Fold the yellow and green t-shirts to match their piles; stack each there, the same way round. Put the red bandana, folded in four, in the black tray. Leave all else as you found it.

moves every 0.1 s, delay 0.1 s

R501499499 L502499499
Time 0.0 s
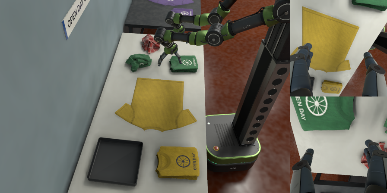C546 R564814711500600500400500492126t500425646i512574647m488574647e622735673 L540788612500600500600500508126t500575645i512426647m488426647e598708576

B502501499
B509504496
B518507492
B526510487
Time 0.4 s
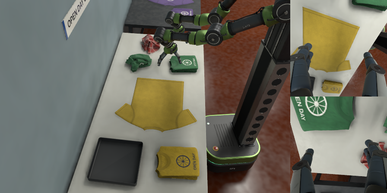C546 R563814711500600500400500494126t500425646i512574647m488574647e619735672 L538787612500600500600500507126t500575645i512426647m488426647e594708575

B534513484
B541516481
L500500498 B546519479
B550520476
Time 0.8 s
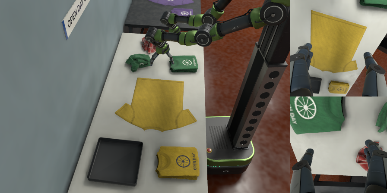C546 R552814709500600500400500499126t500425646i512574647m488574647e606735668 L521788612500600500600500501126t500575645i512426647m488426647e577707573

B552520475
B553520475
B551520476
B549519477
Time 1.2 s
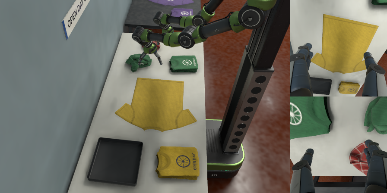C546 R539814708500600500400500506126t500425646i512574647m488574647e590735663 L501788614500600500600500494126t500575645i512426647m488426647e554708570

B545517479
B540515481
B533513484
B525510488
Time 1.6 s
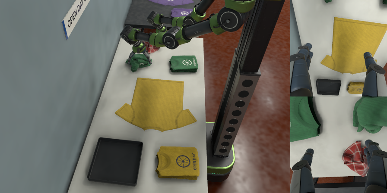C546 R528814709501600500401501512126t500425646i512574647m488574647e578736660 L485788616501600500599499488126t500575645i512426647m488426647e536709570

R503498499 B516507492
B507503496
hold
hold
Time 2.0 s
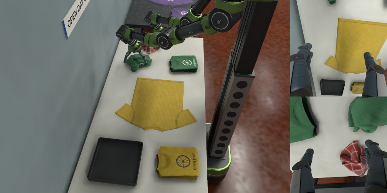C546 R526814709500600500401500513126t500425646i512574647m488574647e575736659 L481788617500600500599500487126t500575645i512426647m488426647e532709569

hold
hold
hold
hold
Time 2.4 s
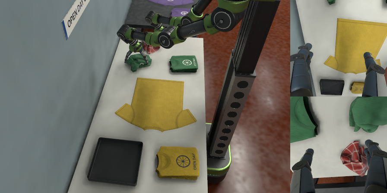C546 R526814709500600500401500513126t500425646i512574647m488574647e574735660 L482788617500600500599500487126t500575645i512426647m488426647e531708570

hold
hold
hold
R500499498501501501500 L501499497500499500500
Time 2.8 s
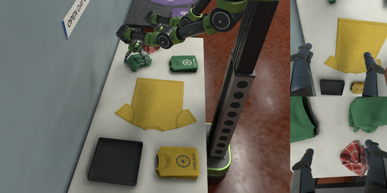C546 R526814709500600500401500513126t500425646i512574647m488574647e574736660 L482788617500600500599500487126t500575645i512426647m488426647e531708570

R496499498501502501500t500501500 L499500495500498501500t500499500i500501500m500501500
R491499496503503503500t500504502i500497501m500497501 L495500492500496501500t500495501i500504501m500504501
R487498495504505504500t500503500i500497500m500497500 L493501490500494501500t500497500i500503500m500503500
R482498492505508506500t500504501i500496501m500496501 L490502487500491502500t500495501i500504501m500504501
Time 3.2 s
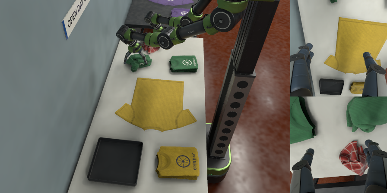C546 R524814708498600502401498516126t500427646i512573647m488573647e574735659 L480788616500600499599500490126t500572646i512428647m488428647e531709569

R478497490506510507500t500511503i500492503m500492503 L488503484500488503500t500490503i500508502m500508502
R473496488507513509500t500503499i500497499m500497499 L486504480500485503500t500497500i500502500m500502500
R471495486507515510500 L485504477500483503500t500495501i500504501m500504501
R470495484506517510500t500498497 L483504475500482503500t500503498i500499499m500499499
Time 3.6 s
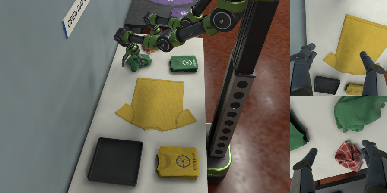C546 R514813705489599512406486530115t500434647i512566648m488566648e574736657 L475790609497600499600504508115t500566647i512433648m488433648e530711564

R470494482506517510500t500502499i500498499m500498499 L483504474500482503500t500499499i500501499m500501499
R471493480505518510500t500504500i500496500m500496500 L484504473500482502500t500500498
R473493478503518510500t500505500i500495500m500495500 L485504473500482502500t500494499i500506499m500506499
R476492476502519509500t500505500i500495500m500495500 L486504473500481502500t500499500i500501500m500501500
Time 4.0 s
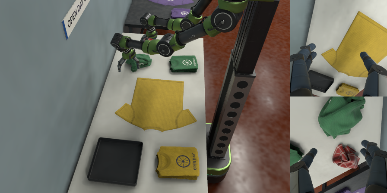C546 R503812699481596521417473548110t500436646i512563647m488563647e573737653 L468791601494600498595506529112t500564646i512436647m488436647e530714558

R477492475501519508500t500504500i500495500m500495500 L487504473500481502500t500491502i500507501m500507501
R479491474500519508500t500504500i500495500m500495500 L487503473500481502500t500496500i500504500m500504500
R479491472499519507500t500504500i500495500m500495500 L488503473500482501500t500493499i500509499m500509499
R482491471498520507500t500504500i500495500m500495500 L489503472500481501500t500493499i500509499m500509499
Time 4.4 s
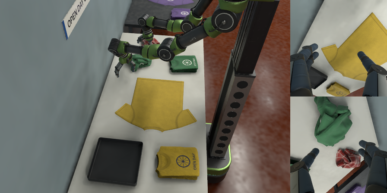C546 R495809690478594527433466566099t500441646i512557647m488557647e573737650 L463793591493600496586508550098t500558646i512443647m488443647e530717551

R483491469497520506500t500508500i500495500m500495500 L489502473501481501500t500496500i500502500m500502500
R486491467496520505500t500505500i500495500m500495500 L490502472501481501500t500498500i500502500m500502500
R487491465495520504500t500508500i500495500m500495500 L491502472501481501500t500496500i500505500m500505500
R489491464494520503500t500504500i500495500m500495500 L492501473501481500500i500509500m500509500
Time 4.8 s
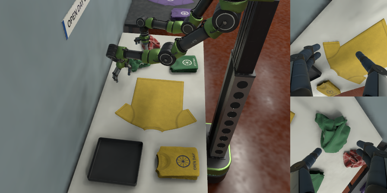C546 R489806679479594528453465581086t500448646i512552647m488552647e573738647 L459794582494600495572508569088t500553646i512448647m488448647e531720546

R491491463493520502500t500505500i500491500m500491500 L493501472501481500500t500493500
R493490461491519501500t500505500i500495500m500495500 L494501473501481499500t500496500
R494490459491519500500t500508500i500495500m500495500 L494501473502481500500t500493500i500505500m500505500
R496490457490519500500t500505500i500495500m500495500 L495501473502481499500t500496500
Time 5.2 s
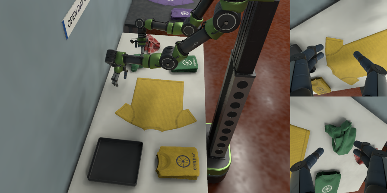C546 R486803667484595525472471592075t500453646i512545647m488545647e573738645 L457794574495600495556507582076t500547646i512454647m488454647e532722541

R497490456489519499500t500505500i500495500m500495500 L496501474502481499500t500492500i500508500m500508500
R499489455488518497500t500505500i500495500m500495500 L496500474502481499500t500495500i500505500m500505500
R501488455488517496500t500505500i500495500m500495500 L497500475502482499500t500495500i500505500m500505500
R502488457489515496500t500505500i500495500m500495500 L498500477502483499500t500495500i500505500m500505500
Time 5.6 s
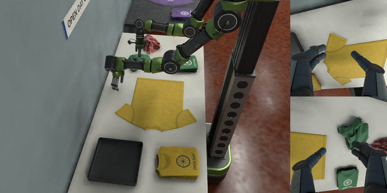C546 R485800652491598515494484599063t500460646i512540647m488540647e574739642 L455795565497600497536504593062t500540646i512461647m488461647e534725536

R503489461490514496500t500505500i500495500m500495500 L498500479502485499500t500495500i500505500m500505500
R504491467491511496500t500505500i500495500m500495500 L500500483502487499500t500495500i500505500m500505500
R504492474492509496500t500504500i500495500m500495500 L500499487502490499500t500497499i500503499m500503499
R503494482494506497500i500498500m500498500 L500499491501493500500t500489498i500508499m500508499
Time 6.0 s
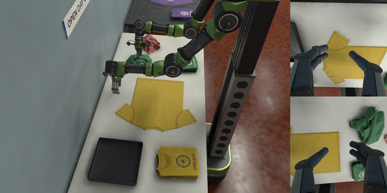C546 R486796637498600504510496599051t500466646i512534647m488534647e575739640 L454795557500600500517501598051t500534646i512467647m488467647e537727531

R502495488496504498500t500509498i500494499m500494499 L500499494501496500500t500497499i500502499m500502499
Rt500503500i500498500m500498500 Lt500491498i500507499m500507499
Rt500507498i500494499m500494499 L501499499500499500500t500503501i500499501m500499501
Rt500496501i500500501m500500501
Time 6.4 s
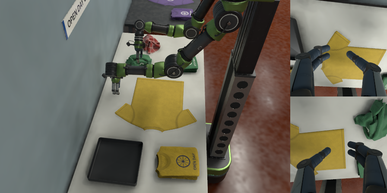C546 R486795634500600500514500599041t500472645i512530646m488530646e575739639 L454795556500600500514500599038t500527644i512472646m488472646e537727530

Li500497501m500497501
hold
Rt500498500i500501500m500501500
hold
L502499500
R502499500
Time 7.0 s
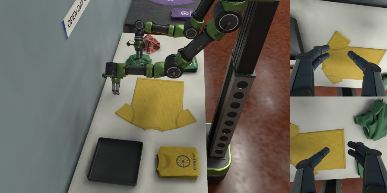C546 R486795634500600500514500599046t500468645i512531647m488531647e575739639 L454795556500600500513500599045t500532646i512469647m488469647e537727530

L502498500
L502498500
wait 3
R501501500 L501501500
R501505500e498505500 L501506500e497504500
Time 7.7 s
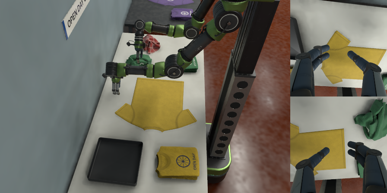C546 R487795634500600500514500599046t500468645i512531647m488531647e575739639 L454795556500600500513500599046t500532646i512469647m488469647e538728530

R501512500e498513500 L501512500e497512500
R501520499e498521500 L501520500e498520500
R501527499e498524500 L501526500e497523500
R501531500e498525500 L501531500e497523500
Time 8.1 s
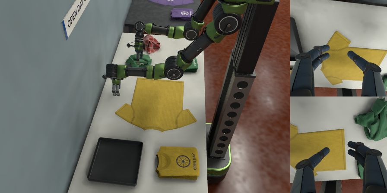C546 R487799634500600500514500599046t500468645i512531647m488531647e575743639 L454799556500600500513500599046t500532646i512469647m488469647e537731530

R501529500e498525500 L501529500e497523500
R501526500e498525500 L502526500e497524500
R501524500e498525500 L502524500e498524500
R501525500e498525500 L502524500e498524500
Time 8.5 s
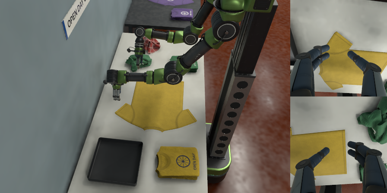C546 R486810634500600500514500599046t500468645i512531647m488531647e575752639 L454810556500600500513500599046t500532646i512469647m488469647e537740530

R501525500e498525500 L501525500e497524500
R501524500e498525500 L501524500e497524500
R501525500e498525500 L501525500e497524500
R501525500e498525500 L501524500e497524500
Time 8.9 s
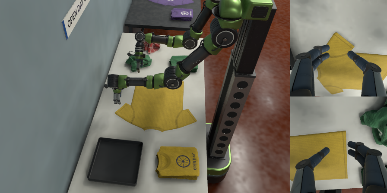C546 R487819634500600500514500599046t500468645i512531647m488531647e575761639 L454819556500600500513500599046t500532646i512469647m488469647e537749530

R501524500e498525500 L501524500e498524500
R501524500e498525500 L501524500e498524500
R501522500e498525500 L501522500e498524500
R501518500e498525500 L501518499e499525500
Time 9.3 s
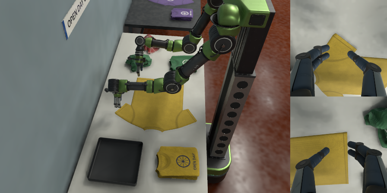C546 R487829634500600500514500599046t500468645i512531647m488531647e575772639 L454829556500600500513500599046t500532646i512469647m488469647e537760530

R501511500e498517500 L501511499e499517500
hold
L501500500
hold
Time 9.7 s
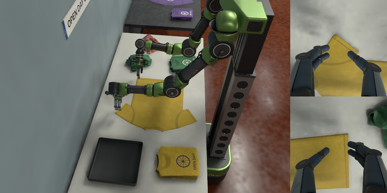C546 R486832634500600500514500599046t500468645i512531647m488531647e575777639 L454832556500600500513500599046t500532646i512469647m488469647e538765530

hold
hold
hold
R500500500 L501500500
R501501500 L501502500
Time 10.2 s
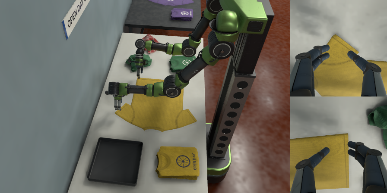C546 R487833634500600500514500599046t500468645i512531647m488531647e575777639 L454833556500600500513500599046t500532646i512469647m488469647e537765530

R501504500 L501504500
R501506500 L501506500
R500509500 L501509500
R499511501 L501511500
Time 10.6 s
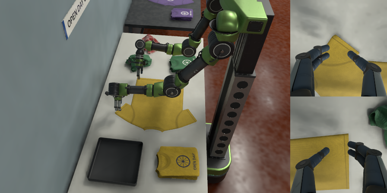C546 R486835634500600500514500599046t500468645i512531647m488531647e575776639 L454835556500600500513500599046t500532646i512469647m488469647e537765530

R499514501 L500513501
R500515501 L500515501
R500516501 L500516501
R500516501 L500516500
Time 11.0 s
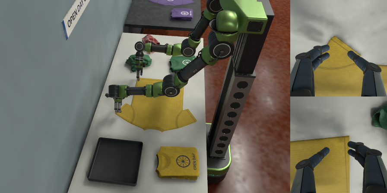C546 R486840634500600500514500599046t500468645i512531647m488531647e574776640 L454840556500600500513500599046t500532646i512469647m488469647e535763531

R500515501 L500515500
R500514501 L501513500
R500512501 L501510500
R500509500 L501508500
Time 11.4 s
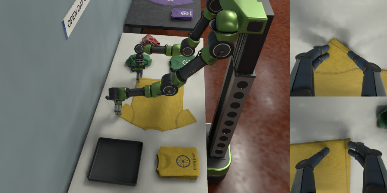C546 R485845635500600500514500599046t500468645i512531647m488531647e573776640 L453845556500600500513500599046t500532646i512469647m488469647e533762531

R500506500 L501506500
R500503500 L501504500
hold
hold
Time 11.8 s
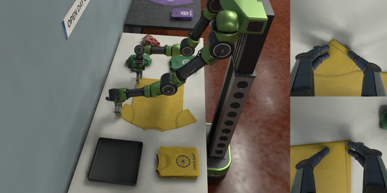C546 R485846635500600500514500599045t500468645i512531647m488531647e572775640 L453847556500600500513500599045t500532645i512469647m488469647e532761531

R501502500499499500500
Lt500501500
hold
hold
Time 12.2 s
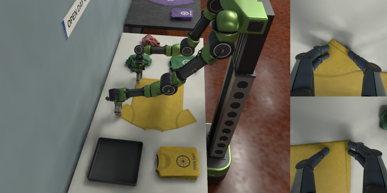C546 R485847635500600500513500599045t500468645i512531646m488531646e572775640 L453847556500600500513500599046t500532645i512469647m488469647e532761531

R500503499t500502500i500498500m500498500 L501502500t500498500i500502500m500502500
R500503497t500509498i500493499m500493499 L501503500t500492499i500507499m500506499
R500504496t500517495i500487497m500487497 Lt500484496i500513497m500512497
R501503496t500523493i500482496m500482496 Lt500477492i500518495m500518495
R501502496t500519494i500484496m500484496 Lt500480493i500517495m500517496
R501501496t500514496i500487497m500487497 Lt500486495i500513497m500513497
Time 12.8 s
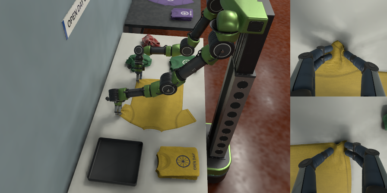C546 R485847634500600500513500599014t500486640i512517643m488517643e572775640 L453847556500600500513500599014t500514640i512483643m488482643e532760531

R501500496t500507499i500492499m500492499 Lt500493499m500508499
R501500496t500503501i500496501 Lt500497501i500504500m500504500
R501499496t500501501i500498501m500497501 Lt500499502i500503501m500503501
R500500496t500501501 Lt500498501i500504500m500504500
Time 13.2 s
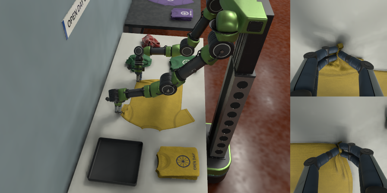C546 R485847633500600500513500599000t500492640i512510643m488510643e572775639 L453848556500600500513500599001t500507640i512490643m488490643e532761531

R500500496i500497500 Lt500497500
R500501496t500504499i500496499m500496499 Lt500494499i500506499m500506499
R501501496t500507497i500493498m500493498 Lt500493498i500507498
R501501497t500510496i500491497m500491497 Lt500491496i500509497m500509497
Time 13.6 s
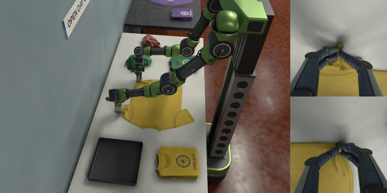C546 R485847631500600500513500599000t500492641i512509644m488509643e572775639 L453847556500600500513500599000t500507641i512490644m488491644e532761531

R501501497t500511495i500490496m500490496 Lt500488494i500512495m500511496
R500501496t500512495i500490496m500490496
Ri500489496m500489496 Lt500487494i500512495m500511495
Li500512495m500512495
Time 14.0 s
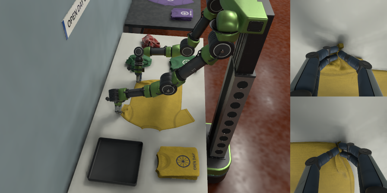C546 R484847630500600500513500599000t500493641i512508644m488509643e572775639 L453847556500600500513500599000t500507642i512491644m488491644e532760531

R501501499t500512494
hold
Ri500489495m500489496
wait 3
Rt500513494m500489495 L502499500
R502500500500500501500 L502498500
R502499499500500502500 L503494500500500502500
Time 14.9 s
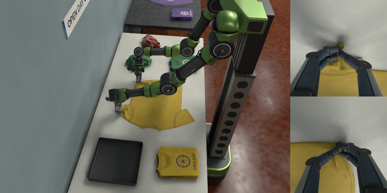C546 R484847630500600500513500599000t500493642i512508644m488508644e572775639 L453847556500600500513500599000t500507642i512491645m488491644e532761531

R503497499501500503500i500488495m500488495 L505490500501500503500i500513494
R503495499501500504500 L508485499501500504500
R504493500501500505500 L509482498501500505500t500486493
R505492500501500506500 L512479498501500506500
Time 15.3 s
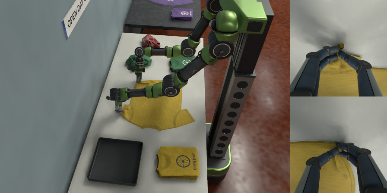C546 R485846630496600500513500599000t500494642i512508644m488507644e575777638 L455844556496600501514500599000t500507642i512491645m488492644e539766530

R505491500501500507500i500488495 L514477498501500507500
R507491499501500508500 L517475498501500508500
R507490499501500509500 L519475498501500508500
R509490499501500509500t500514493 L521475497501500509500
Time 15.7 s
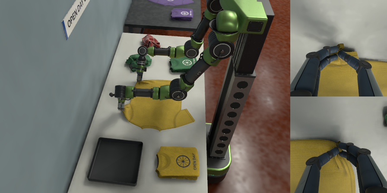C546 R486843629488599502513500599000t500493642i512508645m488507644e582779637 L459836555488599502514500599000t500507642i512491645m488491645e552773529

R509490499501500509500 L523476497501500509500
R510491499501500509500 L526477496501500509500
R511491498501500509500m500488495 L527478496501500509500
R512493498501500509500 L529482496501500509500
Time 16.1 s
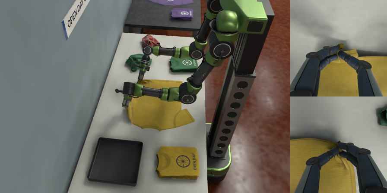C546 R489840629477597503513500599000t500494642i512508645m488507644e592781636 L467827554477597503514500599000t500507642i512491645m488491645e566778528

R513493498501500509500 L529485496501500509500
R512495499501500510500 L530490496502500509500
R512495499502500510500i500487495 L531492495502500509500
R512497499502500510500 L532494495502500510500
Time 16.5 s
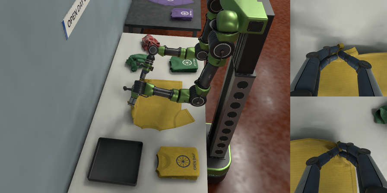C546 R493838629466594504513501599000t500494642i512508645m488507644e601782635 L477822553466594505513500599000t500507642i512491645m488491645e581781526

R513497498501500510500 L532495496501500510500
R513498498501500510500i500487494 L532497496501500510500
R513499498501500511500m500488495 L531499496501500510500
R513500498501500511500 L531504496501500510500
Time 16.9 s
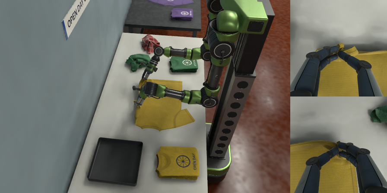C546 R496837628456590505513500599000t500493642i512507645m488507644e609782635 L486821552456590506514500599000t500507642i512491645m488491645e594782525

R513501498501500510500 L530509496501500510500
R513502498501501510500 L530513496501500510500
R513503499502501510500t500515492 L529515496502500510500
R513504499502500510500 L528516496502500509500
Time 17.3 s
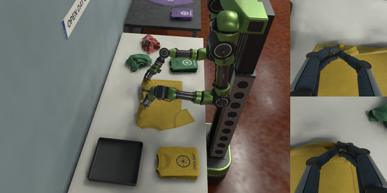C546 R501837627444583507514501599000t500493642i512507645m488507645e621781634 L498824550444583508514500599000t500507642i512491645m488491645e614779525

R512503499501500509500 L527517496501500509500
R511503498501500508500 L525518496501500508500
R510504498501500507500 L524518497501500507500
R509505499501500506500 L521517497501500506500
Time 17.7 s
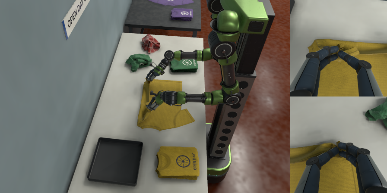C546 R504838627437577508514501599000t500493642i512507645m488507645e626779633 L505829549437577509514500599000t500507642i512491645m488491645e624776525

R508504500501500505500 L518516498501500506500
R506504500501500505500 L514514498
R505503499 L511511498500500504500
R503502499500500503500 L508508499
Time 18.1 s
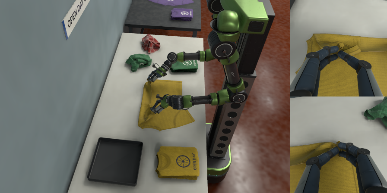C546 R507840627431572509514500599000t500493642i512507645m488507645e631778633 L512835548431572510514500599000t500507642i512491645m488491645e632772526

R502501499 L505505499500500502500
hold
R501500500
hold
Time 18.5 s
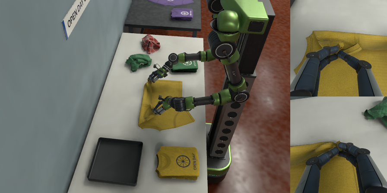C546 R507840627430571509514500599000t500493642i512507645m488507645e632778633 L514837548430571510514500599000t500506642i512491645m488491645e633772526

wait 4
R500500500 L500500500
R499500500 L499501500
hold
hold
hold
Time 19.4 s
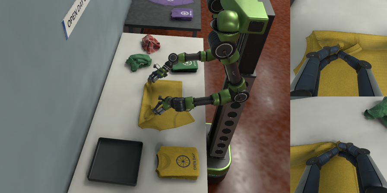C546 R507840627430571509514501599000t500493642i512507645m488507645e632778633 L514837548430571510514500599000t500506642i512491645m488491645e632772526

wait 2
R499500500 L499499500 B499500500
R498500500 L498499500 B498500500
R496500500 L496499501 B496500500
R494499500 L494500501 B494500500
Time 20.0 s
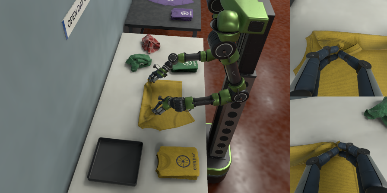C546 R507840627430571509514501599000t500493642i512507645m488507645e632778633 L513837548430571510514500599000t500506642i512491645m488491645e633772526

R492499501 L492500501 B492500500
R491499501 L491499501 B491500500
R489500502 L489499502 B490500500
R487500502 L487499502 B488500500
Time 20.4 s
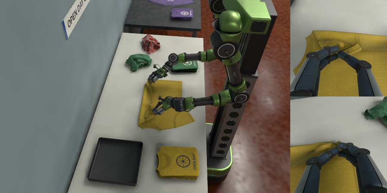C546 R507840627430571509513500599000t500493642i512507645m488507645e632779633 L514837548430571510514500599000t500506642i512491645m488491645e633774525

R485499502 L485500502 B487500500
R485499502 L485500502 B486500499
R484499502 L484500502 B486500499
R483499502 L483499502 B485500500
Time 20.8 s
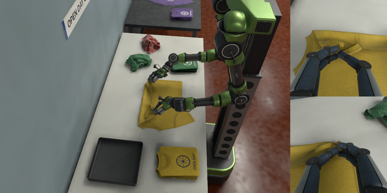C546 R508840627430571509514501599000t500493642i512507645m488507645e633780632 L514837548430571510514500599000t500506642i512491645m488491645e634776524

R482500502 L482499502 B484500500
R481500503 L481499503 B483500500
R481499503 L481499503 B483500500
R480499503 L481499503 B483500500
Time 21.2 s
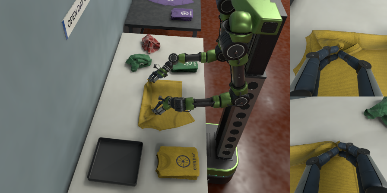C546 R508841627430571509514501599000t500493642i512507645m488507645e633781632 L514837548430571510514500599000t500506642i512491645m488491645e635778523

R480499503 L480500502 B483500499
R480499503 L480500503 B483500499
R481499503 L481499503 B483500500
R482499503 L482499503 B484500500
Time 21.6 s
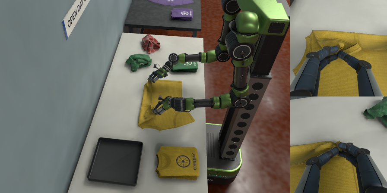C546 R508840627430571509514500599000t500493642i512507645m488507645e633782632 L514837548430571510514500599000t500506642i512491645m488491645e635780522

R482499502 L482499502 B484500500
R483499502 L483499502 B485500500
R483499502 L484499502 B486500500
R485499502 L485499502 B487500499
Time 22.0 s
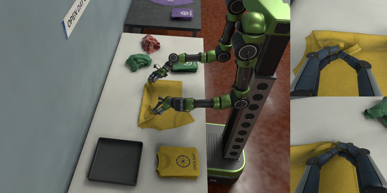C546 R508840627430571509514500599000t500493642i512507645m488507645e633782631 L514837548430571510514500599000t500506642i512491645m488491645e635781521

R486500502 L486499502 B488500499
R488499502 L488499502 B489500500
R490499502 L490499501 B491500500
R491499501 L491500501 B492500500
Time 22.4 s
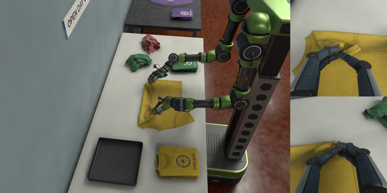C546 R507840627430571510514501599000t500493642i512507645m488507645e633781631 L513837548430571510514500599000t500506642i512491645m488491645e635781521

R493499501 L493500501 B494500500
R494500501 L495500501 B495500500
L497499501
L498499500
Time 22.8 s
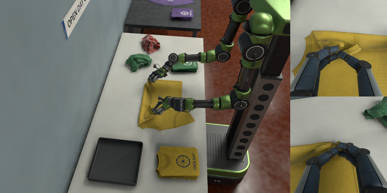C546 R507840627430571510514500599000t500493642i512507645m488507645e632781631 L513837548430571510514500599000t500506642i512491645m488491645e634782520

R500499500
hold
hold
hold
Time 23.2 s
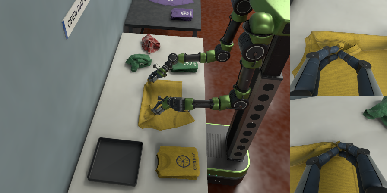C546 R507840627430571510514500599000t500493642i512507645m488507645e632781631 L513837548430571510514500599000t500506642i512491645m488491645e634782520

hold
R502500500500500501500 L503501499500500501500
R504501500500500502500 L506503498500500502500
R507502501501500503500 L511506497500500503500
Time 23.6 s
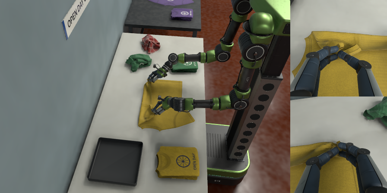C546 R507841627429570510514501599000t500493642i512507645m488506645e633781631 L513838548429570510514500599000t500506642i512491645m488491645e635781520

R509502502501500504500 L515507496501500504500
R511503502501500504500 L517508495501500505500
R511503503501500505500 L517508495501499505500
R510503503501500505500 L516507496500499505500
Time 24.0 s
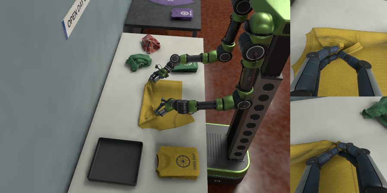C546 R510842628427567510514500599000t500493642i512507645m488506645e636781631 L518840547426567511514500599000t500506642i512491645m488491645e639781520

R510503504501500504500 L514506497500500504500
R509502504501500503500 L513504497501500504500
R509502505500500503500 L512503497501500503500m500512495
R508502504500500503500 L511502497
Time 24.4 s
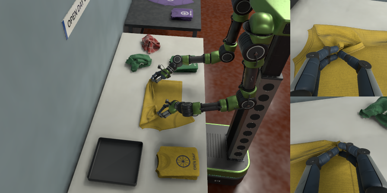C546 R513843629423563511514500599000t500493642i512507645m488506645e640782630 L523842546423563511514500599000t500506642i512491645m488492645e646780520

R506501503t500515493 L508501498500500502500i500513495
R505500502t500510496i500491496m500492497 L505500499t500491497i500509497m500508497
R505499501t500499501i500501500m500502500 L505500499t500502501i500499500m500499500
R505499500t500491503i500508502m500508502 L505500499t500509503i500493501m500493501
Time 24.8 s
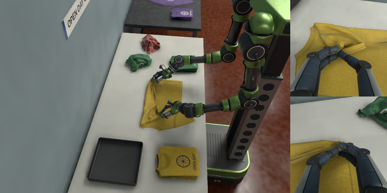C546 R515843630422562511514500599000t500493643i512508645m488507645e642782630 L525843545422561511514500599000t500507642i512492645m488492645e648780520

R505499499t500490503m500509502 L505499499t500511504i500492502m500492502
R505499499t500487502i500511501m500511501 L505498499t500512503i500490502m500490502
R505499499t500494501i500505500m500505500 L505498499t500507501i500494501m500494501
R505499499t500494500i500507500m500506500 L505498499t500506500i500494500m500494500
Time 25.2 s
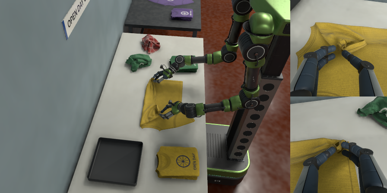C546 R516843630422562511514500599019t500481646i512517647m488517646e644782630 L527842545422561511514500599019t500519646i512482647m488483647e649779520

R505499499i500504500 L505499500t500503500i500497500m500497500
R505498499t500495500i500506500m500506500 L505499500t500505500i500495500m500494500
R505498499i500503500m500504500 L505499500m500496500
R505498499t500494500i500506500m500506500 L505499499t500506500i500494500m500494500
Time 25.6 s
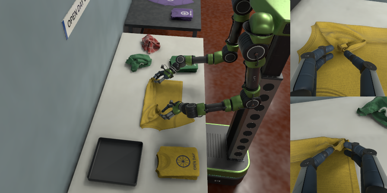C546 R518842630422562511514500599029t500476646i512523647m488522646e645782630 L528842545422561511514500599029t500524646i512478647m488477647e651779520

R505499499t500496500i500504500m500504500 L505499499t500503500i500497500m500497500
R505499500t500496500i500505500m500505500 L505499499t500504500i500495500m500496500
R505499500m500503500 L505498499i500497500m500497500
hold
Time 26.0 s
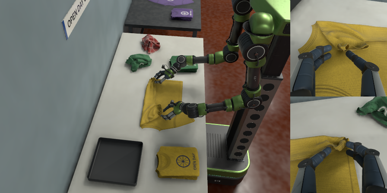C546 R519842630422562511514500599038t500472646i512527647m488527647e647782630 L529842544422561511514500599038t500528646i512473647m488473647e652779521

Rt500499500
hold
R501499500
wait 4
R502499500
hold
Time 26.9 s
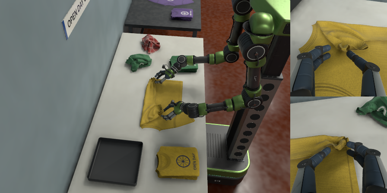C546 R520842630422562511514500599040t500471646i512528647m488528647e647782629 L530842544422561511514500599040t500529646i512472647m488472647e652779521

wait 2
R501499499 L501499500
R501498499500500499500i500499500 L501498500501499499500
R500496499 L501496500501498498500
R500494499499500497500t500501500m500499500 L500495500502498497500i500501500m500501500
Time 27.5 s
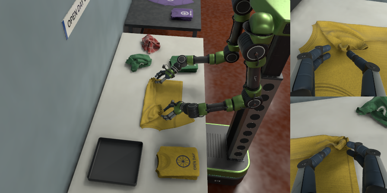C546 R520842630422562511514500599040t500471646i512528647m488528647e647782629 L530842544422562511513499599040t500529646i512472647m488472647e652778521

R500492499499501496500 L500493501503497496500
R500490499498501495500i500499500 L499491501504496494500t500499500
R499488498498501495500 L498489501505494493500m500501500
R498486498497501494500t500501500 L497487501505494492500i500501500
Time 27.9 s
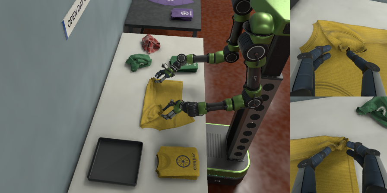C546 R520839629426566511515501599038t500472646i512527647m488527647e647782630 L529839545425566510509495599039t500529646i512473647m488473647e652779520

R498486498498501492500i500499500m500499500 L497487501506493491500t500499500m500501500
R498487498497502491500 L496488501507492491500
R498491497497502491500t500504499i500497499m500497499 L495491502507491490500t500495499i500503499m500503499
R498493497497502491500t500502500i500498500m500498500 L494494502506490489500t500498500i500502500m500502500
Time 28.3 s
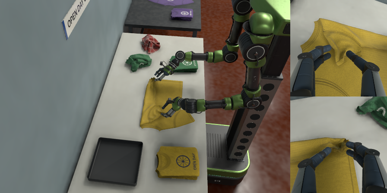C546 R519835629432573509517503599037t500473646i512526647m488527647e644782630 L528835545432573509499487599037t500528646i512474647m488474647e650779520

R497496497498503490500t500503499i500497499m500498499 L493496503505488488500t500496499i500503499m500502499
R496497496499503488500t500501500i500499500m500498500 L492498503504485488500t500499500i500501500m500501500
R495498495499504488500t500503500i500498500 L490498504504483488500t500497500i500502500m500502500
R495499494499504488500t500501501 L489499505504482488500t500500501
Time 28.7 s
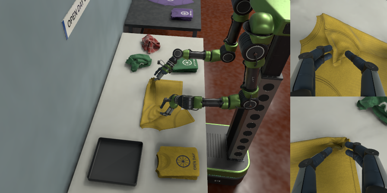C546 R518834627443581510520502598031t500475645i512524646m488524646e638782631 L525835546442582504482483597031t500524645i512476646m488476646e645780519

R494499494499504488500t500503500i500498500m500499500 L486498506503482488500t500498500
R493499494499503488500t500500501m500499500 L486499506503482487500t500501500i500501500
R492499494499503488500t500499500 L484499506503483487500t500500499m500501500
R493500494498504487500t500500499i500499500m500498500 L484499506504483487500t500499500i500499500m500499500
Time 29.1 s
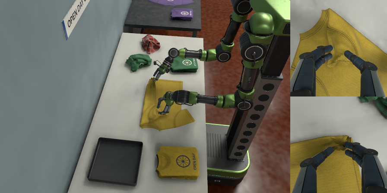C546 R516834625456589511525500597028t500477646i512522646m488523646e630781631 L521834548455589496459484590029t500523645i512477646m488477646e636781519

R493499493498504487500t500501500 L484500506504482487500t500496499i500502500m500502500
R493499493499504488500i500498501m500498501 L484499507504482488500t500498500
R493499493499504488500t500503499i500498500m500499500 L484500507503482488500t500497499i500503499m500503499
R493500494499504488500t500502500i500498500m500498500 L484499506503482488500t500500501i500502500m500502500
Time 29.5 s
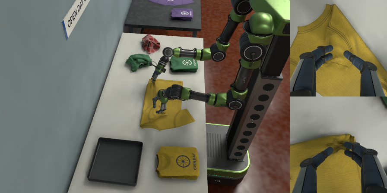C546 R513835623470595511529498596026t500478646i512521647m488521646e620779631 L515835550471595492438488578025t500521645i512479646m488479646e625782521

R493500494499504488500t500504499i500498499 L485499506503482487500t500498500i500502500
R493501495499503488500t500501500i500499500m500498500 L486500505503482487500t500500501m500501501
R494501495499503488500t500502499i500497499 L488500504503483487500t500498499m500501500
R495501496498504488500t500500501i500499500m500498500 L489501503503483488500t500494498i500504499m500504499
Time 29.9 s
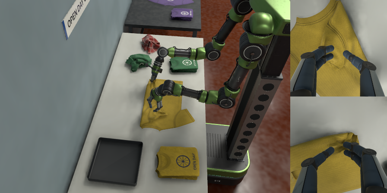C546 R511835621485598511533494594021t500481645i512519646m488520646e610776630 L510835552488599491422496562022t500520645i512481646m488480646e613780525

R497500497498504488500t500502500i500498500 L492501502504483488500t500499500i500500501m500501500
R498500498499504488500t500506498i500496499m500496499 L494501502503483488500t500497499i500502499m500503499
R499502499499503491500t500499500i500500501m500500501 L497502501503487490500t500503502i500499501m500500501
R500504499499502494500t500498501 L498503501501491494500t500502501
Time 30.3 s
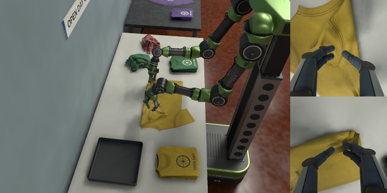C546 R509836620500600510536491593015t500484644i512517646m488517646e602772630 L507836553505600494411507545017t500517644i512482646m488482646e603778527

R501508500i500502501m500501501 L500507500501496497500
R501510500500500499500 L501510500
R501513500 L502513499
R501514500 L502515499
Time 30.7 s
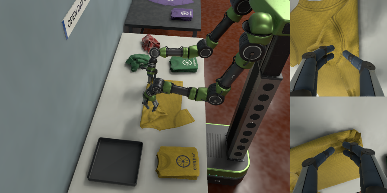C546 R509839620504599509537490592020t500481646i512518647m488518647e600771630 L507839553509599496409510540020t500519645i512481647m488482647e602778527

R501514500 L501514500
R501512500 L500513500
R501510500 L500510500
R500507500 L501508500
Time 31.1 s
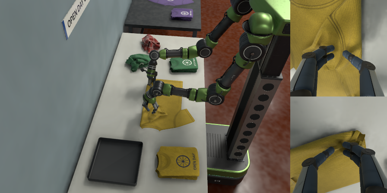C546 R509844620504599509537490592020t500481646i512518647m488518647e599771630 L507844553509599496409510540020t500519645i512481647m488482647e601778527

R501505500 L501505500
R501503500 L501503500
hold
R501501500 Lt500501500
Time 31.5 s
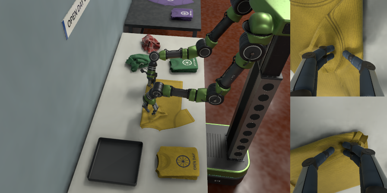C546 R509846620504599509537490592020t500481646i512518647m488518647e599771630 L507846553509600496409510540020t500519645i512481647m488482647e601778527

Rm500500499
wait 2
R502500501t500496500i500503500m500503500 L503500499500500501500t500504501i500498500m500497500
R502500503499500501500t500494500i500504500m500505500 L504500499t500507501i500496500m500496500
R503500504498500501500t500492500i500505500m500507500 L505500498500500502500t500508501m500495500
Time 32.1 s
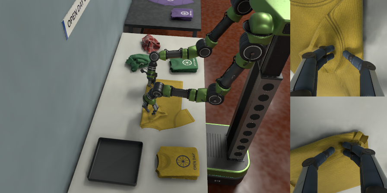C546 R509846620504600509537490592021t500480645i512519647m488519646e599771630 L507846553508600496409509540022t500520645i512481647m488481647e602778527

R503500504t500493500m500507500 L505500498t500507501i500497500
R502500504t500491500i500505500m500509501 L504500498501500501500t500509500i500495500m500495500
R502500503499500501500t500491500i500505500m500510501 L504500498501500501500t500508500
R502500504t500490500i500506500m500510500 L504500498t500509500i500494500m500494500
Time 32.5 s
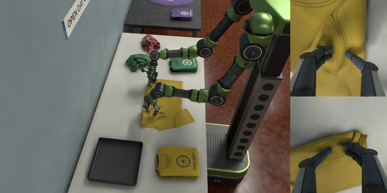C546 R510846621503600507537492593033t500474645i512523647m488525646e600771631 L508846552507600497409508540032t500526646i512477647m488477647e604779526

R503500504499500501500t500490500i500506500m500510500 L504500499500500501500t500508500
R503500504499500500500t500491500i500505500m500509500 L504500499500500501500t500509500i500494500m500494500
R502500503499500500500t500490500i500506500m500509500 L504500499t500508500i500495500m500495500
R502500503499500500500i500505500m500507500 L504500499501500501500t500508500i500494500m500495500
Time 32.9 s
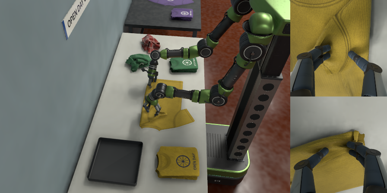C546 R511846623502600506537494593050t500465645i512529647m488535646e601772632 L510846551506600497409506541046t500534645i512471647m488471647e606779526

R502500503t500492500i500506500m500508500 L504500498t500508500i500494500m500494500
R502500503t500494501 L504500498i500495500
R502500503t500493501i500506500m500507500 L504500498500500501500t500508499i500494500m500494500
R502500504499500500500m500504500 L504500498m500495500
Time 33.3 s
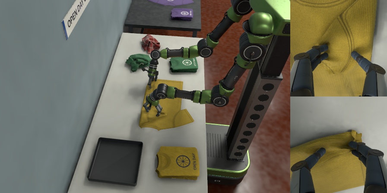C546 R511846624502600505537494593065t500457645i512535647m488543646e601772632 L511846551505600498409505541061t500543645i512465647m488465647e608780525

R502500504t500494500i500507500m500505500 L504500498t500507500i500494500m500494500
R503500504m500499500 L504499499
R503500504t500494500i500508500m500500501 L505499499t500505500i500494500m500494500
R502500504500500501500t500496500i500508500 L505500499
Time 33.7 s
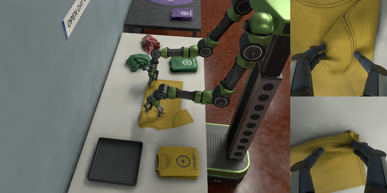C546 R511846625502600504537495593075t500451645i512541647m488546646e602772633 L512846550504600498409505541073t500549645i512459647m488459647e610780525

R502499503t500495500i500510500m500502501 L505500498500500501500t500505500i500494500m500494500
R502500503i500508500m500502500 L504500498
R503500503500500500500t500495499i500509499m500504499 L504499498t500504501i500494500m500494500
R503500504i500503500 L504499498
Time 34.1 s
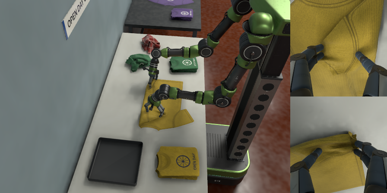C546 R512846626501600504537496593083t500447645i512550647m488547647e602773633 L513846550503600498409504541082t500553645i512454647m488454647e611780524

R502499504t500494500i500502500m500506500 L504500498t500504500i500494500m500494500
R502499504t500496500 L504500498
R502499503t500495500i500502500m500506500 L505500498t500505500i500494500m500494500
R503500503t500497500i500502500 L505500498t500504500
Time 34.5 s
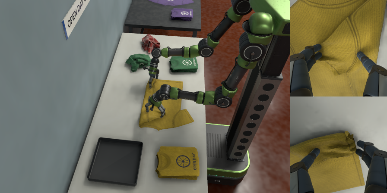C546 R512846628501600504537496593094t500441645i512554647m488553647e603773634 L514846549503600498409504541092t500557645i512448647m488448647e613781524

R502500503499500500500t500495500i500505500m500505500 L505500498501500500500t500506500i500495500m500494500
R502500504i500504500 L504500499
R502499504t500496500i500505500m500505500 L504500499t500505500i500495500m500494500
R502499503 L504499499t500504500
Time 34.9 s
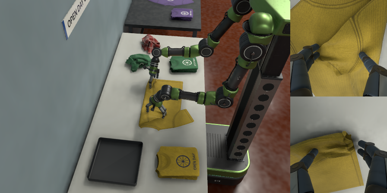C546 R513846629502600503537497593104t500437645i512558647m488558647e603773635 L516846549503600499409503541104t500563645i512443647m488442647e615781524

R502499502 L504499498t500506500i500494500m500495500
Rt500500501 L504500498500500501500
Rt500502501 L504500498t500506499i500494499m500495499
L505500498
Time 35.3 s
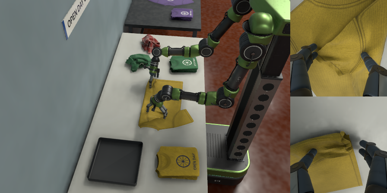C546 R513846630502600503537497593108t500434645i512560647m488560647e604773635 L517846548502600499409503541115t500569645i512437647m488437647e616781523

Rt500503500 L505499498t500505500i500494500m500494500
Rt500503500 Lt500504500i500496500
Rt500503500 L504499499t500504500i500496500m500496500
L504500499t500503500i500497500m500497500
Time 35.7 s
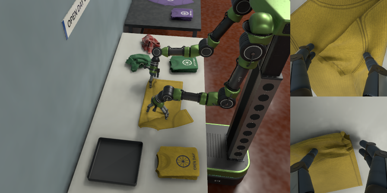C546 R513846630502600503537497593105t500437645i512560647m488560647e604773635 L518846548502600499409502541126t500574645i512431647m488431647e618781523

Rt500502500 L505500498
Lt500500501
Lt500499500
Lt500497500
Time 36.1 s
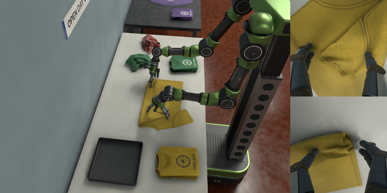C546 R513846630502600503537497593104t500439645i512560647m488560647e604773635 L519846547502600499409502541126t500577645i512428647m488428646e619781523

Lt500497500
Lt500497500
Rt500499500 Lt500498501
Lt500498501
hold
L501499500
R501499500 L501498500
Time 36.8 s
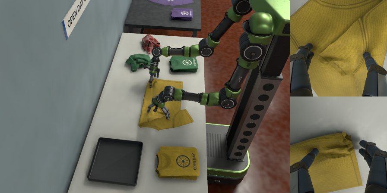C546 R513846630502600503537497593104t500439645i512560647m488560647e604773635 L519846547502600499409502541126t500574645i512428647m488428647e619781523

R501497500500501501500t500502500i500499500m500499500 L501497500
R501494500500502501500t500506501i500496501m500496501 L501495500
R501491500500504501500t500501500i500499500m500499500 L501492500
R501488500499505500500t500506501i500495501m500495501 L501489500
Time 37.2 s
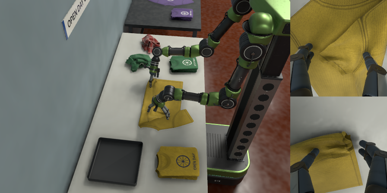C546 R513844630501600503539497592099t500442646i512558647m488558647e605774635 L519845547502600499409503541126t500573646i512428647m488428647e619781523

R501486500499506500500t500502500i500497500m500496500 L500487500
R501484500499507500500i500499500m500499500 L500485500
R501483500499507501500t500508500i500495500m500495500 L501485500
R501484500499508501500t500503499i500497499m500497499 L501484500
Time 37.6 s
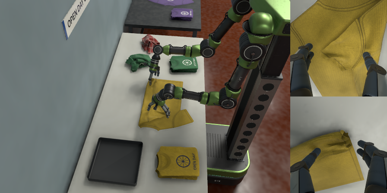C546 R513839630501600501546499589093t500445646i512555647m488555647e607774634 L519840547502600499409502541126t500573646i512428647m488428647e619781523

R501487500499509501500t500503499 L502486500i500501500m500501500
R501492500499512500500t500503500i500496500m500496500 L501488500t500495502i500504502m500505502
R502496501499514500500t500505500i500495500m500495500 L503491499t500495500i500505500m500505500
R503498502500517501500t500505500i500495500m500495500 L505492498
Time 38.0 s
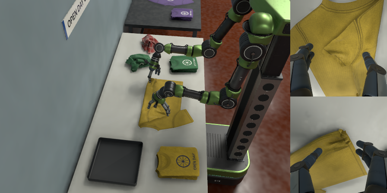C546 R513836630500600500558500582083t500451646i512550647m488550647e609775634 L520836547502600499409502541121t500569647i512431648m488431648e619781523

R504499503500519501500t500510500i500490500m500490500 L509492498500501501500t500496499i500508499m500503499
R505499503500520501500t500505500i500489500m500489500 L514493497t500497499i500503499m500503499
R506499504499521501500t500509500i500488500m500488500 L518493497t500495500i500504500m500504500
R506499505500521501500t500503500i500498500m500498500 L521494496t500496500i500504500m500505500
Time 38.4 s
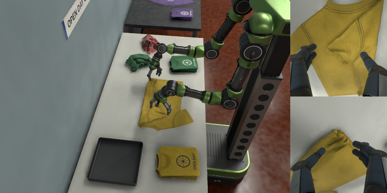C546 R515836631499600500576501566064t500458646i512539647m488539647e614777633 L524833546501600499409502541111t500565646i512437647m488436647e624782522

R507500505500521501500t500510499i500495500m500495500 L523494496501501500500t500491500i500505500m500510500
R507500505500520501500t500504500i500495500m500495500 L526495495t500496500m500505500
R508500505500520501500t500511500i500488500m500489500 L528496495500501501500t500492500i500509500m500509500
R507499506500520501500t500511500i500488500m500488500 L529496495500501501500t500496500i500505500m500505500
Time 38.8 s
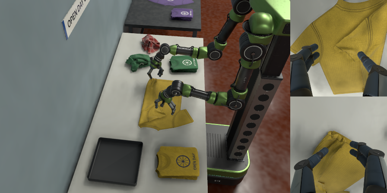C546 R517836633498600499589502545050t500466645i512533647m488533647e620779632 L532832545501600500409501542098t500558646i512443647m488444647e632782520

R506499505500521500500t500512500i500488500m500488500 L531496495t500491500i500509500m500510500
R505500504500521500500t500508500 L531497494t500497500i500502500m500503500
R504500503500520501500t500505499i500495499m500495499 L532498494t500500499
R503501502500517501500t500504500i500496500m500496500 L532499494500501500500t500494500i500505500m500505500
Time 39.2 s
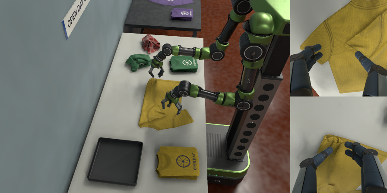C546 R518836635498600500598502521027t500478645i512522647m488522647e623780632 L543831543500600500410500543086t500552646i512449647m488450647e643780517

R502501501500513501500t500504500i500495500m500495500 L533499495t500488500i500512500m500511500
R501504501 L535501494500502500500t500488500m500512500
R501508500500503500500t500504500i500495500m500495500 L537502494t500488500i500512500m500512500
R501513500t500507498i500495498m500495498 L539503493500502500500t500497500i500502500m500501500
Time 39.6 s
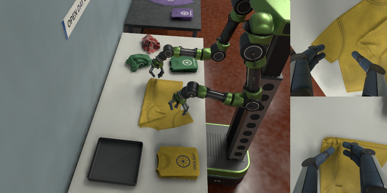C546 R519837635497600500600503509018t500482645i512517647m488517647e624780631 L554831541500600500411500545062t500540646i512460647m488461647e655778515

R501515500t500500501i500499500m500499500 L540503494t500493499i500505499m500505499
R501515500t500503499i500497499m500497499 L539504494t500496500i500505500m500505500
R501514500t500498501i500501501m500501501 L535503495500501500500t500490500i500511500m500511500
R501512500t500503499i500499500m500499500 L529503496t500495500i500506500m500505500
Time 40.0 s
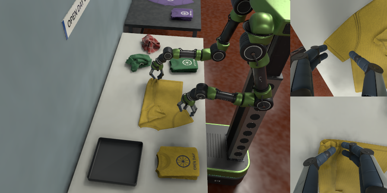C546 R519843635498600500600502509012t500485645i512514646m488514646e624780631 L568832539500600500411500546050t500534645i512466646m488467646e668772512

R501510500t500499501i500501501m500501501 L522503497500501500500t500495500i500505500m500505500
R501506500 L516502498t500499500i500501500m500501500
R501504500 L511501498t500494498i500505499m500505499
Lt500498500i500504500m500503500
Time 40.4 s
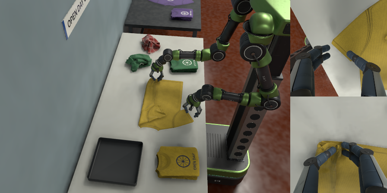C546 R519846635498600500600502509013t500485645i512515647m488515647e623780631 L574833538500600500411500547041t500529645i512470646m488471646e673770510

Lt500493498i500505499m500505499
Lt500502501i500500501m500499501
Rt500499500 Lt500501501i500500501m500499501
Lm500499501
R500500500t500496500i500502500m500502500
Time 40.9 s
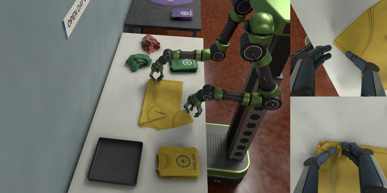C546 R519846635497600500600503509014t500484645i512515647m488515647e623780631 L574833538500600500411500546037t500527645i512474647m488473647e674769510

R499500500500500499500
R497499500500500498500t500493500i500505500m500504500
R497499500t500493500i500504500
R497500500t500491500i500506500m500505500
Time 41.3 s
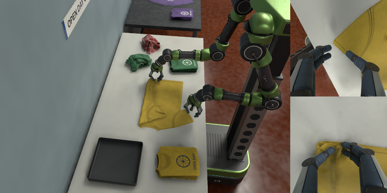C546 R518846635499600500600501509022t500479645i512519647m488518647e621779631 L574833538500600500411500546036t500527646i512474647m488474647e674769510

R498500499i500504500m500504500
R497499499t500494500i500505500m500506500
R497499499i500504500
R497499500t500495500i500506500m500506500
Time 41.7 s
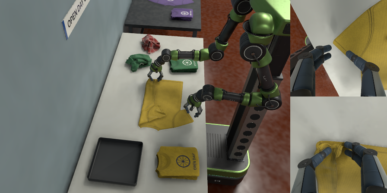C546 R517846635499600500600501509035t500472645i512523647m488524647e620779631 L574833538500600500411500546036t500527646i512474647m488474647e674769510

R497500500t500496500m500504500
R497500500t500494500i500506500m500505500
R497500500t500495500i500504500
R498499499t500493500i500505500m500505500
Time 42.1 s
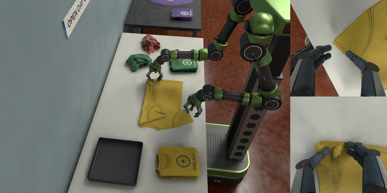C546 R515846635499600500600501509045t500467645i512529647m488529647e619779631 L574833538500600500411500546036t500527646i512474647m488474647e674769510

R498499499i500505500
R498499499t500494500i500506500m500505500
R497499500i500504500
R497499500t500494500i500505500m500506500
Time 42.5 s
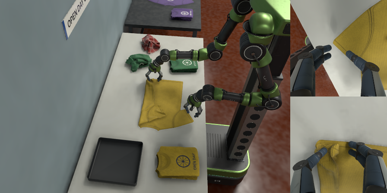C546 R514846635499600500600501509056t500460645i512534646m488534647e618778631 L574833538500600500411500546036t500527646i512474647m488474647e674769510

R497499500t500499500m500504500
R497499500t500499500i500505500m500506500
R497499499i500504500m500504500
R497500499t500497500i500506500m500506500
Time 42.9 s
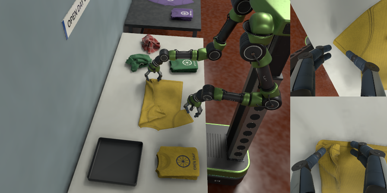C546 R513846635499600500600501509063t500458645i512539647m488539647e616778632 L574833538500600500411500546036t500527646i512474647m488474647e674769510

R498500499i500504500m500504500
R498500500t500495500i500505500m500505500
R498499500i500504500
R497499500t500495500i500506500m500505500
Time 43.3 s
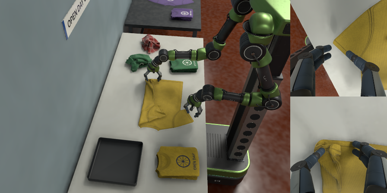C546 R512846634499600500600501509072t500454645i512544647m488544647e615778632 L574833538500600500411500546036t500527646i512474647m488474647e674769510

R497499500m500504500
R497499499t500495500i500505500m500505500
R497499499i500504500m500504500
R497499499
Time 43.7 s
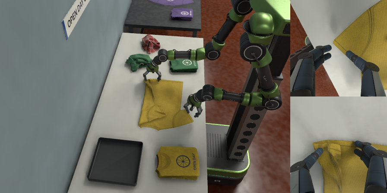C546 R510846634499600500600501509082t500450645i512549647m488549647e614777632 L574833538500600500411500546036t500527646i512474647m488474647e674769510

R499500500
R500500500
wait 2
R501498500
R501495500t500502500i500499500
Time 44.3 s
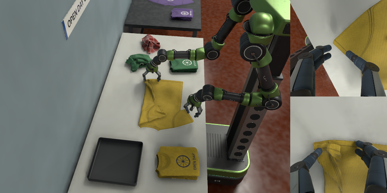C546 R510846634499600500600501509084t500449645i512550647m488550647e613777632 L574833538500600500411500546036t500527646i512474647m488474647e674769510

R501491500t500501500m500499500
R500488500500500499500t500503500i500497500m500497500
R499486500t500507500i500495500m500495500
R498484500t500513500i500490500m500491500
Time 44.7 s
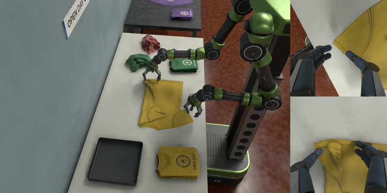C546 R510843634500600500600500509081t500451645i512549647m488549647e613777632 L574833538500600500411500546036t500527646i512474647m488474647e674769510

R497485499t500504500i500495500m500496500
R496485498t500504500i500496500m500496500
R495488497t500511499i500491499m500490499
R494491496t500505500i500495500m500495500
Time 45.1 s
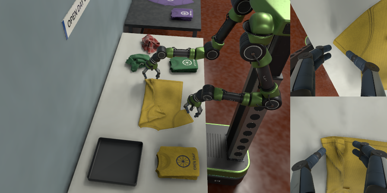C546 R509838634500600500600500509066t500459645i512542647m488543647e612776631 L574833538500600500411500546036t500527646i512474647m488474647e674769510

R494494497t500504500i500495500m500495500
R495497497t500503500i500497500m500497500
R497500498t500511498i500492499m500492499
R497501498t500505500i500495500m500495500
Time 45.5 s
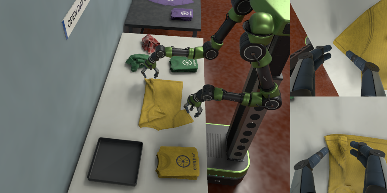C546 R506836633500600500600500509052t500466645i512536646m488536647e610776631 L574833538500600500411500546036t500527646i512474647m488474647e674769510

R497501499t500503500i500496500m500495500
R497501499t500502502i500496501m500496501
R497503500t500503501i500496501m500495500
R498504500t500504500i500496500m500495500
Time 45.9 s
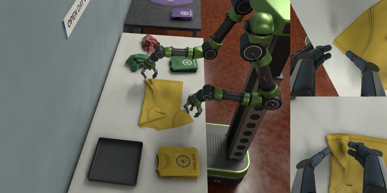C546 R505837632500600500600500509041t500472645i512530646m488529647e608775631 L574833538500600500411500546036t500527646i512474647m488474647e674769510

R498505500t500505500i500495500m500495500
R499505500i500495500m500495500
R500504500t500503500i500495500m500495500
R500503500t500502500i500498500m500498500
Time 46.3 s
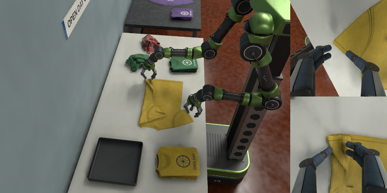C546 R504839632500600500600500509030t500477645i512525647m488524647e607775631 L574833538500600500411500546036t500527646i512474647m488474647e674769510

Rt500507498i500495499m500495499
Rt500501500i500498500m500499500
Rt500499500
Rt500497501
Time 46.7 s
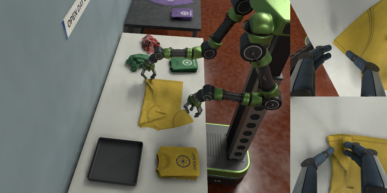C546 R504840632500600500600500509022t500481645i512521646m488520646e607775631 L574833538500600500411500546036t500527646i512474647m488474647e674769510

hold
R502499500
R505500501
R509501502
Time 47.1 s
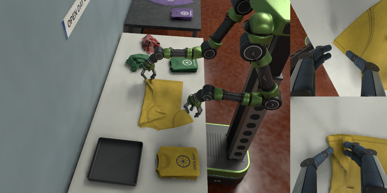C546 R504840632500600500600500509025t500478645i512521647m488521646e608775631 L574833538500600500411500546036t500527646i512474647m488474647e674769510

R513502503
R514504504
R511507503
R508510502
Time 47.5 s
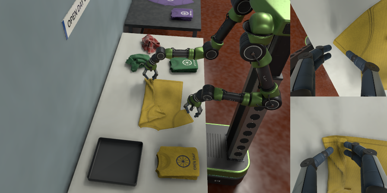C546 R508841633500600500600500509025t500478645i512521647m488521646e611776631 L574833538500600500411500546036t500527646i512474647m488474647e674769510

R505511501
R503510500
R502507500
hold
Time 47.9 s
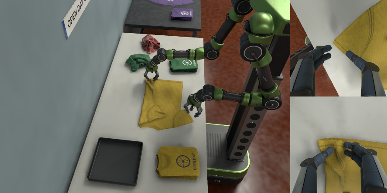C546 R509845634500600500600500509025t500478645i512521647m488521646e612777631 L574833538500600500411500546036t500527646i512474647m488474647e674769510

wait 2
Rt500502500i500497500m500498500
R501500500t500506498i500496499m500496499
Rt500514495i500490497m500490497
Rt500521491i500484494m500484494
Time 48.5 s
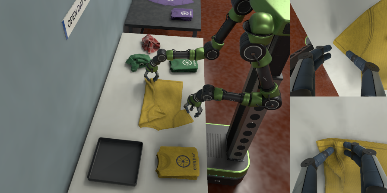C546 R509845634500600500600500509020t500481645i512518646m488519646e612777631 L574833538500600500411500546036t500527646i512474647m488474647e674769510

Rt500518492i500485495m500485495
Rt500512495i500489496m500489496
Ri500492498m500491498
Rt500509497i500492497m500491497
Ri500491497m500490497
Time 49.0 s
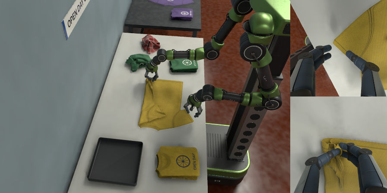C546 R509846634500600500600500509000t500495641i512508644m488508644e612777631 L574833538500600500411500546036t500527646i512474647m488474647e674769510

Rt500511495i500490496m500490496
Rm500489496
Rt500511495i500489496
hold
Rt500512495m500489495
Rt500512494m500488495
Rt500513494i500489495
Ri500488495
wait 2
R501497500m500487494
R503495500t500513493
R505493500
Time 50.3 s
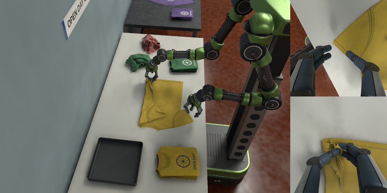C546 R510845634500600500600500509000t500495642i512508645m488508645e613777631 L574833538500600500411500546036t500527646i512474647m488474647e674769510

R508492501
R510493501
R512496501
R513498501
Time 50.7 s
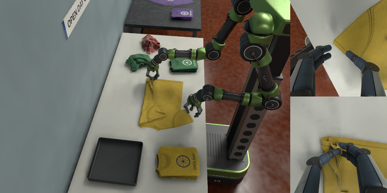C546 R512843634500600500600500509000t500495642i512508645m488508645e615777631 L574833538500600500411500546036t500527646i512474647m488474647e674769510

R514500501
R515500500
R515499500
R513499500
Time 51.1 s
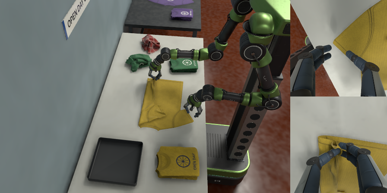C546 R517843634500600500600500509000t500495642i512508645m488508645e621779631 L574833538500600500411500546036t500527646i512474647m488474647e674769510

R510499500
R506500500
hold
hold
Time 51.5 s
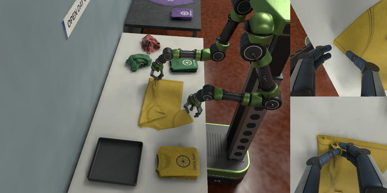C546 R520843634500600500600500509000t500495642i512508645m488508645e623780631 L574833538500600500411500546036t500527646i512474647m488474647e674769510

R499501501
R497502501
R495503502
R493504502
R494505502
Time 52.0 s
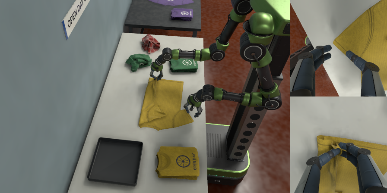C546 R518844635500600500600500509000t500495642i512508645m488508645e621779631 L574833538500600500411500546036t500527646i512474647m488474647e674769510

R494504502
Rt500508497i500492497m500491497
R500500501t500497501i500502500m500501500
R504500501t500488504i500508502m500508502
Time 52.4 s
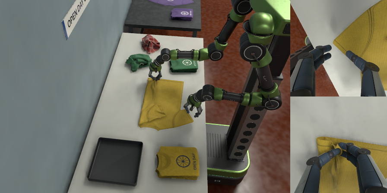C546 R516845635500600500600500509000t500495642i512508645m488508645e619779632 L574833538500600500411500546036t500527646i512474647m488474647e674769510

R505500500t500488504i500509502
R505500500t500485503i500512501m500511501
R505499500t500494501i500505501m500505501
R505499501t500493500i500507500m500507500
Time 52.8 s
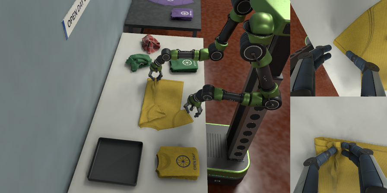C546 R517845635500600500600500509015t500483646i512516646m488516647e620779632 L574833538500600500411500546036t500527646i512474647m488474647e674769510

R505499501t500497500i500503500m500504500
R505499500t500494500i500506500m500506500
R505499500t500497500i500503500
R505499500t500494500i500506500m500506500
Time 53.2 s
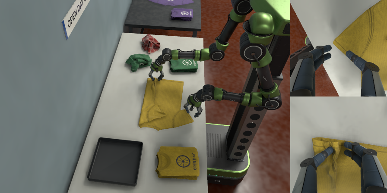C546 R519845635500600500600500509030t500476646i512523647m488523647e622779631 L574833538500600500411500546036t500527646i512474647m488474647e674769510

R505499500
R505497500
R506495501
R508494501
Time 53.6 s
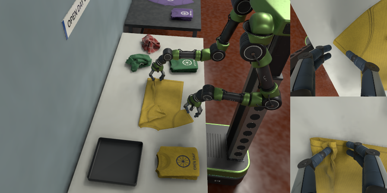C546 R520845636500600500600500509039t500471646i512527647m488528647e624780631 L574833538500600500411500546036t500527646i512474647m488474647e674769510

R510495501
R511497501
R511499501
R510501501
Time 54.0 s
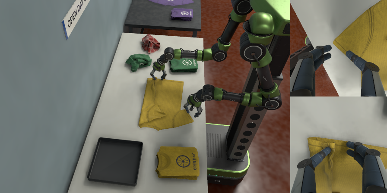C546 R523844636500600500600500509040t500471646i512528647m488528647e626780631 L574833538500600500411500546036t500527646i512474647m488474647e674769510

R509504500
R508505500
R506505500
R504504500
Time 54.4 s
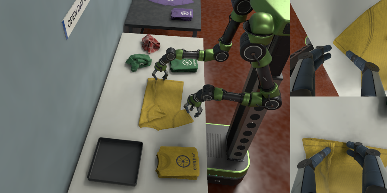C546 R526845636500600500600500509040t500471646i512528647m488528647e630781631 L574833538500600500411500546036t500527646i512474647m488474647e674769510

R502501500
R501496500
R501490500
R503483500
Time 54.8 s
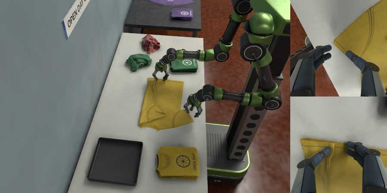C546 R527845636500600500600500509040t500471646i512528647m488528647e630781631 L574833538500600500411500546036t500527646i512474647m488474647e674769510

R505478500
R511474501
R515474502
R513481501
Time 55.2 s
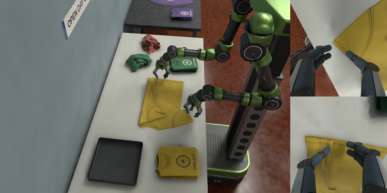C546 R528839636500600500600500509040t500471646i512528647m488528647e632781631 L574833538500600500411500546036t500527646i512474647m488474647e674769510

hold
R503497500
hold
hold
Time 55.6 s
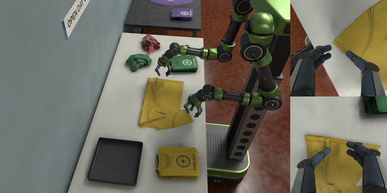C546 R531834637500600500600500509040t500471646i512528647m488528647e635781631 L574833538500600500411500546036t500527646i512474647m488474647e674769510

R506500498t500501500 L501500500
R514501496i500499500m500499500 L501501500t500499500i500501500m500501500
R526501492500498500500t500505499i500497499m500497499 L502502499500499500500
R535502489t500503500i500497500m500497500 L502503498
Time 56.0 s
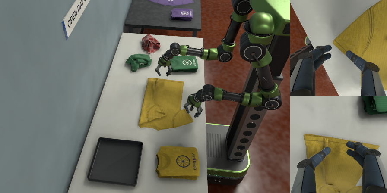C546 R534834636500600500600500509039t500471646i512528647m488528647e639782630 L574833538500600500411500546036t500527646i512474647m488474647e674769510

R541502487500497500500t500505499i500497499m500497499 L502504498500498500500t500496499i500504499m500503499
R543503486500497500500t500501500i500498500m500498500 L502504498t500498500i500502500m500502500
R543503486500497500500t500504499i500498500m500498500 L502504498500498500500t500497499i500503499m500503499
R543503486500497500500t500501501i500498501m500498501 L502504498t500499500i500501500m500502500
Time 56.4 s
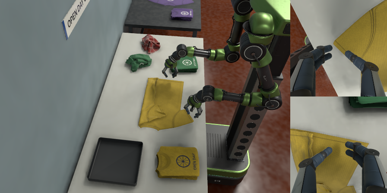C546 R546835632500600500599500512032t500475645i512525646m488525646e649782630 L575834537500600500411500545031t500524645i512477647m488476646e674769510

R542503487500497500500t500504499i500498500m500498500 L501504499500498500500t500497500i500502500
R541502487500497500500t500500501i500498500m500498500 L501504499t500500501i500501500
R534502489 L501503499t500498500i500502500m500502500
R525501492500498500500 L501503499500499500500t500501500i500500501m500500501
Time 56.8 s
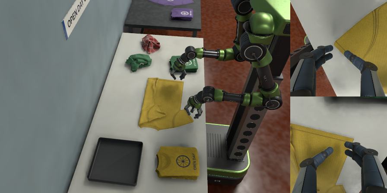C546 R562836627500600500599500516027t500478645i512522646m488523646e667779631 L575836537500600500410500543028t500523645i512478646m488478646e674769510

R514501496 Li500499500
Li500499500m500499500
hold
hold
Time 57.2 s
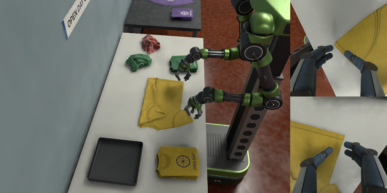C546 R567836625500600500598500518028t500477646i512522646m488522646e671778631 L575837536500600500409500542028t500523645i512478647m488478647e674769510

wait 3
R500500500
hold
hold
R500501500 L500501500
R500503500 L500502500
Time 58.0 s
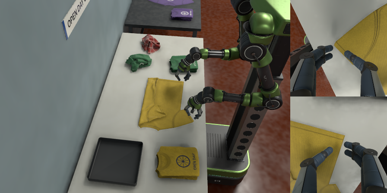C546 R567837625500600500598500518028t500477646i512522646m488522646e671778631 L575837536500600500409500542029t500523645i512478647m488478647e674769510

R501506500 L500505500
R502508499 L499508499
R502512499 L499512499
R503514499 L499514499
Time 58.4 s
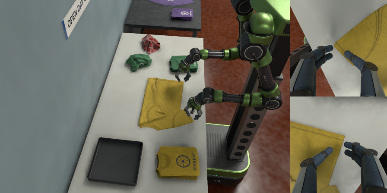C546 R567839625500600500598500518028t500477646i512522646m488522646e671778631 L575839536500600500409500542029t500523645i512478647m488478647e674769510

R503515499 L499515500
R503516499 L498516500
R502514499 L498514500
R502512499 L498512499
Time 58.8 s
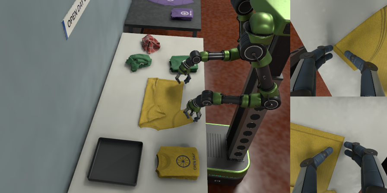C546 R568845625500600500598500518028t500477646i512522646m488522646e671777631 L574845536500600500409500542029t500523645i512478647m488478647e672770511

R502508499 L499508499
R502505499 L500505500
R501503500
L501502500
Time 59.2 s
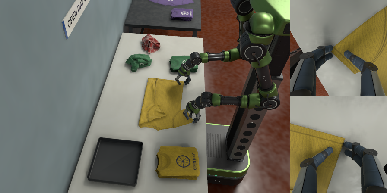C546 R568847624499600500598501518028t500477646i512522646m488522646e671777631 L574847536500600500409500542028t500523645i512478647m488478647e672770511

L501502499500500500500t500501501
hold
L501502500
Rt500502500i500498500m500498500 Lt500498501i500503500m500503500
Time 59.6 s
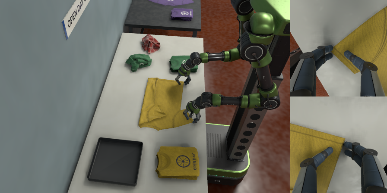C546 R568847624499600500598501518027t500477646i512522646m488522646e671777631 L574847536499600500409499542028t500522645i512478647m488478647e672770511

R500502500t500504499 L500502500t500497499i500503499m500503499
R499503500t500504500i500497500m500497500 L499503500t500498500i500503500m500503500
R498502499t500504499 L498503501t500496499i500503499m500503499
R498502499t500511496i500492497m500491497 L498502501t500489496i500509497m500509497
R498502499t500518492i500485495m500485495 L498502501t500482493i500515495m500515495
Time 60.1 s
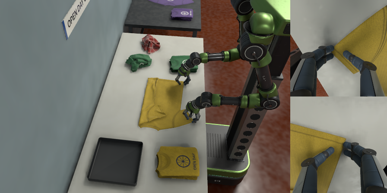C546 R568847624499600500598501518021t500481645i512519646m488519646e671778631 L573847536499600500409499542021t500519644i512481646m488481646e671770511

R497501500t500519491i500484494m500484494 L498502501t500482492i500515495m500515495
R497500500t500514494i500488496m500488496 L497500501t500487494i500511496m500511496
R497500500t500509497i500492497m500492497 L497499502t500492497i500508498m500508498
R497500499i500492498 L497499502
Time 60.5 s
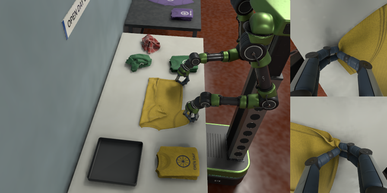C546 R567847624500600500598500518000t500495639i512508643m488508643e669778631 L572848537500600500409500542000t500505639i512493642m488493642e670771511

R497500499t500509497i500491497m500492497
Rm500491497 L498500501t500491497i500509497m500509497
Rt500510496i500490496m500490497 Lt500490496
Ri500489496 Li500510496
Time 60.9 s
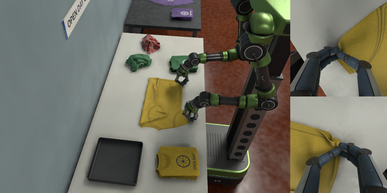C546 R566847624500600500598500518000t500496640i512508644m488508644e668778631 L571847537500600500409500542000t500504640i512493644m488493643e669772511

Rm500489496 Lt500489495m500510496
Rt500511494i500488495
Rm500488495 Li500511496
Rt500512494 Lt500489494i500511495m500511495
Lt500488494i500512495
R500500500
Ri500488495
hold
Lm500512495
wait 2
R500498500 L499497500
R499497500 L498494500
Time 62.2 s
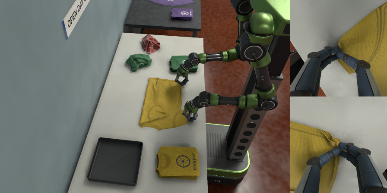C546 R566847624500600500598500518000t500496641i512508645m488507644e668778631 L571847537500600500409500542000t500504641i512494645m488494644e669772511

R499495501 L496490501
R499494501 L494487501
R499493501 L493486501
R498493500 L493485500
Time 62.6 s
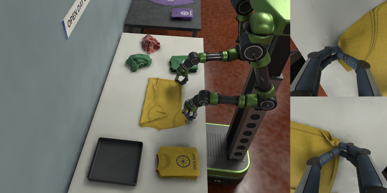C546 R565846624500600500598500518000t500496641i512508645m488507644e668778631 L570844538500600500409500542000t500504641i512494645m488494644e669772511

R498492500 L493484501
R498493500 L493485501
R499494500 L494487501
R499495501 L496490500
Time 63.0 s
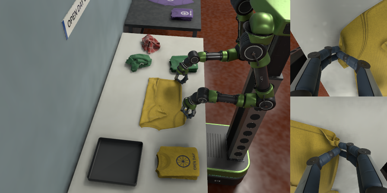C546 R565843624500600500598500518000t500496641i512508645m488507644e668778631 L567838538500600500409500542000t500504641i512494645m488494644e667773512

L498494500
L499497500
hold
hold
hold
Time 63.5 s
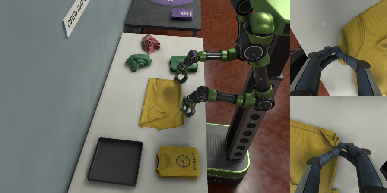C546 R564842624500600500598500518000t500496641i512508645m488507644e668778631 L566837538500600500409500542000t500504641i512494645m488494644e666773512

R500499500 L499498500
R499498500500500499500 L498496500500500499500
R498497500 L495492501
R496495501499500498500 L492489501500500498500
R495494501499500497500 L488485502499500497500
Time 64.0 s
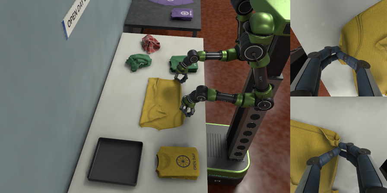C546 R564841624501600500598499518000t500496641i512508645m488507644e666779631 L565835538501600500409501542000t500504641i512494645m488494644e664774513

R493492502499500496500 L484482502499500496500
R492492502500500495500 L480479503499500495500
R490491502500500495500 L477479503500500495500
R489492502499500494500 L475480504499500494500
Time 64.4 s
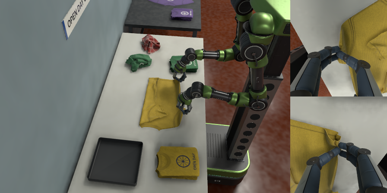C546 R561839625506600499598494518000t500496641i512508645m488507644e661780630 L558828539506600499410506542000t500504641i512494645m488494644e655778515

R488492502499500494500 L474483504499500494500
R488493503499500493500 L473485504499500494500
R488494503499500493500 L471486505499500493500
R487494503499500493500 L470488505499500493500
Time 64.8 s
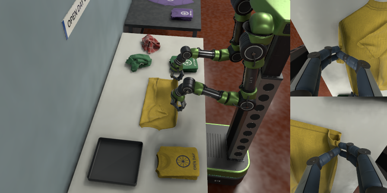C546 R557836626514599498597486518000t500496641i512508645m488507644e652781630 L549823540514599498410513542000t500504641i512494645m488494644e640781518

R486495502499500493500 L469489506499500493500
R486496502499500493500 L470492506499500493500
R487497502499500493500 L470494506499500493500
R487499502499500493500 L471499506499500494500
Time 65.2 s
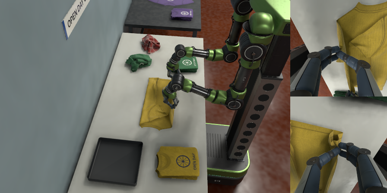C546 R552835627523597497596478518000t500496641i512508645m488507644e642782630 L538820542523597497412522542000t500504641i512494645m488494644e623782522

R487501502499500494500 L471504506499500494500
R487502502499500494500 L471509506499500494500
R487503503499500494500 L471512505499500494500
R487504503500500494500 L471514505499500494500
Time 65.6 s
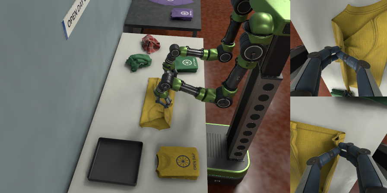C546 R548836627530595496594472518000t500496641i512508645m488507644e635781630 L529822544530595496414529542000t500504641i512494645m488494644e613780524

R488504503500500494500 L472516505500500494500
R488504502500500495500 L473516505500500495500
R489504502499500496500 L475517504500500496500
R490506502499500496500 L476518504499500497500
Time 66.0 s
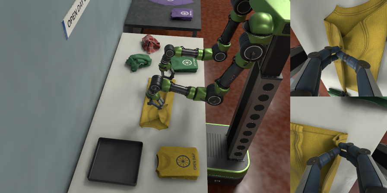C546 R543838628537593495592464518000t500496641i512508645m488507644e625780631 L518828546537593495416536541000t500504641i512494644m488494644e597776526

R490506502499500496500 L477519504499500497500
R491507502500500496500 L479519504499500497500
R492507501500500497500 L481518503500500497500
R493506501500500498500 L485516503500500498500
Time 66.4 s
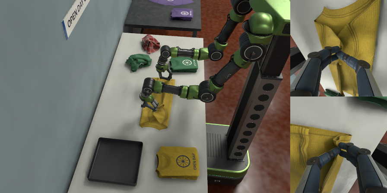C546 R539840629541591495590460519000t500496641i512508645m488507644e620779631 L511834547541591494418540541000t500504641i512494644m488494644e589773528

R495504501 L488513502500500499500
R497502501500500499500 L493509501
R499502500 L496505501500500500500
hold
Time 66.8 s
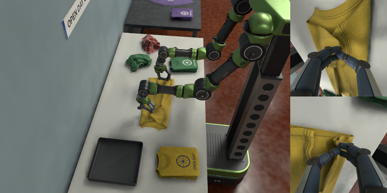C546 R537842629543590494589459519000t500496641i512508645m488507644e616778631 L506839548543590494419542541000t500504641i512494644m488494644e581769529

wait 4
R501499500
hold
hold
R500500500 L500500500
R498502500 L499503500
R496504501 L497505500
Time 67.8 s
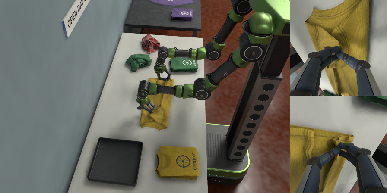C546 R537842629543590495589459519000t500496641i512508645m488507644e615778631 L506839548543590494419541541000t500504641i512494644m488494644e580769529

R494506501 L496508501
R493506501 L495508501
R493506501 L495509501
R494505501 L495507501
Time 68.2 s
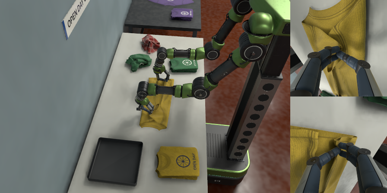C546 R535844630543590495589458519000t500496641i512508645m488507644e613777632 L504842549543590494419542541000t500504641i512494644m488494644e578767530

R495504501t500511495i500489495m500490495 L497506501t500488494
R497502500500500504500t500508497i500492497m500492497 L498503501500500503500t500492497i500508497m500508497
R499501500500500507500t500506497i500493497m500493497 L499500501501500507500t500503502i500499500m500499500
R500500499501500509500t500503499i500495498m500496498 L500499501501500510500t500510504i500493502m500494502
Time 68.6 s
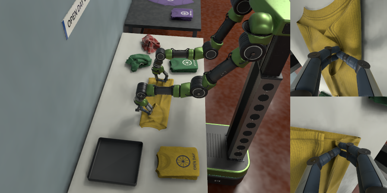C546 R533846630542590494589459519000t500496641i512508645m488507645e611776632 L503844549543590494419541541000t500503641i512494645m488494645e576766530

R499498499502500510500t500494502i500502500m500503500 L501499501502500511500t500513504i500491502m500491502
R500499499502500511500t500488504i500507502m500508502 L500499501502500511500t500513504i500491502m500490502
R499499499501500511500t500487504i500508502m500508502 L499499501502500511500t500507501m500494501
R499499499501500511500t500489503i500509502m500509502 L499499501501500510500t500505500i500495500m500495500
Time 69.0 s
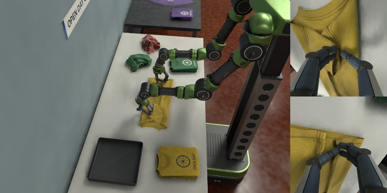C546 R532846630530595496594471518005t500489644i512511646m488511646e619779631 L502844549530595496414529542013t500516646i512486647m488485647e585771529

R498498499501500511500t500494501 L499498501501500510500i500496500
R498498499502500511500t500494500i500505500m500505500 L499498501501500511500t500504500i500495500m500496500
R499499499502500510500 L499498501502500511500i500496500m500496500
R499498499502500510500t500495500i500505500m500505500 L499498501502500511500t500504500i500495500m500495500
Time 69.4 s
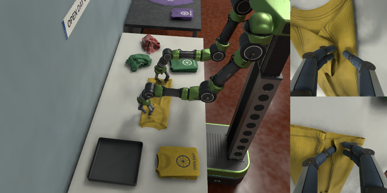C546 R531845629517598498597484518021t500480645i512519647m488519647e625780631 L501844550517598497411517542022t500520646i512481647m488481647e592775528

R499498500501500511500i500504500 L499498501502500510500t500503500
R498496500501500511500 L498498501501500510500
R497495500501500510500 L496496501501500510500
R495494500501500507500 L494496501501500507500
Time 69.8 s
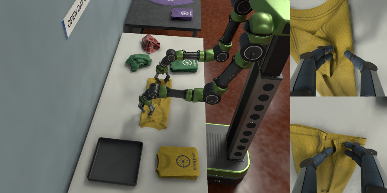C546 R530845629505600499598496518029t500476645i512523647m488523647e631781630 L500844550505600499409505542029t500523646i512477647m488477647e598777527

R493495501 L492496501
R492498501 L490498501
R491500501 L489500502
R492502501 L489502502
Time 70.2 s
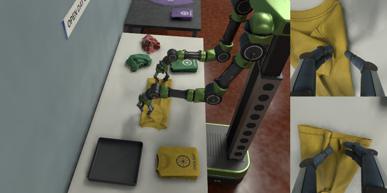C546 R527843630500600500598500518030t500476645i512523647m488523647e630781630 L496843551500600500409500542030t500524646i512477647m488477647e596776527

R492503501 L490503502
R494505501 L493504501
R496505501 L495504500
R498504501 L498504500
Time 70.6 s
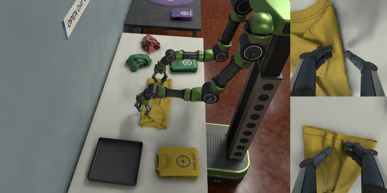C546 R524845630500600500598500518030t500476645i512523647m488523647e628781630 L493844551500600500409500542030t500524646i512477647m488477647e593775527

R500501500 L499501500500500501500
R501495500 L500495500
R501490500 L501490500
R500483500 L500483500
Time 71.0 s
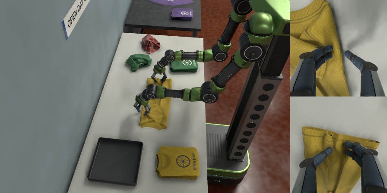C546 R524845630500600500598500518030t500476645i512523647m488523647e627780631 L492844551500600500409500542030t500524646i512477647m488477647e592775528

R500478500 L500478500
R500472500 L500472500
R501470500 L501470500
R501477500 L501477500
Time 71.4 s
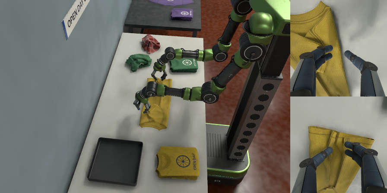C546 R523837630500600500598500518030t500476645i512523647m488523647e628780631 L492836551500600500409500542030t500524646i512477647m488477647e593775527

L501488500
L501496500
hold
hold
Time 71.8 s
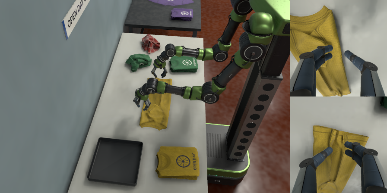C546 R523833630500600500598500518030t500476645i512523647m488523647e627780631 L492832551500600500409500542030t500524646i512477647m488477647e593775527

R501499500 L501498500
R501494500e499494500 L501494500e498494500
R501486500e499486500 L501486500e498486500
R501477500e498478500 L501478500e498478500
R501474500e498475500 L501474500e498474500
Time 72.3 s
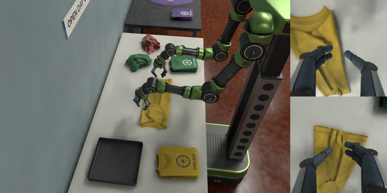C546 R523830630500600500598500518030t500476645i512523647m488523647e627777631 L492829551500600500409500542030t500524646i512477647m488477647e593771527

R501476500e498475500 L501476500e498475500
R501484500e499483500 L501483500e498482500
L501492500
hold
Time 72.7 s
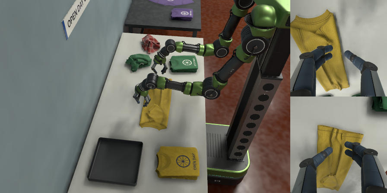C546 R524823630500600500598500518030t500476645i512523647m488523647e627771631 L492822551500600500409500542030t500524646i512477647m488477647e593765527

hold
B500501499
B502505491
B504513478
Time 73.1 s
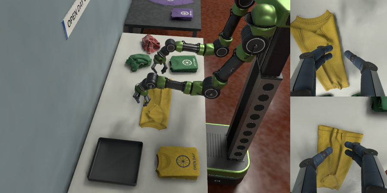C546 R523823630500600500598500518030t500476645i512523647m488523647e627770630 L492822552500600500409500542030t500524646i512477647m488477647e593765527

B507521463
B510529451
B513535440
B515540431
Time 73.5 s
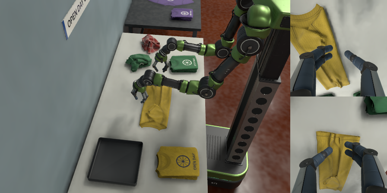C546 R527823637500600500600500506030t500476645i512523647m488523647e630770623 L486822562500600500415500553030t500524646i512477647m488477647e581765526

B517543426
B517544424
B517543425
B515540430
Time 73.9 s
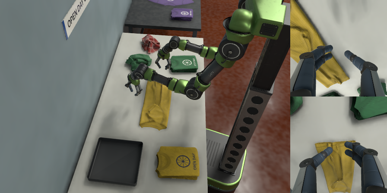C546 R532823645500600500599500487030t500476645i512523647m488523647e631770614 L478822579500600500426500568030t500524646i512477647m488477647e567765526

R501499500 B514535438
B511529448
B508522460
B505515475
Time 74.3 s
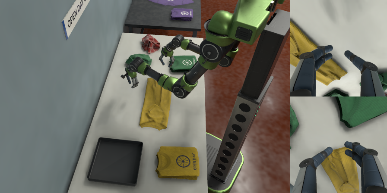C546 R539823653500600500594500467030t500476645i512523647m488523647e631770602 L473822599500600500442500581030t500524646i512477647m488477647e550765530

B502506489
hold
hold
hold
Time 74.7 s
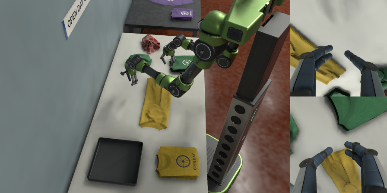C546 R541823654500600500593500464030t500476645i512523647m488523647e631770601 L474822603500600500444500583030t500524646i512477647m488477647e548765530

hold
hold
hold
hold
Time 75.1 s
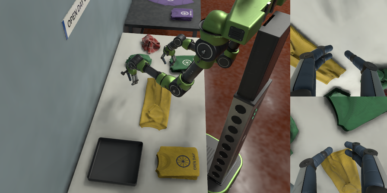C546 R541823654500600500593500464030t500476645i512523647m488523647e631770601 L474822603500600500444500583030t500524646i512477647m488477647e548765530

hold
hold
R501499497500499500500 L501499498
R500499494500498500500 L501499495500501500500
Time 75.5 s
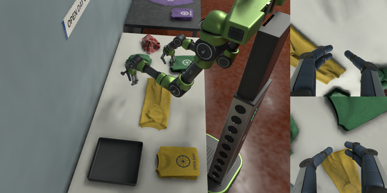C546 R541823654500600500593500464030t500476645i512523647m488523647e631770601 L474822603500600500444500583030t500524646i512477647m488477647e548765530

R500499487500496500500 L501499489500502500500
R499499481500493500500 L502499484500503500500
R499500472500490500500 L503499478500503500500
R499499466500488500500 L503499473500504500500
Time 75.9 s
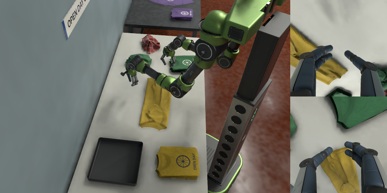C546 R541823650500600500595500470030t500476645i512523647m488523647e632771599 L474822599500600500446500584030t500524646i512477647m488477647e550766527

R499500459500485500500 L505500467500506500500
R498500453500483500500 L504500463500507500500t500501500
R497500448500481500500 L505501460500507500500
R497500446500480500500 L505500459500507500500
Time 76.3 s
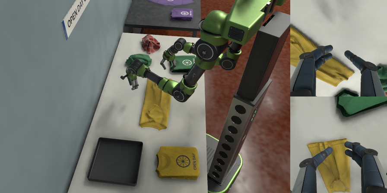C546 R540823637501600500599500485030t500476645i512523647m488523647e635771597 L475822590500600500451500587030t500524646i512477647m488477647e553768522

R497500446499479501500 L506500459500508500500
R497500446499479501500 L506500460500508500500
R497501447499479500500 L507501461499508500500
R497501447499479500500 L507502463499508500500
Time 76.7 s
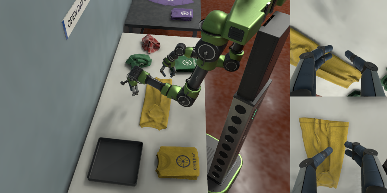C546 R539823616500600500599500513030t500476645i512523647m488523647e639771594 L477822574500600501461499592031t500525646i512477647m488477647e560770514

R497501448500479500500 L507502465500508500500
R497501448499479500500t500499500i500501500 L507502467500508500500i500499500m500499500
R496501449499479500500 L508501468500508500500
R496501450499479500500 L508501469499508500500
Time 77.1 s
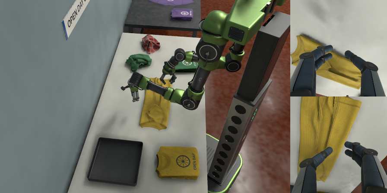C546 R537823598500600501593500538030t500476645i512523647m488523647e639771593 L479823561500600501470499595031t500525646i512477647m488477647e565771510

R496501451500479500500 L508502471499508500500
R496501451499479500500 L508502473500508500500
R496501451499479500500 L508502474500507500500
R496501452499479500500 L509502476500507500500
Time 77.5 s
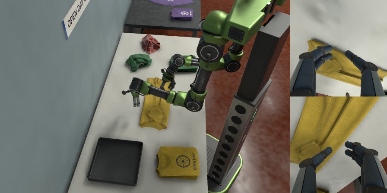C546 R536824580500600501580499560031t500475646i512524647m488523647e635771592 L482824551499600501479499598031t500525646i512476647m488476647e569771508

R495502453500479501500 L509503477499507500500
R496504453499479500500 L509504479500508500500
R496505454499479500500 L509506479500507500500
R496506454499479500500 L509507480500507500500
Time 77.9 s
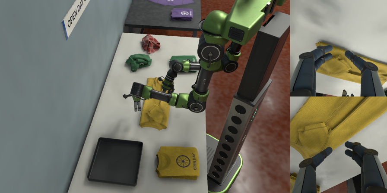C546 R534825564500600501562499579031t500475646i512524647m488523647e629770590 L484825543500600500488499599031t500525646i512476647m488476647e572772507

R495508455499479500500 L509508481499507500500
R495509456499479500500 L510509481499507500500
R496510457500479500500 L510510482500507500500
R496511457500479500500 L510511483500507500500
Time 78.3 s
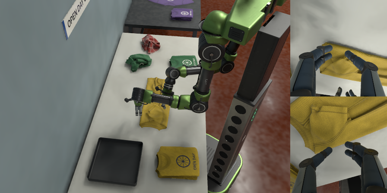C546 R532828548500600500540500592031t500475646i512524647m488523647e621768586 L487828536500600500496500600031t500525646i512476647m488476647e574772507

R496512458499479500500 L510511486500507500500
R496512461499480500500 L510511487500507500500
R497510466499482501500 L509511490500506500500
R497509471500484501500 L508509491500505500500
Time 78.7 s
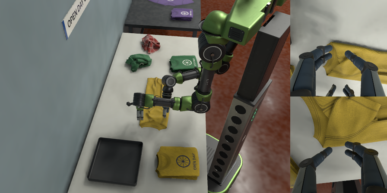C546 R530833533501600501515499599031t500475646i512524647m488523647e612765580 L490833531500600501505499600031t500525646i512476647m488476647e576772506

R498507476500487500500 L507507494499504500500
R499506481500490500500 L506506495499504500500
R500504487499493500500 L504504497
R500502492 L503502498
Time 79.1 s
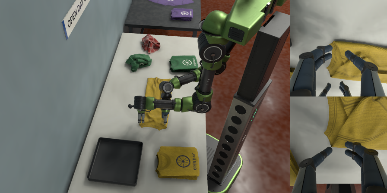C546 R529836525500600501500499600031t500475646i512524647m488523647e606762576 L492835529500600500510500599031t500525646i512476647m488476647e577772506

hold
R501500498500499500500 L502500500
R501499500
R501499500
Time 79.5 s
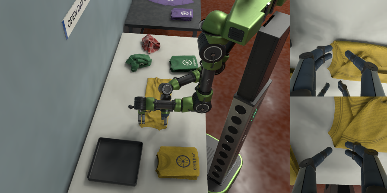C546 R529836524500600500497500600031t500475646i512524647m488523647e605762575 L493836529500600500511500599031t500525646i512476647m488476647e577772506

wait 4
L502499501
hold
hold
hold
R501501501 L501500500
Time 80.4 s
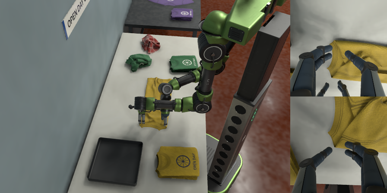C546 R528836524500600500497500600031t500475646i512524647m488523647e605762575 L493836529500600500511500599031t500525646i512476647m488476647e577772506

R501502501 L501502500
R502505501502500500500 L500505500
R502508500503500501500 L500508499
R502512500504500501500 L500511499
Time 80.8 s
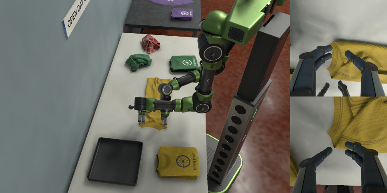C546 R529838524500600502497498600031t500475646i512524647m488523647e605761575 L493838529500600500511500599031t500525646i512476647m488476647e577772506

R502514501504500501500 L501514498
R502515501504500500500 L501515498
R502515501504500500500 L501515498
R502514501504500500500 L501513499
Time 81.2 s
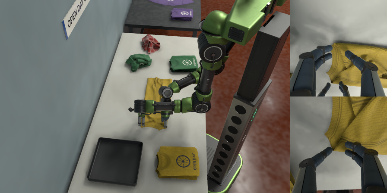C546 R529843524500600507497493600031t500475646i512524647m488523647e603760573 L493843528500600500511500599031t500525646i512476647m488476647e576772506

R501512500503500500500 L501511499
R502509500503500500500 L500508500
R501505500 L500505500
Rm500501500
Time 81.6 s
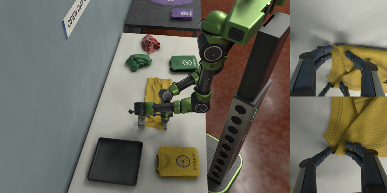C546 R529846524500599510497490599031t500476645i512524647m488523647e601759571 L492846528500600500511500599031t500524645i512476647m488476647e575771507

L501502500
Lt500501500
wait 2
R501502503t500502500i500497499m500497499 L502501501t500498500i500503500m500502500
R501502504t500508498i500492498m500493498 L502501502t500491498i500507498m500507498
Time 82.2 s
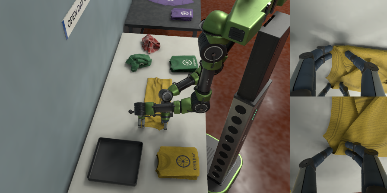C546 R529846524500599510497490599030t500476645i512524647m488524647e601758571 L492846528500600500511500599031t500524645i512477647m488476647e575772507

R501502505t500515495i500487496m500487496 L502501503t500484495i500513496m500513496
R502501505t500520492i500483495m500483495 L502501504t500479492i500517494m500517494
R502500504t500517493i500485495m500485495 L502501504t500483493i500514495m500515495
R502499504t500511496i500489497m500489497 L502499504t500489496i500511497m500511497
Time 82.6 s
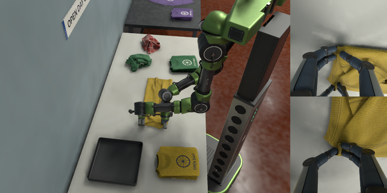C546 R529847526500599511497489599000t500493639i512509643m488510643e601759572 L493847529500600500511500599000t500505638i512492642m488491642e575772507

R502499504t500508498i500492498m500491498 L502499504t500494498i500508498m500507498
R502499504i500492498 L501499504t500493498m500508498
R501499504t500510496i500491497m500490497 L501499504i500508498
R501499504i500490497m500489496 L501499504t500492497m500509497
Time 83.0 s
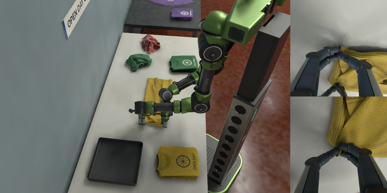C546 R529847527500599511497489599000t500494640i512508644m488509644e602759573 L493847530500600500511500599000t500504639i512493643m488492643e575772507

R501500504t500511495i500490496 L502499504t500491497i500509497
R501500503 L502500503t500491496m500510496
Rt500512495i500490496m500489496 Lt500490496i500509496m500511496
Li500510496
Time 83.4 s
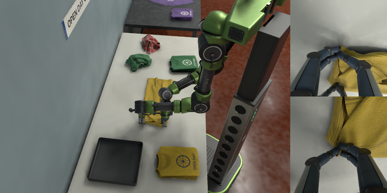C546 R529847528500599511497489599000t500494641i512508644m488509645e602760573 L493847532500600500511500599000t500504640i512494644m488493644e575772506

Rm500488495
Rt500513494i500489495 Lt500489495i500511496
Rm500487495 Li500511495m500512495
hold
Ri500488495 Lm500513495
Rm500487494
Lt500488494i500512495
Rt500514493
R502499501 L501499501
R502496503498501501500 L501496502i500512494m500513494
R502492504497501500500 L502492504500499500500
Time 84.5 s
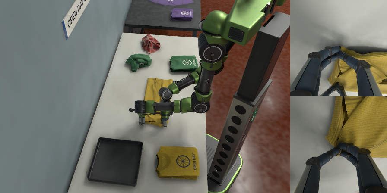C546 R529846528500599510497490599000t500494642i512507645m488508645e603760574 L493846532500600500511500599000t500504641i512495645m488493645e575772506

R502488506496501500500 L502487505500498500500
R501485506495501500500 L502484507500497500500
R502485507495502500500 L502483507t500488494
R502485506495502500500 L502484507500498500500
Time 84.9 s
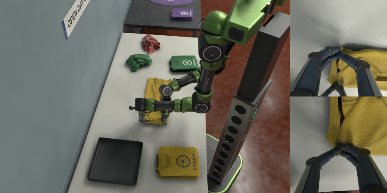C546 R529842530500600505499495600000t500494642i512507645m488508645e606762577 L493842534500600500508500600000t500503641i512495644m488493645e576772506

R502487506496502500500 L502487505500498500500
R502490504497501500500 L502490504
hold
R502497501499500500500 Lm500514494
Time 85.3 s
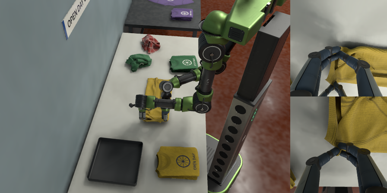C546 R529838532500600501501499600000t500494642i512507645m488508645e608764579 L493838535500600500506500600000t500503641i512495644m488493645e577771506

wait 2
Lt500487493i500512494
L501498501
R501499501
R501497502 L501496502500499500500
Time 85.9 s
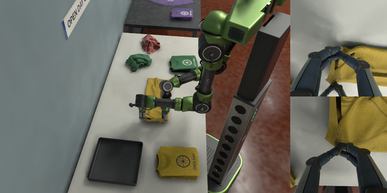C546 R530838532500600500501500600000t500494642i512507645m488508645e609764579 L493838535500600500506500600000t500503641i512495644m488494645e577771506

R501495503 L501495502
R502494504 L502492504
R502492505500501501500 L502490505500499501500
R502490506 L502487507
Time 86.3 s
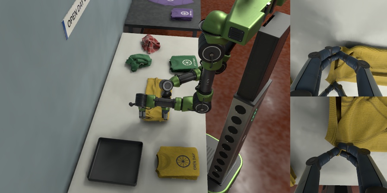C546 R530837533500600500501500600000t500494642i512507645m488508645e610764580 L493836536500600500505500600000t500503641i512495644m488494646e578771506

R502488508499501500500 L502486508499498500500
R503486510499501500500 L503483510
R503485512499501500500 L503481511499498500500
R503483513499501500500 L503479513
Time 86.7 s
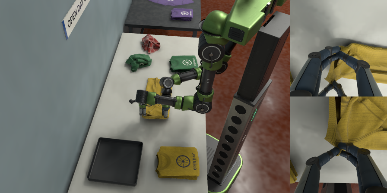C546 R530833536500600499502501600000t500494642i512507645m488508645e612765582 L494831539500600499504501600000t500503641i512495644m488494646e578771506

R503482515499502500500 L504478515499498500500
R504481517 L504477517499497500500
R504481518499502500500 L504476519
R504480519 L504477520499497501500
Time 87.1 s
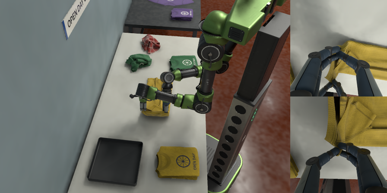C546 R531826541500600498504502600000t500494642i512507645m488508645e615767584 L495824545500600498501502600000t500503641i512495644m488494646e578771506

R504481520499502500500 L504478521499497500500
R505482521 L504479522499497500500
R504482522499502500500 L505479522499498500500
R505482523499502500500 L505479523499498501500
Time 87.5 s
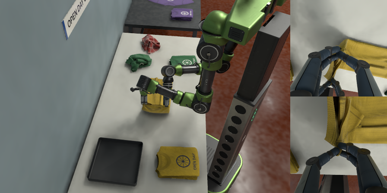C546 R532820548500600497506503600000t500494642i512507645m488508645e618768587 L496816552500600496497504600000t500503641i512495644m488494646e576772506

R505482524498502500500 L505479525
R505482525 L505479527499499501500
R505482526498501500500 L506479528499499500500
R505483526498502500500 L506480528498499500500
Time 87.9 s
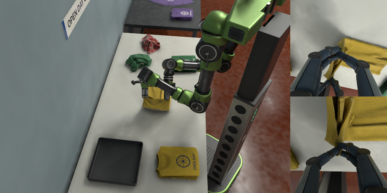C546 R533814556499600494508506600000t500494642i512507645m488508645e620769589 L497809561499600495496505600000t500503641i512495644m488494646e573772507

R505484527 L506481529498498500500
R505484527499502500500 L505483529
R505486527499502500500 L506484529499499500500
R506488527498502500500 L506487529499499500500
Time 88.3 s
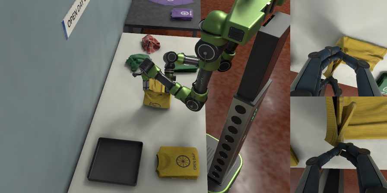C546 R534808566499600492510508599000t500494642i512507645m488508645e622769592 L499803571499600492494507600000t500503641i512495644m488494646e568771511

R506491527 L506489529498499501500
R505493526498501500500 L505493529498499501500
R505496525498501500500 L505496528498499501500
R504500525 L505499527498500500500
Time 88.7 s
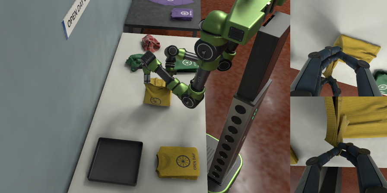C546 R536805575499599490512510599000t500494642i512507645m488508645e623769594 L500800581498599490493510599000t500503641i512495644m488494646e564770516

R505503524498501500500 L505503527498500500500
R504506524498501500500 L505507527498501500500
R505509523498501500500 L505510527498501500500
R505511523498501501500 L506513527498502500500t500488494
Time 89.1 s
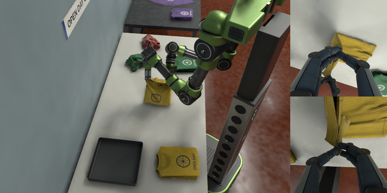C546 R537806583499599487513513598000t500494642i512507645m488508645e624769595 L501801589498599488493512599000t500503641i512495644m488494646e561770520

R505513522498500501500 L505515527498501501500
R504515522498500501500 L505518527498502501500m500514493
R504516522497500500500 L505519527498501501500i500513494
R504517522497501500500 L505519526498501500500
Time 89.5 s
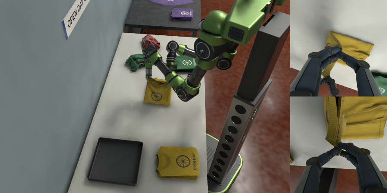C546 R538811592497599484513516598000t500494642i512507645m488508645e625770597 L503807600497599484495516599000t500502641i512495645m488494646e558768527

R504517522 L505519526498501500500
R504517522498501501500 L505519525498502500500
R504516522498500501500 L505519525498502500500
R504516522498500501500 L505518524497502500500
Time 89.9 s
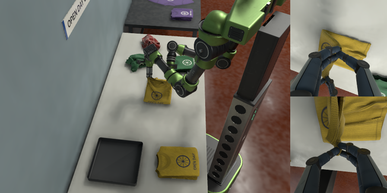C546 R539817599497598481514519597000t500494642i512507645m488508645e625770599 L504813608497598481496519598000t500502641i512495645m488494646e556766532

R504516521498500500500 L504518524
R504516521498500500500 L504518523498502501500
R504516521497500500500 L504518523498502500500
R504516521 L504518522498502500500
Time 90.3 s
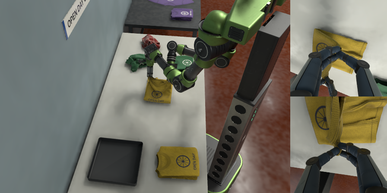C546 R541823607497597478514522596000t500494642i512507645m488508645e624769602 L506821618497597478498522597000t500502641i512495645m488494646e553763541

R504516521498500501500 L504518522498502500500
R504516520498500501500 L504518520498502500500
R504516517 L504517518498502500500
R503514516498500500500 L503516516498502500500
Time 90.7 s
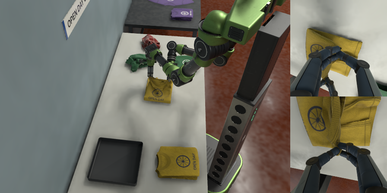C546 R542829615496597475514526596000t500494642i512507645m488508645e622768605 L507827626497597475501526597000t500502641i512495645m488494646e551758549

R503512514 L503514515
R502511512499500500500 L502512513499501500500
R502510510499500500500 L503511511499501500500
R502508508 L502509508
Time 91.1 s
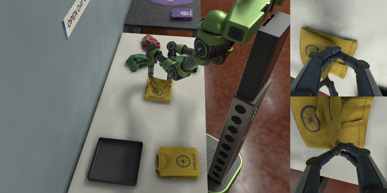C546 R543833619496596473514527595000t500494642i512507645m488508645e620767607 L507832631496596473502528596000t500502641i512495645m488494646e549755554

R502506507499500500500 L502507507
R502505504 L501505504500501500500
R501503503 L501503503
hold
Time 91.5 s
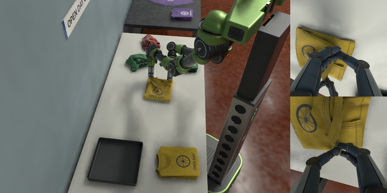C546 R543836622496596471514529595000t500494642i512507645m488508645e618766609 L508836634496596472503529596000t500502641i512495645m488494646e547751559

L501500500
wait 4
R500500499 L500499498
hold
hold
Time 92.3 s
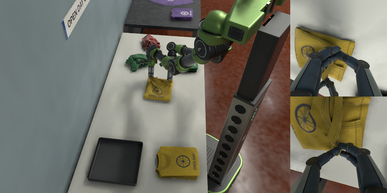C546 R543837622496596472514529595000t500494642i512507645m488508645e618766609 L508836634496596472504528596000t500502641i512495645m488494646e547750559

R500499498
hold
L500499499
hold
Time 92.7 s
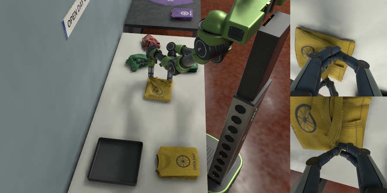C546 R543837622496596472514529595000t500494642i512507645m488508645e618766609 L508836634496596472504529596000t500502641i512495645m488494646e547751559

R501500500 L500500500
R501502501 L500501501501500500500
R501504503 L501503502503499500500
R502506504 L501505504505499500500
R502507505 L501507505506499500500
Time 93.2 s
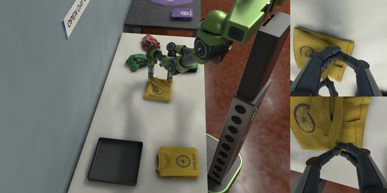C546 R543838623496596471514529595000t500494642i512507645m488508645e617766610 L508837635496597474503526597000t500502641i512495645m488494646e547751559

R503508505 L500507506507499499500
R502509506 L500507506507499499500
R503509506 L500507506507498499500
R502508506 L501508506507499500500t500489494
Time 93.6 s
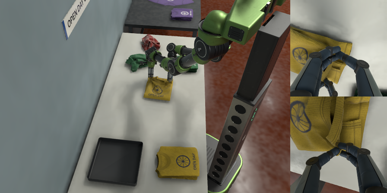C546 R544841626496596471514529595000t500494642i512507645m488508645e616765611 L508840638497598482502518598000t500501641i512497644m488497644e547751559

R502507505 L501508505507499500500t500489494
R502506504 L501506505506499500500
R502505503 L501504503504499499500
L501502502
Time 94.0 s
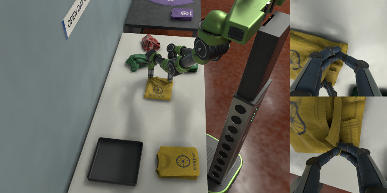C546 R544844627496596471514529595000t500494642i512507645m488508645e615765613 L508843640498599488501512599000t500501640i512497644m488497644e547751558

hold
hold
L501499499
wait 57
R501500500502500500500t500512494i500489495m500488495 L501499499503500500500t500490495i500511495m500510495
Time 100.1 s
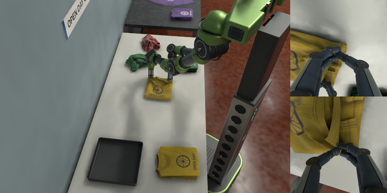C546 R544844628496596471514529595000t500494642i512507645m488508645e615765613 L508843640499599489500511599000t500500640i512497644m488497644e546750559

R501499500504500500500t500511495i500490496m500489495 L501499499505500500500t500497499i500504498m500504498
R501499500506500499500t500507497i500494497m500493497 L501499499505500500500t500508503i500495501m500495501
R501499500507500499500t500498501i500502500m500501500 L500498500504500500500t500513504i500491502m500491502
R500499501507500499500t500492503i500507501m500506501 L500498502t500513504i500490502m500490502
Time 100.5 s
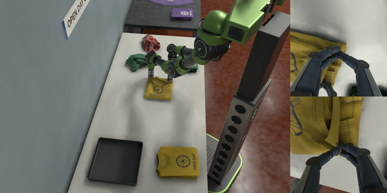C546 R544844628497597477514523596000t500493642i512508645m488508645e616765611 L508843641499600495500505600000t500506643i512493645m488493645e547753556

R500499502507500499500t500489504i500509502m500508502 L500499502502500499500
R500499502507500499500t500488503i500509502m500509501 L501500502t500507502i500493501m500494501
R501499501507500499500t500491502 L500499502502500499500t500505500m500495500
R501498501507500499500t500495500i500504500 Lt500505500i500495500m500495500
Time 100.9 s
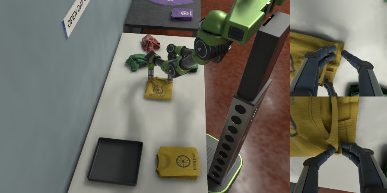C546 R544844629498599485514515598019t500481646i512517647m488517647e618766609 L508843642500600496501504600015t500517646i512484647m488485647e547752557

R501498501507500499500t500496500i500504500m500504500 L500498501502500500500
R501498501507500499500t500496500 L501498502t500504500i500496500m500495500
R501499501507500499500t500498500 L501499502502500500500
R501497503507500499500 L501498503502500500500
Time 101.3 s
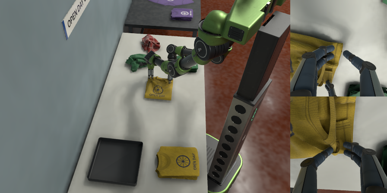C546 R545844630499600494514506599026t500477646i512520647m488521647e619767607 L508843643500600498501502600024t500521645i512480647m488480647e547752557

R502495505507500499500t500501500 L501497504m500499500
R503495508 L501496506501500500500
R503496509 L501496508
R504498511 L501498510
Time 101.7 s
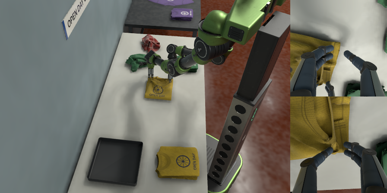C546 R545843633500600500514500599026t500478646i512521647m488521647e620767607 L508842645500600500501500600026t500522645i512479647m488479647e546751558

R504499512 L501499511
R504502512 L501501511
R503504511 L502503509
R503505508 L502505507
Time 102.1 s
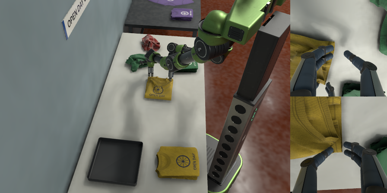C546 R546843637500600500514500599026t500478646i512521647m488521647e620767608 L508843649500600500501500600026t500522645i512479647m488479647e544747563

R502505506 L502504503e486463530
Le489471521
hold
R500495499 L501494499e504512491
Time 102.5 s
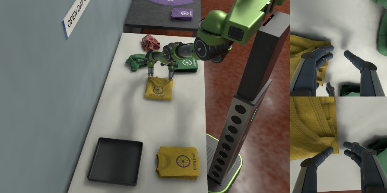C546 R547845639500600500514500599026t500478646i512521647m488521647e619767609 L508845651500600500501500600026t500522645i512479647m488479647e540734573

R501489499 L501489499
R501483499 L501482498
R501478500 L501476497
R501472500 L501471498
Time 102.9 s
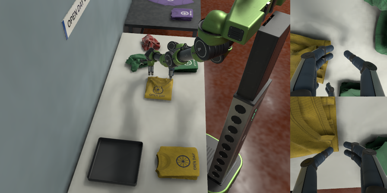C546 R547840639500600500514500599026t500478646i512521647m488521647e620767609 L508840651500600500501500600026t500522645i512479647m488479647e544745565

R501470500 L501469498
R501477500 L500476499
hold
R500496499
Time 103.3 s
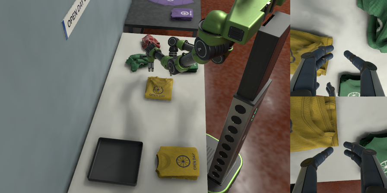C546 R547832639500600500514500599026t500478646i512521647m488521647e621767608 L508832651500600500501500600026t500522645i512479647m488479647e547750560

hold
hold
R500498494501500500500i500501500 L501498493501501500500i500499500
R499497487t500499500i500502500m500502500 L500496485t500502500i500498500m500498500
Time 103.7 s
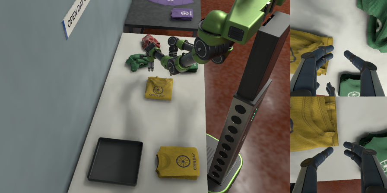C546 R547832639500600500514500599026t500478646i512521647m488521647e621767608 L508831651500600500501500600026t500522645i512479647m488479647e547750559

R497495474503499500500 L499495471502502500500
R496494463503498500500t500497500i500503500m500503500 L497494459503503500500t500503500i500497500m500497500
R495494454504498500500i500502500 L496495449503504500500
R495495451504498500500t500497500i500503500m500503500 L495496445504504500500t500502500i500497500m500497500
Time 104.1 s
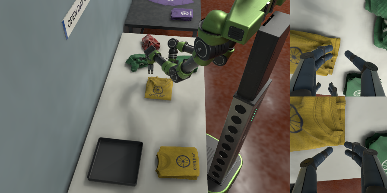C546 R546830628500600503513497599031t500476646i512523647m488523647e624769603 L507830639500600503504497600031t500525645i512477647m488477647e551760546

R495497449505498500500m500502500 L496497444504505500500m500498500
R495498450505498499500t500497500i500503500m500502500 L496498445504505499500t500502500i500498500m500498500
R495499450505498499500i500502500 L495499445503505499500t500502500
R495500451504498499500t500498500i500502500m500502500 L495501446504505499500t500503500i500498500m500498500
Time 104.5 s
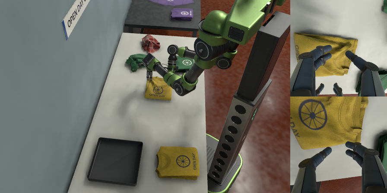C546 R544829613501600509511491599035t500473646i512526647m488525647e627770598 L506829622500600508509492599035t500526646i512474647m488474647e555766533

R495503451505499500500m500502500 L495504445504506500500m500498500
R495506451505500500500t500498500i500502500m500503500 L495507446505506499500t500502500i500497500m500497500
R496510453506500500500m500502500 L495509448504506499500m500498500
R497511457505500500500 L496511453504506499500t500501500
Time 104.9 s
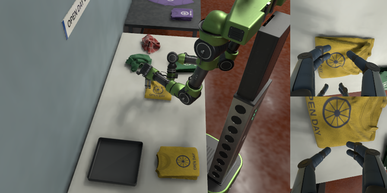C546 R542831594502599517509483598040t500471646i512528647m488528647e628770594 L504831601502599514517486598040t500529646i512472647m488472647e563770517

R498510466504500500500 L497510463503505500500
R499507477 L498507474502503500500
R500504488 L499504486
R500501495
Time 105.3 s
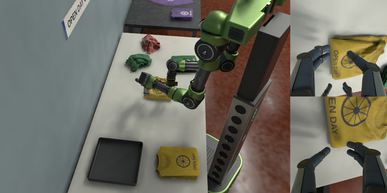C546 R541834584502598521509479597041t500470646i512528647m488529647e627770592 L502834590503598517521483596041t500530646i512471647m488471647e566771513

L501500499500500500500
hold
hold
L501499500
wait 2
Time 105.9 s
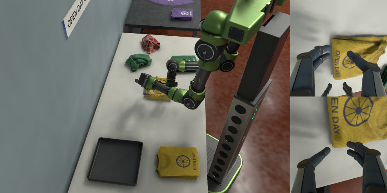C546 R541834584502598520509480597041t500470646i512529647m488529647e627770592 L502834590504598517521482596041t500530646i512471647m488471647e566771513

R502499501 L501500501
hold
hold
R501500500
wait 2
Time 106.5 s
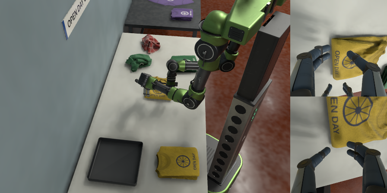C546 R541834584502598520509480597041t500470646i512529647m488529647e628770592 L502834590504598517521483596041t500530646i512471647m488471647e566771513

R501500500 L501500500
R501502500 L501501500
R501504500 L501504500
R501507500 L500507500
R501509501 L500510500
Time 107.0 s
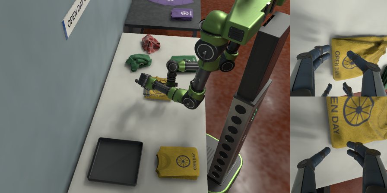C546 R541836584502598520509480597041t500470646i512529647m488529647e627770592 L502836590504598517521483596041t500530646i512471647m488471647e566771513

R501512501 L500512500
R501514501 L500514500
R501515500 L500515500
R501514500 L500515500
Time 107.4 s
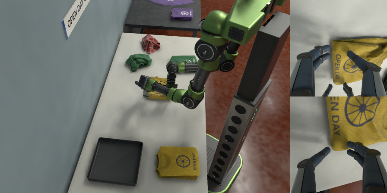C546 R541841585502598520509480597041t500470646i512529647m488529647e627770592 L502841590504598517521483596041t500530646i512471647m488471647e565771514

R502513501 L500514500
R501512501 L500512499
R502510501 L500510499
R501507500 L500506500
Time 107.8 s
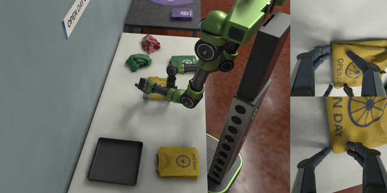C546 R541845585502598520509480597041t500470646i512529647m488529647e626770592 L502845590504598517521483596041t500530646i512471647m488471647e564771514

L501504500
R501503500501500500500t500499500
Li500499500m500499500
Rt500498500
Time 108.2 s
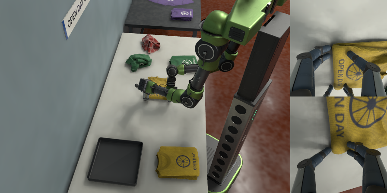C546 R541845585502598520509480597040t500471645i512529647m488529647e626770592 L501846590503598517521483596041t500530646i512472647m488472646e563770515

hold
Rm500501500
Rt500497501 Lt500501500
Rt500499501i500499500m500499500 Lt500499499
R502502502t500504500i500496499m500495499 L502502502t500495499i500503500m500503500
R502502503t500509498i500492498m500491498 L502502503t500489498i500507499m500507499
R502501504t500516495i500486496m500486496 L502501504t500483495i500513497m500513497
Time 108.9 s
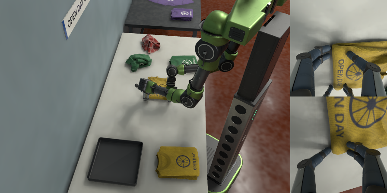C546 R541846585502598520509479597034t500474645i512526646m488525646e626770592 L502846591503599517521483596036t500526645i512474646m488474646e563770515

R502500504t500521492i500482495m500483495 L502500504t500484495i500513497m500512497
R502499504t500517494i500484496m500485496 L502499503t500481493i500515496m500515496
R502499503t500512496i500488497m500489497 L502499503t500486495i500512497m500512497
R502499503t500507499i500491498m500492499 L502499503t500489497i500511498m500510498
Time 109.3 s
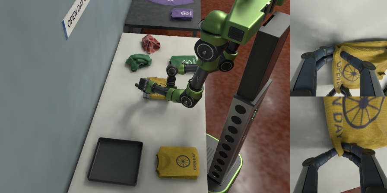C546 R541846587502598521509479597004t500491639i512513643m488512643e626770592 L502846592504598517521483596006t500509640i512486643m488487643e563770515

R501499503t500508498i500490497m500491498 L502499504t500491497i500510497m500509498
R501499504t500509497i500489497 L501499504t500490497i500511497m500509498
R501499504t500511496i500488496m500490497 L501499504t500489496i500511496m500511497
R501499504 L502499503i500512496
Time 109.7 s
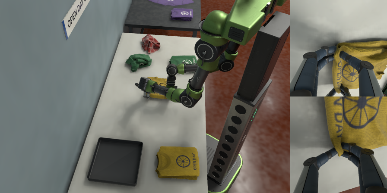C546 R541845588502598521509479597003t500491641i512512644m488511644e626770593 L502846593504598517521483596004t500509641i512487644m488488644e562770516

R502499504t500512495i500488495m500489496 L502499503t500488495m500511496
R502499504i500487495 L502499503i500513496m500512496
Rt500512495 L502500503t500487494i500513495
R501500503 L502500503
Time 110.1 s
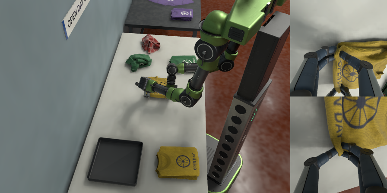C546 R541845589502598521509479597003t500491641i512512645m488511644e627770593 L502846594504598517521483596004t500509641i512488645m488488645e562770516

Rm500488496 Li500513495m500512495
Rt500513494 L501499502
Ri500486495m500488495
R501499500 Lt500486494
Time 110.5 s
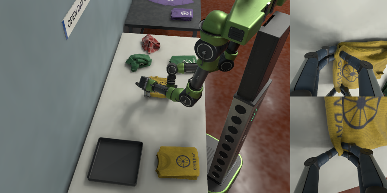C546 R541845590502598521509479597003t500491641i512512645m488510645e627770593 L503846595504598517521483596004t500509641i512488645m488489645e562770516

Lm500513495
Rt500514494m500488495
Ri500486494 Li500514494
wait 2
Rm500487494
R501499500 L501499500
R501496501 L501496500
R501492501 L501492501
R501488501 L501488501
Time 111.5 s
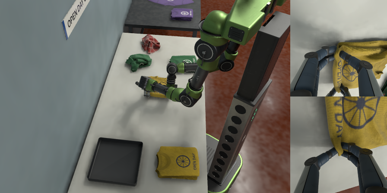C546 R541844590502598521509479597003t500491642i512512645m488510645e627770593 L503844595504598517521483596004t500509642i512488645m488489645e562770516

R501485501i500485494 L501485501
R501484502 L501483501
R501483502 L501483502
R501483502 L501483502
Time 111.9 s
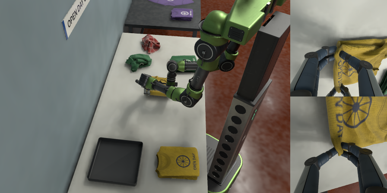C546 R541839591502598521509479597003t500491642i512512646m488510645e628770593 L503840596503598517521483596003t500509642i512488645m488489645e563770516

R502485501 L501485502
R501488501 L501487501
R501492500 L501491501
R501495500 L501495500
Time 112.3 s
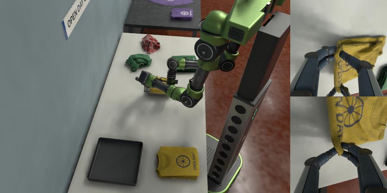C546 R542834591502598521509479597003t500491642i512512646m488510645e628770593 L503835596503598517521483596003t500509642i512488645m488489645e563771515

R501498500
hold
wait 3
R501497500 L501497500
R501491500e499492500 L501491500e499492501
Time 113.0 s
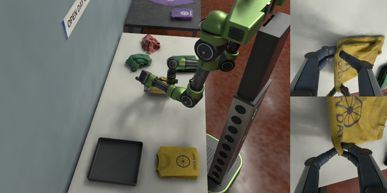C546 R542834591502598521509479597003t500491642i512512646m488510645e628770593 L503834596504598517521483596003t500509642i512488645m488489645e563771515

R501483500e499483500 L501483500e499483501
R501474499e499476500 L501474500e499475501
R501468499e500474500 L501468500e499474500
R501469499e500474500 L501469499e499474500
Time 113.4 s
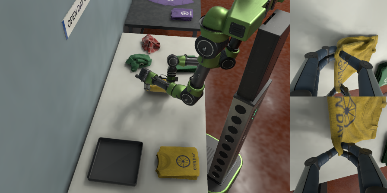C546 R542826591502598521509479597003t500491642i512512646m488510645e628764593 L503827596503598517521483596003t500509642i512488645m488489645e564764515

R501471500e500474500 L501471499e499474501
R501474500e499474500 L501473499e499474501
R501474500e499474500 L501473500e499474501
R501474500e499474500 L501474500e499474501
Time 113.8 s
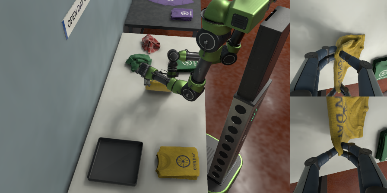C546 R542816591502598521509479597003t500491642i512512646m488510645e628754593 L503817596504598517521483596004t500509642i512488645m488489645e564755515

R501475500e499474500 L501475500e499474501
R501478500e499474500 L501478500e498474501
R501485499e499478500 L501485500e498478502
hold
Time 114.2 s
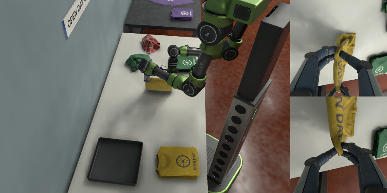C546 R542808591502598521510479597003t500491642i512512646m488510645e628746593 L503809596504598517521483596004t500509642i512488645m488489645e563746515

hold
hold
R501499500
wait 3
L501498499
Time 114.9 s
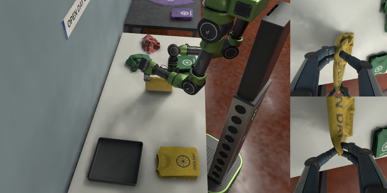C546 R542808591502598521509479597003t500491642i512512646m488510645e628744593 L503809596504598517521483596004t500509642i512488645m488489645e563745516

R501498500 L501497499
R501496500 L501495500
R501494500 L501494500
R501492500 L501492500
R501490500 L501491499
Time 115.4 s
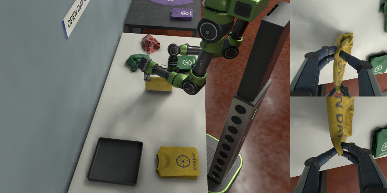C546 R542807591502598521509479597003t500491642i512512646m488510645e628744593 L503807596503598517521483596004t500509642i512488645m488489645e564745515

R501488500 L501489500
R501487499 L501487500
R502486499 L501485500
R501485499 L501484499
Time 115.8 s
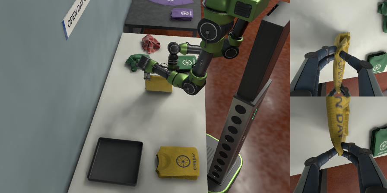C546 R542803591502598521509479597003t500491642i512512646m488510645e629744593 L503804596503598517521483596004t500509642i512488645m488489645e564745515

R501484500 L501484499
R501483501 L501483500
R500483502500499500500 L500483501
R498484504 L498483502500499500500
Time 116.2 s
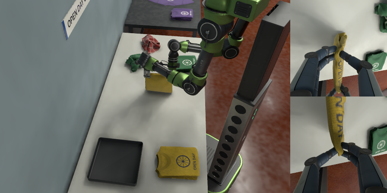C546 R542798591502598521509479597003t500491642i512512646m488510645e629744593 L503799596503598517521483596004t500509642i512488645m488489645e564745515

R496485506501497500500 L496484503500498500500
R494485508501497500500 L493485505500497500500
R492485511501496500500 L491486506500496500500
R490486513502495500500 L490486507500495500500
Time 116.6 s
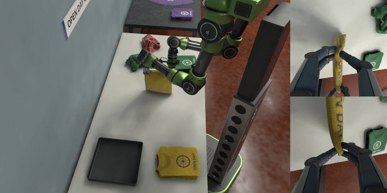C546 R540793594501598522506478597003t500491642i512512646m488510645e625744594 L501793598503598517518483597004t500509642i512488645m488489645e562744516

R489487516502494500500 L488487508500495500500
R487488518502493501500 L487487509501494501500
R485488520502493501500 L485488510501493501500
R484489521503492501500 L484488511500493501500
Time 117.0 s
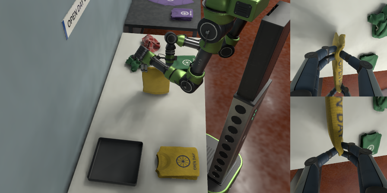C546 R535788600499597524499476597003t500491642i512512646m488510645e620743595 L496789601502598518512482598003t500509642i512488645m488489645e559744519

R483489523503491501500 L483489512500493501500
R482490524503491501500 L482489513500492501500
R480491526503491500500 L481490513501491501500
R479491527503491500500 L481490514501491500500t500486493i500514494
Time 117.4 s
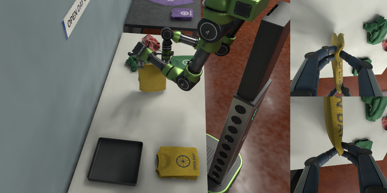C546 R529785608496596527490473596003t500491642i512511646m488510645e613740597 L490785605499598518503482598003t500509642i512488645m488489645e555742523

R478492527503490501500 L480491514501491500500
R479492528503489501500 L480491514501491501500
R478493528503489501500 L480492515500490501500
R478493528504490501500 L481493515500490501500
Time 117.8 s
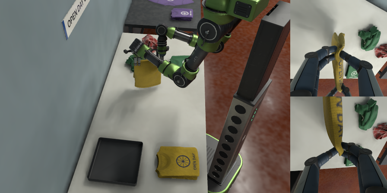C546 R520782618492595529478470593002t500491642i512511646m488510645e604737601 L482782610497598519492481598003t500509642i512488645m488489645e550740527

R477494528504490501500 L481493515500490501500
R477494528504490501500 L481494514501491501500
R477494528503490501500 L481494514501491501500
R477495527503490501500 L481495514501491501500
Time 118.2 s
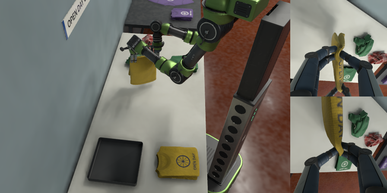C546 R512781628487594532467466588002t500491642i512511646m488510645e596732605 L475781615494598518481481596003t500509642i512489645m488489645e546738532

R478495526503490501500 L482494514501491501500
R479496525503490501500t500515493 L483495514501491501500
R480496524503491501500 L485495513500492501500
R480496522503491501500 L485496513500492501500
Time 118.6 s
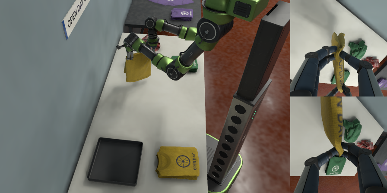C546 R503779637482593533457463582002t500491642i512511646m488510645e588726609 L468779620492598518471480594003t500509642i512489645m488489645e542735536

R481496521503492501500 L487496512500493501500m500513494
R483497520502492500500 L488496511501493501500
R485497518502493500500 L489497510501494501500
R486498516502494501500 L490497509501494500500
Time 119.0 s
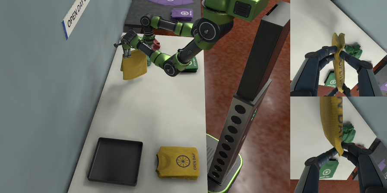C546 R496779645479592534449460577002t500491642i512511646m488510645e581719613 L463778625489598518463480591003t500509642i512489645m488489645e538732540

R489498513502495501500 L492498507500495500500
R491498511502496501500 L494498506500496500500
R494498508501497500500 L496498504500497501500
R496498505501498500500 L497499503
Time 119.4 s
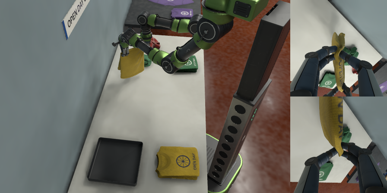C546 R492778650476591534445458573002t500491642i512511646m488510645e577714615 L459778627489598517458480588003t500509642i512489645m488489645e536730543

R498498503
R499499502500499501500 L499498501500499500500
R500499501500499501500
hold
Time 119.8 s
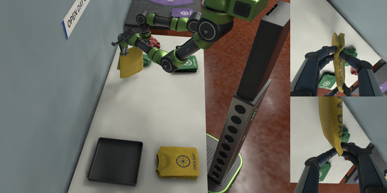C546 R490778651476591534444458572002t500491642i512511646m488510645e576713616 L458778628488598517456479588003t500509642i512489645m488489645e536729543

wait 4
Lt500486493
L502499499
R503498499
hold
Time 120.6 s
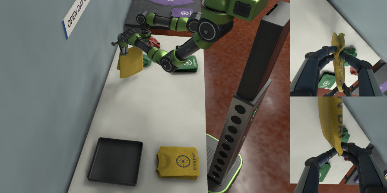C546 R490778651475591534444458571002t500491642i512511646m488510645e576713616 L458778628488598517456479587003t500509642i512489645m488489645e536729543

hold
hold
hold
hold
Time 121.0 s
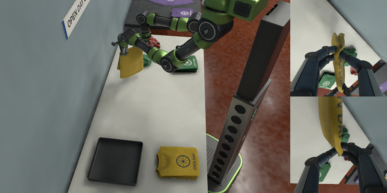C546 R490778651475591534444458571002t500491642i512511646m488510645e577713616 L458778628488598517456479588003t500509642i512489645m488489645e536729543

hold
B498500504
B493501513
B487502524
R502498497 B481503535
B476504546
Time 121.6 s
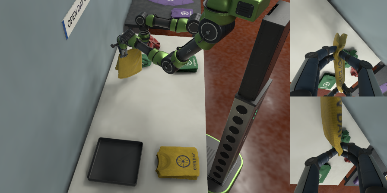C546 R488778645474591533442458569002t500491642i512511646m488510645e576714612 L457778621488598516453480586003t500508642i512489645m488489645e538729538

B471504555
B467504563
B463505569
B461505575
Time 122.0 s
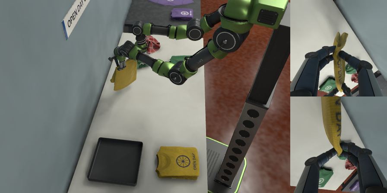C546 R481778608468591528430458558002t500491642i512511646m488510645e573713589 L455778579485598514438479576002t500508642i512489645m488489645e551729509

B459505578
Rm500487495 B457504581
B456505582
B457504582
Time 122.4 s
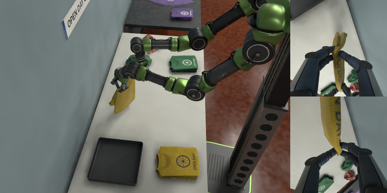C546 R481778561463591520419458540002t500491642i512511646m488509645e575713563 L462778527482598510423479560002t500508642i512489645m488489645e572729480

B459505579
R502499502 B461504575
B464505569
B467504562
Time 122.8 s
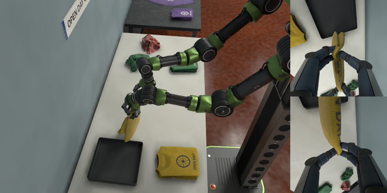C546 R492778516459591511412458520001t500491642i512511646m488509645e582713540 L482778478480598506411479541002t500508642i512489645m488489645e598729459

B472504554
Ri500485494 B476503546
B482503536
B487502524
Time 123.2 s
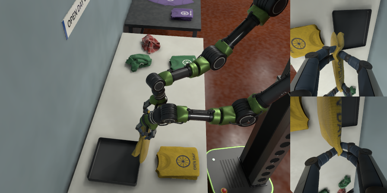C546 R505778488458591505410458507001t500491642i512511646m488509645e590713527 L501778449479598503406479527002t500508642i512489645m488489645e617729448

B493501513
Ri500485493
hold
hold
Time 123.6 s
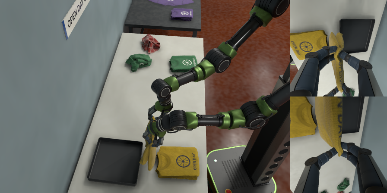C546 R509778482458591503410458504001t500491642i512511646m488509645e591713525 L505778443479598502405479524002t500508642i512489645m488489645e620729447

hold
hold
hold
hold
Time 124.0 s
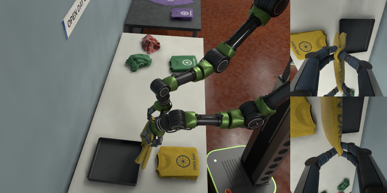C546 R508778482458591503409458504001t500491642i512511646m488509645e591713525 L505778443479598502405479524002t500508642i512489645m488489645e620729447

hold
hold
hold
hold
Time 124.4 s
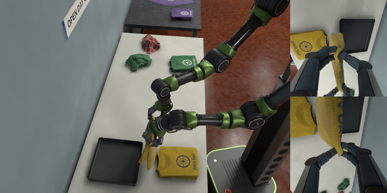C546 R509778482458591503409458504001t500491642i512511646m488509645e591713525 L505778443479598502405479524002t500508642i512489645m488489645e620729447

hold
hold
hold
hold
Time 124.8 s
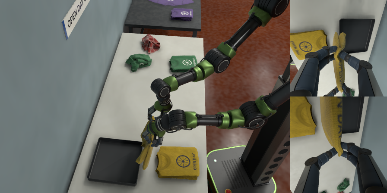C546 R509778482458591503409458504001t500491642i512511646m488509645e591713525 L505778443479598502405479524002t500508642i512489645m488489645e620729447

hold
hold
hold
hold
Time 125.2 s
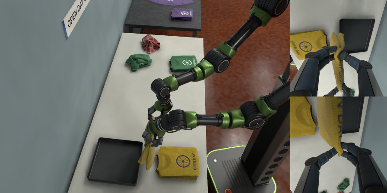C546 R508778482458591503409458504001t500491642i512511646m488509645e591713525 L505778443479598502405479524002t500508642i512489645m488489645e620729447

hold
hold
hold
hold
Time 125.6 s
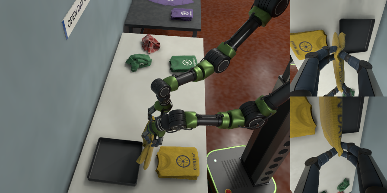C546 R509778482458591503409458504001t500491642i512511646m488509645e591713525 L505778443479598502405479524002t500508642i512489645m488489645e620729447

hold
hold
hold
hold
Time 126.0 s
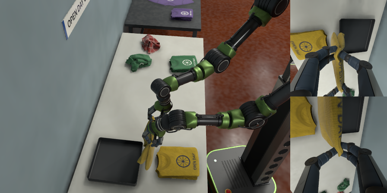C546 R508778482458591503409458504001t500491642i512511646m488509645e591713525 L505778443479598502405479524002t500508642i512489645m488489645e620729447

hold
hold
L502499500
R503499500 L503499499
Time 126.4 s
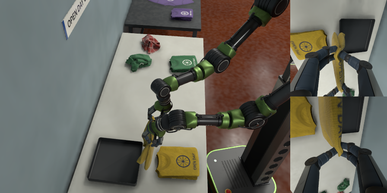C546 R508778482458591503409458504001t500491642i512511646m488509645e591713525 L505778443479598502405479524002t500508642i512489645m488489645e620729447

R504499499 L504499498
R506499497 L506499497
R507499496500499500500 L508498495
R509499495 L510498494
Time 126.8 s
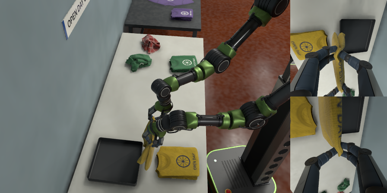C546 R509778481458591503409458504001t500491642i512511646m488509645e592714525 L506778443479598502405479524002t500508642i512489645m488489645e621730447

R511499494 L512499493
R512499493500499500500 L514500492
R514499492 L515500492
R515499492500498500500 L516499492
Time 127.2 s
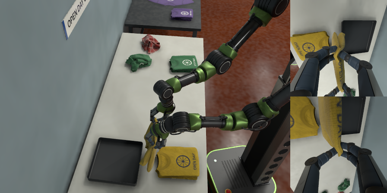C546 R513778479458591503409458503001t500491642i512511646m488509645e594716524 L510778440479598502405479524002t500508642i512489645m488489645e625732446

R516499493 L517500493499499500500
R516499494 L517499494
R516500496500499500500 L518501496
R516502498 L517502497
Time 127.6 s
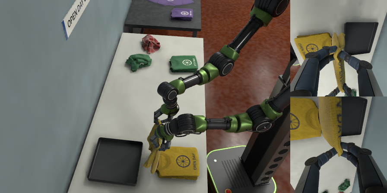C546 R518778476458591502409458501001t500491642i512511646m488509645e598719524 L515778437479598501405479523002t500508642i512489645m488489645e630735446

R515505499 L517507499
R515509500 L516510499
R516513500 L516514500
R515514500 L515514500
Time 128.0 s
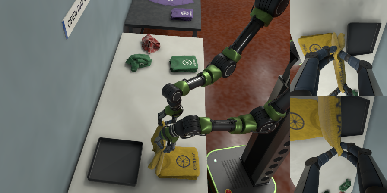C546 R523780475458591502409458501001t500491642i512511646m488509645e602722525 L521781436479598501405479523002t500508642i512489645m488489645e636738446

R516514501 L515515500
R515513501 L515513500
R515513501 L515513500
R515513500 L515512500500500501500
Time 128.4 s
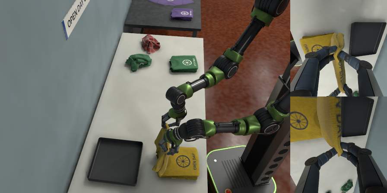C546 R528786475458591502409458501001t500491642i512511646m488509645e606725526 L526786436479598501405479523002t500508642i512489645m488489645e641740447

R515513500 L515513500
R515513500 L515512500
R515512500 L515512500
R515512501 L515513500
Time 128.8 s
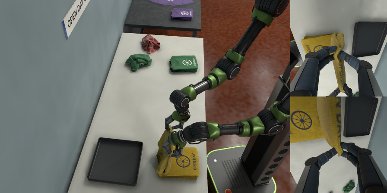C546 R533790475458591502409458501001t500491642i512511646m488509645e609728527 L531791436478598501405479523002t500508642i512489645m488489645e646742447

R515512501 L515513500500500501500
R515512500 L515513501
R515513500 L514512500
R515513500 L515513500
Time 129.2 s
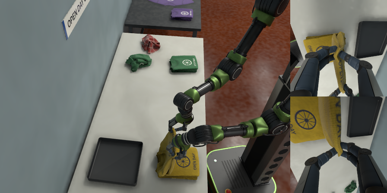C546 R538795475458591502409458501001t500491642i512511646m488509645e613730528 L536796435478597501405478523002t500508642i512489645m488489645e651743448

R515513500 L514512500500500501500
R514513501 L515513500
R514513500 L514513500500500501500
R514513501 L514513500
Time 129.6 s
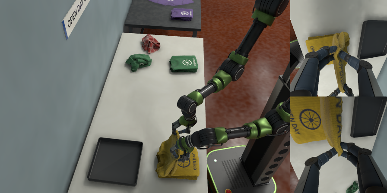C546 R542799474458591502409458501001t500491642i512511646m488509645e615732529 L540800435477597501405477523002t500508642i512489645m488489645e654744449

R515513500 L514513500500500501500
R514513500 L514512500
R514513500 L514512500500500501500
R514513501 L514512501500500501500
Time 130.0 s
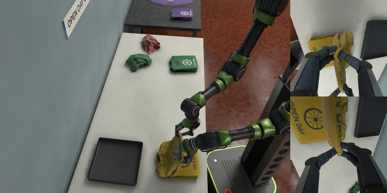C546 R547805474458591502409458501001t500491642i512511646m488509645e619734530 L545805435476597501406476523002t500508642i512489645m488489645e660745449

R513512501 L512511500
R512510500 L512511500500500501500
R510509500 L510509500
R509508501 L509508500
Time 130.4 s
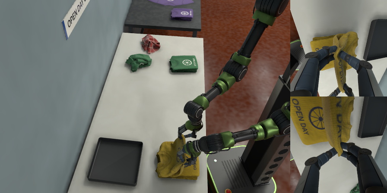C546 R551809474458591502409458501001t500491642i512511646m488509645e621735531 L549809435475597501406475523002t500508642i512489645m488489645e663745450

R507506501 L507506501500499501500
R506505501 L506504501
R504503501 L504503501
R503502501
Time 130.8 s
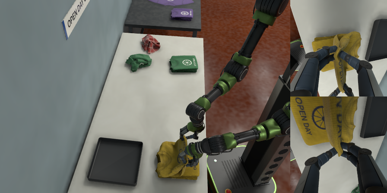C546 R554812474458591502409458501001t500491642i512511646m488509645e622736532 L552812435474597501406474523002t500508642i512489645m488489645e665745451

hold
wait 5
R500499501
hold
hold
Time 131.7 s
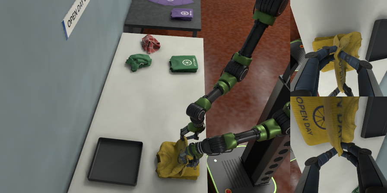C546 R554812474458591502409458501001t500491642i512511646m488509645e622736532 L552812435474597501406474523002t500508642i512489645m488489645e665745451

R502500501 L502500501
R503501501 L503502501
R505503501 L505504501500500501500
R507506501500499501500 L507507500500500502500
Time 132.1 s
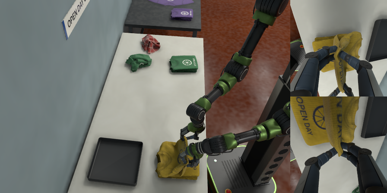C546 R554813474458591502409458501001t500491642i512511646m488509645e623736532 L552813435474596501406474523002t500508642i512489645m488489645e666745451

R509509500 L510510500
R511511500 L512512500500500502500
R512512500500500501500 L513513500500500503500
R512513501 L513513500500500503500
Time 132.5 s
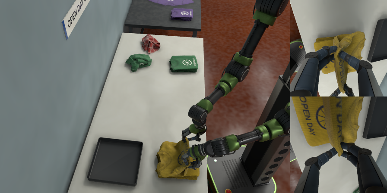C546 R557816473457590502410457500001t500491642i512511646m488509645e624737532 L556817434471596502407472523002t500508642i512489645m488489645e669746451

R512513501500500501500 L513514500500500503500
R512513501500500501500 L512514500500500503500
R512513500500500501500 L511513500500500503500
R511513500t500515493 L512513500500500503500
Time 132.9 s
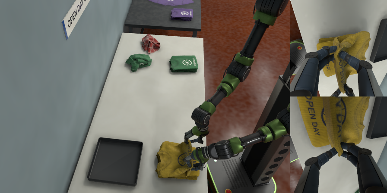C546 R561821473456590502410456500001t500491642i512511646m488509645e626737533 L559822434468595502408468523002t500508642i512489645m488489645e672746452

R511513500500500501500 L512514501
R511513501 L512514501500500503500
R512513501500500501500 L511513500500500503500
R512513501500500501500m500487494 L512513500500500504500
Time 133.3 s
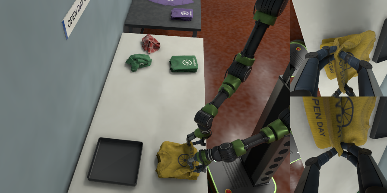C546 R565826473455589503411455500001t500491642i512511646m488509645e628738533 L563827434465594502409465523002t500508642i512489645m488489645e675746453

R512513500 L512513500500500504500
R511513500499500502500 L511513501500500504500
R509514500 L507513500500500504500
R507514501 L504513500500500504500
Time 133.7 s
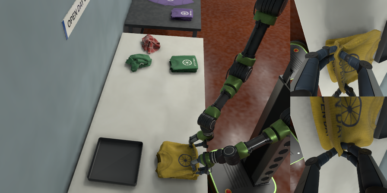C546 R568830473453588502411453500001t500491642i512511646m488509645e629738533 L566831434461592502411462523002t500508642i512489645m488489645e676746454

R503513501 L502512500500500504500
R500512501 L500510501500500503500m500513495
R499509501 L500508501500500502500
R499506501 L500505501500500502500
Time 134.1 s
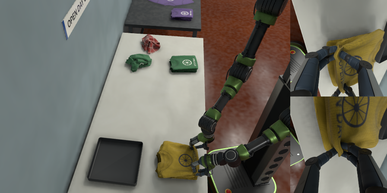C546 R569835473453588502412453501001t500491642i512511646m488509645e628737531 L567835434457590502412458523002t500508642i512489645m488489645e675746453

L500503500
R500502501
hold
L500502501
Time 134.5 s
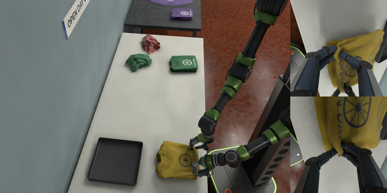C546 R569836473453588502412453501001t500491642i512511646m488509645e628737530 L567836434456590502413456523002t500508642i512489645m488490645e674746453

hold
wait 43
R502500501500500499500 L504499500500500498500
R504498501501500498500t500513494i500487494m500489495 L507496499500500496500t500487494i500512495m500511495
R505498501500500496500t500508496i500491496m500493497 L508496499500500494500t500492497i500509497m500508497
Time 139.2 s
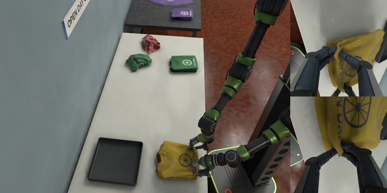C546 R569836473454589502411454501001t500491642i512511646m488509645e628737531 L567835434457590502412458523002t500508642i512489645m488490645e675746453

R505499501500500494500t500498501i500500499m500502500 L507497499499500493500t500502501i500500499m500499500
R505499501500500493500t500491503i500506501m500508502 L505498499499500493500t500509503i500494501m500493501
R505499501500500493500t500490503i500506501m500509502 L504498499499500493500t500511503i500493501m500492501
R504499501500500493500t500487503i500509501m500511502 L504499500500500493500t500513503i500490501m500490501
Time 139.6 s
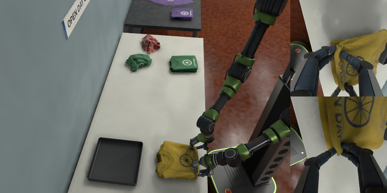C546 R571835473460591502409459501010t500486644i512515646m488513646e627737530 L569835433464593502409464523010t500513644i512486646m488486646e676746454

R504499501499500493500t500493501m500506500 L504498500500500493500i500494501m500494501
R504499501499500493500t500494500i500510500m500506500 L504499500500500493500t500506500i500494500m500494500
R503499501499500493500 L504498500499500493500t500503500m500496500
R503498500500500493500t500495500i500509500m500505500 L504498500499500493500t500504500i500495500m500495500
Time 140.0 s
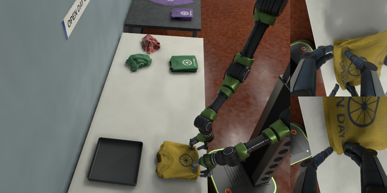C546 R572835473468595501405468501030t500476646i512525647m488522647e624735529 L571835433473596502406473523030t500524646i512477647m488477646e675746453

R504498500500500493500i500505500m500504500 L504498500499500493500i500496500m500496500
R505498501500500494500t500495500m500506500 L504498500500500493500t500505500i500495500m500495500
R504498501500500494500t500496500i500501500 L504498500500500493500i500496500
R505496501i500499500 L505496500
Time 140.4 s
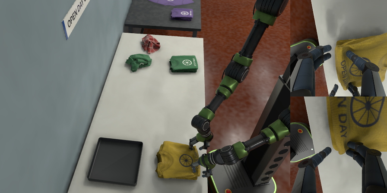C546 R574835473476597501403476501040t500471646i512530647m488528647e621734527 L572834432481598501405481523040t500529646i512472647m488472646e674746453

R506494501i500499500 L505494500
R508494501500500499500 L507493500
R509495501 L509494501
R509497500 L510497501
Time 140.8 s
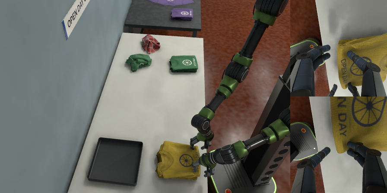C546 R576833473478598501402478501042t500470646i512529647m488529647e623735529 L574832432483599501404483523042t500530646i512471647m488471646e676746453

R509499501 L509500500
R508502500 L508502500
R507505501 L507504500
R505507500 L505506501
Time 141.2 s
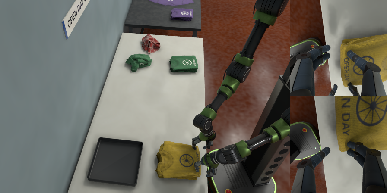C546 R578834473478598501402478501042t500470646i512529647m488529647e625736529 L577833432483599501404483523042t500530646i512471647m488471646e678746454

R503507501 L503507501
R502504500 L502505501
hold
R501495501 L501495500
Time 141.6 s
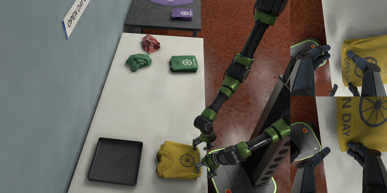C546 R579836472478598501402478501042t500470646i512529647m488529647e624735529 L578835432483599501404483523042t500530646i512471647m488471646e677746454

R501488501 L501487500
R502479501 L502479501
R503472501 L503473501
R505468501 L504468501
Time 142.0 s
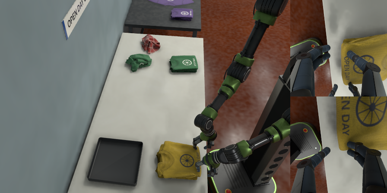C546 R579830472478598501402478501042t500470646i512529647m488529647e627737532 L578829432483599501404483523042t500530646i512471647m488471646e680745455

R505468501 L505467501
R504477501 L504476501
hold
hold
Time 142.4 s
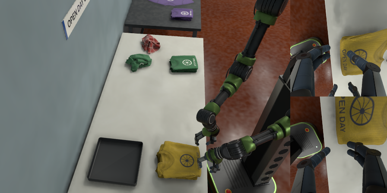C546 R581821473478598501402478501042t500470646i512529647m488529647e630739535 L579820432483599501404483523042t500530646i512471647m488471646e684745456

R500499501
hold
R500499501 L500499501
R496498503 L496497500
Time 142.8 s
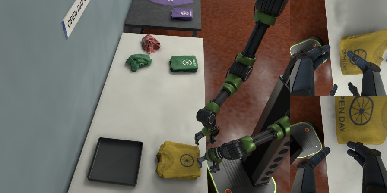C546 R580821472478598501402478501042t500470646i512529647m488529647e630739535 L579820432483599501404483523042t500530646i512471647m488471646e683745456

R491496505499501501500t500502500i500499500m500499500 L489496498t500499500i500501500
R480493509499503501500t500501500 L478493495m500501500
R471490512498505501500 L467491492m500500501
R463488515498506501500t500501500i500499500m500499500 L459488490t500496499i500503500m500503500
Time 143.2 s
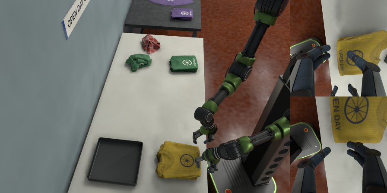C546 R574819475477597501403477504040t500471646i512529647m488528647e628739535 L572818430483599501404483523041t500529646i512472647m488471647e678746454

R460487517498506502500 L455488489499501500500t500498500i500502500m500502500
R459486517499506502500t500504499i500497499m500497499 L454487489t500496499i500503499m500503499
R460486517499506502500t500502500i500498500m500498500 L454486489t500499500i500501500m500501500
R460486518499507502500t500504499i500497499m500497499 L454486489500501501500m500501500
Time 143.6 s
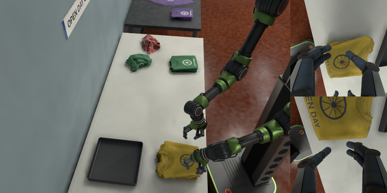C546 R562815480476597501403476511037t500473645i512527646m488527646e624737536 L558815427483599501404484524036t500526645i512474646m488474646e667745450

R460486518499507502500t500501500i500498500m500498500 L454486489i500499500m500499500
R459486518499507502500t500503500m500498500 L454487489500501501500t500497500i500502500m500502500
R459485517498506502500t500500501 L454486489t500499500
R461486517498506502500t500503500i500499500m500498500 L456487489t500497500i500503500m500503500
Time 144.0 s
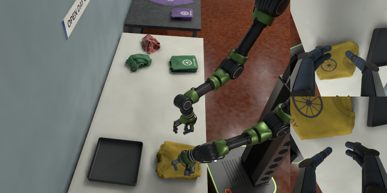C546 R545810486474597501405474520032t500476645i512525646m488525646e614734536 L540810422483599501405483525033t500525645i512475646m488475646e647742444

R464487516498506502500t500499500m500499500 L459487490500501500500t500501500i500499500m500499500
R472490513499505501500 L469490493i500500501m500501500
R481493509500503501500 L479492496
R491495505m500501500 L490495498m500501500
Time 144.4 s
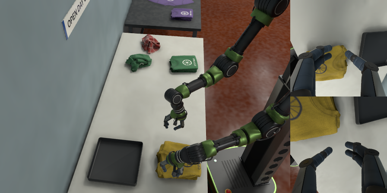C546 R534807491473596501407474526032t500475645i512524646m488524646e608730536 L527807419483599501405484526033t500525645i512475647m488476646e634737440

L496497499499500501500
Li500500499
L501499501
hold
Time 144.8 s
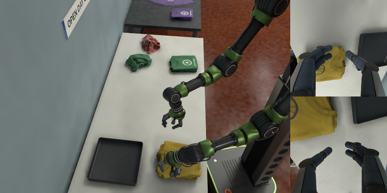C546 R533806491472596501407473526032t500475645i512524646m488525646e607730536 L526806418482598501405483526033t500526645i512476647m488476646e633736440

R500500500
R500504500e497502499 L501503501e498503499
R501511501e498510499 L501510501e498510499
R502519501e498518500 L501519501e498518499
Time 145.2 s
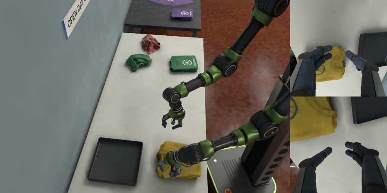C546 R533807491472596502407473526032t500475645i512524646m488525646e607730536 L526807419483598501405483526033t500526645i512476646m488476646e633736440

R501527501e498522499 L501527501e497522499
R501530501e497523499 L501530501e496524499
R500529501e497523499 L501529500e496524499
R501526501e498524499 L501526500e497524499
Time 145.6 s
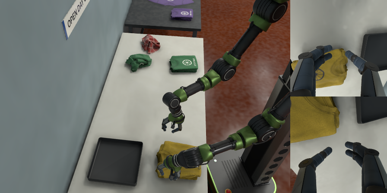C546 R533818491472596502407473526032t500475645i512524646m488525646e606739536 L526818419483598501405483526033t500526645i512476646m488476646e633746440

R501525501e498524499 L501524500e498524499
R502524501e498524499 L501523501e498524499
R501523501e498524499 L501523501e498524499
R501523500e498524499 L501523501e498524499
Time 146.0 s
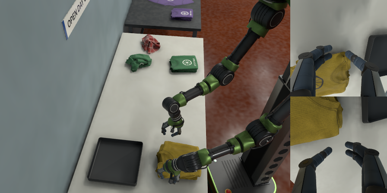C546 R533827491472596502407473526032t500475645i512524646m488525646e606748536 L526827419483598501405483526033t500526645i512476646m488476646e633755440

R501520500e499525500 L501520501e499525499
R501514500e500522500 L501514501e499521500
hold
hold
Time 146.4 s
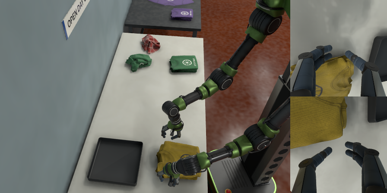C546 R533832491472596501407473526032t500475645i512524646m488525646e607757536 L526833419483598500405483526033t500526645i512476646m488476646e633763440

hold
hold
hold
hold
R500502499 L499502503
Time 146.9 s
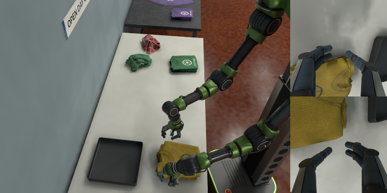C546 R533832491472596501407473526032t500475645i512524646m488525646e607756536 L526833419483598501405483526033t500526645i512476646m488476646e633763440

R499504496499501500500 L498504507
R499505493 L498505510501501500500
R499504491 L500504511
R500502491500500500500 L501502511
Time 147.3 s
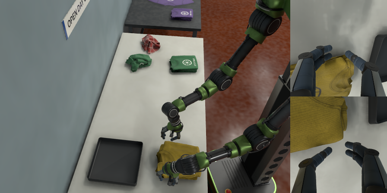C546 R532834489472596501408473527032t500475645i512524646m488525646e605755534 L525835421483598501405483527033t500526645i512476646m488476646e632762440

R500500490 L503501511
R500499490 L503499512
R500500491 L503499512
R500499491 L502499512
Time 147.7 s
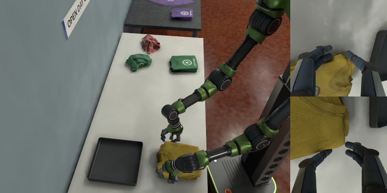C546 R532834485472596501407473527032t500475645i512524646m488525646e603753532 L526835425483598502405483527033t500526645i512476646m488476646e634763442

R500499492 L502499510
R500499493 L502499508
R500499495 L502499506
L501499504
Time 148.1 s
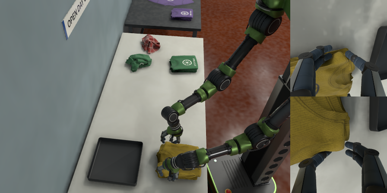C546 R532835483472596501408473527032t500475645i512524646m488525646e602751530 L526835428483598502405483527033t500526645i512476646m488476646e635764443

R501499500
R502500506 L500499496
R503499512 L499499489
R503497518 L499497483
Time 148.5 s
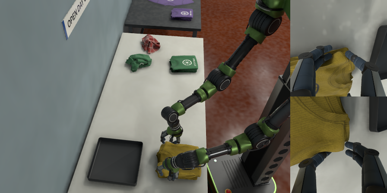C546 R532834484472596501408473527032t500475645i512524646m488525646e602752531 L526835427483598502405483527033t500526645i512476646m488476646e634763442

R504493520 L498493481
R504483520 L499483481
R504472517 L499471483
R502459513 L499458487
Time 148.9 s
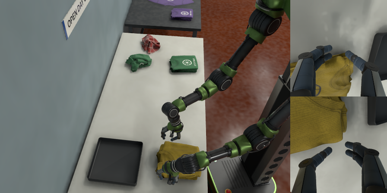C546 R533831489472596501407473527032t500475645i512524646m488525646e606755534 L525832421483598502405483527033t500526645i512476646m488476646e633763440

R502453509 L500452492
R501464506 L501464496
R501481503 L501481499
hold
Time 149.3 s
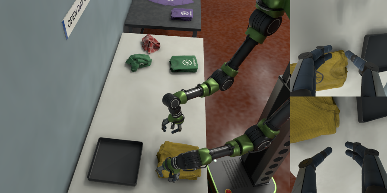C546 R533817493472596501408473527032t500475645i512524646m488525646e609758538 L525818418483598502405483527033t500526645i512476646m488476646e634763439

hold
hold
hold
B502496499
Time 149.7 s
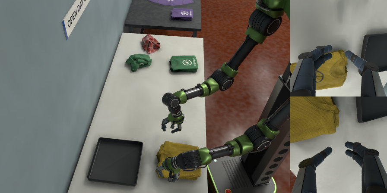C546 R533817492472596501408473527032t500475645i512524646m488525646e609758537 L525818418483598502405483527033t500526645i512476646m488476646e634763439

B504490497
B507482494
B509475491
B512467489
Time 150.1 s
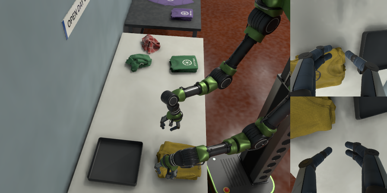C546 R530817498472596502408473528032t500475645i512524646m488525646e607758541 L521818423483598502406483528033t500526645i512476646m488476646e631763443

B515460487
B517454485
B519449483
B520445481
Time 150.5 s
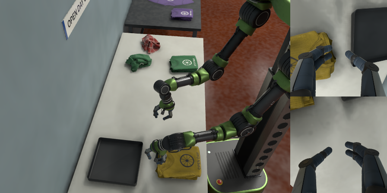C546 R519817525473596503409473532032t500475645i512524646m488525646e597758565 L506818450483598503407483533033t500526645i512476646m488476646e616763466

B522441479
B523437478
B524433478
B524431477
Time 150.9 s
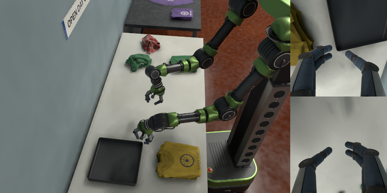C546 R506817559473596505411473538032t500475645i512524646m488525646e586758595 L489818486483598504409483538033t500526645i512476646m488476646e599763494

B524431477
B525431477
B525431477
B524433477
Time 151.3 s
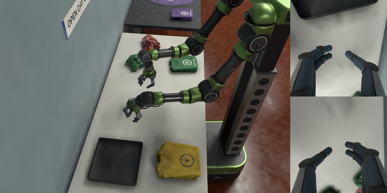C546 R494817598473596506414473544032t500475645i512524646m488525646e577758628 L472818526483598505412483544033t500526645i512476646m488476646e583763527

B523436478
B522439479
B521442480
B520446482
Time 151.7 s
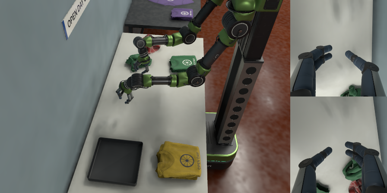C546 R486817634474596508417473549032t500475645i512524646m488525646e571758659 L460818564484598506415483550033t500526645i512476646m488476646e571763557

B518452484
B515458486
B513465488
B511472490
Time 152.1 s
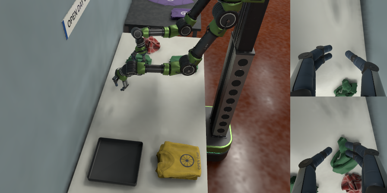C546 R482817660474596509419473553032t500475645i512524646m488525646e568758680 L452818591484599506417483553033t500526645i512476646m488476646e563763579

B508479493
B505486495
B502493498
hold
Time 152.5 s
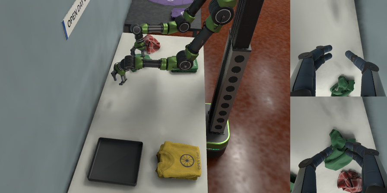C546 R481817669474596509420473554032t500475645i512524646m488525646e567758688 L450818600484599507418483555033t500526645i512476646m488476646e560763587

hold
hold
hold
hold
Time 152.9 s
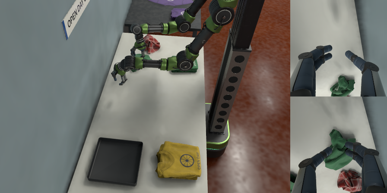C546 R481817668474596510420473554032t500475645i512524646m488525646e567758688 L450818599484598507418483555033t500526645i512476646m488476646e560763587

hold
hold
R502499500
hold
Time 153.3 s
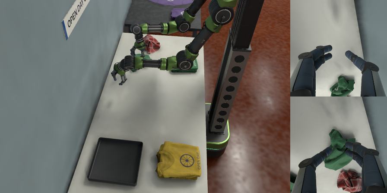C546 R481817668474596510420473554032t500475645i512524646m488525646e567758688 L450818600484598507418483555033t500526645i512476646m488476646e560763587

hold
hold
R499502500500498499500t500499500i500501500m500501500
R498506500499496498500t500495500i500505500m500504500
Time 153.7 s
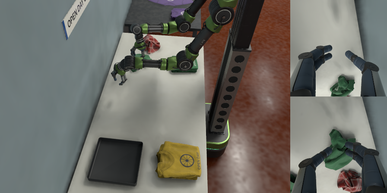C546 R481817668474596509420473553033t500475645i512524646m488525646e566758688 L450818599484598507418483555033t500526645i512476646m488476646e560763587

R495510499498494496500
R494514499498492495500t500496500m500504500
R491515498498491494500t500495500i500505500m500505500
R492517498498490494500
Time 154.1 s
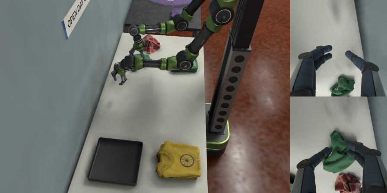C546 R478822667479598505414479547043t500469645i512529646m488529646e560753687 L450818599484598507418483555033t500526645i512476646m488476646e560763587

R491516498498490494500t500494500i500506500m500506500
R492516499498491494500t500496500
R493513499498492495500t500495500i500505500m500505500
R496509499498494496500t500497500
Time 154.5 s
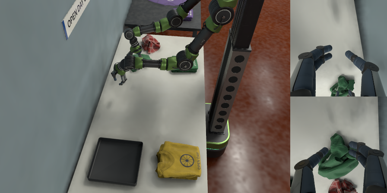C546 R475828666486599501408487537054t500464645i512535646m488535646e548742686 L450818599484598507418483555033t500526645i512476646m488476646e560763587

R499505500
hold
R503499501
hold
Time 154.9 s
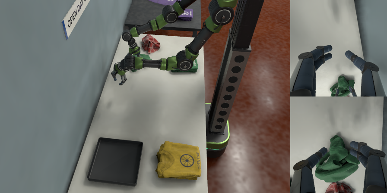C546 R474830666488599500407489534057t500462645i512537646m488537646e543737685 L450818599484598507418483555033t500526645i512476646m488476646e561763587

hold
hold
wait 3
R503498500
hold
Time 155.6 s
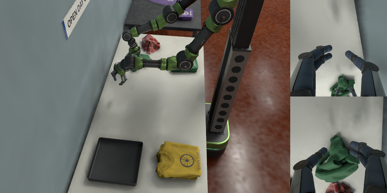C546 R474829666488599500407489534057t500462645i512537646m488537646e543737685 L450818599484598507418483555033t500526645i512476646m488476646e561763587

hold
hold
R503499501
R503504501e498503500 L501504500e498504500
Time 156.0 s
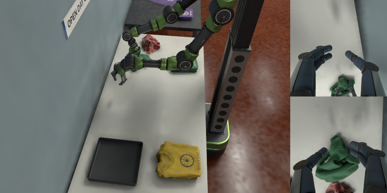C546 R474829666488599500407489534057t500462645i512537646m488537646e544738685 L450818599484598507418483555033t500526645i512476646m488476646e561763587

R503512501e498511500 L501512500e498512500
R502521501e496516500 L501522501e498520500
R502528501e492516499 L501528501e497524500
R501529500e491515499 L501530501e497525500
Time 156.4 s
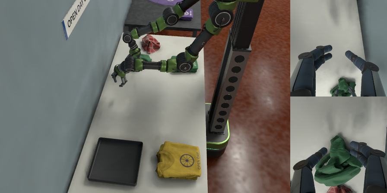C546 R475836666488599500407489534057t500462645i512537646m488537646e543743685 L450824599484598507418483555033t500526645i512476646m488476646e560769587

R501528500e493517499 L501528500e498525500
R501522500e499526500 L501523500e498525500
R503515501e505529501 L501515500e498522500
R503506501
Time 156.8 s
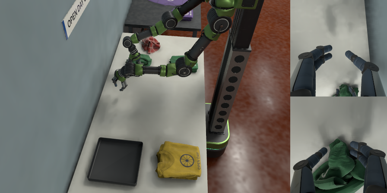C546 R474845666488599500407489534057t500462645i512537646m488537646e542749685 L450833599484598507418483555033t500526645i512476646m488476646e560776587

hold
hold
hold
hold
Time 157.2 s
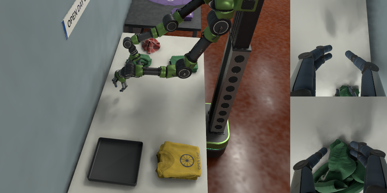C546 R475846666488599500407489534057t500462645i512537646m488537646e544754685 L450834599484598507418483555033t500526645i512476646m488476646e560779587

hold
R502500501t500502500i500499500m500499500
R502502501t500507499i500495500m500495500
Rt500505500
Rt500503500i500498500m500498500
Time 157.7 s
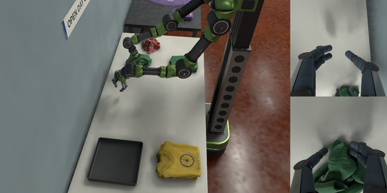C546 R475846666488599499407489534050t500466645i512534646m488534646e543753685 L450834599484598507418483555033t500526645i512476646m488476646e560779587

Rt500511498i500492499m500492499
Rt500518496i500487498m500487498
Rt500515497i500488498
Rt500493502i500504501m500504501
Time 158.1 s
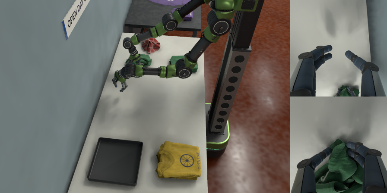C546 R475847666488599500407489534026t500480642i512523645m488523645e543753685 L450834599484598507418483555033t500526645i512476646m488476646e560779587

Rt500490504i500506502m500506502
R503498500t500490503
Rt500495501m500502500
Rt500496501
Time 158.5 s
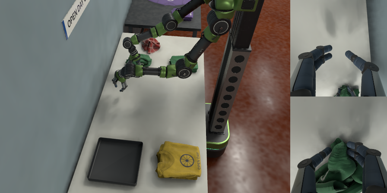C546 R474846666488599500407489534039t500472645i512529647m488529647e543753685 L450834599484598507418483555033t500526645i512476646m488476646e560779587

Rt500496501
Rt500501500i500498500m500498500
Rt500505499i500495499m500495499
Rt500510497i500492498m500492498
Rt500511497i500491498m500491498
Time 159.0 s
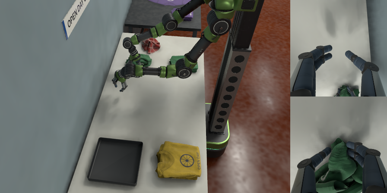C546 R475846666488599500407489534035t500474645i512527646m488526646e543753685 L450834599484598507418483555033t500526645i512476646m488476646e560779587

Rt500516495i500487497m500487497
Rt500513496i500489497m500489497
Rt500512497i500490498m500489498
Rt500505500m500494500
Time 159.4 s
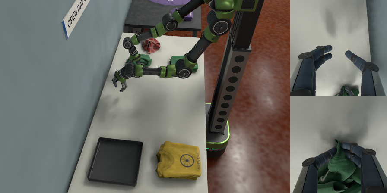C546 R475846666488599500407489534004t500491640i512513643m488513643e543753685 L450834599484598507418483555033t500526645i512476646m488476646e560779587

Ri500497500
Rt500499502i500499501m500498501
Rt500501501i500498501m500497500
Rt500501501i500499501m500498500
Rt500506498i500494499m500494498
Rt500507497i500493498m500493498
Rt500512494i500489496m500488496
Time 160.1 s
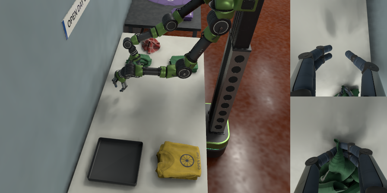C546 R475846666488599500407489534000t500492642i512509644m488510645e543753685 L450834599484598507418483555033t500526645i512476646m488476646e560779587

Rt500513494i500489496
Rt500514493i500489495m500488495
Rm500488495
Ri500489495m500487495
hold
hold
Rt500514493
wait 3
Ri500488495
hold
R502498501 L502498501
R502494501e498493500 L502495501e498495500
R502488501e498486500 L501488501e498488500
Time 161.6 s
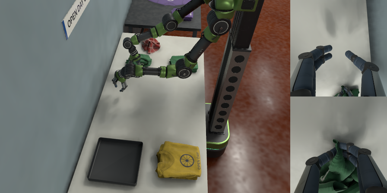C546 R475846666488599500407489534000t500493642i512508644m488509645e543753685 L450834599484598507418483555033t500526645i512476646m488476646e561779587

R503480500e498478500 L501481500e497480500
R503474500e499475500 L501474500e497475500
R503468500m500487494e503478500 L502469500e498473500
R503467501e503478501 L501468500e498473500
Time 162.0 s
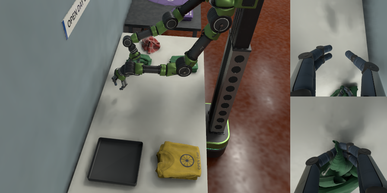C546 R475841666488599500407489534000t500493642i512508644m488509645e543748685 L450828599484598507418483555033t500526645i512476646m488476646e561774587

R503470501e500475500 L501471501e497473500
R502472501e497471500 L501473501e497473500
R501473501e496470500 L501474501e498473500
R501473501e497471500 L501473500e498473500
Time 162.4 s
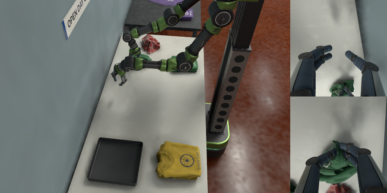C546 R475829666488599500407489534000t500493642i512508644m488509645e545739685 L450817599484598507418483555033t500526645i512476646m488476646e561762587

R502474500e496471500 L501475500e498474500
R502474500e497472500 L502474500e498474500
R502474500e497472500 L502475501e498474500
R502474501e497472500 L501474501e498474500
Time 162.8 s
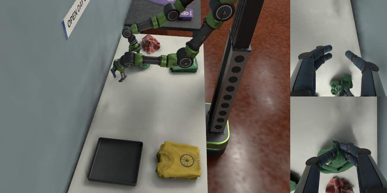C546 R475821666488599500407489534000t500493642i512508644m488509645e545730685 L450808599484598507418483555033t500526645i512476646m488476646e561754587

R502475501e497471500 L501475501e497474500
R502475501e497472500 L501475500e497474500
R502474501e497472500 L501475500e497474500
R502474501e497472500 L501475500e497474500
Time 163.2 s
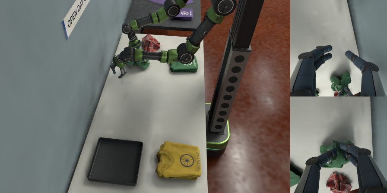C546 R475812666488599500407489534000t500493642i512508644m488509645e545722685 L450799599484598507418483555033t500526645i512476646m488476646e561745587

R503476500e496470499 L501477501e497474500
R503480500e491464499 L502481501e497474500
R502487500e491471499 L502488501e497481500
R502493501e493482499
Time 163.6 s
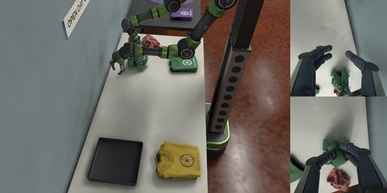C546 R475805666488599500407489534000t500493642i512508644m488509645e544714685 L450793599484598507418483555033t500526645i512476646m488476646e561739587

Re496494500 L501498500
hold
hold
hold
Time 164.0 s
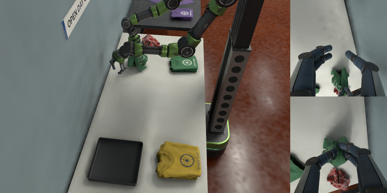C546 R474804666488599500407489534000t500493642i512508644m488509645e543711685 L450792599484598507418483555033t500526645i512476646m488476646e561737587

hold
hold
hold
hold
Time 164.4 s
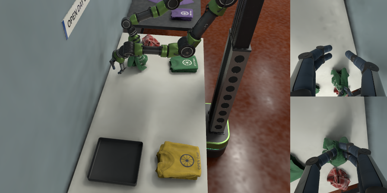C546 R474804666488599500407489534000t500493642i512508644m488509645e543711685 L450791599484598507418483555033t500526645i512476646m488476646e561737587

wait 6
R503496501500500501500 L502499500i500499500m500499500
R503494500499501502500 L504499498500501501500t500501500
R504490500498502503500 L506498496499503502500
R505485500497504505500 L509497494499504503500i500499500m500498500
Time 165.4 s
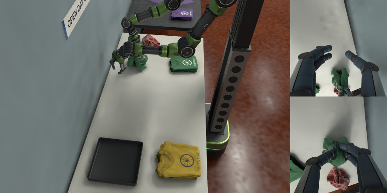C546 R475803666487599499407488535000t500493642i512508644m488509645e547715686 L451791599484598507418482555034t500526645i512475646m488475646e562737587

R506479500496506507500 L511497491498505505500
R507474499495507509500 L513496487498506506500t500501500i500499500
R508469498494509511500 L516497485498508507500m500499500
R509465497493510512500 L518496483498510508500t500502500i500498500m500499500
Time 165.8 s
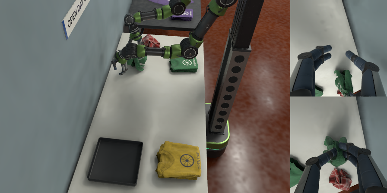C546 R476796666478597495411482542000t500493642i512508644m488509645e559727688 L454791595478597506423479561036t500527645i512474646m488474646e567740585

R509462495493511513500 L520496482497510508500m500499500
R510460494492512514500 L521495482497511508500t500502500i500498500m500498500
R510459493492512514500t500514493 L522494483497511509500
R510459493492512514500 L522494483497511509500t500502500i500498500m500498500
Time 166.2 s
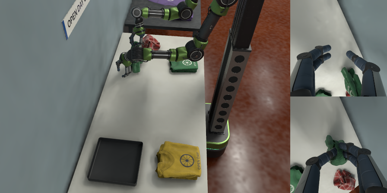C546 R478785664464593492420474554000t500493642i512508644m488509645e570734690 L459790590471595506432475569039t500529645i512473646m488473647e574742584

R510459492492511514500 L522495485497511509500t500501500i500499500
R510460492492512514500 L522495485497511509500t500501500i500498500m500498500
R511460491492512514500 L522495487498511509500t500501500i500499500m500499500
R511460491492512514500 L522494488498510509500t500502500i500498500m500498500
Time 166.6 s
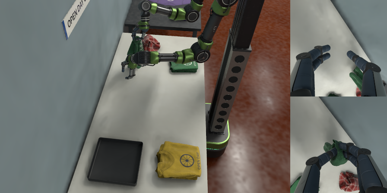C546 R481768661446583490436467569000t500494642i512508644m488509645e584740692 L468788583460591508447470580042t500530645i512471646m488471647e585745583

R511460490492511514500 L523494490497510508500i500499500m500499500
R511460490492511514500 L524494491497511508500t500502500i500498500m500498500
R511460489490509513500 L524494492497512509500
R512459489488506512500 L524494493497513509500t500502500i500498500m500498500
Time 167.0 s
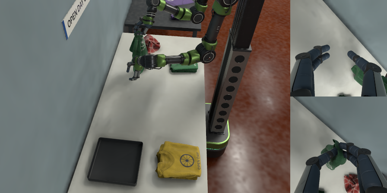C546 R484756658433574491450464579000t500494642i512508645m488509645e591743692 L474786580453588510459468586045t500532645i512470646m488470647e591745584

R512459488487504512500 L524493494497513509500
R512459487487503512500 L524493494497513509500t500502500i500498500m500498500
R512460485487502512500 L524493494497513510500
R512460484487502512500 L524493494496513510500t500502500i500497500m500497500
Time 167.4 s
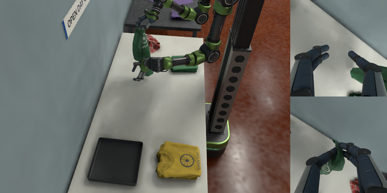C546 R488740652421560485461471587000t500494642i512508645m488509645e599745693 L483783577444582516479468592049t500534645i512468646m488468647e598746586

R513460483487503511500 L524492494496514510500i500498500m500498500
R513459482487503511500 L524492494496514509500t500503500i500497500m500497500
R514459481486503511500 L524492495497514509500t500502500
R513459480486502512500 L525492495497513509500t500502500i500498500m500498500
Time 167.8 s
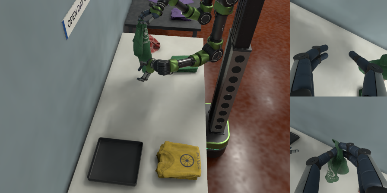C546 R492726646414546479467480592000t500494642i512508645m488509645e604745693 L491781575438575522499471596054t500536645i512465646m488465646e602746588

R514460479487502512500 L524492495497513509500
R514461479488503512500 L524492496497513509500t500502500i500498500m500498500
R513464480489503510500 L522492496497512508500
R511469483490502509500 L519493497497510507500
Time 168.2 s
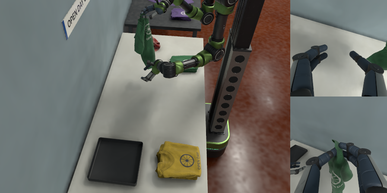C546 R496711638408530476473491596000t500494642i512508645m488509645e607746693 L499778574434569530517475595057t500538645i512464646m488464646e605746589

R510475486491501507500 L516494497498508506500
R508480489493501506500 L512495499498507505500
R506485492495501504500 L509496499499505503500
R504490495497501503500 L506497500499503502500
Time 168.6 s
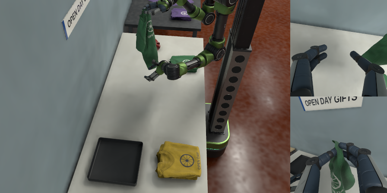C546 R499702633405520476475498597000t500494642i512508645m488509645e608746693 L504776573432565535528479594058t500538645i512463646m488463646e605746590

R503495498
R502498499499500501500
R502499500
hold
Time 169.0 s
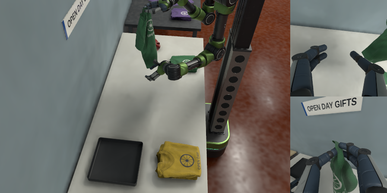C546 R499701632404517476476500597000t500494642i512508645m488509645e608746693 L505776573432564536530480593058t500538645i512463646m488463646e605746590

hold
hold
hold
R501500501
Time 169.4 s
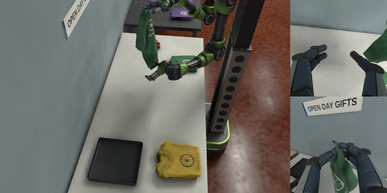C546 R499701632405517476475500597000t500494642i512508645m488509645e608746693 L505776573432564536530480593058t500538645i512463646m488463646e605746590

hold
hold
hold
hold
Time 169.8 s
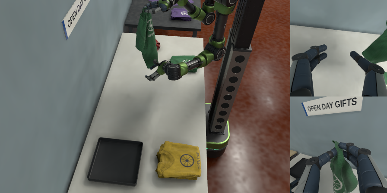C546 R499701632405517476475500597000t500494642i512508645m488509645e608746693 L505776573432564536530480593058t500538645i512463646m488463646e605746590

hold
hold
hold
hold
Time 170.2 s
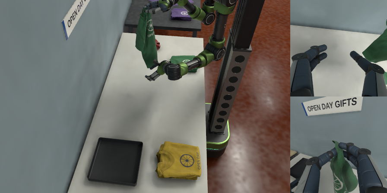C546 R499701632405517476475500597000t500494642i512508645m488509645e608746693 L505776573432564536530480593058t500538645i512463646m488463646e605746590

hold
hold
hold
hold
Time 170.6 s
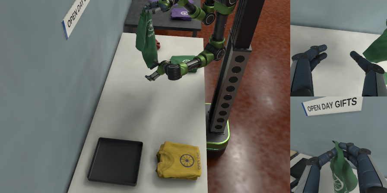C546 R499701632405517476475500597000t500494642i512508645m488509645e608746693 L505776573432564536530480593058t500538645i512463646m488463646e605746590

hold
hold
hold
hold
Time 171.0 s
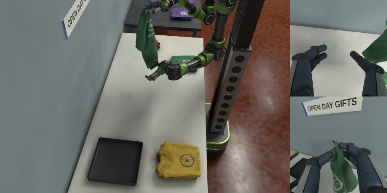C546 R499701632405517476475500597000t500494642i512508645m488509645e608746693 L505776573432564536530480593058t500538645i512463646m488463646e605746590

B500501500
B499507500
B497518500
L502500498 B495529499
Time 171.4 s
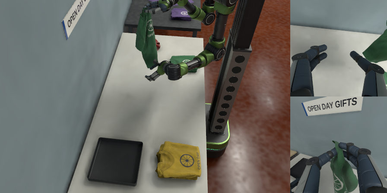C546 R499701631405517476475501597000t500494642i512508645m488509645e608746690 L505775571432564535530481593058t500538645i512463646m488463646e606746587

B494538499
B493546499
B492553500
B491558500
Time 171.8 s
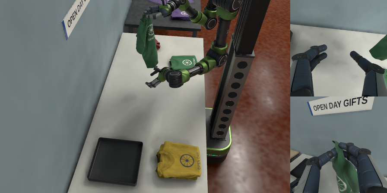C546 R500701611405517476475500597000t500494642i512508645m488509645e609746671 L506776551432564536530480593058t500538645i512463646m488463646e606746568

B490560499
B490561499
B490561499
B491559499
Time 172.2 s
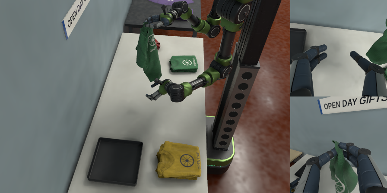C546 R501701585404517476476500597000t500494642i512508645m488509645e610746645 L507776525432564536531480593058t500538645i512463646m488463646e607746542

B491554499
B492548499
B494540500
B495532500
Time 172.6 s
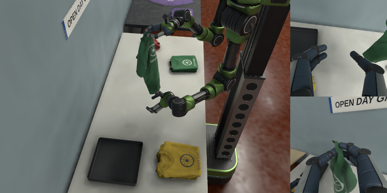C546 R501701565404517476476500597000t500494642i512508645m488509645e610746628 L507776506432564536531480593058t500538645i512463646m488463646e607746525

B497522500
B498511499
hold
hold
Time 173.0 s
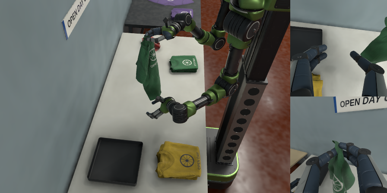C546 R501701557404517477476500597000t500494642i512508645m488509645e611746618 L507776498432564536531480593058t500538645i512463646m488463646e608746515

hold
hold
hold
hold
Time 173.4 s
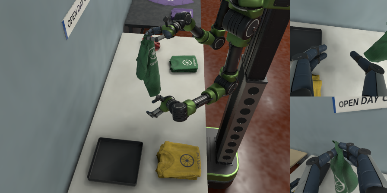C546 R501701559404517476476500597000t500494642i512508645m488509645e611746618 L507776499432564536531480593058t500538645i512463646m488463646e607746516

hold
L501499501
hold
hold
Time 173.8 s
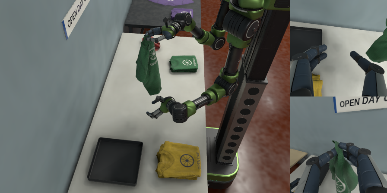C546 R501701558404517476476500597000t500494642i512508645m488509645e610746618 L507776498432564536531480593058t500538645i512463646m488463646e607746515

hold
hold
hold
hold
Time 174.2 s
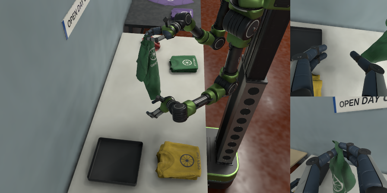C546 R501701558404517476476500597000t500494642i512508645m488509645e611746618 L507776499432564536531480593058t500538645i512463646m488463646e607746515

hold
hold
hold
R500499502
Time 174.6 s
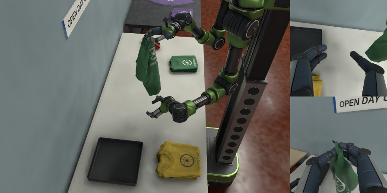C546 R501701558404517476476500597000t500494642i512508645m488509645e611746618 L507776499432564536531480593058t500538645i512463646m488463646e607746515

R499499502
R497498503
R496498504
R494498505500501500500
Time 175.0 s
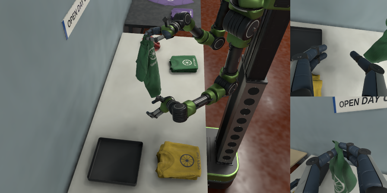C546 R500701559404517476476500597000t500494642i512508645m488509645e610746618 L507776499432564536531480593058t500538645i512463646m488463646e607746515

R493498506
R491498506
R490497507501501500500
R488497508
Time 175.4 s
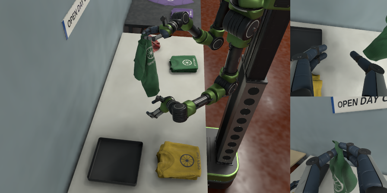C546 R496700561404517477477500597000t500494642i512508645m488509645e607745617 L507776499432564536531480593058t500538645i512463646m488463646e607746515

R487498509
R486498510500501500500
R484498511500501500500
R483498512501502500500
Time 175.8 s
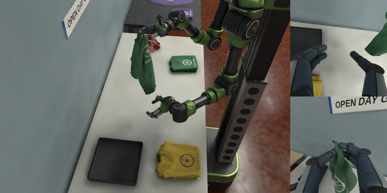C546 R491700564404518479478499598000t500494642i512508645m488509645e603745616 L507776499432564536531480593058t500538645i512463646m488463646e607746515

R481498512
R480498512501501500500
R479499513501501499500
R478498514501502499500
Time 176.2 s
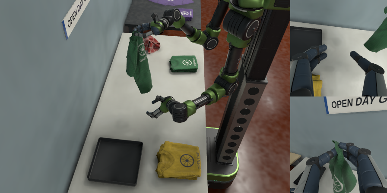C546 R484699568404518480479498598000t500494642i512508645m488509645e598744616 L507776499432564536531480593058t500538645i512463646m488463646e607746515

R478499514501502500500
R477499515501502500500
R475502516501502500500
R473505517
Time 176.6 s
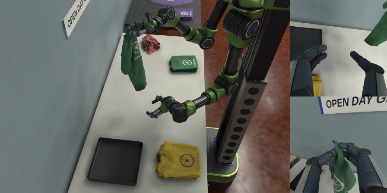C546 R475700573403519483482497598000t500494642i512508645m488509645e591742616 L507776499432564536531480593058t500538645i512463646m488463646e607746515

R471511518500502499500
R471515519
R472520518
R475523516500501500500
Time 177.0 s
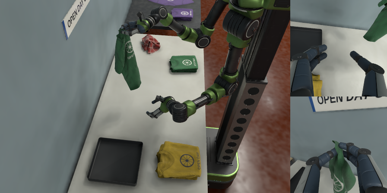C546 R464705579403520484483497599000t500494642i512508645m488509645e586740617 L507776499432564536531480593058t500538645i512463646m488463646e607746515

R480526513500502500500
R486526510500502499500
R494525506500501498500
R501524503501501496500
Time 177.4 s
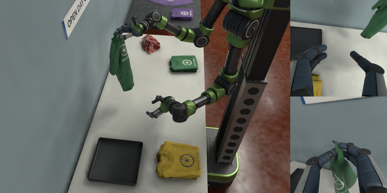C546 R458714583403521486485497599000t500494642i512508645m488509645e586740618 L507776499432564536531480593058t500538645i512463646m488463646e607746516

R509525500501500495500
R514524498501500494500
R516524498501500494500
R517523498501500494500
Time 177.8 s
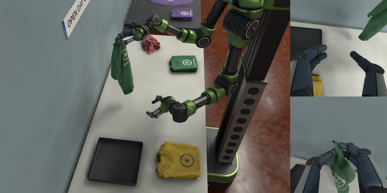C546 R461723582405528486485497599000t500494642i512508645m488509645e590742618 L507776499432564536531480593058t500538645i512463646m488463646e607746516

R518523498501500494500
R519522498501500494500
R519520498501500494500
R520519498501500494500
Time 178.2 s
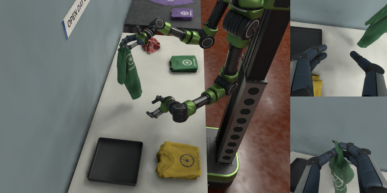C546 R467731582407535487485496599000t500494642i512508645m488509645e596743618 L507776499432564536531480593058t500538645i512463646m488463646e607746515

R521518498500500494500
R522519498500500494500
R523518498501500494500
R523518497501500494500
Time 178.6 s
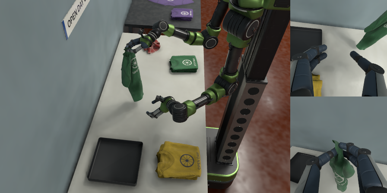C546 R474738581410541487484497599000t500494642i512508645m488509645e602745619 L507776499432564536531480593058t500538645i512463646m488463646e607746515

R523517497501500494500
R523518497501500494500
R524518498501500494500
R524519498501500494500
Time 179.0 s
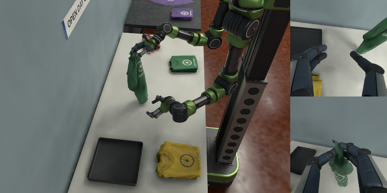C546 R481744580413547488484497599000t500494642i512508645m488509645e607745620 L507776499432564536531480593058t500538645i512463646m488463646e607746515

R523519497500500494500
R523519497501500494500
R522519497501500495500
R521519498501500495500
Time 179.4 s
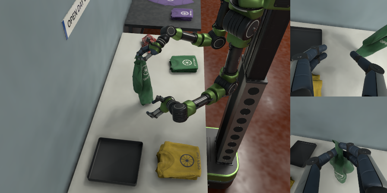C546 R490752578417554488484497599000t500494642i512508645m488509645e614746621 L507776499432564536531480593058t500538645i512463646m488463646e607746515

R515513499
hold
hold
hold
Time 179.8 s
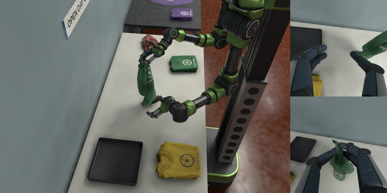C546 R494756578418556488484497599000t500494642i512508645m488509645e617746622 L507776499432564536531480593058t500538645i512463646m488463646e607746515

R501499500
hold
hold
R501499499
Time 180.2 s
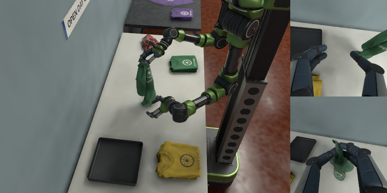C546 R493756578418556488484497599000t500494642i512508645m488509645e617746622 L507776499432564536531480593058t500538645i512463646m488463646e607746515

hold
hold
hold
hold
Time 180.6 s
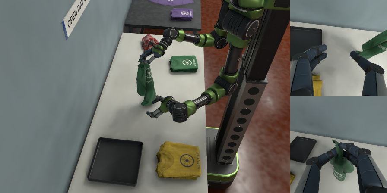C546 R493755578418556488484497599000t500494642i512508645m488509645e617746622 L507776499432564536531480593058t500538645i512463646m488463646e607746515

R509506500500500498500
R517513499500500497500
R523519498500500496500
R523519497501500496500
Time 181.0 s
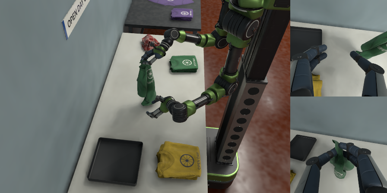C546 R498759577420559488484497599000t500494642i512508645m488509645e621746623 L507776499432564536531480593058t500538645i512463646m488463646e607746515

R523520497501500496500
R523520497501500495500
R523521498500500495500
R523520498500500495500
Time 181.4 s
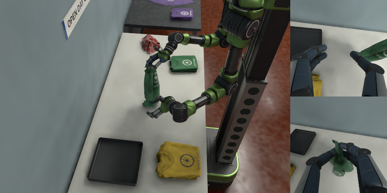C546 R504766576423563489484497599000t500494642i512508645m488509645e625746624 L507776499432564536531480593058t500538645i512463646m488463646e607746515

R523521497500500495500
R523520497501500495500
R523521497501500495500
R522521497501500496500
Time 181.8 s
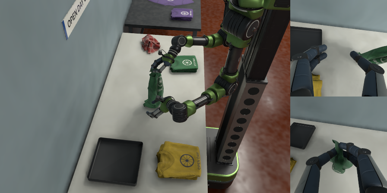C546 R513774575427568490484498599000t500494642i512508645m488509645e632745627 L507776499432564536531480593058t500538645i512463646m488463646e607746515

R522522497500500496500
R522522498500500495500
R522522498500500495500
R522522497501500495500
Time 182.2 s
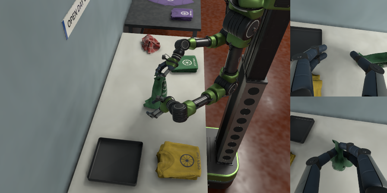C546 R520782574431572490484498599000t500494642i512508645m488509645e636744629 L507776499432564536531480593058t500538645i512463646m488463646e607746515

R521522497501500496500
R521523497501500496500
R520523498501500496500
R520524498500500496500
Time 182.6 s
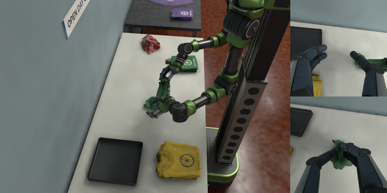C546 R527791573435575491484498599000t500494642i512508645m488509645e639743632 L507776499432564536531480593058t500538645i512463646m488463646e607746515

R520525498500499496500
R519525498500499496500
R518525498501500496500
R518525498501500496500
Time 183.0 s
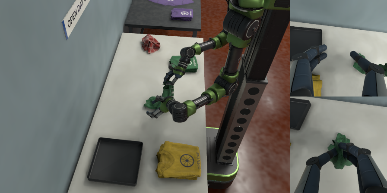C546 R534800572439578491483498599000t500494642i512508645m488509645e641743634 L507776499432564536531480593058t500538645i512463646m488463646e607746515

R518526498500500496500
R518526497500500496500
R518527498500500496500
R518526498501500497500
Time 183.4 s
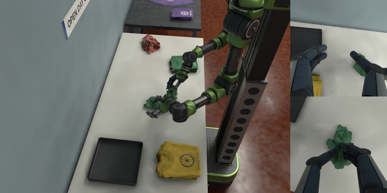C546 R540809571442581492483498599000t500494642i512508645m488509645e641742636 L507776499432564536531480593058t500538645i512463646m488463646e607746515

R519526498501500497500
R519526498500500496500
R519525497500500496500
R518524497500500496500
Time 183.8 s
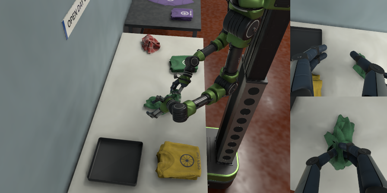C546 R546818570446584492483498599000t500494642i512508645m488509645e641742637 L507776499432564536531480593058t500538645i512463646m488463646e607746515

R518523497501500497500
R518522498501500497500
R518520498500500497500
R517518498500500497500
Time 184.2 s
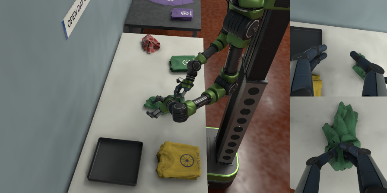C546 R553826569449586493483498599000t500494642i512508645m488509645e640742639 L507776499432564536531480593058t500538645i512463646m488463646e607746515

R516517498
R516515498500500498500
R515514498
R515513499500500498500
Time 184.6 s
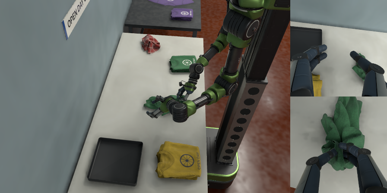C546 R558832569451587493483498599000t500494642i512508644m488509645e639742640 L507776499432564536531480593058t500538645i512463646m488463646e607746515

R514511499
R513510499
R512509499500500499500
R510508498
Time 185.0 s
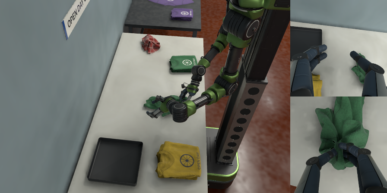C546 R562836568452588493483499599000t500494642i512508644m488509645e638742642 L507776499432564536531480593058t500538645i512463646m488463646e607746515

R509507499
R508506499
R507504499500500499500
R506503499
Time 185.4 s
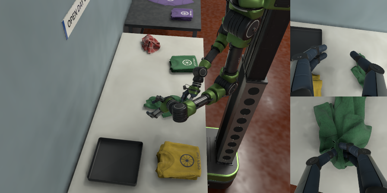C546 R565838568453588493483499599000t500494642i512508644m488509645e637742643 L507776499432564536531480593058t500538645i512463646m488463646e607746515

R504502499
R503502500
hold
hold
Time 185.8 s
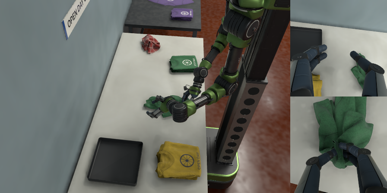C546 R566839567454588493483499599000t500494642i512508644m488509645e636742643 L507776499432564536531480593058t500538645i512463646m488463646e607746515

hold
hold
hold
hold
R500500500
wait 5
R503502500
R506505500
R508507500
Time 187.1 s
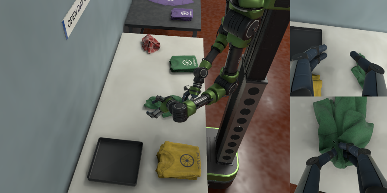C546 R566840567454588493483499599000t500494642i512508644m488509645e636742643 L507776499432564536531480593058t500538645i512463646m488463646e607746515

R508507499
R506505499t500508496i500492497m500491496
Rt500497501i500502500m500501499
Rt500489504i500508502m500507502
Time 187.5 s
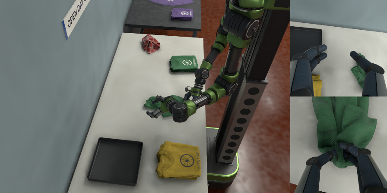C546 R569842567454588493483499599000t500494642i512508645m488509645e635742643 L507776499432564536531480593058t500538645i512463646m488463646e607746515

Rt500487504i500509502m500508502
Rt500488504i500509502m500508502
Rt500495501i500504501m500504501
Rt500499500m500501500
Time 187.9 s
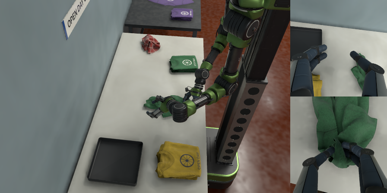C546 R569842567454588493483499599019t500481646i512517647m488517647e635742643 L507776499432564536531480593058t500538645i512463646m488463646e607746515

Rt500498500i500503500m500503500
Rt500498500
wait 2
Rt500497500i500503500m500504500
Ri500503500
hold
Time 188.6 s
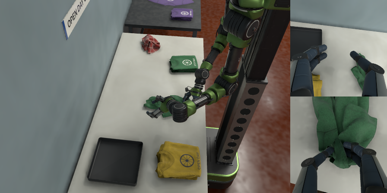C546 R569842567454588493483499599026t500478646i512521647m488521647e635742643 L507776499432564536531480593058t500538645i512463646m488463646e607746515

hold
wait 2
R501499500 L502500501
R502497500t500499500i500501500m500501500 L503501502500500499500
R503494501500500499500 L505502505499500498500
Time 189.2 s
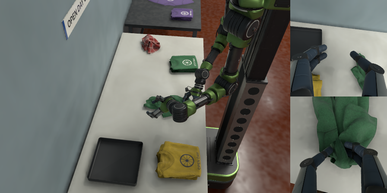C546 R569842567454588493483499599029t500476646i512523647m488523647e635742643 L507776499432564536531480593058t500538645i512463646m488463646e607746515

R505492501 L507504507499500497500t500499500i500501500m500501500
R506489502500501498500m500501500 L510506510498499496500
R508486503500501498500t500499500i500501500m500501500 L513508513498499495500
R508484504500502498500m500501500 L516510517497499494500t500496500i500503500m500503500
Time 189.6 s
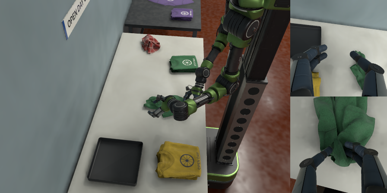C546 R571838568455589494484499599031t500475646i512524647m488524647e637741646 L510778502435568534529481594057t500538645i512463646m488463646e610746518

R507484504499502498500t500499500i500501500m500501500 L518513520497499493500t500498500i500502500m500502500
R505485505499502497500 L520515522497499492500t500497500i500503500m500503500
R503486507499502496500 L521517523496499491500t500499500
R501487509500502495500 L523518526495499490500t500497500i500502500m500502500
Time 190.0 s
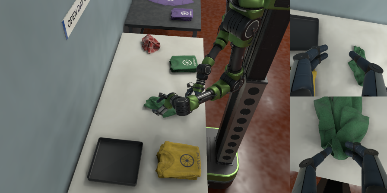C546 R572834569458590494486500599033t500474646i512525647m488524647e639740649 L516782508441574531527481595053t500535645i512465646m488466647e616745520

R501489511500503495500 L524520529495499489500t500500501i500500501m500501500
R499489512500503494500 L527521531495499488500t500496500i500503500m500503500
R499489514500504494500 L528523533495499487500t500499500i500502500m500502500
R498490516500504494500 L529524535494498487500t500496499i500503499m500503499
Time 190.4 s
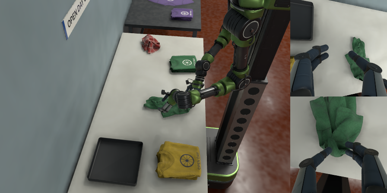C546 R572829573465593495490502599033t500474646i512525647m488525647e645738648 L526791520453585525522484596048t500532646i512468647m488468647e627742523

R498491518500503495500 L529525536494498488500t500499500i500501500m500501500
R497491519500503495500 L529526536494498488500t500496500i500503500m500502500
R497492520500503495500 L529527535495499488500t500499500
R497493521500504494500 L528527534495499487500t500497500m500502500
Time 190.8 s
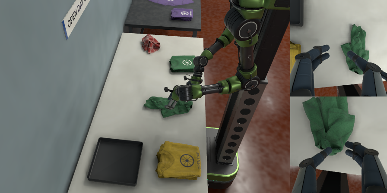C546 R572826580471596496494502600033t500474646i512525647m488525647e651737645 L536800532466592517518489598043t500530645i512470646m488470646e637740517

R497494521500503494500 L526527532495499487500t500499500i500502500m500502500
R496496521500503494500 L523527529495498487500t500497500i500502500
R496497521500503494500 L520528527495499488500t500500501m500502500
R496498521500505494500 L517527524495499489500t500497500i500502500m500502500
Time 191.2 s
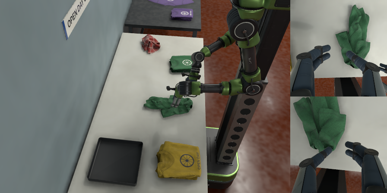C546 R571825587477597496497503600033t500474646i512525647m488525647e655737640 L544809542479597511515492599039t500528645i512472646m488471646e638740510

R495499521500506494500 L515527522495500491500t500501500i500500501m500499500
R495500521500507494500 L513526519496500492500i500501500m500501500
R494500521500507494500 L513527518497500492500t500501500m500501500
R495500521500506495500 L511525515497500493500
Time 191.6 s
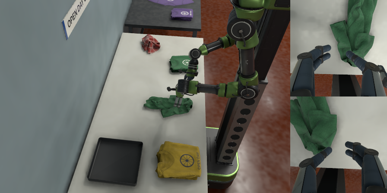C546 R569824595485599497506504600033t500474646i512525647m488525647e657737630 L550820550491600504514497599038t500528645i512473647m488472646e631742503

R495500519501505495500 L509523513497500494500t500499500
R495500517501505496500 L507519510497500495500
R496500513500504496500 L505515508498500496500
R497500510 L503511505499500497500m500501500
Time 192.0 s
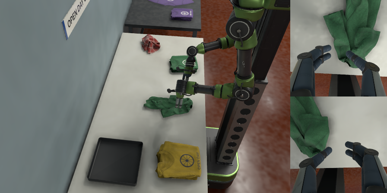C546 R568824601489599498511503599033t500474646i512525647m488525647e656738625 L553827554497600501514500599037t500527645i512473646m488473646e627743502

R499500506500502498500 L502507502
L501503501500500499500
hold
hold
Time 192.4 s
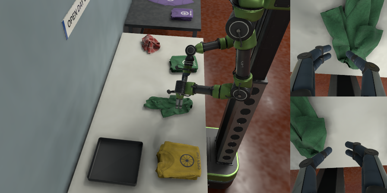C546 R567824603492600498514503599033t500474646i512525647m488525647e655739622 L553829554500600500514500599037t500527645i512473646m488474646e624743503

hold
hold
hold
L500501499
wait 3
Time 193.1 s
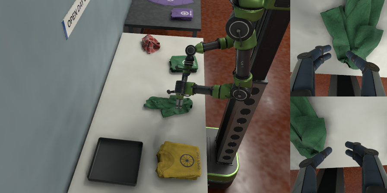C546 R567824603492600498514503599033t500474646i512525647m488525647e655739623 L553829554500600500514500599037t500527645i512473646m488474646e624743503

hold
L500502500
L501505499
L501508499501500500500t500499500
L501511498i500501500
L501514498501500500500
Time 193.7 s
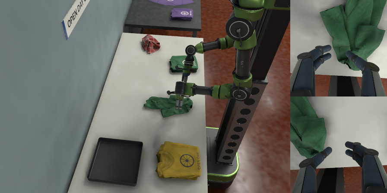C546 R567824603492600498514503599033t500474646i512525647m488525647e655739623 L553832554500600501514499599036t500527645i512473646m488474646e624743503

L501517497501500500500
L501519497502500500500
L501520497m500501500
L502520498502500499500
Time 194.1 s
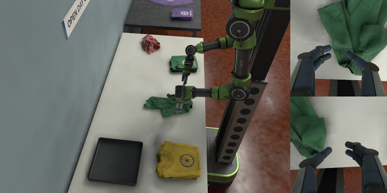C546 R567824603492600498514503599033t500474646i512525647m488525647e655739623 L554838553500600503514497599035t500526645i512474646m488474646e622744505

L502519498
L502517498502500500500
L501514498
L501511498
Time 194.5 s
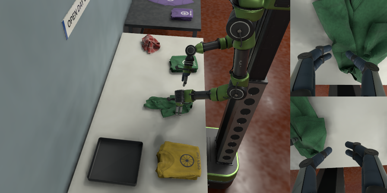C546 R567824603492600498514503599033t500474646i512525647m488525647e655739623 L554845553501600505514495599035t500526645i512474646m488475646e620744506

L500507499
L501505499
hold
hold
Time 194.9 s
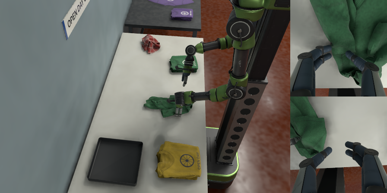C546 R567824603492600498514503599033t500474646i512525647m488525647e655739623 L554847552500600505514495599035t500526645i512474646m488475646e619745507

hold
Lt500497500i500503500m500503500
L501502500t500495499
Lt500487496i500509498m500509498
Lt500480492i500516495m500515495
L500501500t500480492i500517495m500516495
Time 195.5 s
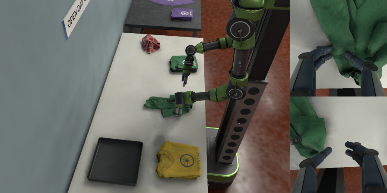C546 R567824603492600498514503599033t500474646i512525647m488525647e655739623 L554847552500600505514495599022t500518643i512479645m488480645e619745507

Lt500488496m500511497
Lt500498501i500504500m500503500
Lt500503504i500499502m500499502
Lt500504503
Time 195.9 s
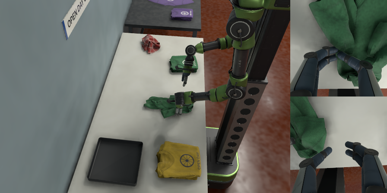C546 R567824603492600498514503599033t500474646i512525647m488525647e655739623 L554847552500600505514495599000t500506639i512491643m488491643e619745507

Lt500507503i500496502m500496502
Lt500510504i500495503m500495503
Lt500508504
Lt500502502i500499501m500498501
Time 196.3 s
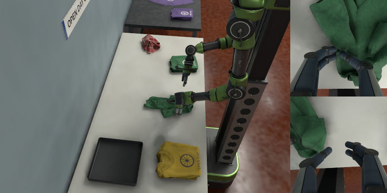C546 R567824603492600498514503599033t500474646i512525647m488525647e655739623 L554847552500600505514495599010t500513644i512487645m488487645e619745507

Lt500492497i500506498m500506498
Lt500485494i500512496m500512496
Lt500486494i500511496m500511496
Lt500506503i500496502m500496502
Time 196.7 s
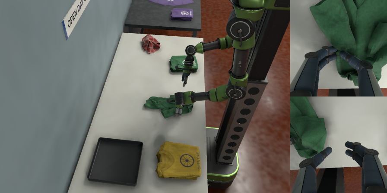C546 R567824603492600498514503599033t500474646i512525647m488525647e655739623 L554847552500600505514495599000t500506642i512492644m488492644e619745507

Lt500503502i500499501m500498501
Lt500498500i500503500m500503500
Lt500491496i500508497m500508497
Lt500489495i500510496m500510496
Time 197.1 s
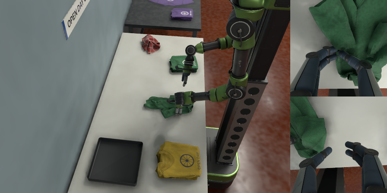C546 R567824603492600498514503599033t500474646i512525647m488525647e655739623 L554847552500600505514495599000t500507643i512492645m488492645e619745507

Lt500486493i500512495m500512495
Lt500486493i500512495m500512495
hold
Lt500485492i500512494
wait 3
L501498499
L501496499
L501491498
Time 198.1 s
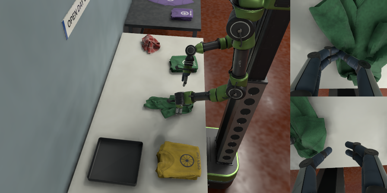C546 R567824603492600498514503599033t500474646i512525647m488525647e655739623 L554847552500600505514495599000t500506642i512494645m488493645e619745507

L501487497499500500500
L501482496498500500500
L501480494497500500500
L502481492497500500500
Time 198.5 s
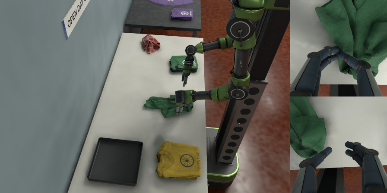C546 R567824603492600498514503599033t500474646i512525647m488525647e655739623 L554841551500600503514497599000t500506642i512494645m488493645e622744505

L502484490
L501490490498500501500
L501495489
L501498487499500500500
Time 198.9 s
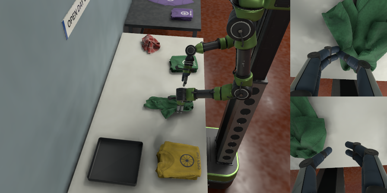C546 R567824603492600498514503599033t500474646i512525647m488525647e655739623 L555837547500600500514500599000t500506642i512494645m488493645e626743505

L501499484
L500500482
L500500480
L500500478
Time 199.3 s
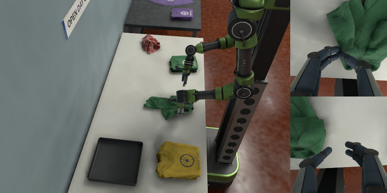C546 R567824603492600498514503599033t500474646i512525647m488525647e655739623 L555837541500600500514500599000t500506642i512494645m488493645e628743507

L500500477
L500500475499500500500
L500500473
L499500471
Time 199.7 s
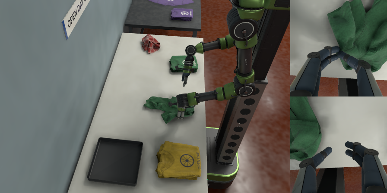C546 R567824603492600498514503599033t500474646i512525647m488525647e655739623 L555837533500600500514500599000t500506642i512494645m488493645e629742511

L499500471
L499500473
L499500477
L500500483
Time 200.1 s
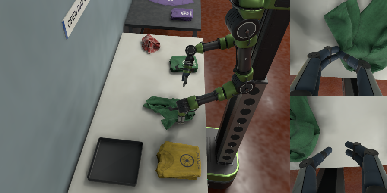C546 R567824603492600498514503599033t500474646i512525647m488525647e655739623 L554837523500600500514500599000t500506642i512494645m488493645e628743516

L500500488
hold
hold
hold
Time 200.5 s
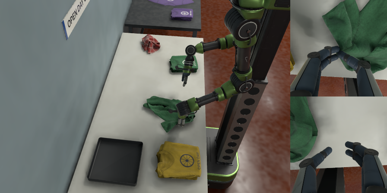C546 R567824603492600498514503599033t500474646i512525647m488525647e655739623 L554837520500600500514500599000t500506642i512494645m488493645e628743517

L500499500
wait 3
R500499498 L500500500501500500500
R499499495 L500500500502500500500
R498500489499500500500 L500500499504500500500
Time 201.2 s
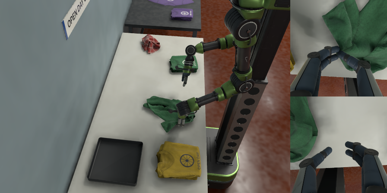C546 R567824602492600499514503599033t500474646i512525647m488525647e655739623 L554837520500600501514499599000t500506642i512494645m488493645e627743517

R497500483 L500500499505500499500
R497500476498500499500 L500500499507500499500
R496500471497499498500 L500500499509500498500
R496501466497499498500 L500500499512500498500
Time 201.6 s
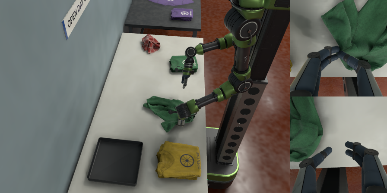C546 R566824595493600497514504599033t500474646i512525647m488525647e652740628 L554837520501600509514491599000t500506642i512494645m488493645e625743519

R495502463496500498500 L500500498513500498500
R495502462496500498500 L500500498514500498500
R495503462496500498500 L500500498514500498500
R496503463496500498500 L500500499514500498500
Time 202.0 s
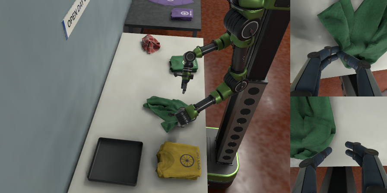C546 R564825582495600493514508599033t500474646i512525647m488525647e645742632 L554837520504597525513475596000t500505642i512494645m488493645e618745519

R496504464496500498500i500499500m500499500 L500500499513500498500
R496503465496500498500 L500500499513500498500
R496504466497500498500 L500500499512500498500
R496506466 L500500499510500499500
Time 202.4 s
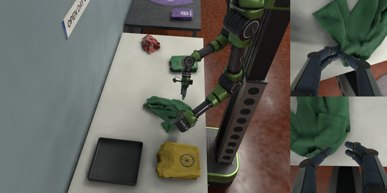C546 R563827569498599489514511598032t500474646i512524647m488524647e637744632 L554837520506591540512459591000t500505642i512494645m488493645e611746517

R496508465 L501500499508500499500
R497511465 L501500499508500499500
R497512465 L501500499508500499500
R498513469 L500500499507500499500
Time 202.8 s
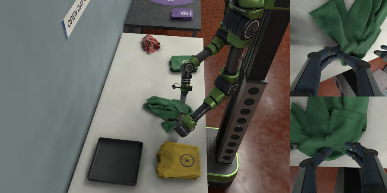C546 R561830558498599488514512598032t500474646i512524647m488524647e630745630 L554837520506587548512451587000t500505642i512494645m488493645e608746515

R498514474 L501500500507500499500
R499514482 L500500500506500499500
R499514488 L501500500505500499500
R500513493
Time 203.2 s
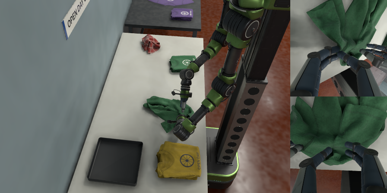C546 R560835549498599488514512598032t500474646i512524647m488524647e622746625 L554837520508583556511444582000t500505642i512494645m488493645e603746512

R501513496
R501513498 Lm500512494
R501513499
R501512499
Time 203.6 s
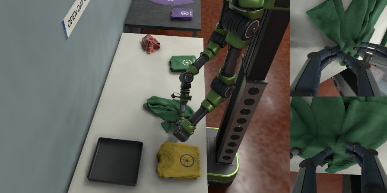C546 R560840548498599488514512598032t500474646i512524647m488524647e620746623 L554837520508582557511443581000t500505642i512494645m488493644e602746512

R501511499
R500509499
R501507500
R501505501
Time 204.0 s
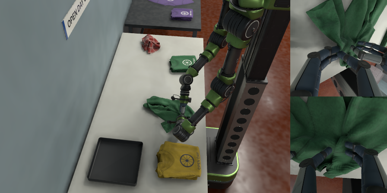C546 R560844547498599488514512598032t500474646i512524647m488524647e618746621 L554837520508582557511443581000t500505642i512494645m488493644e602746512

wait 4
R501500500i500501500
Rm500501500
Rt500503500i500498500m500498500
R501501501t500504498i500497499m500497499
R501502501t500508498i500494499m500494499
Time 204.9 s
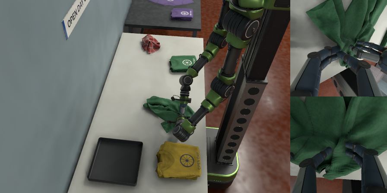C546 R560845547498599488514512598032t500475646i512524647m488524647e617746621 L554837520508582557511443581000t500505642i512494645m488493644e602746512

Rt500513495i500490497m500490497
Rt500516494i500488496m500488496
Rt500512496i500490497m500490497
Ri500493498m500493498
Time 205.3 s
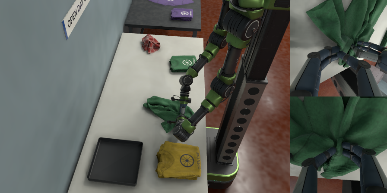C546 R560845548498599488514512598010t500487642i512515644m488515644e617746621 L554837520508582557511443581000t500505642i512494645m488493644e602746512

Rt500504500i500496500m500496500
Rt500505498i500495499m500495499
Rt500506498m500495499
Rt500510496i500492498m500491497
R501500500 L501499500
Rt500512495i500491497m500489496
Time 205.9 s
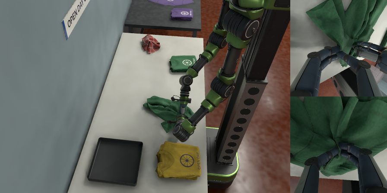C546 R560845547498599488514512598000t500492642i512508644m488510644e617746621 L554837520508582557511443581000t500505642i512494645m488493645e602746512

Rt500513494i500490496m500488496
hold
Rt500513494i500489496m500488495
hold
Rt500514494m500487495
Rt500514493i500489495
Rt500515493
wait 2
Rm500486494
R501498501i500488495 L501498501
R500495502500500501500 L501497501498500501500
R500490504 L500495502496500502500
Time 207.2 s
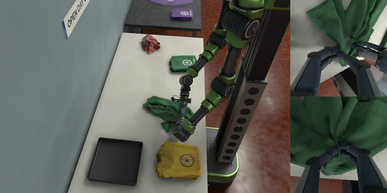C546 R560845547498599488514512598000t500492642i512507644m488510645e618746621 L554837520508582556511443582000t500505642i512494645m488493645e603746512

R500485506501500502500 L500493503493500503500
R500481507501500502500 L500491504492499504500
R500479507501500503500 L501490504491499504500
R499478507 L500490504491499504500
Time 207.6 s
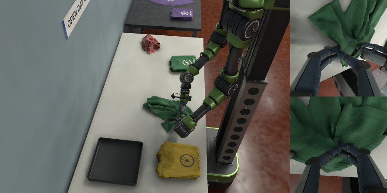C546 R559839549496599489514511598000t500492642i512507645m488510645e621746624 L554834520504587548512451587000t500505642i512494645m488493645e610746516

R499478507501500503500 L500490504491499504500
R499480506 L500491504492499504500
R500484505501500502500 L500492503494499504500
R499489504 L500494502496500503500
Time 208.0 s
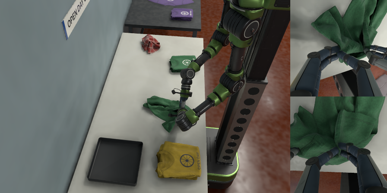C546 R559832552493599490513511599000t500492642i512507645m488510645e625746628 L553831522500592539514461591000t500505642i512494645m488493645e617745520

R500494502
hold
hold
hold
hold
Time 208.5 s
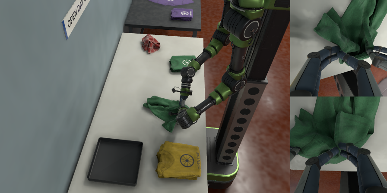C546 R559831552493599490513511599000t500492642i512507645m488510645e625746628 L553831522498593538514463592000t500505642i512494645m488493645e618745521

hold
L502500501
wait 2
L501500500499500500500
hold
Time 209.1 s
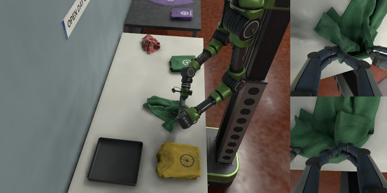C546 R559830552493599490513511599000t500492642i512507645m488510645e625746628 L553831522498593538514463592000t500505642i512494645m488493645e618745521

hold
hold
R500498502 L500498500
R499497504500500501500 L499496501499500501500
R498494507501500502500 L497493502498499502500
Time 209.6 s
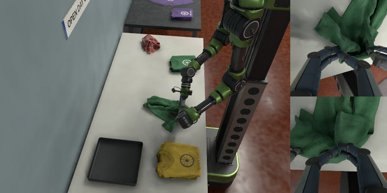C546 R558830553493599490513511599000t500492642i512507645m488510645e626746628 L553830522498593537514464592000t500505642i512494645m488493645e619744521

R496491511502500503500 L496490503497499503500
R495487515502500503500 L493486504495499504500
R493483519502501504500 L491483505494499505500
R491479522503501505500 L489479506493499507500
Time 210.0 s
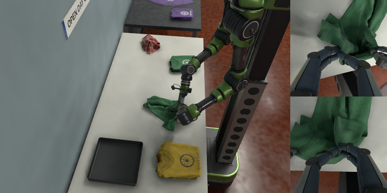C546 R557827556490599492513509599000t500492642i512507645m488510645e628745630 L551827523495594533515468594000t500505642i512494645m488493645e621744521

R488476525504501506500 L487476507492498508500
R486472528505500507500 L485471508490498509500
R484469530505500508500 L483468509489498510500
R484468530505501508500 L482466510489498510500
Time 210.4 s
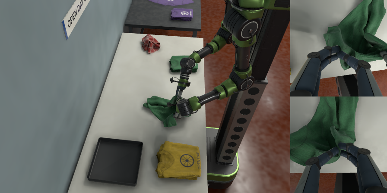C546 R551817567481598497513505599000t500492642i512507645m488510645e634744633 L545817525484597520515482597000t500505642i512494644m488493645e631742521

R483467530505501509500 L481466510489498511500
R482466528505501509500 L481466510490498511500
R481466525505500509500 L481465510491498511500
R481466523504500510500 L480465510494499511500
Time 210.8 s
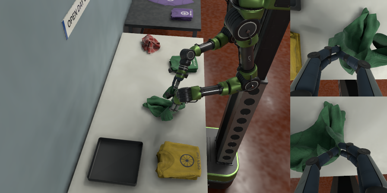C546 R545805577471596503513501599000t500492642i512507645m488510645e639743633 L538805528471596507514497599000t500505642i512494644m488493645e636740516

R481466522503500511500 L479464511498499512500
R481465522502501512500 L480465511501500513500
R481464521502501512500 L480465512502500513500
R481464521502500512500 L480464512502500512500
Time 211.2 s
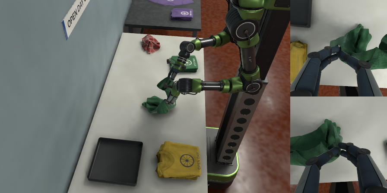C546 R538793585458591505514501599000t500492642i512507645m488510645e643742632 L530793532458590506514500599000t500505642i512494644m488493645e638740513

R480464520502500512500 L479464513502500512500
R479464519502500512500t500515493 L479463513502500513500
R479464518502500513500m500486494 L478464513502500513500
R479464517502500513500 L478463512502500513500
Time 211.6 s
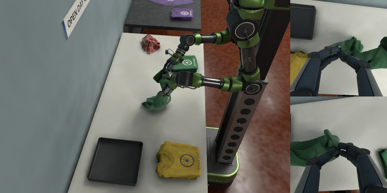C546 R530780591446584507514501599000t500494642i512507645m488509645e645742630 L522780537445583508514500599000t500505642i512494644m488493645e637740511

R479464516502500513500i500488495 L478463512502500512500
R479464515502500512500t500515492 L478463511502500512500
R479463514502500512500 L478463511502500512500
R478463513502500512500i500488494 L478463510502500513500
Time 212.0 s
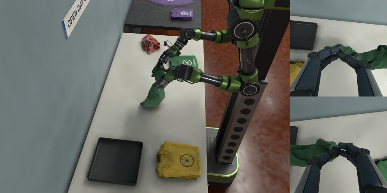C546 R522767597434574509513500599000t500494642i512507645m488509645e644742627 L514767541433574509514500599000t500505642i512494644m488493645e633741509

R478463512502501513500 L477463509502500513500
R478463511502501512500 L477463508501500512500
R477463510502500512500 L477463507501500512500
R477462509502500512500 L477463508502500512500
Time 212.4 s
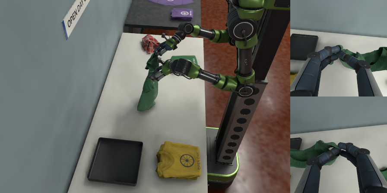C546 R514754601424564511514500599000t500494642i512507645m488509645e640743625 L506753544423563510514500599000t500505642i512494644m488493645e628743509

R477463509502500512500 L477463507502500512500i500512495
R477462509502500512500 L476463507502500512500
R476462509501500512500 L477463507501500512500
R476463509501500512500 L477463507502500512500
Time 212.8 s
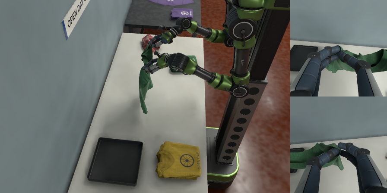C546 R505741604415552512514500599000t500494642i512507645m488509645e634745624 L497740546415552512513500599000t500505642i512494644m488493645e620745510

R476463508501500512500 L477463506502500511500
R478465507502500511500 L478465505502500511500
R480467505502500510500 L480468504501500510500
R483471504501500509500 L483472504501500509500
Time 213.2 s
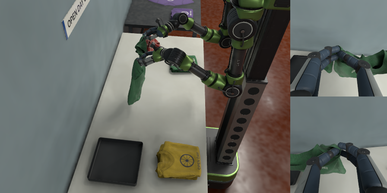C546 R496728607409540512513500599000t500494642i512507645m488509645e625746622 L488728548409540512513500599000t500505642i512494644m488493645e612746511

R486475503501500508500 L486476503501500507500
R488480503501500506500 L489480502501500506500
R491484502501500505500 L491484502501500505500
R494489501 L494489501
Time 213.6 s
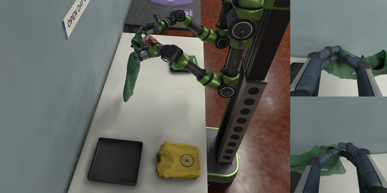C546 R491721608407533513513500599000t500494642i512507645m488509645e621746622 L484721549407533513513500599000t500505642i512494644m488493645e607746512

R497492500500500502500 L496493501500500502500
L499496500
R500498500500500501500
R501499500
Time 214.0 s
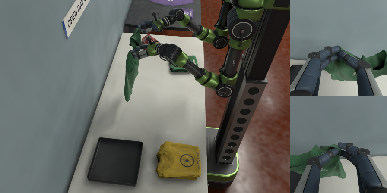C546 R490718608406531513513500599000t500494642i512507645m488509645e618746622 L482719550406531513513500599000t500505642i512494644m488493645e605746512

hold
hold
hold
hold
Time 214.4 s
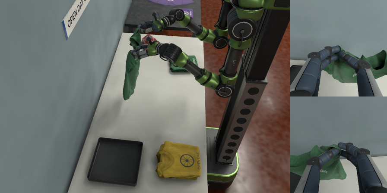C546 R490718608406531513513500599000t500494642i512507645m488509645e618746622 L482719550406531513513500599000t500505642i512494644m488493645e605746512

R502499500
hold
hold
hold
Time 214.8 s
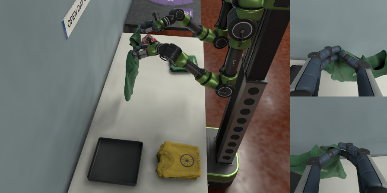C546 R490718608406531513513500599000t500494642i512507645m488509645e619746622 L482719550406531513513500599000t500505642i512494644m488493645e605746512

hold
hold
hold
hold
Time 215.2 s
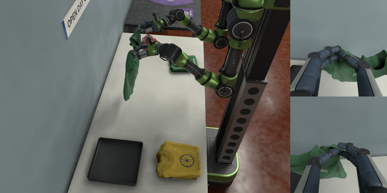C546 R490718608406531513513500599000t500494642i512507645m488509645e619746622 L482719550406531513513500599000t500505642i512494644m488493645e605746512

hold
hold
hold
hold
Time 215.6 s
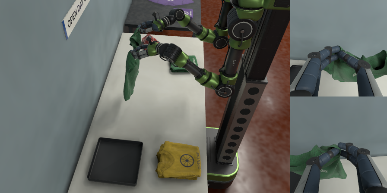C546 R490718608406531513513500599000t500494642i512507645m488509645e619746622 L482719550406531513513500599000t500505642i512494644m488493645e605746512

hold
hold
hold
hold
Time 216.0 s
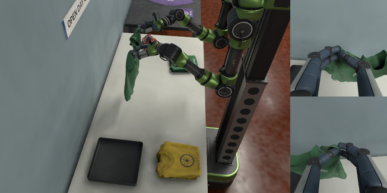C546 R490718608406531513513500599000t500494642i512507645m488509645e619746622 L482719550406531513513500599000t500505642i512494644m488493645e605746512

R500500500 L500499500
R498500500 L498500500
R494501501 L494501501
R490501502 L490502501
R486503503 L485502501
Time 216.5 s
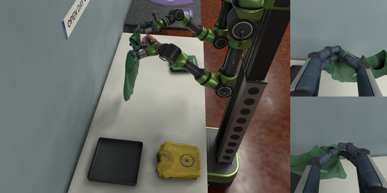C546 R488719608406531513513500599000t500494642i512507645m488509645e617746622 L480719550406531513513500599000t500505642i512494644m488493645e603746513

R482504503 L481504502
R478506504 L478506502
R475508505 L475508502
R472511506 L472511502
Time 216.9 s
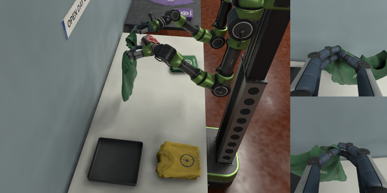C546 R481721609406531513513500599000t500494642i512507645m488509645e611746622 L473721550406531513513500599000t500505642i512494644m488493645e597746514

R470513506 L469513503
R468517506 L467516504
R466520506 L466520504
R464527507500500499500 L464527504500500499500
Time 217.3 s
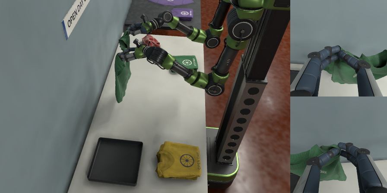C546 R470726611406531513513500599000t500494642i512507645m488509645e603745622 L462726552406531513513500599000t500505642i512494644m488493645e588745515

R463532507500500498500 L463532504
R466536506499500498500 L465536503500500498500
R471538505499500498500 L471539503499500498500
R485538503499500497500 L485538501499500497500
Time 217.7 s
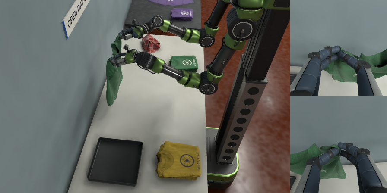C546 R457738614406533512513500599000t500494642i512507645m488509645e594743622 L448738553406533513513500599000t500505642i512494644m488493645e580743516

R499535501500500496500 L499535500499500496500
R517532498500500495500 L517532498500500495500
R530530496499500494500 L530529496499500494500
R537528495499500494500 L537527495499500494500
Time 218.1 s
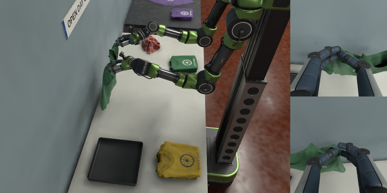C546 R457750614408538512513500599000t500494642i512507645m488509645e598744622 L448751553408538513514500599000t500505642i512494644m488493645e584744515

R538526495499500494500 L538526495499500494500
R537524494499500494500 L537525495499500494500
R536524494499500493500 L536524495499500493500
R537523495499500493500 L537523495499500493500
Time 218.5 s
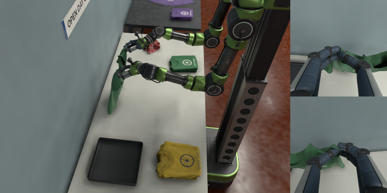C546 R468759612411544512513500599000t500494642i512507645m488509645e606745622 L460759551411543512513500599000t500505642i512494644m488493645e592745514

R537522495499500494500 L537522495499500493500
R538522495499500494500 L538523495499500494500
R537523495499500494500 L537523495499500494500
R536524495499500494500 L536525495499500494500
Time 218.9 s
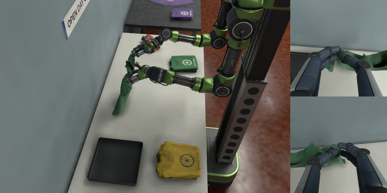C546 R481767611415551511513500599000t500494642i512507645m488509645e617746622 L472767549415551511514500599000t500505642i512494644m488493645e603746513

R535526495499500494500 L535526495499500494500
R534527495500500494500 L534527495500500494500
R532526496500500494500 L532525495500500494500
R523518497 L523518497
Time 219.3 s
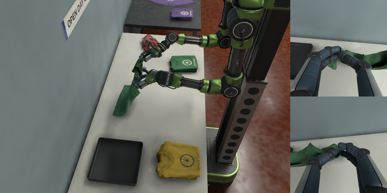C546 R495778609419558511514500599000t500494642i512507645m488509645e630745622 L486778548419558511514500599000t500505642i512494645m488493645e615745511

R512509499
hold
hold
hold
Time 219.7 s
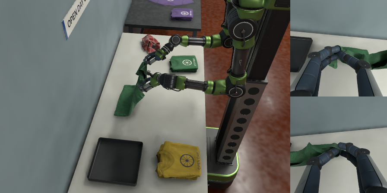C546 R499781608421560511514500599000t500494642i512507645m488509645e632745622 L491782547421560511514500599000t500505642i512494645m488493645e618745510

R501499500
hold
L502498499
hold
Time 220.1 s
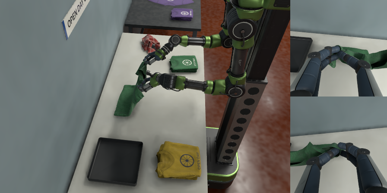C546 R499781608421560511514500599000t500494642i512507645m488509645e632745622 L490782547421560511514500599000t500505642i512494645m488493645e618745510

hold
hold
hold
R512509498499500498500 L512509498499500498500
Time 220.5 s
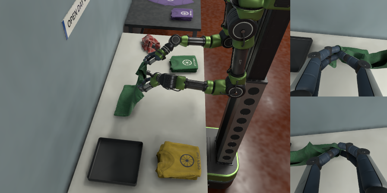C546 R499781608421560511514500599000t500494642i512507645m488509645e632745622 L490781547421560511514500599000t500505642i512494645m488493645e618745510

R524519497499500496500 L524519497499500496500
R533527495499500494500 L533527496499500495500
R535529495499500494500 L535528495499500495500
R535530495499500494500 L535529495499500494500
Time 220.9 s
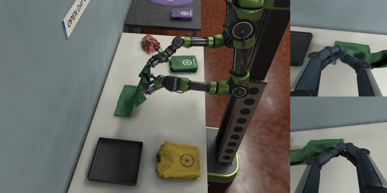C546 R508789607424564510514500599000t500494642i512507645m488509645e638744623 L500789546424564510514500599000t500505642i512494645m488493645e624744509

R533530495499500494500 L534530495499500494500
R532529496499500495500 L533530496500500494500
R533530496499500494500 L532530496500500494500
R533529496499500494500 L532529495499500494500
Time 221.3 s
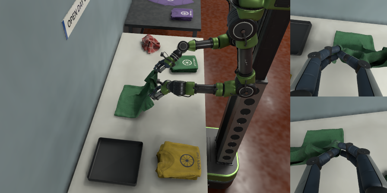C546 R519800605429570510514500599000t500494642i512507645m488509645e646742624 L511800544429570510514500599000t500505642i512494645m488493645e632742508

R533529495499500494500 L533529495499500494500
R533529495499500494500 L533529495499500494500
R533529495499500494500 L533529496499500493500
R533529495499500493500 L532529496499500493500
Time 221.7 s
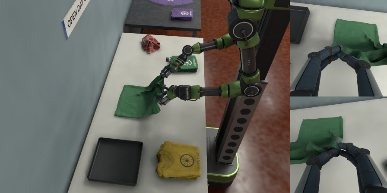C546 R531811604434575509514501599000t500494642i512507645m488509645e651740626 L523811542434575509514500599000t500505642i512494645m488493645e637740507

R532529496499500493500 L532529496499500493500
R532529496499500493500 L532529495499500493500
R532529496499500493500 L532529495499500493500
R532528495499500493500 L532529495499500493500
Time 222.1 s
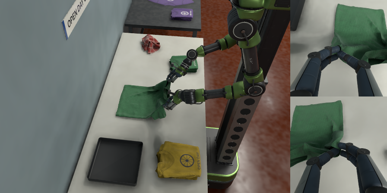C546 R542821602441580508514501599000t500494642i512506645m488509645e654739628 L534821541441580508514500599000t500505642i512494645m488493645e641738506

R532528496500500493500 L532528496499500494500
R531526496500499494500 L531526496499500494500
R530524496499500494500 L530524496499500494500
R528521496499500494500 L528521496499500494500
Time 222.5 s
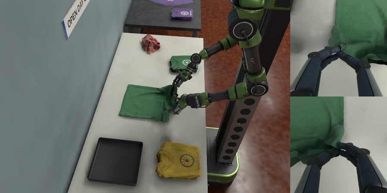C546 R552830601446584508514500599000t500494642i512506645m488509645e656738630 L544830539446584507514500599000t500505642i512494645m488493645e643737506

R526519496499500494500 L526519496499500494500
R523517497499500495500 L523516496499500495500
R521515497499500495500 L521515497500500495500
R517512498499500496500 L518512497500500496500
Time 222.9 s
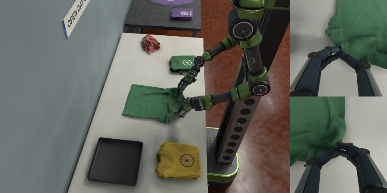C546 R562837599452588507514500599000t500494642i512506645m488509645e657737634 L554837538452588506514500599000t500505642i512494645m488493645e646736505

R515510498499500496500 L515510498500500496500
R512508498 L512508498
R510506498500500498500 L509506499499500498500
R507504498 L507504499
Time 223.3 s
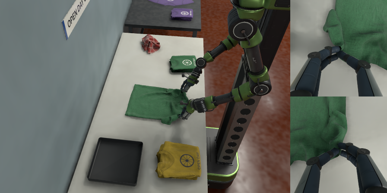C546 R567840599456589506514500599000t500494642i512506645m488509645e657737636 L559840537456589506514500599000t500505642i512494645m488493645e646735505

R505503499 L504503499500500499500
R502502500500500499500
L501501500
hold
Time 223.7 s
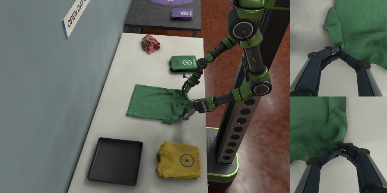C546 R568841599457590506514500599000t500494642i512506645m488509645e657736637 L560841537456590506514500599000t500505642i512494645m488493645e647735505

hold
R500499499
hold
hold
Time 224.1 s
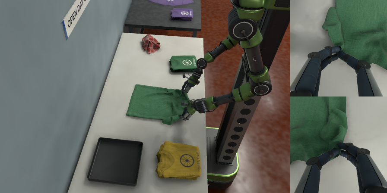C546 R568841598457590506514500599000t500494642i512506645m488509645e657736637 L560841537456590506514500599000t500505642i512494645m488493645e647735505

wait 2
R499500500 L499500500
L498501500
R499501500
hold
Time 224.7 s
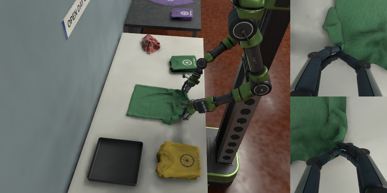C546 R568841598457590506514500599000t500494642i512506645m488509645e657737637 L559841537456590506514500599000t500505642i512494645m488493645e646736505

hold
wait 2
R502501500500500499500 L502501499500500498500
R504502501499500497500 L504502498499500497500
R508504501499500495500 L507504497499500495500
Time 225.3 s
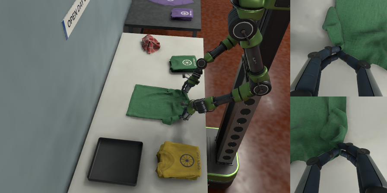C546 R569842599458590506514500599000t500494642i512506645m488509645e657737637 L560842537458590506513500599000t500505642i512494645m488493645e646736506

R510505501499500493500 L509505496499500493500
R510506501499500492500 L510506496499500491500
R509506501499500491500 L509506496499500490500
R507505501499500489500 L507505497498500490500
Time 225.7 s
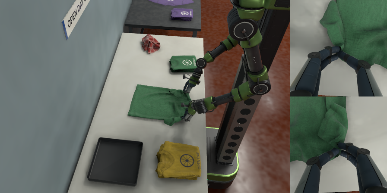C546 R572843599465593505514500599000t500494642i512506645m488509645e657737635 L563843536465594505514500599000t500505642i512494645m488493644e646736507

R506504500499500489500 L506505497498500489500
R505503500499500490500 L505504498498500490500
R504503500499500492500 L503503498499500492500t500486493m500512495
R502502501t500509496i500492497m500490496 Lt500491496i500507497m500508497
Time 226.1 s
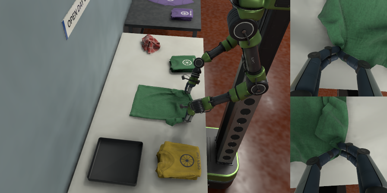C546 R574845599478597503514500599000t500494642i512506645m488509645e655738631 L566845535478597503514500599000t500505642i512494645m488493645e643737508

R501501502t500498500i500502500m500500499 L501500498t500502501i500498500m500499500
R501500503499500498500t500490503i500509502m500506501 L500500497500500498500t500511503i500491502m500492502
R501500504t500489503i500509502m500507501 L500500496500500498500m500492502
R500500504499500497500t500486503i500512502m500511501 L499500496500500497500t500515503i500487502m500488502
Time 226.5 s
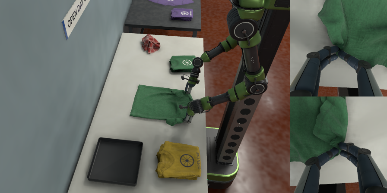C546 R575845600480598502514500599008t500487644i512512646m488513646e655738629 L566845534480598503514500599007t500512644i512488646m488488646e642738509

R500500504t500493501i500506501m500506501 L499500496t500506501i500494500m500494500
R500500504500500497500t500493500i500507500m500507500 L498500495499500497500t500507500i500492500m500492500
R500500505500500497500t500497500 L499500495499500497500t500503500i500497500m500496500
R500500505500500497500t500495500i500506500m500506500 L499500496499500497500t500507500i500494500m500493500
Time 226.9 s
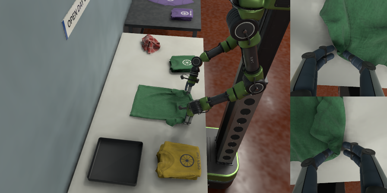C546 R575845601484599502514500599025t500478645i512520647m488521646e655739627 L565845532484599502514500599025t500521645i512480647m488480647e641738511

R500499504500500497500t500496500 L499499496500500497500t500505500
R500494504499500494500 L499494496499500494500i500496500
R499488504499500492500 L498488496499500492500
R496480506499500493500 L495479495499500493500
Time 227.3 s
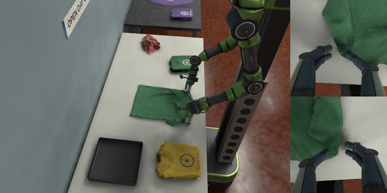C546 R575844603490599501514501599033t500474645i512524647m488525647e654739624 L565844531490599501514500599034t500526645i512475647m488475646e639739512

R493473508 L491473495
R486469510 L484469495
R479468511 L477469495
R473474511 L470474496
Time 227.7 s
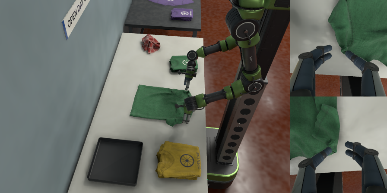C546 R571834606493600500514500599033t500474645i512524647m488525647e654739621 L561834529493600501514500599034t500526645i512475647m488475646e639739514

R470480510 L468480498
R477489507 L476489499
hold
L497499500
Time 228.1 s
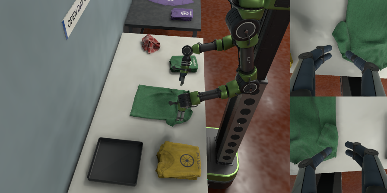C546 R562829609493600501514500599033t500474645i512524647m488525647e649741619 L552829529493600501514500599034t500526645i512475647m488475646e633741514

hold
hold
hold
R497499501 L501498502
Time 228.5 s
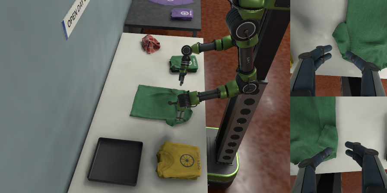C546 R563829609493600501514500599033t500474645i512524647m488525647e649741619 L552829529493600501514500599034t500526645i512475647m488475646e633741514

R492497502 L501496504t500499500i500501500
R485493504500500499500 L501491508m500501500
R478490506t500501500i500499500m500499500 L501487511500500499500m500501500
R469486509500500498500i500500499 L502483517500500498500
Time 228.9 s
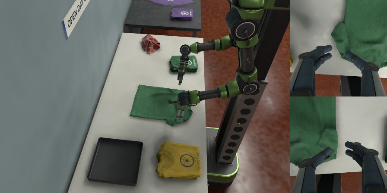C546 R559827610494600501514500599033t500474645i512524647m488525647e647742619 L552827530493600501514500599033t500525645i512476647m488475646e634741513

R462484510500500498500i500499500 L503480522
R458483511500500498500 L504479527500500498500
R457484510500500498500 L503479529500500498500
R457485510500500498500t500501500 L504481531500500497500t500496499i500503499m500503499
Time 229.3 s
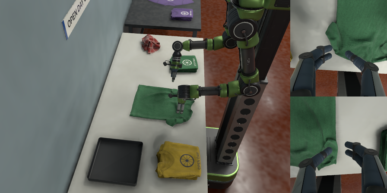C546 R546822613496600501514500599032t500475645i512524647m488524647e636744620 L553820538496600500514500599032t500525645i512476647m488476646e635741508

R457485509499500497500i500499500 L504483532500500497500t500501500i500501500m500499500
R457486508t500504499i500497499m500497499 L505486534500500497500t500497499i500503499m500502499
R458487507500500498500t500501500i500499500m500499500 L505489535t500495499i500505499m500504499
R459489506 L505491537t500493498m500505499
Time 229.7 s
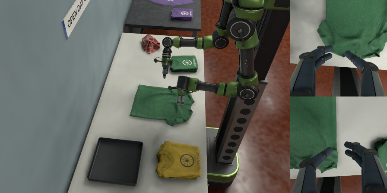C546 R529816617499600500514500599028t500477645i512522646m488522646e616746622 L554814551499600500514501599027t500522644i512479646m488478646e630741501

R459490506500500499500 L505493538t500501501i500499501m500500501
R459491505 L506494541
R460491505 L506495543
R460492504 L507495546
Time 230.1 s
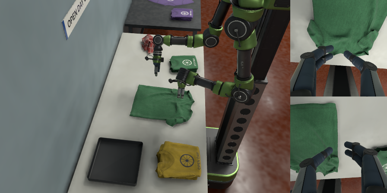C546 R514813619501600500514500599029t500477645i512523647m488523646e601744624 L556812565499600499514501599027t500523645i512478647m488478646e623743498

R461492503i500499500 L507495548
R461492502m500499500 L508496549
R463493501 L507497549
R467495501 L507497545
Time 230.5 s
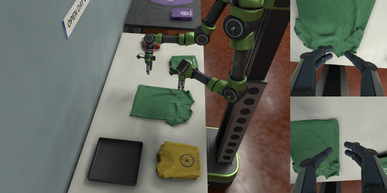C546 R500811620500600500514500599028t500477645i512522647m488522646e587741626 L558811582499600499514501599028t500523645i512478647m488478647e613745501

R473496500 L506498539
R481497500 L505499528
R488498500i500501500 L503499518
R495499500 L502499509
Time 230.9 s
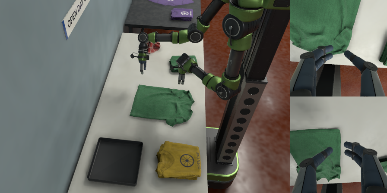C546 R492810620500600500514500599028t500477645i512522647m488522646e579737627 L559810594499600500514501599028t500523645i512478647m488478647e608746507

hold
hold
hold
hold
hold
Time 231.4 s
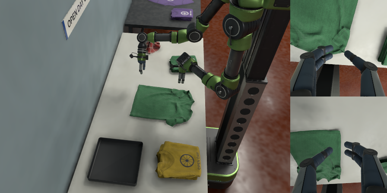C546 R492810620500600500514500599028t500477645i512523647m488522646e578737627 L559810595500600500514500599028t500523645i512478647m488478647e607746507

hold
R502499499
R502498499 L502499499
hold
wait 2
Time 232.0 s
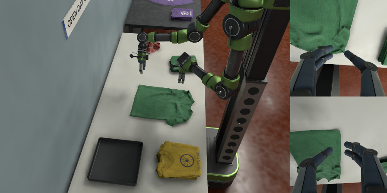C546 R492810620500600500514500599028t500477645i512523647m488522646e578737627 L560810595500600500514500599028t500523645i512478647m488478647e607746507

R501500500 L501500500
R501504500e499504500 L501504500e499504502
R501511500e499511500 L501511500e499511502
R501519499e499519500 L501520499e499520501
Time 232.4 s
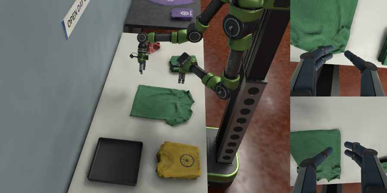C546 R492812620500600500514500599028t500477645i512523647m488522646e578738627 L560812595500600500514500599028t500523645i512478647m488478647e607747507

R501526499e498524500 L501527499e499525501
R500531499e497525500 L500532499e499527502
R500529500e498525500 L500530500e499527502
R501527500e499525500 L500527500e499526502
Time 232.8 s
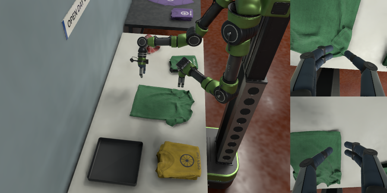C546 R492822620500600500514500599028t500477645i512523647m488522646e578747627 L560822595500600500514500599028t500523645i512478647m488478647e607756507

R501524500e500525500 L501524500500500500500e499525501
R502524500e500525500 L502524499e500525501
R501524499e499525500 L501524499e500525501
R501524499e499525500 L501524500e500526501
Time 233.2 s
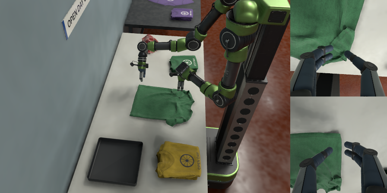C546 R492831620500600500514500599028t500477645i512523647m488522646e578756627 L560831595500600500514500599028t500523645i512478647m488478647e607765507

R501521499e500526500 L501521500e500526501
R501514500e500522500 L501515500e500522500
R501507500
hold
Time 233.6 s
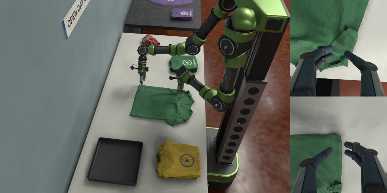C546 R492837620500600500514500599028t500477645i512523647m488522646e578763627 L560837595500600500514500599028t500523645i512478647m488478647e607772507

hold
hold
hold
R501501500
R501502500 L501502500
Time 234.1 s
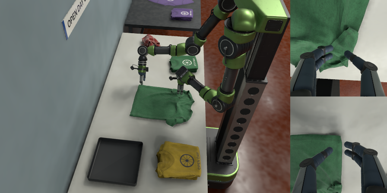C546 R492837620500600500514500599028t500477645i512523647m488522646e578764627 L560837595500600500514500599028t500523645i512478647m488478647e607773507

R501505500 L501505500
R501507500 L501508501499500500500
R502511500 L501510501
R502514500 L502512502499500500500
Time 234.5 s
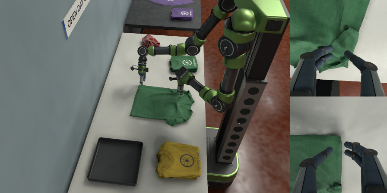C546 R492838620500600500514500599028t500477645i512523647m488522646e578764627 L560838595500600499514501599028t500523645i512478647m488478647e607773508

R503515501 L502514501499500500500
R502515501 L502514501499500500500
R502513500 L502512501
R502511500 L502510501499500500500
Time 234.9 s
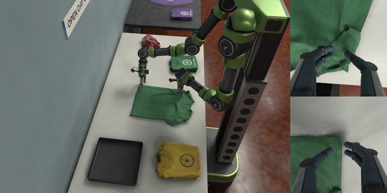C546 R492844620500600500514500599028t500477645i512523647m488522646e577763627 L560843595500600498514502599028t500523645i512478647m488478647e606773509

R501508500 L501507501
R501505500 L501505501
hold
R502503500501500500500
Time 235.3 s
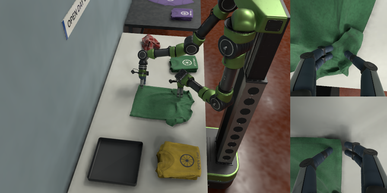C546 R492847620500600499514501599028t500477645i512523647m488522646e576762627 L560846596500600497514503599028t500523645i512478647m488478647e605773510

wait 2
Rt500500501
Rt500502501i500497500m500498500 L501501499i500501500
R501502499t500503499i500496499m500497499 L501501498t500495499i500505499m500504499
R501503498t500502500i500497500m500497500 L500501497t500489496i500509497m500509497
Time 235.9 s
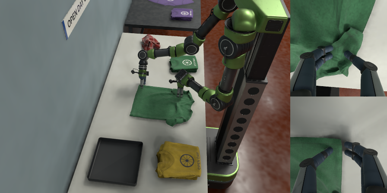C546 R492847620500600500514500599026t500478645i512522647m488521646e576762627 L560846596500600497514503599028t500523645i512478647m488478647e605773510

R501503497t500503499i500498499 L500501496t500482493i500515495m500514495
R501502497t500508498i500494498m500494498 L500500496t500481492i500516495m500516495
R501502497t500502501i500496500m500496500 L500499496t500486494i500512496m500512496
R501501496t500501502m500496501 L500499497t500491497i500509497m500509498
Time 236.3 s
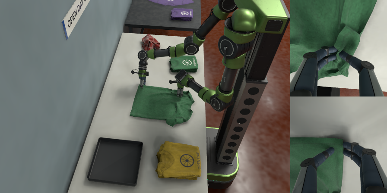C546 R492847619500600500514500599019t500482644i512518646m488518646e576762627 L560846595500600497514503599000t500507640i512490643m488489643e606773509

R502501496t500500502i500498501 L500500497t500491497i500509497m500509498
R502502496t500501502i500497501m500496501 L501500496
R502502496t500502501i500496500m500495500 L501500496t500490496i500510496m500510496
R502502496t500502501i500495500m500494500 L500500496i500511496m500510496
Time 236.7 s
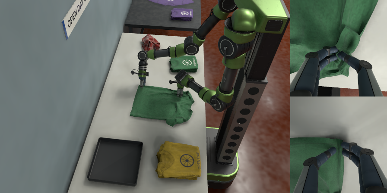C546 R492847618500600500514500599010t500487644i512514647m488514647e576762627 L560846594500600497514503599000t500506640i512491644m488492644e606773509

R502502496t500503501i500495500m500494500 L500500496
R502502497i500495500m500494500 Lt500489495m500511496
Rt500503501i500495500m500494500 Li500511495
Rt500503501i500495500m500494500 Li500512495
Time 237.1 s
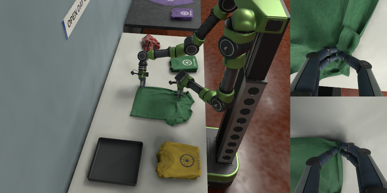C546 R492847617500600500514500599000t500491645i512509647m488508647e576763626 L560846593500600497514503599000t500506641i512492644m488492644e607773508

Rt500503501i500495500m500493499 Lt500488494m500511495
R502503499t500499500i500494500m500493499
Ri500494500
Rt500507497i500494497m500492496
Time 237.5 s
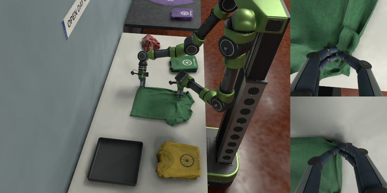C546 R492846617500600500514500599000t500491646i512505648m488506648e576762626 L560846593500600497514503599000t500506641i512492645m488492644e607773508

Rt500516493i500489494m500486493
Rt500524488i500484490m500481489
Ri500483490
hold
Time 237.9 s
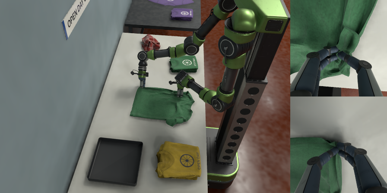C546 R492847617500600500514500599000t500492645i512504647m488505648e576762626 L560846593500600497514503599000t500506641i512492645m488492644e607773508

R502502500t500522488i500484491 L500499499
R502500499 L500496497
R502498498 L500493495
R502494497 L500489494501500500500
R501492497 L500487493502500500500
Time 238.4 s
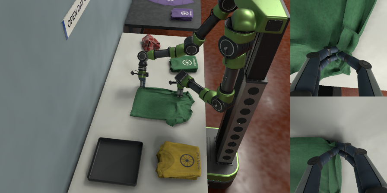C546 R492847617500600500514500599000t500493645i512504647m488505647e576763626 L560845592500600497514503599000t500506641i512492645m488492644e607773507

R501490496 L500486492
R500490496 L500487492502500500500
R501491497 L500489494
R501494498 L500491496
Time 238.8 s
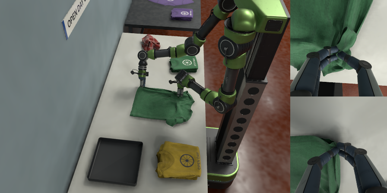C546 R492843615500600500514500599000t500493645i512504646m488505647e577763625 L559840589500600500514500599000t500506641i512492645m488492644e610772504

R501497499
hold
hold
L501500499
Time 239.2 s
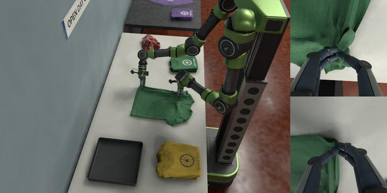C546 R492842615500600500514500599000t500493645i512504646m488505647e578763625 L559839588500600500514500599000t500506641i512492645m488492644e610772504

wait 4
L501502501
L501504503
L502507505
L502509506
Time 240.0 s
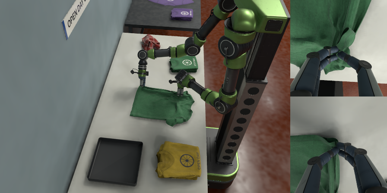C546 R492842615500600500514500599000t500493645i512504646m488505647e577763625 L559840589500600500514500599000t500506641i512492645m488492644e610772505

L502511507
L502511507
L501509506
L501508505499500500500t500488495
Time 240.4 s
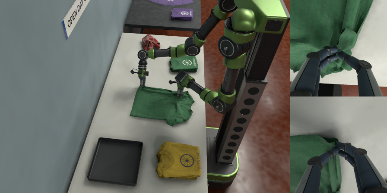C546 R492842615500600500514500599000t500493645i512504646m488505647e577763625 L560844592500600500514500599000t500506641i512492645m488492644e608772506

L501505506t500493497i500508497m500507497
L502503507500500500500t500504502i500498500m500497500
L502501507502500500500t500512504i500491502m500491502
L502501506t500513504i500491502m500491502
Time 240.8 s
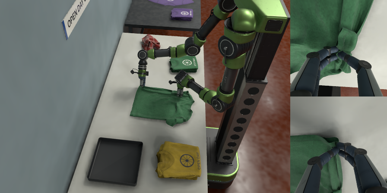C546 R492842615500600500514500599000t500493645i512504646m488505647e577763625 L560845594500600499514501599002t500509643i512490645m488490645e607773508

L502501505t500516503i500487502m500487502
L502501505t500506501i500494501m500494501
L502501505t500509500i500490500m500491500
L501500505498500501500t500504500i500496500m500496500
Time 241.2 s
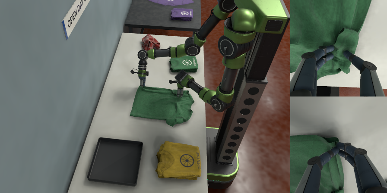C546 R492842615500600500514500599000t500493645i512504646m488505647e577763625 L560846596500600500514499599025t500522645i512479647m488479647e606773509

L501500506t500512500i500491500m500491500
L502500506497500500500t500508500i500496500m500496500
L502501506498500500500t500515500i500490500m500490500
L502500505t500509500i500496500m500495500
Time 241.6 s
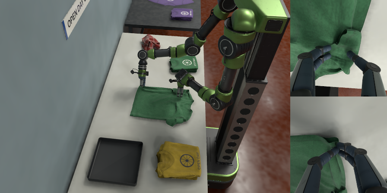C546 R492842615500600500514500599000t500493645i512504646m488505647e577763625 L561846598500600497514503599043t500532645i512472647m488472646e604773511

L502500505t500515499i500490499m500489500
L501500505t500509499i500495499m500495500
L501500505t500512499i500491500m500491500
L501500505t500508500
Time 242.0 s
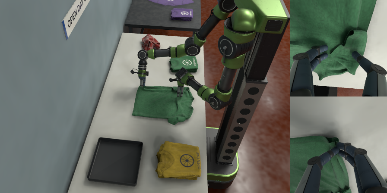C546 R492842615500600500514500599000t500493645i512504646m488505647e577763625 L561846600500600497514503599064t500545644i512464646m488464646e604773512

hold
Lt500502501
Lt500497501i500503500m500503500
Lt500489500i500507499m500507499
L501496499t500483499i500511499m500511499
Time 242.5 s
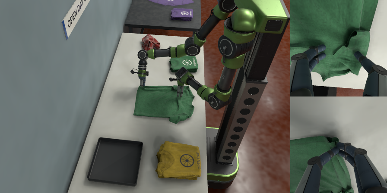C546 R492842615500600500514500599000t500493645i512504646m488505647e578763625 L561846601500600497514503599071t500548645i512461647m488460646e603773513

L501492499t500481498i500513498m500513498
L503487500t500500501i500495501m500495501
L505485501t500503501i500494501m500494501
L508483503
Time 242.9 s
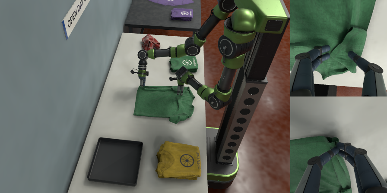C546 R492842615500600500514500599000t500493645i512504646m488505647e578763625 L561843601500600497514503599050t500535645i512468646m488468646e604773512

L509483503t500498500i500501500m500501500
L509485504i500502500
L507489503t500498500
L505493502
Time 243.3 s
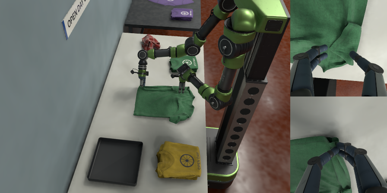C546 R492842615500600500514500599000t500493645i512504646m488505647e578763625 L564838602500600497514503599053t500536645i512465647m488465646e604773511

hold
hold
hold
L502500502
L503500506499500500500t500496500i500503500m500503500
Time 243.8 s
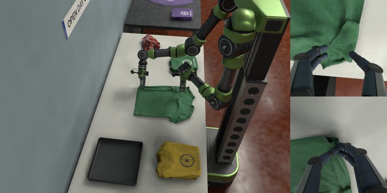C546 R492842615500600500514500599000t500493645i512504646m488505647e577763625 L565836602500600497514503599053t500535645i512466647m488466646e604773511

L506501511498500501500t500497500
L507502515497500501500t500495499i500504499m500504499
L508504517497500501500t500498500i500503500m500503500
L507506516497500500500t500495499i500504499m500504499
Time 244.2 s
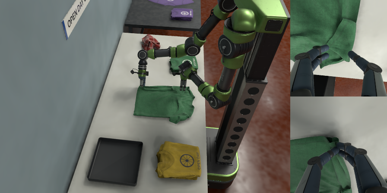C546 R492842615500600500514500599000t500493645i512504646m488505647e577763625 L566837606499600495514505599047t500532645i512468647m488468646e603773514

L507507515497500500500t500498501i500503501m500502501
L506509512497500500500t500496500i500503500m500503500
L505510509497500501500t500489498i500509499m500508499
L504511506t500499500i500501500m500501500
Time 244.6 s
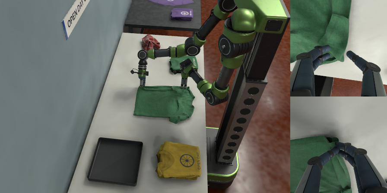C546 R492842615500600500514500599000t500493645i512504646m488505647e578763625 L568840611499600490514510599039t500528645i512472647m488472646e600772521

L502512503498500501500t500496499i500504499m500504499
L501514501t500504502i500499501m500499501
L501513500499500500500t500502501
L501510500
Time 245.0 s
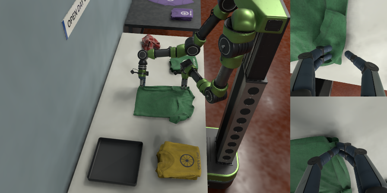C546 R492842615500600500514500599000t500493645i512504646m488505647e578763625 L569844613498599488513512598031t500524645i512476646m488475646e599772523

hold
hold
hold
Lt500502501
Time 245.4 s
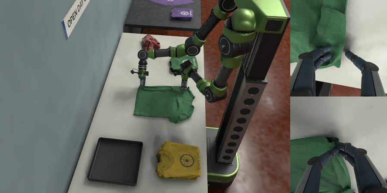C546 R492842615500600500514500599000t500493645i512504646m488505647e578763625 L569846613499599488513512598034t500525645i512475647m488474647e599772524

L501501498t500499500i500502499m500501500
L500501497t500496499i500505499m500504499
L500501496t500490497i500509498m500508498
L500501495t500483494i500513496m500513496
L500500495t500485495i500512496m500512497
L500499495t500484494i500514496m500514496
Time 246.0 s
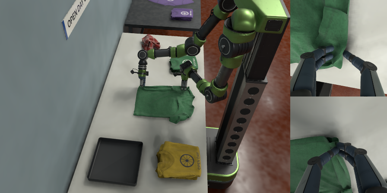C546 R492842615500600500514500599000t500493645i512504646m488505647e577763625 L569847612499599488514512598012t500513641i512485644m488483644e599772523

L501499496t500489496i500511497m500511497
L501499496t500492497i500509498m500509498
L500499496t500491497i500509498m500509498
L500499496i500509497m500509497
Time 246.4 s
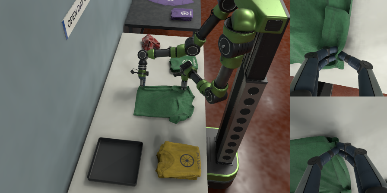C546 R492842615500600500514500599000t500493645i512504646m488505647e578763625 L569846611499599488514512598000t500507640i512491643m488490643e600772522

L500499496t500489496i500510497m500510497
L500499496i500511496m500510496
L500499496t500488495
L501499496i500512495m500511495
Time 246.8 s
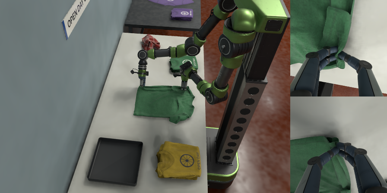C546 R492842615500600500514500599000t500493645i512504646m488505647e578763625 L568846609499599488513512598000t500507641i512492644m488491644e600772521

hold
Lt500487494
hold
Lm500512496
hold
Lm500512495
Li500513495m500512495
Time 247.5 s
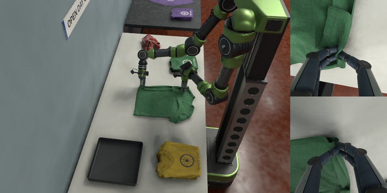C546 R492842615500600500514500599000t500493645i512504646m488505647e578763625 L568846609499599488513512598000t500506642i512492645m488491645e600772520

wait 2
R501498500 L500497499502500500500t500486493i500513494
R501497500 L500494498504500499500m500512495
R501497501 L500492497507500499500
R501497501 L501491496508500499500
R501497501 L501491496507500499500
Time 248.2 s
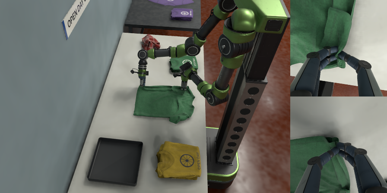C546 R492842616500600500514500599000t500493645i512504646m488505647e578764625 L568844608499600493514507599000t500507642i512492645m488491645e602773516

R501497500 L500491497506500499500
R501497500
L500497499502500500500
R501499500
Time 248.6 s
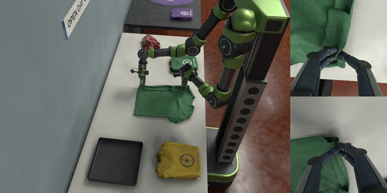C546 R492841616500600500514500599000t500493645i512504646m488505647e578764625 L568842608500600500514500599000t500507642i512492645m488491645e603773514

hold
hold
R501497499501500500500 L501498498501500500500
R500495498502500500500 L501496497502500500500
R500492495504500500500 L501492495504500500500
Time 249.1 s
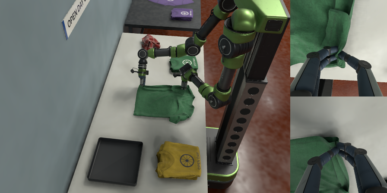C546 R492841616500600501514499599000t500493645i512504646m488505647e578764625 L568841608500600501514499599000t500507642i512492645m488491645e603773513

R499489493506500500500 L501490493506500499500
R499488491507500499500 L501489491507500499500
R498489490508500499500 L501491490507500499500
R498491489507500499500 L500492489507500499500
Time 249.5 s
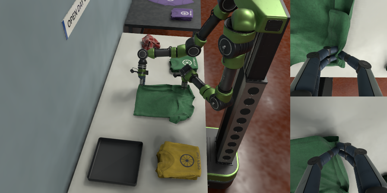C546 R492837614501600508514492599000t500493645i512504646m488505647e578764623 L568838605501600507514493599000t500507642i512492645m488492645e606773508

R497492488507500499500 L500493488507500499500
R498493487507500499500 L500493487507500499500i500513494
R498494486507500499500 L500494487507500499500
R499496488505500500500 L500496489506500500500
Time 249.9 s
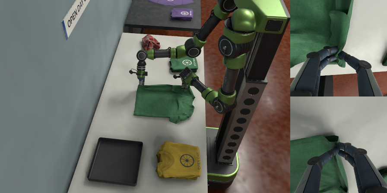C546 R490835610502599517513483598000t500493645i512504646m488505647e577763620 L568836601503599516513484598000t500507642i512492645m488492645e610772502

R499497491504500500500 L500498491504500500500
R499499494
L500499498501500500500
hold
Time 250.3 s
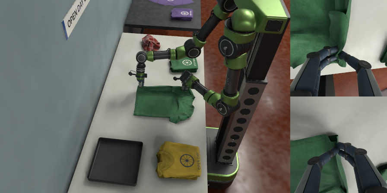C546 R490834607503598521513479597000t500493645i512504646m488505647e576763619 L568835599503598520513479597000t500507642i512492645m488492645e612772500

R501499500
hold
hold
hold
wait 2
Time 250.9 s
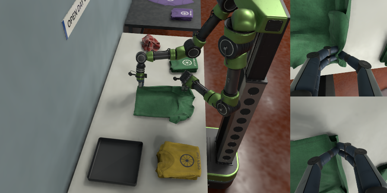C546 R490834607503598521513479597000t500493645i512504646m488505647e576763619 L568835599503598521513479597000t500507642i512492645m488492645e612772500

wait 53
R501500498501500500500 L501500498501500500500
R500500496502500500500 L501500496502500500500
R499501492504500499500 L500501493504500499500
R498501488505500499500 L500501490505500499500
R498503486506500499500 L500502488506500499500
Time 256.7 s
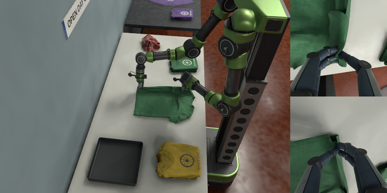C546 R489835605504597525513475596000t500493645i512504646m488505647e574762617 L567835597504597524513475596000t500507642i512492645m488492645e614771498

R498504486506500500500 L500503487506500500500
R499505487507500500500 L500504488507500500500
R499506487507500500500 L500505488507500499500
R499507488506500499500 L500506490507500499500
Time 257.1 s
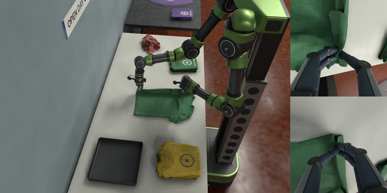C546 R489837600504594532513467594000t500493645i512504646m488505647e572760613 L567837593505595532513467594000t500507642i512492645m488492645e619770496

R498508488506500499500 L500507490506500499500
R498510489506500499500 L500508490506500499500i500513494
R499510490506500499500 L500508491506500499500
R500509493505500500500 L500507493505500500500
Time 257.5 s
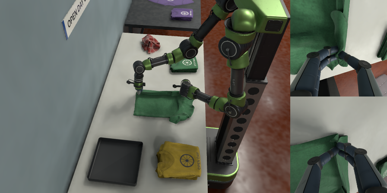C546 R488840596506592540512460591000t500493645i512504646m488505647e567757610 L567839589506592539512460591000t500507642i512492645m488492645e622769495

R500506495 L501505495503500500500
hold
L501501499
R501500500500500500500
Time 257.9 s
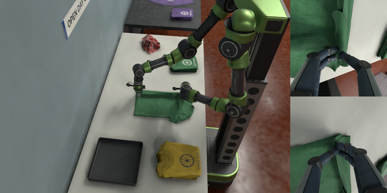C546 R487842595505591542512458590000t500493645i512504646m488505647e566756608 L567841588506591542512458590000t500507642i512492645m488492645e623769495

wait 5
L501499501
hold
hold
hold
R500501499 L501502499
R500503497 L501504498
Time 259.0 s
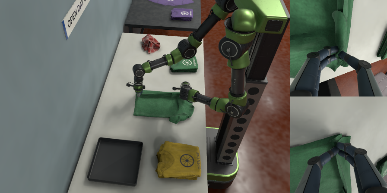C546 R487842595505591542512458590000t500493645i512504646m488505647e566756608 L567840588506591542512458590000t500507642i512492645m488492645e623769496

R500506495 L501506496
R500507495 L501506495
R501508495 L500506495
R501507496 L500505495t500487493i500512495m500511495
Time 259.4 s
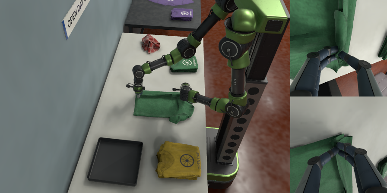C546 R487844593506591542512458590000t500493645i512504646m488505647e563754607 L567842587506591542512458590000t500507642i512492645m488492645e623769496

R500504497497500501500t500515492i500489494m500486493 L501504497497500500500t500489495i500510496m500509496
R500501498493500501500t500505498i500498498m500496497 L501501499493500501500t500491496i500509497m500507497
R501500499490500501500t500494501i500508500m500507499 L501500500491500502500t500494498i500505498m500505498
R501499499490500501500t500496501i500506500m500505499 L500499499490500502500t500503501i500498500m500498500
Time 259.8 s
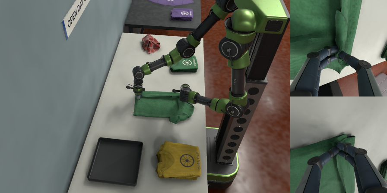C546 R487846592505592539513460591000t500493645i512504646m488505647e563754607 L567844586506592539512461591000t500507643i512492645m488492645e623769496

R501499499490500501500t500488501i500512500m500511499 L501499498490500501500t500509503i500493502m500493502
R501499498490500502500t500491501i500506500m500505500 L500499498490500501500t500510503i500492501m500492502
R501499498489500502500t500485501i500508500m500508500 L500498498490500502500t500512502i500491501m500491501
R501500498490500502500t500488501i500504500m500504500 L500498498490500502500t500506500i500495500m500495500
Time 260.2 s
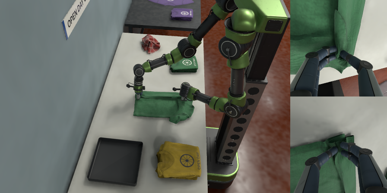C546 R487845591503596526513474596011t500486645i512514646m488514646e567757611 L566844585504596526513473596013t500515645i512486646m488486646e621770495

R501499498490500501500t500486501i500506501m500506501 L500498498489500502500t500505500i500495500m500495500
R501499498490500501500t500487501i500505501m500505501 L500498498490500501500t500503500i500496500m500496500
R501499498490500501500t500488500i500505500m500505500 L500498498490500501500t500504500i500495500m500495500
R501499498490500501500 L501498498490500501500
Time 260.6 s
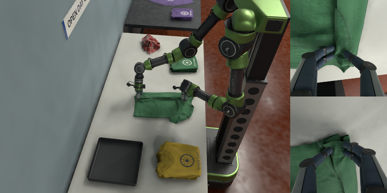C546 R487845590502599516513484598027t500475645i512520647m488519647e568758613 L566843584502599515514484598024t500521645i512481646m488480646e619770496

R501497498490500501500t500496501 L501498498490500502500
R500496498490500502500t500502500i500496499m500496499 L501497497490500502500
R500495496t500512498i500490498m500490498 L500497496493500501500
R500496495496500501500t500521494i500485496m500485496 L500497494
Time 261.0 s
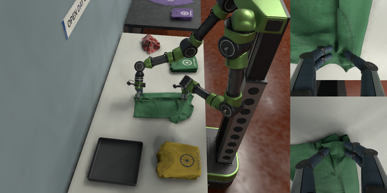C546 R487845589500600502513498599035t500469645i512521646m488521646e570759616 L566843582500600502514498599030t500524645i512477647m488477646e615771497

R500497493t500521493i500485495m500485495 L500499493
R500499492t500498502i500509502m500509502 L500500492
R500502492 L500502493
R500504493i500514504 L500504493
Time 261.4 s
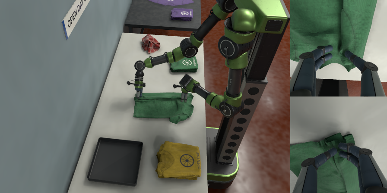C546 R486844587500600500514500599004t500487640i512509643m488509643e570759615 L566842580500600500514500599030t500524645i512477647m488477646e616771496

R500505495 L500506495
R500505496 L500506496
R501503498
hold
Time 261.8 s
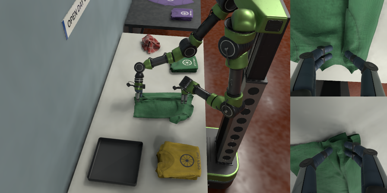C546 R486846585500600500514500599029t500476645i512522647m488523647e568758614 L565844578501600500514500599030t500524645i512477647m488477646e617770496

R502496500 L501496500
R501490500 L501490500
R501483500 L501483500
R501480499 L501480499
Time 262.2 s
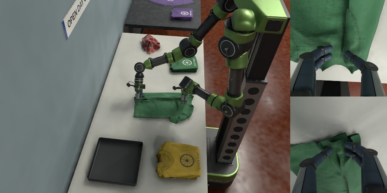C546 R486844585500600500513500599029t500476645i512523647m488523647e569759614 L565843578500600500514500599030t500524645i512477647m488477646e618770496

R501484500 L501484499
hold
hold
hold
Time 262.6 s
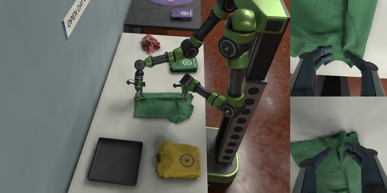C546 R486839584500600500514500599030t500476645i512523647m488523647e571760615 L565838578500600500514500599030t500524645i512477647m488477646e618770495

hold
hold
R501498500 L501499499
R502497502 L500498497
R504495504 L500496493
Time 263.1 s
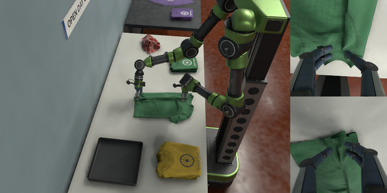C546 R486839584500600500514500599030t500476645i512523647m488523647e571760615 L565838578501600500514500599030t500524645i512477647m488477646e618770495

R506494507i500501500 L499495489
R507491509 L497493485
R510490511t500499500m500501500 L495491481t500501500i500499500m500499500
R514488513 L492489477
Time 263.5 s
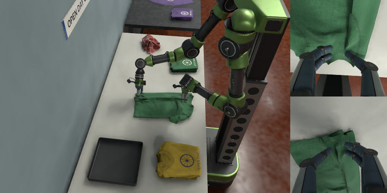C546 R487838586500600500514500599030t500476645i512523647m488523647e573761616 L565836574501600500514499599030t500524645i512477647m488477646e621769494

R518486514i500501500 L490488474
R522486515t500499500m500501500 L486488471i500499500
R525486514t500499500i500501500m500501500 L484489469t500501500i500499500m500499500
R527488513 L482490469
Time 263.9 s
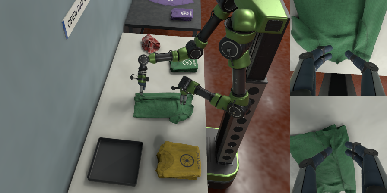C546 R494833592500600500514500599032t500475645i512524647m488524647e583766618 L560832564501600501514499599032t500525645i512476647m488476646e627768496

R529489511 L480492470
R532491509 L477494470
R536493506500499500500t500499500i500501500m500501500 L473496470t500501500i500499500m500499500
R542494504 L468497469
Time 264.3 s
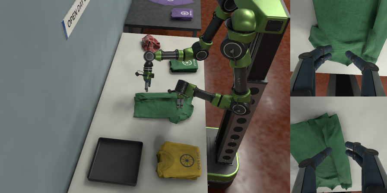C546 R504829596499600500514500599033t500474645i512525647m488525647e595770620 L553829553501600501514499599034t500526645i512475647m488475646e629769502

R547495503500498500500 L463497470499499501500
R551496502 L459497472
R552497501i500501500 L456498475
R551497499501499499500 L455498480499499500500
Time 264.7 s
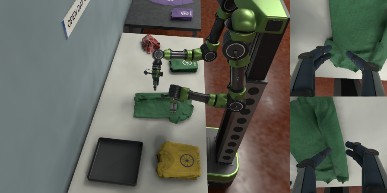C546 R520827597499600500512500599035t500473645i512525647m488525647e611773621 L539828543500600501513499599035t500527645i512475647m488474647e620771510

R548498497501498499500 L455499486
R545499492500498499500 L456500493
R542501486500498500500 L456501499
R540503476500497500500 L455503502500499500500
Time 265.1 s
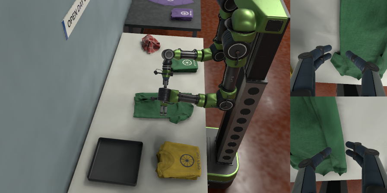C546 R535827596500600501510500599035t500473645i512526647m488525647e623773622 L525828539501600500512500599035t500527645i512475647m488474647e609773512

R538504468500497500500 L454505504
R535505460499497499500 L454506505
R531506455499497500500 L455507505500499501500
R525507454499497500500 L460508505
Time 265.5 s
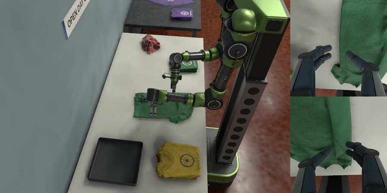C546 R550828584500600501506499600035t500473645i512526647m488525647e634771627 L507831540501600500511500599035t500527645i512475647m488474647e588772514

R520507455500497500500 L464508504
R513507458499497500500 L470507504
R507506460499497500500 L475506504500499501500
R503506462499497500500 L479506505
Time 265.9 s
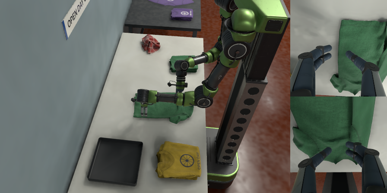C546 R556831568499600501503499600035t500473645i512526647m488525647e630772629 L494834541501600500511500599035t500527645i512475647m488474647e577769515

R503507462500497500500 L480506505
R502508462500496500500 L481506506500499500500
R501508462499496500500 L484506506
R500508464499496500500 L487506507
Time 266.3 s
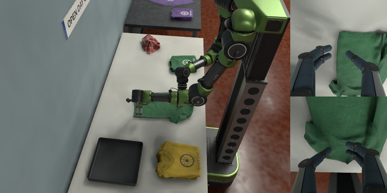C546 R556834555500600501498499600035t500473645i512526647m488525647e622773625 L487836543501600500509500600035t500527645i512475647m488474647e569766516

R499508466499497500500 L490505506
R499507470 L493505506
R499506474499498500500 L495503505
R499505479500498500500 L498503504
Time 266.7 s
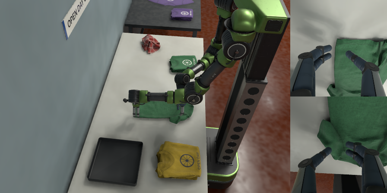C546 R556837543500600501495499600035t500473645i512526647m488525647e616773620 L483838545501600500509500600035t500527645i512475647m488474647e565765517

R499503483 L499502503
R499502488500499500500 L500501503
R500501493
R501501497 L501500502500499500500
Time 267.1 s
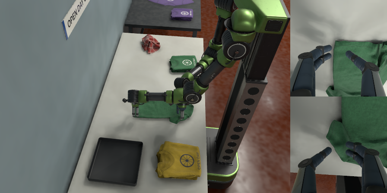C546 R555838537500600501493499600035t500473645i512526647m488525647e613773616 L482839546500600500509500600035t500527645i512475647m488474647e564764518

R501500499
hold
L501499500
hold
hold
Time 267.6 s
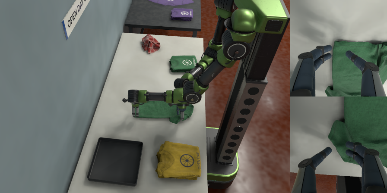C546 R555838536500600501493499600035t500473645i512526647m488525647e613772616 L482839546501600500508500600035t500527645i512475647m488474647e564764518

hold
R501500500501499500500 L501501500
R501501499502498500500 L502503500
R502504498503496501500 L502506499500501501500
R502506498504495501500 L502508499
R502509498505495501500 L502510499500501500500
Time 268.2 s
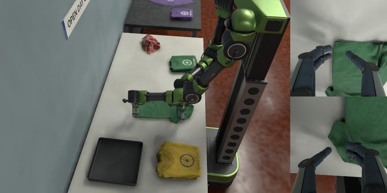C546 R555839536499600503490497599035t500473645i512526647m488525647e612772615 L483841546500600500509500600035t500527645i512475647m488474647e564764518

R502511499506495501500 L501511500500501500500
R502512499505495501500 L501511500
R502514500504496500500 L501511500
R501513500 L501509500
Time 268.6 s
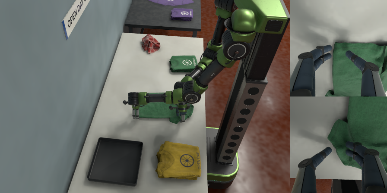C546 R556843536498600509484490598035t500473645i512526647m488525647e610772612 L483845546500600500510500600035t500527645i512475647m488474647e563763518

R501511500501499500500 L502507500
R501507500
L502503500
L501502500499500500500
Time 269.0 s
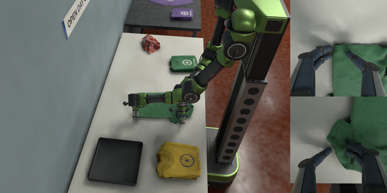C546 R556846535498599511483489598034t500474645i512526647m488525647e609772611 L483847546500600501510499600035t500526645i512475647m488474647e562763518

Rt500498501 L501502500
Lt500501501
hold
Rt500497501i500499499
Rt500499501m500499500
R501503502t500503499i500496499m500497499 L502503501t500497499i500503499m500503499
R500503503t500507498i500494499m500494498 L502503502t500497500i500504500m500503500
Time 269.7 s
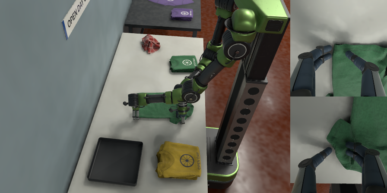C546 R556846535498599510483490598034t500474645i512526646m488525647e609772611 L483847546500600500510500600035t500526645i512475647m488474646e562763518

R500503505t500514496i500489498m500489497 L502502503t500496499i500504499m500503499
R500502505t500514496i500489497m500489497 L502502503t500489497i500508498m500508498
R501500504t500516494i500486496m500486496 L502502503t500481493i500514495m500515495
R501500504t500514494i500487496m500487496 L502502503t500480492i500515495m500516495
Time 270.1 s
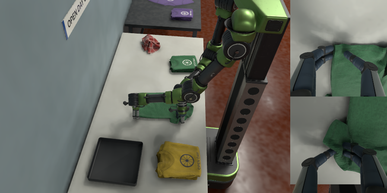C546 R555847537498599511483489598007t500490641i512514643m488513643e609772611 L483847547500600500510500600016t500516642i512483644m488483644e562763518

R500499504t500510496i500489497m500490497 L501500503i500513496m500513496
R500499504t500507498m500492498 L501499504t500492498i500509498m500508498
R500499503t500506499i500494499 L501498504t500493499i500508499m500507499
R501500503t500507498i500493499m500492498 L502499504i500507498m500508498
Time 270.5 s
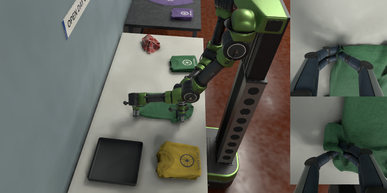C546 R555847538498599511483489598000t500494640i512509643m488509643e610772612 L483848548500600500510500600000t500506639i512492643m488491643e562763519

R501500503t500509497i500491498m500491497 L501499503t500491497i500509497m500509497
R501500504i500491497m500490497 L502500503t500490496m500510497
R500499504t500511495i500490496m500489496 L501500504i500510497
R500499504 Li500511496m500511496
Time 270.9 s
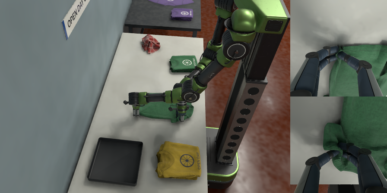C546 R555847539498599511483489598000t500494641i512508644m488508644e610772613 L483848549500600500510500600000t500505640i512492644m488491644e562763519

R500500503i500490496 L501499503t500489495
R501500503t500512495m500489496 L501499503
Li500511495
Lm500511495
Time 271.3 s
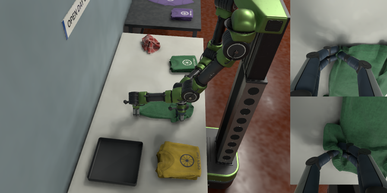C546 R555847540498599511483489598000t500494641i512508644m488508645e610772613 L483847550500600500510500600000t500505641i512492644m488492644e562763519

Rt500512494i500488496m500488495
Ri500488495m500487494
Rt500513493 L501500500
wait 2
L501499500
R501499500499500500500
R501497501498500500500 L501497500
R501495501497500500500 L501496501t500488494
R501493502496500500500 L501494501499500500500
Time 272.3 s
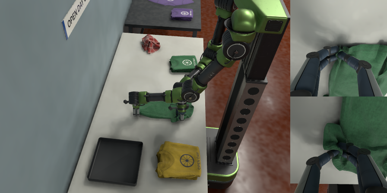C546 R555846540498600509483491598000t500494642i512507645m488508645e611772614 L483847550500600500510500600000t500505641i512492644m488492644e562763519

R500491502495501500500 L501493501
R501489502494501500500 L501492501498501500500i500512495
R501488503493501499500 L501491502
R501486504493501499500 L500491503498500501500
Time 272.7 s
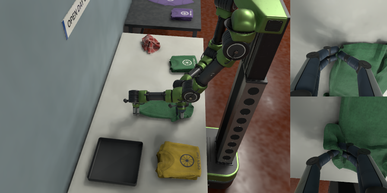C546 R555842540499600502483498599000t500494642i512507644m488508645e613773617 L483844550500600498511502599000t500505641i512492644m488492644e563763520

R501485506493501500500 L500491503497500501500m500512495
R502485508494502500500 L500491504496500501500
R502485511494503500500 L501490505496500500500
R501485515495503500500 L501490507496500501500
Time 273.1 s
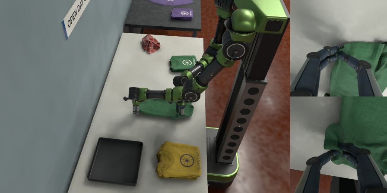C546 R555837543499600494486505599000t500494642i512507644m488508645e617773621 L483841552499600494510506599000t500506641i512492644m488492644e564764521

R501485517495503501500 L500491507495500501500
R501487518495503501500 L500492508495500501500
R502488519495503501500 L500493508494500501500
R502490521495503500500 L500494509494500501500
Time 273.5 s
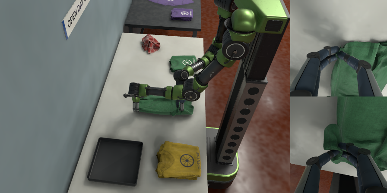C546 R555833548498599489489511599000t500494642i512507644m488508645e621773624 L483839554498599489510511599000t500505641i512493644m488492644e564764522

R501491523494504500500 L500495510494500501500
R501492524494504500500 L500495511495500501500
R501494524494504500500 L501496511495500501500
R501496524494504500500 L501497511494500501500
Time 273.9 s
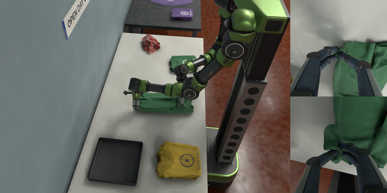C546 R555830557498598481494519598000t500494642i512507644m488508645e630772629 L483837557497598481510519598000t500505641i512493644m488492644e563763525

R501499524494504500500 L500498511494500501500
R501502524495504500500 L500500511494500501500
R501504523495504500500 L500502511494500501500
R500507523495504500500 L501503511494500501500
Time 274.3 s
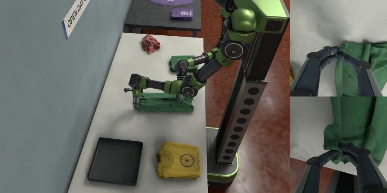C546 R555830565497597474498526597000t500494642i512507644m488508645e636771629 L482837561496596474510526596000t500505641i512493645m488492644e562762528

R500508522494504500500 L501503511494500501500
R501509520494503500500 L501503510495500501500
R501509518494503500500 L501504509495500501500
R500509517495503500500 L500504508495500501500
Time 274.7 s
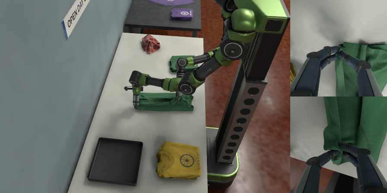C546 R555833572496594467502533594000t500494642i512507644m488508645e641770627 L482839565495594467510533594000t500505641i512493645m488492644e560760532

R500510516496503500500 L500504508495500501500t500488494
R500510513497503500500 L500505507496500501500
R501509510497502500500 L501505506497500500500
R501508508497502500500 L500504504497500500500
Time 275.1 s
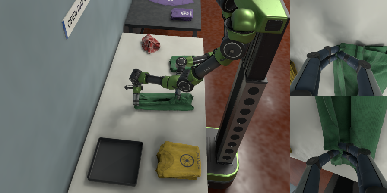C546 R555836577495593463506538592000t500494642i512507644m488508645e642770625 L482841567495592462509538592000t500505641i512493645m488492644e558758535

R501506506 L501503503
R501505504499501500500 L501502502
R500503502499500500500 L501501501499500501500
R500501501
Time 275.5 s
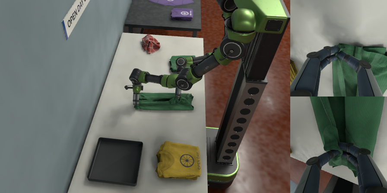C546 R555838579494592460507540591000t500494642i512507644m488508645e642770624 L482842568495592460509540591000t500505641i512492645m488492644e557757537

L501499500
L501499500500500500500
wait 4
L500499499
hold
hold
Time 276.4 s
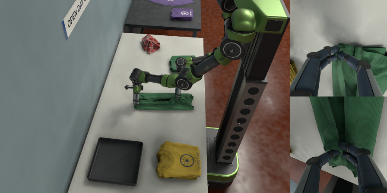C546 R555838579494591460507540591000t500494642i512507644m488508645e642770624 L482842568495591460509541591000t500505641i512492645m488492644e557757537

R501501501502501500500 L501500499502500500500
R501502502504501499500 L501501499505500499500
R501503503507501499500 L501503499507500499500
R501503504509501498500 L501504500509500499500
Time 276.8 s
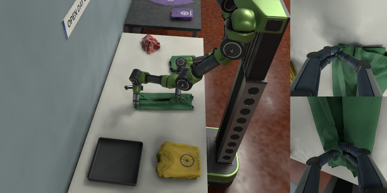C546 R555839580495593464508536593000t500494642i512507644m488508645e642770624 L482842568495593464510536593000t500505641i512492645m488492644e557757536

R500504504511501498500 L500505500510500499500
R500504504511501498500 L500505500511500499500
R500504504509501499500 L501504500510500499500
R501503504508500499500t500511494i500490495m500489495 L501503500509500499500t500489495i500511495m500511495
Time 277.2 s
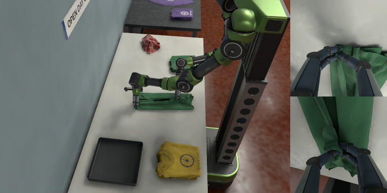C546 R555841581497597475509526596000t500494642i512507644m488508645e641770625 L482844569496597474510526596000t500505641i512493645m488492644e557758533

R501501502509500499500t500509496i500492496m500491496 L501501501510500498500t500491496i500509496m500509496
R501499500512500499500t500508497i500493497m500492497 L500499501511500498500t500492497i500508497m500508497
R500498500513500499500t500504499i500496499m500495498 L501498500513500498500t500496499i500505498m500505498
R501498500514500498500t500495502i500503501m500502500 L501498500514500498500t500505502i500497500m500498500
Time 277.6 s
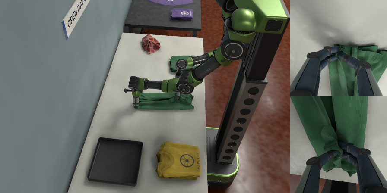C546 R555841583498599488510512599000t500494642i512508645m488508645e640770627 L482845570499599488510512599000t500505642i512492645m488492645e557759530

R501498501514500498500t500489503i500507501m500507501 L501498500514500498500t500511504i500493502m500493502
R501497501514500498500t500488504i500508502m500508502 L501498501514500498500t500512504i500491502m500492502
R500497501514500498500t500489502i500509501m500509501 L501498501514500498500t500512503i500491502m500491502
R501497501514500498500t500494501 L501498502514500498500t500506501m500495501
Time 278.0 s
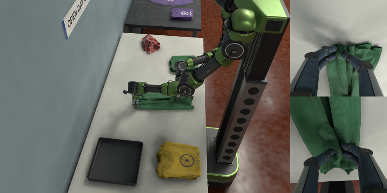C546 R555841583501600505510495599015t500483646i512515646m488515646e636771629 L482844570501600505510495599015t500517646i512484647m488485647e557760526

R501498502t500495500i500506500m500506500 L501498502510500499500t500505500i500494500m500494500
R501498503 L501497503m500496500
R502497504501500500500 L502496503
R502495504m500501500 L502494503t500501500i500499500
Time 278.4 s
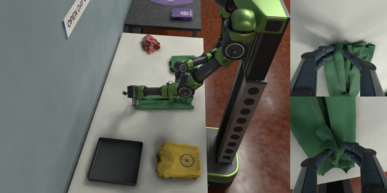C546 R555840585502599514510486599025t500478646i512521646m488521647e634771629 L482843571502599514510486598025t500521646i512479647m488479647e557760525

R502495505 L501495505
R501497505 L501496506
R500501506 L501500507
R500504507 L501502507
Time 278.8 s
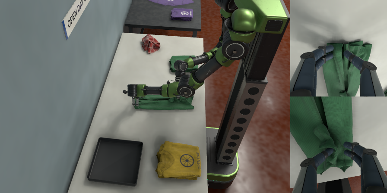C546 R555839586502599514510486599026t500478646i512521646m488521646e635771629 L482842573502599514510486598026t500522646i512479647m488479647e557760525

R501508507 L501505506
R501509506 L501506505
R501509503 L502506503
R501506501 L501504502
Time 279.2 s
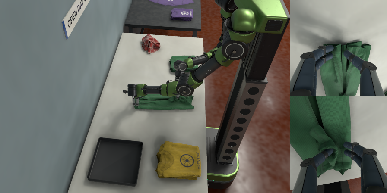C546 R555842589502599514510486599026t500478646i512521646m488521646e636771629 L482845575502599514510486598026t500522646i512479647m488479647e556759527

R501503500
R501500500
R501494500 L501494500
R501488500 L501488500
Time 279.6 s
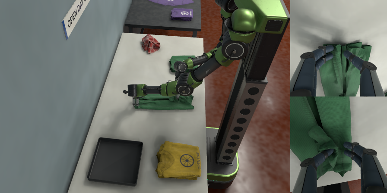C546 R555842589502599514510486599026t500478646i512521646m488521646e636771629 L482845575502599514510486598026t500522646i512479647m488479647e556758527

R501481500 L501481500
R501479500 L501478500
R501483500 L501483500
hold
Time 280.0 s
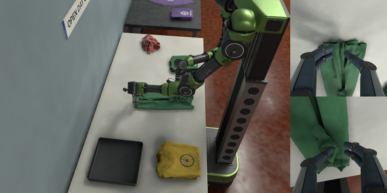C546 R555837589501599514510486599026t500478646i512521646m488521646e637771629 L482839576502599514510486598026t500522646i512479647m488479647e558760526

hold
hold
hold
hold
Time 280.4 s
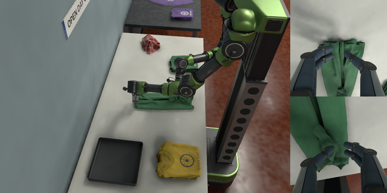C546 R555835589502599514510486599026t500478646i512521646m488521646e637771629 L482838576502599514510486598026t500522646i512479647m488479647e559760526

R501498498501500500500t500498500i500502500m500502500
R502497496t500496500i500504500m500504500
R503496492501499500500t500494500i500506500m500506500
R504496490502498500500t500496500i500504500m500503500
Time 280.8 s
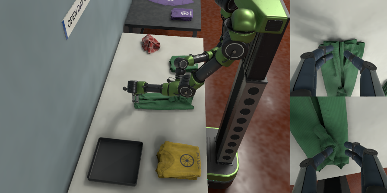C546 R556835588502599515510485598032t500475646i512524647m488524647e636771629 L482838576502599514510486598026t500522646i512479647m488479647e559760526

R503497488t500493500i500508500m500507500
R503498487502498500500t500496500i500504500m500504500
R502501485t500491500i500509500m500509500
R501504485501499500500t500497500i500503500m500504500
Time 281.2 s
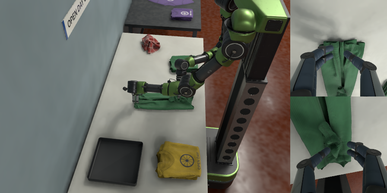C546 R556834584501599517507483598043t500469646i512530647m488529647e635771630 L482838576502599514510486598026t500522646i512479647m488479647e559760526

R501508487t500492500i500508500m500509500
R501512490t500494500i500506500
R501515494
R501515498
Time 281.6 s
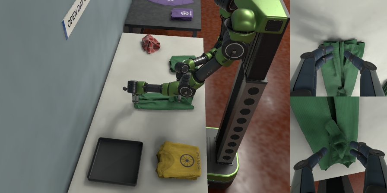C546 R556838579501598518507482598060t500461646i512538647m488538647e632772630 L482838576502599514510486598026t500522646i512479647m488479647e559760526

R501513500
R501509502
R501506504
R501503507
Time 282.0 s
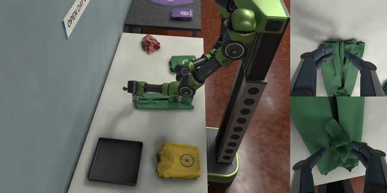C546 R556842580501598517507483598061t500460646i512538647m488539647e632772629 L482838576502599514510486598026t500522646i512479647m488479647e559760526

R501501510
R501500512
R501499513
R501499514
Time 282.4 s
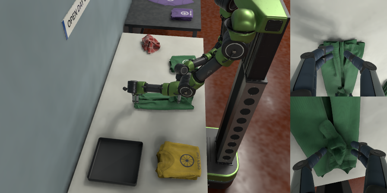C546 R556842584501598517507483598061t500460646i512538647m488539647e633771630 L482838576502599514510486598026t500522646i512479647m488479647e559760526

R502498514
R502497514
R501496514
R501496515
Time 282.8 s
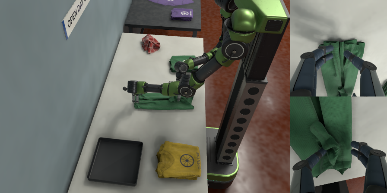C546 R557841588501599517507483598061t500460646i512538647m488539647e636771629 L482838576502599514510486598026t500522646i512479647m488479647e559760526

R502497516
R502497516
R502497515
R501498514
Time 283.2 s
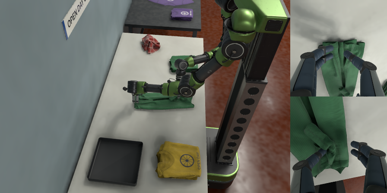C546 R557840594501599517507483598061t500460646i512538647m488539647e638770629 L482838576502599514510486598026t500522646i512479647m488479647e559760526

R501499513
R501500513
R501502511
R501504508
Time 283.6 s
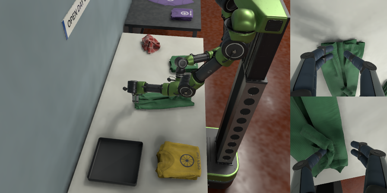C546 R557840599501599517507483598062t500460646i512538647m488539647e641770628 L482838576502599514510486598026t500522646i512479647m488479647e559760526

R501505504
R501505501
hold
R501501500
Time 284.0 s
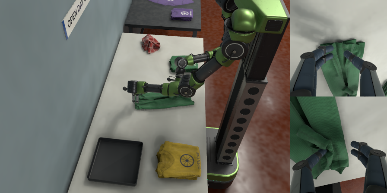C546 R557842600501599517507483598062t500460646i512538647m488539647e641770627 L482838576502599514510486598026t500522646i512479647m488479647e558760526

R501495500
R502488500
R502480498
R502477497
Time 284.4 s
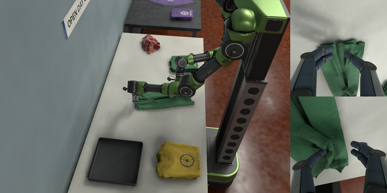C546 R557839600501598517507483598062t500460646i512538647m488539647e641770627 L482838576502599514510486598026t500522646i512479647m488479647e558760526

R502482497
hold
hold
hold
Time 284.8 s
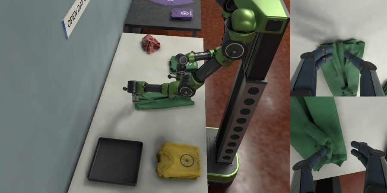C546 R558834599501598517507483598062t500460646i512538647m488539647e642770628 L482838576502599514510486598026t500522646i512479647m488479647e558760526

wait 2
R501499499500501501500 L505498498500499500500
R501498499499503501500t500501500i500499500m500499500 L510495496500497500500t500501500
R502497498498506501500t500504500i500497500m500497500 L520492491500494499500
R503495497496509501500t500503500 L529489487501491499500t500502500i500499500m500499500
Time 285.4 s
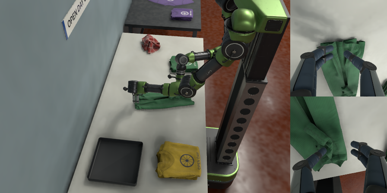C546 R558834599501599517508483598061t500460646i512538647m488539647e642770628 L483837575502599514509486599026t500522646i512479647m488479647e560761526

R504495496495513501500t500504500i500497500m500496500 L539486484501489499500t500501500
R505494495494515501500t500510498i500492499m500492499 L546485482501487499500t500501500i500498500m500498500
R505495495494517502500t500503500i500498500m500498500 L550485481500486499500t500501500
R504496495494517502500t500508498i500493499m500494499 L551487482500485498500m500498500
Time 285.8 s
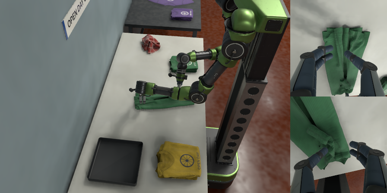C546 R559832598502599510524489596048t500467645i512533646m488533646e646768628 L497832569501599515494485599029t500523646i512478647m488478647e583770519

R504497495494517502500t500501500i500499500m500499500 L550489484501485498500t500501500i500499500
R504497495494517502500t500501500i500498500m500498500 L550492486501485498500t500501500i500499500
R505498495494517502500t500501500i500499500m500498500 L550496488501485498500t500501500m500499500
R505499495494517502500t500500501i500499501m500498501 L551498491500485498500t500501500i500499500
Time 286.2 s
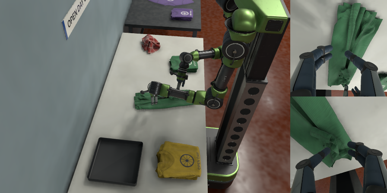C546 R560831596502600503544497590044t500470645i512530646m488531646e651767630 L515829564500599516476484596031t500525646i512477647m488476647e604773512

R505500495494517502500t500503500i500498500m500498500 L551500492500485498500t500501500
R505501495494517502500t500501501 L550501493501485499500t500501500i500499500m500499500
R505502495493517502500t500503500i500497500m500497500 L549503493501485499500
R505503495493517502500t500501500m500498500 L549505493501485498500t500501500i500499500m500499500
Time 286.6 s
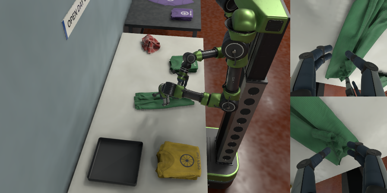C546 R561832594499600495562504579040t500471645i512529646m488529646e656764632 L532829561499599517458485590033t500526646i512476647m488476647e623770505

R504504495494517502500t500503500i500498500m500498500 L548507493501485498500
R505505495494517502500t500500501 L547509493501485498500t500501500i500499500m500499500
R504505495495515502500t500503500i500498500m500498500 L543510494501486499500
R504505496495513501500t500499500i500499500m500499500 L536510495500488499500
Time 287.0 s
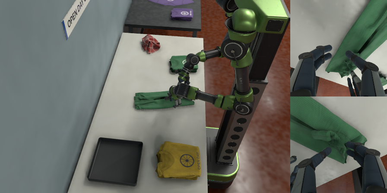C546 R563833592495599488576511563036t500473646i512527646m488527646e660762635 L549831559498598517442485580035t500527646i512475647m488475647e637765494

R502503497496509501500 L526507496500492499500
R501502498498506501500 L517505498500495499500
R500501499499503501500 L509503499
hold
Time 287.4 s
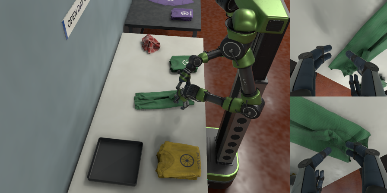C546 R564834591493599485583515554036t500473645i512526646m488526646e661761637 L558834557497598517435485574035t500527646i512475647m488474647e640762487

hold
hold
R501500500
hold
hold
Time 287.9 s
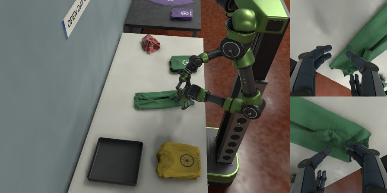C546 R564834591492598484583515554036t500473645i512526646m488526646e661761637 L558834557498598517434485574035t500527646i512475647m488474647e640762487

L499501500
hold
hold
hold
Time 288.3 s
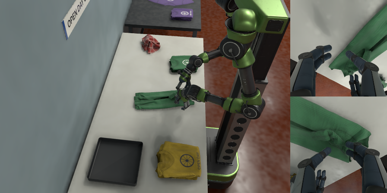C546 R564834591492598484583515554036t500473645i512526646m488526646e661761637 L558834557498598517434485574035t500527646i512475647m488474647e640762488

B499499501
B496493508
R500500500 B489480520
B482466534
B476456544
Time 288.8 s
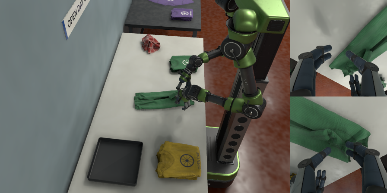C546 R564834591493599485582515556036t500473645i512526646m488526646e661761641 L560835558498598518432485572035t500527646i512475647m488474647e644762491

B474450549
B474450550
L500500500500499500500 B477455545
B482465536
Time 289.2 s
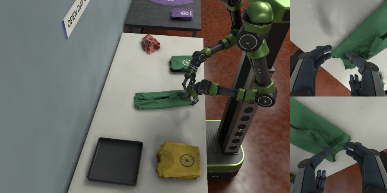C546 R576834603495598483572516568036t500473645i512526646m488526646e663761669 L577834570494599516422485561035t500527646i512475647m488474647e672762517

L497501497 B489478522
hold
hold
hold
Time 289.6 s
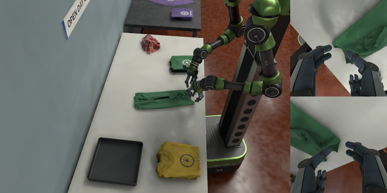C546 R579834608496598482568516572036t500473645i512526646m488526646e662761675 L581834574493599516419485556035t500527646i512475647m488474647e677762524

hold
hold
hold
hold
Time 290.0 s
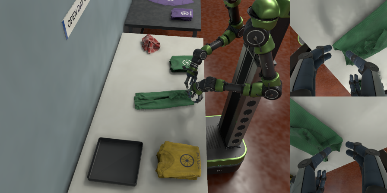C546 R578834606496598483568515572036t500473645i512526646m488526646e662761674 L581834572494598516419485556035t500527646i512475647m488474647e677762523

hold
hold
R499502499 L500502499
R499505499 L500505499499500499500i500499500
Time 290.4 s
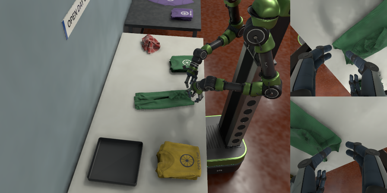C546 R579834607496598483568515572036t500473645i512526646m488526646e663761675 L581834573494598516419485556035t500527646i512475647m488474647e677762524

R498510500501500499500 L500509500499500498500
R498514500501500498500 L500513500498500497500
R498516500502500498500 L500516499498500497500
R498517500 L500517499498501497500
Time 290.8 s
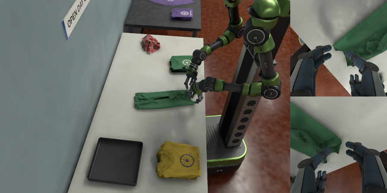C546 R578838607497599484568514572036t500473645i512526646m488526646e661762673 L581838573496599515418488556036t500527646i512474647m488474647e675763524

R498517499501500499500 L500518499498501498500
R499517500501500499500 L500518500
R500515500 L500516500499500499500
R500512500 L500513500
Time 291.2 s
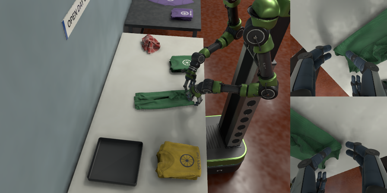C546 R577844606499599485569511572036t500473645i512526646m488526646e658764672 L581844573498599513419491557036t500527646i512474647m488474647e672764525

hold
R500503500
L500503500
Ri500501501
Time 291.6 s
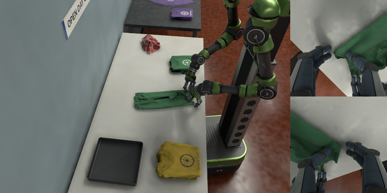C546 R577846606499599486569511572036t500473645i512525646m488526646e658764671 L581846573499599512418492557036t500527646i512474646m488474647e671764525

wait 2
R500502499t500502500i500500501m500498500 L499502501t500499500i500501501m500502500
R499502498t500504499i500499500 L498502501t500496499i500502500m500503499
R498502498t500511497i500493499m500492498 L497502502t500489497i500507499m500508498
R498502497t500513496i500490498m500490498 L497502502t500486495i500510498m500511497
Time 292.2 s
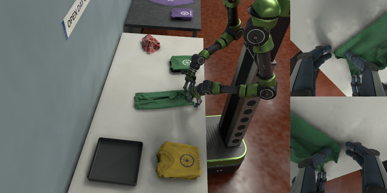C546 R577846606499599486569511572034t500474645i512525646m488525646e658764672 L581846573499599512418492557034t500526646i512474646m488475647e671765525

R497501497t500517494i500486497m500486496 L497502503t500482493i500514496m500514495
R498500497t500513495i500488497m500488497 L497501503t500482493i500515496m500515495
R498499498t500512496i500489497m500489497 L497500502i500512497m500512497
R498500498t500510497i500490497m500491497 L498499502t500491497i500509498m500509498
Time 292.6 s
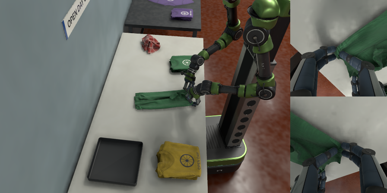C546 R576847605499599486569511572001t500492639i512511643m488511643e657765671 L579847574499599512418492557000t500506639i512489643m488490642e670765526

R498500498t500508498i500492498m500492498 L498499502i500508498m500508498
R498500497i500492498 L498500502t500492497m500509497
R498499497t500509496i500490497m500491497 L497500502t500491497i500508498m500510497
R498499497t500510496m500490497 L497500502i500508497
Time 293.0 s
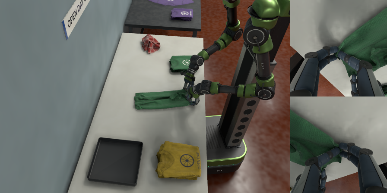C546 R576847605499599486569511572000t500494640i512509643m488508643e656765671 L579847574499599512418492557000t500506640i512491643m488491643e669766526

R498500498i500491497 L498500502t500490496i500509497m500510496
R498500498t500510496i500491497 L498500502t500489495i500509496m500511495
R498500498t500511495i500490496m500489496 L498500502i500510496
Lt500489495m500512495
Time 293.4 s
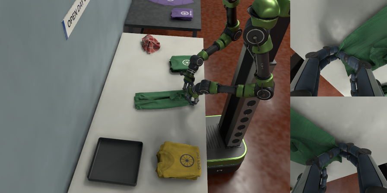C546 R575847604499599486569511572000t500495641i512508644m488508644e655765670 L578847575499599512418492557000t500505641i512491644m488491644e668766526

Rt500512495i500489496
hold
Rt500512494m500488495
Rt500513494i500488495 Lt500488494
Rm500487494
Rt500513493
Li500511496
Rm500486494
hold
Lm500513495
hold
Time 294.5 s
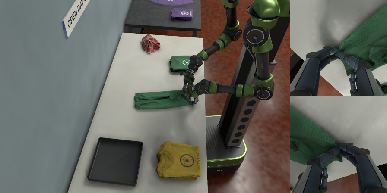C546 R575847603499599486569511572000t500495642i512507645m488508645e655766670 L577847575499599512418492557000t500505641i512492644m488492645e668766526

R500501500
Li500511495
Lt500487494
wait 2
R500499500 L500499500i500512495m500513494
R499497500 L500497500
R499493500 L499493500
R499489500 L499489499t500487493m500514494
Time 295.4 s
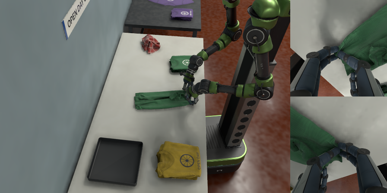C546 R574846603499599486569511572000t500495642i512507645m488508645e655766670 L577846575499599512418492557000t500505642i512492645m488492645e668766526

R499484500 L499485499
R498481500 L498481499
R496477500 L496477499
R493474500 L493474499
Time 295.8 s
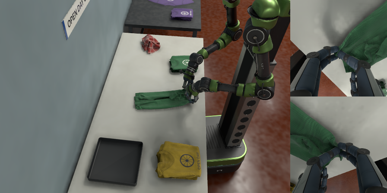C546 R574841603499599486569511572000t500495642i512506645m488508645e655765670 L577841575499599512418492557000t500505642i512492645m488492645e669766526

R488471499 L488471498
R483469498 L483469498
R480469497 L480469498
R478471498500500499500 L478470498
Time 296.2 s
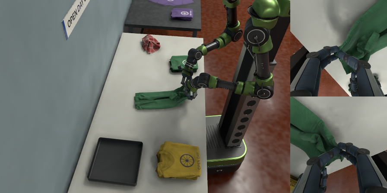C546 R568829603499599486569511572000t500495642i512506645m488508645e655766668 L571829574499599512418492557000t500505642i512492645m488492645e667767529

R476473497 L477473498500500499500
R474475497500500498500 L475474498500500498500
R473476497 L473476497
R471478497500500498500t500513493 L471478497500500498500
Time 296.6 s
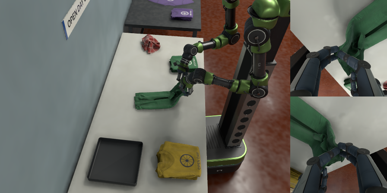C546 R561821602500599485569510572000t500495642i512506645m488508645e650768663 L564821574500599513418493557000t500505642i512492645m488492645e662769532

R471481497501500498500 L470481497500500498500
R470484497501500498500 L470484497500500498500
R469486497 L469486497500500498500
R467487497500500499500 L468487497
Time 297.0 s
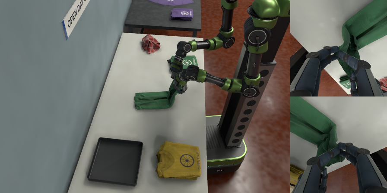C546 R550815601503599486569508572000t500495642i512506645m488508645e641771657 L553815572503599513418495557000t500505642i512492645m488492645e651771536

R466489497500500498500 L467489497500500499500
R466491496 L466490496500500499500
R466493497 L466493496500500498500
R466495496500500499500 L466495496
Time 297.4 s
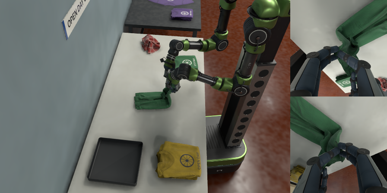C546 R537811600505599486569507572000t500495642i512506645m488508645e625773650 L540811571505599513418497557000t500505642i512492645m488492645e635773540

R467498497500500498500 L466498497500500498500
R467500496500500498500 L466501497
R467503497500500498500 L466503497500500498500
R467506497501500498500 L467506496500500498500
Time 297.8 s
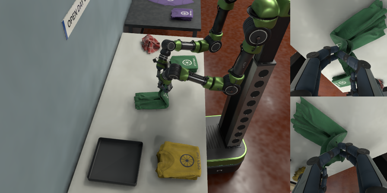C546 R525811598508599486569505572000t500495642i512506645m488508645e613772646 L528811570508599513418499557000t500505642i512492645m488492645e622772542

R467508497501500498500 L468507496500500498500
R468509496500500498500 L468509497500500498500
R469510497500500498500 L469510497500500498500
R470512497500500498500 L470512497500500498500
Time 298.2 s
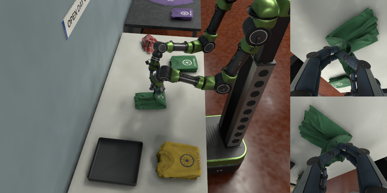C546 R513815597511598487569502572000t500495642i512506645m488508645e601770643 L516814569511599513418501557000t500505642i512492645m488492645e610769542

R471515497 L471515497
R472518497500500499500 L472518497501499499500
R474520498500500499500 L474520497501499498500
R475521498500500498500 L475521497
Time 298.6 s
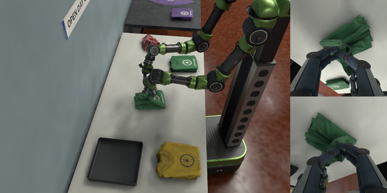C546 R504820596513598487569500572000t500495642i512506645m488508645e593767641 L507820568513598514418503557000t500505642i512492645m488492645e602767543

R478521498 L478521498500500499500
R480520498 L481521498
R484518498500501500500 L484518499500500499500
R487516499 L487516499
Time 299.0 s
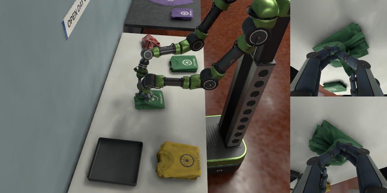C546 R495828595515598487569499572000t500495642i512506645m488508645e582762638 L498828567515598514418505557000t500505642i512492645m488492645e590761543

R491513499500500499500 L490513499
R493510500 L493511499
R495507500 L496507499
R497505500 L497504499
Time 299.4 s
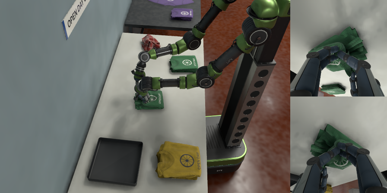C546 R492832595516598487569498572000t500495642i512506645m488508645e578759637 L495832567516598514418505557000t500505642i512492645m488492645e586759543

hold
hold
hold
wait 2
R502499500 L502499501
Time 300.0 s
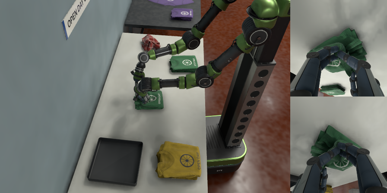C546 R491833595516598487569498572000t500495642i512506645m488508645e576758637 L494833566516598514418505557000t500505642i512492645m488492645e584758543

hold
R502498500
hold
hold
hold
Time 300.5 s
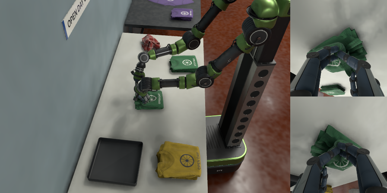C546 R491833595516598487569498572000t500495642i512506645m488508645e577759637 L494833567516598514418505557000t500505642i512492645m488492645e585758543

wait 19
R500501500 L501500500500500499500
R499503500 L500502500
R498505500 L498505499
R497506500500500499500 L497508499
R496507500 L496508499
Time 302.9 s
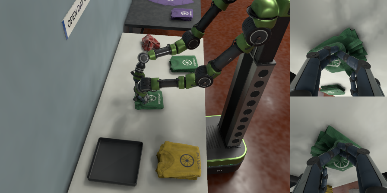C546 R491835595516598487569498572000t500495642i512506645m488508645e575757636 L494835566517598514418506557000t500505642i512492645m488492645e583756543

R496508500 L497508499
R496508500 L497508499500500499500
R496508500501500500500 L497508499
R496506499 L497507500
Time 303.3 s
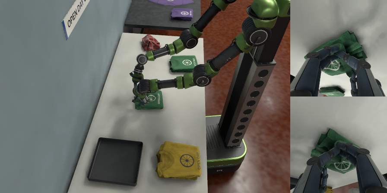C546 R489838595517598487569497572000t500495642i512506645m488508645e571755636 L492838566517597514418506557000t500505642i512492645m488492645e579754543

R497504499 L498506500t500489495i500510496m500512495
R499502499500500503500t500509496i500493497m500490496 L499502501500500503500t500492497i500507497m500509496
R500499499499500506500t500498501i500501500m500499500 L500500501499500506500t500494498i500506498m500507497
R502499498499500508500t500491504i500507502m500505502 L501498502499500509500t500498499i500503498m500504498
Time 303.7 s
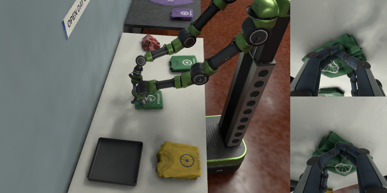C546 R487840595516598488569498572000t500495642i512506645m488508645e570754635 L491840566516598514418505557000t500505642i512492645m488492645e578753543

R501498498499500509500t500488504i500510502m500508502 L501498502499500510500t500506502i500497500m500498500
R501498498499500510500t500487503i500510501m500510501 L500498502499500510500t500512503i500493501m500492501
R500498498499500510500t500494501i500505501m500505501 L499498502499500509500t500512503
R499498497499500510500t500495500i500505500m500506500 L499498503499500509500t500513502i500491501m500489501
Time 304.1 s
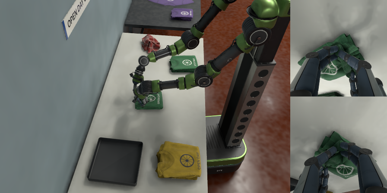C546 R487839594505599486569506572015t500483646i512515646m488515647e577759636 L491840567505599513418497557007t500512644i512488645m488488646e585758544

R499498497499500509500t500497500i500504500 L499498503499500509500t500506501i500495501m500494500
R500498497t500495500i500506500m500506500 L499498503t500506500i500493500m500494500
R499498497m500504500 L498498502t500503500i500495500
R497497498 L496497501
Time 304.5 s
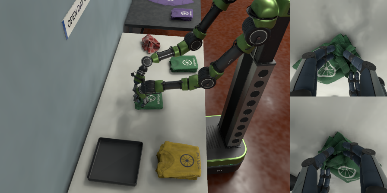C546 R486839593496599485568513572023t500479646i512519646m488519647e580761637 L490839568496599512418490557023t500521645i512482646m488481646e589760544

R495496499 L495497500
R493496499 L493496500
R492497499 L492497499
R492499499 L492498499
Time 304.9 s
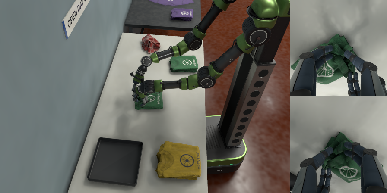C546 R484838592496599485568513572028t500477646i512522647m488522647e579760636 L488839568496599512418490557028t500523645i512478646m488478646e587759544

R492501499 L492501499
R491503499 L491503499
R492506499 L492506499
R492507499 L492507499
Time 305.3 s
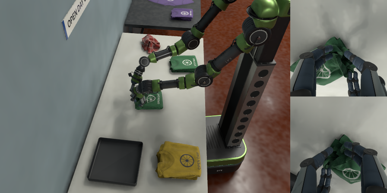C546 R481839592496599485568513572028t500477646i512522647m488522647e573756635 L484839567496599512418490557028t500523645i512478646m488478646e581755544

R493508500 L493508499
R494506500 L494506500
R497506500 L497505500
R499504500 L499504500m500499500
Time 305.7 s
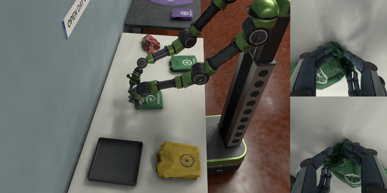C546 R478842592496599485568513572028t500477646i512522647m488522647e568752634 L481842567496599512418490557028t500523645i512478646m488479646e576751545

R501503500 L501503500
hold
hold
R501493501 L502492500m500499501
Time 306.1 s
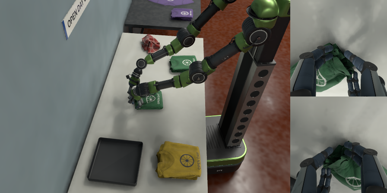C546 R477843592496599485568513572028t500477646i512522647m488522647e566751633 L481844567496599512418490557028t500523645i512478646m488479646e574750545

R501485500 L502485500
R502476500 L502476500
R504472500 L503472500
R504478501 L503478500
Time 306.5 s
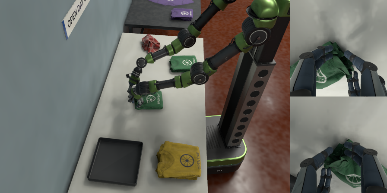C546 R477838591496599485568514572028t500477646i512522647m488522647e571754634 L481838567496599512418490557028t500523645i512478646m488478647e579754544

hold
R501496500
hold
hold
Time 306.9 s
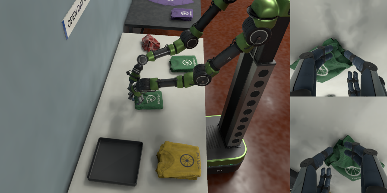C546 R478834592496599485568513572028t500477646i512522647m488522647e572755635 L481834567496599512418490557028t500523645i512478646m488477647e580755544

hold
hold
hold
hold
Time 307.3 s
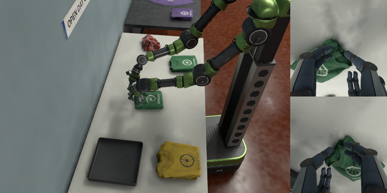C546 R478834592496599485568513572028t500477646i512522647m488522647e572755635 L481834567496599512418490557028t500523645i512478646m488477647e581755544

hold
hold
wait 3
R507497501500501501500m500501500 L507497500t500501500
R514495502500502501500t500498500i500502500m500502500 L514494500501499501500t500502500i500498500m500499499
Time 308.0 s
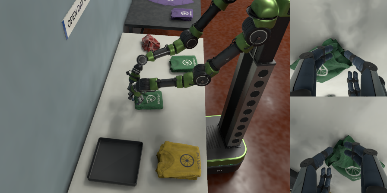C546 R478834592496599485568514572028t500477646i512522647m488522647e573756635 L481834567496599512418490557028t500523645i512478646m488477647e581755544

R526492503499503501500 L525491500501498501500
R536489504499505500500t500497500i500503500m500503500 L536489500501496501500t500503500i500497500m500497499
R544489504499506500500 L542489500501495501500m500498500
R547491504500506500500t500497500i500503500m500503500 L545491500501495501500t500503500i500497500m500497500
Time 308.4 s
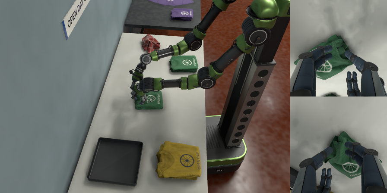C546 R487831593494599485571515569032t500475646i512524647m488524647e587764638 L490832567494599513417488554033t500525645i512475646m488476646e595764543

R547495505500506501500 L545494499501495502500
R546498505499506501500t500497500i500503500m500503500 L545498499501495501500t500503500i500497500m500497500
R546502505499506500500 L544502499501495501500t500502500
R546505505499506500500t500497500i500503500m500503500 L544504499501495501500t500503500i500497500m500497500
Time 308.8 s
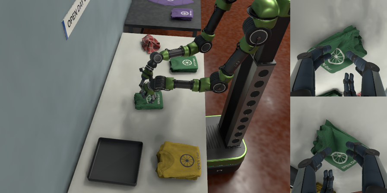C546 R503830594492598484576516563038t500472646i512527647m488527647e604770643 L505830567492599513414486549038t500528645i512473646m488473646e613770542

R545508505500506500500 L544508499501495501500i500498500
R543510504500505500500i500502500 L542509500501496501500m500498500
R535509504500504500500 L534509500501497501500
R525507503499503500500 L524507500500498501500
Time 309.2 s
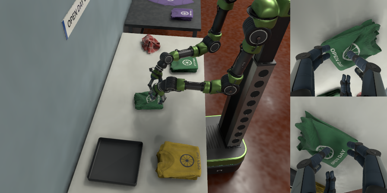C546 R518833596491598485580516558043t500469646i512530647m488529647e618773647 L520832567489598514411484544043t500531645i512471646m488471646e628773541

R513504502 L513504500500498500500
hold
hold
R501500500 L501500500
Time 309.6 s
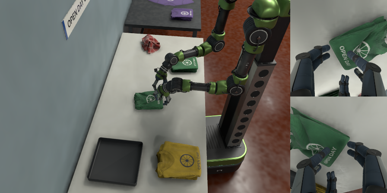C546 R523834596491598484581517556043t500469646i512530647m488529647e621773648 L524834567489598514411484542043t500531645i512470646m488471646e632773540

hold
Rt500499500m500501500
R503501501 L502501500
R504503502501500500500t500498500i500502500m500502500 L502503501t500501500i500499500m500499500
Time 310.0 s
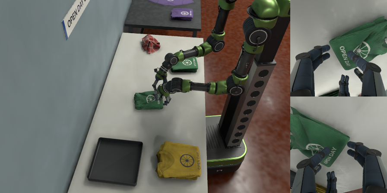C546 R523834596491598484581517556043t500469646i512530647m488530647e621773648 L524834567489598514411484542043t500531645i512470646m488471646e632773540

R505506504501501499500 L503507501500501500500
R507508505501501499500t500498500i500502500m500502500 L503510502500501499500t500502500i500498500m500498500
R507510506501501499500 L504512501499501499500t500501500
R506512505501501499500i500502500m500502500 L503513501499501499500
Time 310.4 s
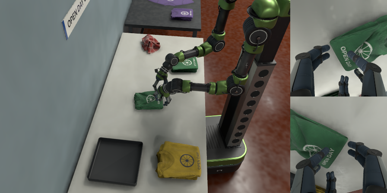C546 R524837598492599485582515556047t500467646i512532647m488532647e623773649 L525837567490598514411485543046t500532645i512469646m488469646e632773540

R504513503501501499500 L502513501
R502514502i500501500 L501514501
R501514501 L501514500
R501515500 L501514500
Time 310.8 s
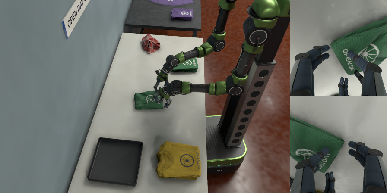C546 R526841599493599486582514555049t500467646i512533647m488533647e623773649 L526842567491599513411486543046t500532645i512469646m488469646e631773540

R501513500500500500500 L501511500
R501510500 L500508500
Rt500499500 L501505500
R501502500
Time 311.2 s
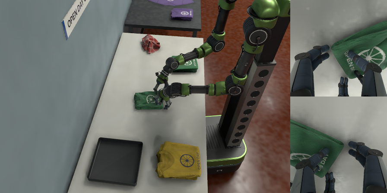C546 R526846599493599486582514555049t500466646i512533647m488533647e622773648 L526846567491599513411486543047t500532645i512469646m488469646e630773541

R501502500
hold
hold
R500502500t500502500i500498501m500498500 L500501501t500498500i500502501m500502500
R499502499t500505499i500497500m500497499 L499501501t500496499i500502500
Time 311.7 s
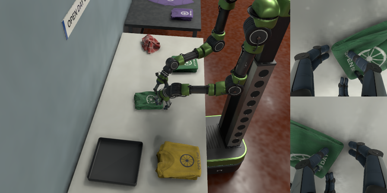C546 R525846599493599487583513555049t500466646i512533646m488533647e621773648 L526846567491599513411486543046t500532645i512469646m488469646e630773541

R498502498t500512497i500491499m500491498 L498501502t500489498i500508499m500508499
R498502498t500514496i500489498m500489498 L497501502t500486496i500510498m500510498
R498501498t500519495i500485497m500485497 L497500502t500482495i500515497m500515497
R499500498t500519494i500484496m500484496 L498499502t500481493i500516496m500516496
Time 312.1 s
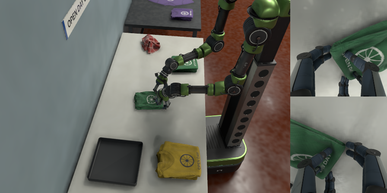C546 R524846598493599486582513555025t500479642i512523645m488522645e620773648 L524846568491599513411486543024t500519642i512478644m488479645e628773541

R499499498t500516495i500486497m500486497 L499499502t500485495i500514497m500514497
R499499498t500511497i500490498m500490498 L499499501t500489497i500510498m500510498
R498499499t500505500m500494500 L498499501t500494499m500506499
R497499499t500502502i500497501m500497501 L498499501t500495500i500506499m500505499
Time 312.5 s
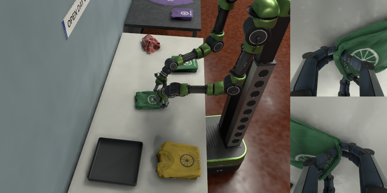C546 R524846598493599486582513555003t500492639i512511643m488512643e620773648 L524846568491599513411486543005t500510640i512487643m488488643e628773541

R497500498t500501502i500498501 L497500502m500505499
R498500498t500503500i500497500m500496499 L497500502t500493498i500507498m500507498
R498500498i500496500m500495499 Lt500491497i500509498m500509498
R498500498t500504499i500495499m500494499 L498500501t500489496i500511497m500510497
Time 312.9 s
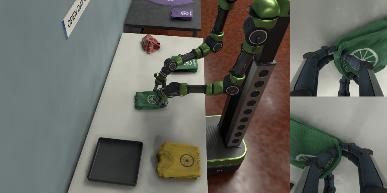C546 R523846597493599486582513555002t500492642i512511644m488512644e618773647 L523846569491599513411486543005t500510641i512487644m488488644e627772541

R498500498t500507498i500493498m500492498 L498500501t500488495i500512496m500511496
R498500498t500510496i500491496m500490496 L497500502t500486494i500513495m500512495
R498500498t500513494i500488495m500487495 L498500502m500513495
R497500498t500514493i500487495m500486494 L498500502
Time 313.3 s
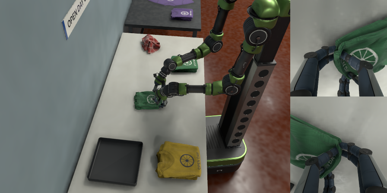C546 R522846596493599487582513555001t500492642i512510645m488511645e617772647 L522846569491599513411486543004t500509642i512487645m488488645e625772541

R498500498 L498499501
R498500498 Li500514495
hold
L500500500
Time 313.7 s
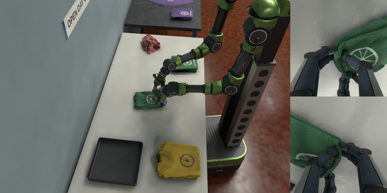C546 R521846596493599486582513555001t500492642i512510645m488510645e616772646 L521846570491599513411486543004t500509642i512488645m488489645e625772541

R501500500t500514493
Lt500485493
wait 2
Lm500513495
Li500514494
R500498500 L500498501
R500496500 L500496500
R500490500 L500491500
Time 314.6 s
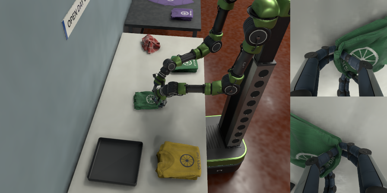C546 R521845596493599486582513555001t500492642i512510645m488510645e616772646 L521845570491599513411486543004t500509642i512488645m488489645e625772542

R499485500 L500485500
R498478500500499500500 L499479500
R496474500 L498475500500500499500
R494471500 L496473500
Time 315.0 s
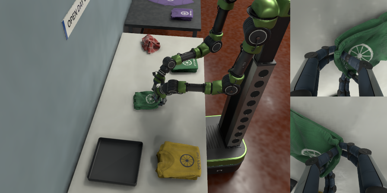C546 R520839596493599486582513556000t500492642i512509645m488510645e617772646 L520839569491599513411486543004t500509642i512488645m488489645e625772541

R492471500500499499500 L494472500
R491471500500498499500 L492472500500499499500
R490472500 L491472499
R489473501501498499500 L490472499500499499500
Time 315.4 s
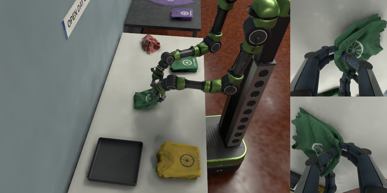C546 R517829596494599486581513557000t500492642i512509645m488510645e614772646 L517829569492599513410487543004t500509642i512488645m488489645e623772542

R488473500 L491473499
R487474500501498499500 L490474499500499499500
R487475500500498499500 L489475499499499499500
R485476500500497499500 L487475499499498498500
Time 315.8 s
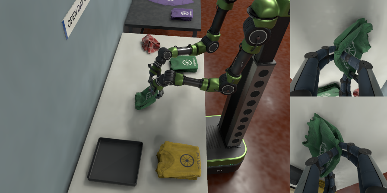C546 R512820596496599487580511559000t500493642i512509645m488510645e609771644 L514820569493599513410488542004t500509642i512488645m488489645e619771542

R485477500 L487476499
R483477500500497499500 L486477499
R483478500 L486477499500499499500
R484479500501498499500 L486479499500498499500
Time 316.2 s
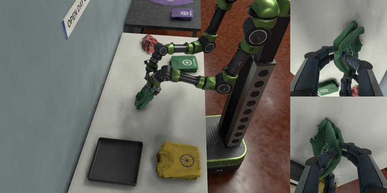C546 R506812596497599487578510561000t500493642i512510645m488510645e603770642 L508813569495599512409490540004t500509642i512488645m488489645e613770543

R486482500501498499500 L487482499
R489487501 L490487499500499499500
R492491501 L493490499
L497494500
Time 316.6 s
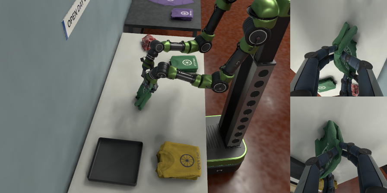C546 R502808596499599488577509563000t500493642i512510645m488510645e598768641 L504808568495599512408491539004t500509642i512488645m488489645e608769543

R499497500
hold
L501499500
hold
hold
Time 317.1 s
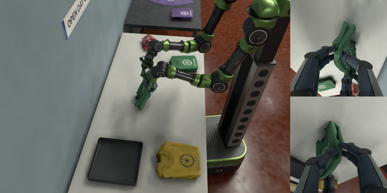C546 R501807596498599488577509563000t500493642i512510645m488510645e596768640 L504807568496599512408491539004t500509642i512488645m488489645e607768544

R501499500
R501495500e498496500 L501496500e498496500
R501488500e498489500 L501489500e498489500
R501479500e498481500 L501479500e498480500
R501472500e498475500 L501471500e497475500
R502469500e498473500 L501468500e497473500
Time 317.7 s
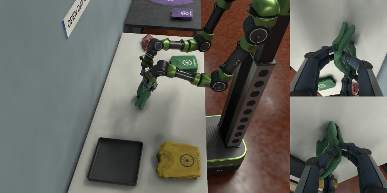C546 R501802596498599488577509563000t500493642i512510645m488510645e596763640 L504802568496599512408491539004t500509642i512488645m488489645e607763544

R501470500e498473500 L501469500e497473500
R501471500e498473500 L501471500e498473500
R501473500e498473500 L501473500e498473500
R501473500e498473500 L501473500e498473500
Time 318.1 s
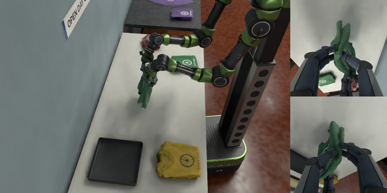C546 R501792596498599488577509563000t500493642i512510645m488510645e596753640 L504792568496599512408491539004t500509642i512488645m488489645e607754544

R501474500e499474500 L501474500e498473500
R501477500e499474500 L502477500e499474500
R501483500e500476500 L502483500e500476500
R502491500
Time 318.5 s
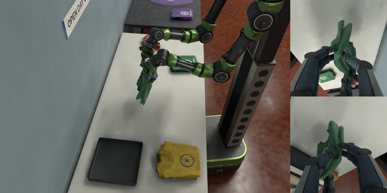C546 R501784596498599488577509563000t500493642i512510645m488510645e596747640 L504784568496599512408491539004t500509642i512488645m488489645e607747544

hold
L501499500
hold
hold
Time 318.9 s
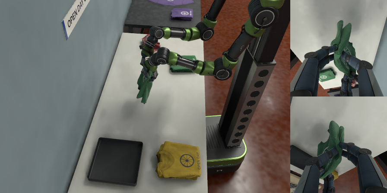C546 R501782596499599488577509563000t500493642i512510645m488510645e597743640 L504782568496599512408491539004t500509642i512488645m488489645e607743544

hold
hold
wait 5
B499498500
B495492499
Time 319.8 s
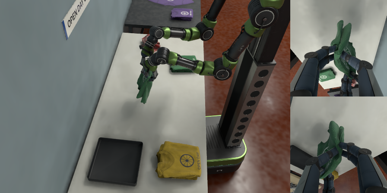C546 R501782596498599488577509563000t500493642i512510645m488510645e597743641 L504782568496599512408491539004t500509642i512488645m488489645e607743544

B489483497
R502498503 B483474495
L503497506499500500500 B478466494
B474459493
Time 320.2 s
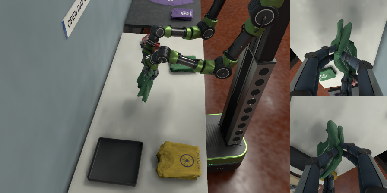C546 R505782604498599488578509562000t500493642i512510645m488510645e603743652 L507782577496599513409491540004t500509642i512488645m488489645e612743555

B470453492
B466448491
B464444490
B463442490
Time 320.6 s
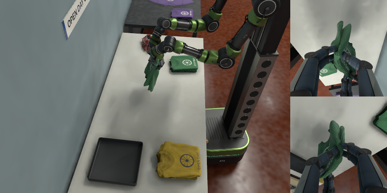C546 R516782631498599488579509560000t500493642i512510645m488510645e616743675 L518782603497599512410492542004t500509642i512488645m488489645e622743578

B462442490
B462442490
B463444490
B466447491
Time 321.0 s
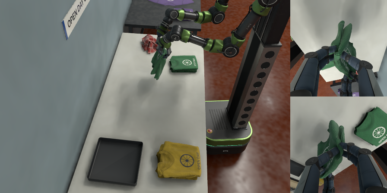C546 R531782661498599488581509558000t500493642i512510645m488510645e632743702 L532782633497599512411492545004t500509642i512488645m488489645e635743605

B469452491
B473458492
L500500497 B477465494
B482472496
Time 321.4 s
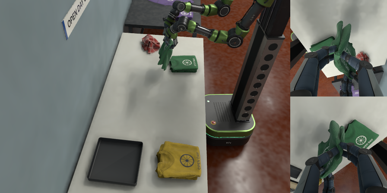C546 R544782685497599488583509556000t500493642i512510645m488510645e644743722 L544782657497599512412492547004t500509642i512488645m488489645e645743625

B488481497
B493490498
hold
hold
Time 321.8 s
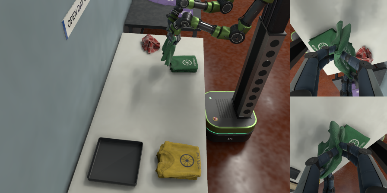C546 R548782693497599488583509555000t500493642i512510645m488510645e647743728 L549782665497599512413492548004t500509642i512488645m488489645e649743630

hold
hold
hold
hold
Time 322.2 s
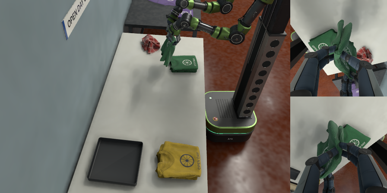C546 R548782692497599488583509555000t500493642i512510645m488510645e648743727 L548782664497599512412492548004t500509642i512488645m488489645e649743630

hold
hold
hold
hold
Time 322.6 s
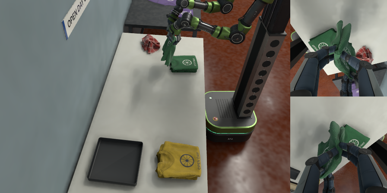C546 R548782693497599488583509555000t500493642i512510645m488510645e648743728 L549782665497599512413492548004t500509642i512488645m488489645e649743630

hold
hold
hold
hold
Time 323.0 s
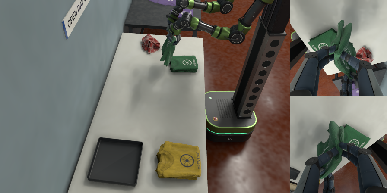C546 R548782692497599488583509555000t500493642i512510645m488510645e648743728 L548782665497599512412492548004t500509642i512488645m488489645e649743630

hold
hold
R501500500 L501500500
R502501501 L502501501
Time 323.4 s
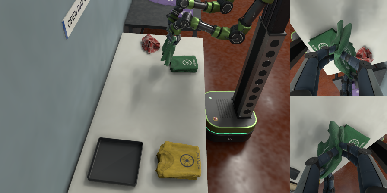C546 R548782692497599488583509555000t500493642i512510645m488510645e648743728 L548782665497599512412492548004t500509642i512488645m488489645e649743630

R503504503 L503504503
R505506504 L504506504
R506509506 L505509506
R508511506 L507512506
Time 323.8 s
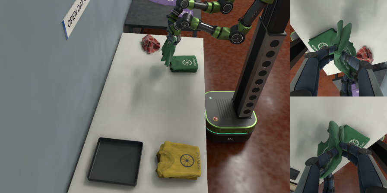C546 R549784693497599488583509555000t500493642i512510645m488510645e649743728 L549784665497599512412492548004t500509642i512488645m488489645e650743630

R510514506 L509515507500501501500
R513516506499501500500 L512517506
R515518505 L515518505
R517518504 L517518503
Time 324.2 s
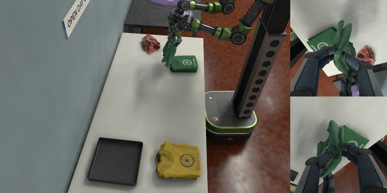C546 R552789695497599487583509555000t500493642i512510645m488510645e654745729 L552789668497599512413491548004t500509642i512488645m488489645e653745630

R519519502 L519518502
R520518501 L521518501
R521518500 L521517500
R522517500 L522517500
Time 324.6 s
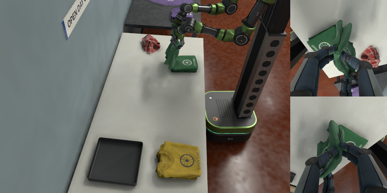C546 R558796696497599487583510554000t500493642i512509645m488510645e660746731 L558796669497599512413491548004t500509642i512488645m488489645e660746629

R522516500 L522516500
R523516500 L522516500
R522515500 L522516500
R522516500 L522516500
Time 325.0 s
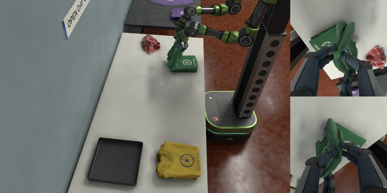C546 R565801696497599487583509554000t500493642i512509645m488510645e666747732 L565801669497599512413491548004t500509642i512488645m488489645e665747628

R522516500 L522516500
R521516500500500501500 L522516500
R522516500 L521516500
R521516500 L521516500
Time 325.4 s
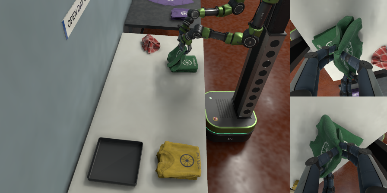C546 R573807696497599487583510554000t500493642i512509645m488510645e674748734 L573807669497599512413491548004t500509642i512488645m488489645e673748625

R521517500 L520516500500500501500
R520517500499500501500 L520517499
R519517500 L520517499501500501500
R519517500 L519518499501500501500
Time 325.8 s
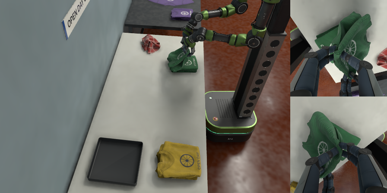C546 R580814696496599487583511554000t500493642i512509645m488510645e681748735 L580813669496599512413491548004t500509642i512488645m488489645e678748623

R519517500 L519518500
R519518500500500501500 L519518500
R518519500 L518518500501500501500
R518520500499500501500 L517519500
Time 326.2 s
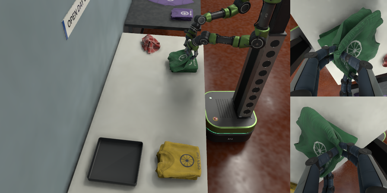C546 R586820696495599486583512554000t500493642i512509645m488510645e685747737 L586820668495599513413489548004t500509642i512488645m488489645e683748621

R516519500499500501500 L516519500501500501500
R514518500 L514519500500500502500
R511517500499500501500 L512518500
R510515501 L509515500
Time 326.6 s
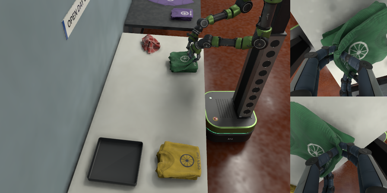C546 R591827696494599486583513554000t500493642i512509645m488510645e688747738 L591827668494599514413488548004t500509642i512488645m488489645e686747620

R508513501499501501500 L507512500501500501500
R505510500 L506509500
R504507500500500501500 L504507500
L503504500
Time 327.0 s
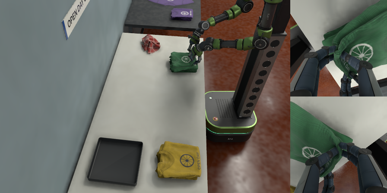C546 R594831696493599485583514553000t500493642i512509645m488510645e689747738 L593831669493599514413487548004t500509642i512488645m488489645e686747620

R502501500 L502502500
hold
hold
hold
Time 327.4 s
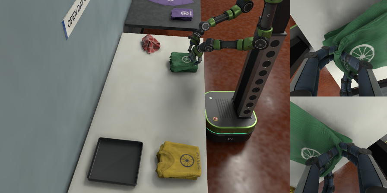C546 R594832696493599485583514554000t500493642i512509645m488510645e689747738 L594832669493599514413487548004t500509642i512488645m488489645e686747620

hold
hold
R501500499
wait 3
R500501500 L500501499
R500502500 L500502499500500501500
R501504500499500501500 L501504500
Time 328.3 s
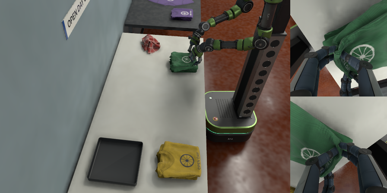C546 R594832696493599485583514554000t500493642i512509645m488510645e689747738 L594832668493599514413487548004t500509642i512488645m488489645e686747620

R501505500 L501505500501500501500
R501506500 L501506500
R501506500 L501506500501500501500
R501505500500500501500 L501505500
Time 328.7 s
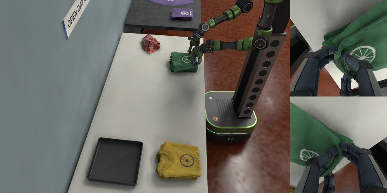C546 R594835696492598484583516554000t500493642i512509645m488510645e688747738 L594835668492598515413485548004t500509642i512488645m488489645e686747620

R501504500 L501505500500500501500
hold
hold
hold
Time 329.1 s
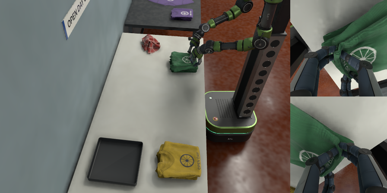C546 R594835696491598484583516554000t500493642i512509645m488510645e688747738 L594835668491598515414484548004t500509642i512488645m488489645e686747620

R502502501 L502502499
R503502501t500510496i500491496m500490496 L503502498t500488494i500512495m500511495
R504502502t500500501i500499499m500498499 Lt500492497i500508497m500508497
R504502502t500490503i500507501m500506501 L504502498t500503501i500499500m500499500
R504502503t500487504i500510502m500509502 L505502498t500510503i500494501m500493501
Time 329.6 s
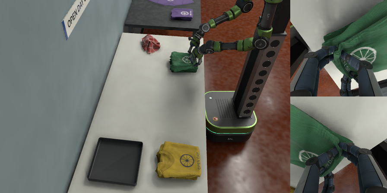C546 R595836696491598484583517554003t500490643i512510645m488511645e689747738 L594836668490598515414484548005t500510643i512488645m488488645e686747620

R504502502t500488503 L505502497t500511503i500493501m500492501
R503501502t500486502i500508501m500509501 L504502498t500513503i500490501m500490501
R503502501t500488502i500507501m500504500 L504502498t500512502i500490501m500494500
R503502502t500487501i500510501m500505500 L504502498t500513501i500488501m500495500
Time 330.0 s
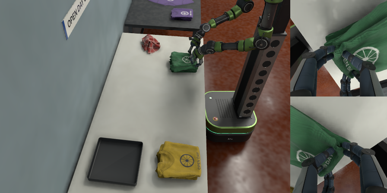C546 R596836697491598484583517554025t500477645i512518646m488521647e690747738 L595836667491598515414484548025t500521645i512481646m488479646e687747619

R503502502t500489501i500510501 L504502498t500511501i500490501m500497500
R504502502t500490500i500512501m500505500 L503502498t500511501i500490501m500496500
R504501502t500493500i500511501 L503501499i500492501
R504498502t500496500i500509501 L503498499t500504500i500493501
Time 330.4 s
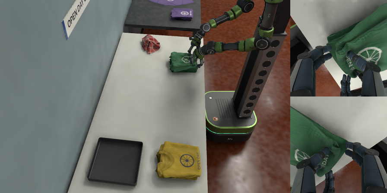C546 R596836698491598484583516554042t500466646i512527646m488525647e691747738 L596836667491598515414484548042t500533646i512473646m488475646e688747619

R503494502t500499500i500505501m500501500 L503494499t500501500
R504491502t500502500i500497500 L505492498t500499500i500497501
R506491503t500505500i500495500 L506491497t500497500i500504500
R507493503t500506500i500495500 L508494496t500494500i500505500
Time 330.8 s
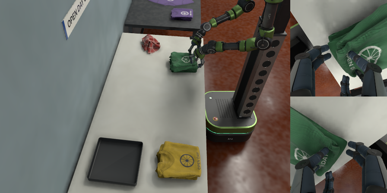C546 R598834699491598484583516554043t500467646i512529647m488526647e693746739 L598834666491598515414485548045t500533646i512469647m488474646e690747618

R509497504t500506500 L509497496
R509501505 L509501496i500503499
R508505505 L509504495t500498499
R506506504 L507506496i500501500
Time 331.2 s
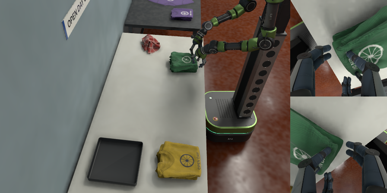C546 R600834700491598484583516554037t500473646i512527647m488526647e695746739 L600834665491598515414484548038t500528646i512474646m488474646e693746617

R505507503 L505507497
R503506502 L503507499t500499500
R502506501 L502506499
R501505500 L501504500t500498500
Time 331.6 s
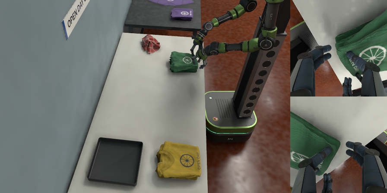C546 R601836701491598484583516554037t500472646i512527647m488526647e696746739 L601836664491598515414484548038t500528645i512474647m488474646e693746617

R501502500 L501502500
R501495500 L501495500
R501487500 L501488500t500497500
R499479499t500501500 L499479501
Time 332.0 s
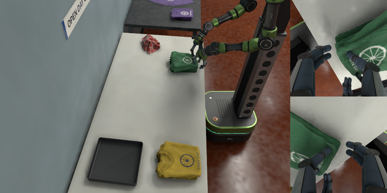C546 R601835701491598484583516554037t500472646i512527647m488526647e696746739 L602835664491598515414484548037t500527645i512474647m488474646e694746616

R498475498 L497475502
R498480498 L498480501t500501500
hold
L501497500
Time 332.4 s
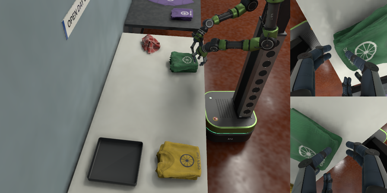C546 R601828700491598484583516554036t500473646i512527647m488526647e698745740 L601828664491598515414484548036t500526645i512474647m488474646e695746616

hold
hold
hold
hold
R500499502500501500500i500499500m500499500 L500498498500499500500i500501500m500501500
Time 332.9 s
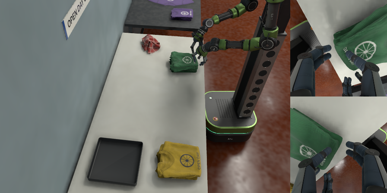C546 R601828700491598484583516554036t500473646i512527647m488526647e698745740 L601828665491598515414485548036t500527645i512474647m488474646e695746616

R498497504t500501500 L498497496m500499500
R496495508499503499500i500498500m500498500 L496496491500498499500t500496499i500503499m500502500
R493494512499504497500t500503500i500496500m500497500 L493494487501497498500t500497500i500504500m500503500
R490493516499505496500t500505499i500496499m500497499 L489493483501496496500t500496499i500503499
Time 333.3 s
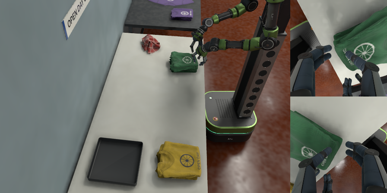C546 R599827703492598483584515551033t500474646i512525647m488524647e698745739 L599827662492598516412485546032t500525645i512476646m488475646e696746617

R486493518500506496500t500504500i500496500m500496500 L486493480501496496500t500491497i500508498m500508498
R483494518500506496500t500504499i500496499m500496499 L483494480501495496500t500499500i500501500m500501500
R481496517500507495500t500508497i500493498m500493498 L481495481501495496500t500495499i500504499m500504499
R479497516499507495500t500502500i500498500m500499500 L479497482500495496500t500501502i500500501m500500501
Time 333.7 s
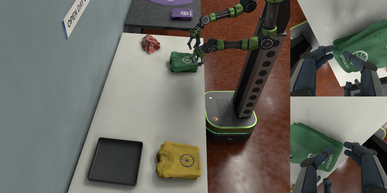C546 R594825709496598483589511545022t500480645i512520646m488520646e693746736 L594824655496598517409489541024t500520644i512480646m488479646e693746620

R477498514499506496500t500506498i500496499m500496499 L479498484500495496500t500499500i500501500m500501500
R475499512500505497500t500499502i500499501m500500501 L477499485500496497500t500493498i500506499m500506499
R473500510500504498500t500501500i500498500m500499500 L475500487t500497501i500503501m500503501
R470503509t500507497i500493498m500494498 L471503487500499499500i500503501m500503501
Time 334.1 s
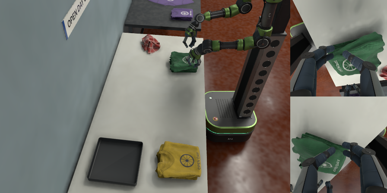C546 R585824713500598482592507539018t500482645i512517646m488518646e685747735 L586824650499599517407493536015t500516643i512484645m488483645e685747623

R467505508500501499500t500503501i500496501m500497501 L467505489t500500502i500502501m500502501
R464508508i500497501 L464508491t500497500i500504500m500504500
R464510507t500499502i500498501m500499501 L465510493t500495500i500505500m500505500
R468513506t500503500i500497500m500496500 L468513496m500505500
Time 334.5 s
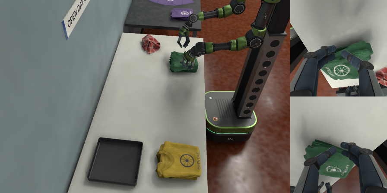C546 R573827716501598482592506538011t500486645i512513647m488515647e671748734 L573827647500598517407493536011t500514645i512487646m488486646e672748624

R472515504t500502499i500498499m500498499 L473515498t500499500i500501500m500501500
R478517501t500508497i500495498m500495498 L479518500t500493497i500506498m500506498
R484518499t500501500i500499500m500498500 L484518500t500498499i500502499m500502499
R490516498t500503499i500498499m500498499 L489516501t500493497i500505498m500506498
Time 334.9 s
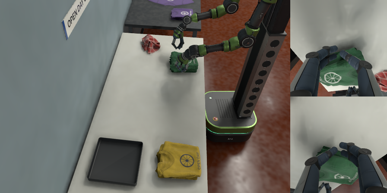C546 R564832717501598482592506538003t500490644i512509645m488511645e662747734 L565832646500599517407493536003t500510644i512490646m488490646e664747625

R494511498t500507497i500494498m500494498 L493511501t500491496i500507497m500507497
R497506495t500499501i500501501m500499501 L497506505
R499503492t500500501i500499500m500500501 L500503508t500506503i500496502m500496502
R501501489t500495503i500504502m500502502 L501501511i500495503m500495503
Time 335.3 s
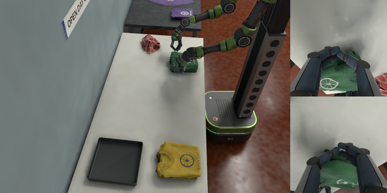C546 R562837715500598482592506538000t500492644i512508645m488509646e656745734 L563837647499599517407493536000t500504642i512494644m488494644e658746625

R502500489i500502501 L501500511
R501499489 L501499511
R501499489 L501499511
R501499488 L501499512
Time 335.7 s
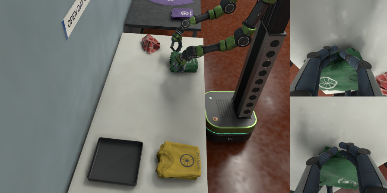C546 R562837712500598482592506538003t500489645i512509646m488510646e656745733 L563837651499599517407493536004t500511645i512490647m488490647e657746626

R501500488 L501499512
R501500489 L501499511
R501499489 L501499511
R501499488 L501500511
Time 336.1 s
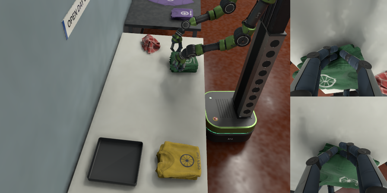C546 R562837708500598482592506538003t500489645i512509646m488510646e656745732 L563837655499599517407493536004t500511645i512490647m488490647e657746627

R501499489 L501500511
R501499492 L501500508
R502500496 L501500505
hold
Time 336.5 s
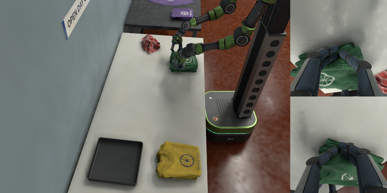C546 R562837704500598483592506538002t500490645i512509646m488510646e655745731 L563836658499599517407493536003t500511645i512490647m488490647e656745628

Rt500499500
Lt500501501
Rt500498501
hold
hold
hold
hold
Lt500501501
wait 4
Lt500502500
hold
hold
hold
Lm500499500
Rt500500499
Rt500500499
R500498501t500501500 L501498499
R500495503 L501496497
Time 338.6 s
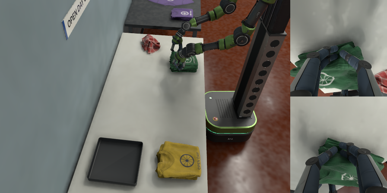C546 R562837704500598482592506538004t500489645i512509646m488510646e655745731 L562836658499599517407493536004t500511645i512490647m488490646e656745628

R501493508 L501494491
R501492514 L501492486
R501490516 L501490484t500499500
R500487517 L501487484
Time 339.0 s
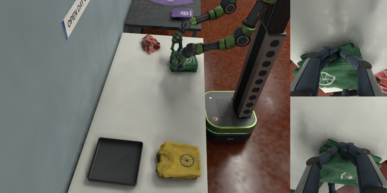C546 R562835707500598482592506538003t500489646i512509646m488510646e657746732 L563835656499599517407493536005t500512646i512490647m488490646e657746627

R501485515 L501485485
R502484513 L502484487
R503483511 L502483489
R504482509 L504482491
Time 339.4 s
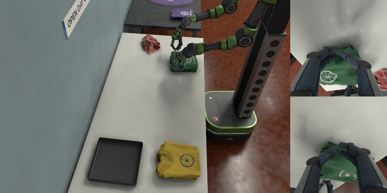C546 R562830713500598482592507538003t500489646i512509646m488510646e660746733 L563830650499599517407493536004t500511646i512490647m488490646e661746625

R504484507 L504484493
R503487505 L504487495
R503493502 L503492498
L502496499
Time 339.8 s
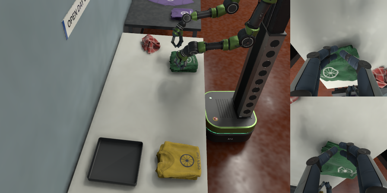C546 R563825715500598482592507538003t500489646i512509646m488510646e662747734 L564825648499599517407493536004t500511646i512490647m488490646e664747625

R501499500
hold
hold
R501499500500498501500
R501498500501496501500t500499500i500501500m500501500 L502499501500501500500t500501500
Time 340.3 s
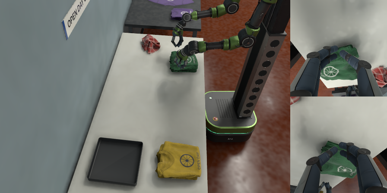C546 R563824715500598482592506538003t500489646i512509646m488510646e663747734 L564824648499599517407493536004t500511646i512490647m488490646e664747625

R500498501502493501500 L503498501500502500500
R499498501502490501500t500498500i500502500m500502500 L503497502499503501500i500499500m500499500
R499497501503485502500 L504496502499503501500
R499497501504482503500t500498500i500502500m500502500 L505495503499504502500t500501500i500498500m500498500
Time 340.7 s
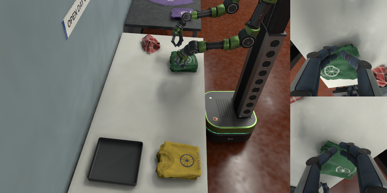C546 R563824716501599484588507546005t500488646i512511646m488511646e661746734 L565824648499599517408493538005t500512646i512490647m488489646e665747625

R499497501504479503500 L505495503499505502500
R499497502505478503500t500498500i500502500m500502500 L506495503499506502500t500502500i500498500
R499496502505477503500 L506495503499506501500m500499500
R499496502505477503500t500498500i500502500m500502500 L506495504499505501500t500502500i500498500m500499500
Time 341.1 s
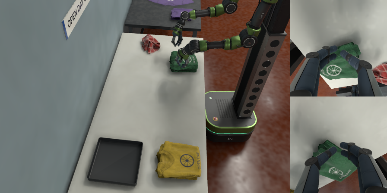C546 R562823716500599489576507565008t500486646i512512646m488512646e659746734 L566822649498599515410492543008t500513646i512488647m488488646e666747625

R499497502505477503500 L506495504499505501500m500499500
R498497501504477503500t500498500i500502500m500502500 L506495503499505502500i500498500m500498500
R498497501504477503500 L506495503499506502500t500501500
R499497502505477502500t500498500i500502500m500502500 L506496503499506502500t500502500m500498500
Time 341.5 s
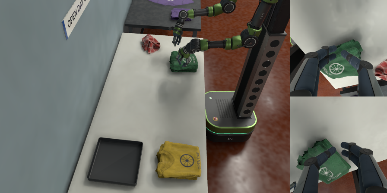C546 R561822717498600496552505586013t500484646i512514646m488515646e655745734 L568820650497599514414491549011t500515646i512486647m488486646e669747625

R499497502505477502500 L506496504499506502500i500499500
R499497502505478503500t500498500i500502500m500502500 L506496504499506502500i500498500m500498500
R499498501505478503500 L506496504499505502500m500499500
R499498502505477503500t500498500i500502500m500502500 L506496503499505501500t500501500m500498500
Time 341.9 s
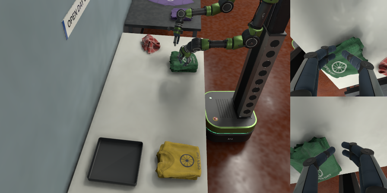C546 R560821718496600501526500597017t500482646i512516646m488516647e651744734 L570819652496599513418489556015t500517646i512485647m488485646e671748624

R499498502505477503500 L506496503499505501500m500499500
R499499502505477503500t500498500i500502500m500502500 L506496503499506502500t500502500i500499500m500498500
R500499502505477503500 L506497503499506502500m500499500
R499499502505477503500t500498500i500502500m500502500 L506497503499506502500t500502500i500498500m500498500
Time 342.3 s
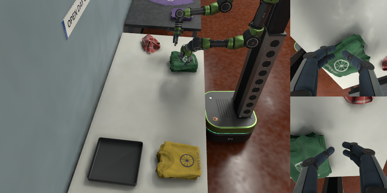C546 R560821719491599505498495600020t500480646i512518646m488518647e648743734 L571818653495599512422489561018t500518646i512484647m488483647e672748624

R499499502505477503500 L506498503498505501500m500499500
R499499502505478502500t500498500i500502500m500502500 L506498504498505501500i500498500m500498500
R500499502505478502500 L506498504499505502500t500501500m500499500
R499499502505477503500t500498500i500502500m500502500 L506497504499506502500t500502500i500498500m500498500
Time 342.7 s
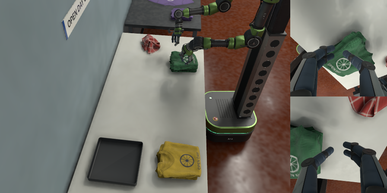C546 R559821719486599508471488595024t500478646i512520646m488520647e646743733 L573818654494599510426489566021t500519646i512482647m488481647e674748624

R499499502505477503500 L506497503499506502500m500499500
R499499501505477503500i500502500m500502500 L506497503499506502500i500498500m500498500
R499500501505478503500t500499500 L506498503499506502500m500499500
R499500502505477503500t500498500i500502500m500502500 L506498503499506501500t500501500m500498500
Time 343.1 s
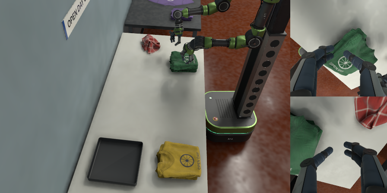C546 R558821720479597509447481583028t500477646i512522647m488522647e644742733 L575817655492599509431488572024t500521646i512480647m488480647e676748624

R500500503505477503500 L506498503499505501500i500499500m500499500
R499499503505477503500t500498500i500502500m500502500 L506498503499505501500t500502500i500499500m500498500
R499500502505478502500 L507498504499505502500i500499500m500499500
R499500502505478502500t500498500i500502500m500502500 L507498504499506502500t500502500i500498500m500498500
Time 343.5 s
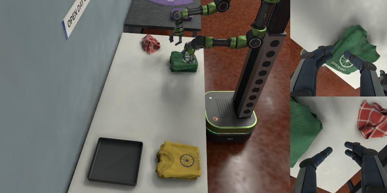C546 R557821721473596508427475563032t500475646i512524647m488524647e643742732 L577816656492599509436488576027t500522646i512479647m488478647e677748624

R499500502505477503500 L506498504499506502500m500499500
R499499502505477503500t500498500i500502500m500502500 L505498503499506502500t500502500i500498500m500498500
R499500502505477503500 L506498503499505502500m500499500
R499500503505478503500i500502500m500502500 L506498503499505502500i500498500m500499500
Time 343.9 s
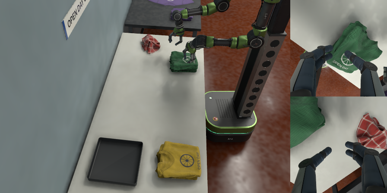C546 R557821722469595505413469539035t500473646i512525647m488526647e643741732 L578816657490599508442488581031t500524646i512477647m488477647e679748623

R499500503505478503500t500499500 L506499503499505501500m500499500
R500500503505479503500i500502500 L506499503499505501500t500501500
R500500502504481503500m500501500 L505499503499505501500m500499500
R500500501503485502500 L505499502499504501500
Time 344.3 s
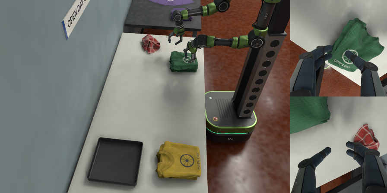C546 R556822723464593502408464513038t500472646i512527647m488527647e643742731 L580816658489599507447488584033t500525646i512475647m488476647e680748623

R500500501502489501500 L503499502499503501500
R500500500502493501500
L501499501
hold
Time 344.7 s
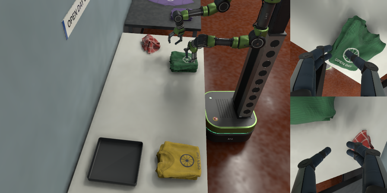C546 R555822723463593500407463500039t500472646i512528647m488528647e644742731 L581815659488599507450488586034t500526646i512475647m488475647e680748623

R501499500
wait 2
B503501499
B510503497
B520506493
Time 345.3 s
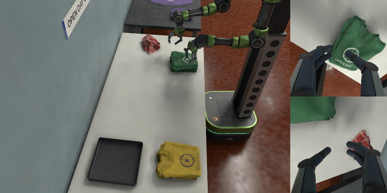C546 R555822723462593500407462500039t500472646i512528647m488528647e642742731 L581815659488599507451488586034t500526646i512475647m488475647e678748623

B530508490
B540510487
B547512484
B552514482
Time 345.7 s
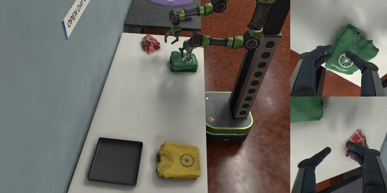C546 R546821724462592501408462502039t500472646i512528647m488528647e633742729 L569815659488599507453488587034t500526646i512475647m488475647e667748620

B554514481
B554514481
L503499500 B552514482
B549513483
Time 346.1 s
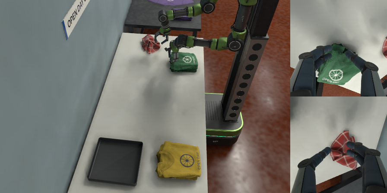C546 R522822726463593503408462508039t500472646i512528647m488528647e609742726 L542816661489599508458488590034t500526646i512475647m488475647e635748616

B543511485
B535509488
B525507492
B514504495
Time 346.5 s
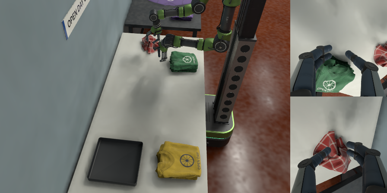C546 R507822729463593505408463512039t500472646i512528647m488528647e596742726 L524816662489599508462488592034t500526646i512475647m488475647e617748614

hold
hold
hold
hold
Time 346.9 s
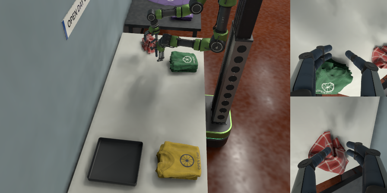C546 R506821729463593505408462512039t500472646i512528647m488528647e595742726 L523815663489599508463488592034t500526646i512475647m488475647e616748614

hold
hold
hold
hold
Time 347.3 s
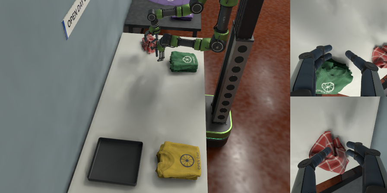C546 R505822729463593505408463512039t500472646i512528647m488528647e594742726 L522816663489599508462488592034t500526646i512475647m488475647e616748614

hold
hold
hold
hold
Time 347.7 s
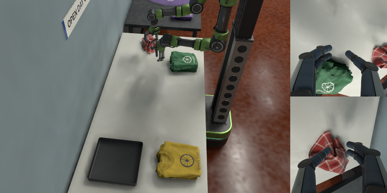C546 R506822729463593505408462512039t500472646i512528647m488528647e594742726 L523815663489599508462488592034t500526646i512475647m488475647e616748614

R499500500
R499500500
R498500500500499499500
R497500501i500499500m500499500
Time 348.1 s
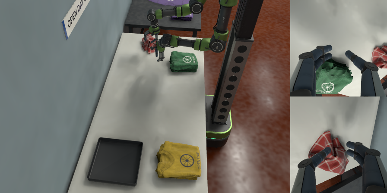C546 R505822729463593505408462512039t500472646i512528647m488528647e594742726 L522815663489599508462488592034t500526646i512475647m488475647e616748614

R494501502500498498500
R493503502501498498500t500501500
R492505502501498497500i500499500
R492506502501498497500t500502500m500499500
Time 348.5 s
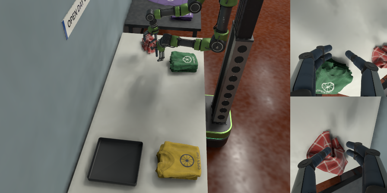C546 R503823730465593504407465510038t500472646i512527647m488527647e588739726 L523815663489599508462488592034t500526646i512475647m488475647e616748614

R493506503501498497500t500501500i500499500
R494506504500498497500t500501500
R495507504500498498500i500499500m500499500
R496508504500498498500i500499500m500499500
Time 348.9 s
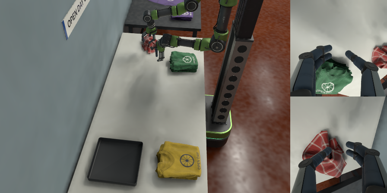C546 R500825731468595504406468508036t500473646i512526647m488526647e582736726 L522815663489599508462488592034t500526646i512475647m488475647e616748614

R496508504501498498500i500499500
R496509504501498498500i500499500
R497510505
R498512505500499499500
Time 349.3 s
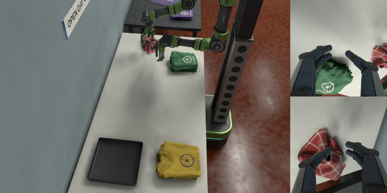C546 R499828732470595504405470505035t500474646i512526647m488526647e577733727 L522815663489599508462488592034t500526646i512475647m488475647e616748614

R499513506
R500512508
R502510509
R504509510
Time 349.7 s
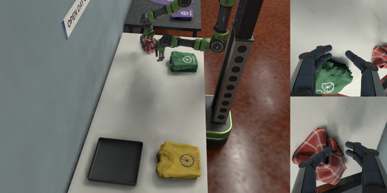C546 R498834735471596504404471504034t500474646i512525647m488525647e569727729 L522815663489599508462488592034t500526646i512475647m488475647e616748614

R505506511
R505503512
R505501512
R504500510
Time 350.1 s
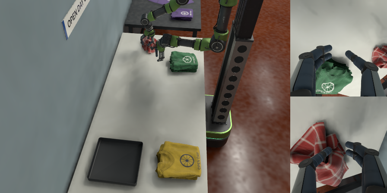C546 R499836739471596504404471505034t500474646i512525647m488525647e568726731 L522815663489599508462488592034t500526646i512475647m488475647e616748614

R503499507
R502499505
hold
hold
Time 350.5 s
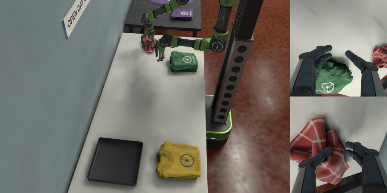C546 R500836742471596504404471505034t500474646i512525647m488525647e568726732 L522815663489599508462488592034t500526646i512475647m488475647e616748614

hold
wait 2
R502498500
hold
R502498500
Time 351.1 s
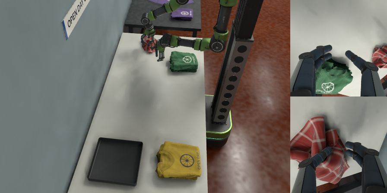C546 R500836742471596504404471505034t500474646i512525647m488525647e568726732 L522815663489599508462488592034t500526646i512475647m488475647e616748614

R502498500
hold
hold
hold
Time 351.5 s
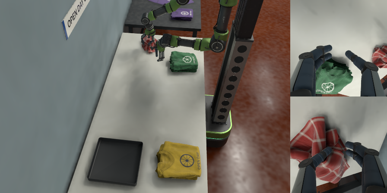C546 R500836742471596504404471505034t500474646i512525647m488525647e569727732 L522815663489599508462488592034t500526646i512475647m488475647e616748614

R501498499
R501497499 L501499500
R501495500 L501498500
R502494500
R502492500 L501497500
R502490500 L501496501
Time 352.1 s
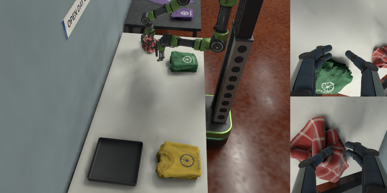C546 R500835742471596504404471505034t500474646i512525647m488525647e571729731 L522815663489599508462488592034t500526646i512475647m488475647e616748614

R501487500 L500495502
R502485500 L500495504
R501483499 L499495505
R501482499500501501500 L499495506
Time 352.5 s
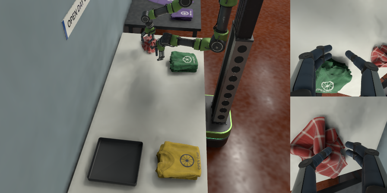C546 R500831742471596504404471505034t500474646i512525647m488525647e576732731 L522814664489599508462488592034t500526646i512475647m488475647e616748614

R502481500498505502500 L498494507500502500500
R504481502496509503500t500499500i500501500m500501500 L498494509499503500500
R506480506494514504500 L497494513499505499500
R509479509492517505500t500498500i500502500m500502500 L496495517499506499500
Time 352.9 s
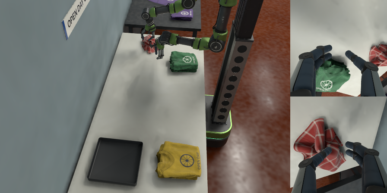C546 R500825742470595503405470510035t500474646i512525647m488526647e580735731 L521812666489599508464489593034t500526646i512475647m488475647e614748614

R512478513491519505500 L495494521499507499500
R514478515491519506500i500502500 L495495523499507499500
R516478517491519506500m500501500 L493494526498507499500
R517478517491519506500t500498500i500502500m500501500 L493495527498507499500
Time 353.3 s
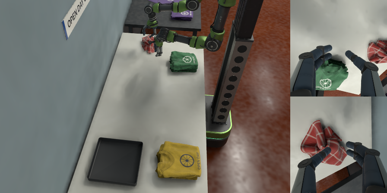C546 R504817747464593501413466536038t500472646i512527647m488527647e593741733 L519810674491599507472491596034t500526646i512475647m488475647e607748618

R517478517492519505500i500501500m500501500 L492494528499507499500
R516478516492519505500i500501500m500502500 L493494528499507499500
R514479514492518505500i500501500 L493494528499507499500
R513479513492517505500t500499500 L493494527499507498500
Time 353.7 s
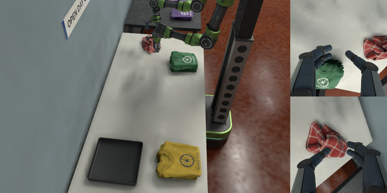C546 R509810752459591501424465556041t500470646i512528647m488528647e600743734 L517809683493600506479493598034t500526646i512475647m488475647e600747621

R512479512493515505500i500501500 L493494526499507498500
R511479511494515505500t500499500i500502500m500501500 L492494527499507499500
R511480510494514505500 L493494527499508499500
R511480510494514504500t500498500m500502500 L492494528499508499500
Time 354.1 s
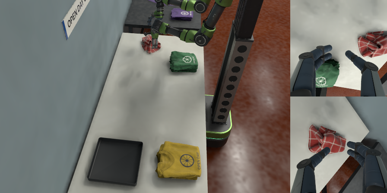C546 R513803757454589501439467572043t500469646i512530647m488529647e607745733 L514807692495600505488495599034t500526646i512475647m488475647e592745627

R511481510493514504500 L492493528499508499500
R510480510493514504500i500501500 L492494529498508499500
R510480509493514505500 L492494529498508499500
R510480509494514505500t500499500i500501500m500501500 L492494529498508499500
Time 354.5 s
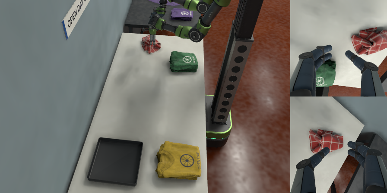C546 R516795761449586503456471585046t500468646i512531647m488531647e614746732 L511805704497600503499497600034t500526646i512475647m488475647e582740637

R509481508494514504500i500501500 L492494529499507499500
R509482508494514504500i500501500m500501500 L493494528499507499500
R507484506495512503500i500501500m500501500 L493494526499506499500
R507486505496510503500 L494495522499505499500
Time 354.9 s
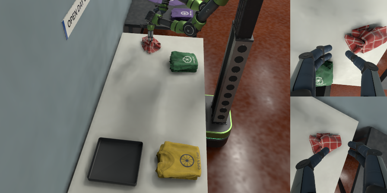C546 R519789764446584505471476593047t500467646i512532647m488532647e617747731 L508804713499600501506499600034t500526646i512475647m488475647e576736643

R505488504497508503500 L495495518500504499500
R505490503497507502500t500499500i500501500m500501500 L496496514500504500500
R504494502498505502500 L497497510500503500500
R503496500499503501500 L499498506
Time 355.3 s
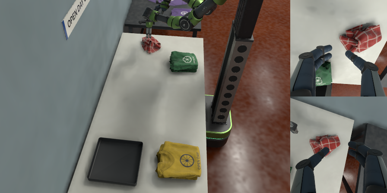C546 R521785766444582508483480597048t500467646i512532647m488532647e620747730 L505802721500600500513500599034t500526646i512475647m488475647e569729650

hold
R501498499
hold
hold
L501499499
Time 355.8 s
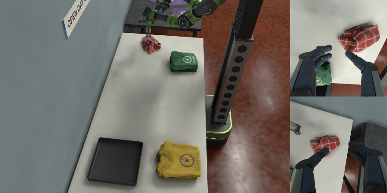C546 R521784766443582508485480597049t500466646i512533647m488533647e620747729 L505802722500600500514500599034t500526646i512475647m488475647e569728651

hold
R500500498
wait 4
R501502499e499504501 L501503499e498502501
R501509499e499510501 L501509499e498509501
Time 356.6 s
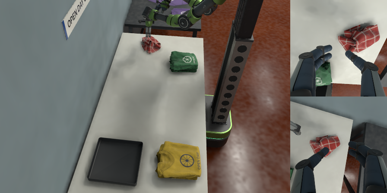C546 R521785766443582508485480597049t500466646i512533647m488533647e620748729 L505802722500600500514500599034t500526646i512475647m488475647e569729651

R501518499e499518501 L501518499e498517501
R501525499e499523500 L501525499e498522501
R501530499e500526500 L501530499e497523502
R501530499e500526500 L501530499e497523501
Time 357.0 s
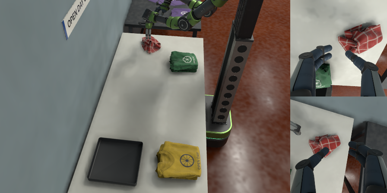C546 R521792766443582508485480597049t500466646i512533647m488533647e620755729 L505809722500600500514500599034t500526646i512475647m488475647e568735651

R501527499e499525500 L501527499e498524501
R501524499e499525501 L501525498e498524501
R501523498e499525501 L501523498e499524500
R501523498e499525501 L501523498e498524500
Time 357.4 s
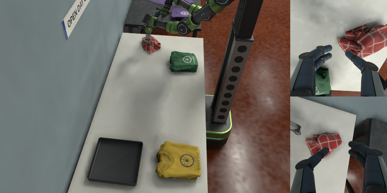C546 R521802766443582508485480597049t500466646i512533647m488533647e620764729 L505819722500600500514500599034t500526646i512475647m488475647e568744651

R501523498e499525501 L501522499e499524501
R501523499e499525501 L501523499e498524501
R501523499e499525501 L501523499e498524501
R501523499e498525501 L501523499e498524501
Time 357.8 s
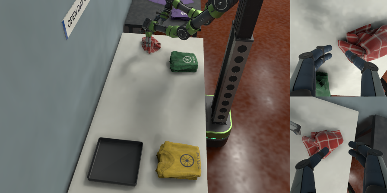C546 R521810766443582508485480597049t500466646i512533647m488533647e620772729 L505828722500600500514500599034t500526646i512475647m488475647e568753651

R501520499e498525501 L501520499e499525500
R501514499e498521502 L501514499e500521500
hold
hold
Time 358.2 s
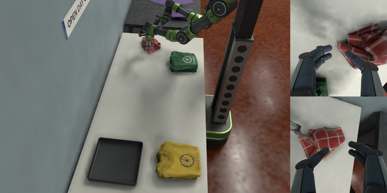C546 R521817766443582508485480597049t500466646i512533647m488533647e620780729 L505834722500600500514500599034t500526646i512475647m488475647e569761651

R501499499
hold
hold
L501502500
L502506501t500499500i500501500m500501500
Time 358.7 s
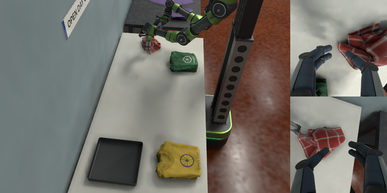C546 R521817766443582508485480597049t500466646i512533647m488533647e620780729 L505834722500600500514500599034t500526646i512475647m488475647e568761651

L503511502
L503514503t500498499i500502499
L503516503499500500500m500501500
L502517501t500499500i500501500
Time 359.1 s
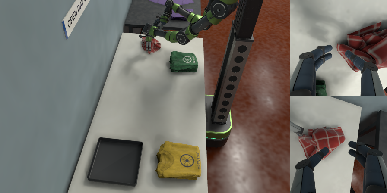C546 R521817766443582508485480597049t500466646i512533647m488533647e620780729 L506838723500600500514500599031t500525646i512477647m488476647e567759653

L502518500
L501517499
L501515499
L501511499
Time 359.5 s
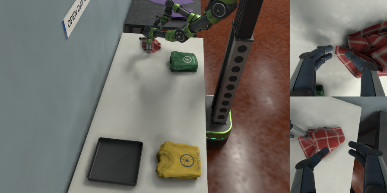C546 R521817766443582508485480597049t500466646i512533647m488533647e620780729 L506844724500600499514501599030t500524646i512477647m488477647e565757655

hold
hold
L501502498t500501500
hold
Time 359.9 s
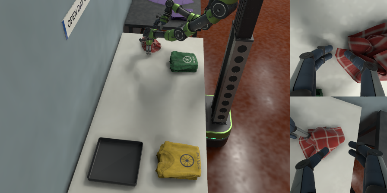C546 R521817766443582508485480597049t500466646i512533647m488533647e620780729 L506847724500600499514501599029t500523645i512477647m488477647e564755656

hold
Lt500502501
hold
R500499499 Li500501500
L501502499t500498499i500504499m500503499
L502502500t500498501i500504500m500504500
L502502501t500496499i500504499m500504499
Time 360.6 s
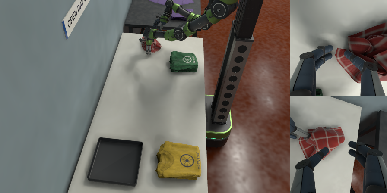C546 R521817766443582508485480597049t500466646i512533647m488533647e620780729 L506847724500600499514501599027t500522645i512479647m488478646e563754657

L502501501t500491498i500507498m500508498
L502501500t500500501i500501500m500501500
L502501501t500497499i500504499m500504499
L502500501t500490497i500509498m500509498
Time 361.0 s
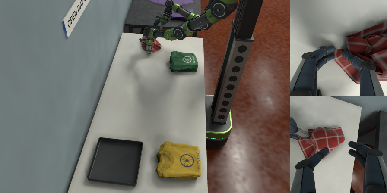C546 R521817766443582508485480597049t500466646i512533647m488533647e620780729 L506847725500600499514501599016t500516644i512483646m488483646e563754658

L502501501t500483492i500516494m500516494
L502500502t500484493
Lt500488495i500511496m500511496
L502498502
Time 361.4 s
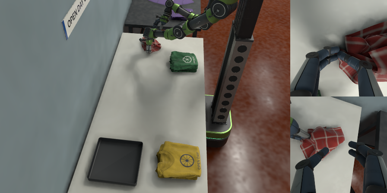C546 R521817766443582508485480597049t500466646i512533647m488533647e620780729 L506848726500600499514501599000t500503638i512495642m488495642e562752659

L502499501t500494498i500507498m500506498
L502499502t500493498i500508498m500507498
hold
Lt500492497i500508497m500508498
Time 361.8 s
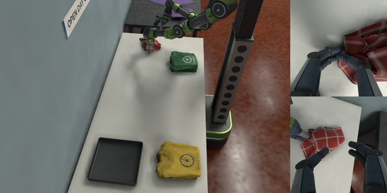C546 R521817766443582508485480597049t500466646i512533647m488533647e620780729 L506848727500600499514501599000t500502639i512496643m488495642e562751660

Lt500491496i500509496m500509497
hold
Li500510496m500510496
Lt500490496
Lt500490495
Li500510496
Lt500489494i500511495m500511495
hold
L501498499
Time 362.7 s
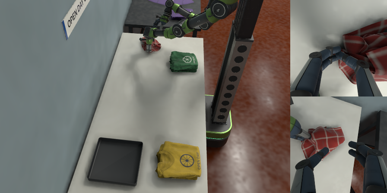C546 R521817766443582508485480597049t500466646i512533647m488533647e620780729 L506848728500600499514501599000t500501640i512497644m488497644e561751660

L501495498
L501491497501500500500
L502484495
L502479493
L502475492501500501500
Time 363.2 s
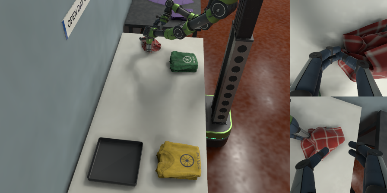C546 R521817766443582508485480597049t500466646i512533647m488533647e620780729 L506844727500600499514501599000t500501640i512497644m488497644e565756656

L502475491501500502500
L503476490501500503500
L503477489501500503500
L503478488501500503500
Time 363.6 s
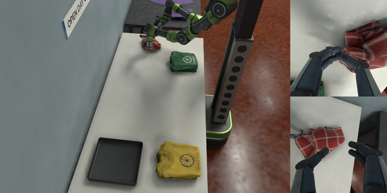C546 R521817766443582508485480597049t500466646i512533647m488533647e620780729 L507836724498600501514500599000t500501640i512497644m488497644e571763650

L503479488500500503500
L503483490500500503500
L503488492
L502493495
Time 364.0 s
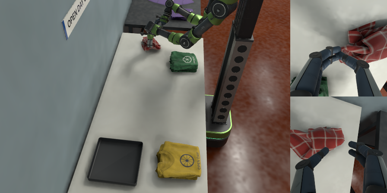C546 R521817766443582508485480597049t500466646i512533647m488533647e620780729 L508829721494600501514500599000t500501640i512497644m488497644e575766647

hold
hold
hold
hold
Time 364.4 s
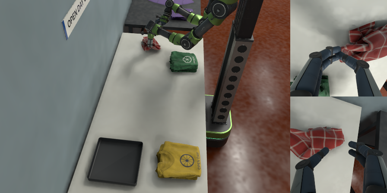C546 R521817766443582508485480597049t500466646i512533647m488533647e620780729 L508828720494600501514500599000t500501640i512497644m488497644e575767646

hold
L501496498500500501500
L501492497500500502500
L500484495501500504500
L500476493501500505500
L498466491501500507500
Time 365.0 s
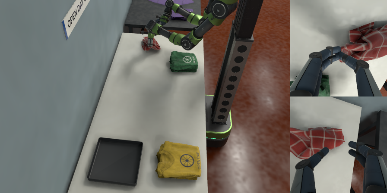C546 R521817766443582508485480597049t500466646i512533647m488533647e620780729 L508826719492600501514500599000t500501640i512497644m488497644e576767645

L498460488501500508500
L497456487501500510500
L497454486502500511500
L497454485502500512500
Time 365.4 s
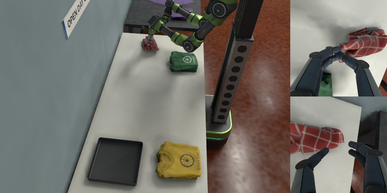C546 R521817766443582508485480597049t500466646i512533647m488533647e620780729 L507813716482598503514500599000t500501640i512497644m488497644e580770642

L496455485502500513500i500511495
L495456485501500513500
L494457485501500514500
L494458484502500514500
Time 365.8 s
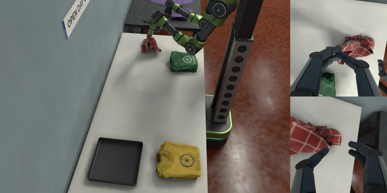C546 R521817766443582508485480597049t500466646i512533647m488533647e620780729 L504795710466594505514500599000t500501640i512497644m488497644e584773638

L494459484502500514500
L494459483502500514500
L494460483502500514500
L494460483502500515500
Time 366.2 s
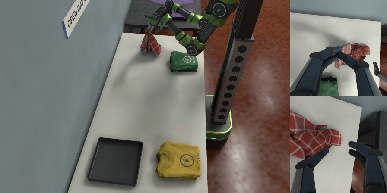C546 R521817766443582508485480597049t500466646i512533647m488533647e620780729 L501781705450586508514500599000t500501641i512498644m488497644e586774636

L494460483502499516500
L494461483502499516500
L495462482502500516500
L495463482502500516500
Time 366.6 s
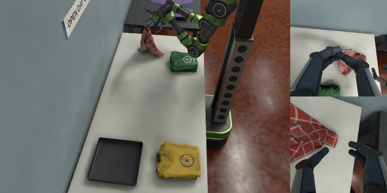C546 R521817766443582508485480597049t500466646i512533647m488533647e620780729 L499767700435575509514500599000t500501641i512498644m488497644e589775633

L495465483502500515500
L495470485502500513500
L496475487502500511500
L498482491501500508500
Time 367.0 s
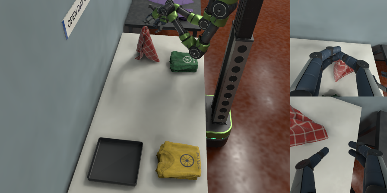C546 R521817766443582508485480597049t500466646i512533647m488533647e620780729 L496755694423563511514500599000t500501640i512498644m488497644e590776631

L499488494501500505500
L500494496500500503500
hold
hold
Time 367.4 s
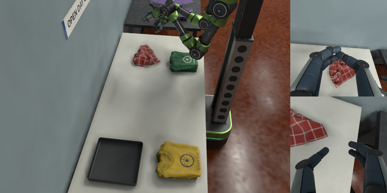C546 R521817766443582508485480597049t500466646i512533647m488533647e620780729 L495751692419558512514500599000t500501640i512498644m488497644e590776631

Lt500491496i500509496m500509496
Lt500497499i500504498m500504499
Lt500503502i500499500m500499501
R501496499e499497500 L501496499t500506503i500497502m500496502e499497501
R501490499e499491501 L501490499i500498501m500497501e499491501
R501482499e499483501 L501482499e499483501
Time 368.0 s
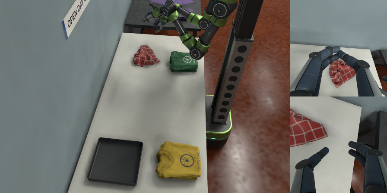C546 R521816766443582508485480597049t500466646i512533647m488533647e620779729 L495750692419558512514500599000t500506643i512495646m488494646e590775631

R501474499e499477501 L501475499t500498499i500502499m500502499e499477501
R501468499e499474501 L502468499t500489495i500509496m500509496e497473502
R501468499e499473501 L502468499t500482490i500514493m500515493e497472502
R501471499e499473501 L501470499i500514493e498473501
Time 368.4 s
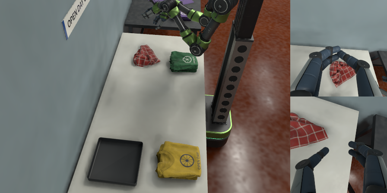C546 R521806766443582508485480597049t500466646i512533647m488533647e620770729 L496740692419558512514500599000t500503642i512497645m488497645e590767631

R501474499e499474501 L501473499t500490495i500509496m500508496e499474500
R501474500e499474501 L501474499t500497499i500504499m500503499e499474500
R501474500e499474501 L501474499t500503502i500498501m500498501e500474500
R501472499e499474501 L501473499t500505502i500497501m500497501e499474500
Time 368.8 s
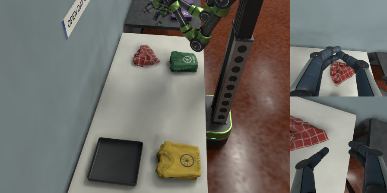C546 R521798766443582508485480597049t500466646i512533647m488533647e620764730 L495732692419558512514500599000t500503642i512497645m488497645e590760631

R501473499e499474500 L501474499e500474500
R501500499e500492500 L501500499i500499500e504494497
Re499510501 Lt500501500e500510500
hold
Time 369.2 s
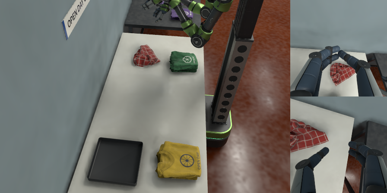C546 R521795766444582508485480597049t500466646i512533647m488533647e620757729 L496729692419558512514500599000t500507644i512495646m488494646e591754631

Lt500499500i500501500
Lm500501500
Ri500499500m500499500
R501499498 L503500496
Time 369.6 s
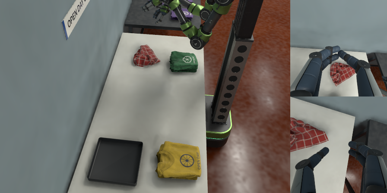C546 R521795766443582508485480597049t500466646i512533647m488533647e620759730 L495729692419558512514500599000t500507644i512495646m488495646e590755631

R499500497500501499500 L504502493501500499500t500502501i500498500m500498500
R496501495499503497500 L505506486502500497500t500505502i500494501m500495501
R493503494498505494500 L507510479502500496500t500504502i500495501m500496501
R490505491497506492500 L510515471503499494500t500507501i500492501m500493501
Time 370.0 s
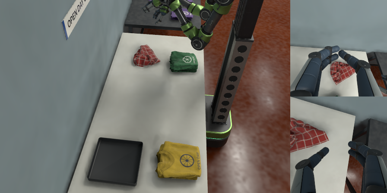C546 R520795765445583509487481597049t500466646i512532647m488532647e619759730 L496730690420559513514498599000t500509645i512492646m488492646e591756630

R488506489496507491500 L513519465504499493500t500502500i500498500m500498500
R486507487496508491500 L515522461504499492500t500507500i500493500m500493500
R486508487496509490500t500501500 L515524460504499492500t500501500i500499500m500498500
R485509488496509490500 L515525460504499492500t500507500i500493500m500492500
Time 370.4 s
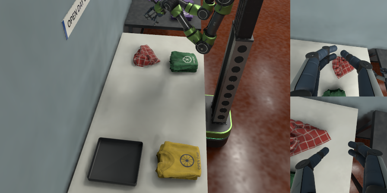C546 R515798761457590509495487599048t500466646i512532647m488532647e613758732 L501738676426566515513492599012t500515646i512486647m488486646e600759621

R485511488495509489500 L515525460505499492500t500501500i500499500m500498500
R485512488495509490500 L514526460505499492500t500508500i500492500m500492500
R485512488496509490500 L514526460505499492500t500501500i500498500m500499500
R486513488496509490500 L514527460504500492500t500508500i500492500m500492500
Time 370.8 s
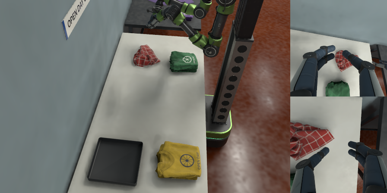C546 R510803757470595508505493600048t500467646i512532647m488532647e606757734 L506748663433572519511485598023t500521646i512481647m488481646e610760616

R486513488496509490500 L515528460504500492500t500501500i500499500m500499500
R486515488495508490500 L515529460504499492500t500508500i500492500m500492500
R486516488495508490500 L515530460504499492500t500501500i500499500m500499500
R485517488496509490500 L515531460504499492500t500508500i500492500m500492500
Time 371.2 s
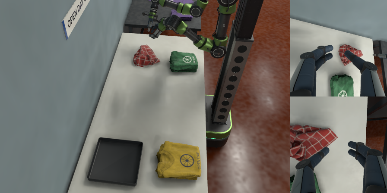C546 R505809753483598505514497599048t500467646i512532647m488532647e597754736 L511758649440577522509479597033t500526646i512476647m488476647e620759614

R485518489496509490500 L514531460504499492500t500501500i500499500m500499500
R486517490496508490500 L513529463504499492500t500507500i500492500m500493500
R489516491496507492500 L512526468504499493500t500501500i500499500m500499500
R492512493497505494500 L510520476503499495500t500505500i500494500m500494500
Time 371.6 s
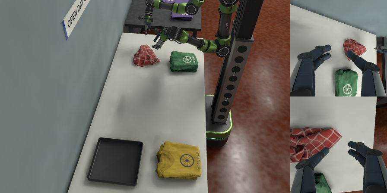C546 R500815750496600502524499597048t500467646i512532647m488532647e588750738 L516768636447581526506473596043t500531646i512471647m488471647e624759617

R495508495498504496500 L507514483m500496500
R497504497 L504507490500500498500
hold
hold
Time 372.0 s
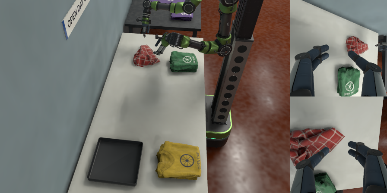C546 R498817748500600500528500596048t500467646i512532647m488532647e584748738 L517772631449582527505471596049t500533646i512467647m488467647e625759618

L501500500
hold
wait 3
R502499501
hold
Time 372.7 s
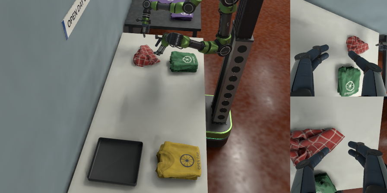C546 R498817748500600500528500596048t500467646i512532647m488532647e585748738 L517773631449582527505471596049t500533646i512467647m488467647e625759618

hold
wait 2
R501502499 L501502499
R500509499e498508500 L501509499e499509500
R500518499e498517500 L501519499e500518500
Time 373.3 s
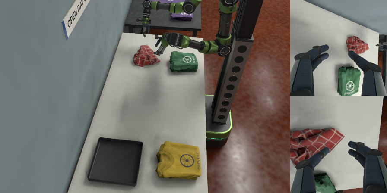C546 R498818748500600500528500596048t500467646i512532647m488532647e585749738 L517773631449582527505471596049t500533646i512467647m488467647e625759618

R501527500e498524501 L501528500e500525500
R501529500e498525501 L501529500e501526500
R501528500e498524501 L501528500e500525500
R501525500e499524500 L501525500e500525500
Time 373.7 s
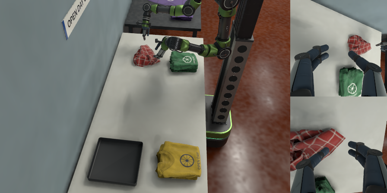C546 R498827748500600500527500596048t500467646i512532647m488532647e584757739 L517782631449582527505471596049t500533646i512467647m488467647e625768618

R501522500e499524500 L501523500e499525500
R501517500e500525500 L501518500e497525499
R501510500e500518500 Le497518499
hold
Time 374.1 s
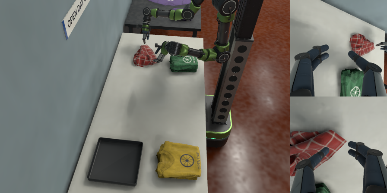C546 R498834748500600500528500596048t500467646i512532647m488532647e584764739 L517790631449582527505471596049t500533646i512467647m488467647e625774618

hold
hold
hold
Rt500501500i500499500m500499500
R501501498 L501500499
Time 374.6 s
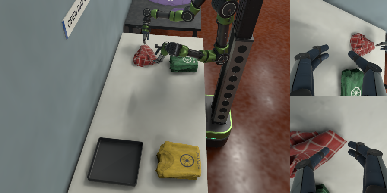C546 R498835748500600500528500596048t500467646i512532647m488532647e585766739 L517790631449582527505471596049t500533646i512467647m488467647e625777618

R502504497501499500500t500503500i500497500m500497500
R503508495501498499500t500504499m500497499
R504511495502497499500i500497500m500496500
R504514495502497499500t500504499i500497499m500497499
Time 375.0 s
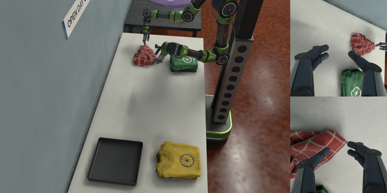C546 R499838747501600501526499597041t500471645i512529647m488529646e584766738 L517790631449582527505471596049t500533646i512467647m488467647e625777618

R503516496502497500500t500507498i500494499m500494499
R502517498t500501500i500498500m500499500
R501517499501498500500t500504500i500496500m500497500
R501516500t500497502i500501501m500501501
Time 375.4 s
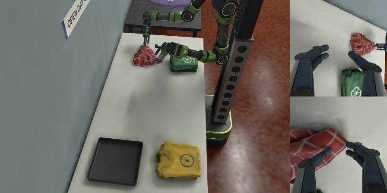C546 R499844746501600503523497597034t500474645i512526646m488526646e583766738 L517790631449582527505471596049t500533646i512467647m488467647e625777618

R502513499t500498501
hold
R501503500t500498500i500501500m500501500
hold
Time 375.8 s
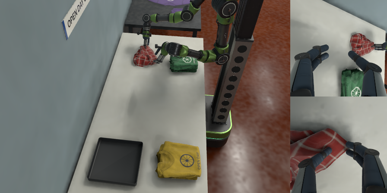C546 R500847746501600503522497597035t500474645i512526647m488526647e582765738 L517790631449582527505471596049t500533646i512467647m488467647e625777618

R501502500t500497501
Rt500497501
Rt500496501i500501500
hold
Rt500498501i500499500
Rt500502500i500496499m500497499
Rt500506499i500494499m500494499
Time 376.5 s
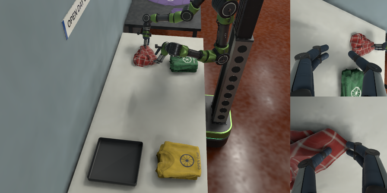C546 R500847746501600503522497598035t500474645i512526647m488527646e582765738 L517790631449582527505471596049t500533646i512467647m488467647e625777618

Rt500508498i500493498m500493498
Rt500509498i500493499m500493499
Rt500510497i500492498m500493498
Rt500508498i500493499m500493499
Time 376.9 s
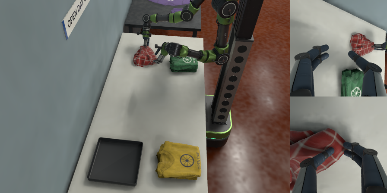C546 R499847746501600503522497597018t500483643i512518645m488519645e582765738 L517791631449582527505471596049t500533646i512467647m488467647e625777618

hold
Rt500503500i500497500
R501500500t500501501
Rt500501501i500498500m500498500
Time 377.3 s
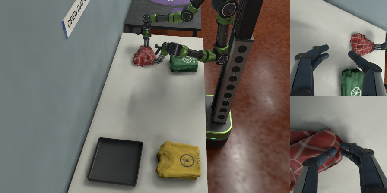C546 R500848746501600503522497597008t500488642i512513644m488514644e582765738 L517790631449582527505471596049t500533646i512467647m488467647e625777618

Rt500502500i500498500m500498500
Rt500503499i500497500m500497500
Rt500506498i500495499m500495499
Rt500507498i500494499m500494499
Rt500509497i500493498m500493498
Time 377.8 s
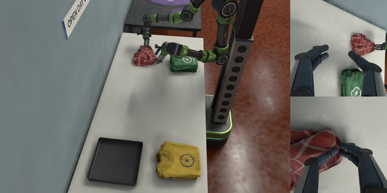C546 R500848746501600503522497597000t500493641i512509644m488510644e582765738 L517790631449582527505471596049t500533646i512467647m488467647e625777618

Rt500509496i500492497m500492497
Rt500510496i500491497m500491497
Rt500511495i500490497m500490497
Rt500512494i500489496m500489496
Rt500513494
Ri500489495m500489495
hold
Rt500514493i500488495m500488495
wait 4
R501498499
R501496499
R501491499
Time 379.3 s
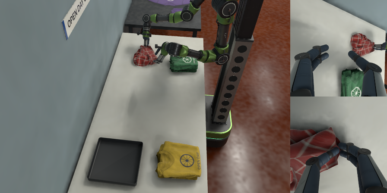C546 R500847746501600503522497597000t500493642i512508644m488508644e582765738 L517791631449582527505471596049t500533646i512467647m488467647e625777618

R501486499
R501483498
R501483497
R501483496
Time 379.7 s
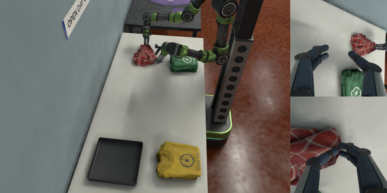C546 R500842746501600503522497597000t500493642i512508644m488508644e584766737 L517790631449582527505471596049t500533646i512467647m488467647e625777618

R500483496
R500483495
R500484495
R500487495
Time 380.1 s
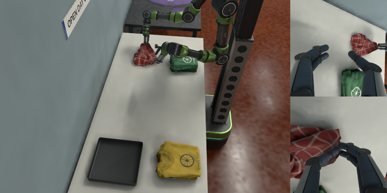C546 R499837744501600503522497597000t500493642i512508644m488508644e585767736 L517791631449582527505471596049t500533646i512467647m488467647e625777618

R500490497
hold
R501497499
hold
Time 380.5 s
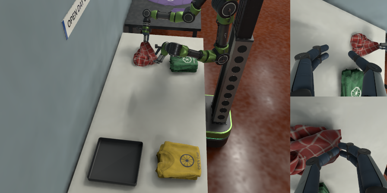C546 R499834743501600503522497597000t500493642i512508644m488508644e585767736 L517790631449582527505471596049t500533646i512467647m488467647e625777618

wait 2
R501497499500500501500
R501494498
R501489497500500503500
R502483495500500504500
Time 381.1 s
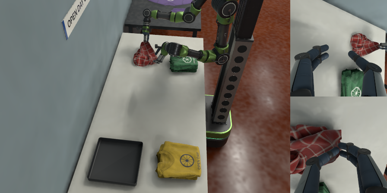C546 R499832743500600503522497597000t500493642i512508644m488508644e586768735 L517791631449582527505471596049t500533646i512467647m488467647e625777618

R502477493500500506500
R502471491500500508500
R502466489500500509500
R502462488500500510500
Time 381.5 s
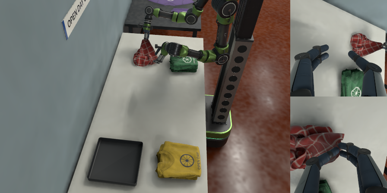C546 R499823740491600503522499597000t500493642i512508644m488508644e592770733 L517790631449582527505471596049t500533646i512467647m488467647e625777618

R502460487500500511500
R502460486500500511500
R501460486501500512500
R501461485501500512500
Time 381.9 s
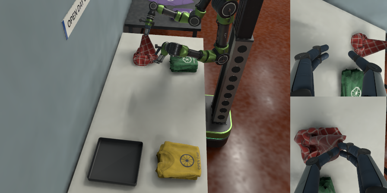C546 R499809735478597504522501597000t500493642i512508644m488508644e598773731 L517791631449582527505471596049t500533646i512467647m488467647e625777618

R501462484501500512500
R501462483501500512500
R501463482502500512500
R501463482502500512500
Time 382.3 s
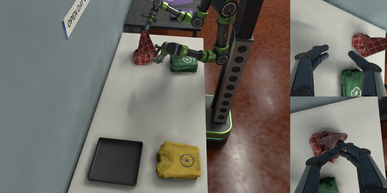C546 R499796730464593505522503597000t500493642i512508644m488508644e603774729 L517791631449582527505471596049t500533646i512467647m488467647e625777618

R501463482502500512500
R501463482502500513500
R500464482501500513500
R500464483501500513500
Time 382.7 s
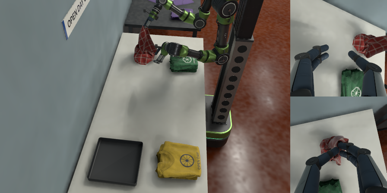C546 R499783723450586508522504598000t500493642i512508644m488508644e607775727 L517791631449582527505471596049t500533646i512467647m488467647e625777618

R500464484502500513500
R500464484502500513500
R500464484502499514500
R500465484502499514500
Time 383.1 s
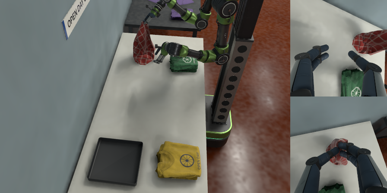C546 R498772718439578509521505598000t500493642i512508644m488508644e608776726 L517791631449582527505471596049t500533646i512467647m488467647e625777618

R500465484502500514500
R500465484502500513500
R500467486501500513500
R500470487501500512500
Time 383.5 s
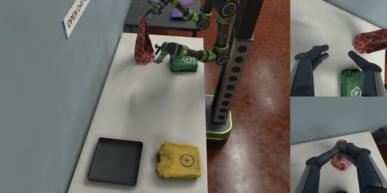C546 R497758712425566511520506598000t500493642i512508644m488508644e610776724 L517791631449582527505471596049t500533646i512467647m488467647e625777618

R500476490501500510500
R500481492501500508500
R500486495501500506500
R501491496
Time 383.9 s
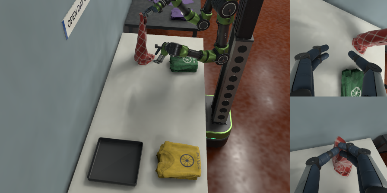C546 R497751709419558512519507598000t500493642i512508644m488508644e611776723 L517791631449582527505471596049t500533646i512467647m488467647e625777618

hold
R501497499500500501500
hold
hold
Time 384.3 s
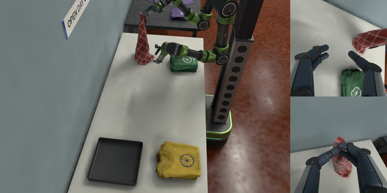C546 R496750708418556512519507598000t500493642i512508644m488508644e611776723 L517791631449582527505471596049t500533646i512467647m488467647e625777618

hold
hold
R502496500e500497500 L501496500e500497500
R502490500e500490500 L501490500e500490500
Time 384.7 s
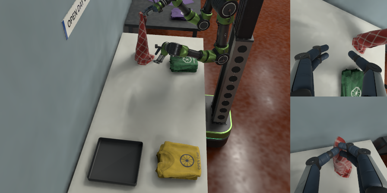C546 R497749708418556512519507598000t500493642i512508644m488508644e611776723 L517790631449582527505471596049t500533646i512467647m488467647e625777618

R501481500e500482500 L501481500e500482500
R501474500e498476500 L501474500e499476500
R501467500e495473500 L502467500e498474499
R502467500e495473500 L501467500e498474499
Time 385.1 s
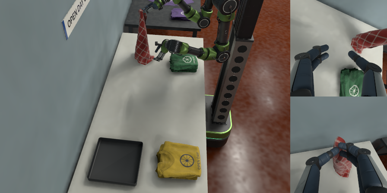C546 R497741708418556512519507598000t500493642i512508644m488508644e610769723 L517782631449582527505471596049t500533646i512467647m488467647e624770618

R501470500e497473500 L501470501e499474500
R501474500e500474500 L501474501e500474500
R501474501e500474500 L501474500e500474500
R502474501e500474500 L502475500e500474500
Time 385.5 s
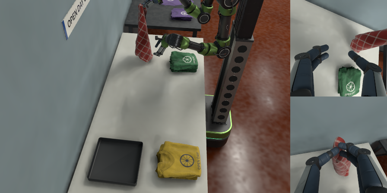C546 R496732708418556512519507598000t500493642i512508644m488508644e609762723 L517773631449582527505471596049t500533646i512467647m488467647e624763617

R502475500e500474500 L501475500e500474500
R502475500e501474500 L501475500e500474500
R501475500e500474500 L501474500e500474500
R501477500e502475500 L501477500e501474500
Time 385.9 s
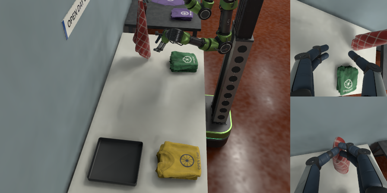C546 R497722708418556512519507598000t500493642i512508644m488508644e609750723 L517763631449582527505471596049t500533646i512467647m488467647e624751618

R501483500e504479500 L501484500e502478501
L502492500
hold
hold
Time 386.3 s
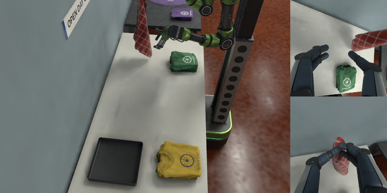C546 R497718708418556512519507598000t500493642i512508644m488508644e611745723 L517760631450582527505471596049t500533646i512467647m488467647e625746618

hold
hold
hold
hold
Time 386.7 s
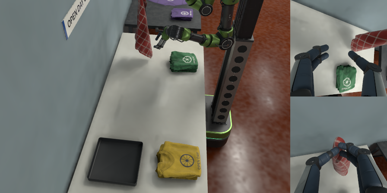C546 R496718708418556512519507598000t500493642i512508644m488508644e611745723 L517759631450582527505471596049t500533646i512467647m488467647e625746618

hold
hold
hold
hold
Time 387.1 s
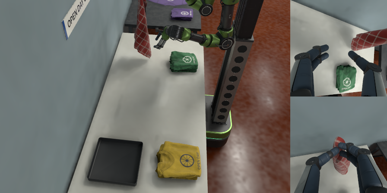C546 R497718708418556512519507598000t500493642i512508644m488508644e611745723 L518759631449582527505471596049t500533646i512467647m488467647e625746618

hold
hold
hold
hold
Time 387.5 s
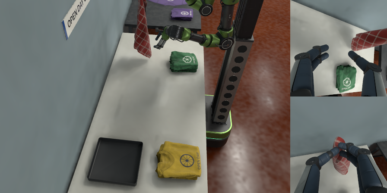C546 R496718708418556512519507598000t500493642i512508644m488508644e611745723 L517759631449582527505471596049t500533646i512467647m488467647e625746618

hold
hold
hold
hold
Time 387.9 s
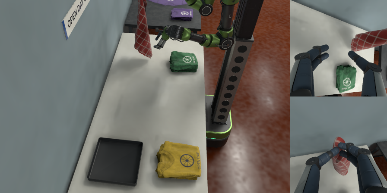C546 R496718708418556512519507598000t500493642i512508644m488508644e611745723 L517759631449582527505471596049t500533646i512467647m488467647e625746618

hold
hold
hold
hold
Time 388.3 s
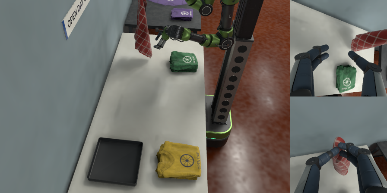C546 R496718708418556512519507598000t500493642i512508644m488508644e611745723 L517759631449582527505471596049t500533646i512467647m488467647e625746618

hold
hold
hold
hold
hold
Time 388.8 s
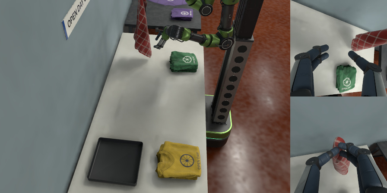C546 R496718708418556512519507598000t500493642i512508644m488508644e611745723 L517759631449582527505471596049t500533646i512467647m488467647e625746618

hold
hold
hold
hold
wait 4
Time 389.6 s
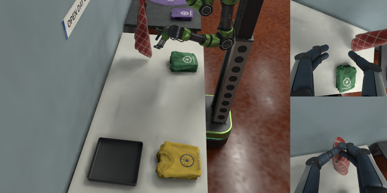C546 R496718708418556512519507598000t500493642i512508644m488508644e611745723 L517759631449582527505471596049t500533646i512467647m488467647e625746618

hold
hold
hold
hold
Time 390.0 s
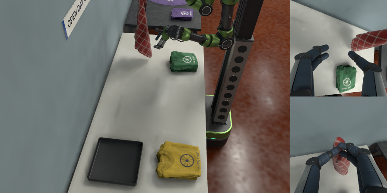C546 R496718708418556512519507598000t500493642i512508644m488508644e611745723 L517759631449582527505471596049t500533646i512467647m488467647e625746618

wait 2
R502499500499500500500 L501500501
R501499500498501500500 L501502503500501501500
R501499500495503500500 L502504506500503503500
R501499500493505501500 L504507509500505505500
R501500500491507501500 L505510512499507506500
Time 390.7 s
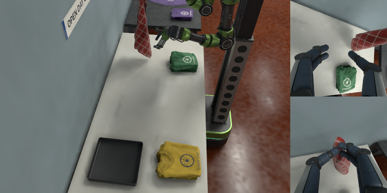C546 R496718708418557511521510597000t500493642i512508644m488508644e611745723 L517760632448581528507472596049t500533646i512467647m488467647e626745618

R501499500489509501500 L506513514499508507500
R501499500487510501500 L506514516499509508500
R501499500486511501500 L506515516499509509500
R501499499485511501500 L506516517499509509500
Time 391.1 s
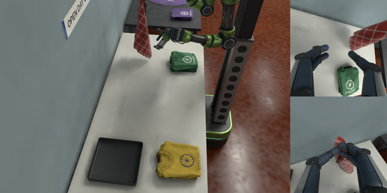C546 R496718708419557512531524592000t500493642i512508644m488508644e614745723 L519765637444577532519474595049t500534646i512467647m488467647e630745618

R501499499485511501500 L506516517499510509500
R501499499486510501500 L506515517499510508500
R500500500486510501500 L505515517499510508500
R500499500486511501500 L505515517498509509500
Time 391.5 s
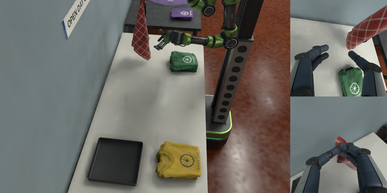C546 R496718708420559512542539582000t500493642i512508645m488508644e616746723 L521770643441571538532478592049t500534646i512467647m488467647e633744618

R500499500486511501500 L505515517498510509500
R501499499486511501500 L506515517499510509500
R501499500486511501500 L506515517499510509500
R501499499485511501500t500511495i500491496m500489496 L506516517499509508500
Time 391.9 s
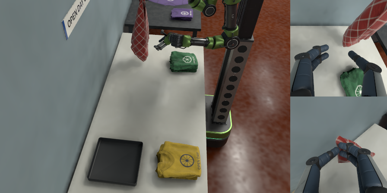C546 R496718708421560513551551569000t500497640i512504643m488507644e617746723 L522775649438566543544483588049t500534646i512467647m488467647e634744617

R501499500485510501500 L506516517499509508500
R500500500486510500500m500489495 L506516517499510508500
R500500500486510500500t500511494i500491496m500488495 L506515516499510509500
R500499499486511500500t500512494 L505515516498510509500
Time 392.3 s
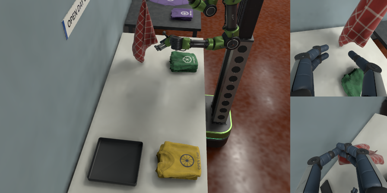C546 R496718708423562512558563552000t500497641i512503643m488507644e618746723 L523781655437560549555489583049t500534646i512467647m488467647e635744616

R501499499487510501500 L505514516499509508500
R501499500488509501500i500491496 L504512514499508507500
R501499500491507501500i500490496m500487495 L504510511499506506500
R501499500493505500500m500487494 L503507508499505504500
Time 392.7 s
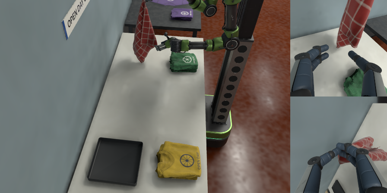C546 R495718708424564511563570534000t500498641i512503643m488507645e617746722 L525786661437555555564496576049t500534646i512467647m488467647e634744614

R501499501496503500500 L502504505499503503500
Rt500513493i500490495m500487494 L502502503
hold
hold
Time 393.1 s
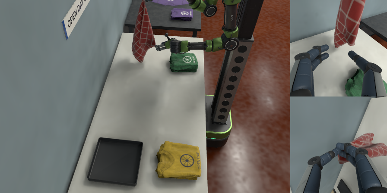C546 R495718708424564510564572526000t500498641i512502644m488506645e617746722 L525788663437553557568500574049t500534646i512467647m488467647e633744614

hold
hold
hold
hold
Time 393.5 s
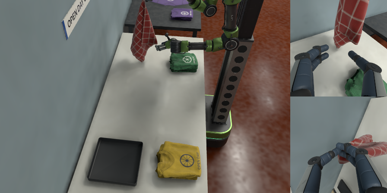C546 R495718708424564510564572526000t500498641i512502644m488506645e617746722 L525788663437553557568500574049t500534646i512467647m488467647e633744614

R502499499
hold
hold
hold
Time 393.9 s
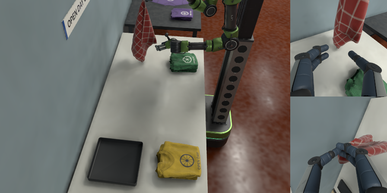C546 R495718708424564510564572526000t500498641i512502644m488506645e617746722 L525788663438553557568500574049t500534646i512467647m488467647e633744614

hold
B500501500
B500505500
B499513500
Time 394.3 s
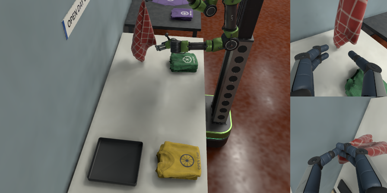C546 R495718708424564510564572526000t500498641i512502644m488506645e617746721 L525788663437553557568500574049t500534646i512467647m488467647e633744613

B499522500
B499531499
B499539499
Rm500486494 B498546499
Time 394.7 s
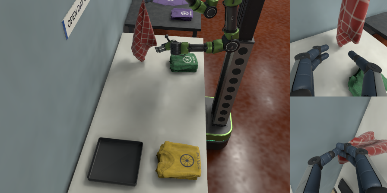C546 R495718701424564510564572526000t500498641i512502644m488506645e616746714 L525788656437553557568501574049t500534646i512467647m488467647e633744606

B497551500
B497556500
L501499500 B498561499
B498564499
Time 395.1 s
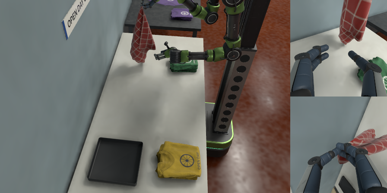C546 R493718676424564510564572526000t500498642i512502644m488506645e614746686 L522788631438553557568500573049t500534646i512467647m488467647e630744578

B497566499
R500500498 B497567499
B497567499
B497566499
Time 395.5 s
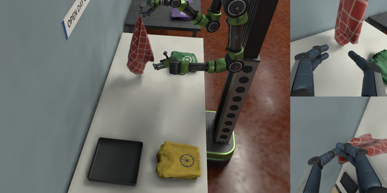C546 R490718648424564511565572526000t500498642i512502644m488506645e612746658 L519788603438553558568500573049t500534646i512467647m488467647e627744550

B497564499
B498560499
B498556500
B498550500
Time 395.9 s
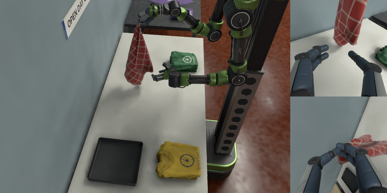C546 R488718622424564511565572526000t500498642i512502644m488506645e609746633 L517788577438553558568500573049t500534646i512467647m488467647e624744524

B498544499
B498537499
L502499502500500500500 B499529500
L502499502 B499521500
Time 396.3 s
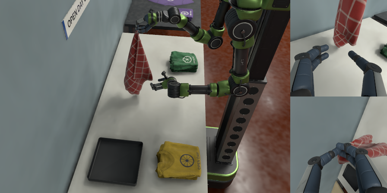C546 R486718604424564511565572526000t500498642i512502644m488506645e608746616 L515788559438553558569500573049t500534646i512467647m488467647e623744508

B500513500
hold
hold
hold
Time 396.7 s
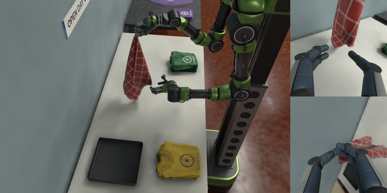C546 R485718600424564511565572526000t500498642i512502644m488506645e607746613 L515788555438553558569500573049t500534646i512467647m488467647e622744505

hold
hold
hold
hold
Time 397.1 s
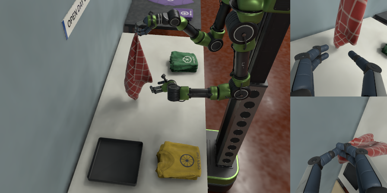C546 R485718601424564511565572526000t500498642i512502644m488506645e607746613 L515788555438553558568500573049t500534646i512467647m488467647e622744505

hold
hold
hold
hold
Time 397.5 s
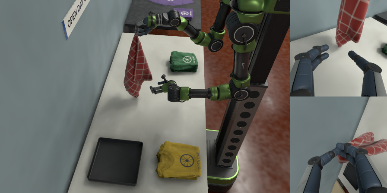C546 R485718600424564511565572526000t500498642i512502644m488506645e607746613 L515788555438553558568500573049t500534646i512467647m488467647e622744505

hold
hold
hold
hold
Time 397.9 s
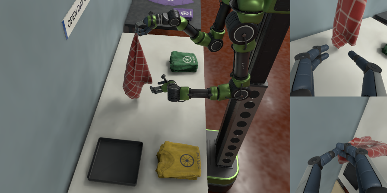C546 R485718600424564511565572526000t500498642i512502644m488506645e607746613 L515788555438553558568500573049t500534646i512467647m488467647e622744505

hold
hold
hold
hold
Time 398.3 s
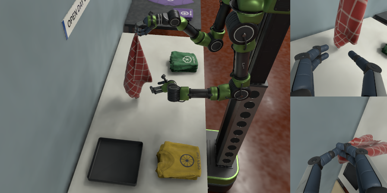C546 R485718600424564511565572526000t500498642i512502644m488506645e607746613 L515788555438553558568500573049t500534646i512467647m488467647e622744505

hold
hold
hold
hold
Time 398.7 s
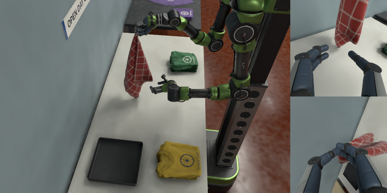C546 R485718600424564511565572526000t500498642i512502644m488506645e607746613 L515788555438553558568500573049t500534646i512467647m488467647e622744505

hold
hold
hold
hold
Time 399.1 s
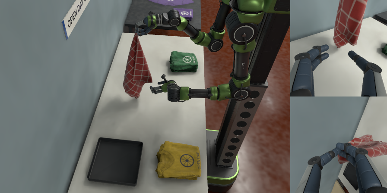C546 R485718600424564511565572526000t500498642i512502644m488506645e607746613 L515788555438553558568500573049t500534646i512467647m488467647e622744505

hold
hold
hold
hold
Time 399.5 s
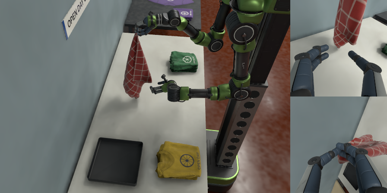C546 R485718600424564511565572526000t500498642i512502644m488506645e607746613 L515788555438553558568500573049t500534646i512467647m488467647e622744505

hold
hold
hold
hold
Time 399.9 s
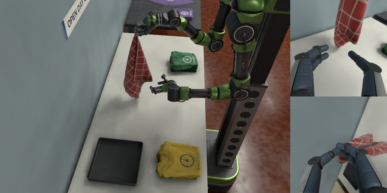C546 R485718600424564511565572526000t500498642i512502644m488506645e607746613 L515788555438553558568500573049t500534646i512467647m488467647e622744505

hold
hold
hold
hold
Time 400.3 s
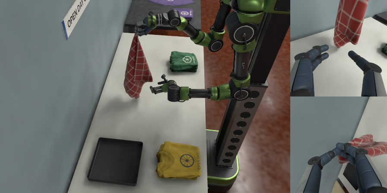C546 R485718600424564511565572526000t500498642i512502644m488506645e607746613 L515788555438553558568500573049t500534646i512467647m488467647e622744505

hold
hold
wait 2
R502499500500499500500
R502499500500497500500
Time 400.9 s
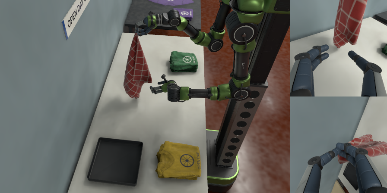C546 R485718600424564511565572526000t500498642i512502644m488506645e607746613 L515788555438553558568500573049t500534646i512467647m488467647e622744505

R502499501500493500500
R502499501500490500500
R502500502500486500500
R502500502500483500500
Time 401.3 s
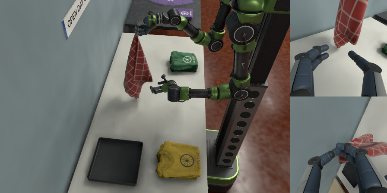C546 R485718600424564506563572530000t500497642i512502644m488506645e608746614 L515788555438553558568500573049t500534646i512467647m488467647e622744505

R502500503500480500500
R502499503500478500500
R502499502499477500500
R502499502499477500500
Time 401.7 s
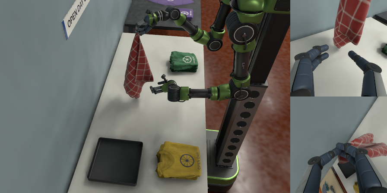C546 R486719601425565489555571543000t500497642i512502644m488506645e607746615 L515788555438553558568500573049t500534646i512467647m488467647e622744505

R502498501499477501500
R502498502500477501500
R502498502500477500500
R502499502500477500500
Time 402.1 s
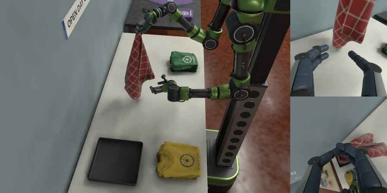C546 R486718601431564466539572558000t500497642i512502644m488506645e600745619 L515788555438553558568500573049t500534646i512467647m488467647e622744505

R502499501500478500500
R502499501500478500500i500490495
R502499501500478500500
R502499502500477500500
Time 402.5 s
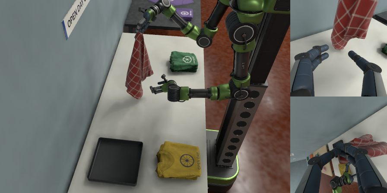C546 R487718601443564449522572566000t500497642i512502644m488506645e591742623 L515788555438553558568500573049t500534646i512467647m488467647e622744505

R501499502500477500500
R501499502500477500500
R501499501500477499500
R501499501500478499500
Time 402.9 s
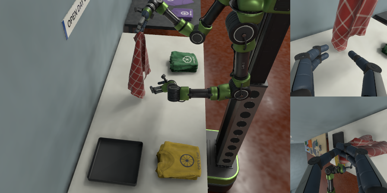C546 R487718602459564435502572569000t500497642i512502644m488506645e580738627 L515788555438553558568500573049t500534646i512467647m488467647e622744505

R501499501500479500500
R501499501500480500500
R501499500500482500500
R501499500500485500500
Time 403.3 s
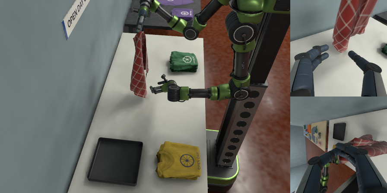C546 R487718602477564427485572568000t500497642i512502644m488506645e571733631 L515788555438553558568500573049t500534646i512467647m488467647e622744505

R501499500500490500500
R502499500501494500500
R502499499501497500500
R502499499
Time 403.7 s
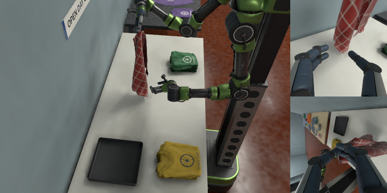C546 R487718602485564424477572565000t500497642i512502644m488506645e567730632 L515788555438553558568500573049t500534646i512467647m488467647e622744505

hold
hold
hold
hold
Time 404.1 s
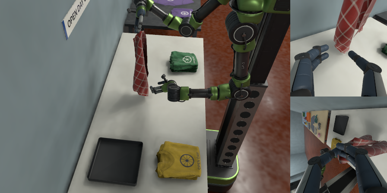C546 R488718602486564425477572566000t500497642i512502644m488506645e567730632 L515788555438553558568500573049t500534646i512467647m488467647e622744505

hold
hold
hold
hold
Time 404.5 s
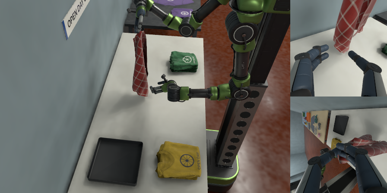C546 R488718602486564425477572566000t500497642i512502644m488506645e567730631 L515788555438553558568500573049t500534646i512467647m488467647e622744505

hold
hold
hold
hold
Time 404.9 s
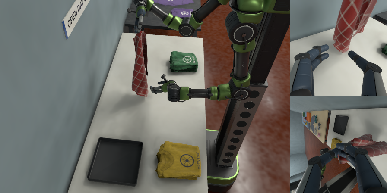C546 R488718602486564425477572566000t500497642i512502644m488506645e567730631 L515788555438553558568500573049t500534646i512467647m488467647e622744505

hold
hold
hold
hold
L500502503501500501500
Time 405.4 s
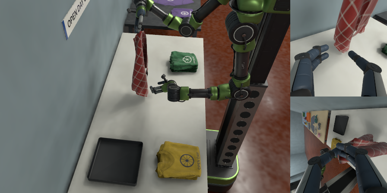C546 R488718602486564425477572566000t500497642i512502644m488506645e567730631 L515788555438553558568500573049t500534646i512467647m488467647e622744505

L499505508
L497510516503500503500
L495513523504500505500
L493516529505500506500
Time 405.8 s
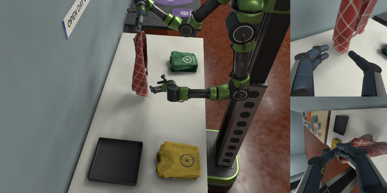C546 R488718602486564425477572566000t500497642i512502644m488506645e567730631 L513791560437549560568500573049t500534646i512467647m488467647e621745504

L492516532505500506500
L492515533506500506500
L492514533506500506500
L492512534506500506500
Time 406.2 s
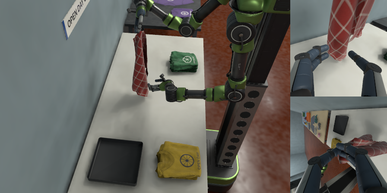C546 R487718602486564425477572566000t500497642i512502644m488506645e567730631 L510796570434542562568500573049t500534646i512467647m488467647e616745503

L492510534506500506500
L492508534506500507500
L491507533506500507500
L492506534505500506500
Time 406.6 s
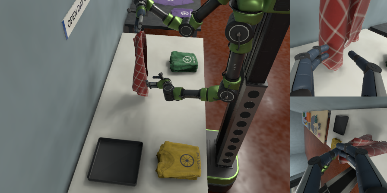C546 R488718602486564425477572566000t500497642i512502644m488506645e567730631 L507800584430530565568500573049t500534646i512467647m488467647e606746504

L493504534505500505500
L496502529
L499501521
L501500511
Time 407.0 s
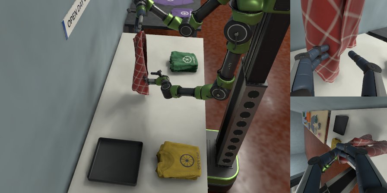C546 R487718602486564425477572566000t500497642i512502644m488506645e567730631 L504801594429524566568500573049t500534646i512467647m488467647e599746508

L501499505
hold
hold
hold
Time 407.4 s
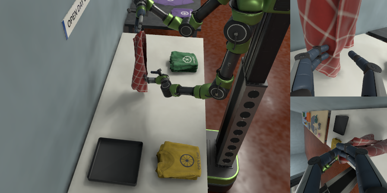C546 R488718602486564425477572566000t500497642i512502644m488506645e567730631 L504801596429524566568500573049t500534646i512467647m488467647e598746508

hold
hold
L501499499
hold
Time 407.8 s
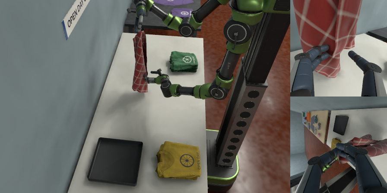C546 R488718602486564425477572566000t500497642i512502644m488506645e567730631 L504801596429524566568500573049t500534646i512467647m488467647e598746508

hold
hold
hold
hold
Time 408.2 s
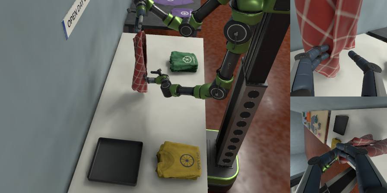C546 R488718602486564425477572566000t500497642i512502644m488506645e567730631 L504801596429524566568500573049t500534646i512467647m488467647e598746508

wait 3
L499499501
L497499503
L495499505
L494499506
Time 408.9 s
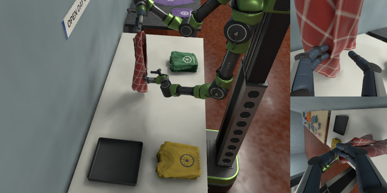C546 R488718602486564425477572566000t500497642i512502644m488506645e567730631 L504801596429524566568500573049t500534646i512467647m488467647e597746509

L492498507
L492498507
L493499507
L494499506
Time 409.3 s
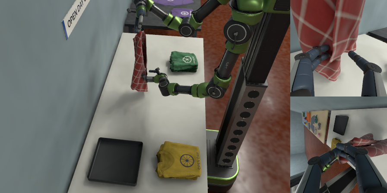C546 R487718602486564425477572566000t500497642i512502644m488506645e567730631 L501801599429524566568500573049t500534646i512467647m488467647e594746511

L496499504
L498500502
hold
hold
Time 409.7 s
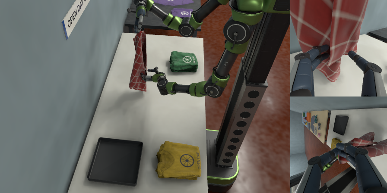C546 R488718602486564425477572566000t500497642i512502644m488506645e567730631 L499801601429524566568500573049t500534646i512467647m488467647e592746512

hold
hold
hold
hold
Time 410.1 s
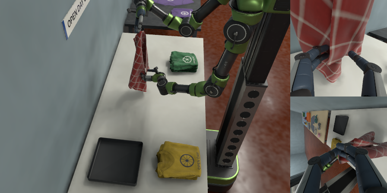C546 R488718602486564425477572566000t500497642i512502644m488506645e567730631 L499801601429524566568500573049t500534646i512467647m488467647e592746512

hold
hold
hold
hold
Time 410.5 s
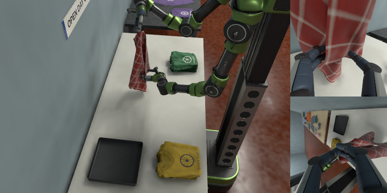C546 R488718602486564425477572566000t500497642i512502644m488506645e567730631 L499801601429524566568500573049t500534646i512467647m488467647e592746512

hold
hold
hold
hold
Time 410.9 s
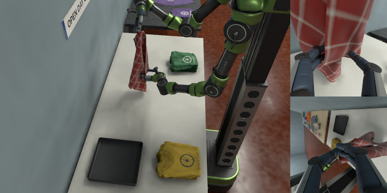C546 R488718602486564425477572566000t500497642i512502644m488506645e567730631 L499801601429524566568500573049t500534646i512467647m488467647e592746512

hold
hold
hold
hold
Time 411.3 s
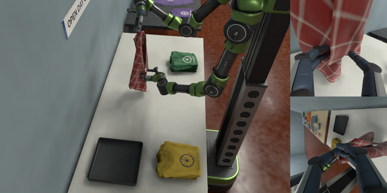C546 R488718602486564425477572566000t500497642i512502644m488506645e567730631 L499801601429524566568500573049t500534646i512467647m488467647e592746512

hold
hold
hold
hold
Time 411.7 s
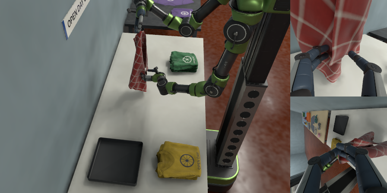C546 R488718602486564425477572566000t500497642i512502644m488506645e567730631 L499801601429524566568500573049t500534646i512467647m488467647e592746512

hold
hold
hold
hold
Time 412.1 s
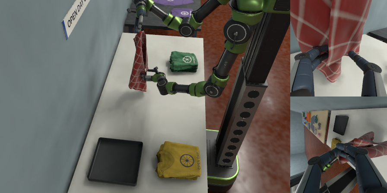C546 R488718602486564425477572566000t500497642i512502644m488506645e567730631 L499801601429524566568500573049t500534646i512467647m488467647e592746512

hold
hold
hold
hold
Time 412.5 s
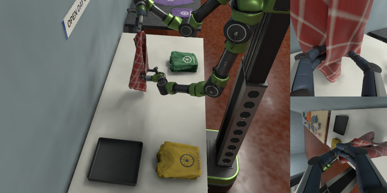C546 R488718602486564425477572566000t500497642i512502644m488506645e567730631 L499801601429524566568500573049t500534646i512467647m488467647e592746512

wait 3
Lt500497500i500503500m500503500
L501499500t500495499i500504499
Lt500498500i500503500
hold
Lt500498500i500503500m500504500
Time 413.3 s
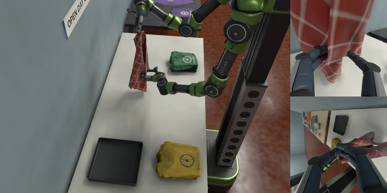C546 R488718602486564425477572566000t500497642i512502644m488506645e567730631 L499801601429524566568500573044t500530646i512470647m488470647e592746512

L501499500t500495499i500503499m500503499
Lt500497500i500503500m500503500
Lt500495499i500504499m500504499
Lt500497500i500503500m500503500
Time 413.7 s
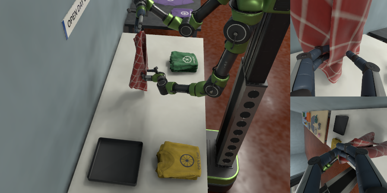C546 R488718602486564425477572566000t500497642i512502644m488506645e567730631 L499800601429524566568500573037t500527645i512473646m488473646e592746512

Lt500496499
L501499500t500491498i500507499m500507499
Lt500485495i500512497m500511497
Lt500485495i500513497m500512497
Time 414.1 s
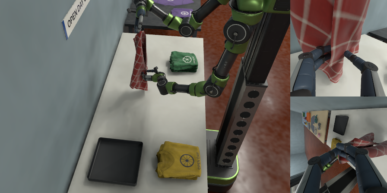C546 R488718602486564425477572566000t500497642i512502644m488506645e567730631 L499800601429524566568500573021t500518643i512480645m488480645e592746512

Lt500486495i500512497m500512497
L502499500t500490497i500510498m500510498
hold
Lt500495499i500506499m500506499
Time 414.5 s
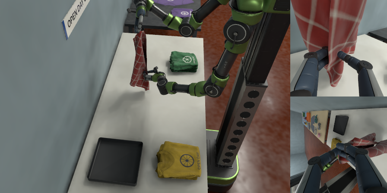C546 R488718602486564425477572566000t500497642i512502644m488506645e567730631 L499800601429524566568500573000t500505639i512491643m488491643e592746512

L501499500m500505499
Lt500494498i500506498m500507498
Lt500491497i500508497m500509497
L501500500t500490496i500509496
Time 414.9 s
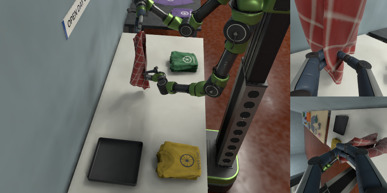C546 R488718602486564425477572566000t500497642i512502644m488506645e567730631 L499800601429524566568500573000t500504640i512492643m488492643e592746512

Li500510496m500510496
Lt500490495
Li500511496m500511496
hold
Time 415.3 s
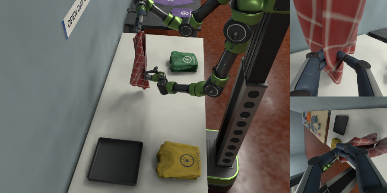C546 R488718602486564425477572566000t500497642i512502644m488506645e567730631 L499801602429524566568500573000t500504640i512492644m488492644e592746512

Lt500489495
Li500511495m500511495
hold
Lt500488494i500512495
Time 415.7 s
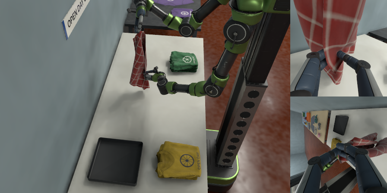C546 R488718602486564425477572566000t500497642i512502644m488506645e567730631 L499801602429524566568500573000t500504641i512492644m488492644e592746512

hold
Lm500512495
hold
hold
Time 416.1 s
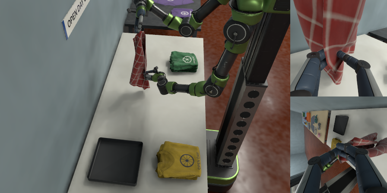C546 R488718602486564425477572566000t500497642i512502644m488506645e567730631 L499801602429524566568500573000t500504641i512493645m488493645e592746512

L502498496
L504498492
L506497488t500487494
L508497485
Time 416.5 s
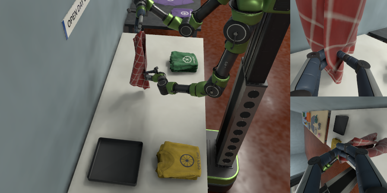C546 R487718602486564425477572566000t500497642i512502644m488506645e567730631 L500800600429524566568500573000t500504641i512493645m488493645e594746511

L509497483
L508497483t500487493i500513494m500513494
L508497485
L506497488
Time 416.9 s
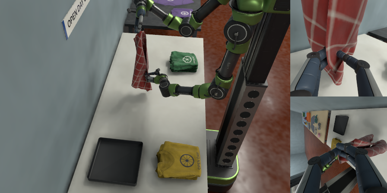C546 R488718602486564425477572566000t500497642i512502644m488506645e567730631 L503799594429524566568500573000t500503642i512492645m488492645e598746508

L504498492
hold
hold
hold
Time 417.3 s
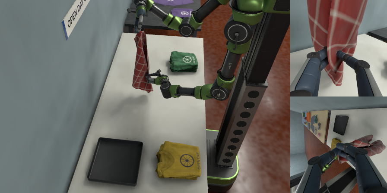C546 R488718602486564425477572566000t500497642i512502644m488506645e567730631 L503799592429524566568500573000t500503642i512492645m488492645e600746507

hold
hold
hold
hold
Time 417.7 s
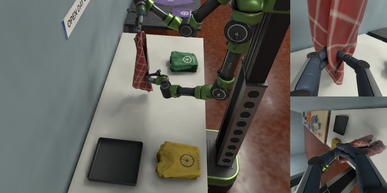C546 R488718602486564425477572566000t500497642i512502644m488506645e567730631 L503799592429524566568500573000t500503642i512492645m488492645e600746507

hold
hold
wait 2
L504498499
L507498500
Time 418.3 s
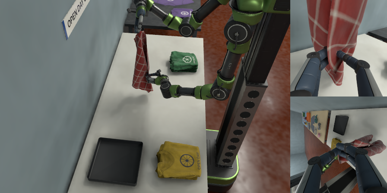C546 R488718602486564425477572566000t500497642i512502644m488506645e567730631 L503799592429524566568500573000t500503642i512492645m488492645e600746507

L512497500
L516497500
L518496500
L518496501
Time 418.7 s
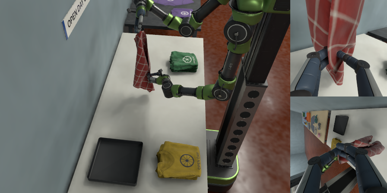C546 R488718602486564425477572566000t500497642i512502644m488506645e567730631 L507798592429524566568500573000t500503642i512492645m488492645e604746505

L519496501
L518496501
L515497500
L512497501
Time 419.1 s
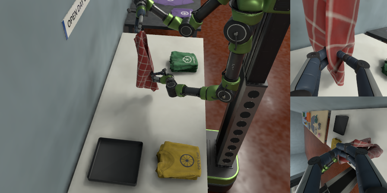C546 R488718602486564425477572566000t500497642i512502644m488506645e567730631 L513797593429524566568500573000t500503642i512492645m488492645e608746502

L507498500
hold
hold
hold
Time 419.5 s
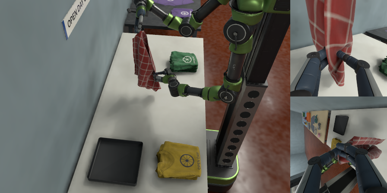C546 R488718602486564425477572566000t500497642i512502644m488506645e567730631 L516796593429524566568500573000t500503642i512492645m488492645e609746501

hold
hold
hold
hold
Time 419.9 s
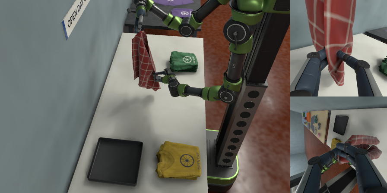C546 R488718602486564425477572566000t500497642i512502644m488506645e567730631 L515797593429524566568500573000t500503642i512492645m488492645e609746501

hold
hold
hold
L502499502
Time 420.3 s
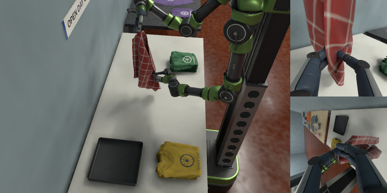C546 R488718602486564425477572566000t500497642i512502644m488506645e567730631 L515797593429524566568500573000t500503642i512492645m488492645e609746501

L502499505
L503499509
L504499511
L504499512
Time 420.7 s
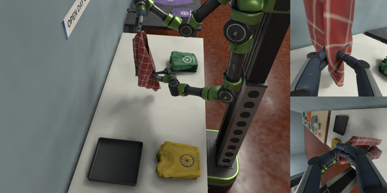C546 R488718602486564425477572566000t500497642i512502644m488506645e567730631 L516796595429524566568500573000t500503642i512492645m488492645e608746502

L504499511
L503499510
L503499508
L503499506t500492496i500509496m500509496
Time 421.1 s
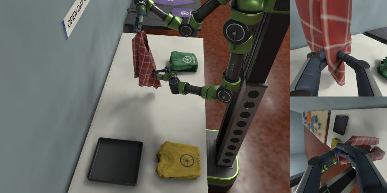C546 R488718602486564425477572566000t500497642i512502644m488506645e567730631 L517796599429524566568500573000t500503642i512492645m488492645e607746502

L503499504t500503501i500500499m500500499
L503499503t500511503i500495501m500494501
L503499502t500513504i500493502m500493502
L503499502t500513504i500492502m500492502
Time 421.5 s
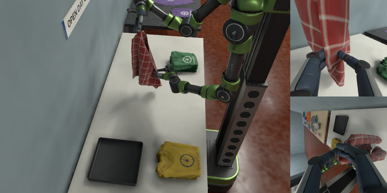C546 R488718602486564425477572566000t500497642i512502644m488506645e567730631 L518796601429524566568500573002t500509643i512490645m488490645e607746502

L503499501t500507502i500494501m500494501
L503499501
hold
hold
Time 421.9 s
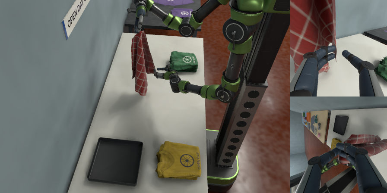C546 R488718602486564425477572566000t500497642i512502644m488506645e567730631 L518796602429524566568500573018t500518646i512483647m488483647e607746502

hold
hold
hold
hold
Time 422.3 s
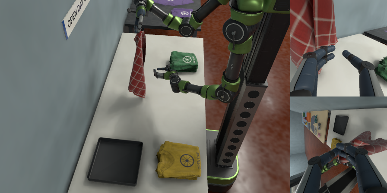C546 R488718602486564425477572566000t500497642i512502644m488506645e567730631 L518796602429524566568500573018t500518646i512483647m488483647e607746502

hold
hold
hold
hold
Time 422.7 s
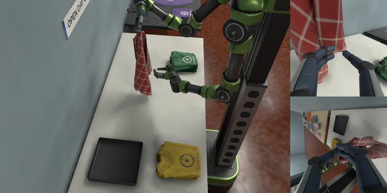C546 R488718602486564425477572566000t500497642i512502644m488506645e567730631 L518796602429524566568500573018t500518646i512483647m488483647e607746502

hold
hold
hold
hold
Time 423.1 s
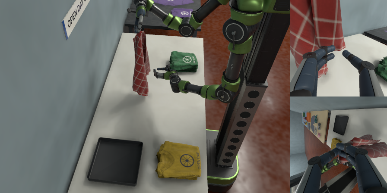C546 R488718602486564425477572566000t500497642i512502644m488506645e567730631 L518796602429524566568500573018t500518646i512483647m488483647e607746502

hold
hold
hold
hold
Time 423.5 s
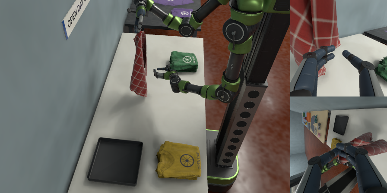C546 R488718602486564425477572566000t500497642i512502644m488506645e567730631 L518796602429524566568500573018t500518646i512483647m488483647e607746502

hold
hold
hold
hold
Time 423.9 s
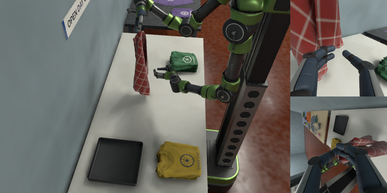C546 R488718602486564425477572566000t500497642i512502644m488506645e567730631 L518796602429524566568500573018t500518646i512483647m488483647e607746502

hold
hold
hold
hold
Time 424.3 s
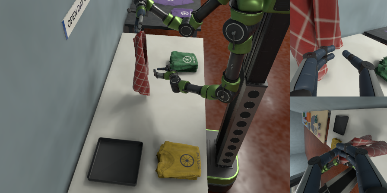C546 R488718602486564425477572566000t500497642i512502644m488506645e567730631 L518796602429524566568500573018t500518646i512483647m488483647e607746502

hold
hold
hold
hold
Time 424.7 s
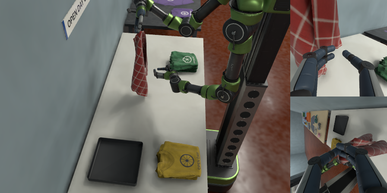C546 R488718602486564425477572566000t500497642i512502644m488506645e567730631 L518796602429524566568500573018t500518646i512483647m488483647e607746502

hold
hold
hold
hold
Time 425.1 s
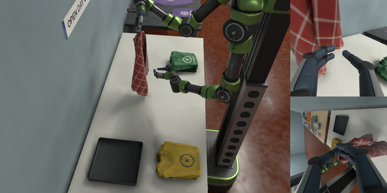C546 R488718602486564425477572566000t500497642i512502644m488506645e567730631 L518796602429524566568500573018t500518646i512483647m488483647e607746502

hold
hold
hold
hold
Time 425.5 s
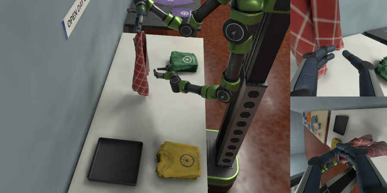C546 R488718602486564425477572566000t500497642i512502644m488506645e567730631 L518796602429524566568500573018t500518646i512483647m488483647e607746502

hold
hold
hold
hold
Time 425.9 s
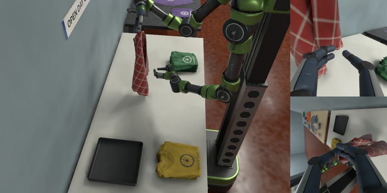C546 R488718602486564425477572566000t500497642i512502644m488506645e567730631 L518796602429524566568500573018t500518646i512483647m488483647e607746502

hold
hold
hold
hold
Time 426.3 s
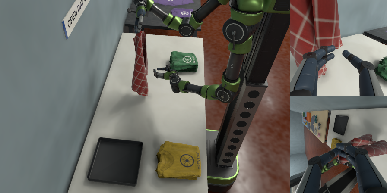C546 R488718602486564425477572566000t500497642i512502644m488506645e567730631 L518796602429524566568500573018t500518646i512483647m488483647e607746502

hold
R502499499 L502500499
R503499499 L504500498
R504500498 L506501496
R506501498 L508501493499501500500t500501500i500499500m500499500
R508501497500501500500 L511502490499501499500
R510502497 L513503488499501499500t500502500i500498500m500498500
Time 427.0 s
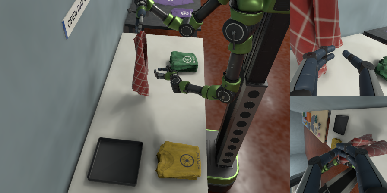C546 R489719602486564425477572566000t500497642i512502644m488506645e568731631 L520797600429525566569500573019t500519646i512483647m488482647e609746500

R512504496 L516504486499501499500m500499500
R513506495500501500500 L517505484499502499500i500498500m500498500
R514507495 L518506482499502499500m500499500
R515508495500501500500 L517507482499502499500t500502500i500498500m500498500
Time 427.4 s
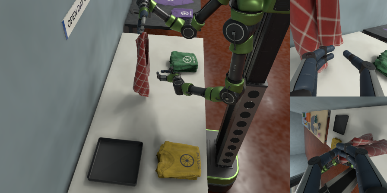C546 R492720600485564425478572566000t500497642i512502644m488506645e572734630 L525798595431527567570500572022t500520646i512481647m488481647e614745497

R516509495500501500500 L517508481499502499500
R516509494 L517509481499502499500t500502500i500498500m500498500
R516510494500501500500 L518510480498502498500
R516512494500502500500 L517511480498502498500t500502500i500498500m500498500
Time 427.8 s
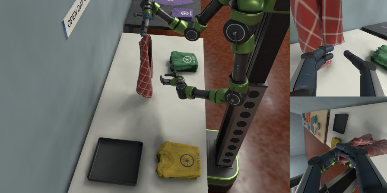C546 R497724599484564425478572566000t500497642i512502644m488506645e578737628 L531801589433529569572500570026t500522646i512479647m488479647e619744494

R517515494 L517513478498503498500
R518517494500502500500 L517514477498503498500t500503500i500498500m500498500
R518519493500502500500 L517516477498503498500i500498500
R518520493 L516517477498503498500i500497500m500497500
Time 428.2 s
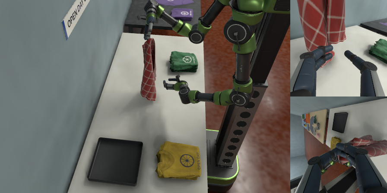C546 R503729597482564426480572567000t500497642i512502644m488506645e586741625 L537806581436532570574500567030t500524646i512477647m488477647e624743494

R518521493500502500500 L515517478498503498500i500498500m500498500
R518520494 L514516479497503498500t500502500i500498500m500498500
R518519494500502500500 L513514481497503498500
R518516494 L512513482498503498500i500498500m500498500
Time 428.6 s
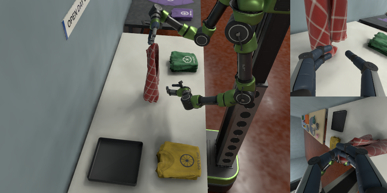C546 R509737595481564426482572567000t500497642i512502644m488506645e595743623 L542812574440536571576500565034t500526646i512475647m488475647e628742496

R517514494 L510511484498503499500i500499500
R517512494500501500500 L509510486498503499500t500501500i500499500
R516512494 L508510487499503499500
R516512494 L508509487499503499500i500499500
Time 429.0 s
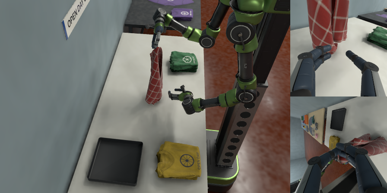C546 R515742593480564426483572567000t500497642i512502644m488506645e602745620 L545816568443538573579500562037t500528646i512474647m488473647e629742499

R516510494 L507508488499503499500
R516509494 L507507490499503499500t500501500m500499500
R515508495500501500500 L506506492499503499500
R513507496 L505505493499503500500
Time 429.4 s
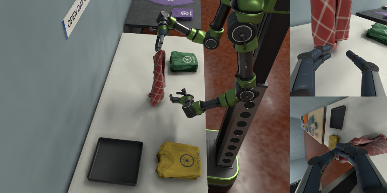C546 R520746591479564426483572567000t500497642i512502644m488506645e608746618 L548819564446540574581500559038t500528646i512473647m488473647e629742502

R511505496 L504503494
R509503497 L503502496499502500500
R507502498
R505501499 L501501499
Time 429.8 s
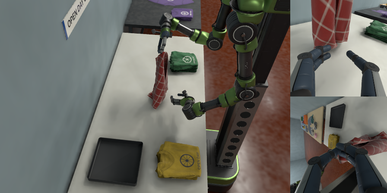C546 R523747589479564426484572568000t500497642i512502644m488506645e611746617 L549821563448540575582500557039t500529646i512473647m488472647e629742503

hold
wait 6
R501499500
hold
hold
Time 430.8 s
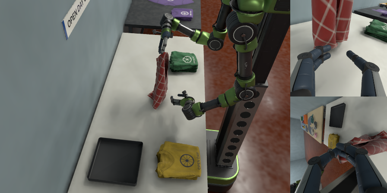C546 R524748589479564426484572568000t500497642i512502644m488506645e612746617 L549821562449541576583500556039t500529646i512473647m488472647e629742503

L500495500
L498490502500501500500
L496482504500502500500
L494475506501502500500
L493469508501503500500
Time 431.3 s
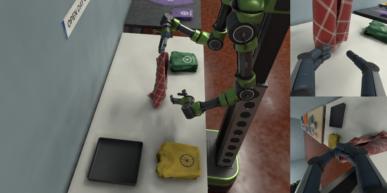C546 R524748589479564426484572568000t500497642i512502644m488506645e612746617 L548817563450541576584500555039t500529646i512473647m488472647e630742503

L492465509501503501500m500501500
L491464509501503501500
L491464509501503501500t500499500i500501500
L491464509501503501500
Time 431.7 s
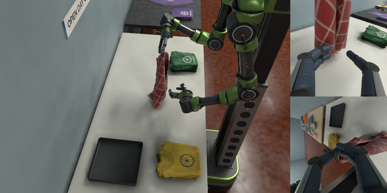C546 R524748589479564426484572567000t500497642i512502644m488506645e612746617 L545807566452540578585500552039t500529646i512473647m488473647e631742501

L491463509501503501500
L491463509501503501500
L491464509502503501500m500501500
L492465509502503500500
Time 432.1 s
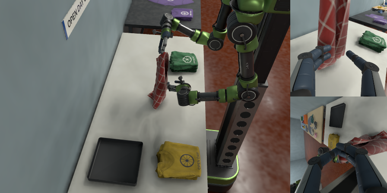C546 R524748589479564426484572568000t500497642i512502644m488506645e612746617 L541792570455539580587501549037t500528646i512474647m488473647e631742500

L493467508501503500500
L494474506
L497482504501502501500
L499491502
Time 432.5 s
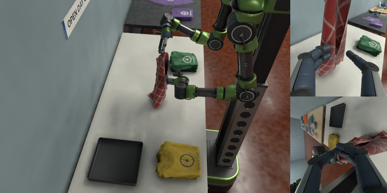C546 R524748589479564426484572568000t500497642i512502644m488506645e612746617 L539782572457538582589500546037t500528646i512474647m488474647e629742500

hold
L501499500
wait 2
L501499501
L501498503
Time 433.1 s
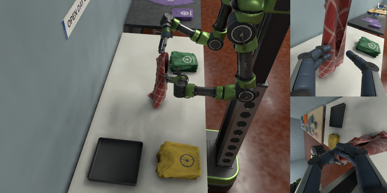C546 R524748589479564426484572568000t500497642i512502644m488506645e612746617 L538780573458537583589500545037t500528646i512474647m488474647e629742500

L500497506
L500497509
L499496513
L500496516
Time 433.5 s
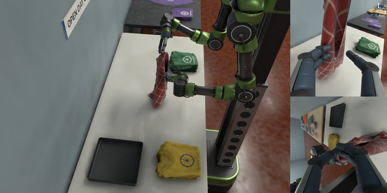C546 R524748589479564426484572568000t500497642i512502644m488506645e612746617 L538780575458537583589500546037t500528646i512474647m488474647e628743499

L500496517
L501497518
L501498518
L502498518
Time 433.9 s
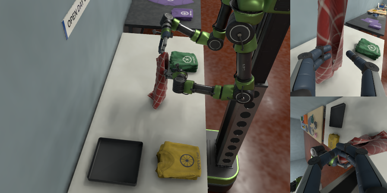C546 R524748589479564426484572568000t500497642i512502644m488506645e612746617 L538779581458537583589500546037t500528646i512474647m488474647e625743497

L503499518
L504500519
L504501520
L504502520
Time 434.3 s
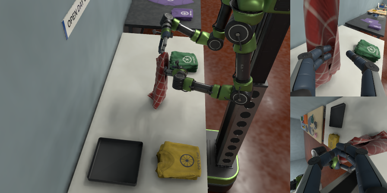C546 R524748589479564426484572568000t500497642i512502644m488506645e612746617 L538779587458537583589500546037t500528646i512474647m488474647e623744496

L504503519
L504505518
L503506514
L503507511
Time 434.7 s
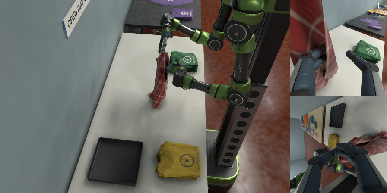C546 R524748589479564426484572568000t500497642i512502644m488506645e612746617 L539780595458537583589500546037t500528646i512474647m488474647e618744495

L503510508
L504513506
L503514504
L503514502
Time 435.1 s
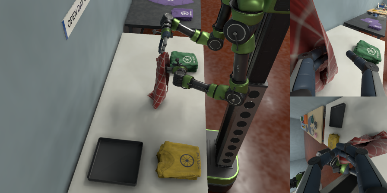C546 R524748589479564426484572568000t500497642i512502644m488506645e612746617 L540784598458537583589500546037t500528646i512474647m488474647e617745495

L502511500
L502507500
hold
L501501500
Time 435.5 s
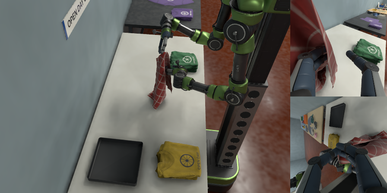C546 R524748589479564426484572568000t500497642i512502644m488506645e612746617 L540788598458537583589500546037t500528646i512474647m488474647e616745496

hold
hold
hold
hold
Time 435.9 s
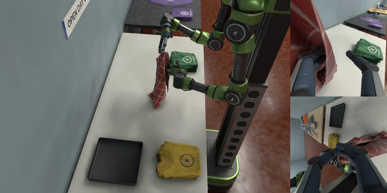C546 R524748589479564426484572568000t500497642i512502644m488506645e612746617 L540788598458537583589500546037t500528646i512474647m488474647e616745496

hold
hold
hold
hold
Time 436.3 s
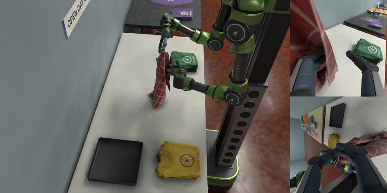C546 R524748589479564426484572568000t500497642i512502644m488506645e612746617 L540788598458537583589500545037t500528646i512474647m488474647e616745496

hold
hold
hold
hold
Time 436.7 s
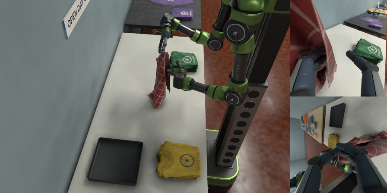C546 R524748589479564426484572568000t500497642i512502644m488506645e612746617 L540788598458537583589500546037t500528646i512474647m488474647e616745496

L501501499
L502504499
L502509499
L502514499
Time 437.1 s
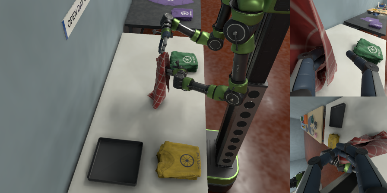C546 R524748589479564426484572568000t500497642i512502644m488506645e612746617 L540788598458537583589500545037t500528646i512474647m488474647e616745496

L502520498
L503523497
L503526497
L503526497
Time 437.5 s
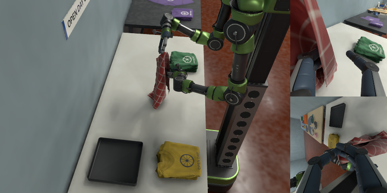C546 R524748589479564426484572568000t500497642i512502644m488506645e612746617 L541795598458537583589500545037t500528646i512474647m488474647e615745497

L503526497
L503526497t500499500i500501500
L503526497
L503526497t500498500m500501500
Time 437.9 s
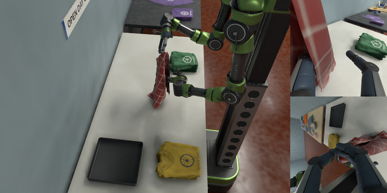C546 R524748589479564426484572568000t500497642i512502644m488506645e612746617 L542805597458537583589500546037t500528646i512474647m488474647e612746499

L503526497i500501500
L503526497t500497499m500502499
L503526496t500499500i500501500m500501500
L503525496i500502500m500502500
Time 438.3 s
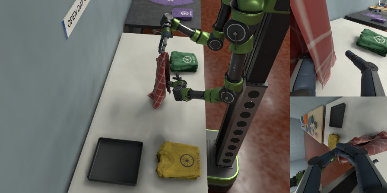C546 R524748589479564426484572568000t500497642i512502644m488506645e612746617 L542815596458537583589500545033t500525646i512475647m488475647e609746501

L503525496m500501500
L503525495t500498500
L502523496t500499500m500501500
L502520496
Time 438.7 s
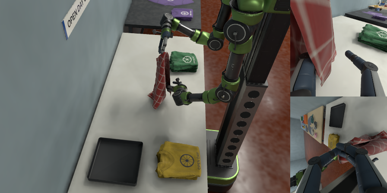C546 R524748589479564426484572568000t500497642i512502644m488506645e612746617 L543824595458537583589500545031t500525646i512476647m488476647e604746504

L502514498
L502509498
L501504499
hold
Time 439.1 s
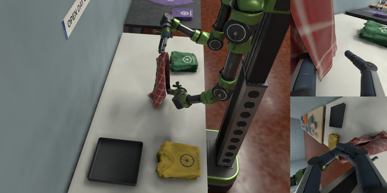C546 R524748589479564426484572568000t500497642i512502644m488506645e612746617 L543829594458537583589500545030t500524646i512477647m488477647e602746506

hold
L501500499
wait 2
L501499498t500499500i500501500m500501500
L502499495
L502499492t500495498i500503499m500503499
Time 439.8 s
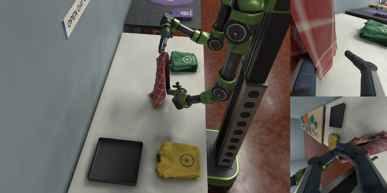C546 R524748589479564426484572567000t500497642i512502644m488506645e612746617 L543829593458537583589500545030t500524646i512477647m488477647e602746506

L502499490t500497500i500503500m500503500
L502499489t500496498i500503499m500503499
L502499489t500499500i500502500m500502500
L503499490t500497499i500502499m500502499
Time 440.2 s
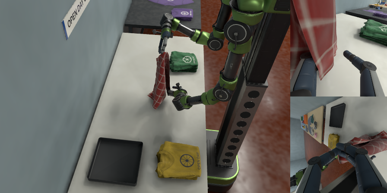C546 R524748589479564426484572567000t500497642i512502644m488506645e612746617 L544829590458537583589500545024t500520645i512480646m488480646e603746505

L502499492t500499501i500502501m500502501
L500500494t500497500i500502500m500502500
L499500497t500492497i500507498m500507498
L498500498t500499500i500501500m500501500
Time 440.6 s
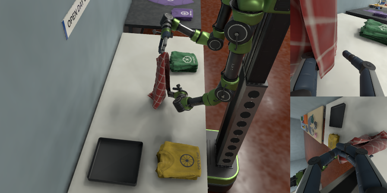C546 R524748589479564426484572568000t500497642i512502644m488506645e612746617 L544829587458537583589500545019t500518645i512482646m488482646e605746504

L498499498t500496499i500504499m500504499
L498499498t500502502i500500501m500500501
L498499498t500498502i500503501m500503501
L498500499i500503501
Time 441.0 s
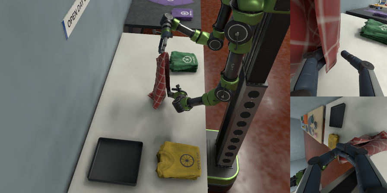C546 R524748589479564426484572568000t500497642i512502644m488506645e612746617 L543829587458537583589500545012t500515644i512485646m488485646e605746505

L498500499t500496501i500504501m500504501
L498500499t500494500i500505500m500505500
Lt500494500i500505500m500505500
Lt500494500i500506500m500506500
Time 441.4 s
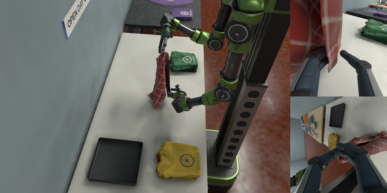C546 R524748589479564426484572568000t500497642i512502644m488506645e612746617 L542829586458537583589500545004t500510646i512489647m488490647e604746505

L501499499t500494500i500505500m500505500
Lt500494500i500506500m500506500
Li500506499m500506499
Lt500496498i500503499m500503499
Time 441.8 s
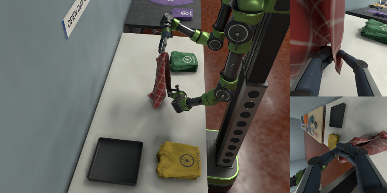C546 R524748589479564426484572568000t500497642i512502644m488506645e612746617 L542829586458537583589500545000t500506647i512493648m488493648e604746505

Lt500486493i500511495m500511495
Lt500478488i500517492m500517492
Lt500474485i500521490m500520490
hold
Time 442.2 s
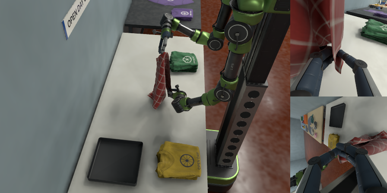C546 R524748589479564426484572568000t500497642i512502644m488506645e612746617 L542829586458537583589500545000t500505646i512494648m488495647e604746505

Lm500519490
hold
hold
hold
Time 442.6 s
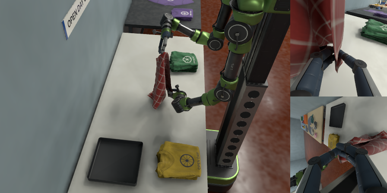C546 R524748589479564426484572568000t500497642i512502644m488506645e612746617 L542829586458537583589500545000t500504646i512494648m488495647e604746505

hold
hold
L500500498
R501499500500501500500 L500500497499500501500
R500499501 L499499494498500501500
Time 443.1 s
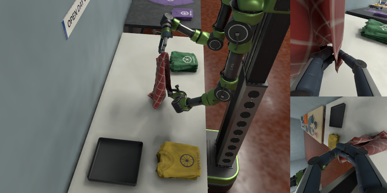C546 R524748589479564426484572568000t500498642i512502644m488506645e612746617 L542829586458537583589500545000t500504646i512494648m488495647e604746505

R500500502500502500500 L499498491498499502500
R500500503500502500500 L498498487497499502500
R501500504500503500500 L497497484497499503500
R501499505500504500500 L496496480496499504500
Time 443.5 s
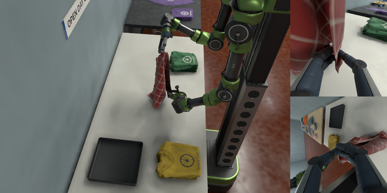C546 R523748590477564427485572568000t500498642i512502644m488506645e613746617 L541828582456539581589504546000t500504646i512494648m488495647e607746504

R500499506500505500500 L495495477495498505500
R500499507500506500500 L494493474494498506500
R500500507500506500500 L493492472493498506500
R500500508500506500500 L492489471493498506500
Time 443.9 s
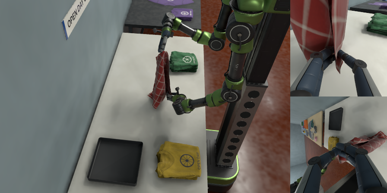C546 R523748593472564428490572569000t500498642i512502644m488506645e615746616 L539826573452541577587513547000t500504646i512495648m488495647e613746503

R499500508500506501500 L492488471493498506500
R499499508500506501500 L492486471493498506500
R499499508500506500500 L491485472493498506500
R500499508500506500500 L491483473493498506500
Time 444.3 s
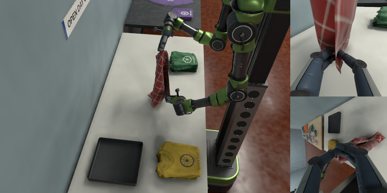C546 R522748596467564431495572569000t500498641i512502644m488506645e617746615 L535822563448544573585523547000t500504646i512495648m488496647e620745503

R500500508500506500500 L490481474493497507500
R500500508501506500500 L491480474493497507500
R500499508501506500500 L490479475493497507500
R499499508500507500500 L490478476493498506500
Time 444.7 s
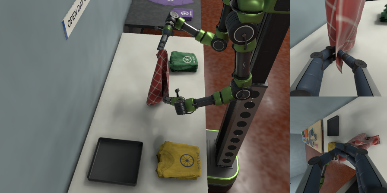C546 R521748599462564434500572570000t500498641i512502644m488506645e619746615 L532815554442546567581533547000t500504646i512495648m488496647e626743505

R499500508500507500500 L490476477493498506500
R499500507500506500500 L490475478493498506500
R499500507500506500500 L490474478493498506500i500519490
R500499508500506500500 L489473480493498507500
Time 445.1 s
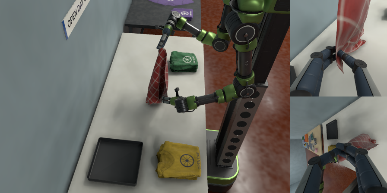C546 R520748602457564437505572569000t500498641i512502644m488506645e621746614 L528807546437547562578543546000t500503646i512495647m488496647e629742508

R500499508500506500500 L489471481493498507500
R500499508500506500500 L489470483493498506500
R500500508500506500500 L489469484493498506500
R499500508500506500500 L488467485493498506500
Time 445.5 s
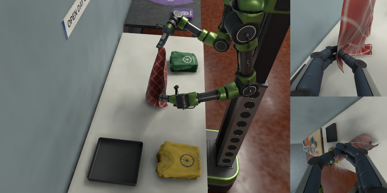C546 R520748605453564440511572569000t500498641i512502644m488506645e623746613 L523796539432547556573553543000t500503646i512495647m488496647e632742510

R499500508500506501500 L488466486493498507500
R499499508500506501500 L488465488493498507500
R499499508500507500500 L488465490493498507500
R499499508500507500500 L489464492493498506500
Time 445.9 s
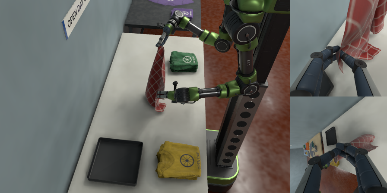C546 R519748608448564444515572568000t500498641i512502644m488506645e625746612 L519784535427547551568562540000t500503646i512495647m488496647e633741510

R500500507500506500500 L488463493493498506500
R500500508500506500500 L488461495493498507500
R499500508500506500500 L488461497493498507500
R499500508500506500500 L488461499493498507500
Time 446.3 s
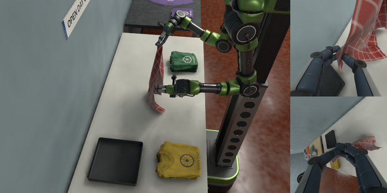C546 R518748611444564448521572566000t500498641i512502644m488506645e626746610 L514771532423545545562570536000t500503646i512496647m488496647e632741509

R499499508501506500500 L488461500494498506500
R500499507501506500500 L488463502494498506500
R500499506500506500500 L490465503494498506500
R500500505500505500500 L492470504495498505500
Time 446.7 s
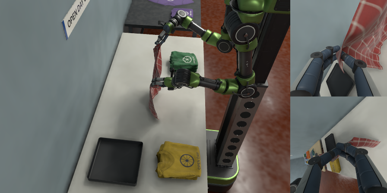C546 R518748614440564452525572565000t500498641i512502644m488506645e628746609 L510758533419543539556577531000t500503646i512496647m488496647e629743507

R500500505500504500500 L493474504496499504500
R500500504500503500500 L494479503497499503500
R500499503 L495483503497499503500
R500499502500502501500 L497488502
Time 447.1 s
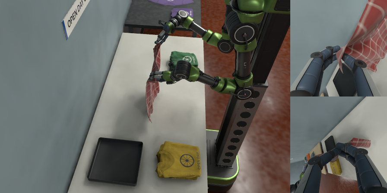C546 R517748615439564454528572564000t500498641i512502644m488506645e629746609 L507750534416541536552580529000t500503646i512496647m488496647e625744505

L498492502
L500495500499500501500
L501498500
hold
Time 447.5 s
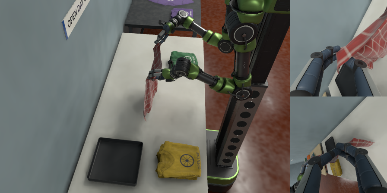C546 R517748615437564455528572563000t500498641i512502644m488506645e629745608 L506748534416541535551582527000t500503646i512496647m488496647e624744505

hold
hold
hold
hold
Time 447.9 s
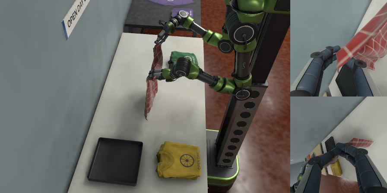C546 R517748615437564455528572563000t500498641i512502644m488506645e629745608 L506748535416541535551582527000t500503646i512496647m488496647e624744505

hold
hold
hold
hold
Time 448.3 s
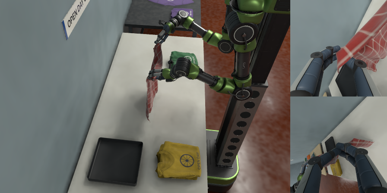C546 R517748615437564455528572563000t500498641i512502644m488506645e629745608 L506748535416541535551582527000t500503646i512496647m488496647e624744505

hold
hold
hold
hold
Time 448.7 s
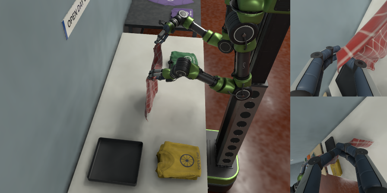C546 R517748615437564455528572563000t500498641i512502644m488506645e629745608 L506748535416541535551582527000t500503646i512496647m488496647e624744505

hold
hold
hold
hold
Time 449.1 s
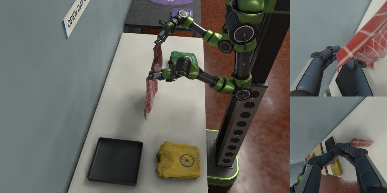C546 R517748615437564455528572563000t500498641i512502644m488506645e629745608 L506748535416541535551582527000t500503646i512496647m488496647e624744505

hold
hold
hold
hold
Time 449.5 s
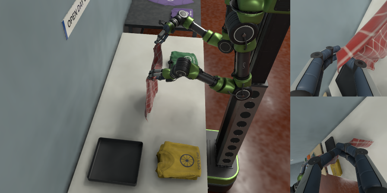C546 R517748615437564455528572563000t500498641i512502644m488506645e629745608 L506748535416541535551582527000t500503646i512496647m488496647e624744505

hold
hold
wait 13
R500500500 L500501500
R499501501500501500500 L499502500499500500500
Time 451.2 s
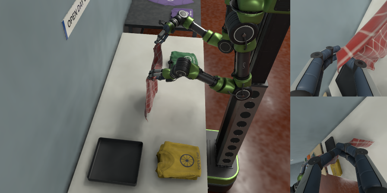C546 R517748615437564455528572563000t500498641i512502644m488506645e629745608 L506748535416541535551582527000t500503646i512496647m488496647e624744505

R496502501500502500500 L496506501498500500500
R494504501500503500500 L494509502496500500500
R491506501500504500500 L490514502495499501500
R488508501500505500500 L488517503493499501500
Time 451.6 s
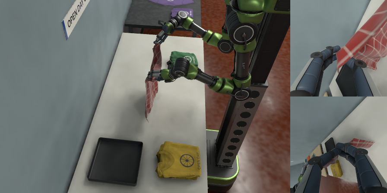C546 R515749616436564457530572563000t500498641i512502644m488506645e629746609 L504751535416542534551582525000t500503646i512496647m488496647e623744504

R485510501500505500500 L485520503492499501500
R482512502500506500500 L483523504491499501500
R480514503500506500500 L480524504492499501500
R479516502500506500500 L479524504493499500500
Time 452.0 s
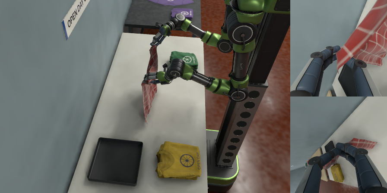C546 R508754617434564461535572560000t500498641i512502644m488506645e627746610 L498759536415544528549585517000t500503646i512496647m488496647e618745503

R479518502500506500500 L479524504494499499500
R479520502500506500500 L479523503494499498500
R479520503500506500500 L479523503494500498500t500477486
R480521503500506500500 L478522503495500498500
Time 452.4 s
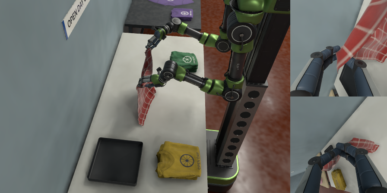C546 R500761618431564466539572557000t500498641i512502644m488506645e624746612 L490768538415547524551585511000t500503646i512496647m488496647e610746504

R480522503500506500500 L478521503495500498500
R479523503501505501500 L478521503495499499500
R478523502501505501500 L479521504494499499500
R478522502500505500500 L479521504494499499500
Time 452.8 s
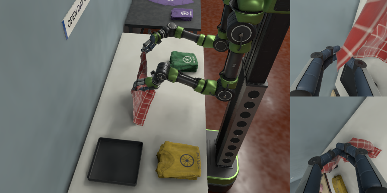C546 R494768619429564470542572555000t500498641i512502644m488506645e622746614 L482775538416550521552585507000t500503646i512496647m488496647e604746506

R479522502500506500500 L478521504495500498500
R479521503500506500500 L478521503495500498500
R479521503500505500500 L478521503496500498500
R478521503500505500500 L479520503496500499500
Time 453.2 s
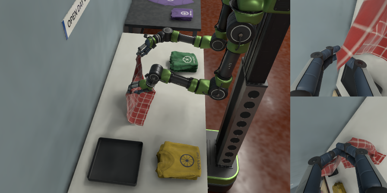C546 R484777620427564476546572552000t500498641i512502644m488506645e615746616 L473784540417553517554584501000t500503646i512496647m488496647e594746508

R478520502500505500500 L478521503497500499500
R478520502500505500500 L478521503497500499500
R478520502500505500500 L478520503497500499500
R479520503500504500500 L478520503497500499500
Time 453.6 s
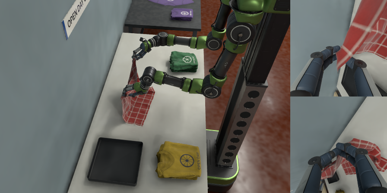C546 R476784621426564480549572549000t500498641i512502644m488506645e608746618 L465792541418555515555583498000t500503646i512496647m488496647e585745511

R479520503500504500500 L478520503497500499500
R478519503501504500500 L478520503497500499500
R478520503501505500500 L479520503
R479519502500505500500 L479519503497500500500
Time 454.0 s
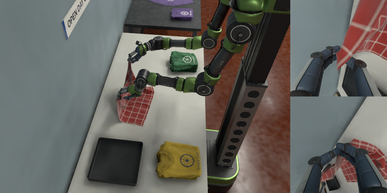C546 R469791622425564483551572547000t500498641i512502644m488506645e602745619 L458798542418556514556583495000t500503646i512496647m488496647e578743512

R481517502500504500500 L481517503
R484514502500504500500 L483514502498500499500
R487512502 L487511502498500499500
R490509501500502500500 L490509501
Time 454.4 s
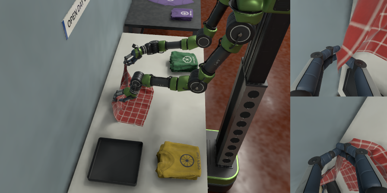C546 R461798623425564487554572544000t500498641i512502644m488506645e592743621 L450805543419557512557582493000t500503646i512496647m488496647e568740515

R493506501 L494506501
R496503500500501500500 L496504500
hold
hold
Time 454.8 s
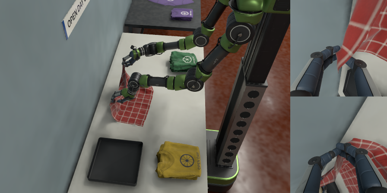C546 R459799624424564488554572543000t500498641i512502644m488506645e589742621 L448807543419557512557582492000t500503646i512496647m488496647e564738516

hold
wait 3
R503500500 L502499500
R504500499 L503500499499500499500
R508500498 L505501499
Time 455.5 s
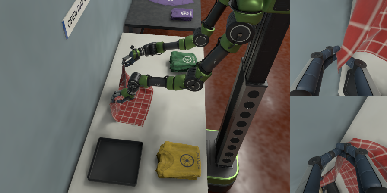C546 R460800624425564488554572543000t500498641i512502644m488506645e589742621 L448807543419557512557582492000t500503646i512496647m488496647e565738516

R511500497500501501500 L507501498
R516502496 L509502498500501499500
R520504495500501500500 L512503497500501498500
R523505494500501500500 L514505497500501497500
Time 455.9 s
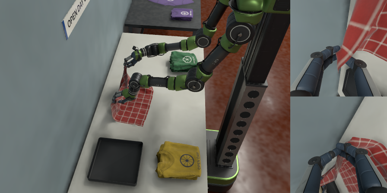C546 R464800622424564489554572543000t500498641i512502644m488506645e594744620 L451808543420559512558581491000t500503646i512496647m488496647e566739516

R525507493 L515506497499501497500
R526508493500501500500 L515507497499501497500
R527508493 L516508497499501497500
R527510493500502500500 L516509496500501497500
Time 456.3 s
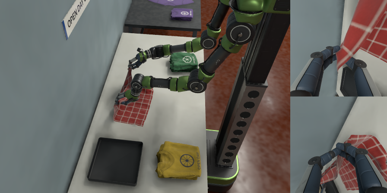C546 R473803620424564490555572542000t500498641i512502644m488506645e603745618 L456811542422562512561579490000t500503646i512496647m488496647e569740515

R526510494 L516509496500501497500
R526511494 L516510496500501497500
R525512493500501500500 L516510497499501497500
R525514493500501500500 L516510497499501497500
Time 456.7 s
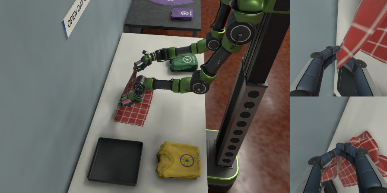C546 R482807618424564491556572541000t500498641i512502644m488506645e611746617 L461814541425565513564576489000t500503646i512496647m488496647e573742514

R524514494 L516511497499502497500
R524515494500501500500 L515512497499502497500
R524517494 L515512497499501497500
R523518494500501500500 L515513497499501496500
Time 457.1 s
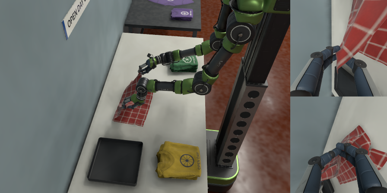C546 R489812616424564492556572541000t500498641i512502644m488506645e615746616 L466818540427567514566574487000t500503646i512496647m488496647e575742513

R522519494500501500500 L515514497
R522519494500501500500 L515514497500501497500
R521519494500501500500i500489495 L514514497500501497500
R521520495500501500500 L513514497499501496500
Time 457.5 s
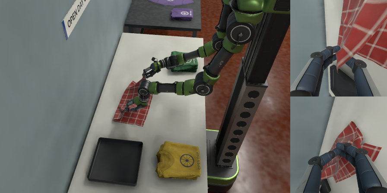C546 R497820614424564493557572540000t500498641i512502644m488506645e620746615 L472824539431571514569571486000t500503646i512496647m488496647e577743513

R520520495500501500500 L513515497499501496500
R519521496500501500500m500486493 L512516497499501496500
R518521496t500513493 L512516497499501496500
R517521496500501500500 L511517498499501496500
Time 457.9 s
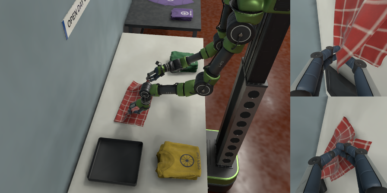C546 R503826613424564494557572539000t500498641i512502644m488506645e621746615 L475829538434574514572568484000t500502646i512496647m488496647e577743513

R516521495 L511517498499501496500
R515520496500501500500 L510516498499501496500
R513519496 L509515498499500496500
R511516497 L507512498499500497500
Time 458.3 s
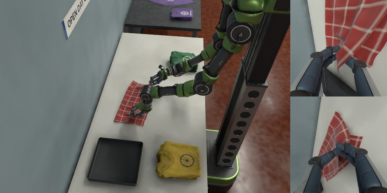C546 R508834611424564495558572539000t500499641i512502644m488506645e619746615 L479835537438577514575564483000t500502646i512496647m488496647e576743513

R508512498 L506510499
R506508499 L504507499
R504505499 L503504500500500499500
hold
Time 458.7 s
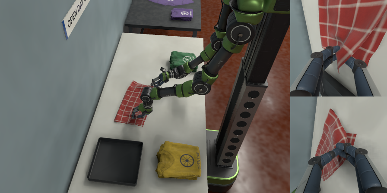C546 R511838611424564495558572539000t500499641i512502644m488506645e616746615 L481839537439578513576562482000t500502646i512496647m488496647e574742513

L501500500
hold
R501500500
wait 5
R501502500 L502502499500500499500
R501505500 L503505499499500498500
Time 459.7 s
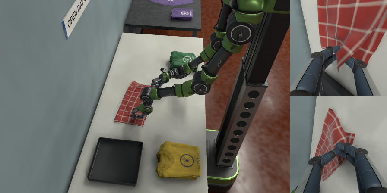C546 R511839610424564495558572539000t500499641i512502644m488506645e616746616 L481839537440579513577562483000t500502646i512496647m488496647e573742513

R501508500 L503508498499500497500
R501509501 L504510499499500496500
R502509501 L503509499499500496500
R501507501 L503508499499500496500
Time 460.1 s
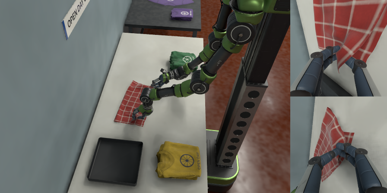C546 R511842611424564495558572539000t500499641i512502644m488506645e611746616 L482842536443581513579558482000t500502646i512496647m488495647e570740514

Rt500507497i500494497m500491496 L501504499t500485491i500512493m500512493
R499500499t500496501i500503500m500500499 L499500500t500496497i500505497m500505497
R498497498t500485504i500513502m500509501 L497497501t500512500i500491499m500491500
R498495497t500487504i500509502m500507501 L498497501t500506500i500498499m500498500
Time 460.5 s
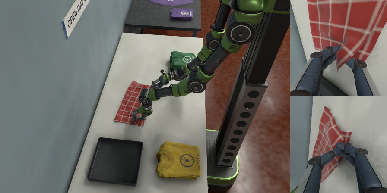C546 R511843611424564495558572539000t500497642i512504645m488507646e609746616 L481844536445583512581556482000t500503645i512495647m488495647e567739515

R498495497t500481504i500514502m500514501 L497496501t500514500i500489499m500489500
R498495498t500493502i500506501m500506501 L497496500t500506500i500496500m500496500
R500496498t500493500i500508500m500508500 L500496500t500511500i500489500m500489500
R503497499m500504500 L504498499t500508500i500492500m500491500
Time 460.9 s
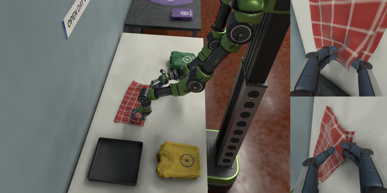C546 R510842610424564495558572539020t500480646i512517647m488518647e611746616 L480843537445583512581556482011t500515645i512487646m488487646e566739515

R507497500m500503500 L510499498i500493500m500493500
R509497501 L515499496
R512497501 L519498495
R513496500 L521498495
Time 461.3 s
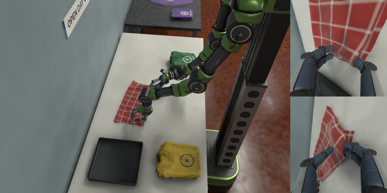C546 R512841610424564495558572539025t500478645i512521646m488521647e614746616 L483843536445583512581556482026t500522645i512480646m488479647e572741514

R515496500 L522498495
R514495501 L523498495
R515494501 L524497494
R515492501 L525495494
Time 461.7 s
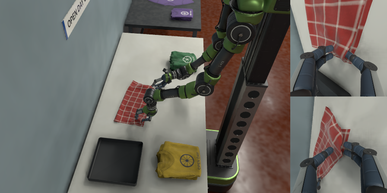C546 R516840610424565495558572539026t500478645i512521646m488521647e619746615 L490842534445583512581556482026t500522645i512479646m488479647e579743512

R516488501 L526490494
R516483501 L525485494
R515477501 L524480494
R514473501 L522475495
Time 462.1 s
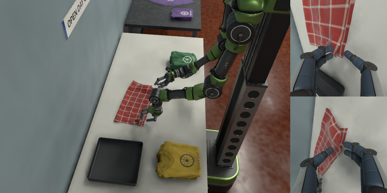C546 R522835610424565495558572539026t500478645i512521646m488521647e631745614 L500838532445583512581556482026t500522645i512479646m488479647e593746508

R512470501 L519472496
R510470500 L516472496
R508474500 L512476497
R506479500 L508480498
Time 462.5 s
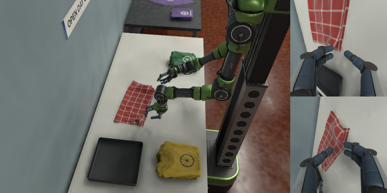C546 R526825611424565495558572539026t500478645i512521646m488521647e642743612 L506829531445583512581556482026t500522645i512479646m488479647e602746506

R503487500 L505488499
hold
R500498500 L501499500
L500499500
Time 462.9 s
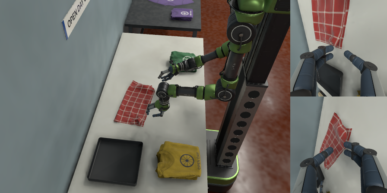C546 R527821611424565495558572539026t500478645i512521646m488521647e645742612 L508825530445583512581556482026t500522645i512479646m488479647e604746505

hold
R501499500 B500500499
B503502490
B507504473
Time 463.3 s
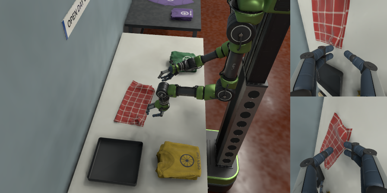C546 R527821611424565495558572539026t500478645i512521646m488521647e645742611 L507825530445583512581556481026t500522645i512479646m488479647e603746505

B512507455
B515509443
B517510438
B516509441
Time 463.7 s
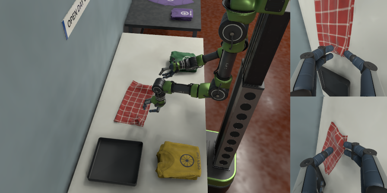C546 R530821622424564505563572530026t500478645i512521646m488521647e647742606 L499825545447583519577556471026t500522645i512479646m488479647e589746508

B513507451
B508505468
B503502486
hold
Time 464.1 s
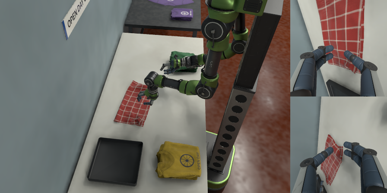C546 R532821632425565515566572522026t500478645i512521646m488521647e648742602 L493825559451583526573556461026t500522645i512479646m488479647e580746510

hold
hold
hold
hold
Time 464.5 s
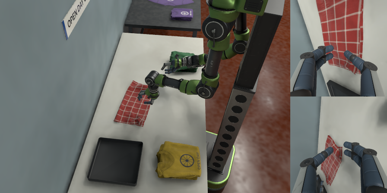C546 R534821632425564515566572522026t500478645i512521646m488521647e648742602 L494825559450583526573556461026t500522645i512479646m488479647e580746510

hold
hold
hold
hold
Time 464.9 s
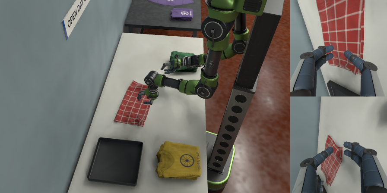C546 R533821632425565515566572522026t500478645i512521646m488521647e648742602 L493825559450583526573556461026t500522645i512479646m488479647e580746510

R499498498500499500500 L500499500500499500500
R496498496500498500500 L498499501501498500500
R491496492500495501500 L495498502502495500500
R486494488499493501500 L493497503502493500500i500499500m500499500
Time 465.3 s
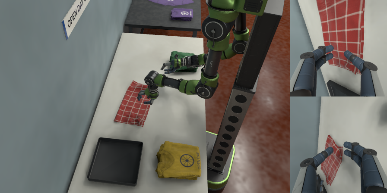C546 R532820631425565514566572523026t500478645i512521646m488521647e647742603 L493825560450583526574556463026t500522645i512479646m488479647e580746511

R481491482499489502500 L489496504503490499500
R477489477499487501500t500499500i500501500m500501500 L487495505503487499500t500501500
R475488471499484501500 L484494506505484499500
R472486466498482500500 L483493507505482498500m500499500
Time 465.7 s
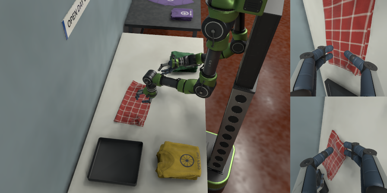C546 R526818626423563505562573529026t500478645i512521646m488521647e645743605 L489824561448582523578557472027t500523645i512478646m488479647e577746512

R473486463498480499500i500501500m500501500 L481492507506480498500
R474487462499479498500t500499500m500501500 L481492507506479497500i500499500
R478489462500479497500 L482492507506479496500
R480490462500480496500t500499500i500501500m500501500 L483491507506480496500t500501500m500499500
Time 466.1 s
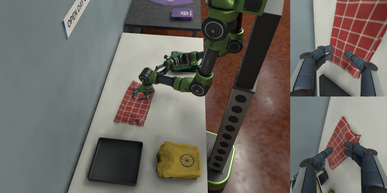C546 R516813612425564484553573543028t500477645i512522647m488522647e637745609 L482821564446583514583555498028t500523645i512478646m488478647e571746516

R484491462501481494500 L484491507505480496500i500499500
R485492464502481493500t500499500i500501500m500501500 L485491507505480496500m500499500
R487493466503482493500 L485490507505480495500
R489495468503483492500t500499500i500501500m500501500 L486491507506480494500t500501500i500499500m500499500
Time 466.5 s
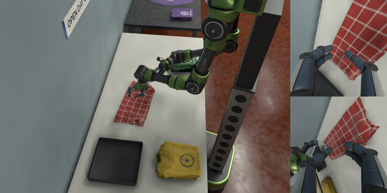C546 R510810598435570469547568556030t500476645i512523647m488523647e630746612 L476818566447585506584550522030t500524645i512477646m488477647e565745519

R492496470504485491500 L487490507506480494500
R493495472505486490500t500499500i500501500m500501500 L488490508506480494500t500501500i500499500m500499500
R494496475506487490500 L489489508505480493500
R494495477507488489500i500501500m500501500 L489488508505481493500t500501500i500499500m500499500
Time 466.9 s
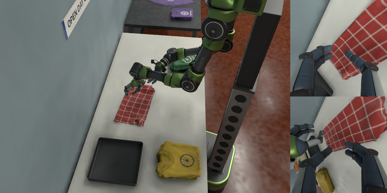C546 R507809588450578463543560568032t500475645i512524647m488524647e622746613 L471815569453588500579541546032t500525645i512476646m488476647e559744522

R494495480507489489500 L491488508505481492500
R495495481508491489500t500499500i500501500m500501500 L491488509505481492500i500499500m500499500
R495495484509492489500 L492488510505481491500
R495493485510494489500i500501500m500501500 L493487510505482491500t500501500i500499500m500499500
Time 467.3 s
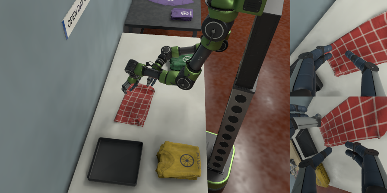C546 R505808582464586464541549577033t500474645i512525647m488525647e616746613 L468812571461592496571532563033t500526645i512475646m488475647e554742524

R494492488511495489500 L494486510505482491500
R494491490511497490500t500499500i500501500m500501500 L494485510505482491500t500501500i500499500
R492490491512499491500 L495484511505482490500
R492488492512500491500i500501500m500501500 L495484512505483489500t500501500i500499500m500499500
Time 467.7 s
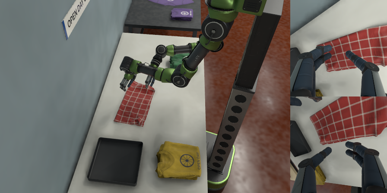C546 R503806577479595475541531586035t500473645i512526647m488526647e606745612 L466807575475597494556520581035t500527645i512475646m488474647e547740527

R492486493512502492500 L496483513505484489500
R491485494512503492500 L496483512505484489500
R492485495511504494500 L497484511505486490500
R493486496510504495500t500499500i500501500m500501500 L498485510504487491500i500499500m500499500
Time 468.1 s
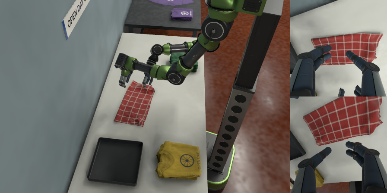C546 R499802575489599490545514588036t500473645i512526647m488526647e599743609 L464802580489599496540508591037t500528645i512474646m488474647e541737529

R494487497508504497500 L499488508503490493500
R496489497506503498500 L500489507502492494500
R497491498504503498500 L500492505502495496500
R499494499503502499500 L501494504501497497500
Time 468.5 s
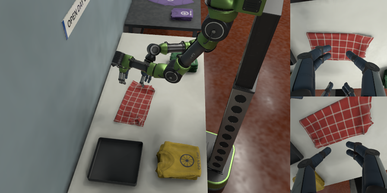C546 R497798574492600499549505587038t500472645i512527647m488527647e595743608 L463798582498600499530502595037t500528645i512473647m488473647e538736530

L501497502501498499500
L501498501
hold
hold
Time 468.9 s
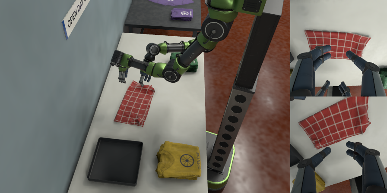C546 R497797574493600502551502586038t500472645i512527647m488527647e594742607 L463797583500600500527500596038t500528645i512473647m488473647e537735530

hold
hold
R501500501 L502499501
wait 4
R501503500e498503500 L501502500e498502501
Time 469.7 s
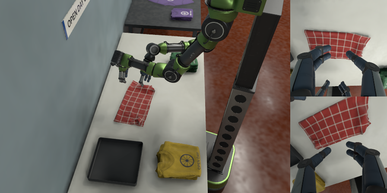C546 R497797574493600502551502586038t500472645i512527647m488527647e594742607 L463797583500600500527500596038t500528645i512473647m488473647e538735530

R501508500e498509500 L501508500e498508501
R501516500e498517500 L501516500e498516501
R501523500e498522500 L501523500e498522501
R501529500e498525500 L501529500e498524501
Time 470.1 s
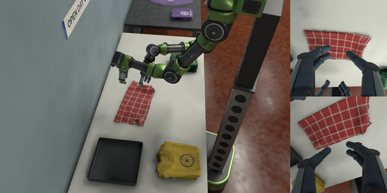C546 R497801574493600502551502586038t500472645i512527647m488527647e594747607 L463801583500600500527500596038t500528645i512473647m488473647e537740530

R501530500e498525500 L501530500e498524501
R502528500e498525500 L502528500e498524501
R502525500e498525500 L502525500e498524501
R502525500e498525500 L502524500e498524501
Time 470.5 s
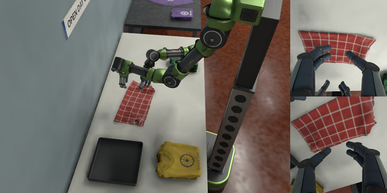C546 R497811574493600502551502586038t500472645i512527647m488527647e594756607 L463811583500600500527500596038t500528645i512473647m488473647e537749530

R501523500e498525500 L501523500e498524501
R501524501e498525500 L501523500e498524501
R501523501e498525500 L501523500e498524501
R501524501e498525500 L501523500e498524501
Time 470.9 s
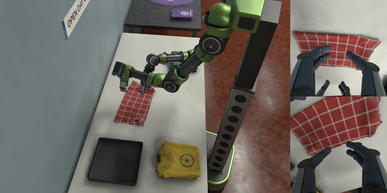C546 R497820574493600502551502586038t500472645i512527647m488527647e594765607 L464820583500600500527500596038t500528645i512473647m488473647e537758530

R501524500e498525500 L501524500e498524501
R501525500e498525500 L501525500e498524501
R501524500e498525500 L501524500e498524501
R501523500e498525500 L501523500e498524501
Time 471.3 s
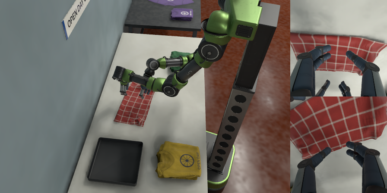C546 R497829574493600502551502586038t500472645i512527647m488527647e594773607 L464829583500600500527500596038t500528645i512473647m488473647e537766530

R501519500e498525500 L501519500e499524501
R501514500e498520500 L501514500e499520501
hold
hold
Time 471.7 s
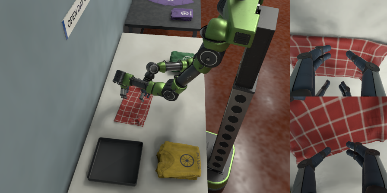C546 R497835574493600502551502586038t500472645i512527647m488527647e594781607 L463835583500600500527500596038t500528645i512473647m488473647e537774530

hold
hold
hold
R502502501 L501502501
R502504501 L501504501
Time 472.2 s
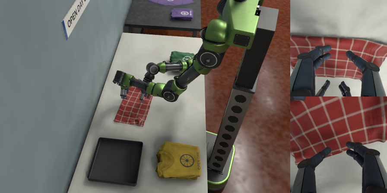C546 R497835574493600502551502586038t500472645i512527647m488527647e594781607 L463835583500600500527500596038t500528645i512473647m488473647e537774530

R503509502 L501509501
R504512503 L501512501
R504515504 L501514502
R504515503 L501514502
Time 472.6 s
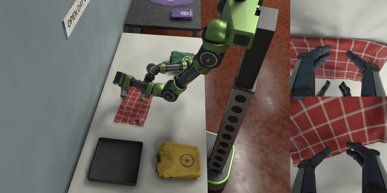C546 R497839575493600502551502586038t500472645i512527647m488527647e595781607 L463839584500600500527500596038t500528645i512473647m488473647e537773531

R503514503 L501513501
R503512502 L501512500
R502511501 L501510500
R501509500 L502509500
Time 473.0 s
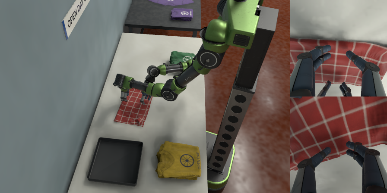C546 R498843576493600502551502586038t500472645i512527647m488527647e595781607 L463843584500600500527500596038t500528645i512473647m488473647e536773531

R501508500500500499500 L502508500
R501506500 L501507500
R501504500 L501504500
R501503500 L501503500
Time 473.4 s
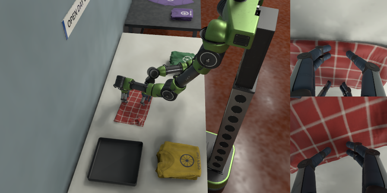C546 R498846576494600502551502586038t500472645i512527647m488527647e595781607 L463847584500600500527500596038t500528645i512473646m488473647e536773531

L501501500
hold
hold
R501502500501500500500 L501501500499500500500
R501502500503500499500i500499500 L501501500498500500500
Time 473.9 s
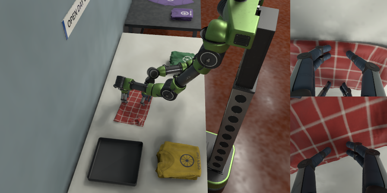C546 R498847576494600502551501586038t500472645i512527647m488527646e594781607 L463847584500600500527500596037t500528645i512473646m488473647e535772532

Rt500504499i500497499m500498500 Lt500496499i500503499m500503499
Rt500502500i500498500 L501501500t500492498i500506499m500506499
Rt500504499i500497499m500498500 Lt500489497i500508498m500509498
Rt500507498i500494499m500494499 Li500507499
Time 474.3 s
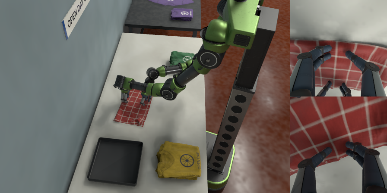C546 R498847576495600505551498586035t500474645i512525646m488526646e594781607 L464847584500600498527502596033t500525644i512475646m488475646e535772532

Rt500509498i500493499m500493499 Lt500496499
Rt500509498i500493499m500493499 Lt500500501i500502500m500502500
Rt500507498i500493498m500493499 Lt500502502i500500501m500500501
Rt500505499i500495499 Lt500501501i500500501m500500501
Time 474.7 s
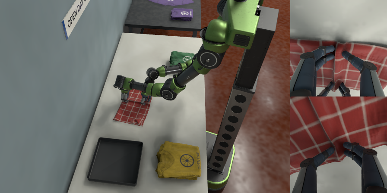C546 R498847576495600505551498586019t500483643i512518645m488520645e594781607 L464847584500600498527502596019t500518643i512481645m488482645e535772532

Rt500502500i500497500m500497500 L501500500
Rt500501501m500498501 Lt500498500i500502500m500502500
Lt500494499i500504499m500504499
Rt500502500i500498500m500497500 Lt500492497i500506498m500507498
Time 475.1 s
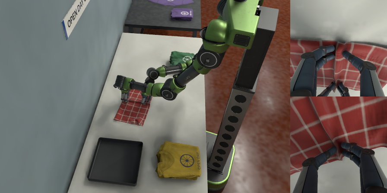C546 R498847576495600505551498586012t500486643i512515645m488516645e594781607 L464847584500600498527502596017t500517644i512482645m488483645e535772532

Rt500504499i500496499m500496499 Lt500488495i500510497m500511497
Rt500505498i500495499m500495499 Lt500488495i500511497m500511497
Rt500508497i500493498m500494498 Lt500490496m500509497
R501500500t500508497i500493498m500493498 Lt500491497i500508497m500508497
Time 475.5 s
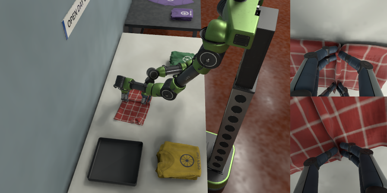C546 R498847576495600505551498586004t500490642i512511644m488512644e594781607 L464847584500600498527502596000t500506640i512491643m488491643e535772532

Rt500509497i500492498m500492498 Lt500493498i500507498m500507498
R501500500t500510496i500492497m500491497 Lt500492497i500508498m500508498
Rt500511496i500491497m500490497 Lt500490496i500509497m500509497
Rt500512495i500490496m500490496 Lt500489495i500510496m500510496
Rt500512494m500489496 Li500511496m500510496
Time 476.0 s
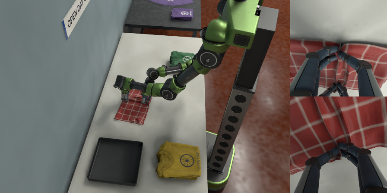C546 R498847576495600505551498586000t500494642i512508644m488509644e594781607 L464847584500600498527502596000t500505641i512491645m488492644e535772532

Rt500513493i500489495m500488495 Lt500488495
Lm500511496
Lt500488494
Rt500513494 L501501500t500487494i500512495m500512495
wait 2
Li500513495
Ri500488495m500487495
hold
Li500513494
R501501500 Lm500513494
hold
Rt500514493
R501499500 L501499500
R501497500 L501497500
R501493500 L501493500
R501489500 L501489500
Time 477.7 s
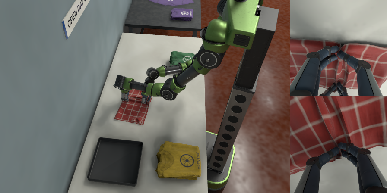C546 R498846576495600505551498586000t500494642i512507644m488509645e594781607 L464847584500600498527502596000t500505642i512492645m488492645e536773532

R501485500 L501485500
R501484500 L501484499
R501483500 L501483500t500487493
R501484500 L501484500
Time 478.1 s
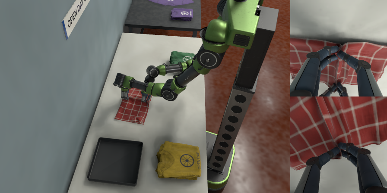C546 R498841576495600505551499586000t500494642i512507644m488509645e594781607 L463841584500600498527502596000t500505642i512492645m488492645e536773531

R501484500 L501484500
R501484500 L501484500
R501484500 L501484500
R501484500 L501484500
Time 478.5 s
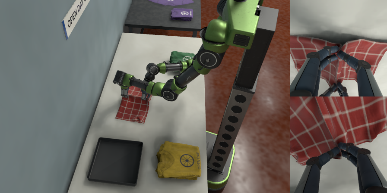C546 R498836576495600505551498586000t500494642i512507644m488509645e594781607 L463836584500600498527502596000t500505642i512492645m488492645e537773531

R501485500 L501484500
R501485500 L501485500
R501488500 L501488500
R501492500 L501492500
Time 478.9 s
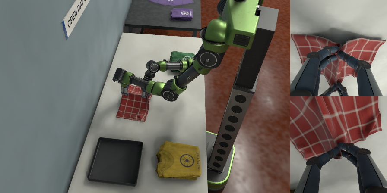C546 R498831576495600505551498586000t500494642i512507644m488509645e594781607 L464831584500600498527502596000t500505642i512492645m488492645e537774531

R501496500
R501498500
hold
hold
R501498500 L501497500
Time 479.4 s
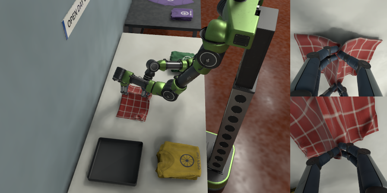C546 R498830576495600505551498586000t500494642i512507644m488509645e594781607 L463830584500600498527502596000t500505642i512492645m488493645e537774531

R501493500e499494500 L501493500e499494501
R501486500e499487500 L501486500e499486501
R501478500e499479500 L501478500e499478501
R501472500e499475500 L501471500e499475501
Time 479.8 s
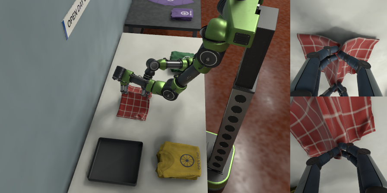C546 R498826576495600505551498586000t500494642i512507644m488509645e594777607 L463826584500600498527502596000t500505642i512492645m488493645e537770531

R502469500e499474500 L502469500e499474501
R501469500e499474500 L501469500e499474501
R501472500e499474500 L501472501e499474501
R501475500e499474500 L501474501e499474501
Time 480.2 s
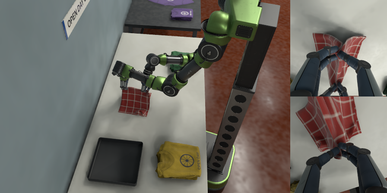C546 R498815576495600505551499586000t500494642i512507644m488509645e594768607 L463816584500600498527502596000t500505642i512492645m488493644e537761531

R501476500e499474500 L501475500e499474501
R501475500e499474500 L501475500e499474501
R501474500e499474500 L501475500e499474501
R501473500e499474500 L501473500e499474501
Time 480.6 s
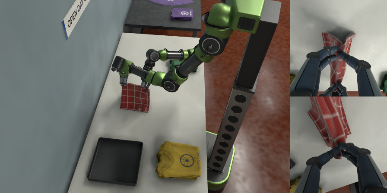C546 R498807576495600505551498586000t500494642i512507644m488509645e594759607 L463807584500600498527502596000t500505642i512492645m488493644e537752531

R501475500e499474500 L501474500e499474501
R502474500e499474500 L501474500e499474501
R502474500e499474500 L501474500e499474501
R502475500e499474500 L501475500e499474501
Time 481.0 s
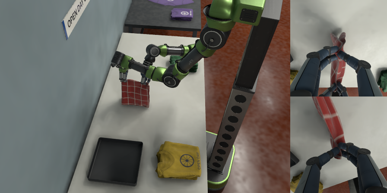C546 R498798576495600505551498586000t500494642i512507644m488509645e594751607 L463798584500600498527502596000t500505642i512492645m488493645e537743531

R501480500e499474500 L501479500e499474501
R501487500e499480500 L501486500e499480501
hold
hold
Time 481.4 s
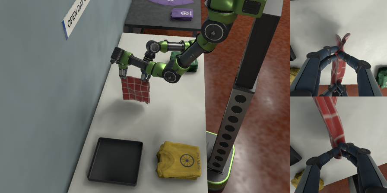C546 R498793576495600505551498586000t500494642i512507644m488509645e594743607 L463793584500600498527502596000t500505642i512492645m488493645e537736531

hold
hold
hold
L502499500
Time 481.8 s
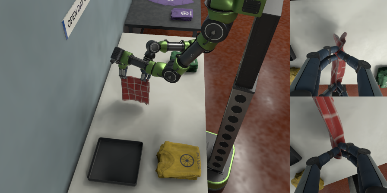C546 R498793576495600505551498586000t500494642i512507644m488509645e594744607 L463793584500600498527502596000t500505642i512492645m488493645e537736531

hold
hold
hold
hold
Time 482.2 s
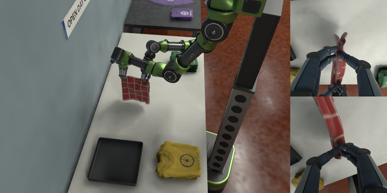C546 R498793576495600505551498586000t500494642i512507644m488509645e594744607 L463793584500600498527502596000t500505642i512492645m488493644e537736531

hold
hold
hold
hold
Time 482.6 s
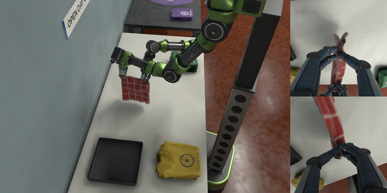C546 R498793576495600505551498586000t500494642i512507644m488509645e594744607 L463793584500600498527502596000t500505642i512492645m488493644e537736531

hold
hold
hold
hold
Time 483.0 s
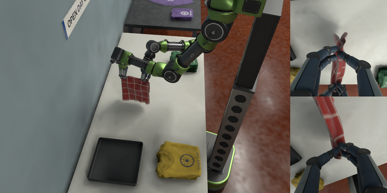C546 R498793576495600505551498586000t500494642i512507644m488509645e594744607 L463793584500600498527502596000t500505642i512492645m488493644e537736531

hold
hold
hold
hold
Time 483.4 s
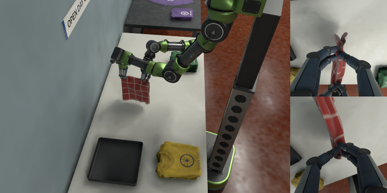C546 R498793576495600505551498586000t500494642i512507644m488509645e594744607 L463793584500600498527502596000t500505642i512492645m488493644e537736531

hold
B500502500
B499507500
R501499500 B497516500
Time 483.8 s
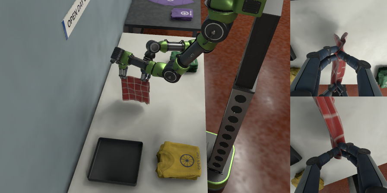C546 R498792575495600504551499586000t500494642i512507644m488509645e594744606 L463793584500600498527502596000t500505642i512492645m488493644e537736530

B495525500
B493534500
B492542500
B490549500
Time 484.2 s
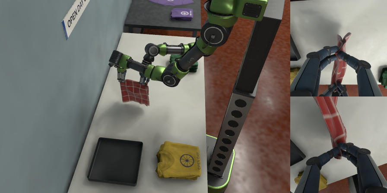C546 R495792562495600504551499586000t500494642i512507644m488509645e591744593 L461793570500600498527502596000t500505642i512492645m488493644e534736517

B489555500
B489559500
B488562499
B488564499
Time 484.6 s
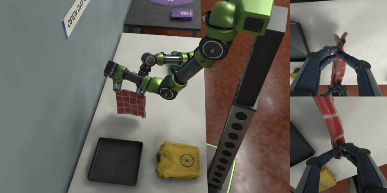C546 R490792541495600505551499586000t500494642i512507644m488509645e587744575 L456793549500600498527502596000t500505642i512492645m488493644e530736499

B487565500
B488564500
B488562500
B489559500
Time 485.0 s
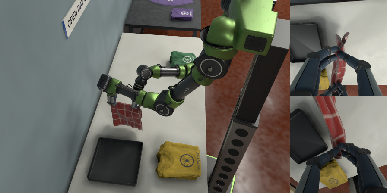C546 R484792513495600505551498586000t500494642i512507644m488509645e581744548 L450793522500600498527502596000t500505642i512492645m488493644e524736472

B489555500
B490549500
B492543500
B493535500
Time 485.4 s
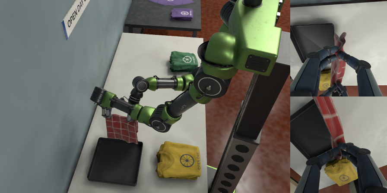C546 R479792491495600505551498586000t500494642i512507644m488509645e576744524 L445793499500600499527501596000t500505642i512492645m488493644e519736449

B495527500
B497517500
B499509500
hold
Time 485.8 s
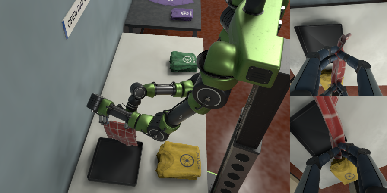C546 R477792480495600505551498586000t500494642i512507644m488509645e573744512 L442793489500600499527501596000t500505642i512492645m488493644e516736436

hold
hold
hold
hold
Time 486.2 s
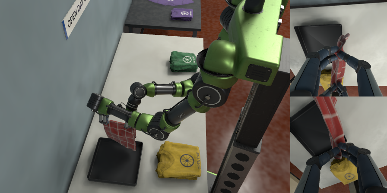C546 R477792481495600505551499586000t500494642i512507644m488509645e573744512 L443793490500600498527502596000t500505642i512492645m488493644e516736436

hold
L501499500
hold
hold
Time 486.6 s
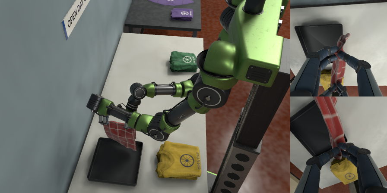C546 R477792481495600505551498586000t500494642i512507644m488509645e573744512 L443793489500600498527502596000t500505642i512492645m488493644e516736436

hold
hold
hold
hold
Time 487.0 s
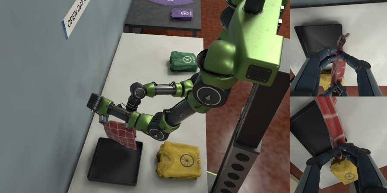C546 R477792481495600505551498586000t500494642i512507644m488509645e573744512 L443793490500600498527502596000t500505642i512492645m488493644e516736436

hold
hold
hold
hold
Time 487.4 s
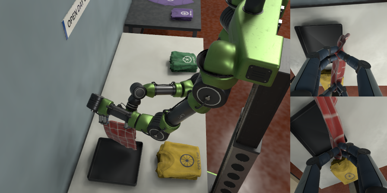C546 R477792481495600505551498586000t500494642i512507644m488509645e573744512 L443793490500600498527502596000t500505642i512492645m488493644e516736436

hold
hold
hold
hold
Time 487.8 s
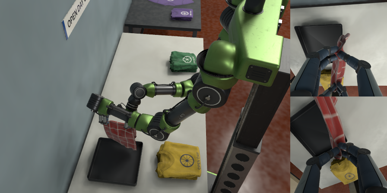C546 R477792481495600505551498586000t500494642i512507644m488509645e573744512 L443793490500600498527502596000t500505642i512492645m488493644e516736436

hold
hold
hold
hold
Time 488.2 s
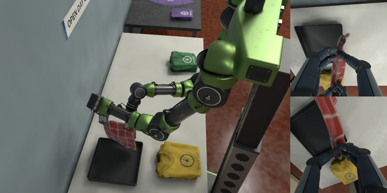C546 R477792481495600505551498586000t500494642i512507644m488509645e573744512 L443793490500600498527502596000t500505642i512492645m488493644e516736436

hold
hold
R501500501 L501500499
R501500501500499500500 L501500499500499500500
R501501501500498500500 L500501497500497500500
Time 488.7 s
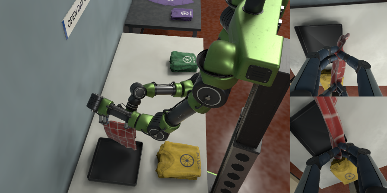C546 R477792481495600505551498586000t500494642i512507644m488509645e573744512 L443793490500600498527502596000t500505642i512492645m488493644e516736436

R501502501500496500500 L500502496500496500500
R501504501500495500500 L499503495500495500500
R501505501500493500500 L499505494500494500500
R500506501500493500500 L499506492500493500500
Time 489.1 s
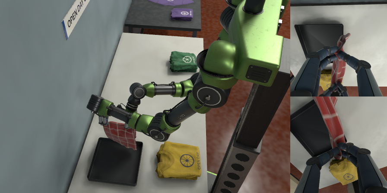C546 R477794481495600505547498588000t500494642i512507644m488509645e573743512 L442794488500600498522502598000t500505642i512492645m488493644e517737435

R500507500500493500500 L499507490500493501500
R500508498 L499508489500495501500
R500508495 L499508488
R500509490m500487494 L499508487
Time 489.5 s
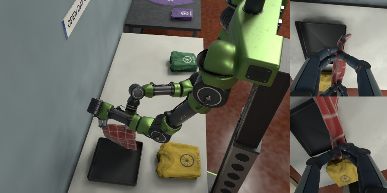C546 R476796481495600504541498591000t500494642i512507644m488509645e572743512 L441796485500600498515502599000t500505642i512492645m488493644e518738434

R499509487 L499508487
R499509485 L499509487
R499508484 L499509488
R499509484 L499509488500501500500
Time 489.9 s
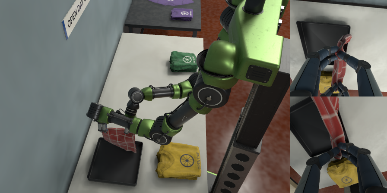C546 R476799477495600504540498591000t500494642i512507644m488509645e570742511 L441799481500600498515502599000t500505642i512492645m488493644e519738432

R499509485 L500509488
R500510487 L500510488
R500509488 L500510488
R500509488500501501500 L499510489
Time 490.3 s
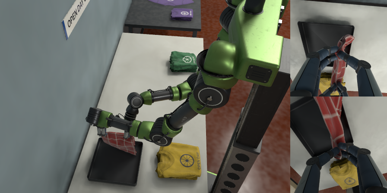C546 R475803472495600504540498591000t500494642i512507644m488509645e568742509 L440803476500600499516501599000t500505642i512492645m488493644e519738431

R499510488 L500509489
R499510489 L500510489
R500510489 L500510489
R500510489 L499510489500501500500
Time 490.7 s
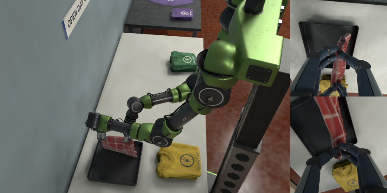C546 R474807468495600505541498591000t500494642i512507644m488509645e567741507 L439807472500600499516501599000t500505642i512492645m488493644e518739429

R500510488 L499510489
R500510489499501500500 L499510490
R500510489 L500510490
R500510490 L500509491
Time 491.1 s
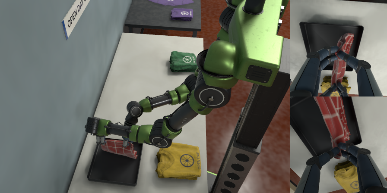C546 R474811463495600504542498591000t500494642i512507644m488509645e564740505 L439811468500600499516501599000t500505642i512492645m488493644e517738428

R500509491 L500508492
R500507493 L500507493
R501506495 L500505495
R501504497 L501504497
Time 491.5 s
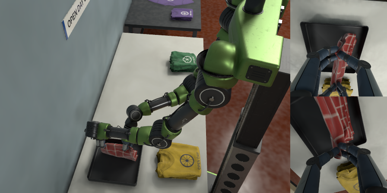C546 R473814460495600504542499591000t500494642i512507644m488509645e563738503 L438815465500600499517501599000t500505642i512492645m488493644e517738427

R501502498 L501502498
hold
hold
hold
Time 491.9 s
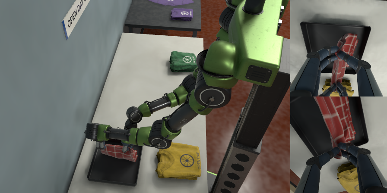C546 R473815459495600504542499591000t500494642i512507644m488509645e562738503 L438816464500600499516501599000t500505642i512492645m488493644e517738427

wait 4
L502499502
hold
hold
L501498500
hold
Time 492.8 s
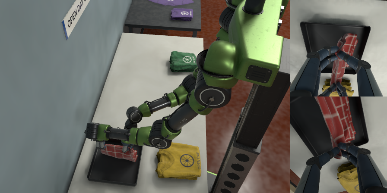C546 R473815459495600504542499591000t500494642i512507644m488509645e562738503 L438816464500600499516501599000t500505642i512492645m488493644e517738427

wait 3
R502498501
Re500504500 Le499503501
Re501508501 Le500508500
R501499501e501513501 Le501513500
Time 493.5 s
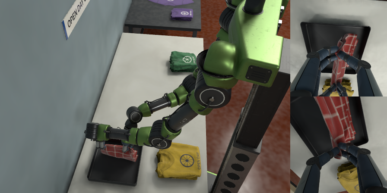C546 R473815459495600504542499591000t500494642i512507644m488509645e563739503 L438816464500600499516501599000t500505642i512492645m488493644e517739427

Re502517501 Le501517500
Re502520501 Le502520500
Re502523501 L502498501e502523500
Re502525501 Le501524500
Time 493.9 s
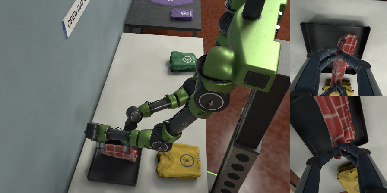C546 R473815459495600504542499591000t500494642i512507644m488509645e564746504 L438816464500600499516501599000t500505642i512492645m488493644e518746427

Re501525500 Le500525500
Re500525500 Le499525500
Re500525500 L501499500e499525500
Re499525500 Le498525500
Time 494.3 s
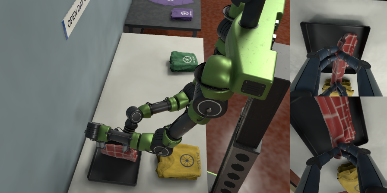C546 R473815459495600504542499591000t500494642i512507644m488509645e565755504 L438815464500600499516501599000t500505642i512492645m488493644e519755426

Re499523499 Le498523501
Re498520499 Le497520501
Re498517499 Le497516501
R502500500e498513499 L501500500e497513501
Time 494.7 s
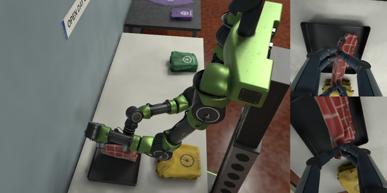C546 R473815459495600504542499591000t500494642i512507644m488509645e565763504 L438815464500600499516501599000t500505642i512492645m488493644e519763426

Re498509499 L501500501500501500500e497509501
hold
hold
hold
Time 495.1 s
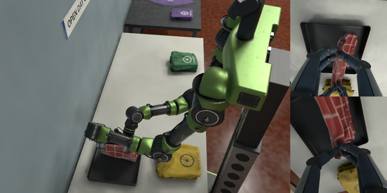C546 R473815459495600504542499591000t500494642i512507644m488509645e564766504 L438816464500600499517501598000t500505642i512492645m488493644e519765427

hold
R501501500 L501500499
R501501499 L501501498
R501503497 L501503496
R500505494 L500505494
R500508491 L500507492
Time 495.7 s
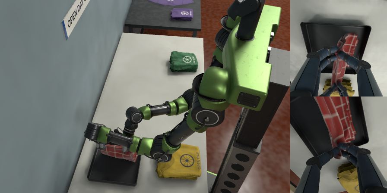C546 R473816458495600504542499591000t500494642i512507644m488509645e564765503 L438816463500600499517501598000t500505642i512492645m488493644e519765426

R500510489 L500509490
R500511488 L500511488
R500512488 L499512487
R499512487 L499512486499500501500
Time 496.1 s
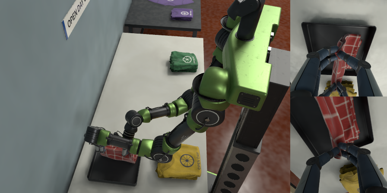C546 R473820454495600504542499591000t500494642i512507644m488509645e563764502 L437820460500600499517501598000t500505642i512492645m488493644e519766425

R499512487 L500512486
R499512487 L500512486
R500513487 L499512487
R500513487 L499513487
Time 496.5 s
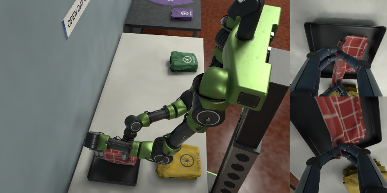C546 R472824450495600504542498591000t500494642i512507644m488509645e561763499 L437824455500600498517502598000t500505642i512492645m488493644e519766423

R499512487 L499512487
R499512487 L499512486
R500513487 L500512487
R499513487 L500513487
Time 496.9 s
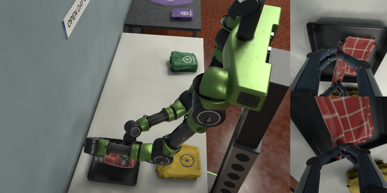C546 R471829445495600504542498591000t500494642i512507644m488509645e558761496 L436829450500600498517502598000t500505642i512492645m488493644e519766422

R499513487 L499513487
R500513487 L499513487
R499512487 L499512487
R500513487 L499512487
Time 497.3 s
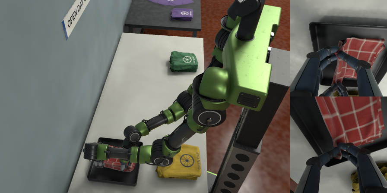C546 R471834441495600504542499591000t500494642i512507644m488509645e556759494 L435833446500600498517502598000t500505642i512492645m488493644e518765421

R499512487 L499512487
R500512488 L500512487
R499511489 L500511488
R500510491 L500510490
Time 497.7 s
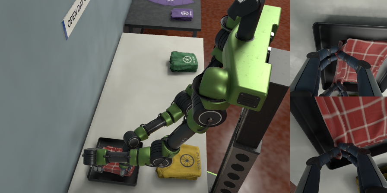C546 R470839435495600504542499591000t500494642i512507644m488509645e551754489 L435839440500600498517502598000t500505642i512492645m488493644e517765419

R500507492 L500508493
R501505495 L500506495
R501503497 L501503497
L501501498
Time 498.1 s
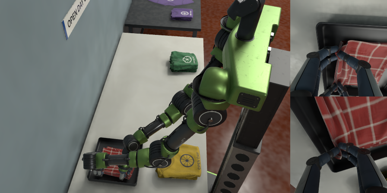C546 R469842433495600504542499591000t500494642i512507644m488509645e549752487 L434842438500600498517502598000t500505642i512492645m488493644e516764418

hold
hold
hold
R501500500
Rt500508497i500493497m500491497 L501500501t500492497i500508497m500507497
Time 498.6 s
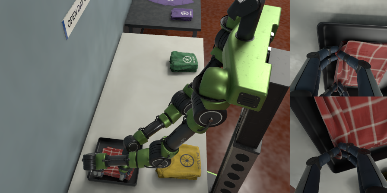C546 R469842432495600504542499591000t500494642i512507644m488509645e548751487 L434842437500600498517502598000t500505642i512492645m488493644e515764418

R502501500t500497501i500502500m500500499 L501501501t500503501i500499500m500498500
R502501501t500489504i500508502m500506502 L501502502t500511504i500493502m500492502
R502501502t500483503i500514502m500512501 Lt500517504i500487502m500486502
Rt500488503i500509502m500508502 L502500502t500513503i500491501m500492502
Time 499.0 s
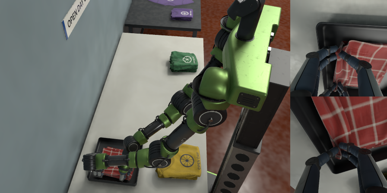C546 R469843432495600504542499591011t500486645i512513646m488514646e548751486 L434843437500600498517502598010t500514645i512487646m488486646e515764418

Rt500489501i500511501m500511501 Lt500512501i500489500m500489501
Rm500506500 Lt500506500m500494500
Ri500505500m500505500 Li500495500
hold
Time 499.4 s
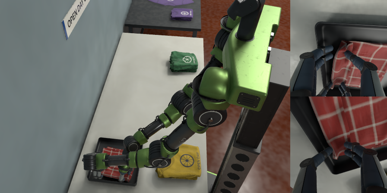C546 R469843433495600504542499591031t500475646i512524647m488523647e548751487 L434843438500600498517502598031t500525646i512476646m488477647e515764418

hold
Rt500499500i500501500m500502500 Lt500501500i500499500m500498500
R501498501 L501498500
R501496501t500498500i500502500m500502500 L501497500t500502500i500498500m500498500
R501494500 L501494499
R502491498 L501491498
R502487497 L501487497
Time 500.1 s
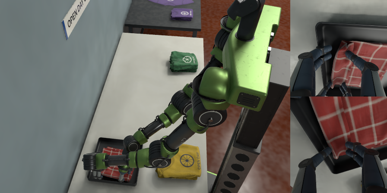C546 R469842433495600504542499591035t500473646i512525647m488526647e548752487 L434842437500600498517502598035t500526646i512475647m488475647e516764418

R501484496 L501484496
R501480497 L501480497
R502477499 L501477498
R503475503 L501475500
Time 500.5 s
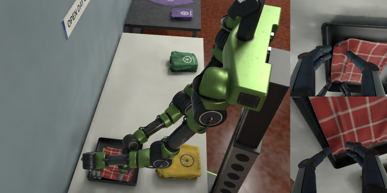C546 R469837431495600504542499591036t500473646i512526647m488526647e551754488 L434837436500600498517502598035t500527646i512474647m488474647e517765418

R504474506 L501474500
R506476511 L501475501
R508477514 L501476501
R509481516 L501480501
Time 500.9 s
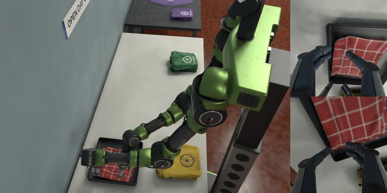C546 R470828433495600504542499591036t500473646i512526647m488526647e555758491 L434828436499600498517502598035t500527646i512474647m488474647e518766418

R509484515 L501484500
R507490511 L501490500
R504495506 L501495500
hold
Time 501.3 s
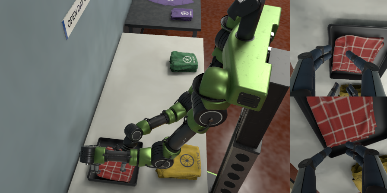C546 R473823438494600504542499591036t500473646i512526647m488526647e559761494 L434823436500600498517502598035t500527646i512474647m488474647e518765418

hold
R501499503500501500500 L501500501
R500499507500502500500t500501500i500499500m500499500 L502501502t500499500m500501500
R499499515500503500500 L502503504t500495499i500503500m500503500
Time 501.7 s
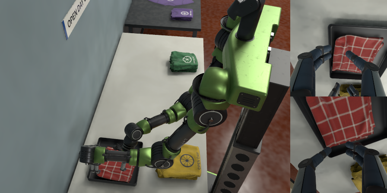C546 R473823439495600504543499590036t500473646i512526647m488526647e559761495 L434823436500600498517502598035t500527646i512474647m488474647e518765418

R498498522499505499500 L502505506t500497500
R498498531499507499500t500502500i500499500m500499500 L502508508t500496499i500503499m500503499
R497497539498508499500t500501500 L502510510500499500500t500491497i500507498m500507498
R498497547498510499500t500504499i500497499m500497499 L502512511t500499500i500501500m500501500
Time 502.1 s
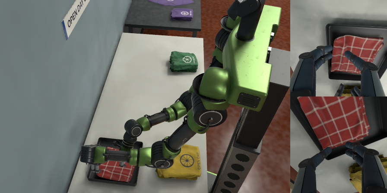C546 R472823447496600503548499588033t500474646i512525647m488525647e561763499 L434826438500600498517502598028t500523645i512477646m488477646e518766419

R499496553498511499500t500503500i500497500m500497500 L502513512t500495498i500504499m500504499
R502495556498512499500t500505498i500497499m500497499 L502513511t500501502i500500501m500501501
R504495556498512499500t500502500i500498500m500498500 L502514510t500498501i500503501m500503501
R507495556497512499500t500503499i500498499m500498499 L502513508
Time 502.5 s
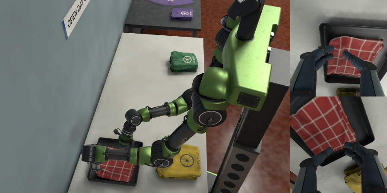C546 R471822462497600501558501581028t500477645i512522646m488522646e565766505 L435830442500600498516502599021t500518644i512480645m488481646e518765419

R508495555497512499500t500507498i500495499m500495499 L501513506t500497501i500504501m500504501
R511495554498513498500t500501500i500499500m500500501 L501512505t500496500i500505500m500505500
R513495552498513498500t500505499i500496500m500496500 L501513504t500496500i500505500m500505500
R515495550498513499500t500499502i500499501m500499501 L501513504t500495500i500506500m500505500
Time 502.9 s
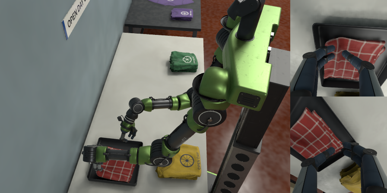C546 R474820484499600497571503570020t500482644i512519646m488520646e573770514 L435835444500600498516502599014t500516645i512484647m488485647e517765420

R518495549498512499500t500502500i500498500m500497499 L501512503t500496499i500503499m500504499
R520495548498512500500t500508497i500493498m500493498 L501511503t500498500i500503500m500504500
R521495547497512500500t500499500i500500501m500500501 L501510502t500496500i500505500m500505500
R523496545497512500500t500503499i500497499m500497499 L500508502m500505500
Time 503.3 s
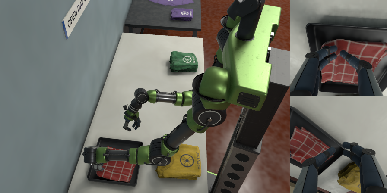C546 R480818501499600494581504559011t500486643i512515645m488515645e582772518 L435840445500600498516502599005t500512645i512489646m488490647e516764421

R524496543498512499500t500498502i500500501m500500501 L500507501t500496500i500505500m500505500
R526496541498512499500t500500501i500499500m500499500 L498505499t500495500i500506500m500506500
R527496539498512499500t500506498i500494498m500494498 L498504497i500505500m500505500
R528496537497512500500t500499501i500501501m500501501 L498503495t500496500i500506500m500505500
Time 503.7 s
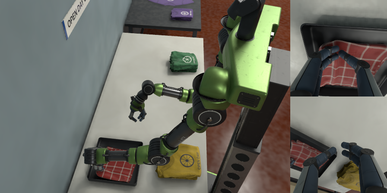C546 R488817516498600491589506546012t500485644i512515646m488515646e591774519 L434843445500600498516502599000t500507645i512495647m488495647e514763421

R529495535498512500500t500505498i500496499m500496499 L499502494t500495500
R530495533498512500500t500498502i500500502m500500502 L498502493t500494497i500505497m500506497
R531495530498512500500t500501500i500499500m500499500 L497501493t500486493i500511494m500512494
R532496528498512500500t500507498i500494498m500494498 L497500493t500479487i500518490m500518490
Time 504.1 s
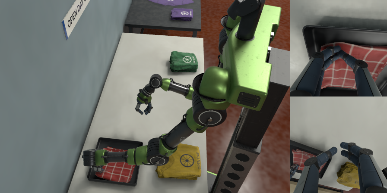C546 R498815528497599488594507532007t500488644i512512646m488512646e600774518 L433844443500600498516502599000t500505646i512497647m488497647e512763420

R532496526498511500500t500502501i500496500m500496500 L498500493t500478487i500519491m500519490
R530496523498510500500t500501502i500497501m500497501 L498500493i500518491
R527496519498509500500t500500503i500499502m500499502 L498500493
R522496514498508500500t500503501i500497501m500497501 L498499494
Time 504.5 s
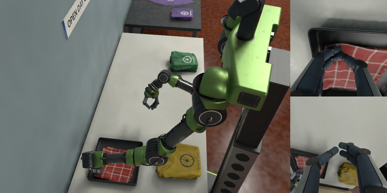C546 R508814537495599485598508519001t500490645i512509646m488509646e608774515 L432844441500600498516502599000t500502644i512500646m488500646e511762419

R518496510499506500500 L499499495
R513498507499504500500t500507497i500494498m500494498
R509498505500503500500t500514493i500488495m500488495 L500500498
Rt500520488i500483491m500484491 L501501499
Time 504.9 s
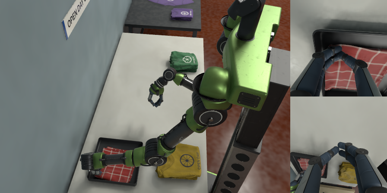C546 R514813541493598484599509512000t500495645i512505646m488505646e612773513 L431844439500600498516502599000t500502644i512500646m488500646e510762419

Rt500517490i500486493m500486493 L501502499
Rt500509495i500492496m500493496
Rt500502499i500498499m500498499 L501499500
Rt500498501i500501501m500501501 L501494500
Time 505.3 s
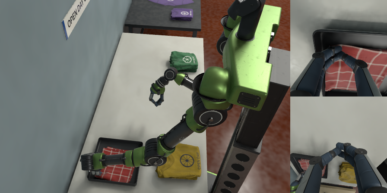C546 R515813541493599484599508511000t500498643i512502645m488502645e612773512 L431845439500600498517502599000t500502644i512500646m488500646e510761419

Rt500498501m500501501 L501488500
Ri500501500 L501481500
L501475500
L501471500
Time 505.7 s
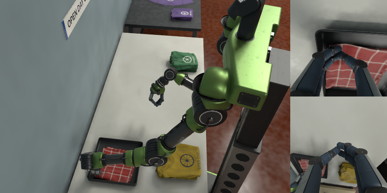C546 R515813541493599484599508511000t500496644i512504646m488504646e612773512 L431841439500600498516502599000t500502644i512500646m488500646e512763419

L501469500
Ri500499500 L501473500t500503501i500496500m500496500
L501479500t500504501
Rt500501500 L501487500i500496500m500496500
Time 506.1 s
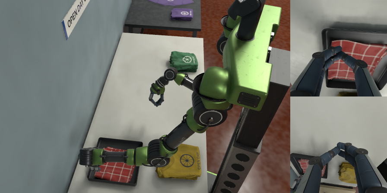C546 R515813541493599484599508511000t500496644i512504646m488504646e612773512 L431831439500600498516502599000t500504645i512498647m488498647e514764419

Lt500500499i500499500m500499500
Rm500499499 Lt500498499i500501499m500501499
Li500502499
Lm500502499
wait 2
R501500500
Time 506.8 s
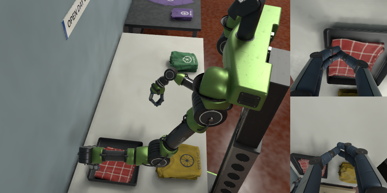C546 R515813541493599484599508511000t500496644i512504646m488504646e612773512 L431829439500600498516502599000t500504644i512496646m488496646e514764419

R501500499
hold
hold
R501500500
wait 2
L505499502499498500500
L510498505499495499500
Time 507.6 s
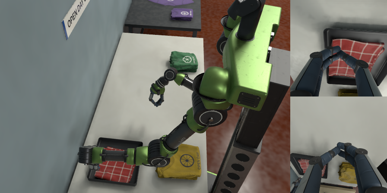C546 R515813541493599484599508511000t500496644i512504646m488504646e612773512 L431829439500600498516502599000t500504644i512496646m488496646e514764419

L520496511498490499500
L529493515498485499500
L537491519498481499500
L542489521499479498500
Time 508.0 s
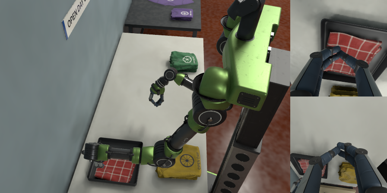C546 R515813541493599484599508511000t500496644i512504646m488504646e612773512 L440827443502600495500505600000t500504644i512496646m488496646e525768420

L544488522500479498500
L545487522501479498500
L546486521503479498500
L547486521505479498500
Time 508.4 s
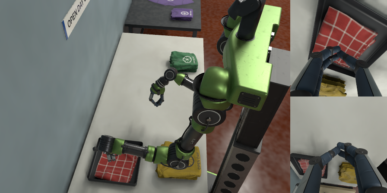C546 R515813541493599484599508511000t500496644i512504646m488504646e612773513 L455823451505600497475504597000t500504644i512496646m488496646e541773420

L547485520506479498500
L547484520507479499500
L546483518508480498500
L543483517509482498500
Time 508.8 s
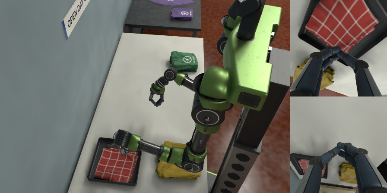C546 R515813541493599484599508511000t500496644i512504646m488504646e612773513 L469818458506600505454499589000t500504644i512496646m488496646e554774417

L533485513508487498500
L523489509506491499500
L512494505
L506497502502498500500
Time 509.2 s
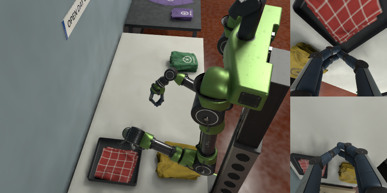C546 R515813541493599484599508511000t500496644i512504646m488504646e612773513 L481813463507599515440492580000t500504644i512496646m488496646e568773413

L502499500
Lm500501500
hold
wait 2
B497500504
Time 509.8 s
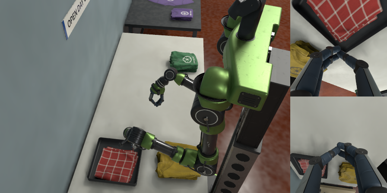C546 R515813541493599484599508511000t500496644i512504646m488504646e612773513 L481813463507599516440491579000t500504644i512496646m488496646e569773413

B487500516
B473501534
B460501550
B451500561
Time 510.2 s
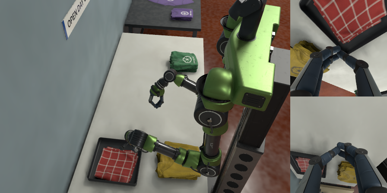C546 R515814533495598483598508517000t500496644i512504646m488504646e616773509 L486814453506599516435492575000t500504644i512496646m488496646e582773406

B447500567
B447500567
B452500561
B461500550
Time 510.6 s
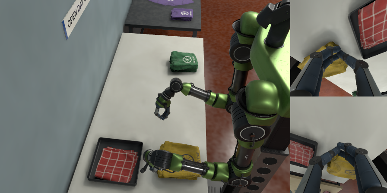C546 R525813507497599483593509536000t500496644i512504646m488504646e626773504 L513813422502598517422491561000t500504644i512496646m488496646e613773397

B474501535
B488500517
hold
hold
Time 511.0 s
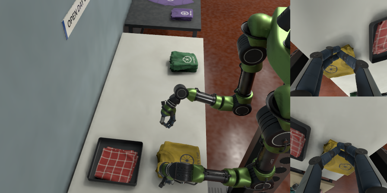C546 R530813497499599483590509544000t500496644i512504646m488504646e630773503 L525813412500598517417491554000t500504644i512496646m488496646e623773395

hold
hold
hold
R505499499 L504499500 B500500500
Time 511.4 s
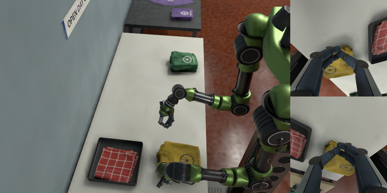C546 R528814497499599483590508543000t500496644i512504646m488504646e630773503 L522813412501599517417492555000t500504644i512496646m488496646e623773395

R504502500 L503502500
R504505500500501500500 L503506501500499500500
R506508499 L504509502
R510511498500502500500 L508511502500498500500
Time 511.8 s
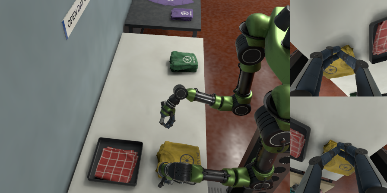C546 R530814497499599483590508543000t500496644i512504646m488504646e631773503 L524814412501599517416491554000t500504644i512496646m488496646e624773395

R513513497500502500500 L510513503500498500500
R516516497500503500500 L512516503500497500500
R516517497500503500500 L511518504500497500500
R515519497500503500500 L511519505500497499500m500502500
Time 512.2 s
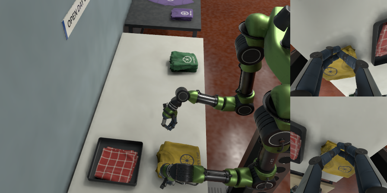C546 R534819496499599483591508540000t500496644i512504646m488504646e637772503 L527819413500599517415491552000t500504644i512496646m488496646e628772395

R513519497500503500500 L510519505500497499500
R510518497500503499500 L508518506500497499500i500501500m500502499
R507517497500503499500 L506517506501497500500
R504516496 L504516506
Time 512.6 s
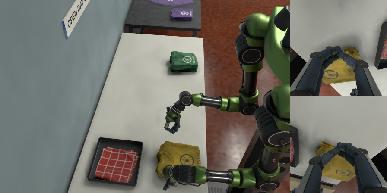C546 R538826495499599483593508537000t500496644i512504646m488504646e641771502 L530826415501599517413493549000t500504644i512496646m488497647e631772394

R502516495 L502515506
R500515494 L501515506
R499514494 L501515507
R499513493 L501513507
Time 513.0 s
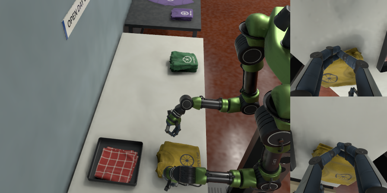C546 R538832494499599483593507536000t500496644i512504646m488504646e641771503 L531832418501598518412492547000t500504644i512496646m488497646e631772393

R500511492 L501510507
R500508492 L501507507
R500504492 L502505507
R500502492 L502503508
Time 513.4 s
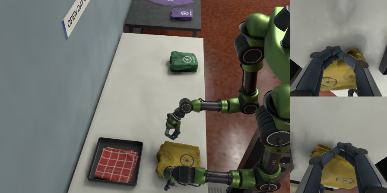C546 R538835491499599483593507536000t500496644i512504646m488504646e641771504 L531835420501598518412492548000t500504644i512496646m488497646e631772392

R500502491 L502502508
R500501491 L501501509
R500501491 L501500509
R500500491 L501500509
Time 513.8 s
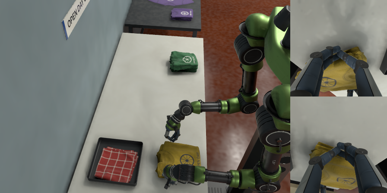C546 R538836488499599483593507536000t500496644i512504646m488504646e640771505 L531836423501598518412492547000t500504644i512496646m488497646e631772392

R500500492 L502500508t500490495i500510496m500511496
R500499492 L502500508t500482491i500516493m500517493
R500499492t500504498i500496498m500496498 L502499508t500479488i500519491m500519491
R500499492t500512494i500490495m500490496 L502499507m500518491
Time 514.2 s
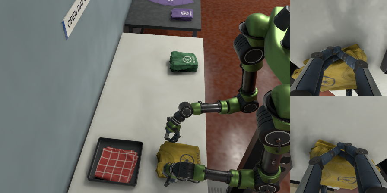C546 R537836485499599483593507536000t500496644i512504646m488504646e640771506 L531836426501598518412492547000t500502644i512499646m488499646e630772391

R500500493t500519489i500484492m500484492 L501499507t500481489
R500500494 L501500506
R500500494t500516490m500486493 L501500506
R500499495 L502500504
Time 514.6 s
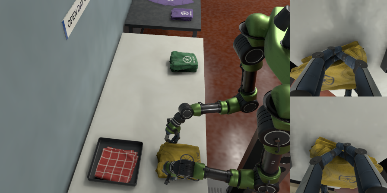C546 R537836483499599483593507536000t500499643i512502645m488502645e639771507 L531836428501598518412492547000t500502643i512500646m488500646e630772390

R500499496 L501499504
Rt500515491
hold
R500500499 L501500501
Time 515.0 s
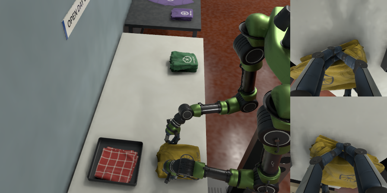C546 R537836481499599483593507536000t500500642i512502645m488502645e639772507 L532836430501598518412492547000t500502643i512500646m488500646e630772390

hold
L501500500
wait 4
L501500499
hold
hold
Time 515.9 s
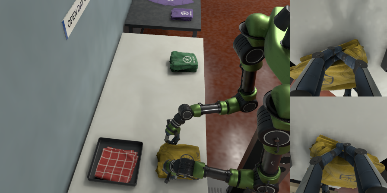C546 R537836481499599483593507536000t500500642i512502645m488502645e639772507 L532836430501598518412492547000t500502643i512500646m488500646e630772390

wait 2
R501500502 L501499498
R501500505 L500499495
R502500509 L500499490
R502499513 L499500486
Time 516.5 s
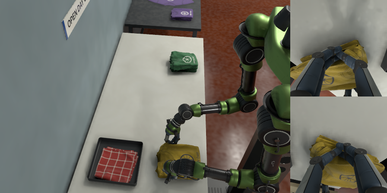C546 R537836482499599483593507536000t500500642i512502645m488502645e639772507 L532836428501598518412492547000t500502643i512500646m488500646e630772390

R503497518 L499498482
R503495521 L499495479
R503490522 L498490478
R503486522 L498486477
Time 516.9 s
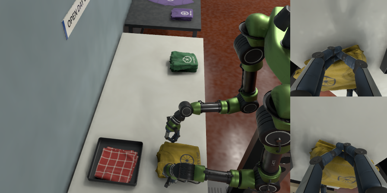C546 R538835487499598483593507536000t500500642i512502645m488502645e640771505 L531836423501598518412492547000t500502643i512500646m488500646e631772391

R503480521 L498480479
R503475520 L499475480t500504502i500496501m500496501
R503470517 L499470483
R503467514 L499467485m500497500
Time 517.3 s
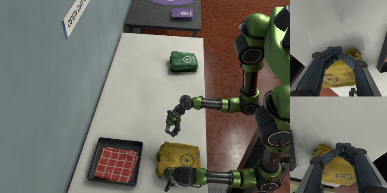C546 R538828496499598483593508536000t500500642i512502645m488502645e641771502 L530828415500598518412492547000t500503645i512498647m488498647e632772394

R502467511t500510495i500491496m500491496 L500467489t500499500i500501499m500501499
R501470508t500503498i500496498m500496498 L500469492
R501475505t500497501i500501500m500501500 L500475495i500501499m500500499
R501481503500500500500t500497501m500501501 L500481497t500501500i500500499
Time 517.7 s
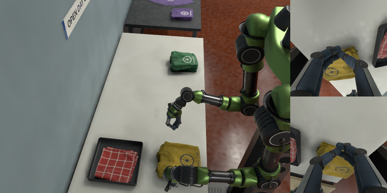C546 R539817499499599483593508536000t500498643i512503646m488503645e641771501 L530817411500598518412492547000t500504645i512497647m488497647e631772395

R501488502i500501500m500501500 L501489498i500500499
L501494499t500501500i500501500
Lt500499500i500502500m500501500
Lm500502500
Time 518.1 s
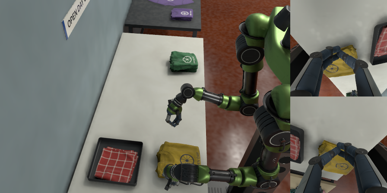C546 R539813500499599483593508536000t500496644i512504646m488504646e640771501 L530813410501598518412492547000t500504644i512496646m488496646e630772395

Lm500501500
Lt500501500i500500499
Lm500500499
hold
Lt500500499i500501500m500501500
Lt500499500i500502500m500501500
Lt500499500
R501499502500499501500 L501499498499501501500t500499500m500501499
R501498504501498501500t500499500i500501500 L501498496499502501500i500501499
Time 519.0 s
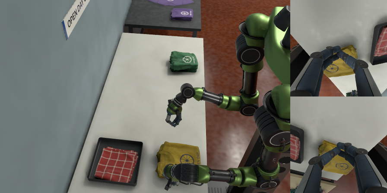C546 R539813500499599483593508536000t500496644i512504646m488504646e640771501 L530813410500598518412492548000t500504644i512496647m488496646e630772395

R501496507502497502500t500496501i500503501m500503501 L501496493498503502500t500503500i500498500m500498500
R501494510503495503500t500491501i500507501m500507501 L501494490498505503500t500507500i500494500m500494500
R501492515504493505500t500486501i500512501m500513501 L501492487497507505500t500514501i500488501m500487501
R502491518504491505500t500491501i500508501m500508501 L502492485496509506500t500508501i500493500m500493500
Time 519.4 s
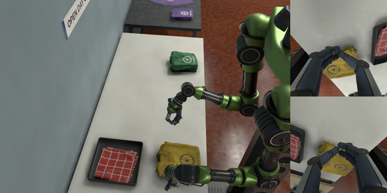C546 R539811504496599486590510541004t500489644i512510647m488510646e640771500 L530812407498599515416490553001t500510645i512492647m488491646e631772396

R502491520504490506500t500489501i500511500m500511500 L502491483496509506500t500512501i500488500m500488500
R502491520505490506500t500494501i500506500m500506500 L502490483496510506500t500505500i500494500m500495500
R501491520505490506500t500491501i500510500m500509500 L501490482496510507500t500510500i500489500m500489500
R501490520505491505500t500495500i500505500m500505500 L501491482496510507500t500504500i500495500m500495500
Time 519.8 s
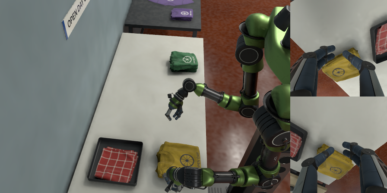C546 R539808511490599490584513553024t500479646i512520647m488520647e639771497 L530808401492599511423487563021t500520645i512481647m488481647e632772398

R501490520505491505500t500492500i500508500m500508500 L501491482496510507500t500509500i500491500m500491500
R501490521505490506500t500496500i500504500m500504500 L502491482496510506500t500505500i500495500m500495500
R501491520505490506500t500492500i500509500m500509500 L502491482495510506500t500510500i500490500m500491500
R501491521505490506500t500496500i500505500m500505500 L502490482495509506500t500504500i500495500m500495500
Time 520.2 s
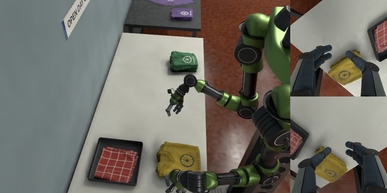C546 R539805518484599495576516563038t500472646i512527647m488527647e637772495 L530805395485599508433484572038t500528645i512473647m488473647e632771401

R502491520505490506500t500491500i500509500m500510500 L501490482496509506500t500509500i500490500m500490500
R502490520505490506500t500496500i500504500m500504500 L501490482496510506500t500504500i500495500m500495500
R502490520505490505500t500490500i500510500m500509500 L502491482496510506500t500510500i500490500m500490500
R501490521505491505500t500496500i500504500m500504500 L502491482495510506500t500504500i500496500m500496500
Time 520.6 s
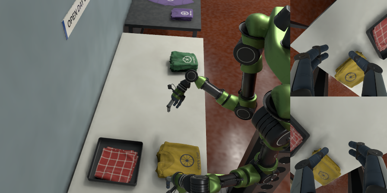C546 R539802525478597498567517573053t500464646i512534647m488534647e634772494 L530802388478597505443483580054t500536645i512465647m488465647e630772403

R501491520505491505500t500490500i500510500m500510500 L502491483496509506500t500510500i500491500m500490500
R501492520505491505500t500496500i500504500m500505500 L501491483496509506500t500504500i500496500m500495500
R502493517505492505500t500492500i500509500m500509500 L501492485497508506500t500508500i500492500m500492500
R502494514504493504500t500496500i500505500m500505500 L501493488497507504500t500504500i500495500m500496500
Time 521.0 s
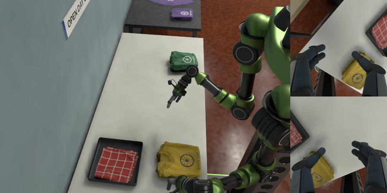C546 R539799532472596501557516580069t500456646i512542647m488543647e630773495 L530799382471596503454483587069t500544645i512458647m488457647e628772404

R501495509503495503500t500495500i500506500m500505500 L502495492498505503500t500505500i500494500m500495500
R501496506 L502497494t500503500
L501499497499501501500
hold
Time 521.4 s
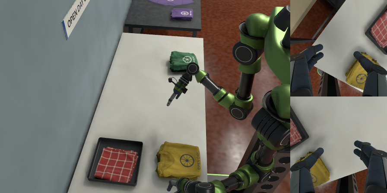C546 R539798535469595502553515583078t500452646i512547647m488547647e629773495 L531798380469595503458484589078t500548646i512453647m488453647e627772404

hold
hold
hold
hold
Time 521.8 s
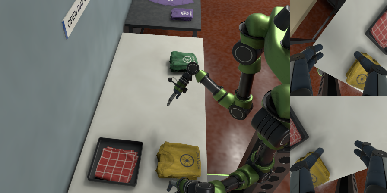C546 R539798535469595502553515583079t500452646i512548647m488547647e629773495 L530798380469595502458484589079t500549646i512452647m488453647e627772404

hold
hold
hold
hold
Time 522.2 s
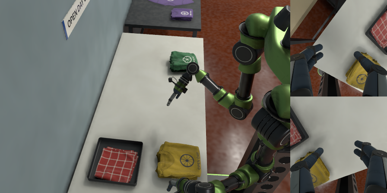C546 R539798535469595502553515583079t500452646i512548647m488547647e629773495 L530798380469595502458484589079t500549646i512452647m488453647e627772404

done
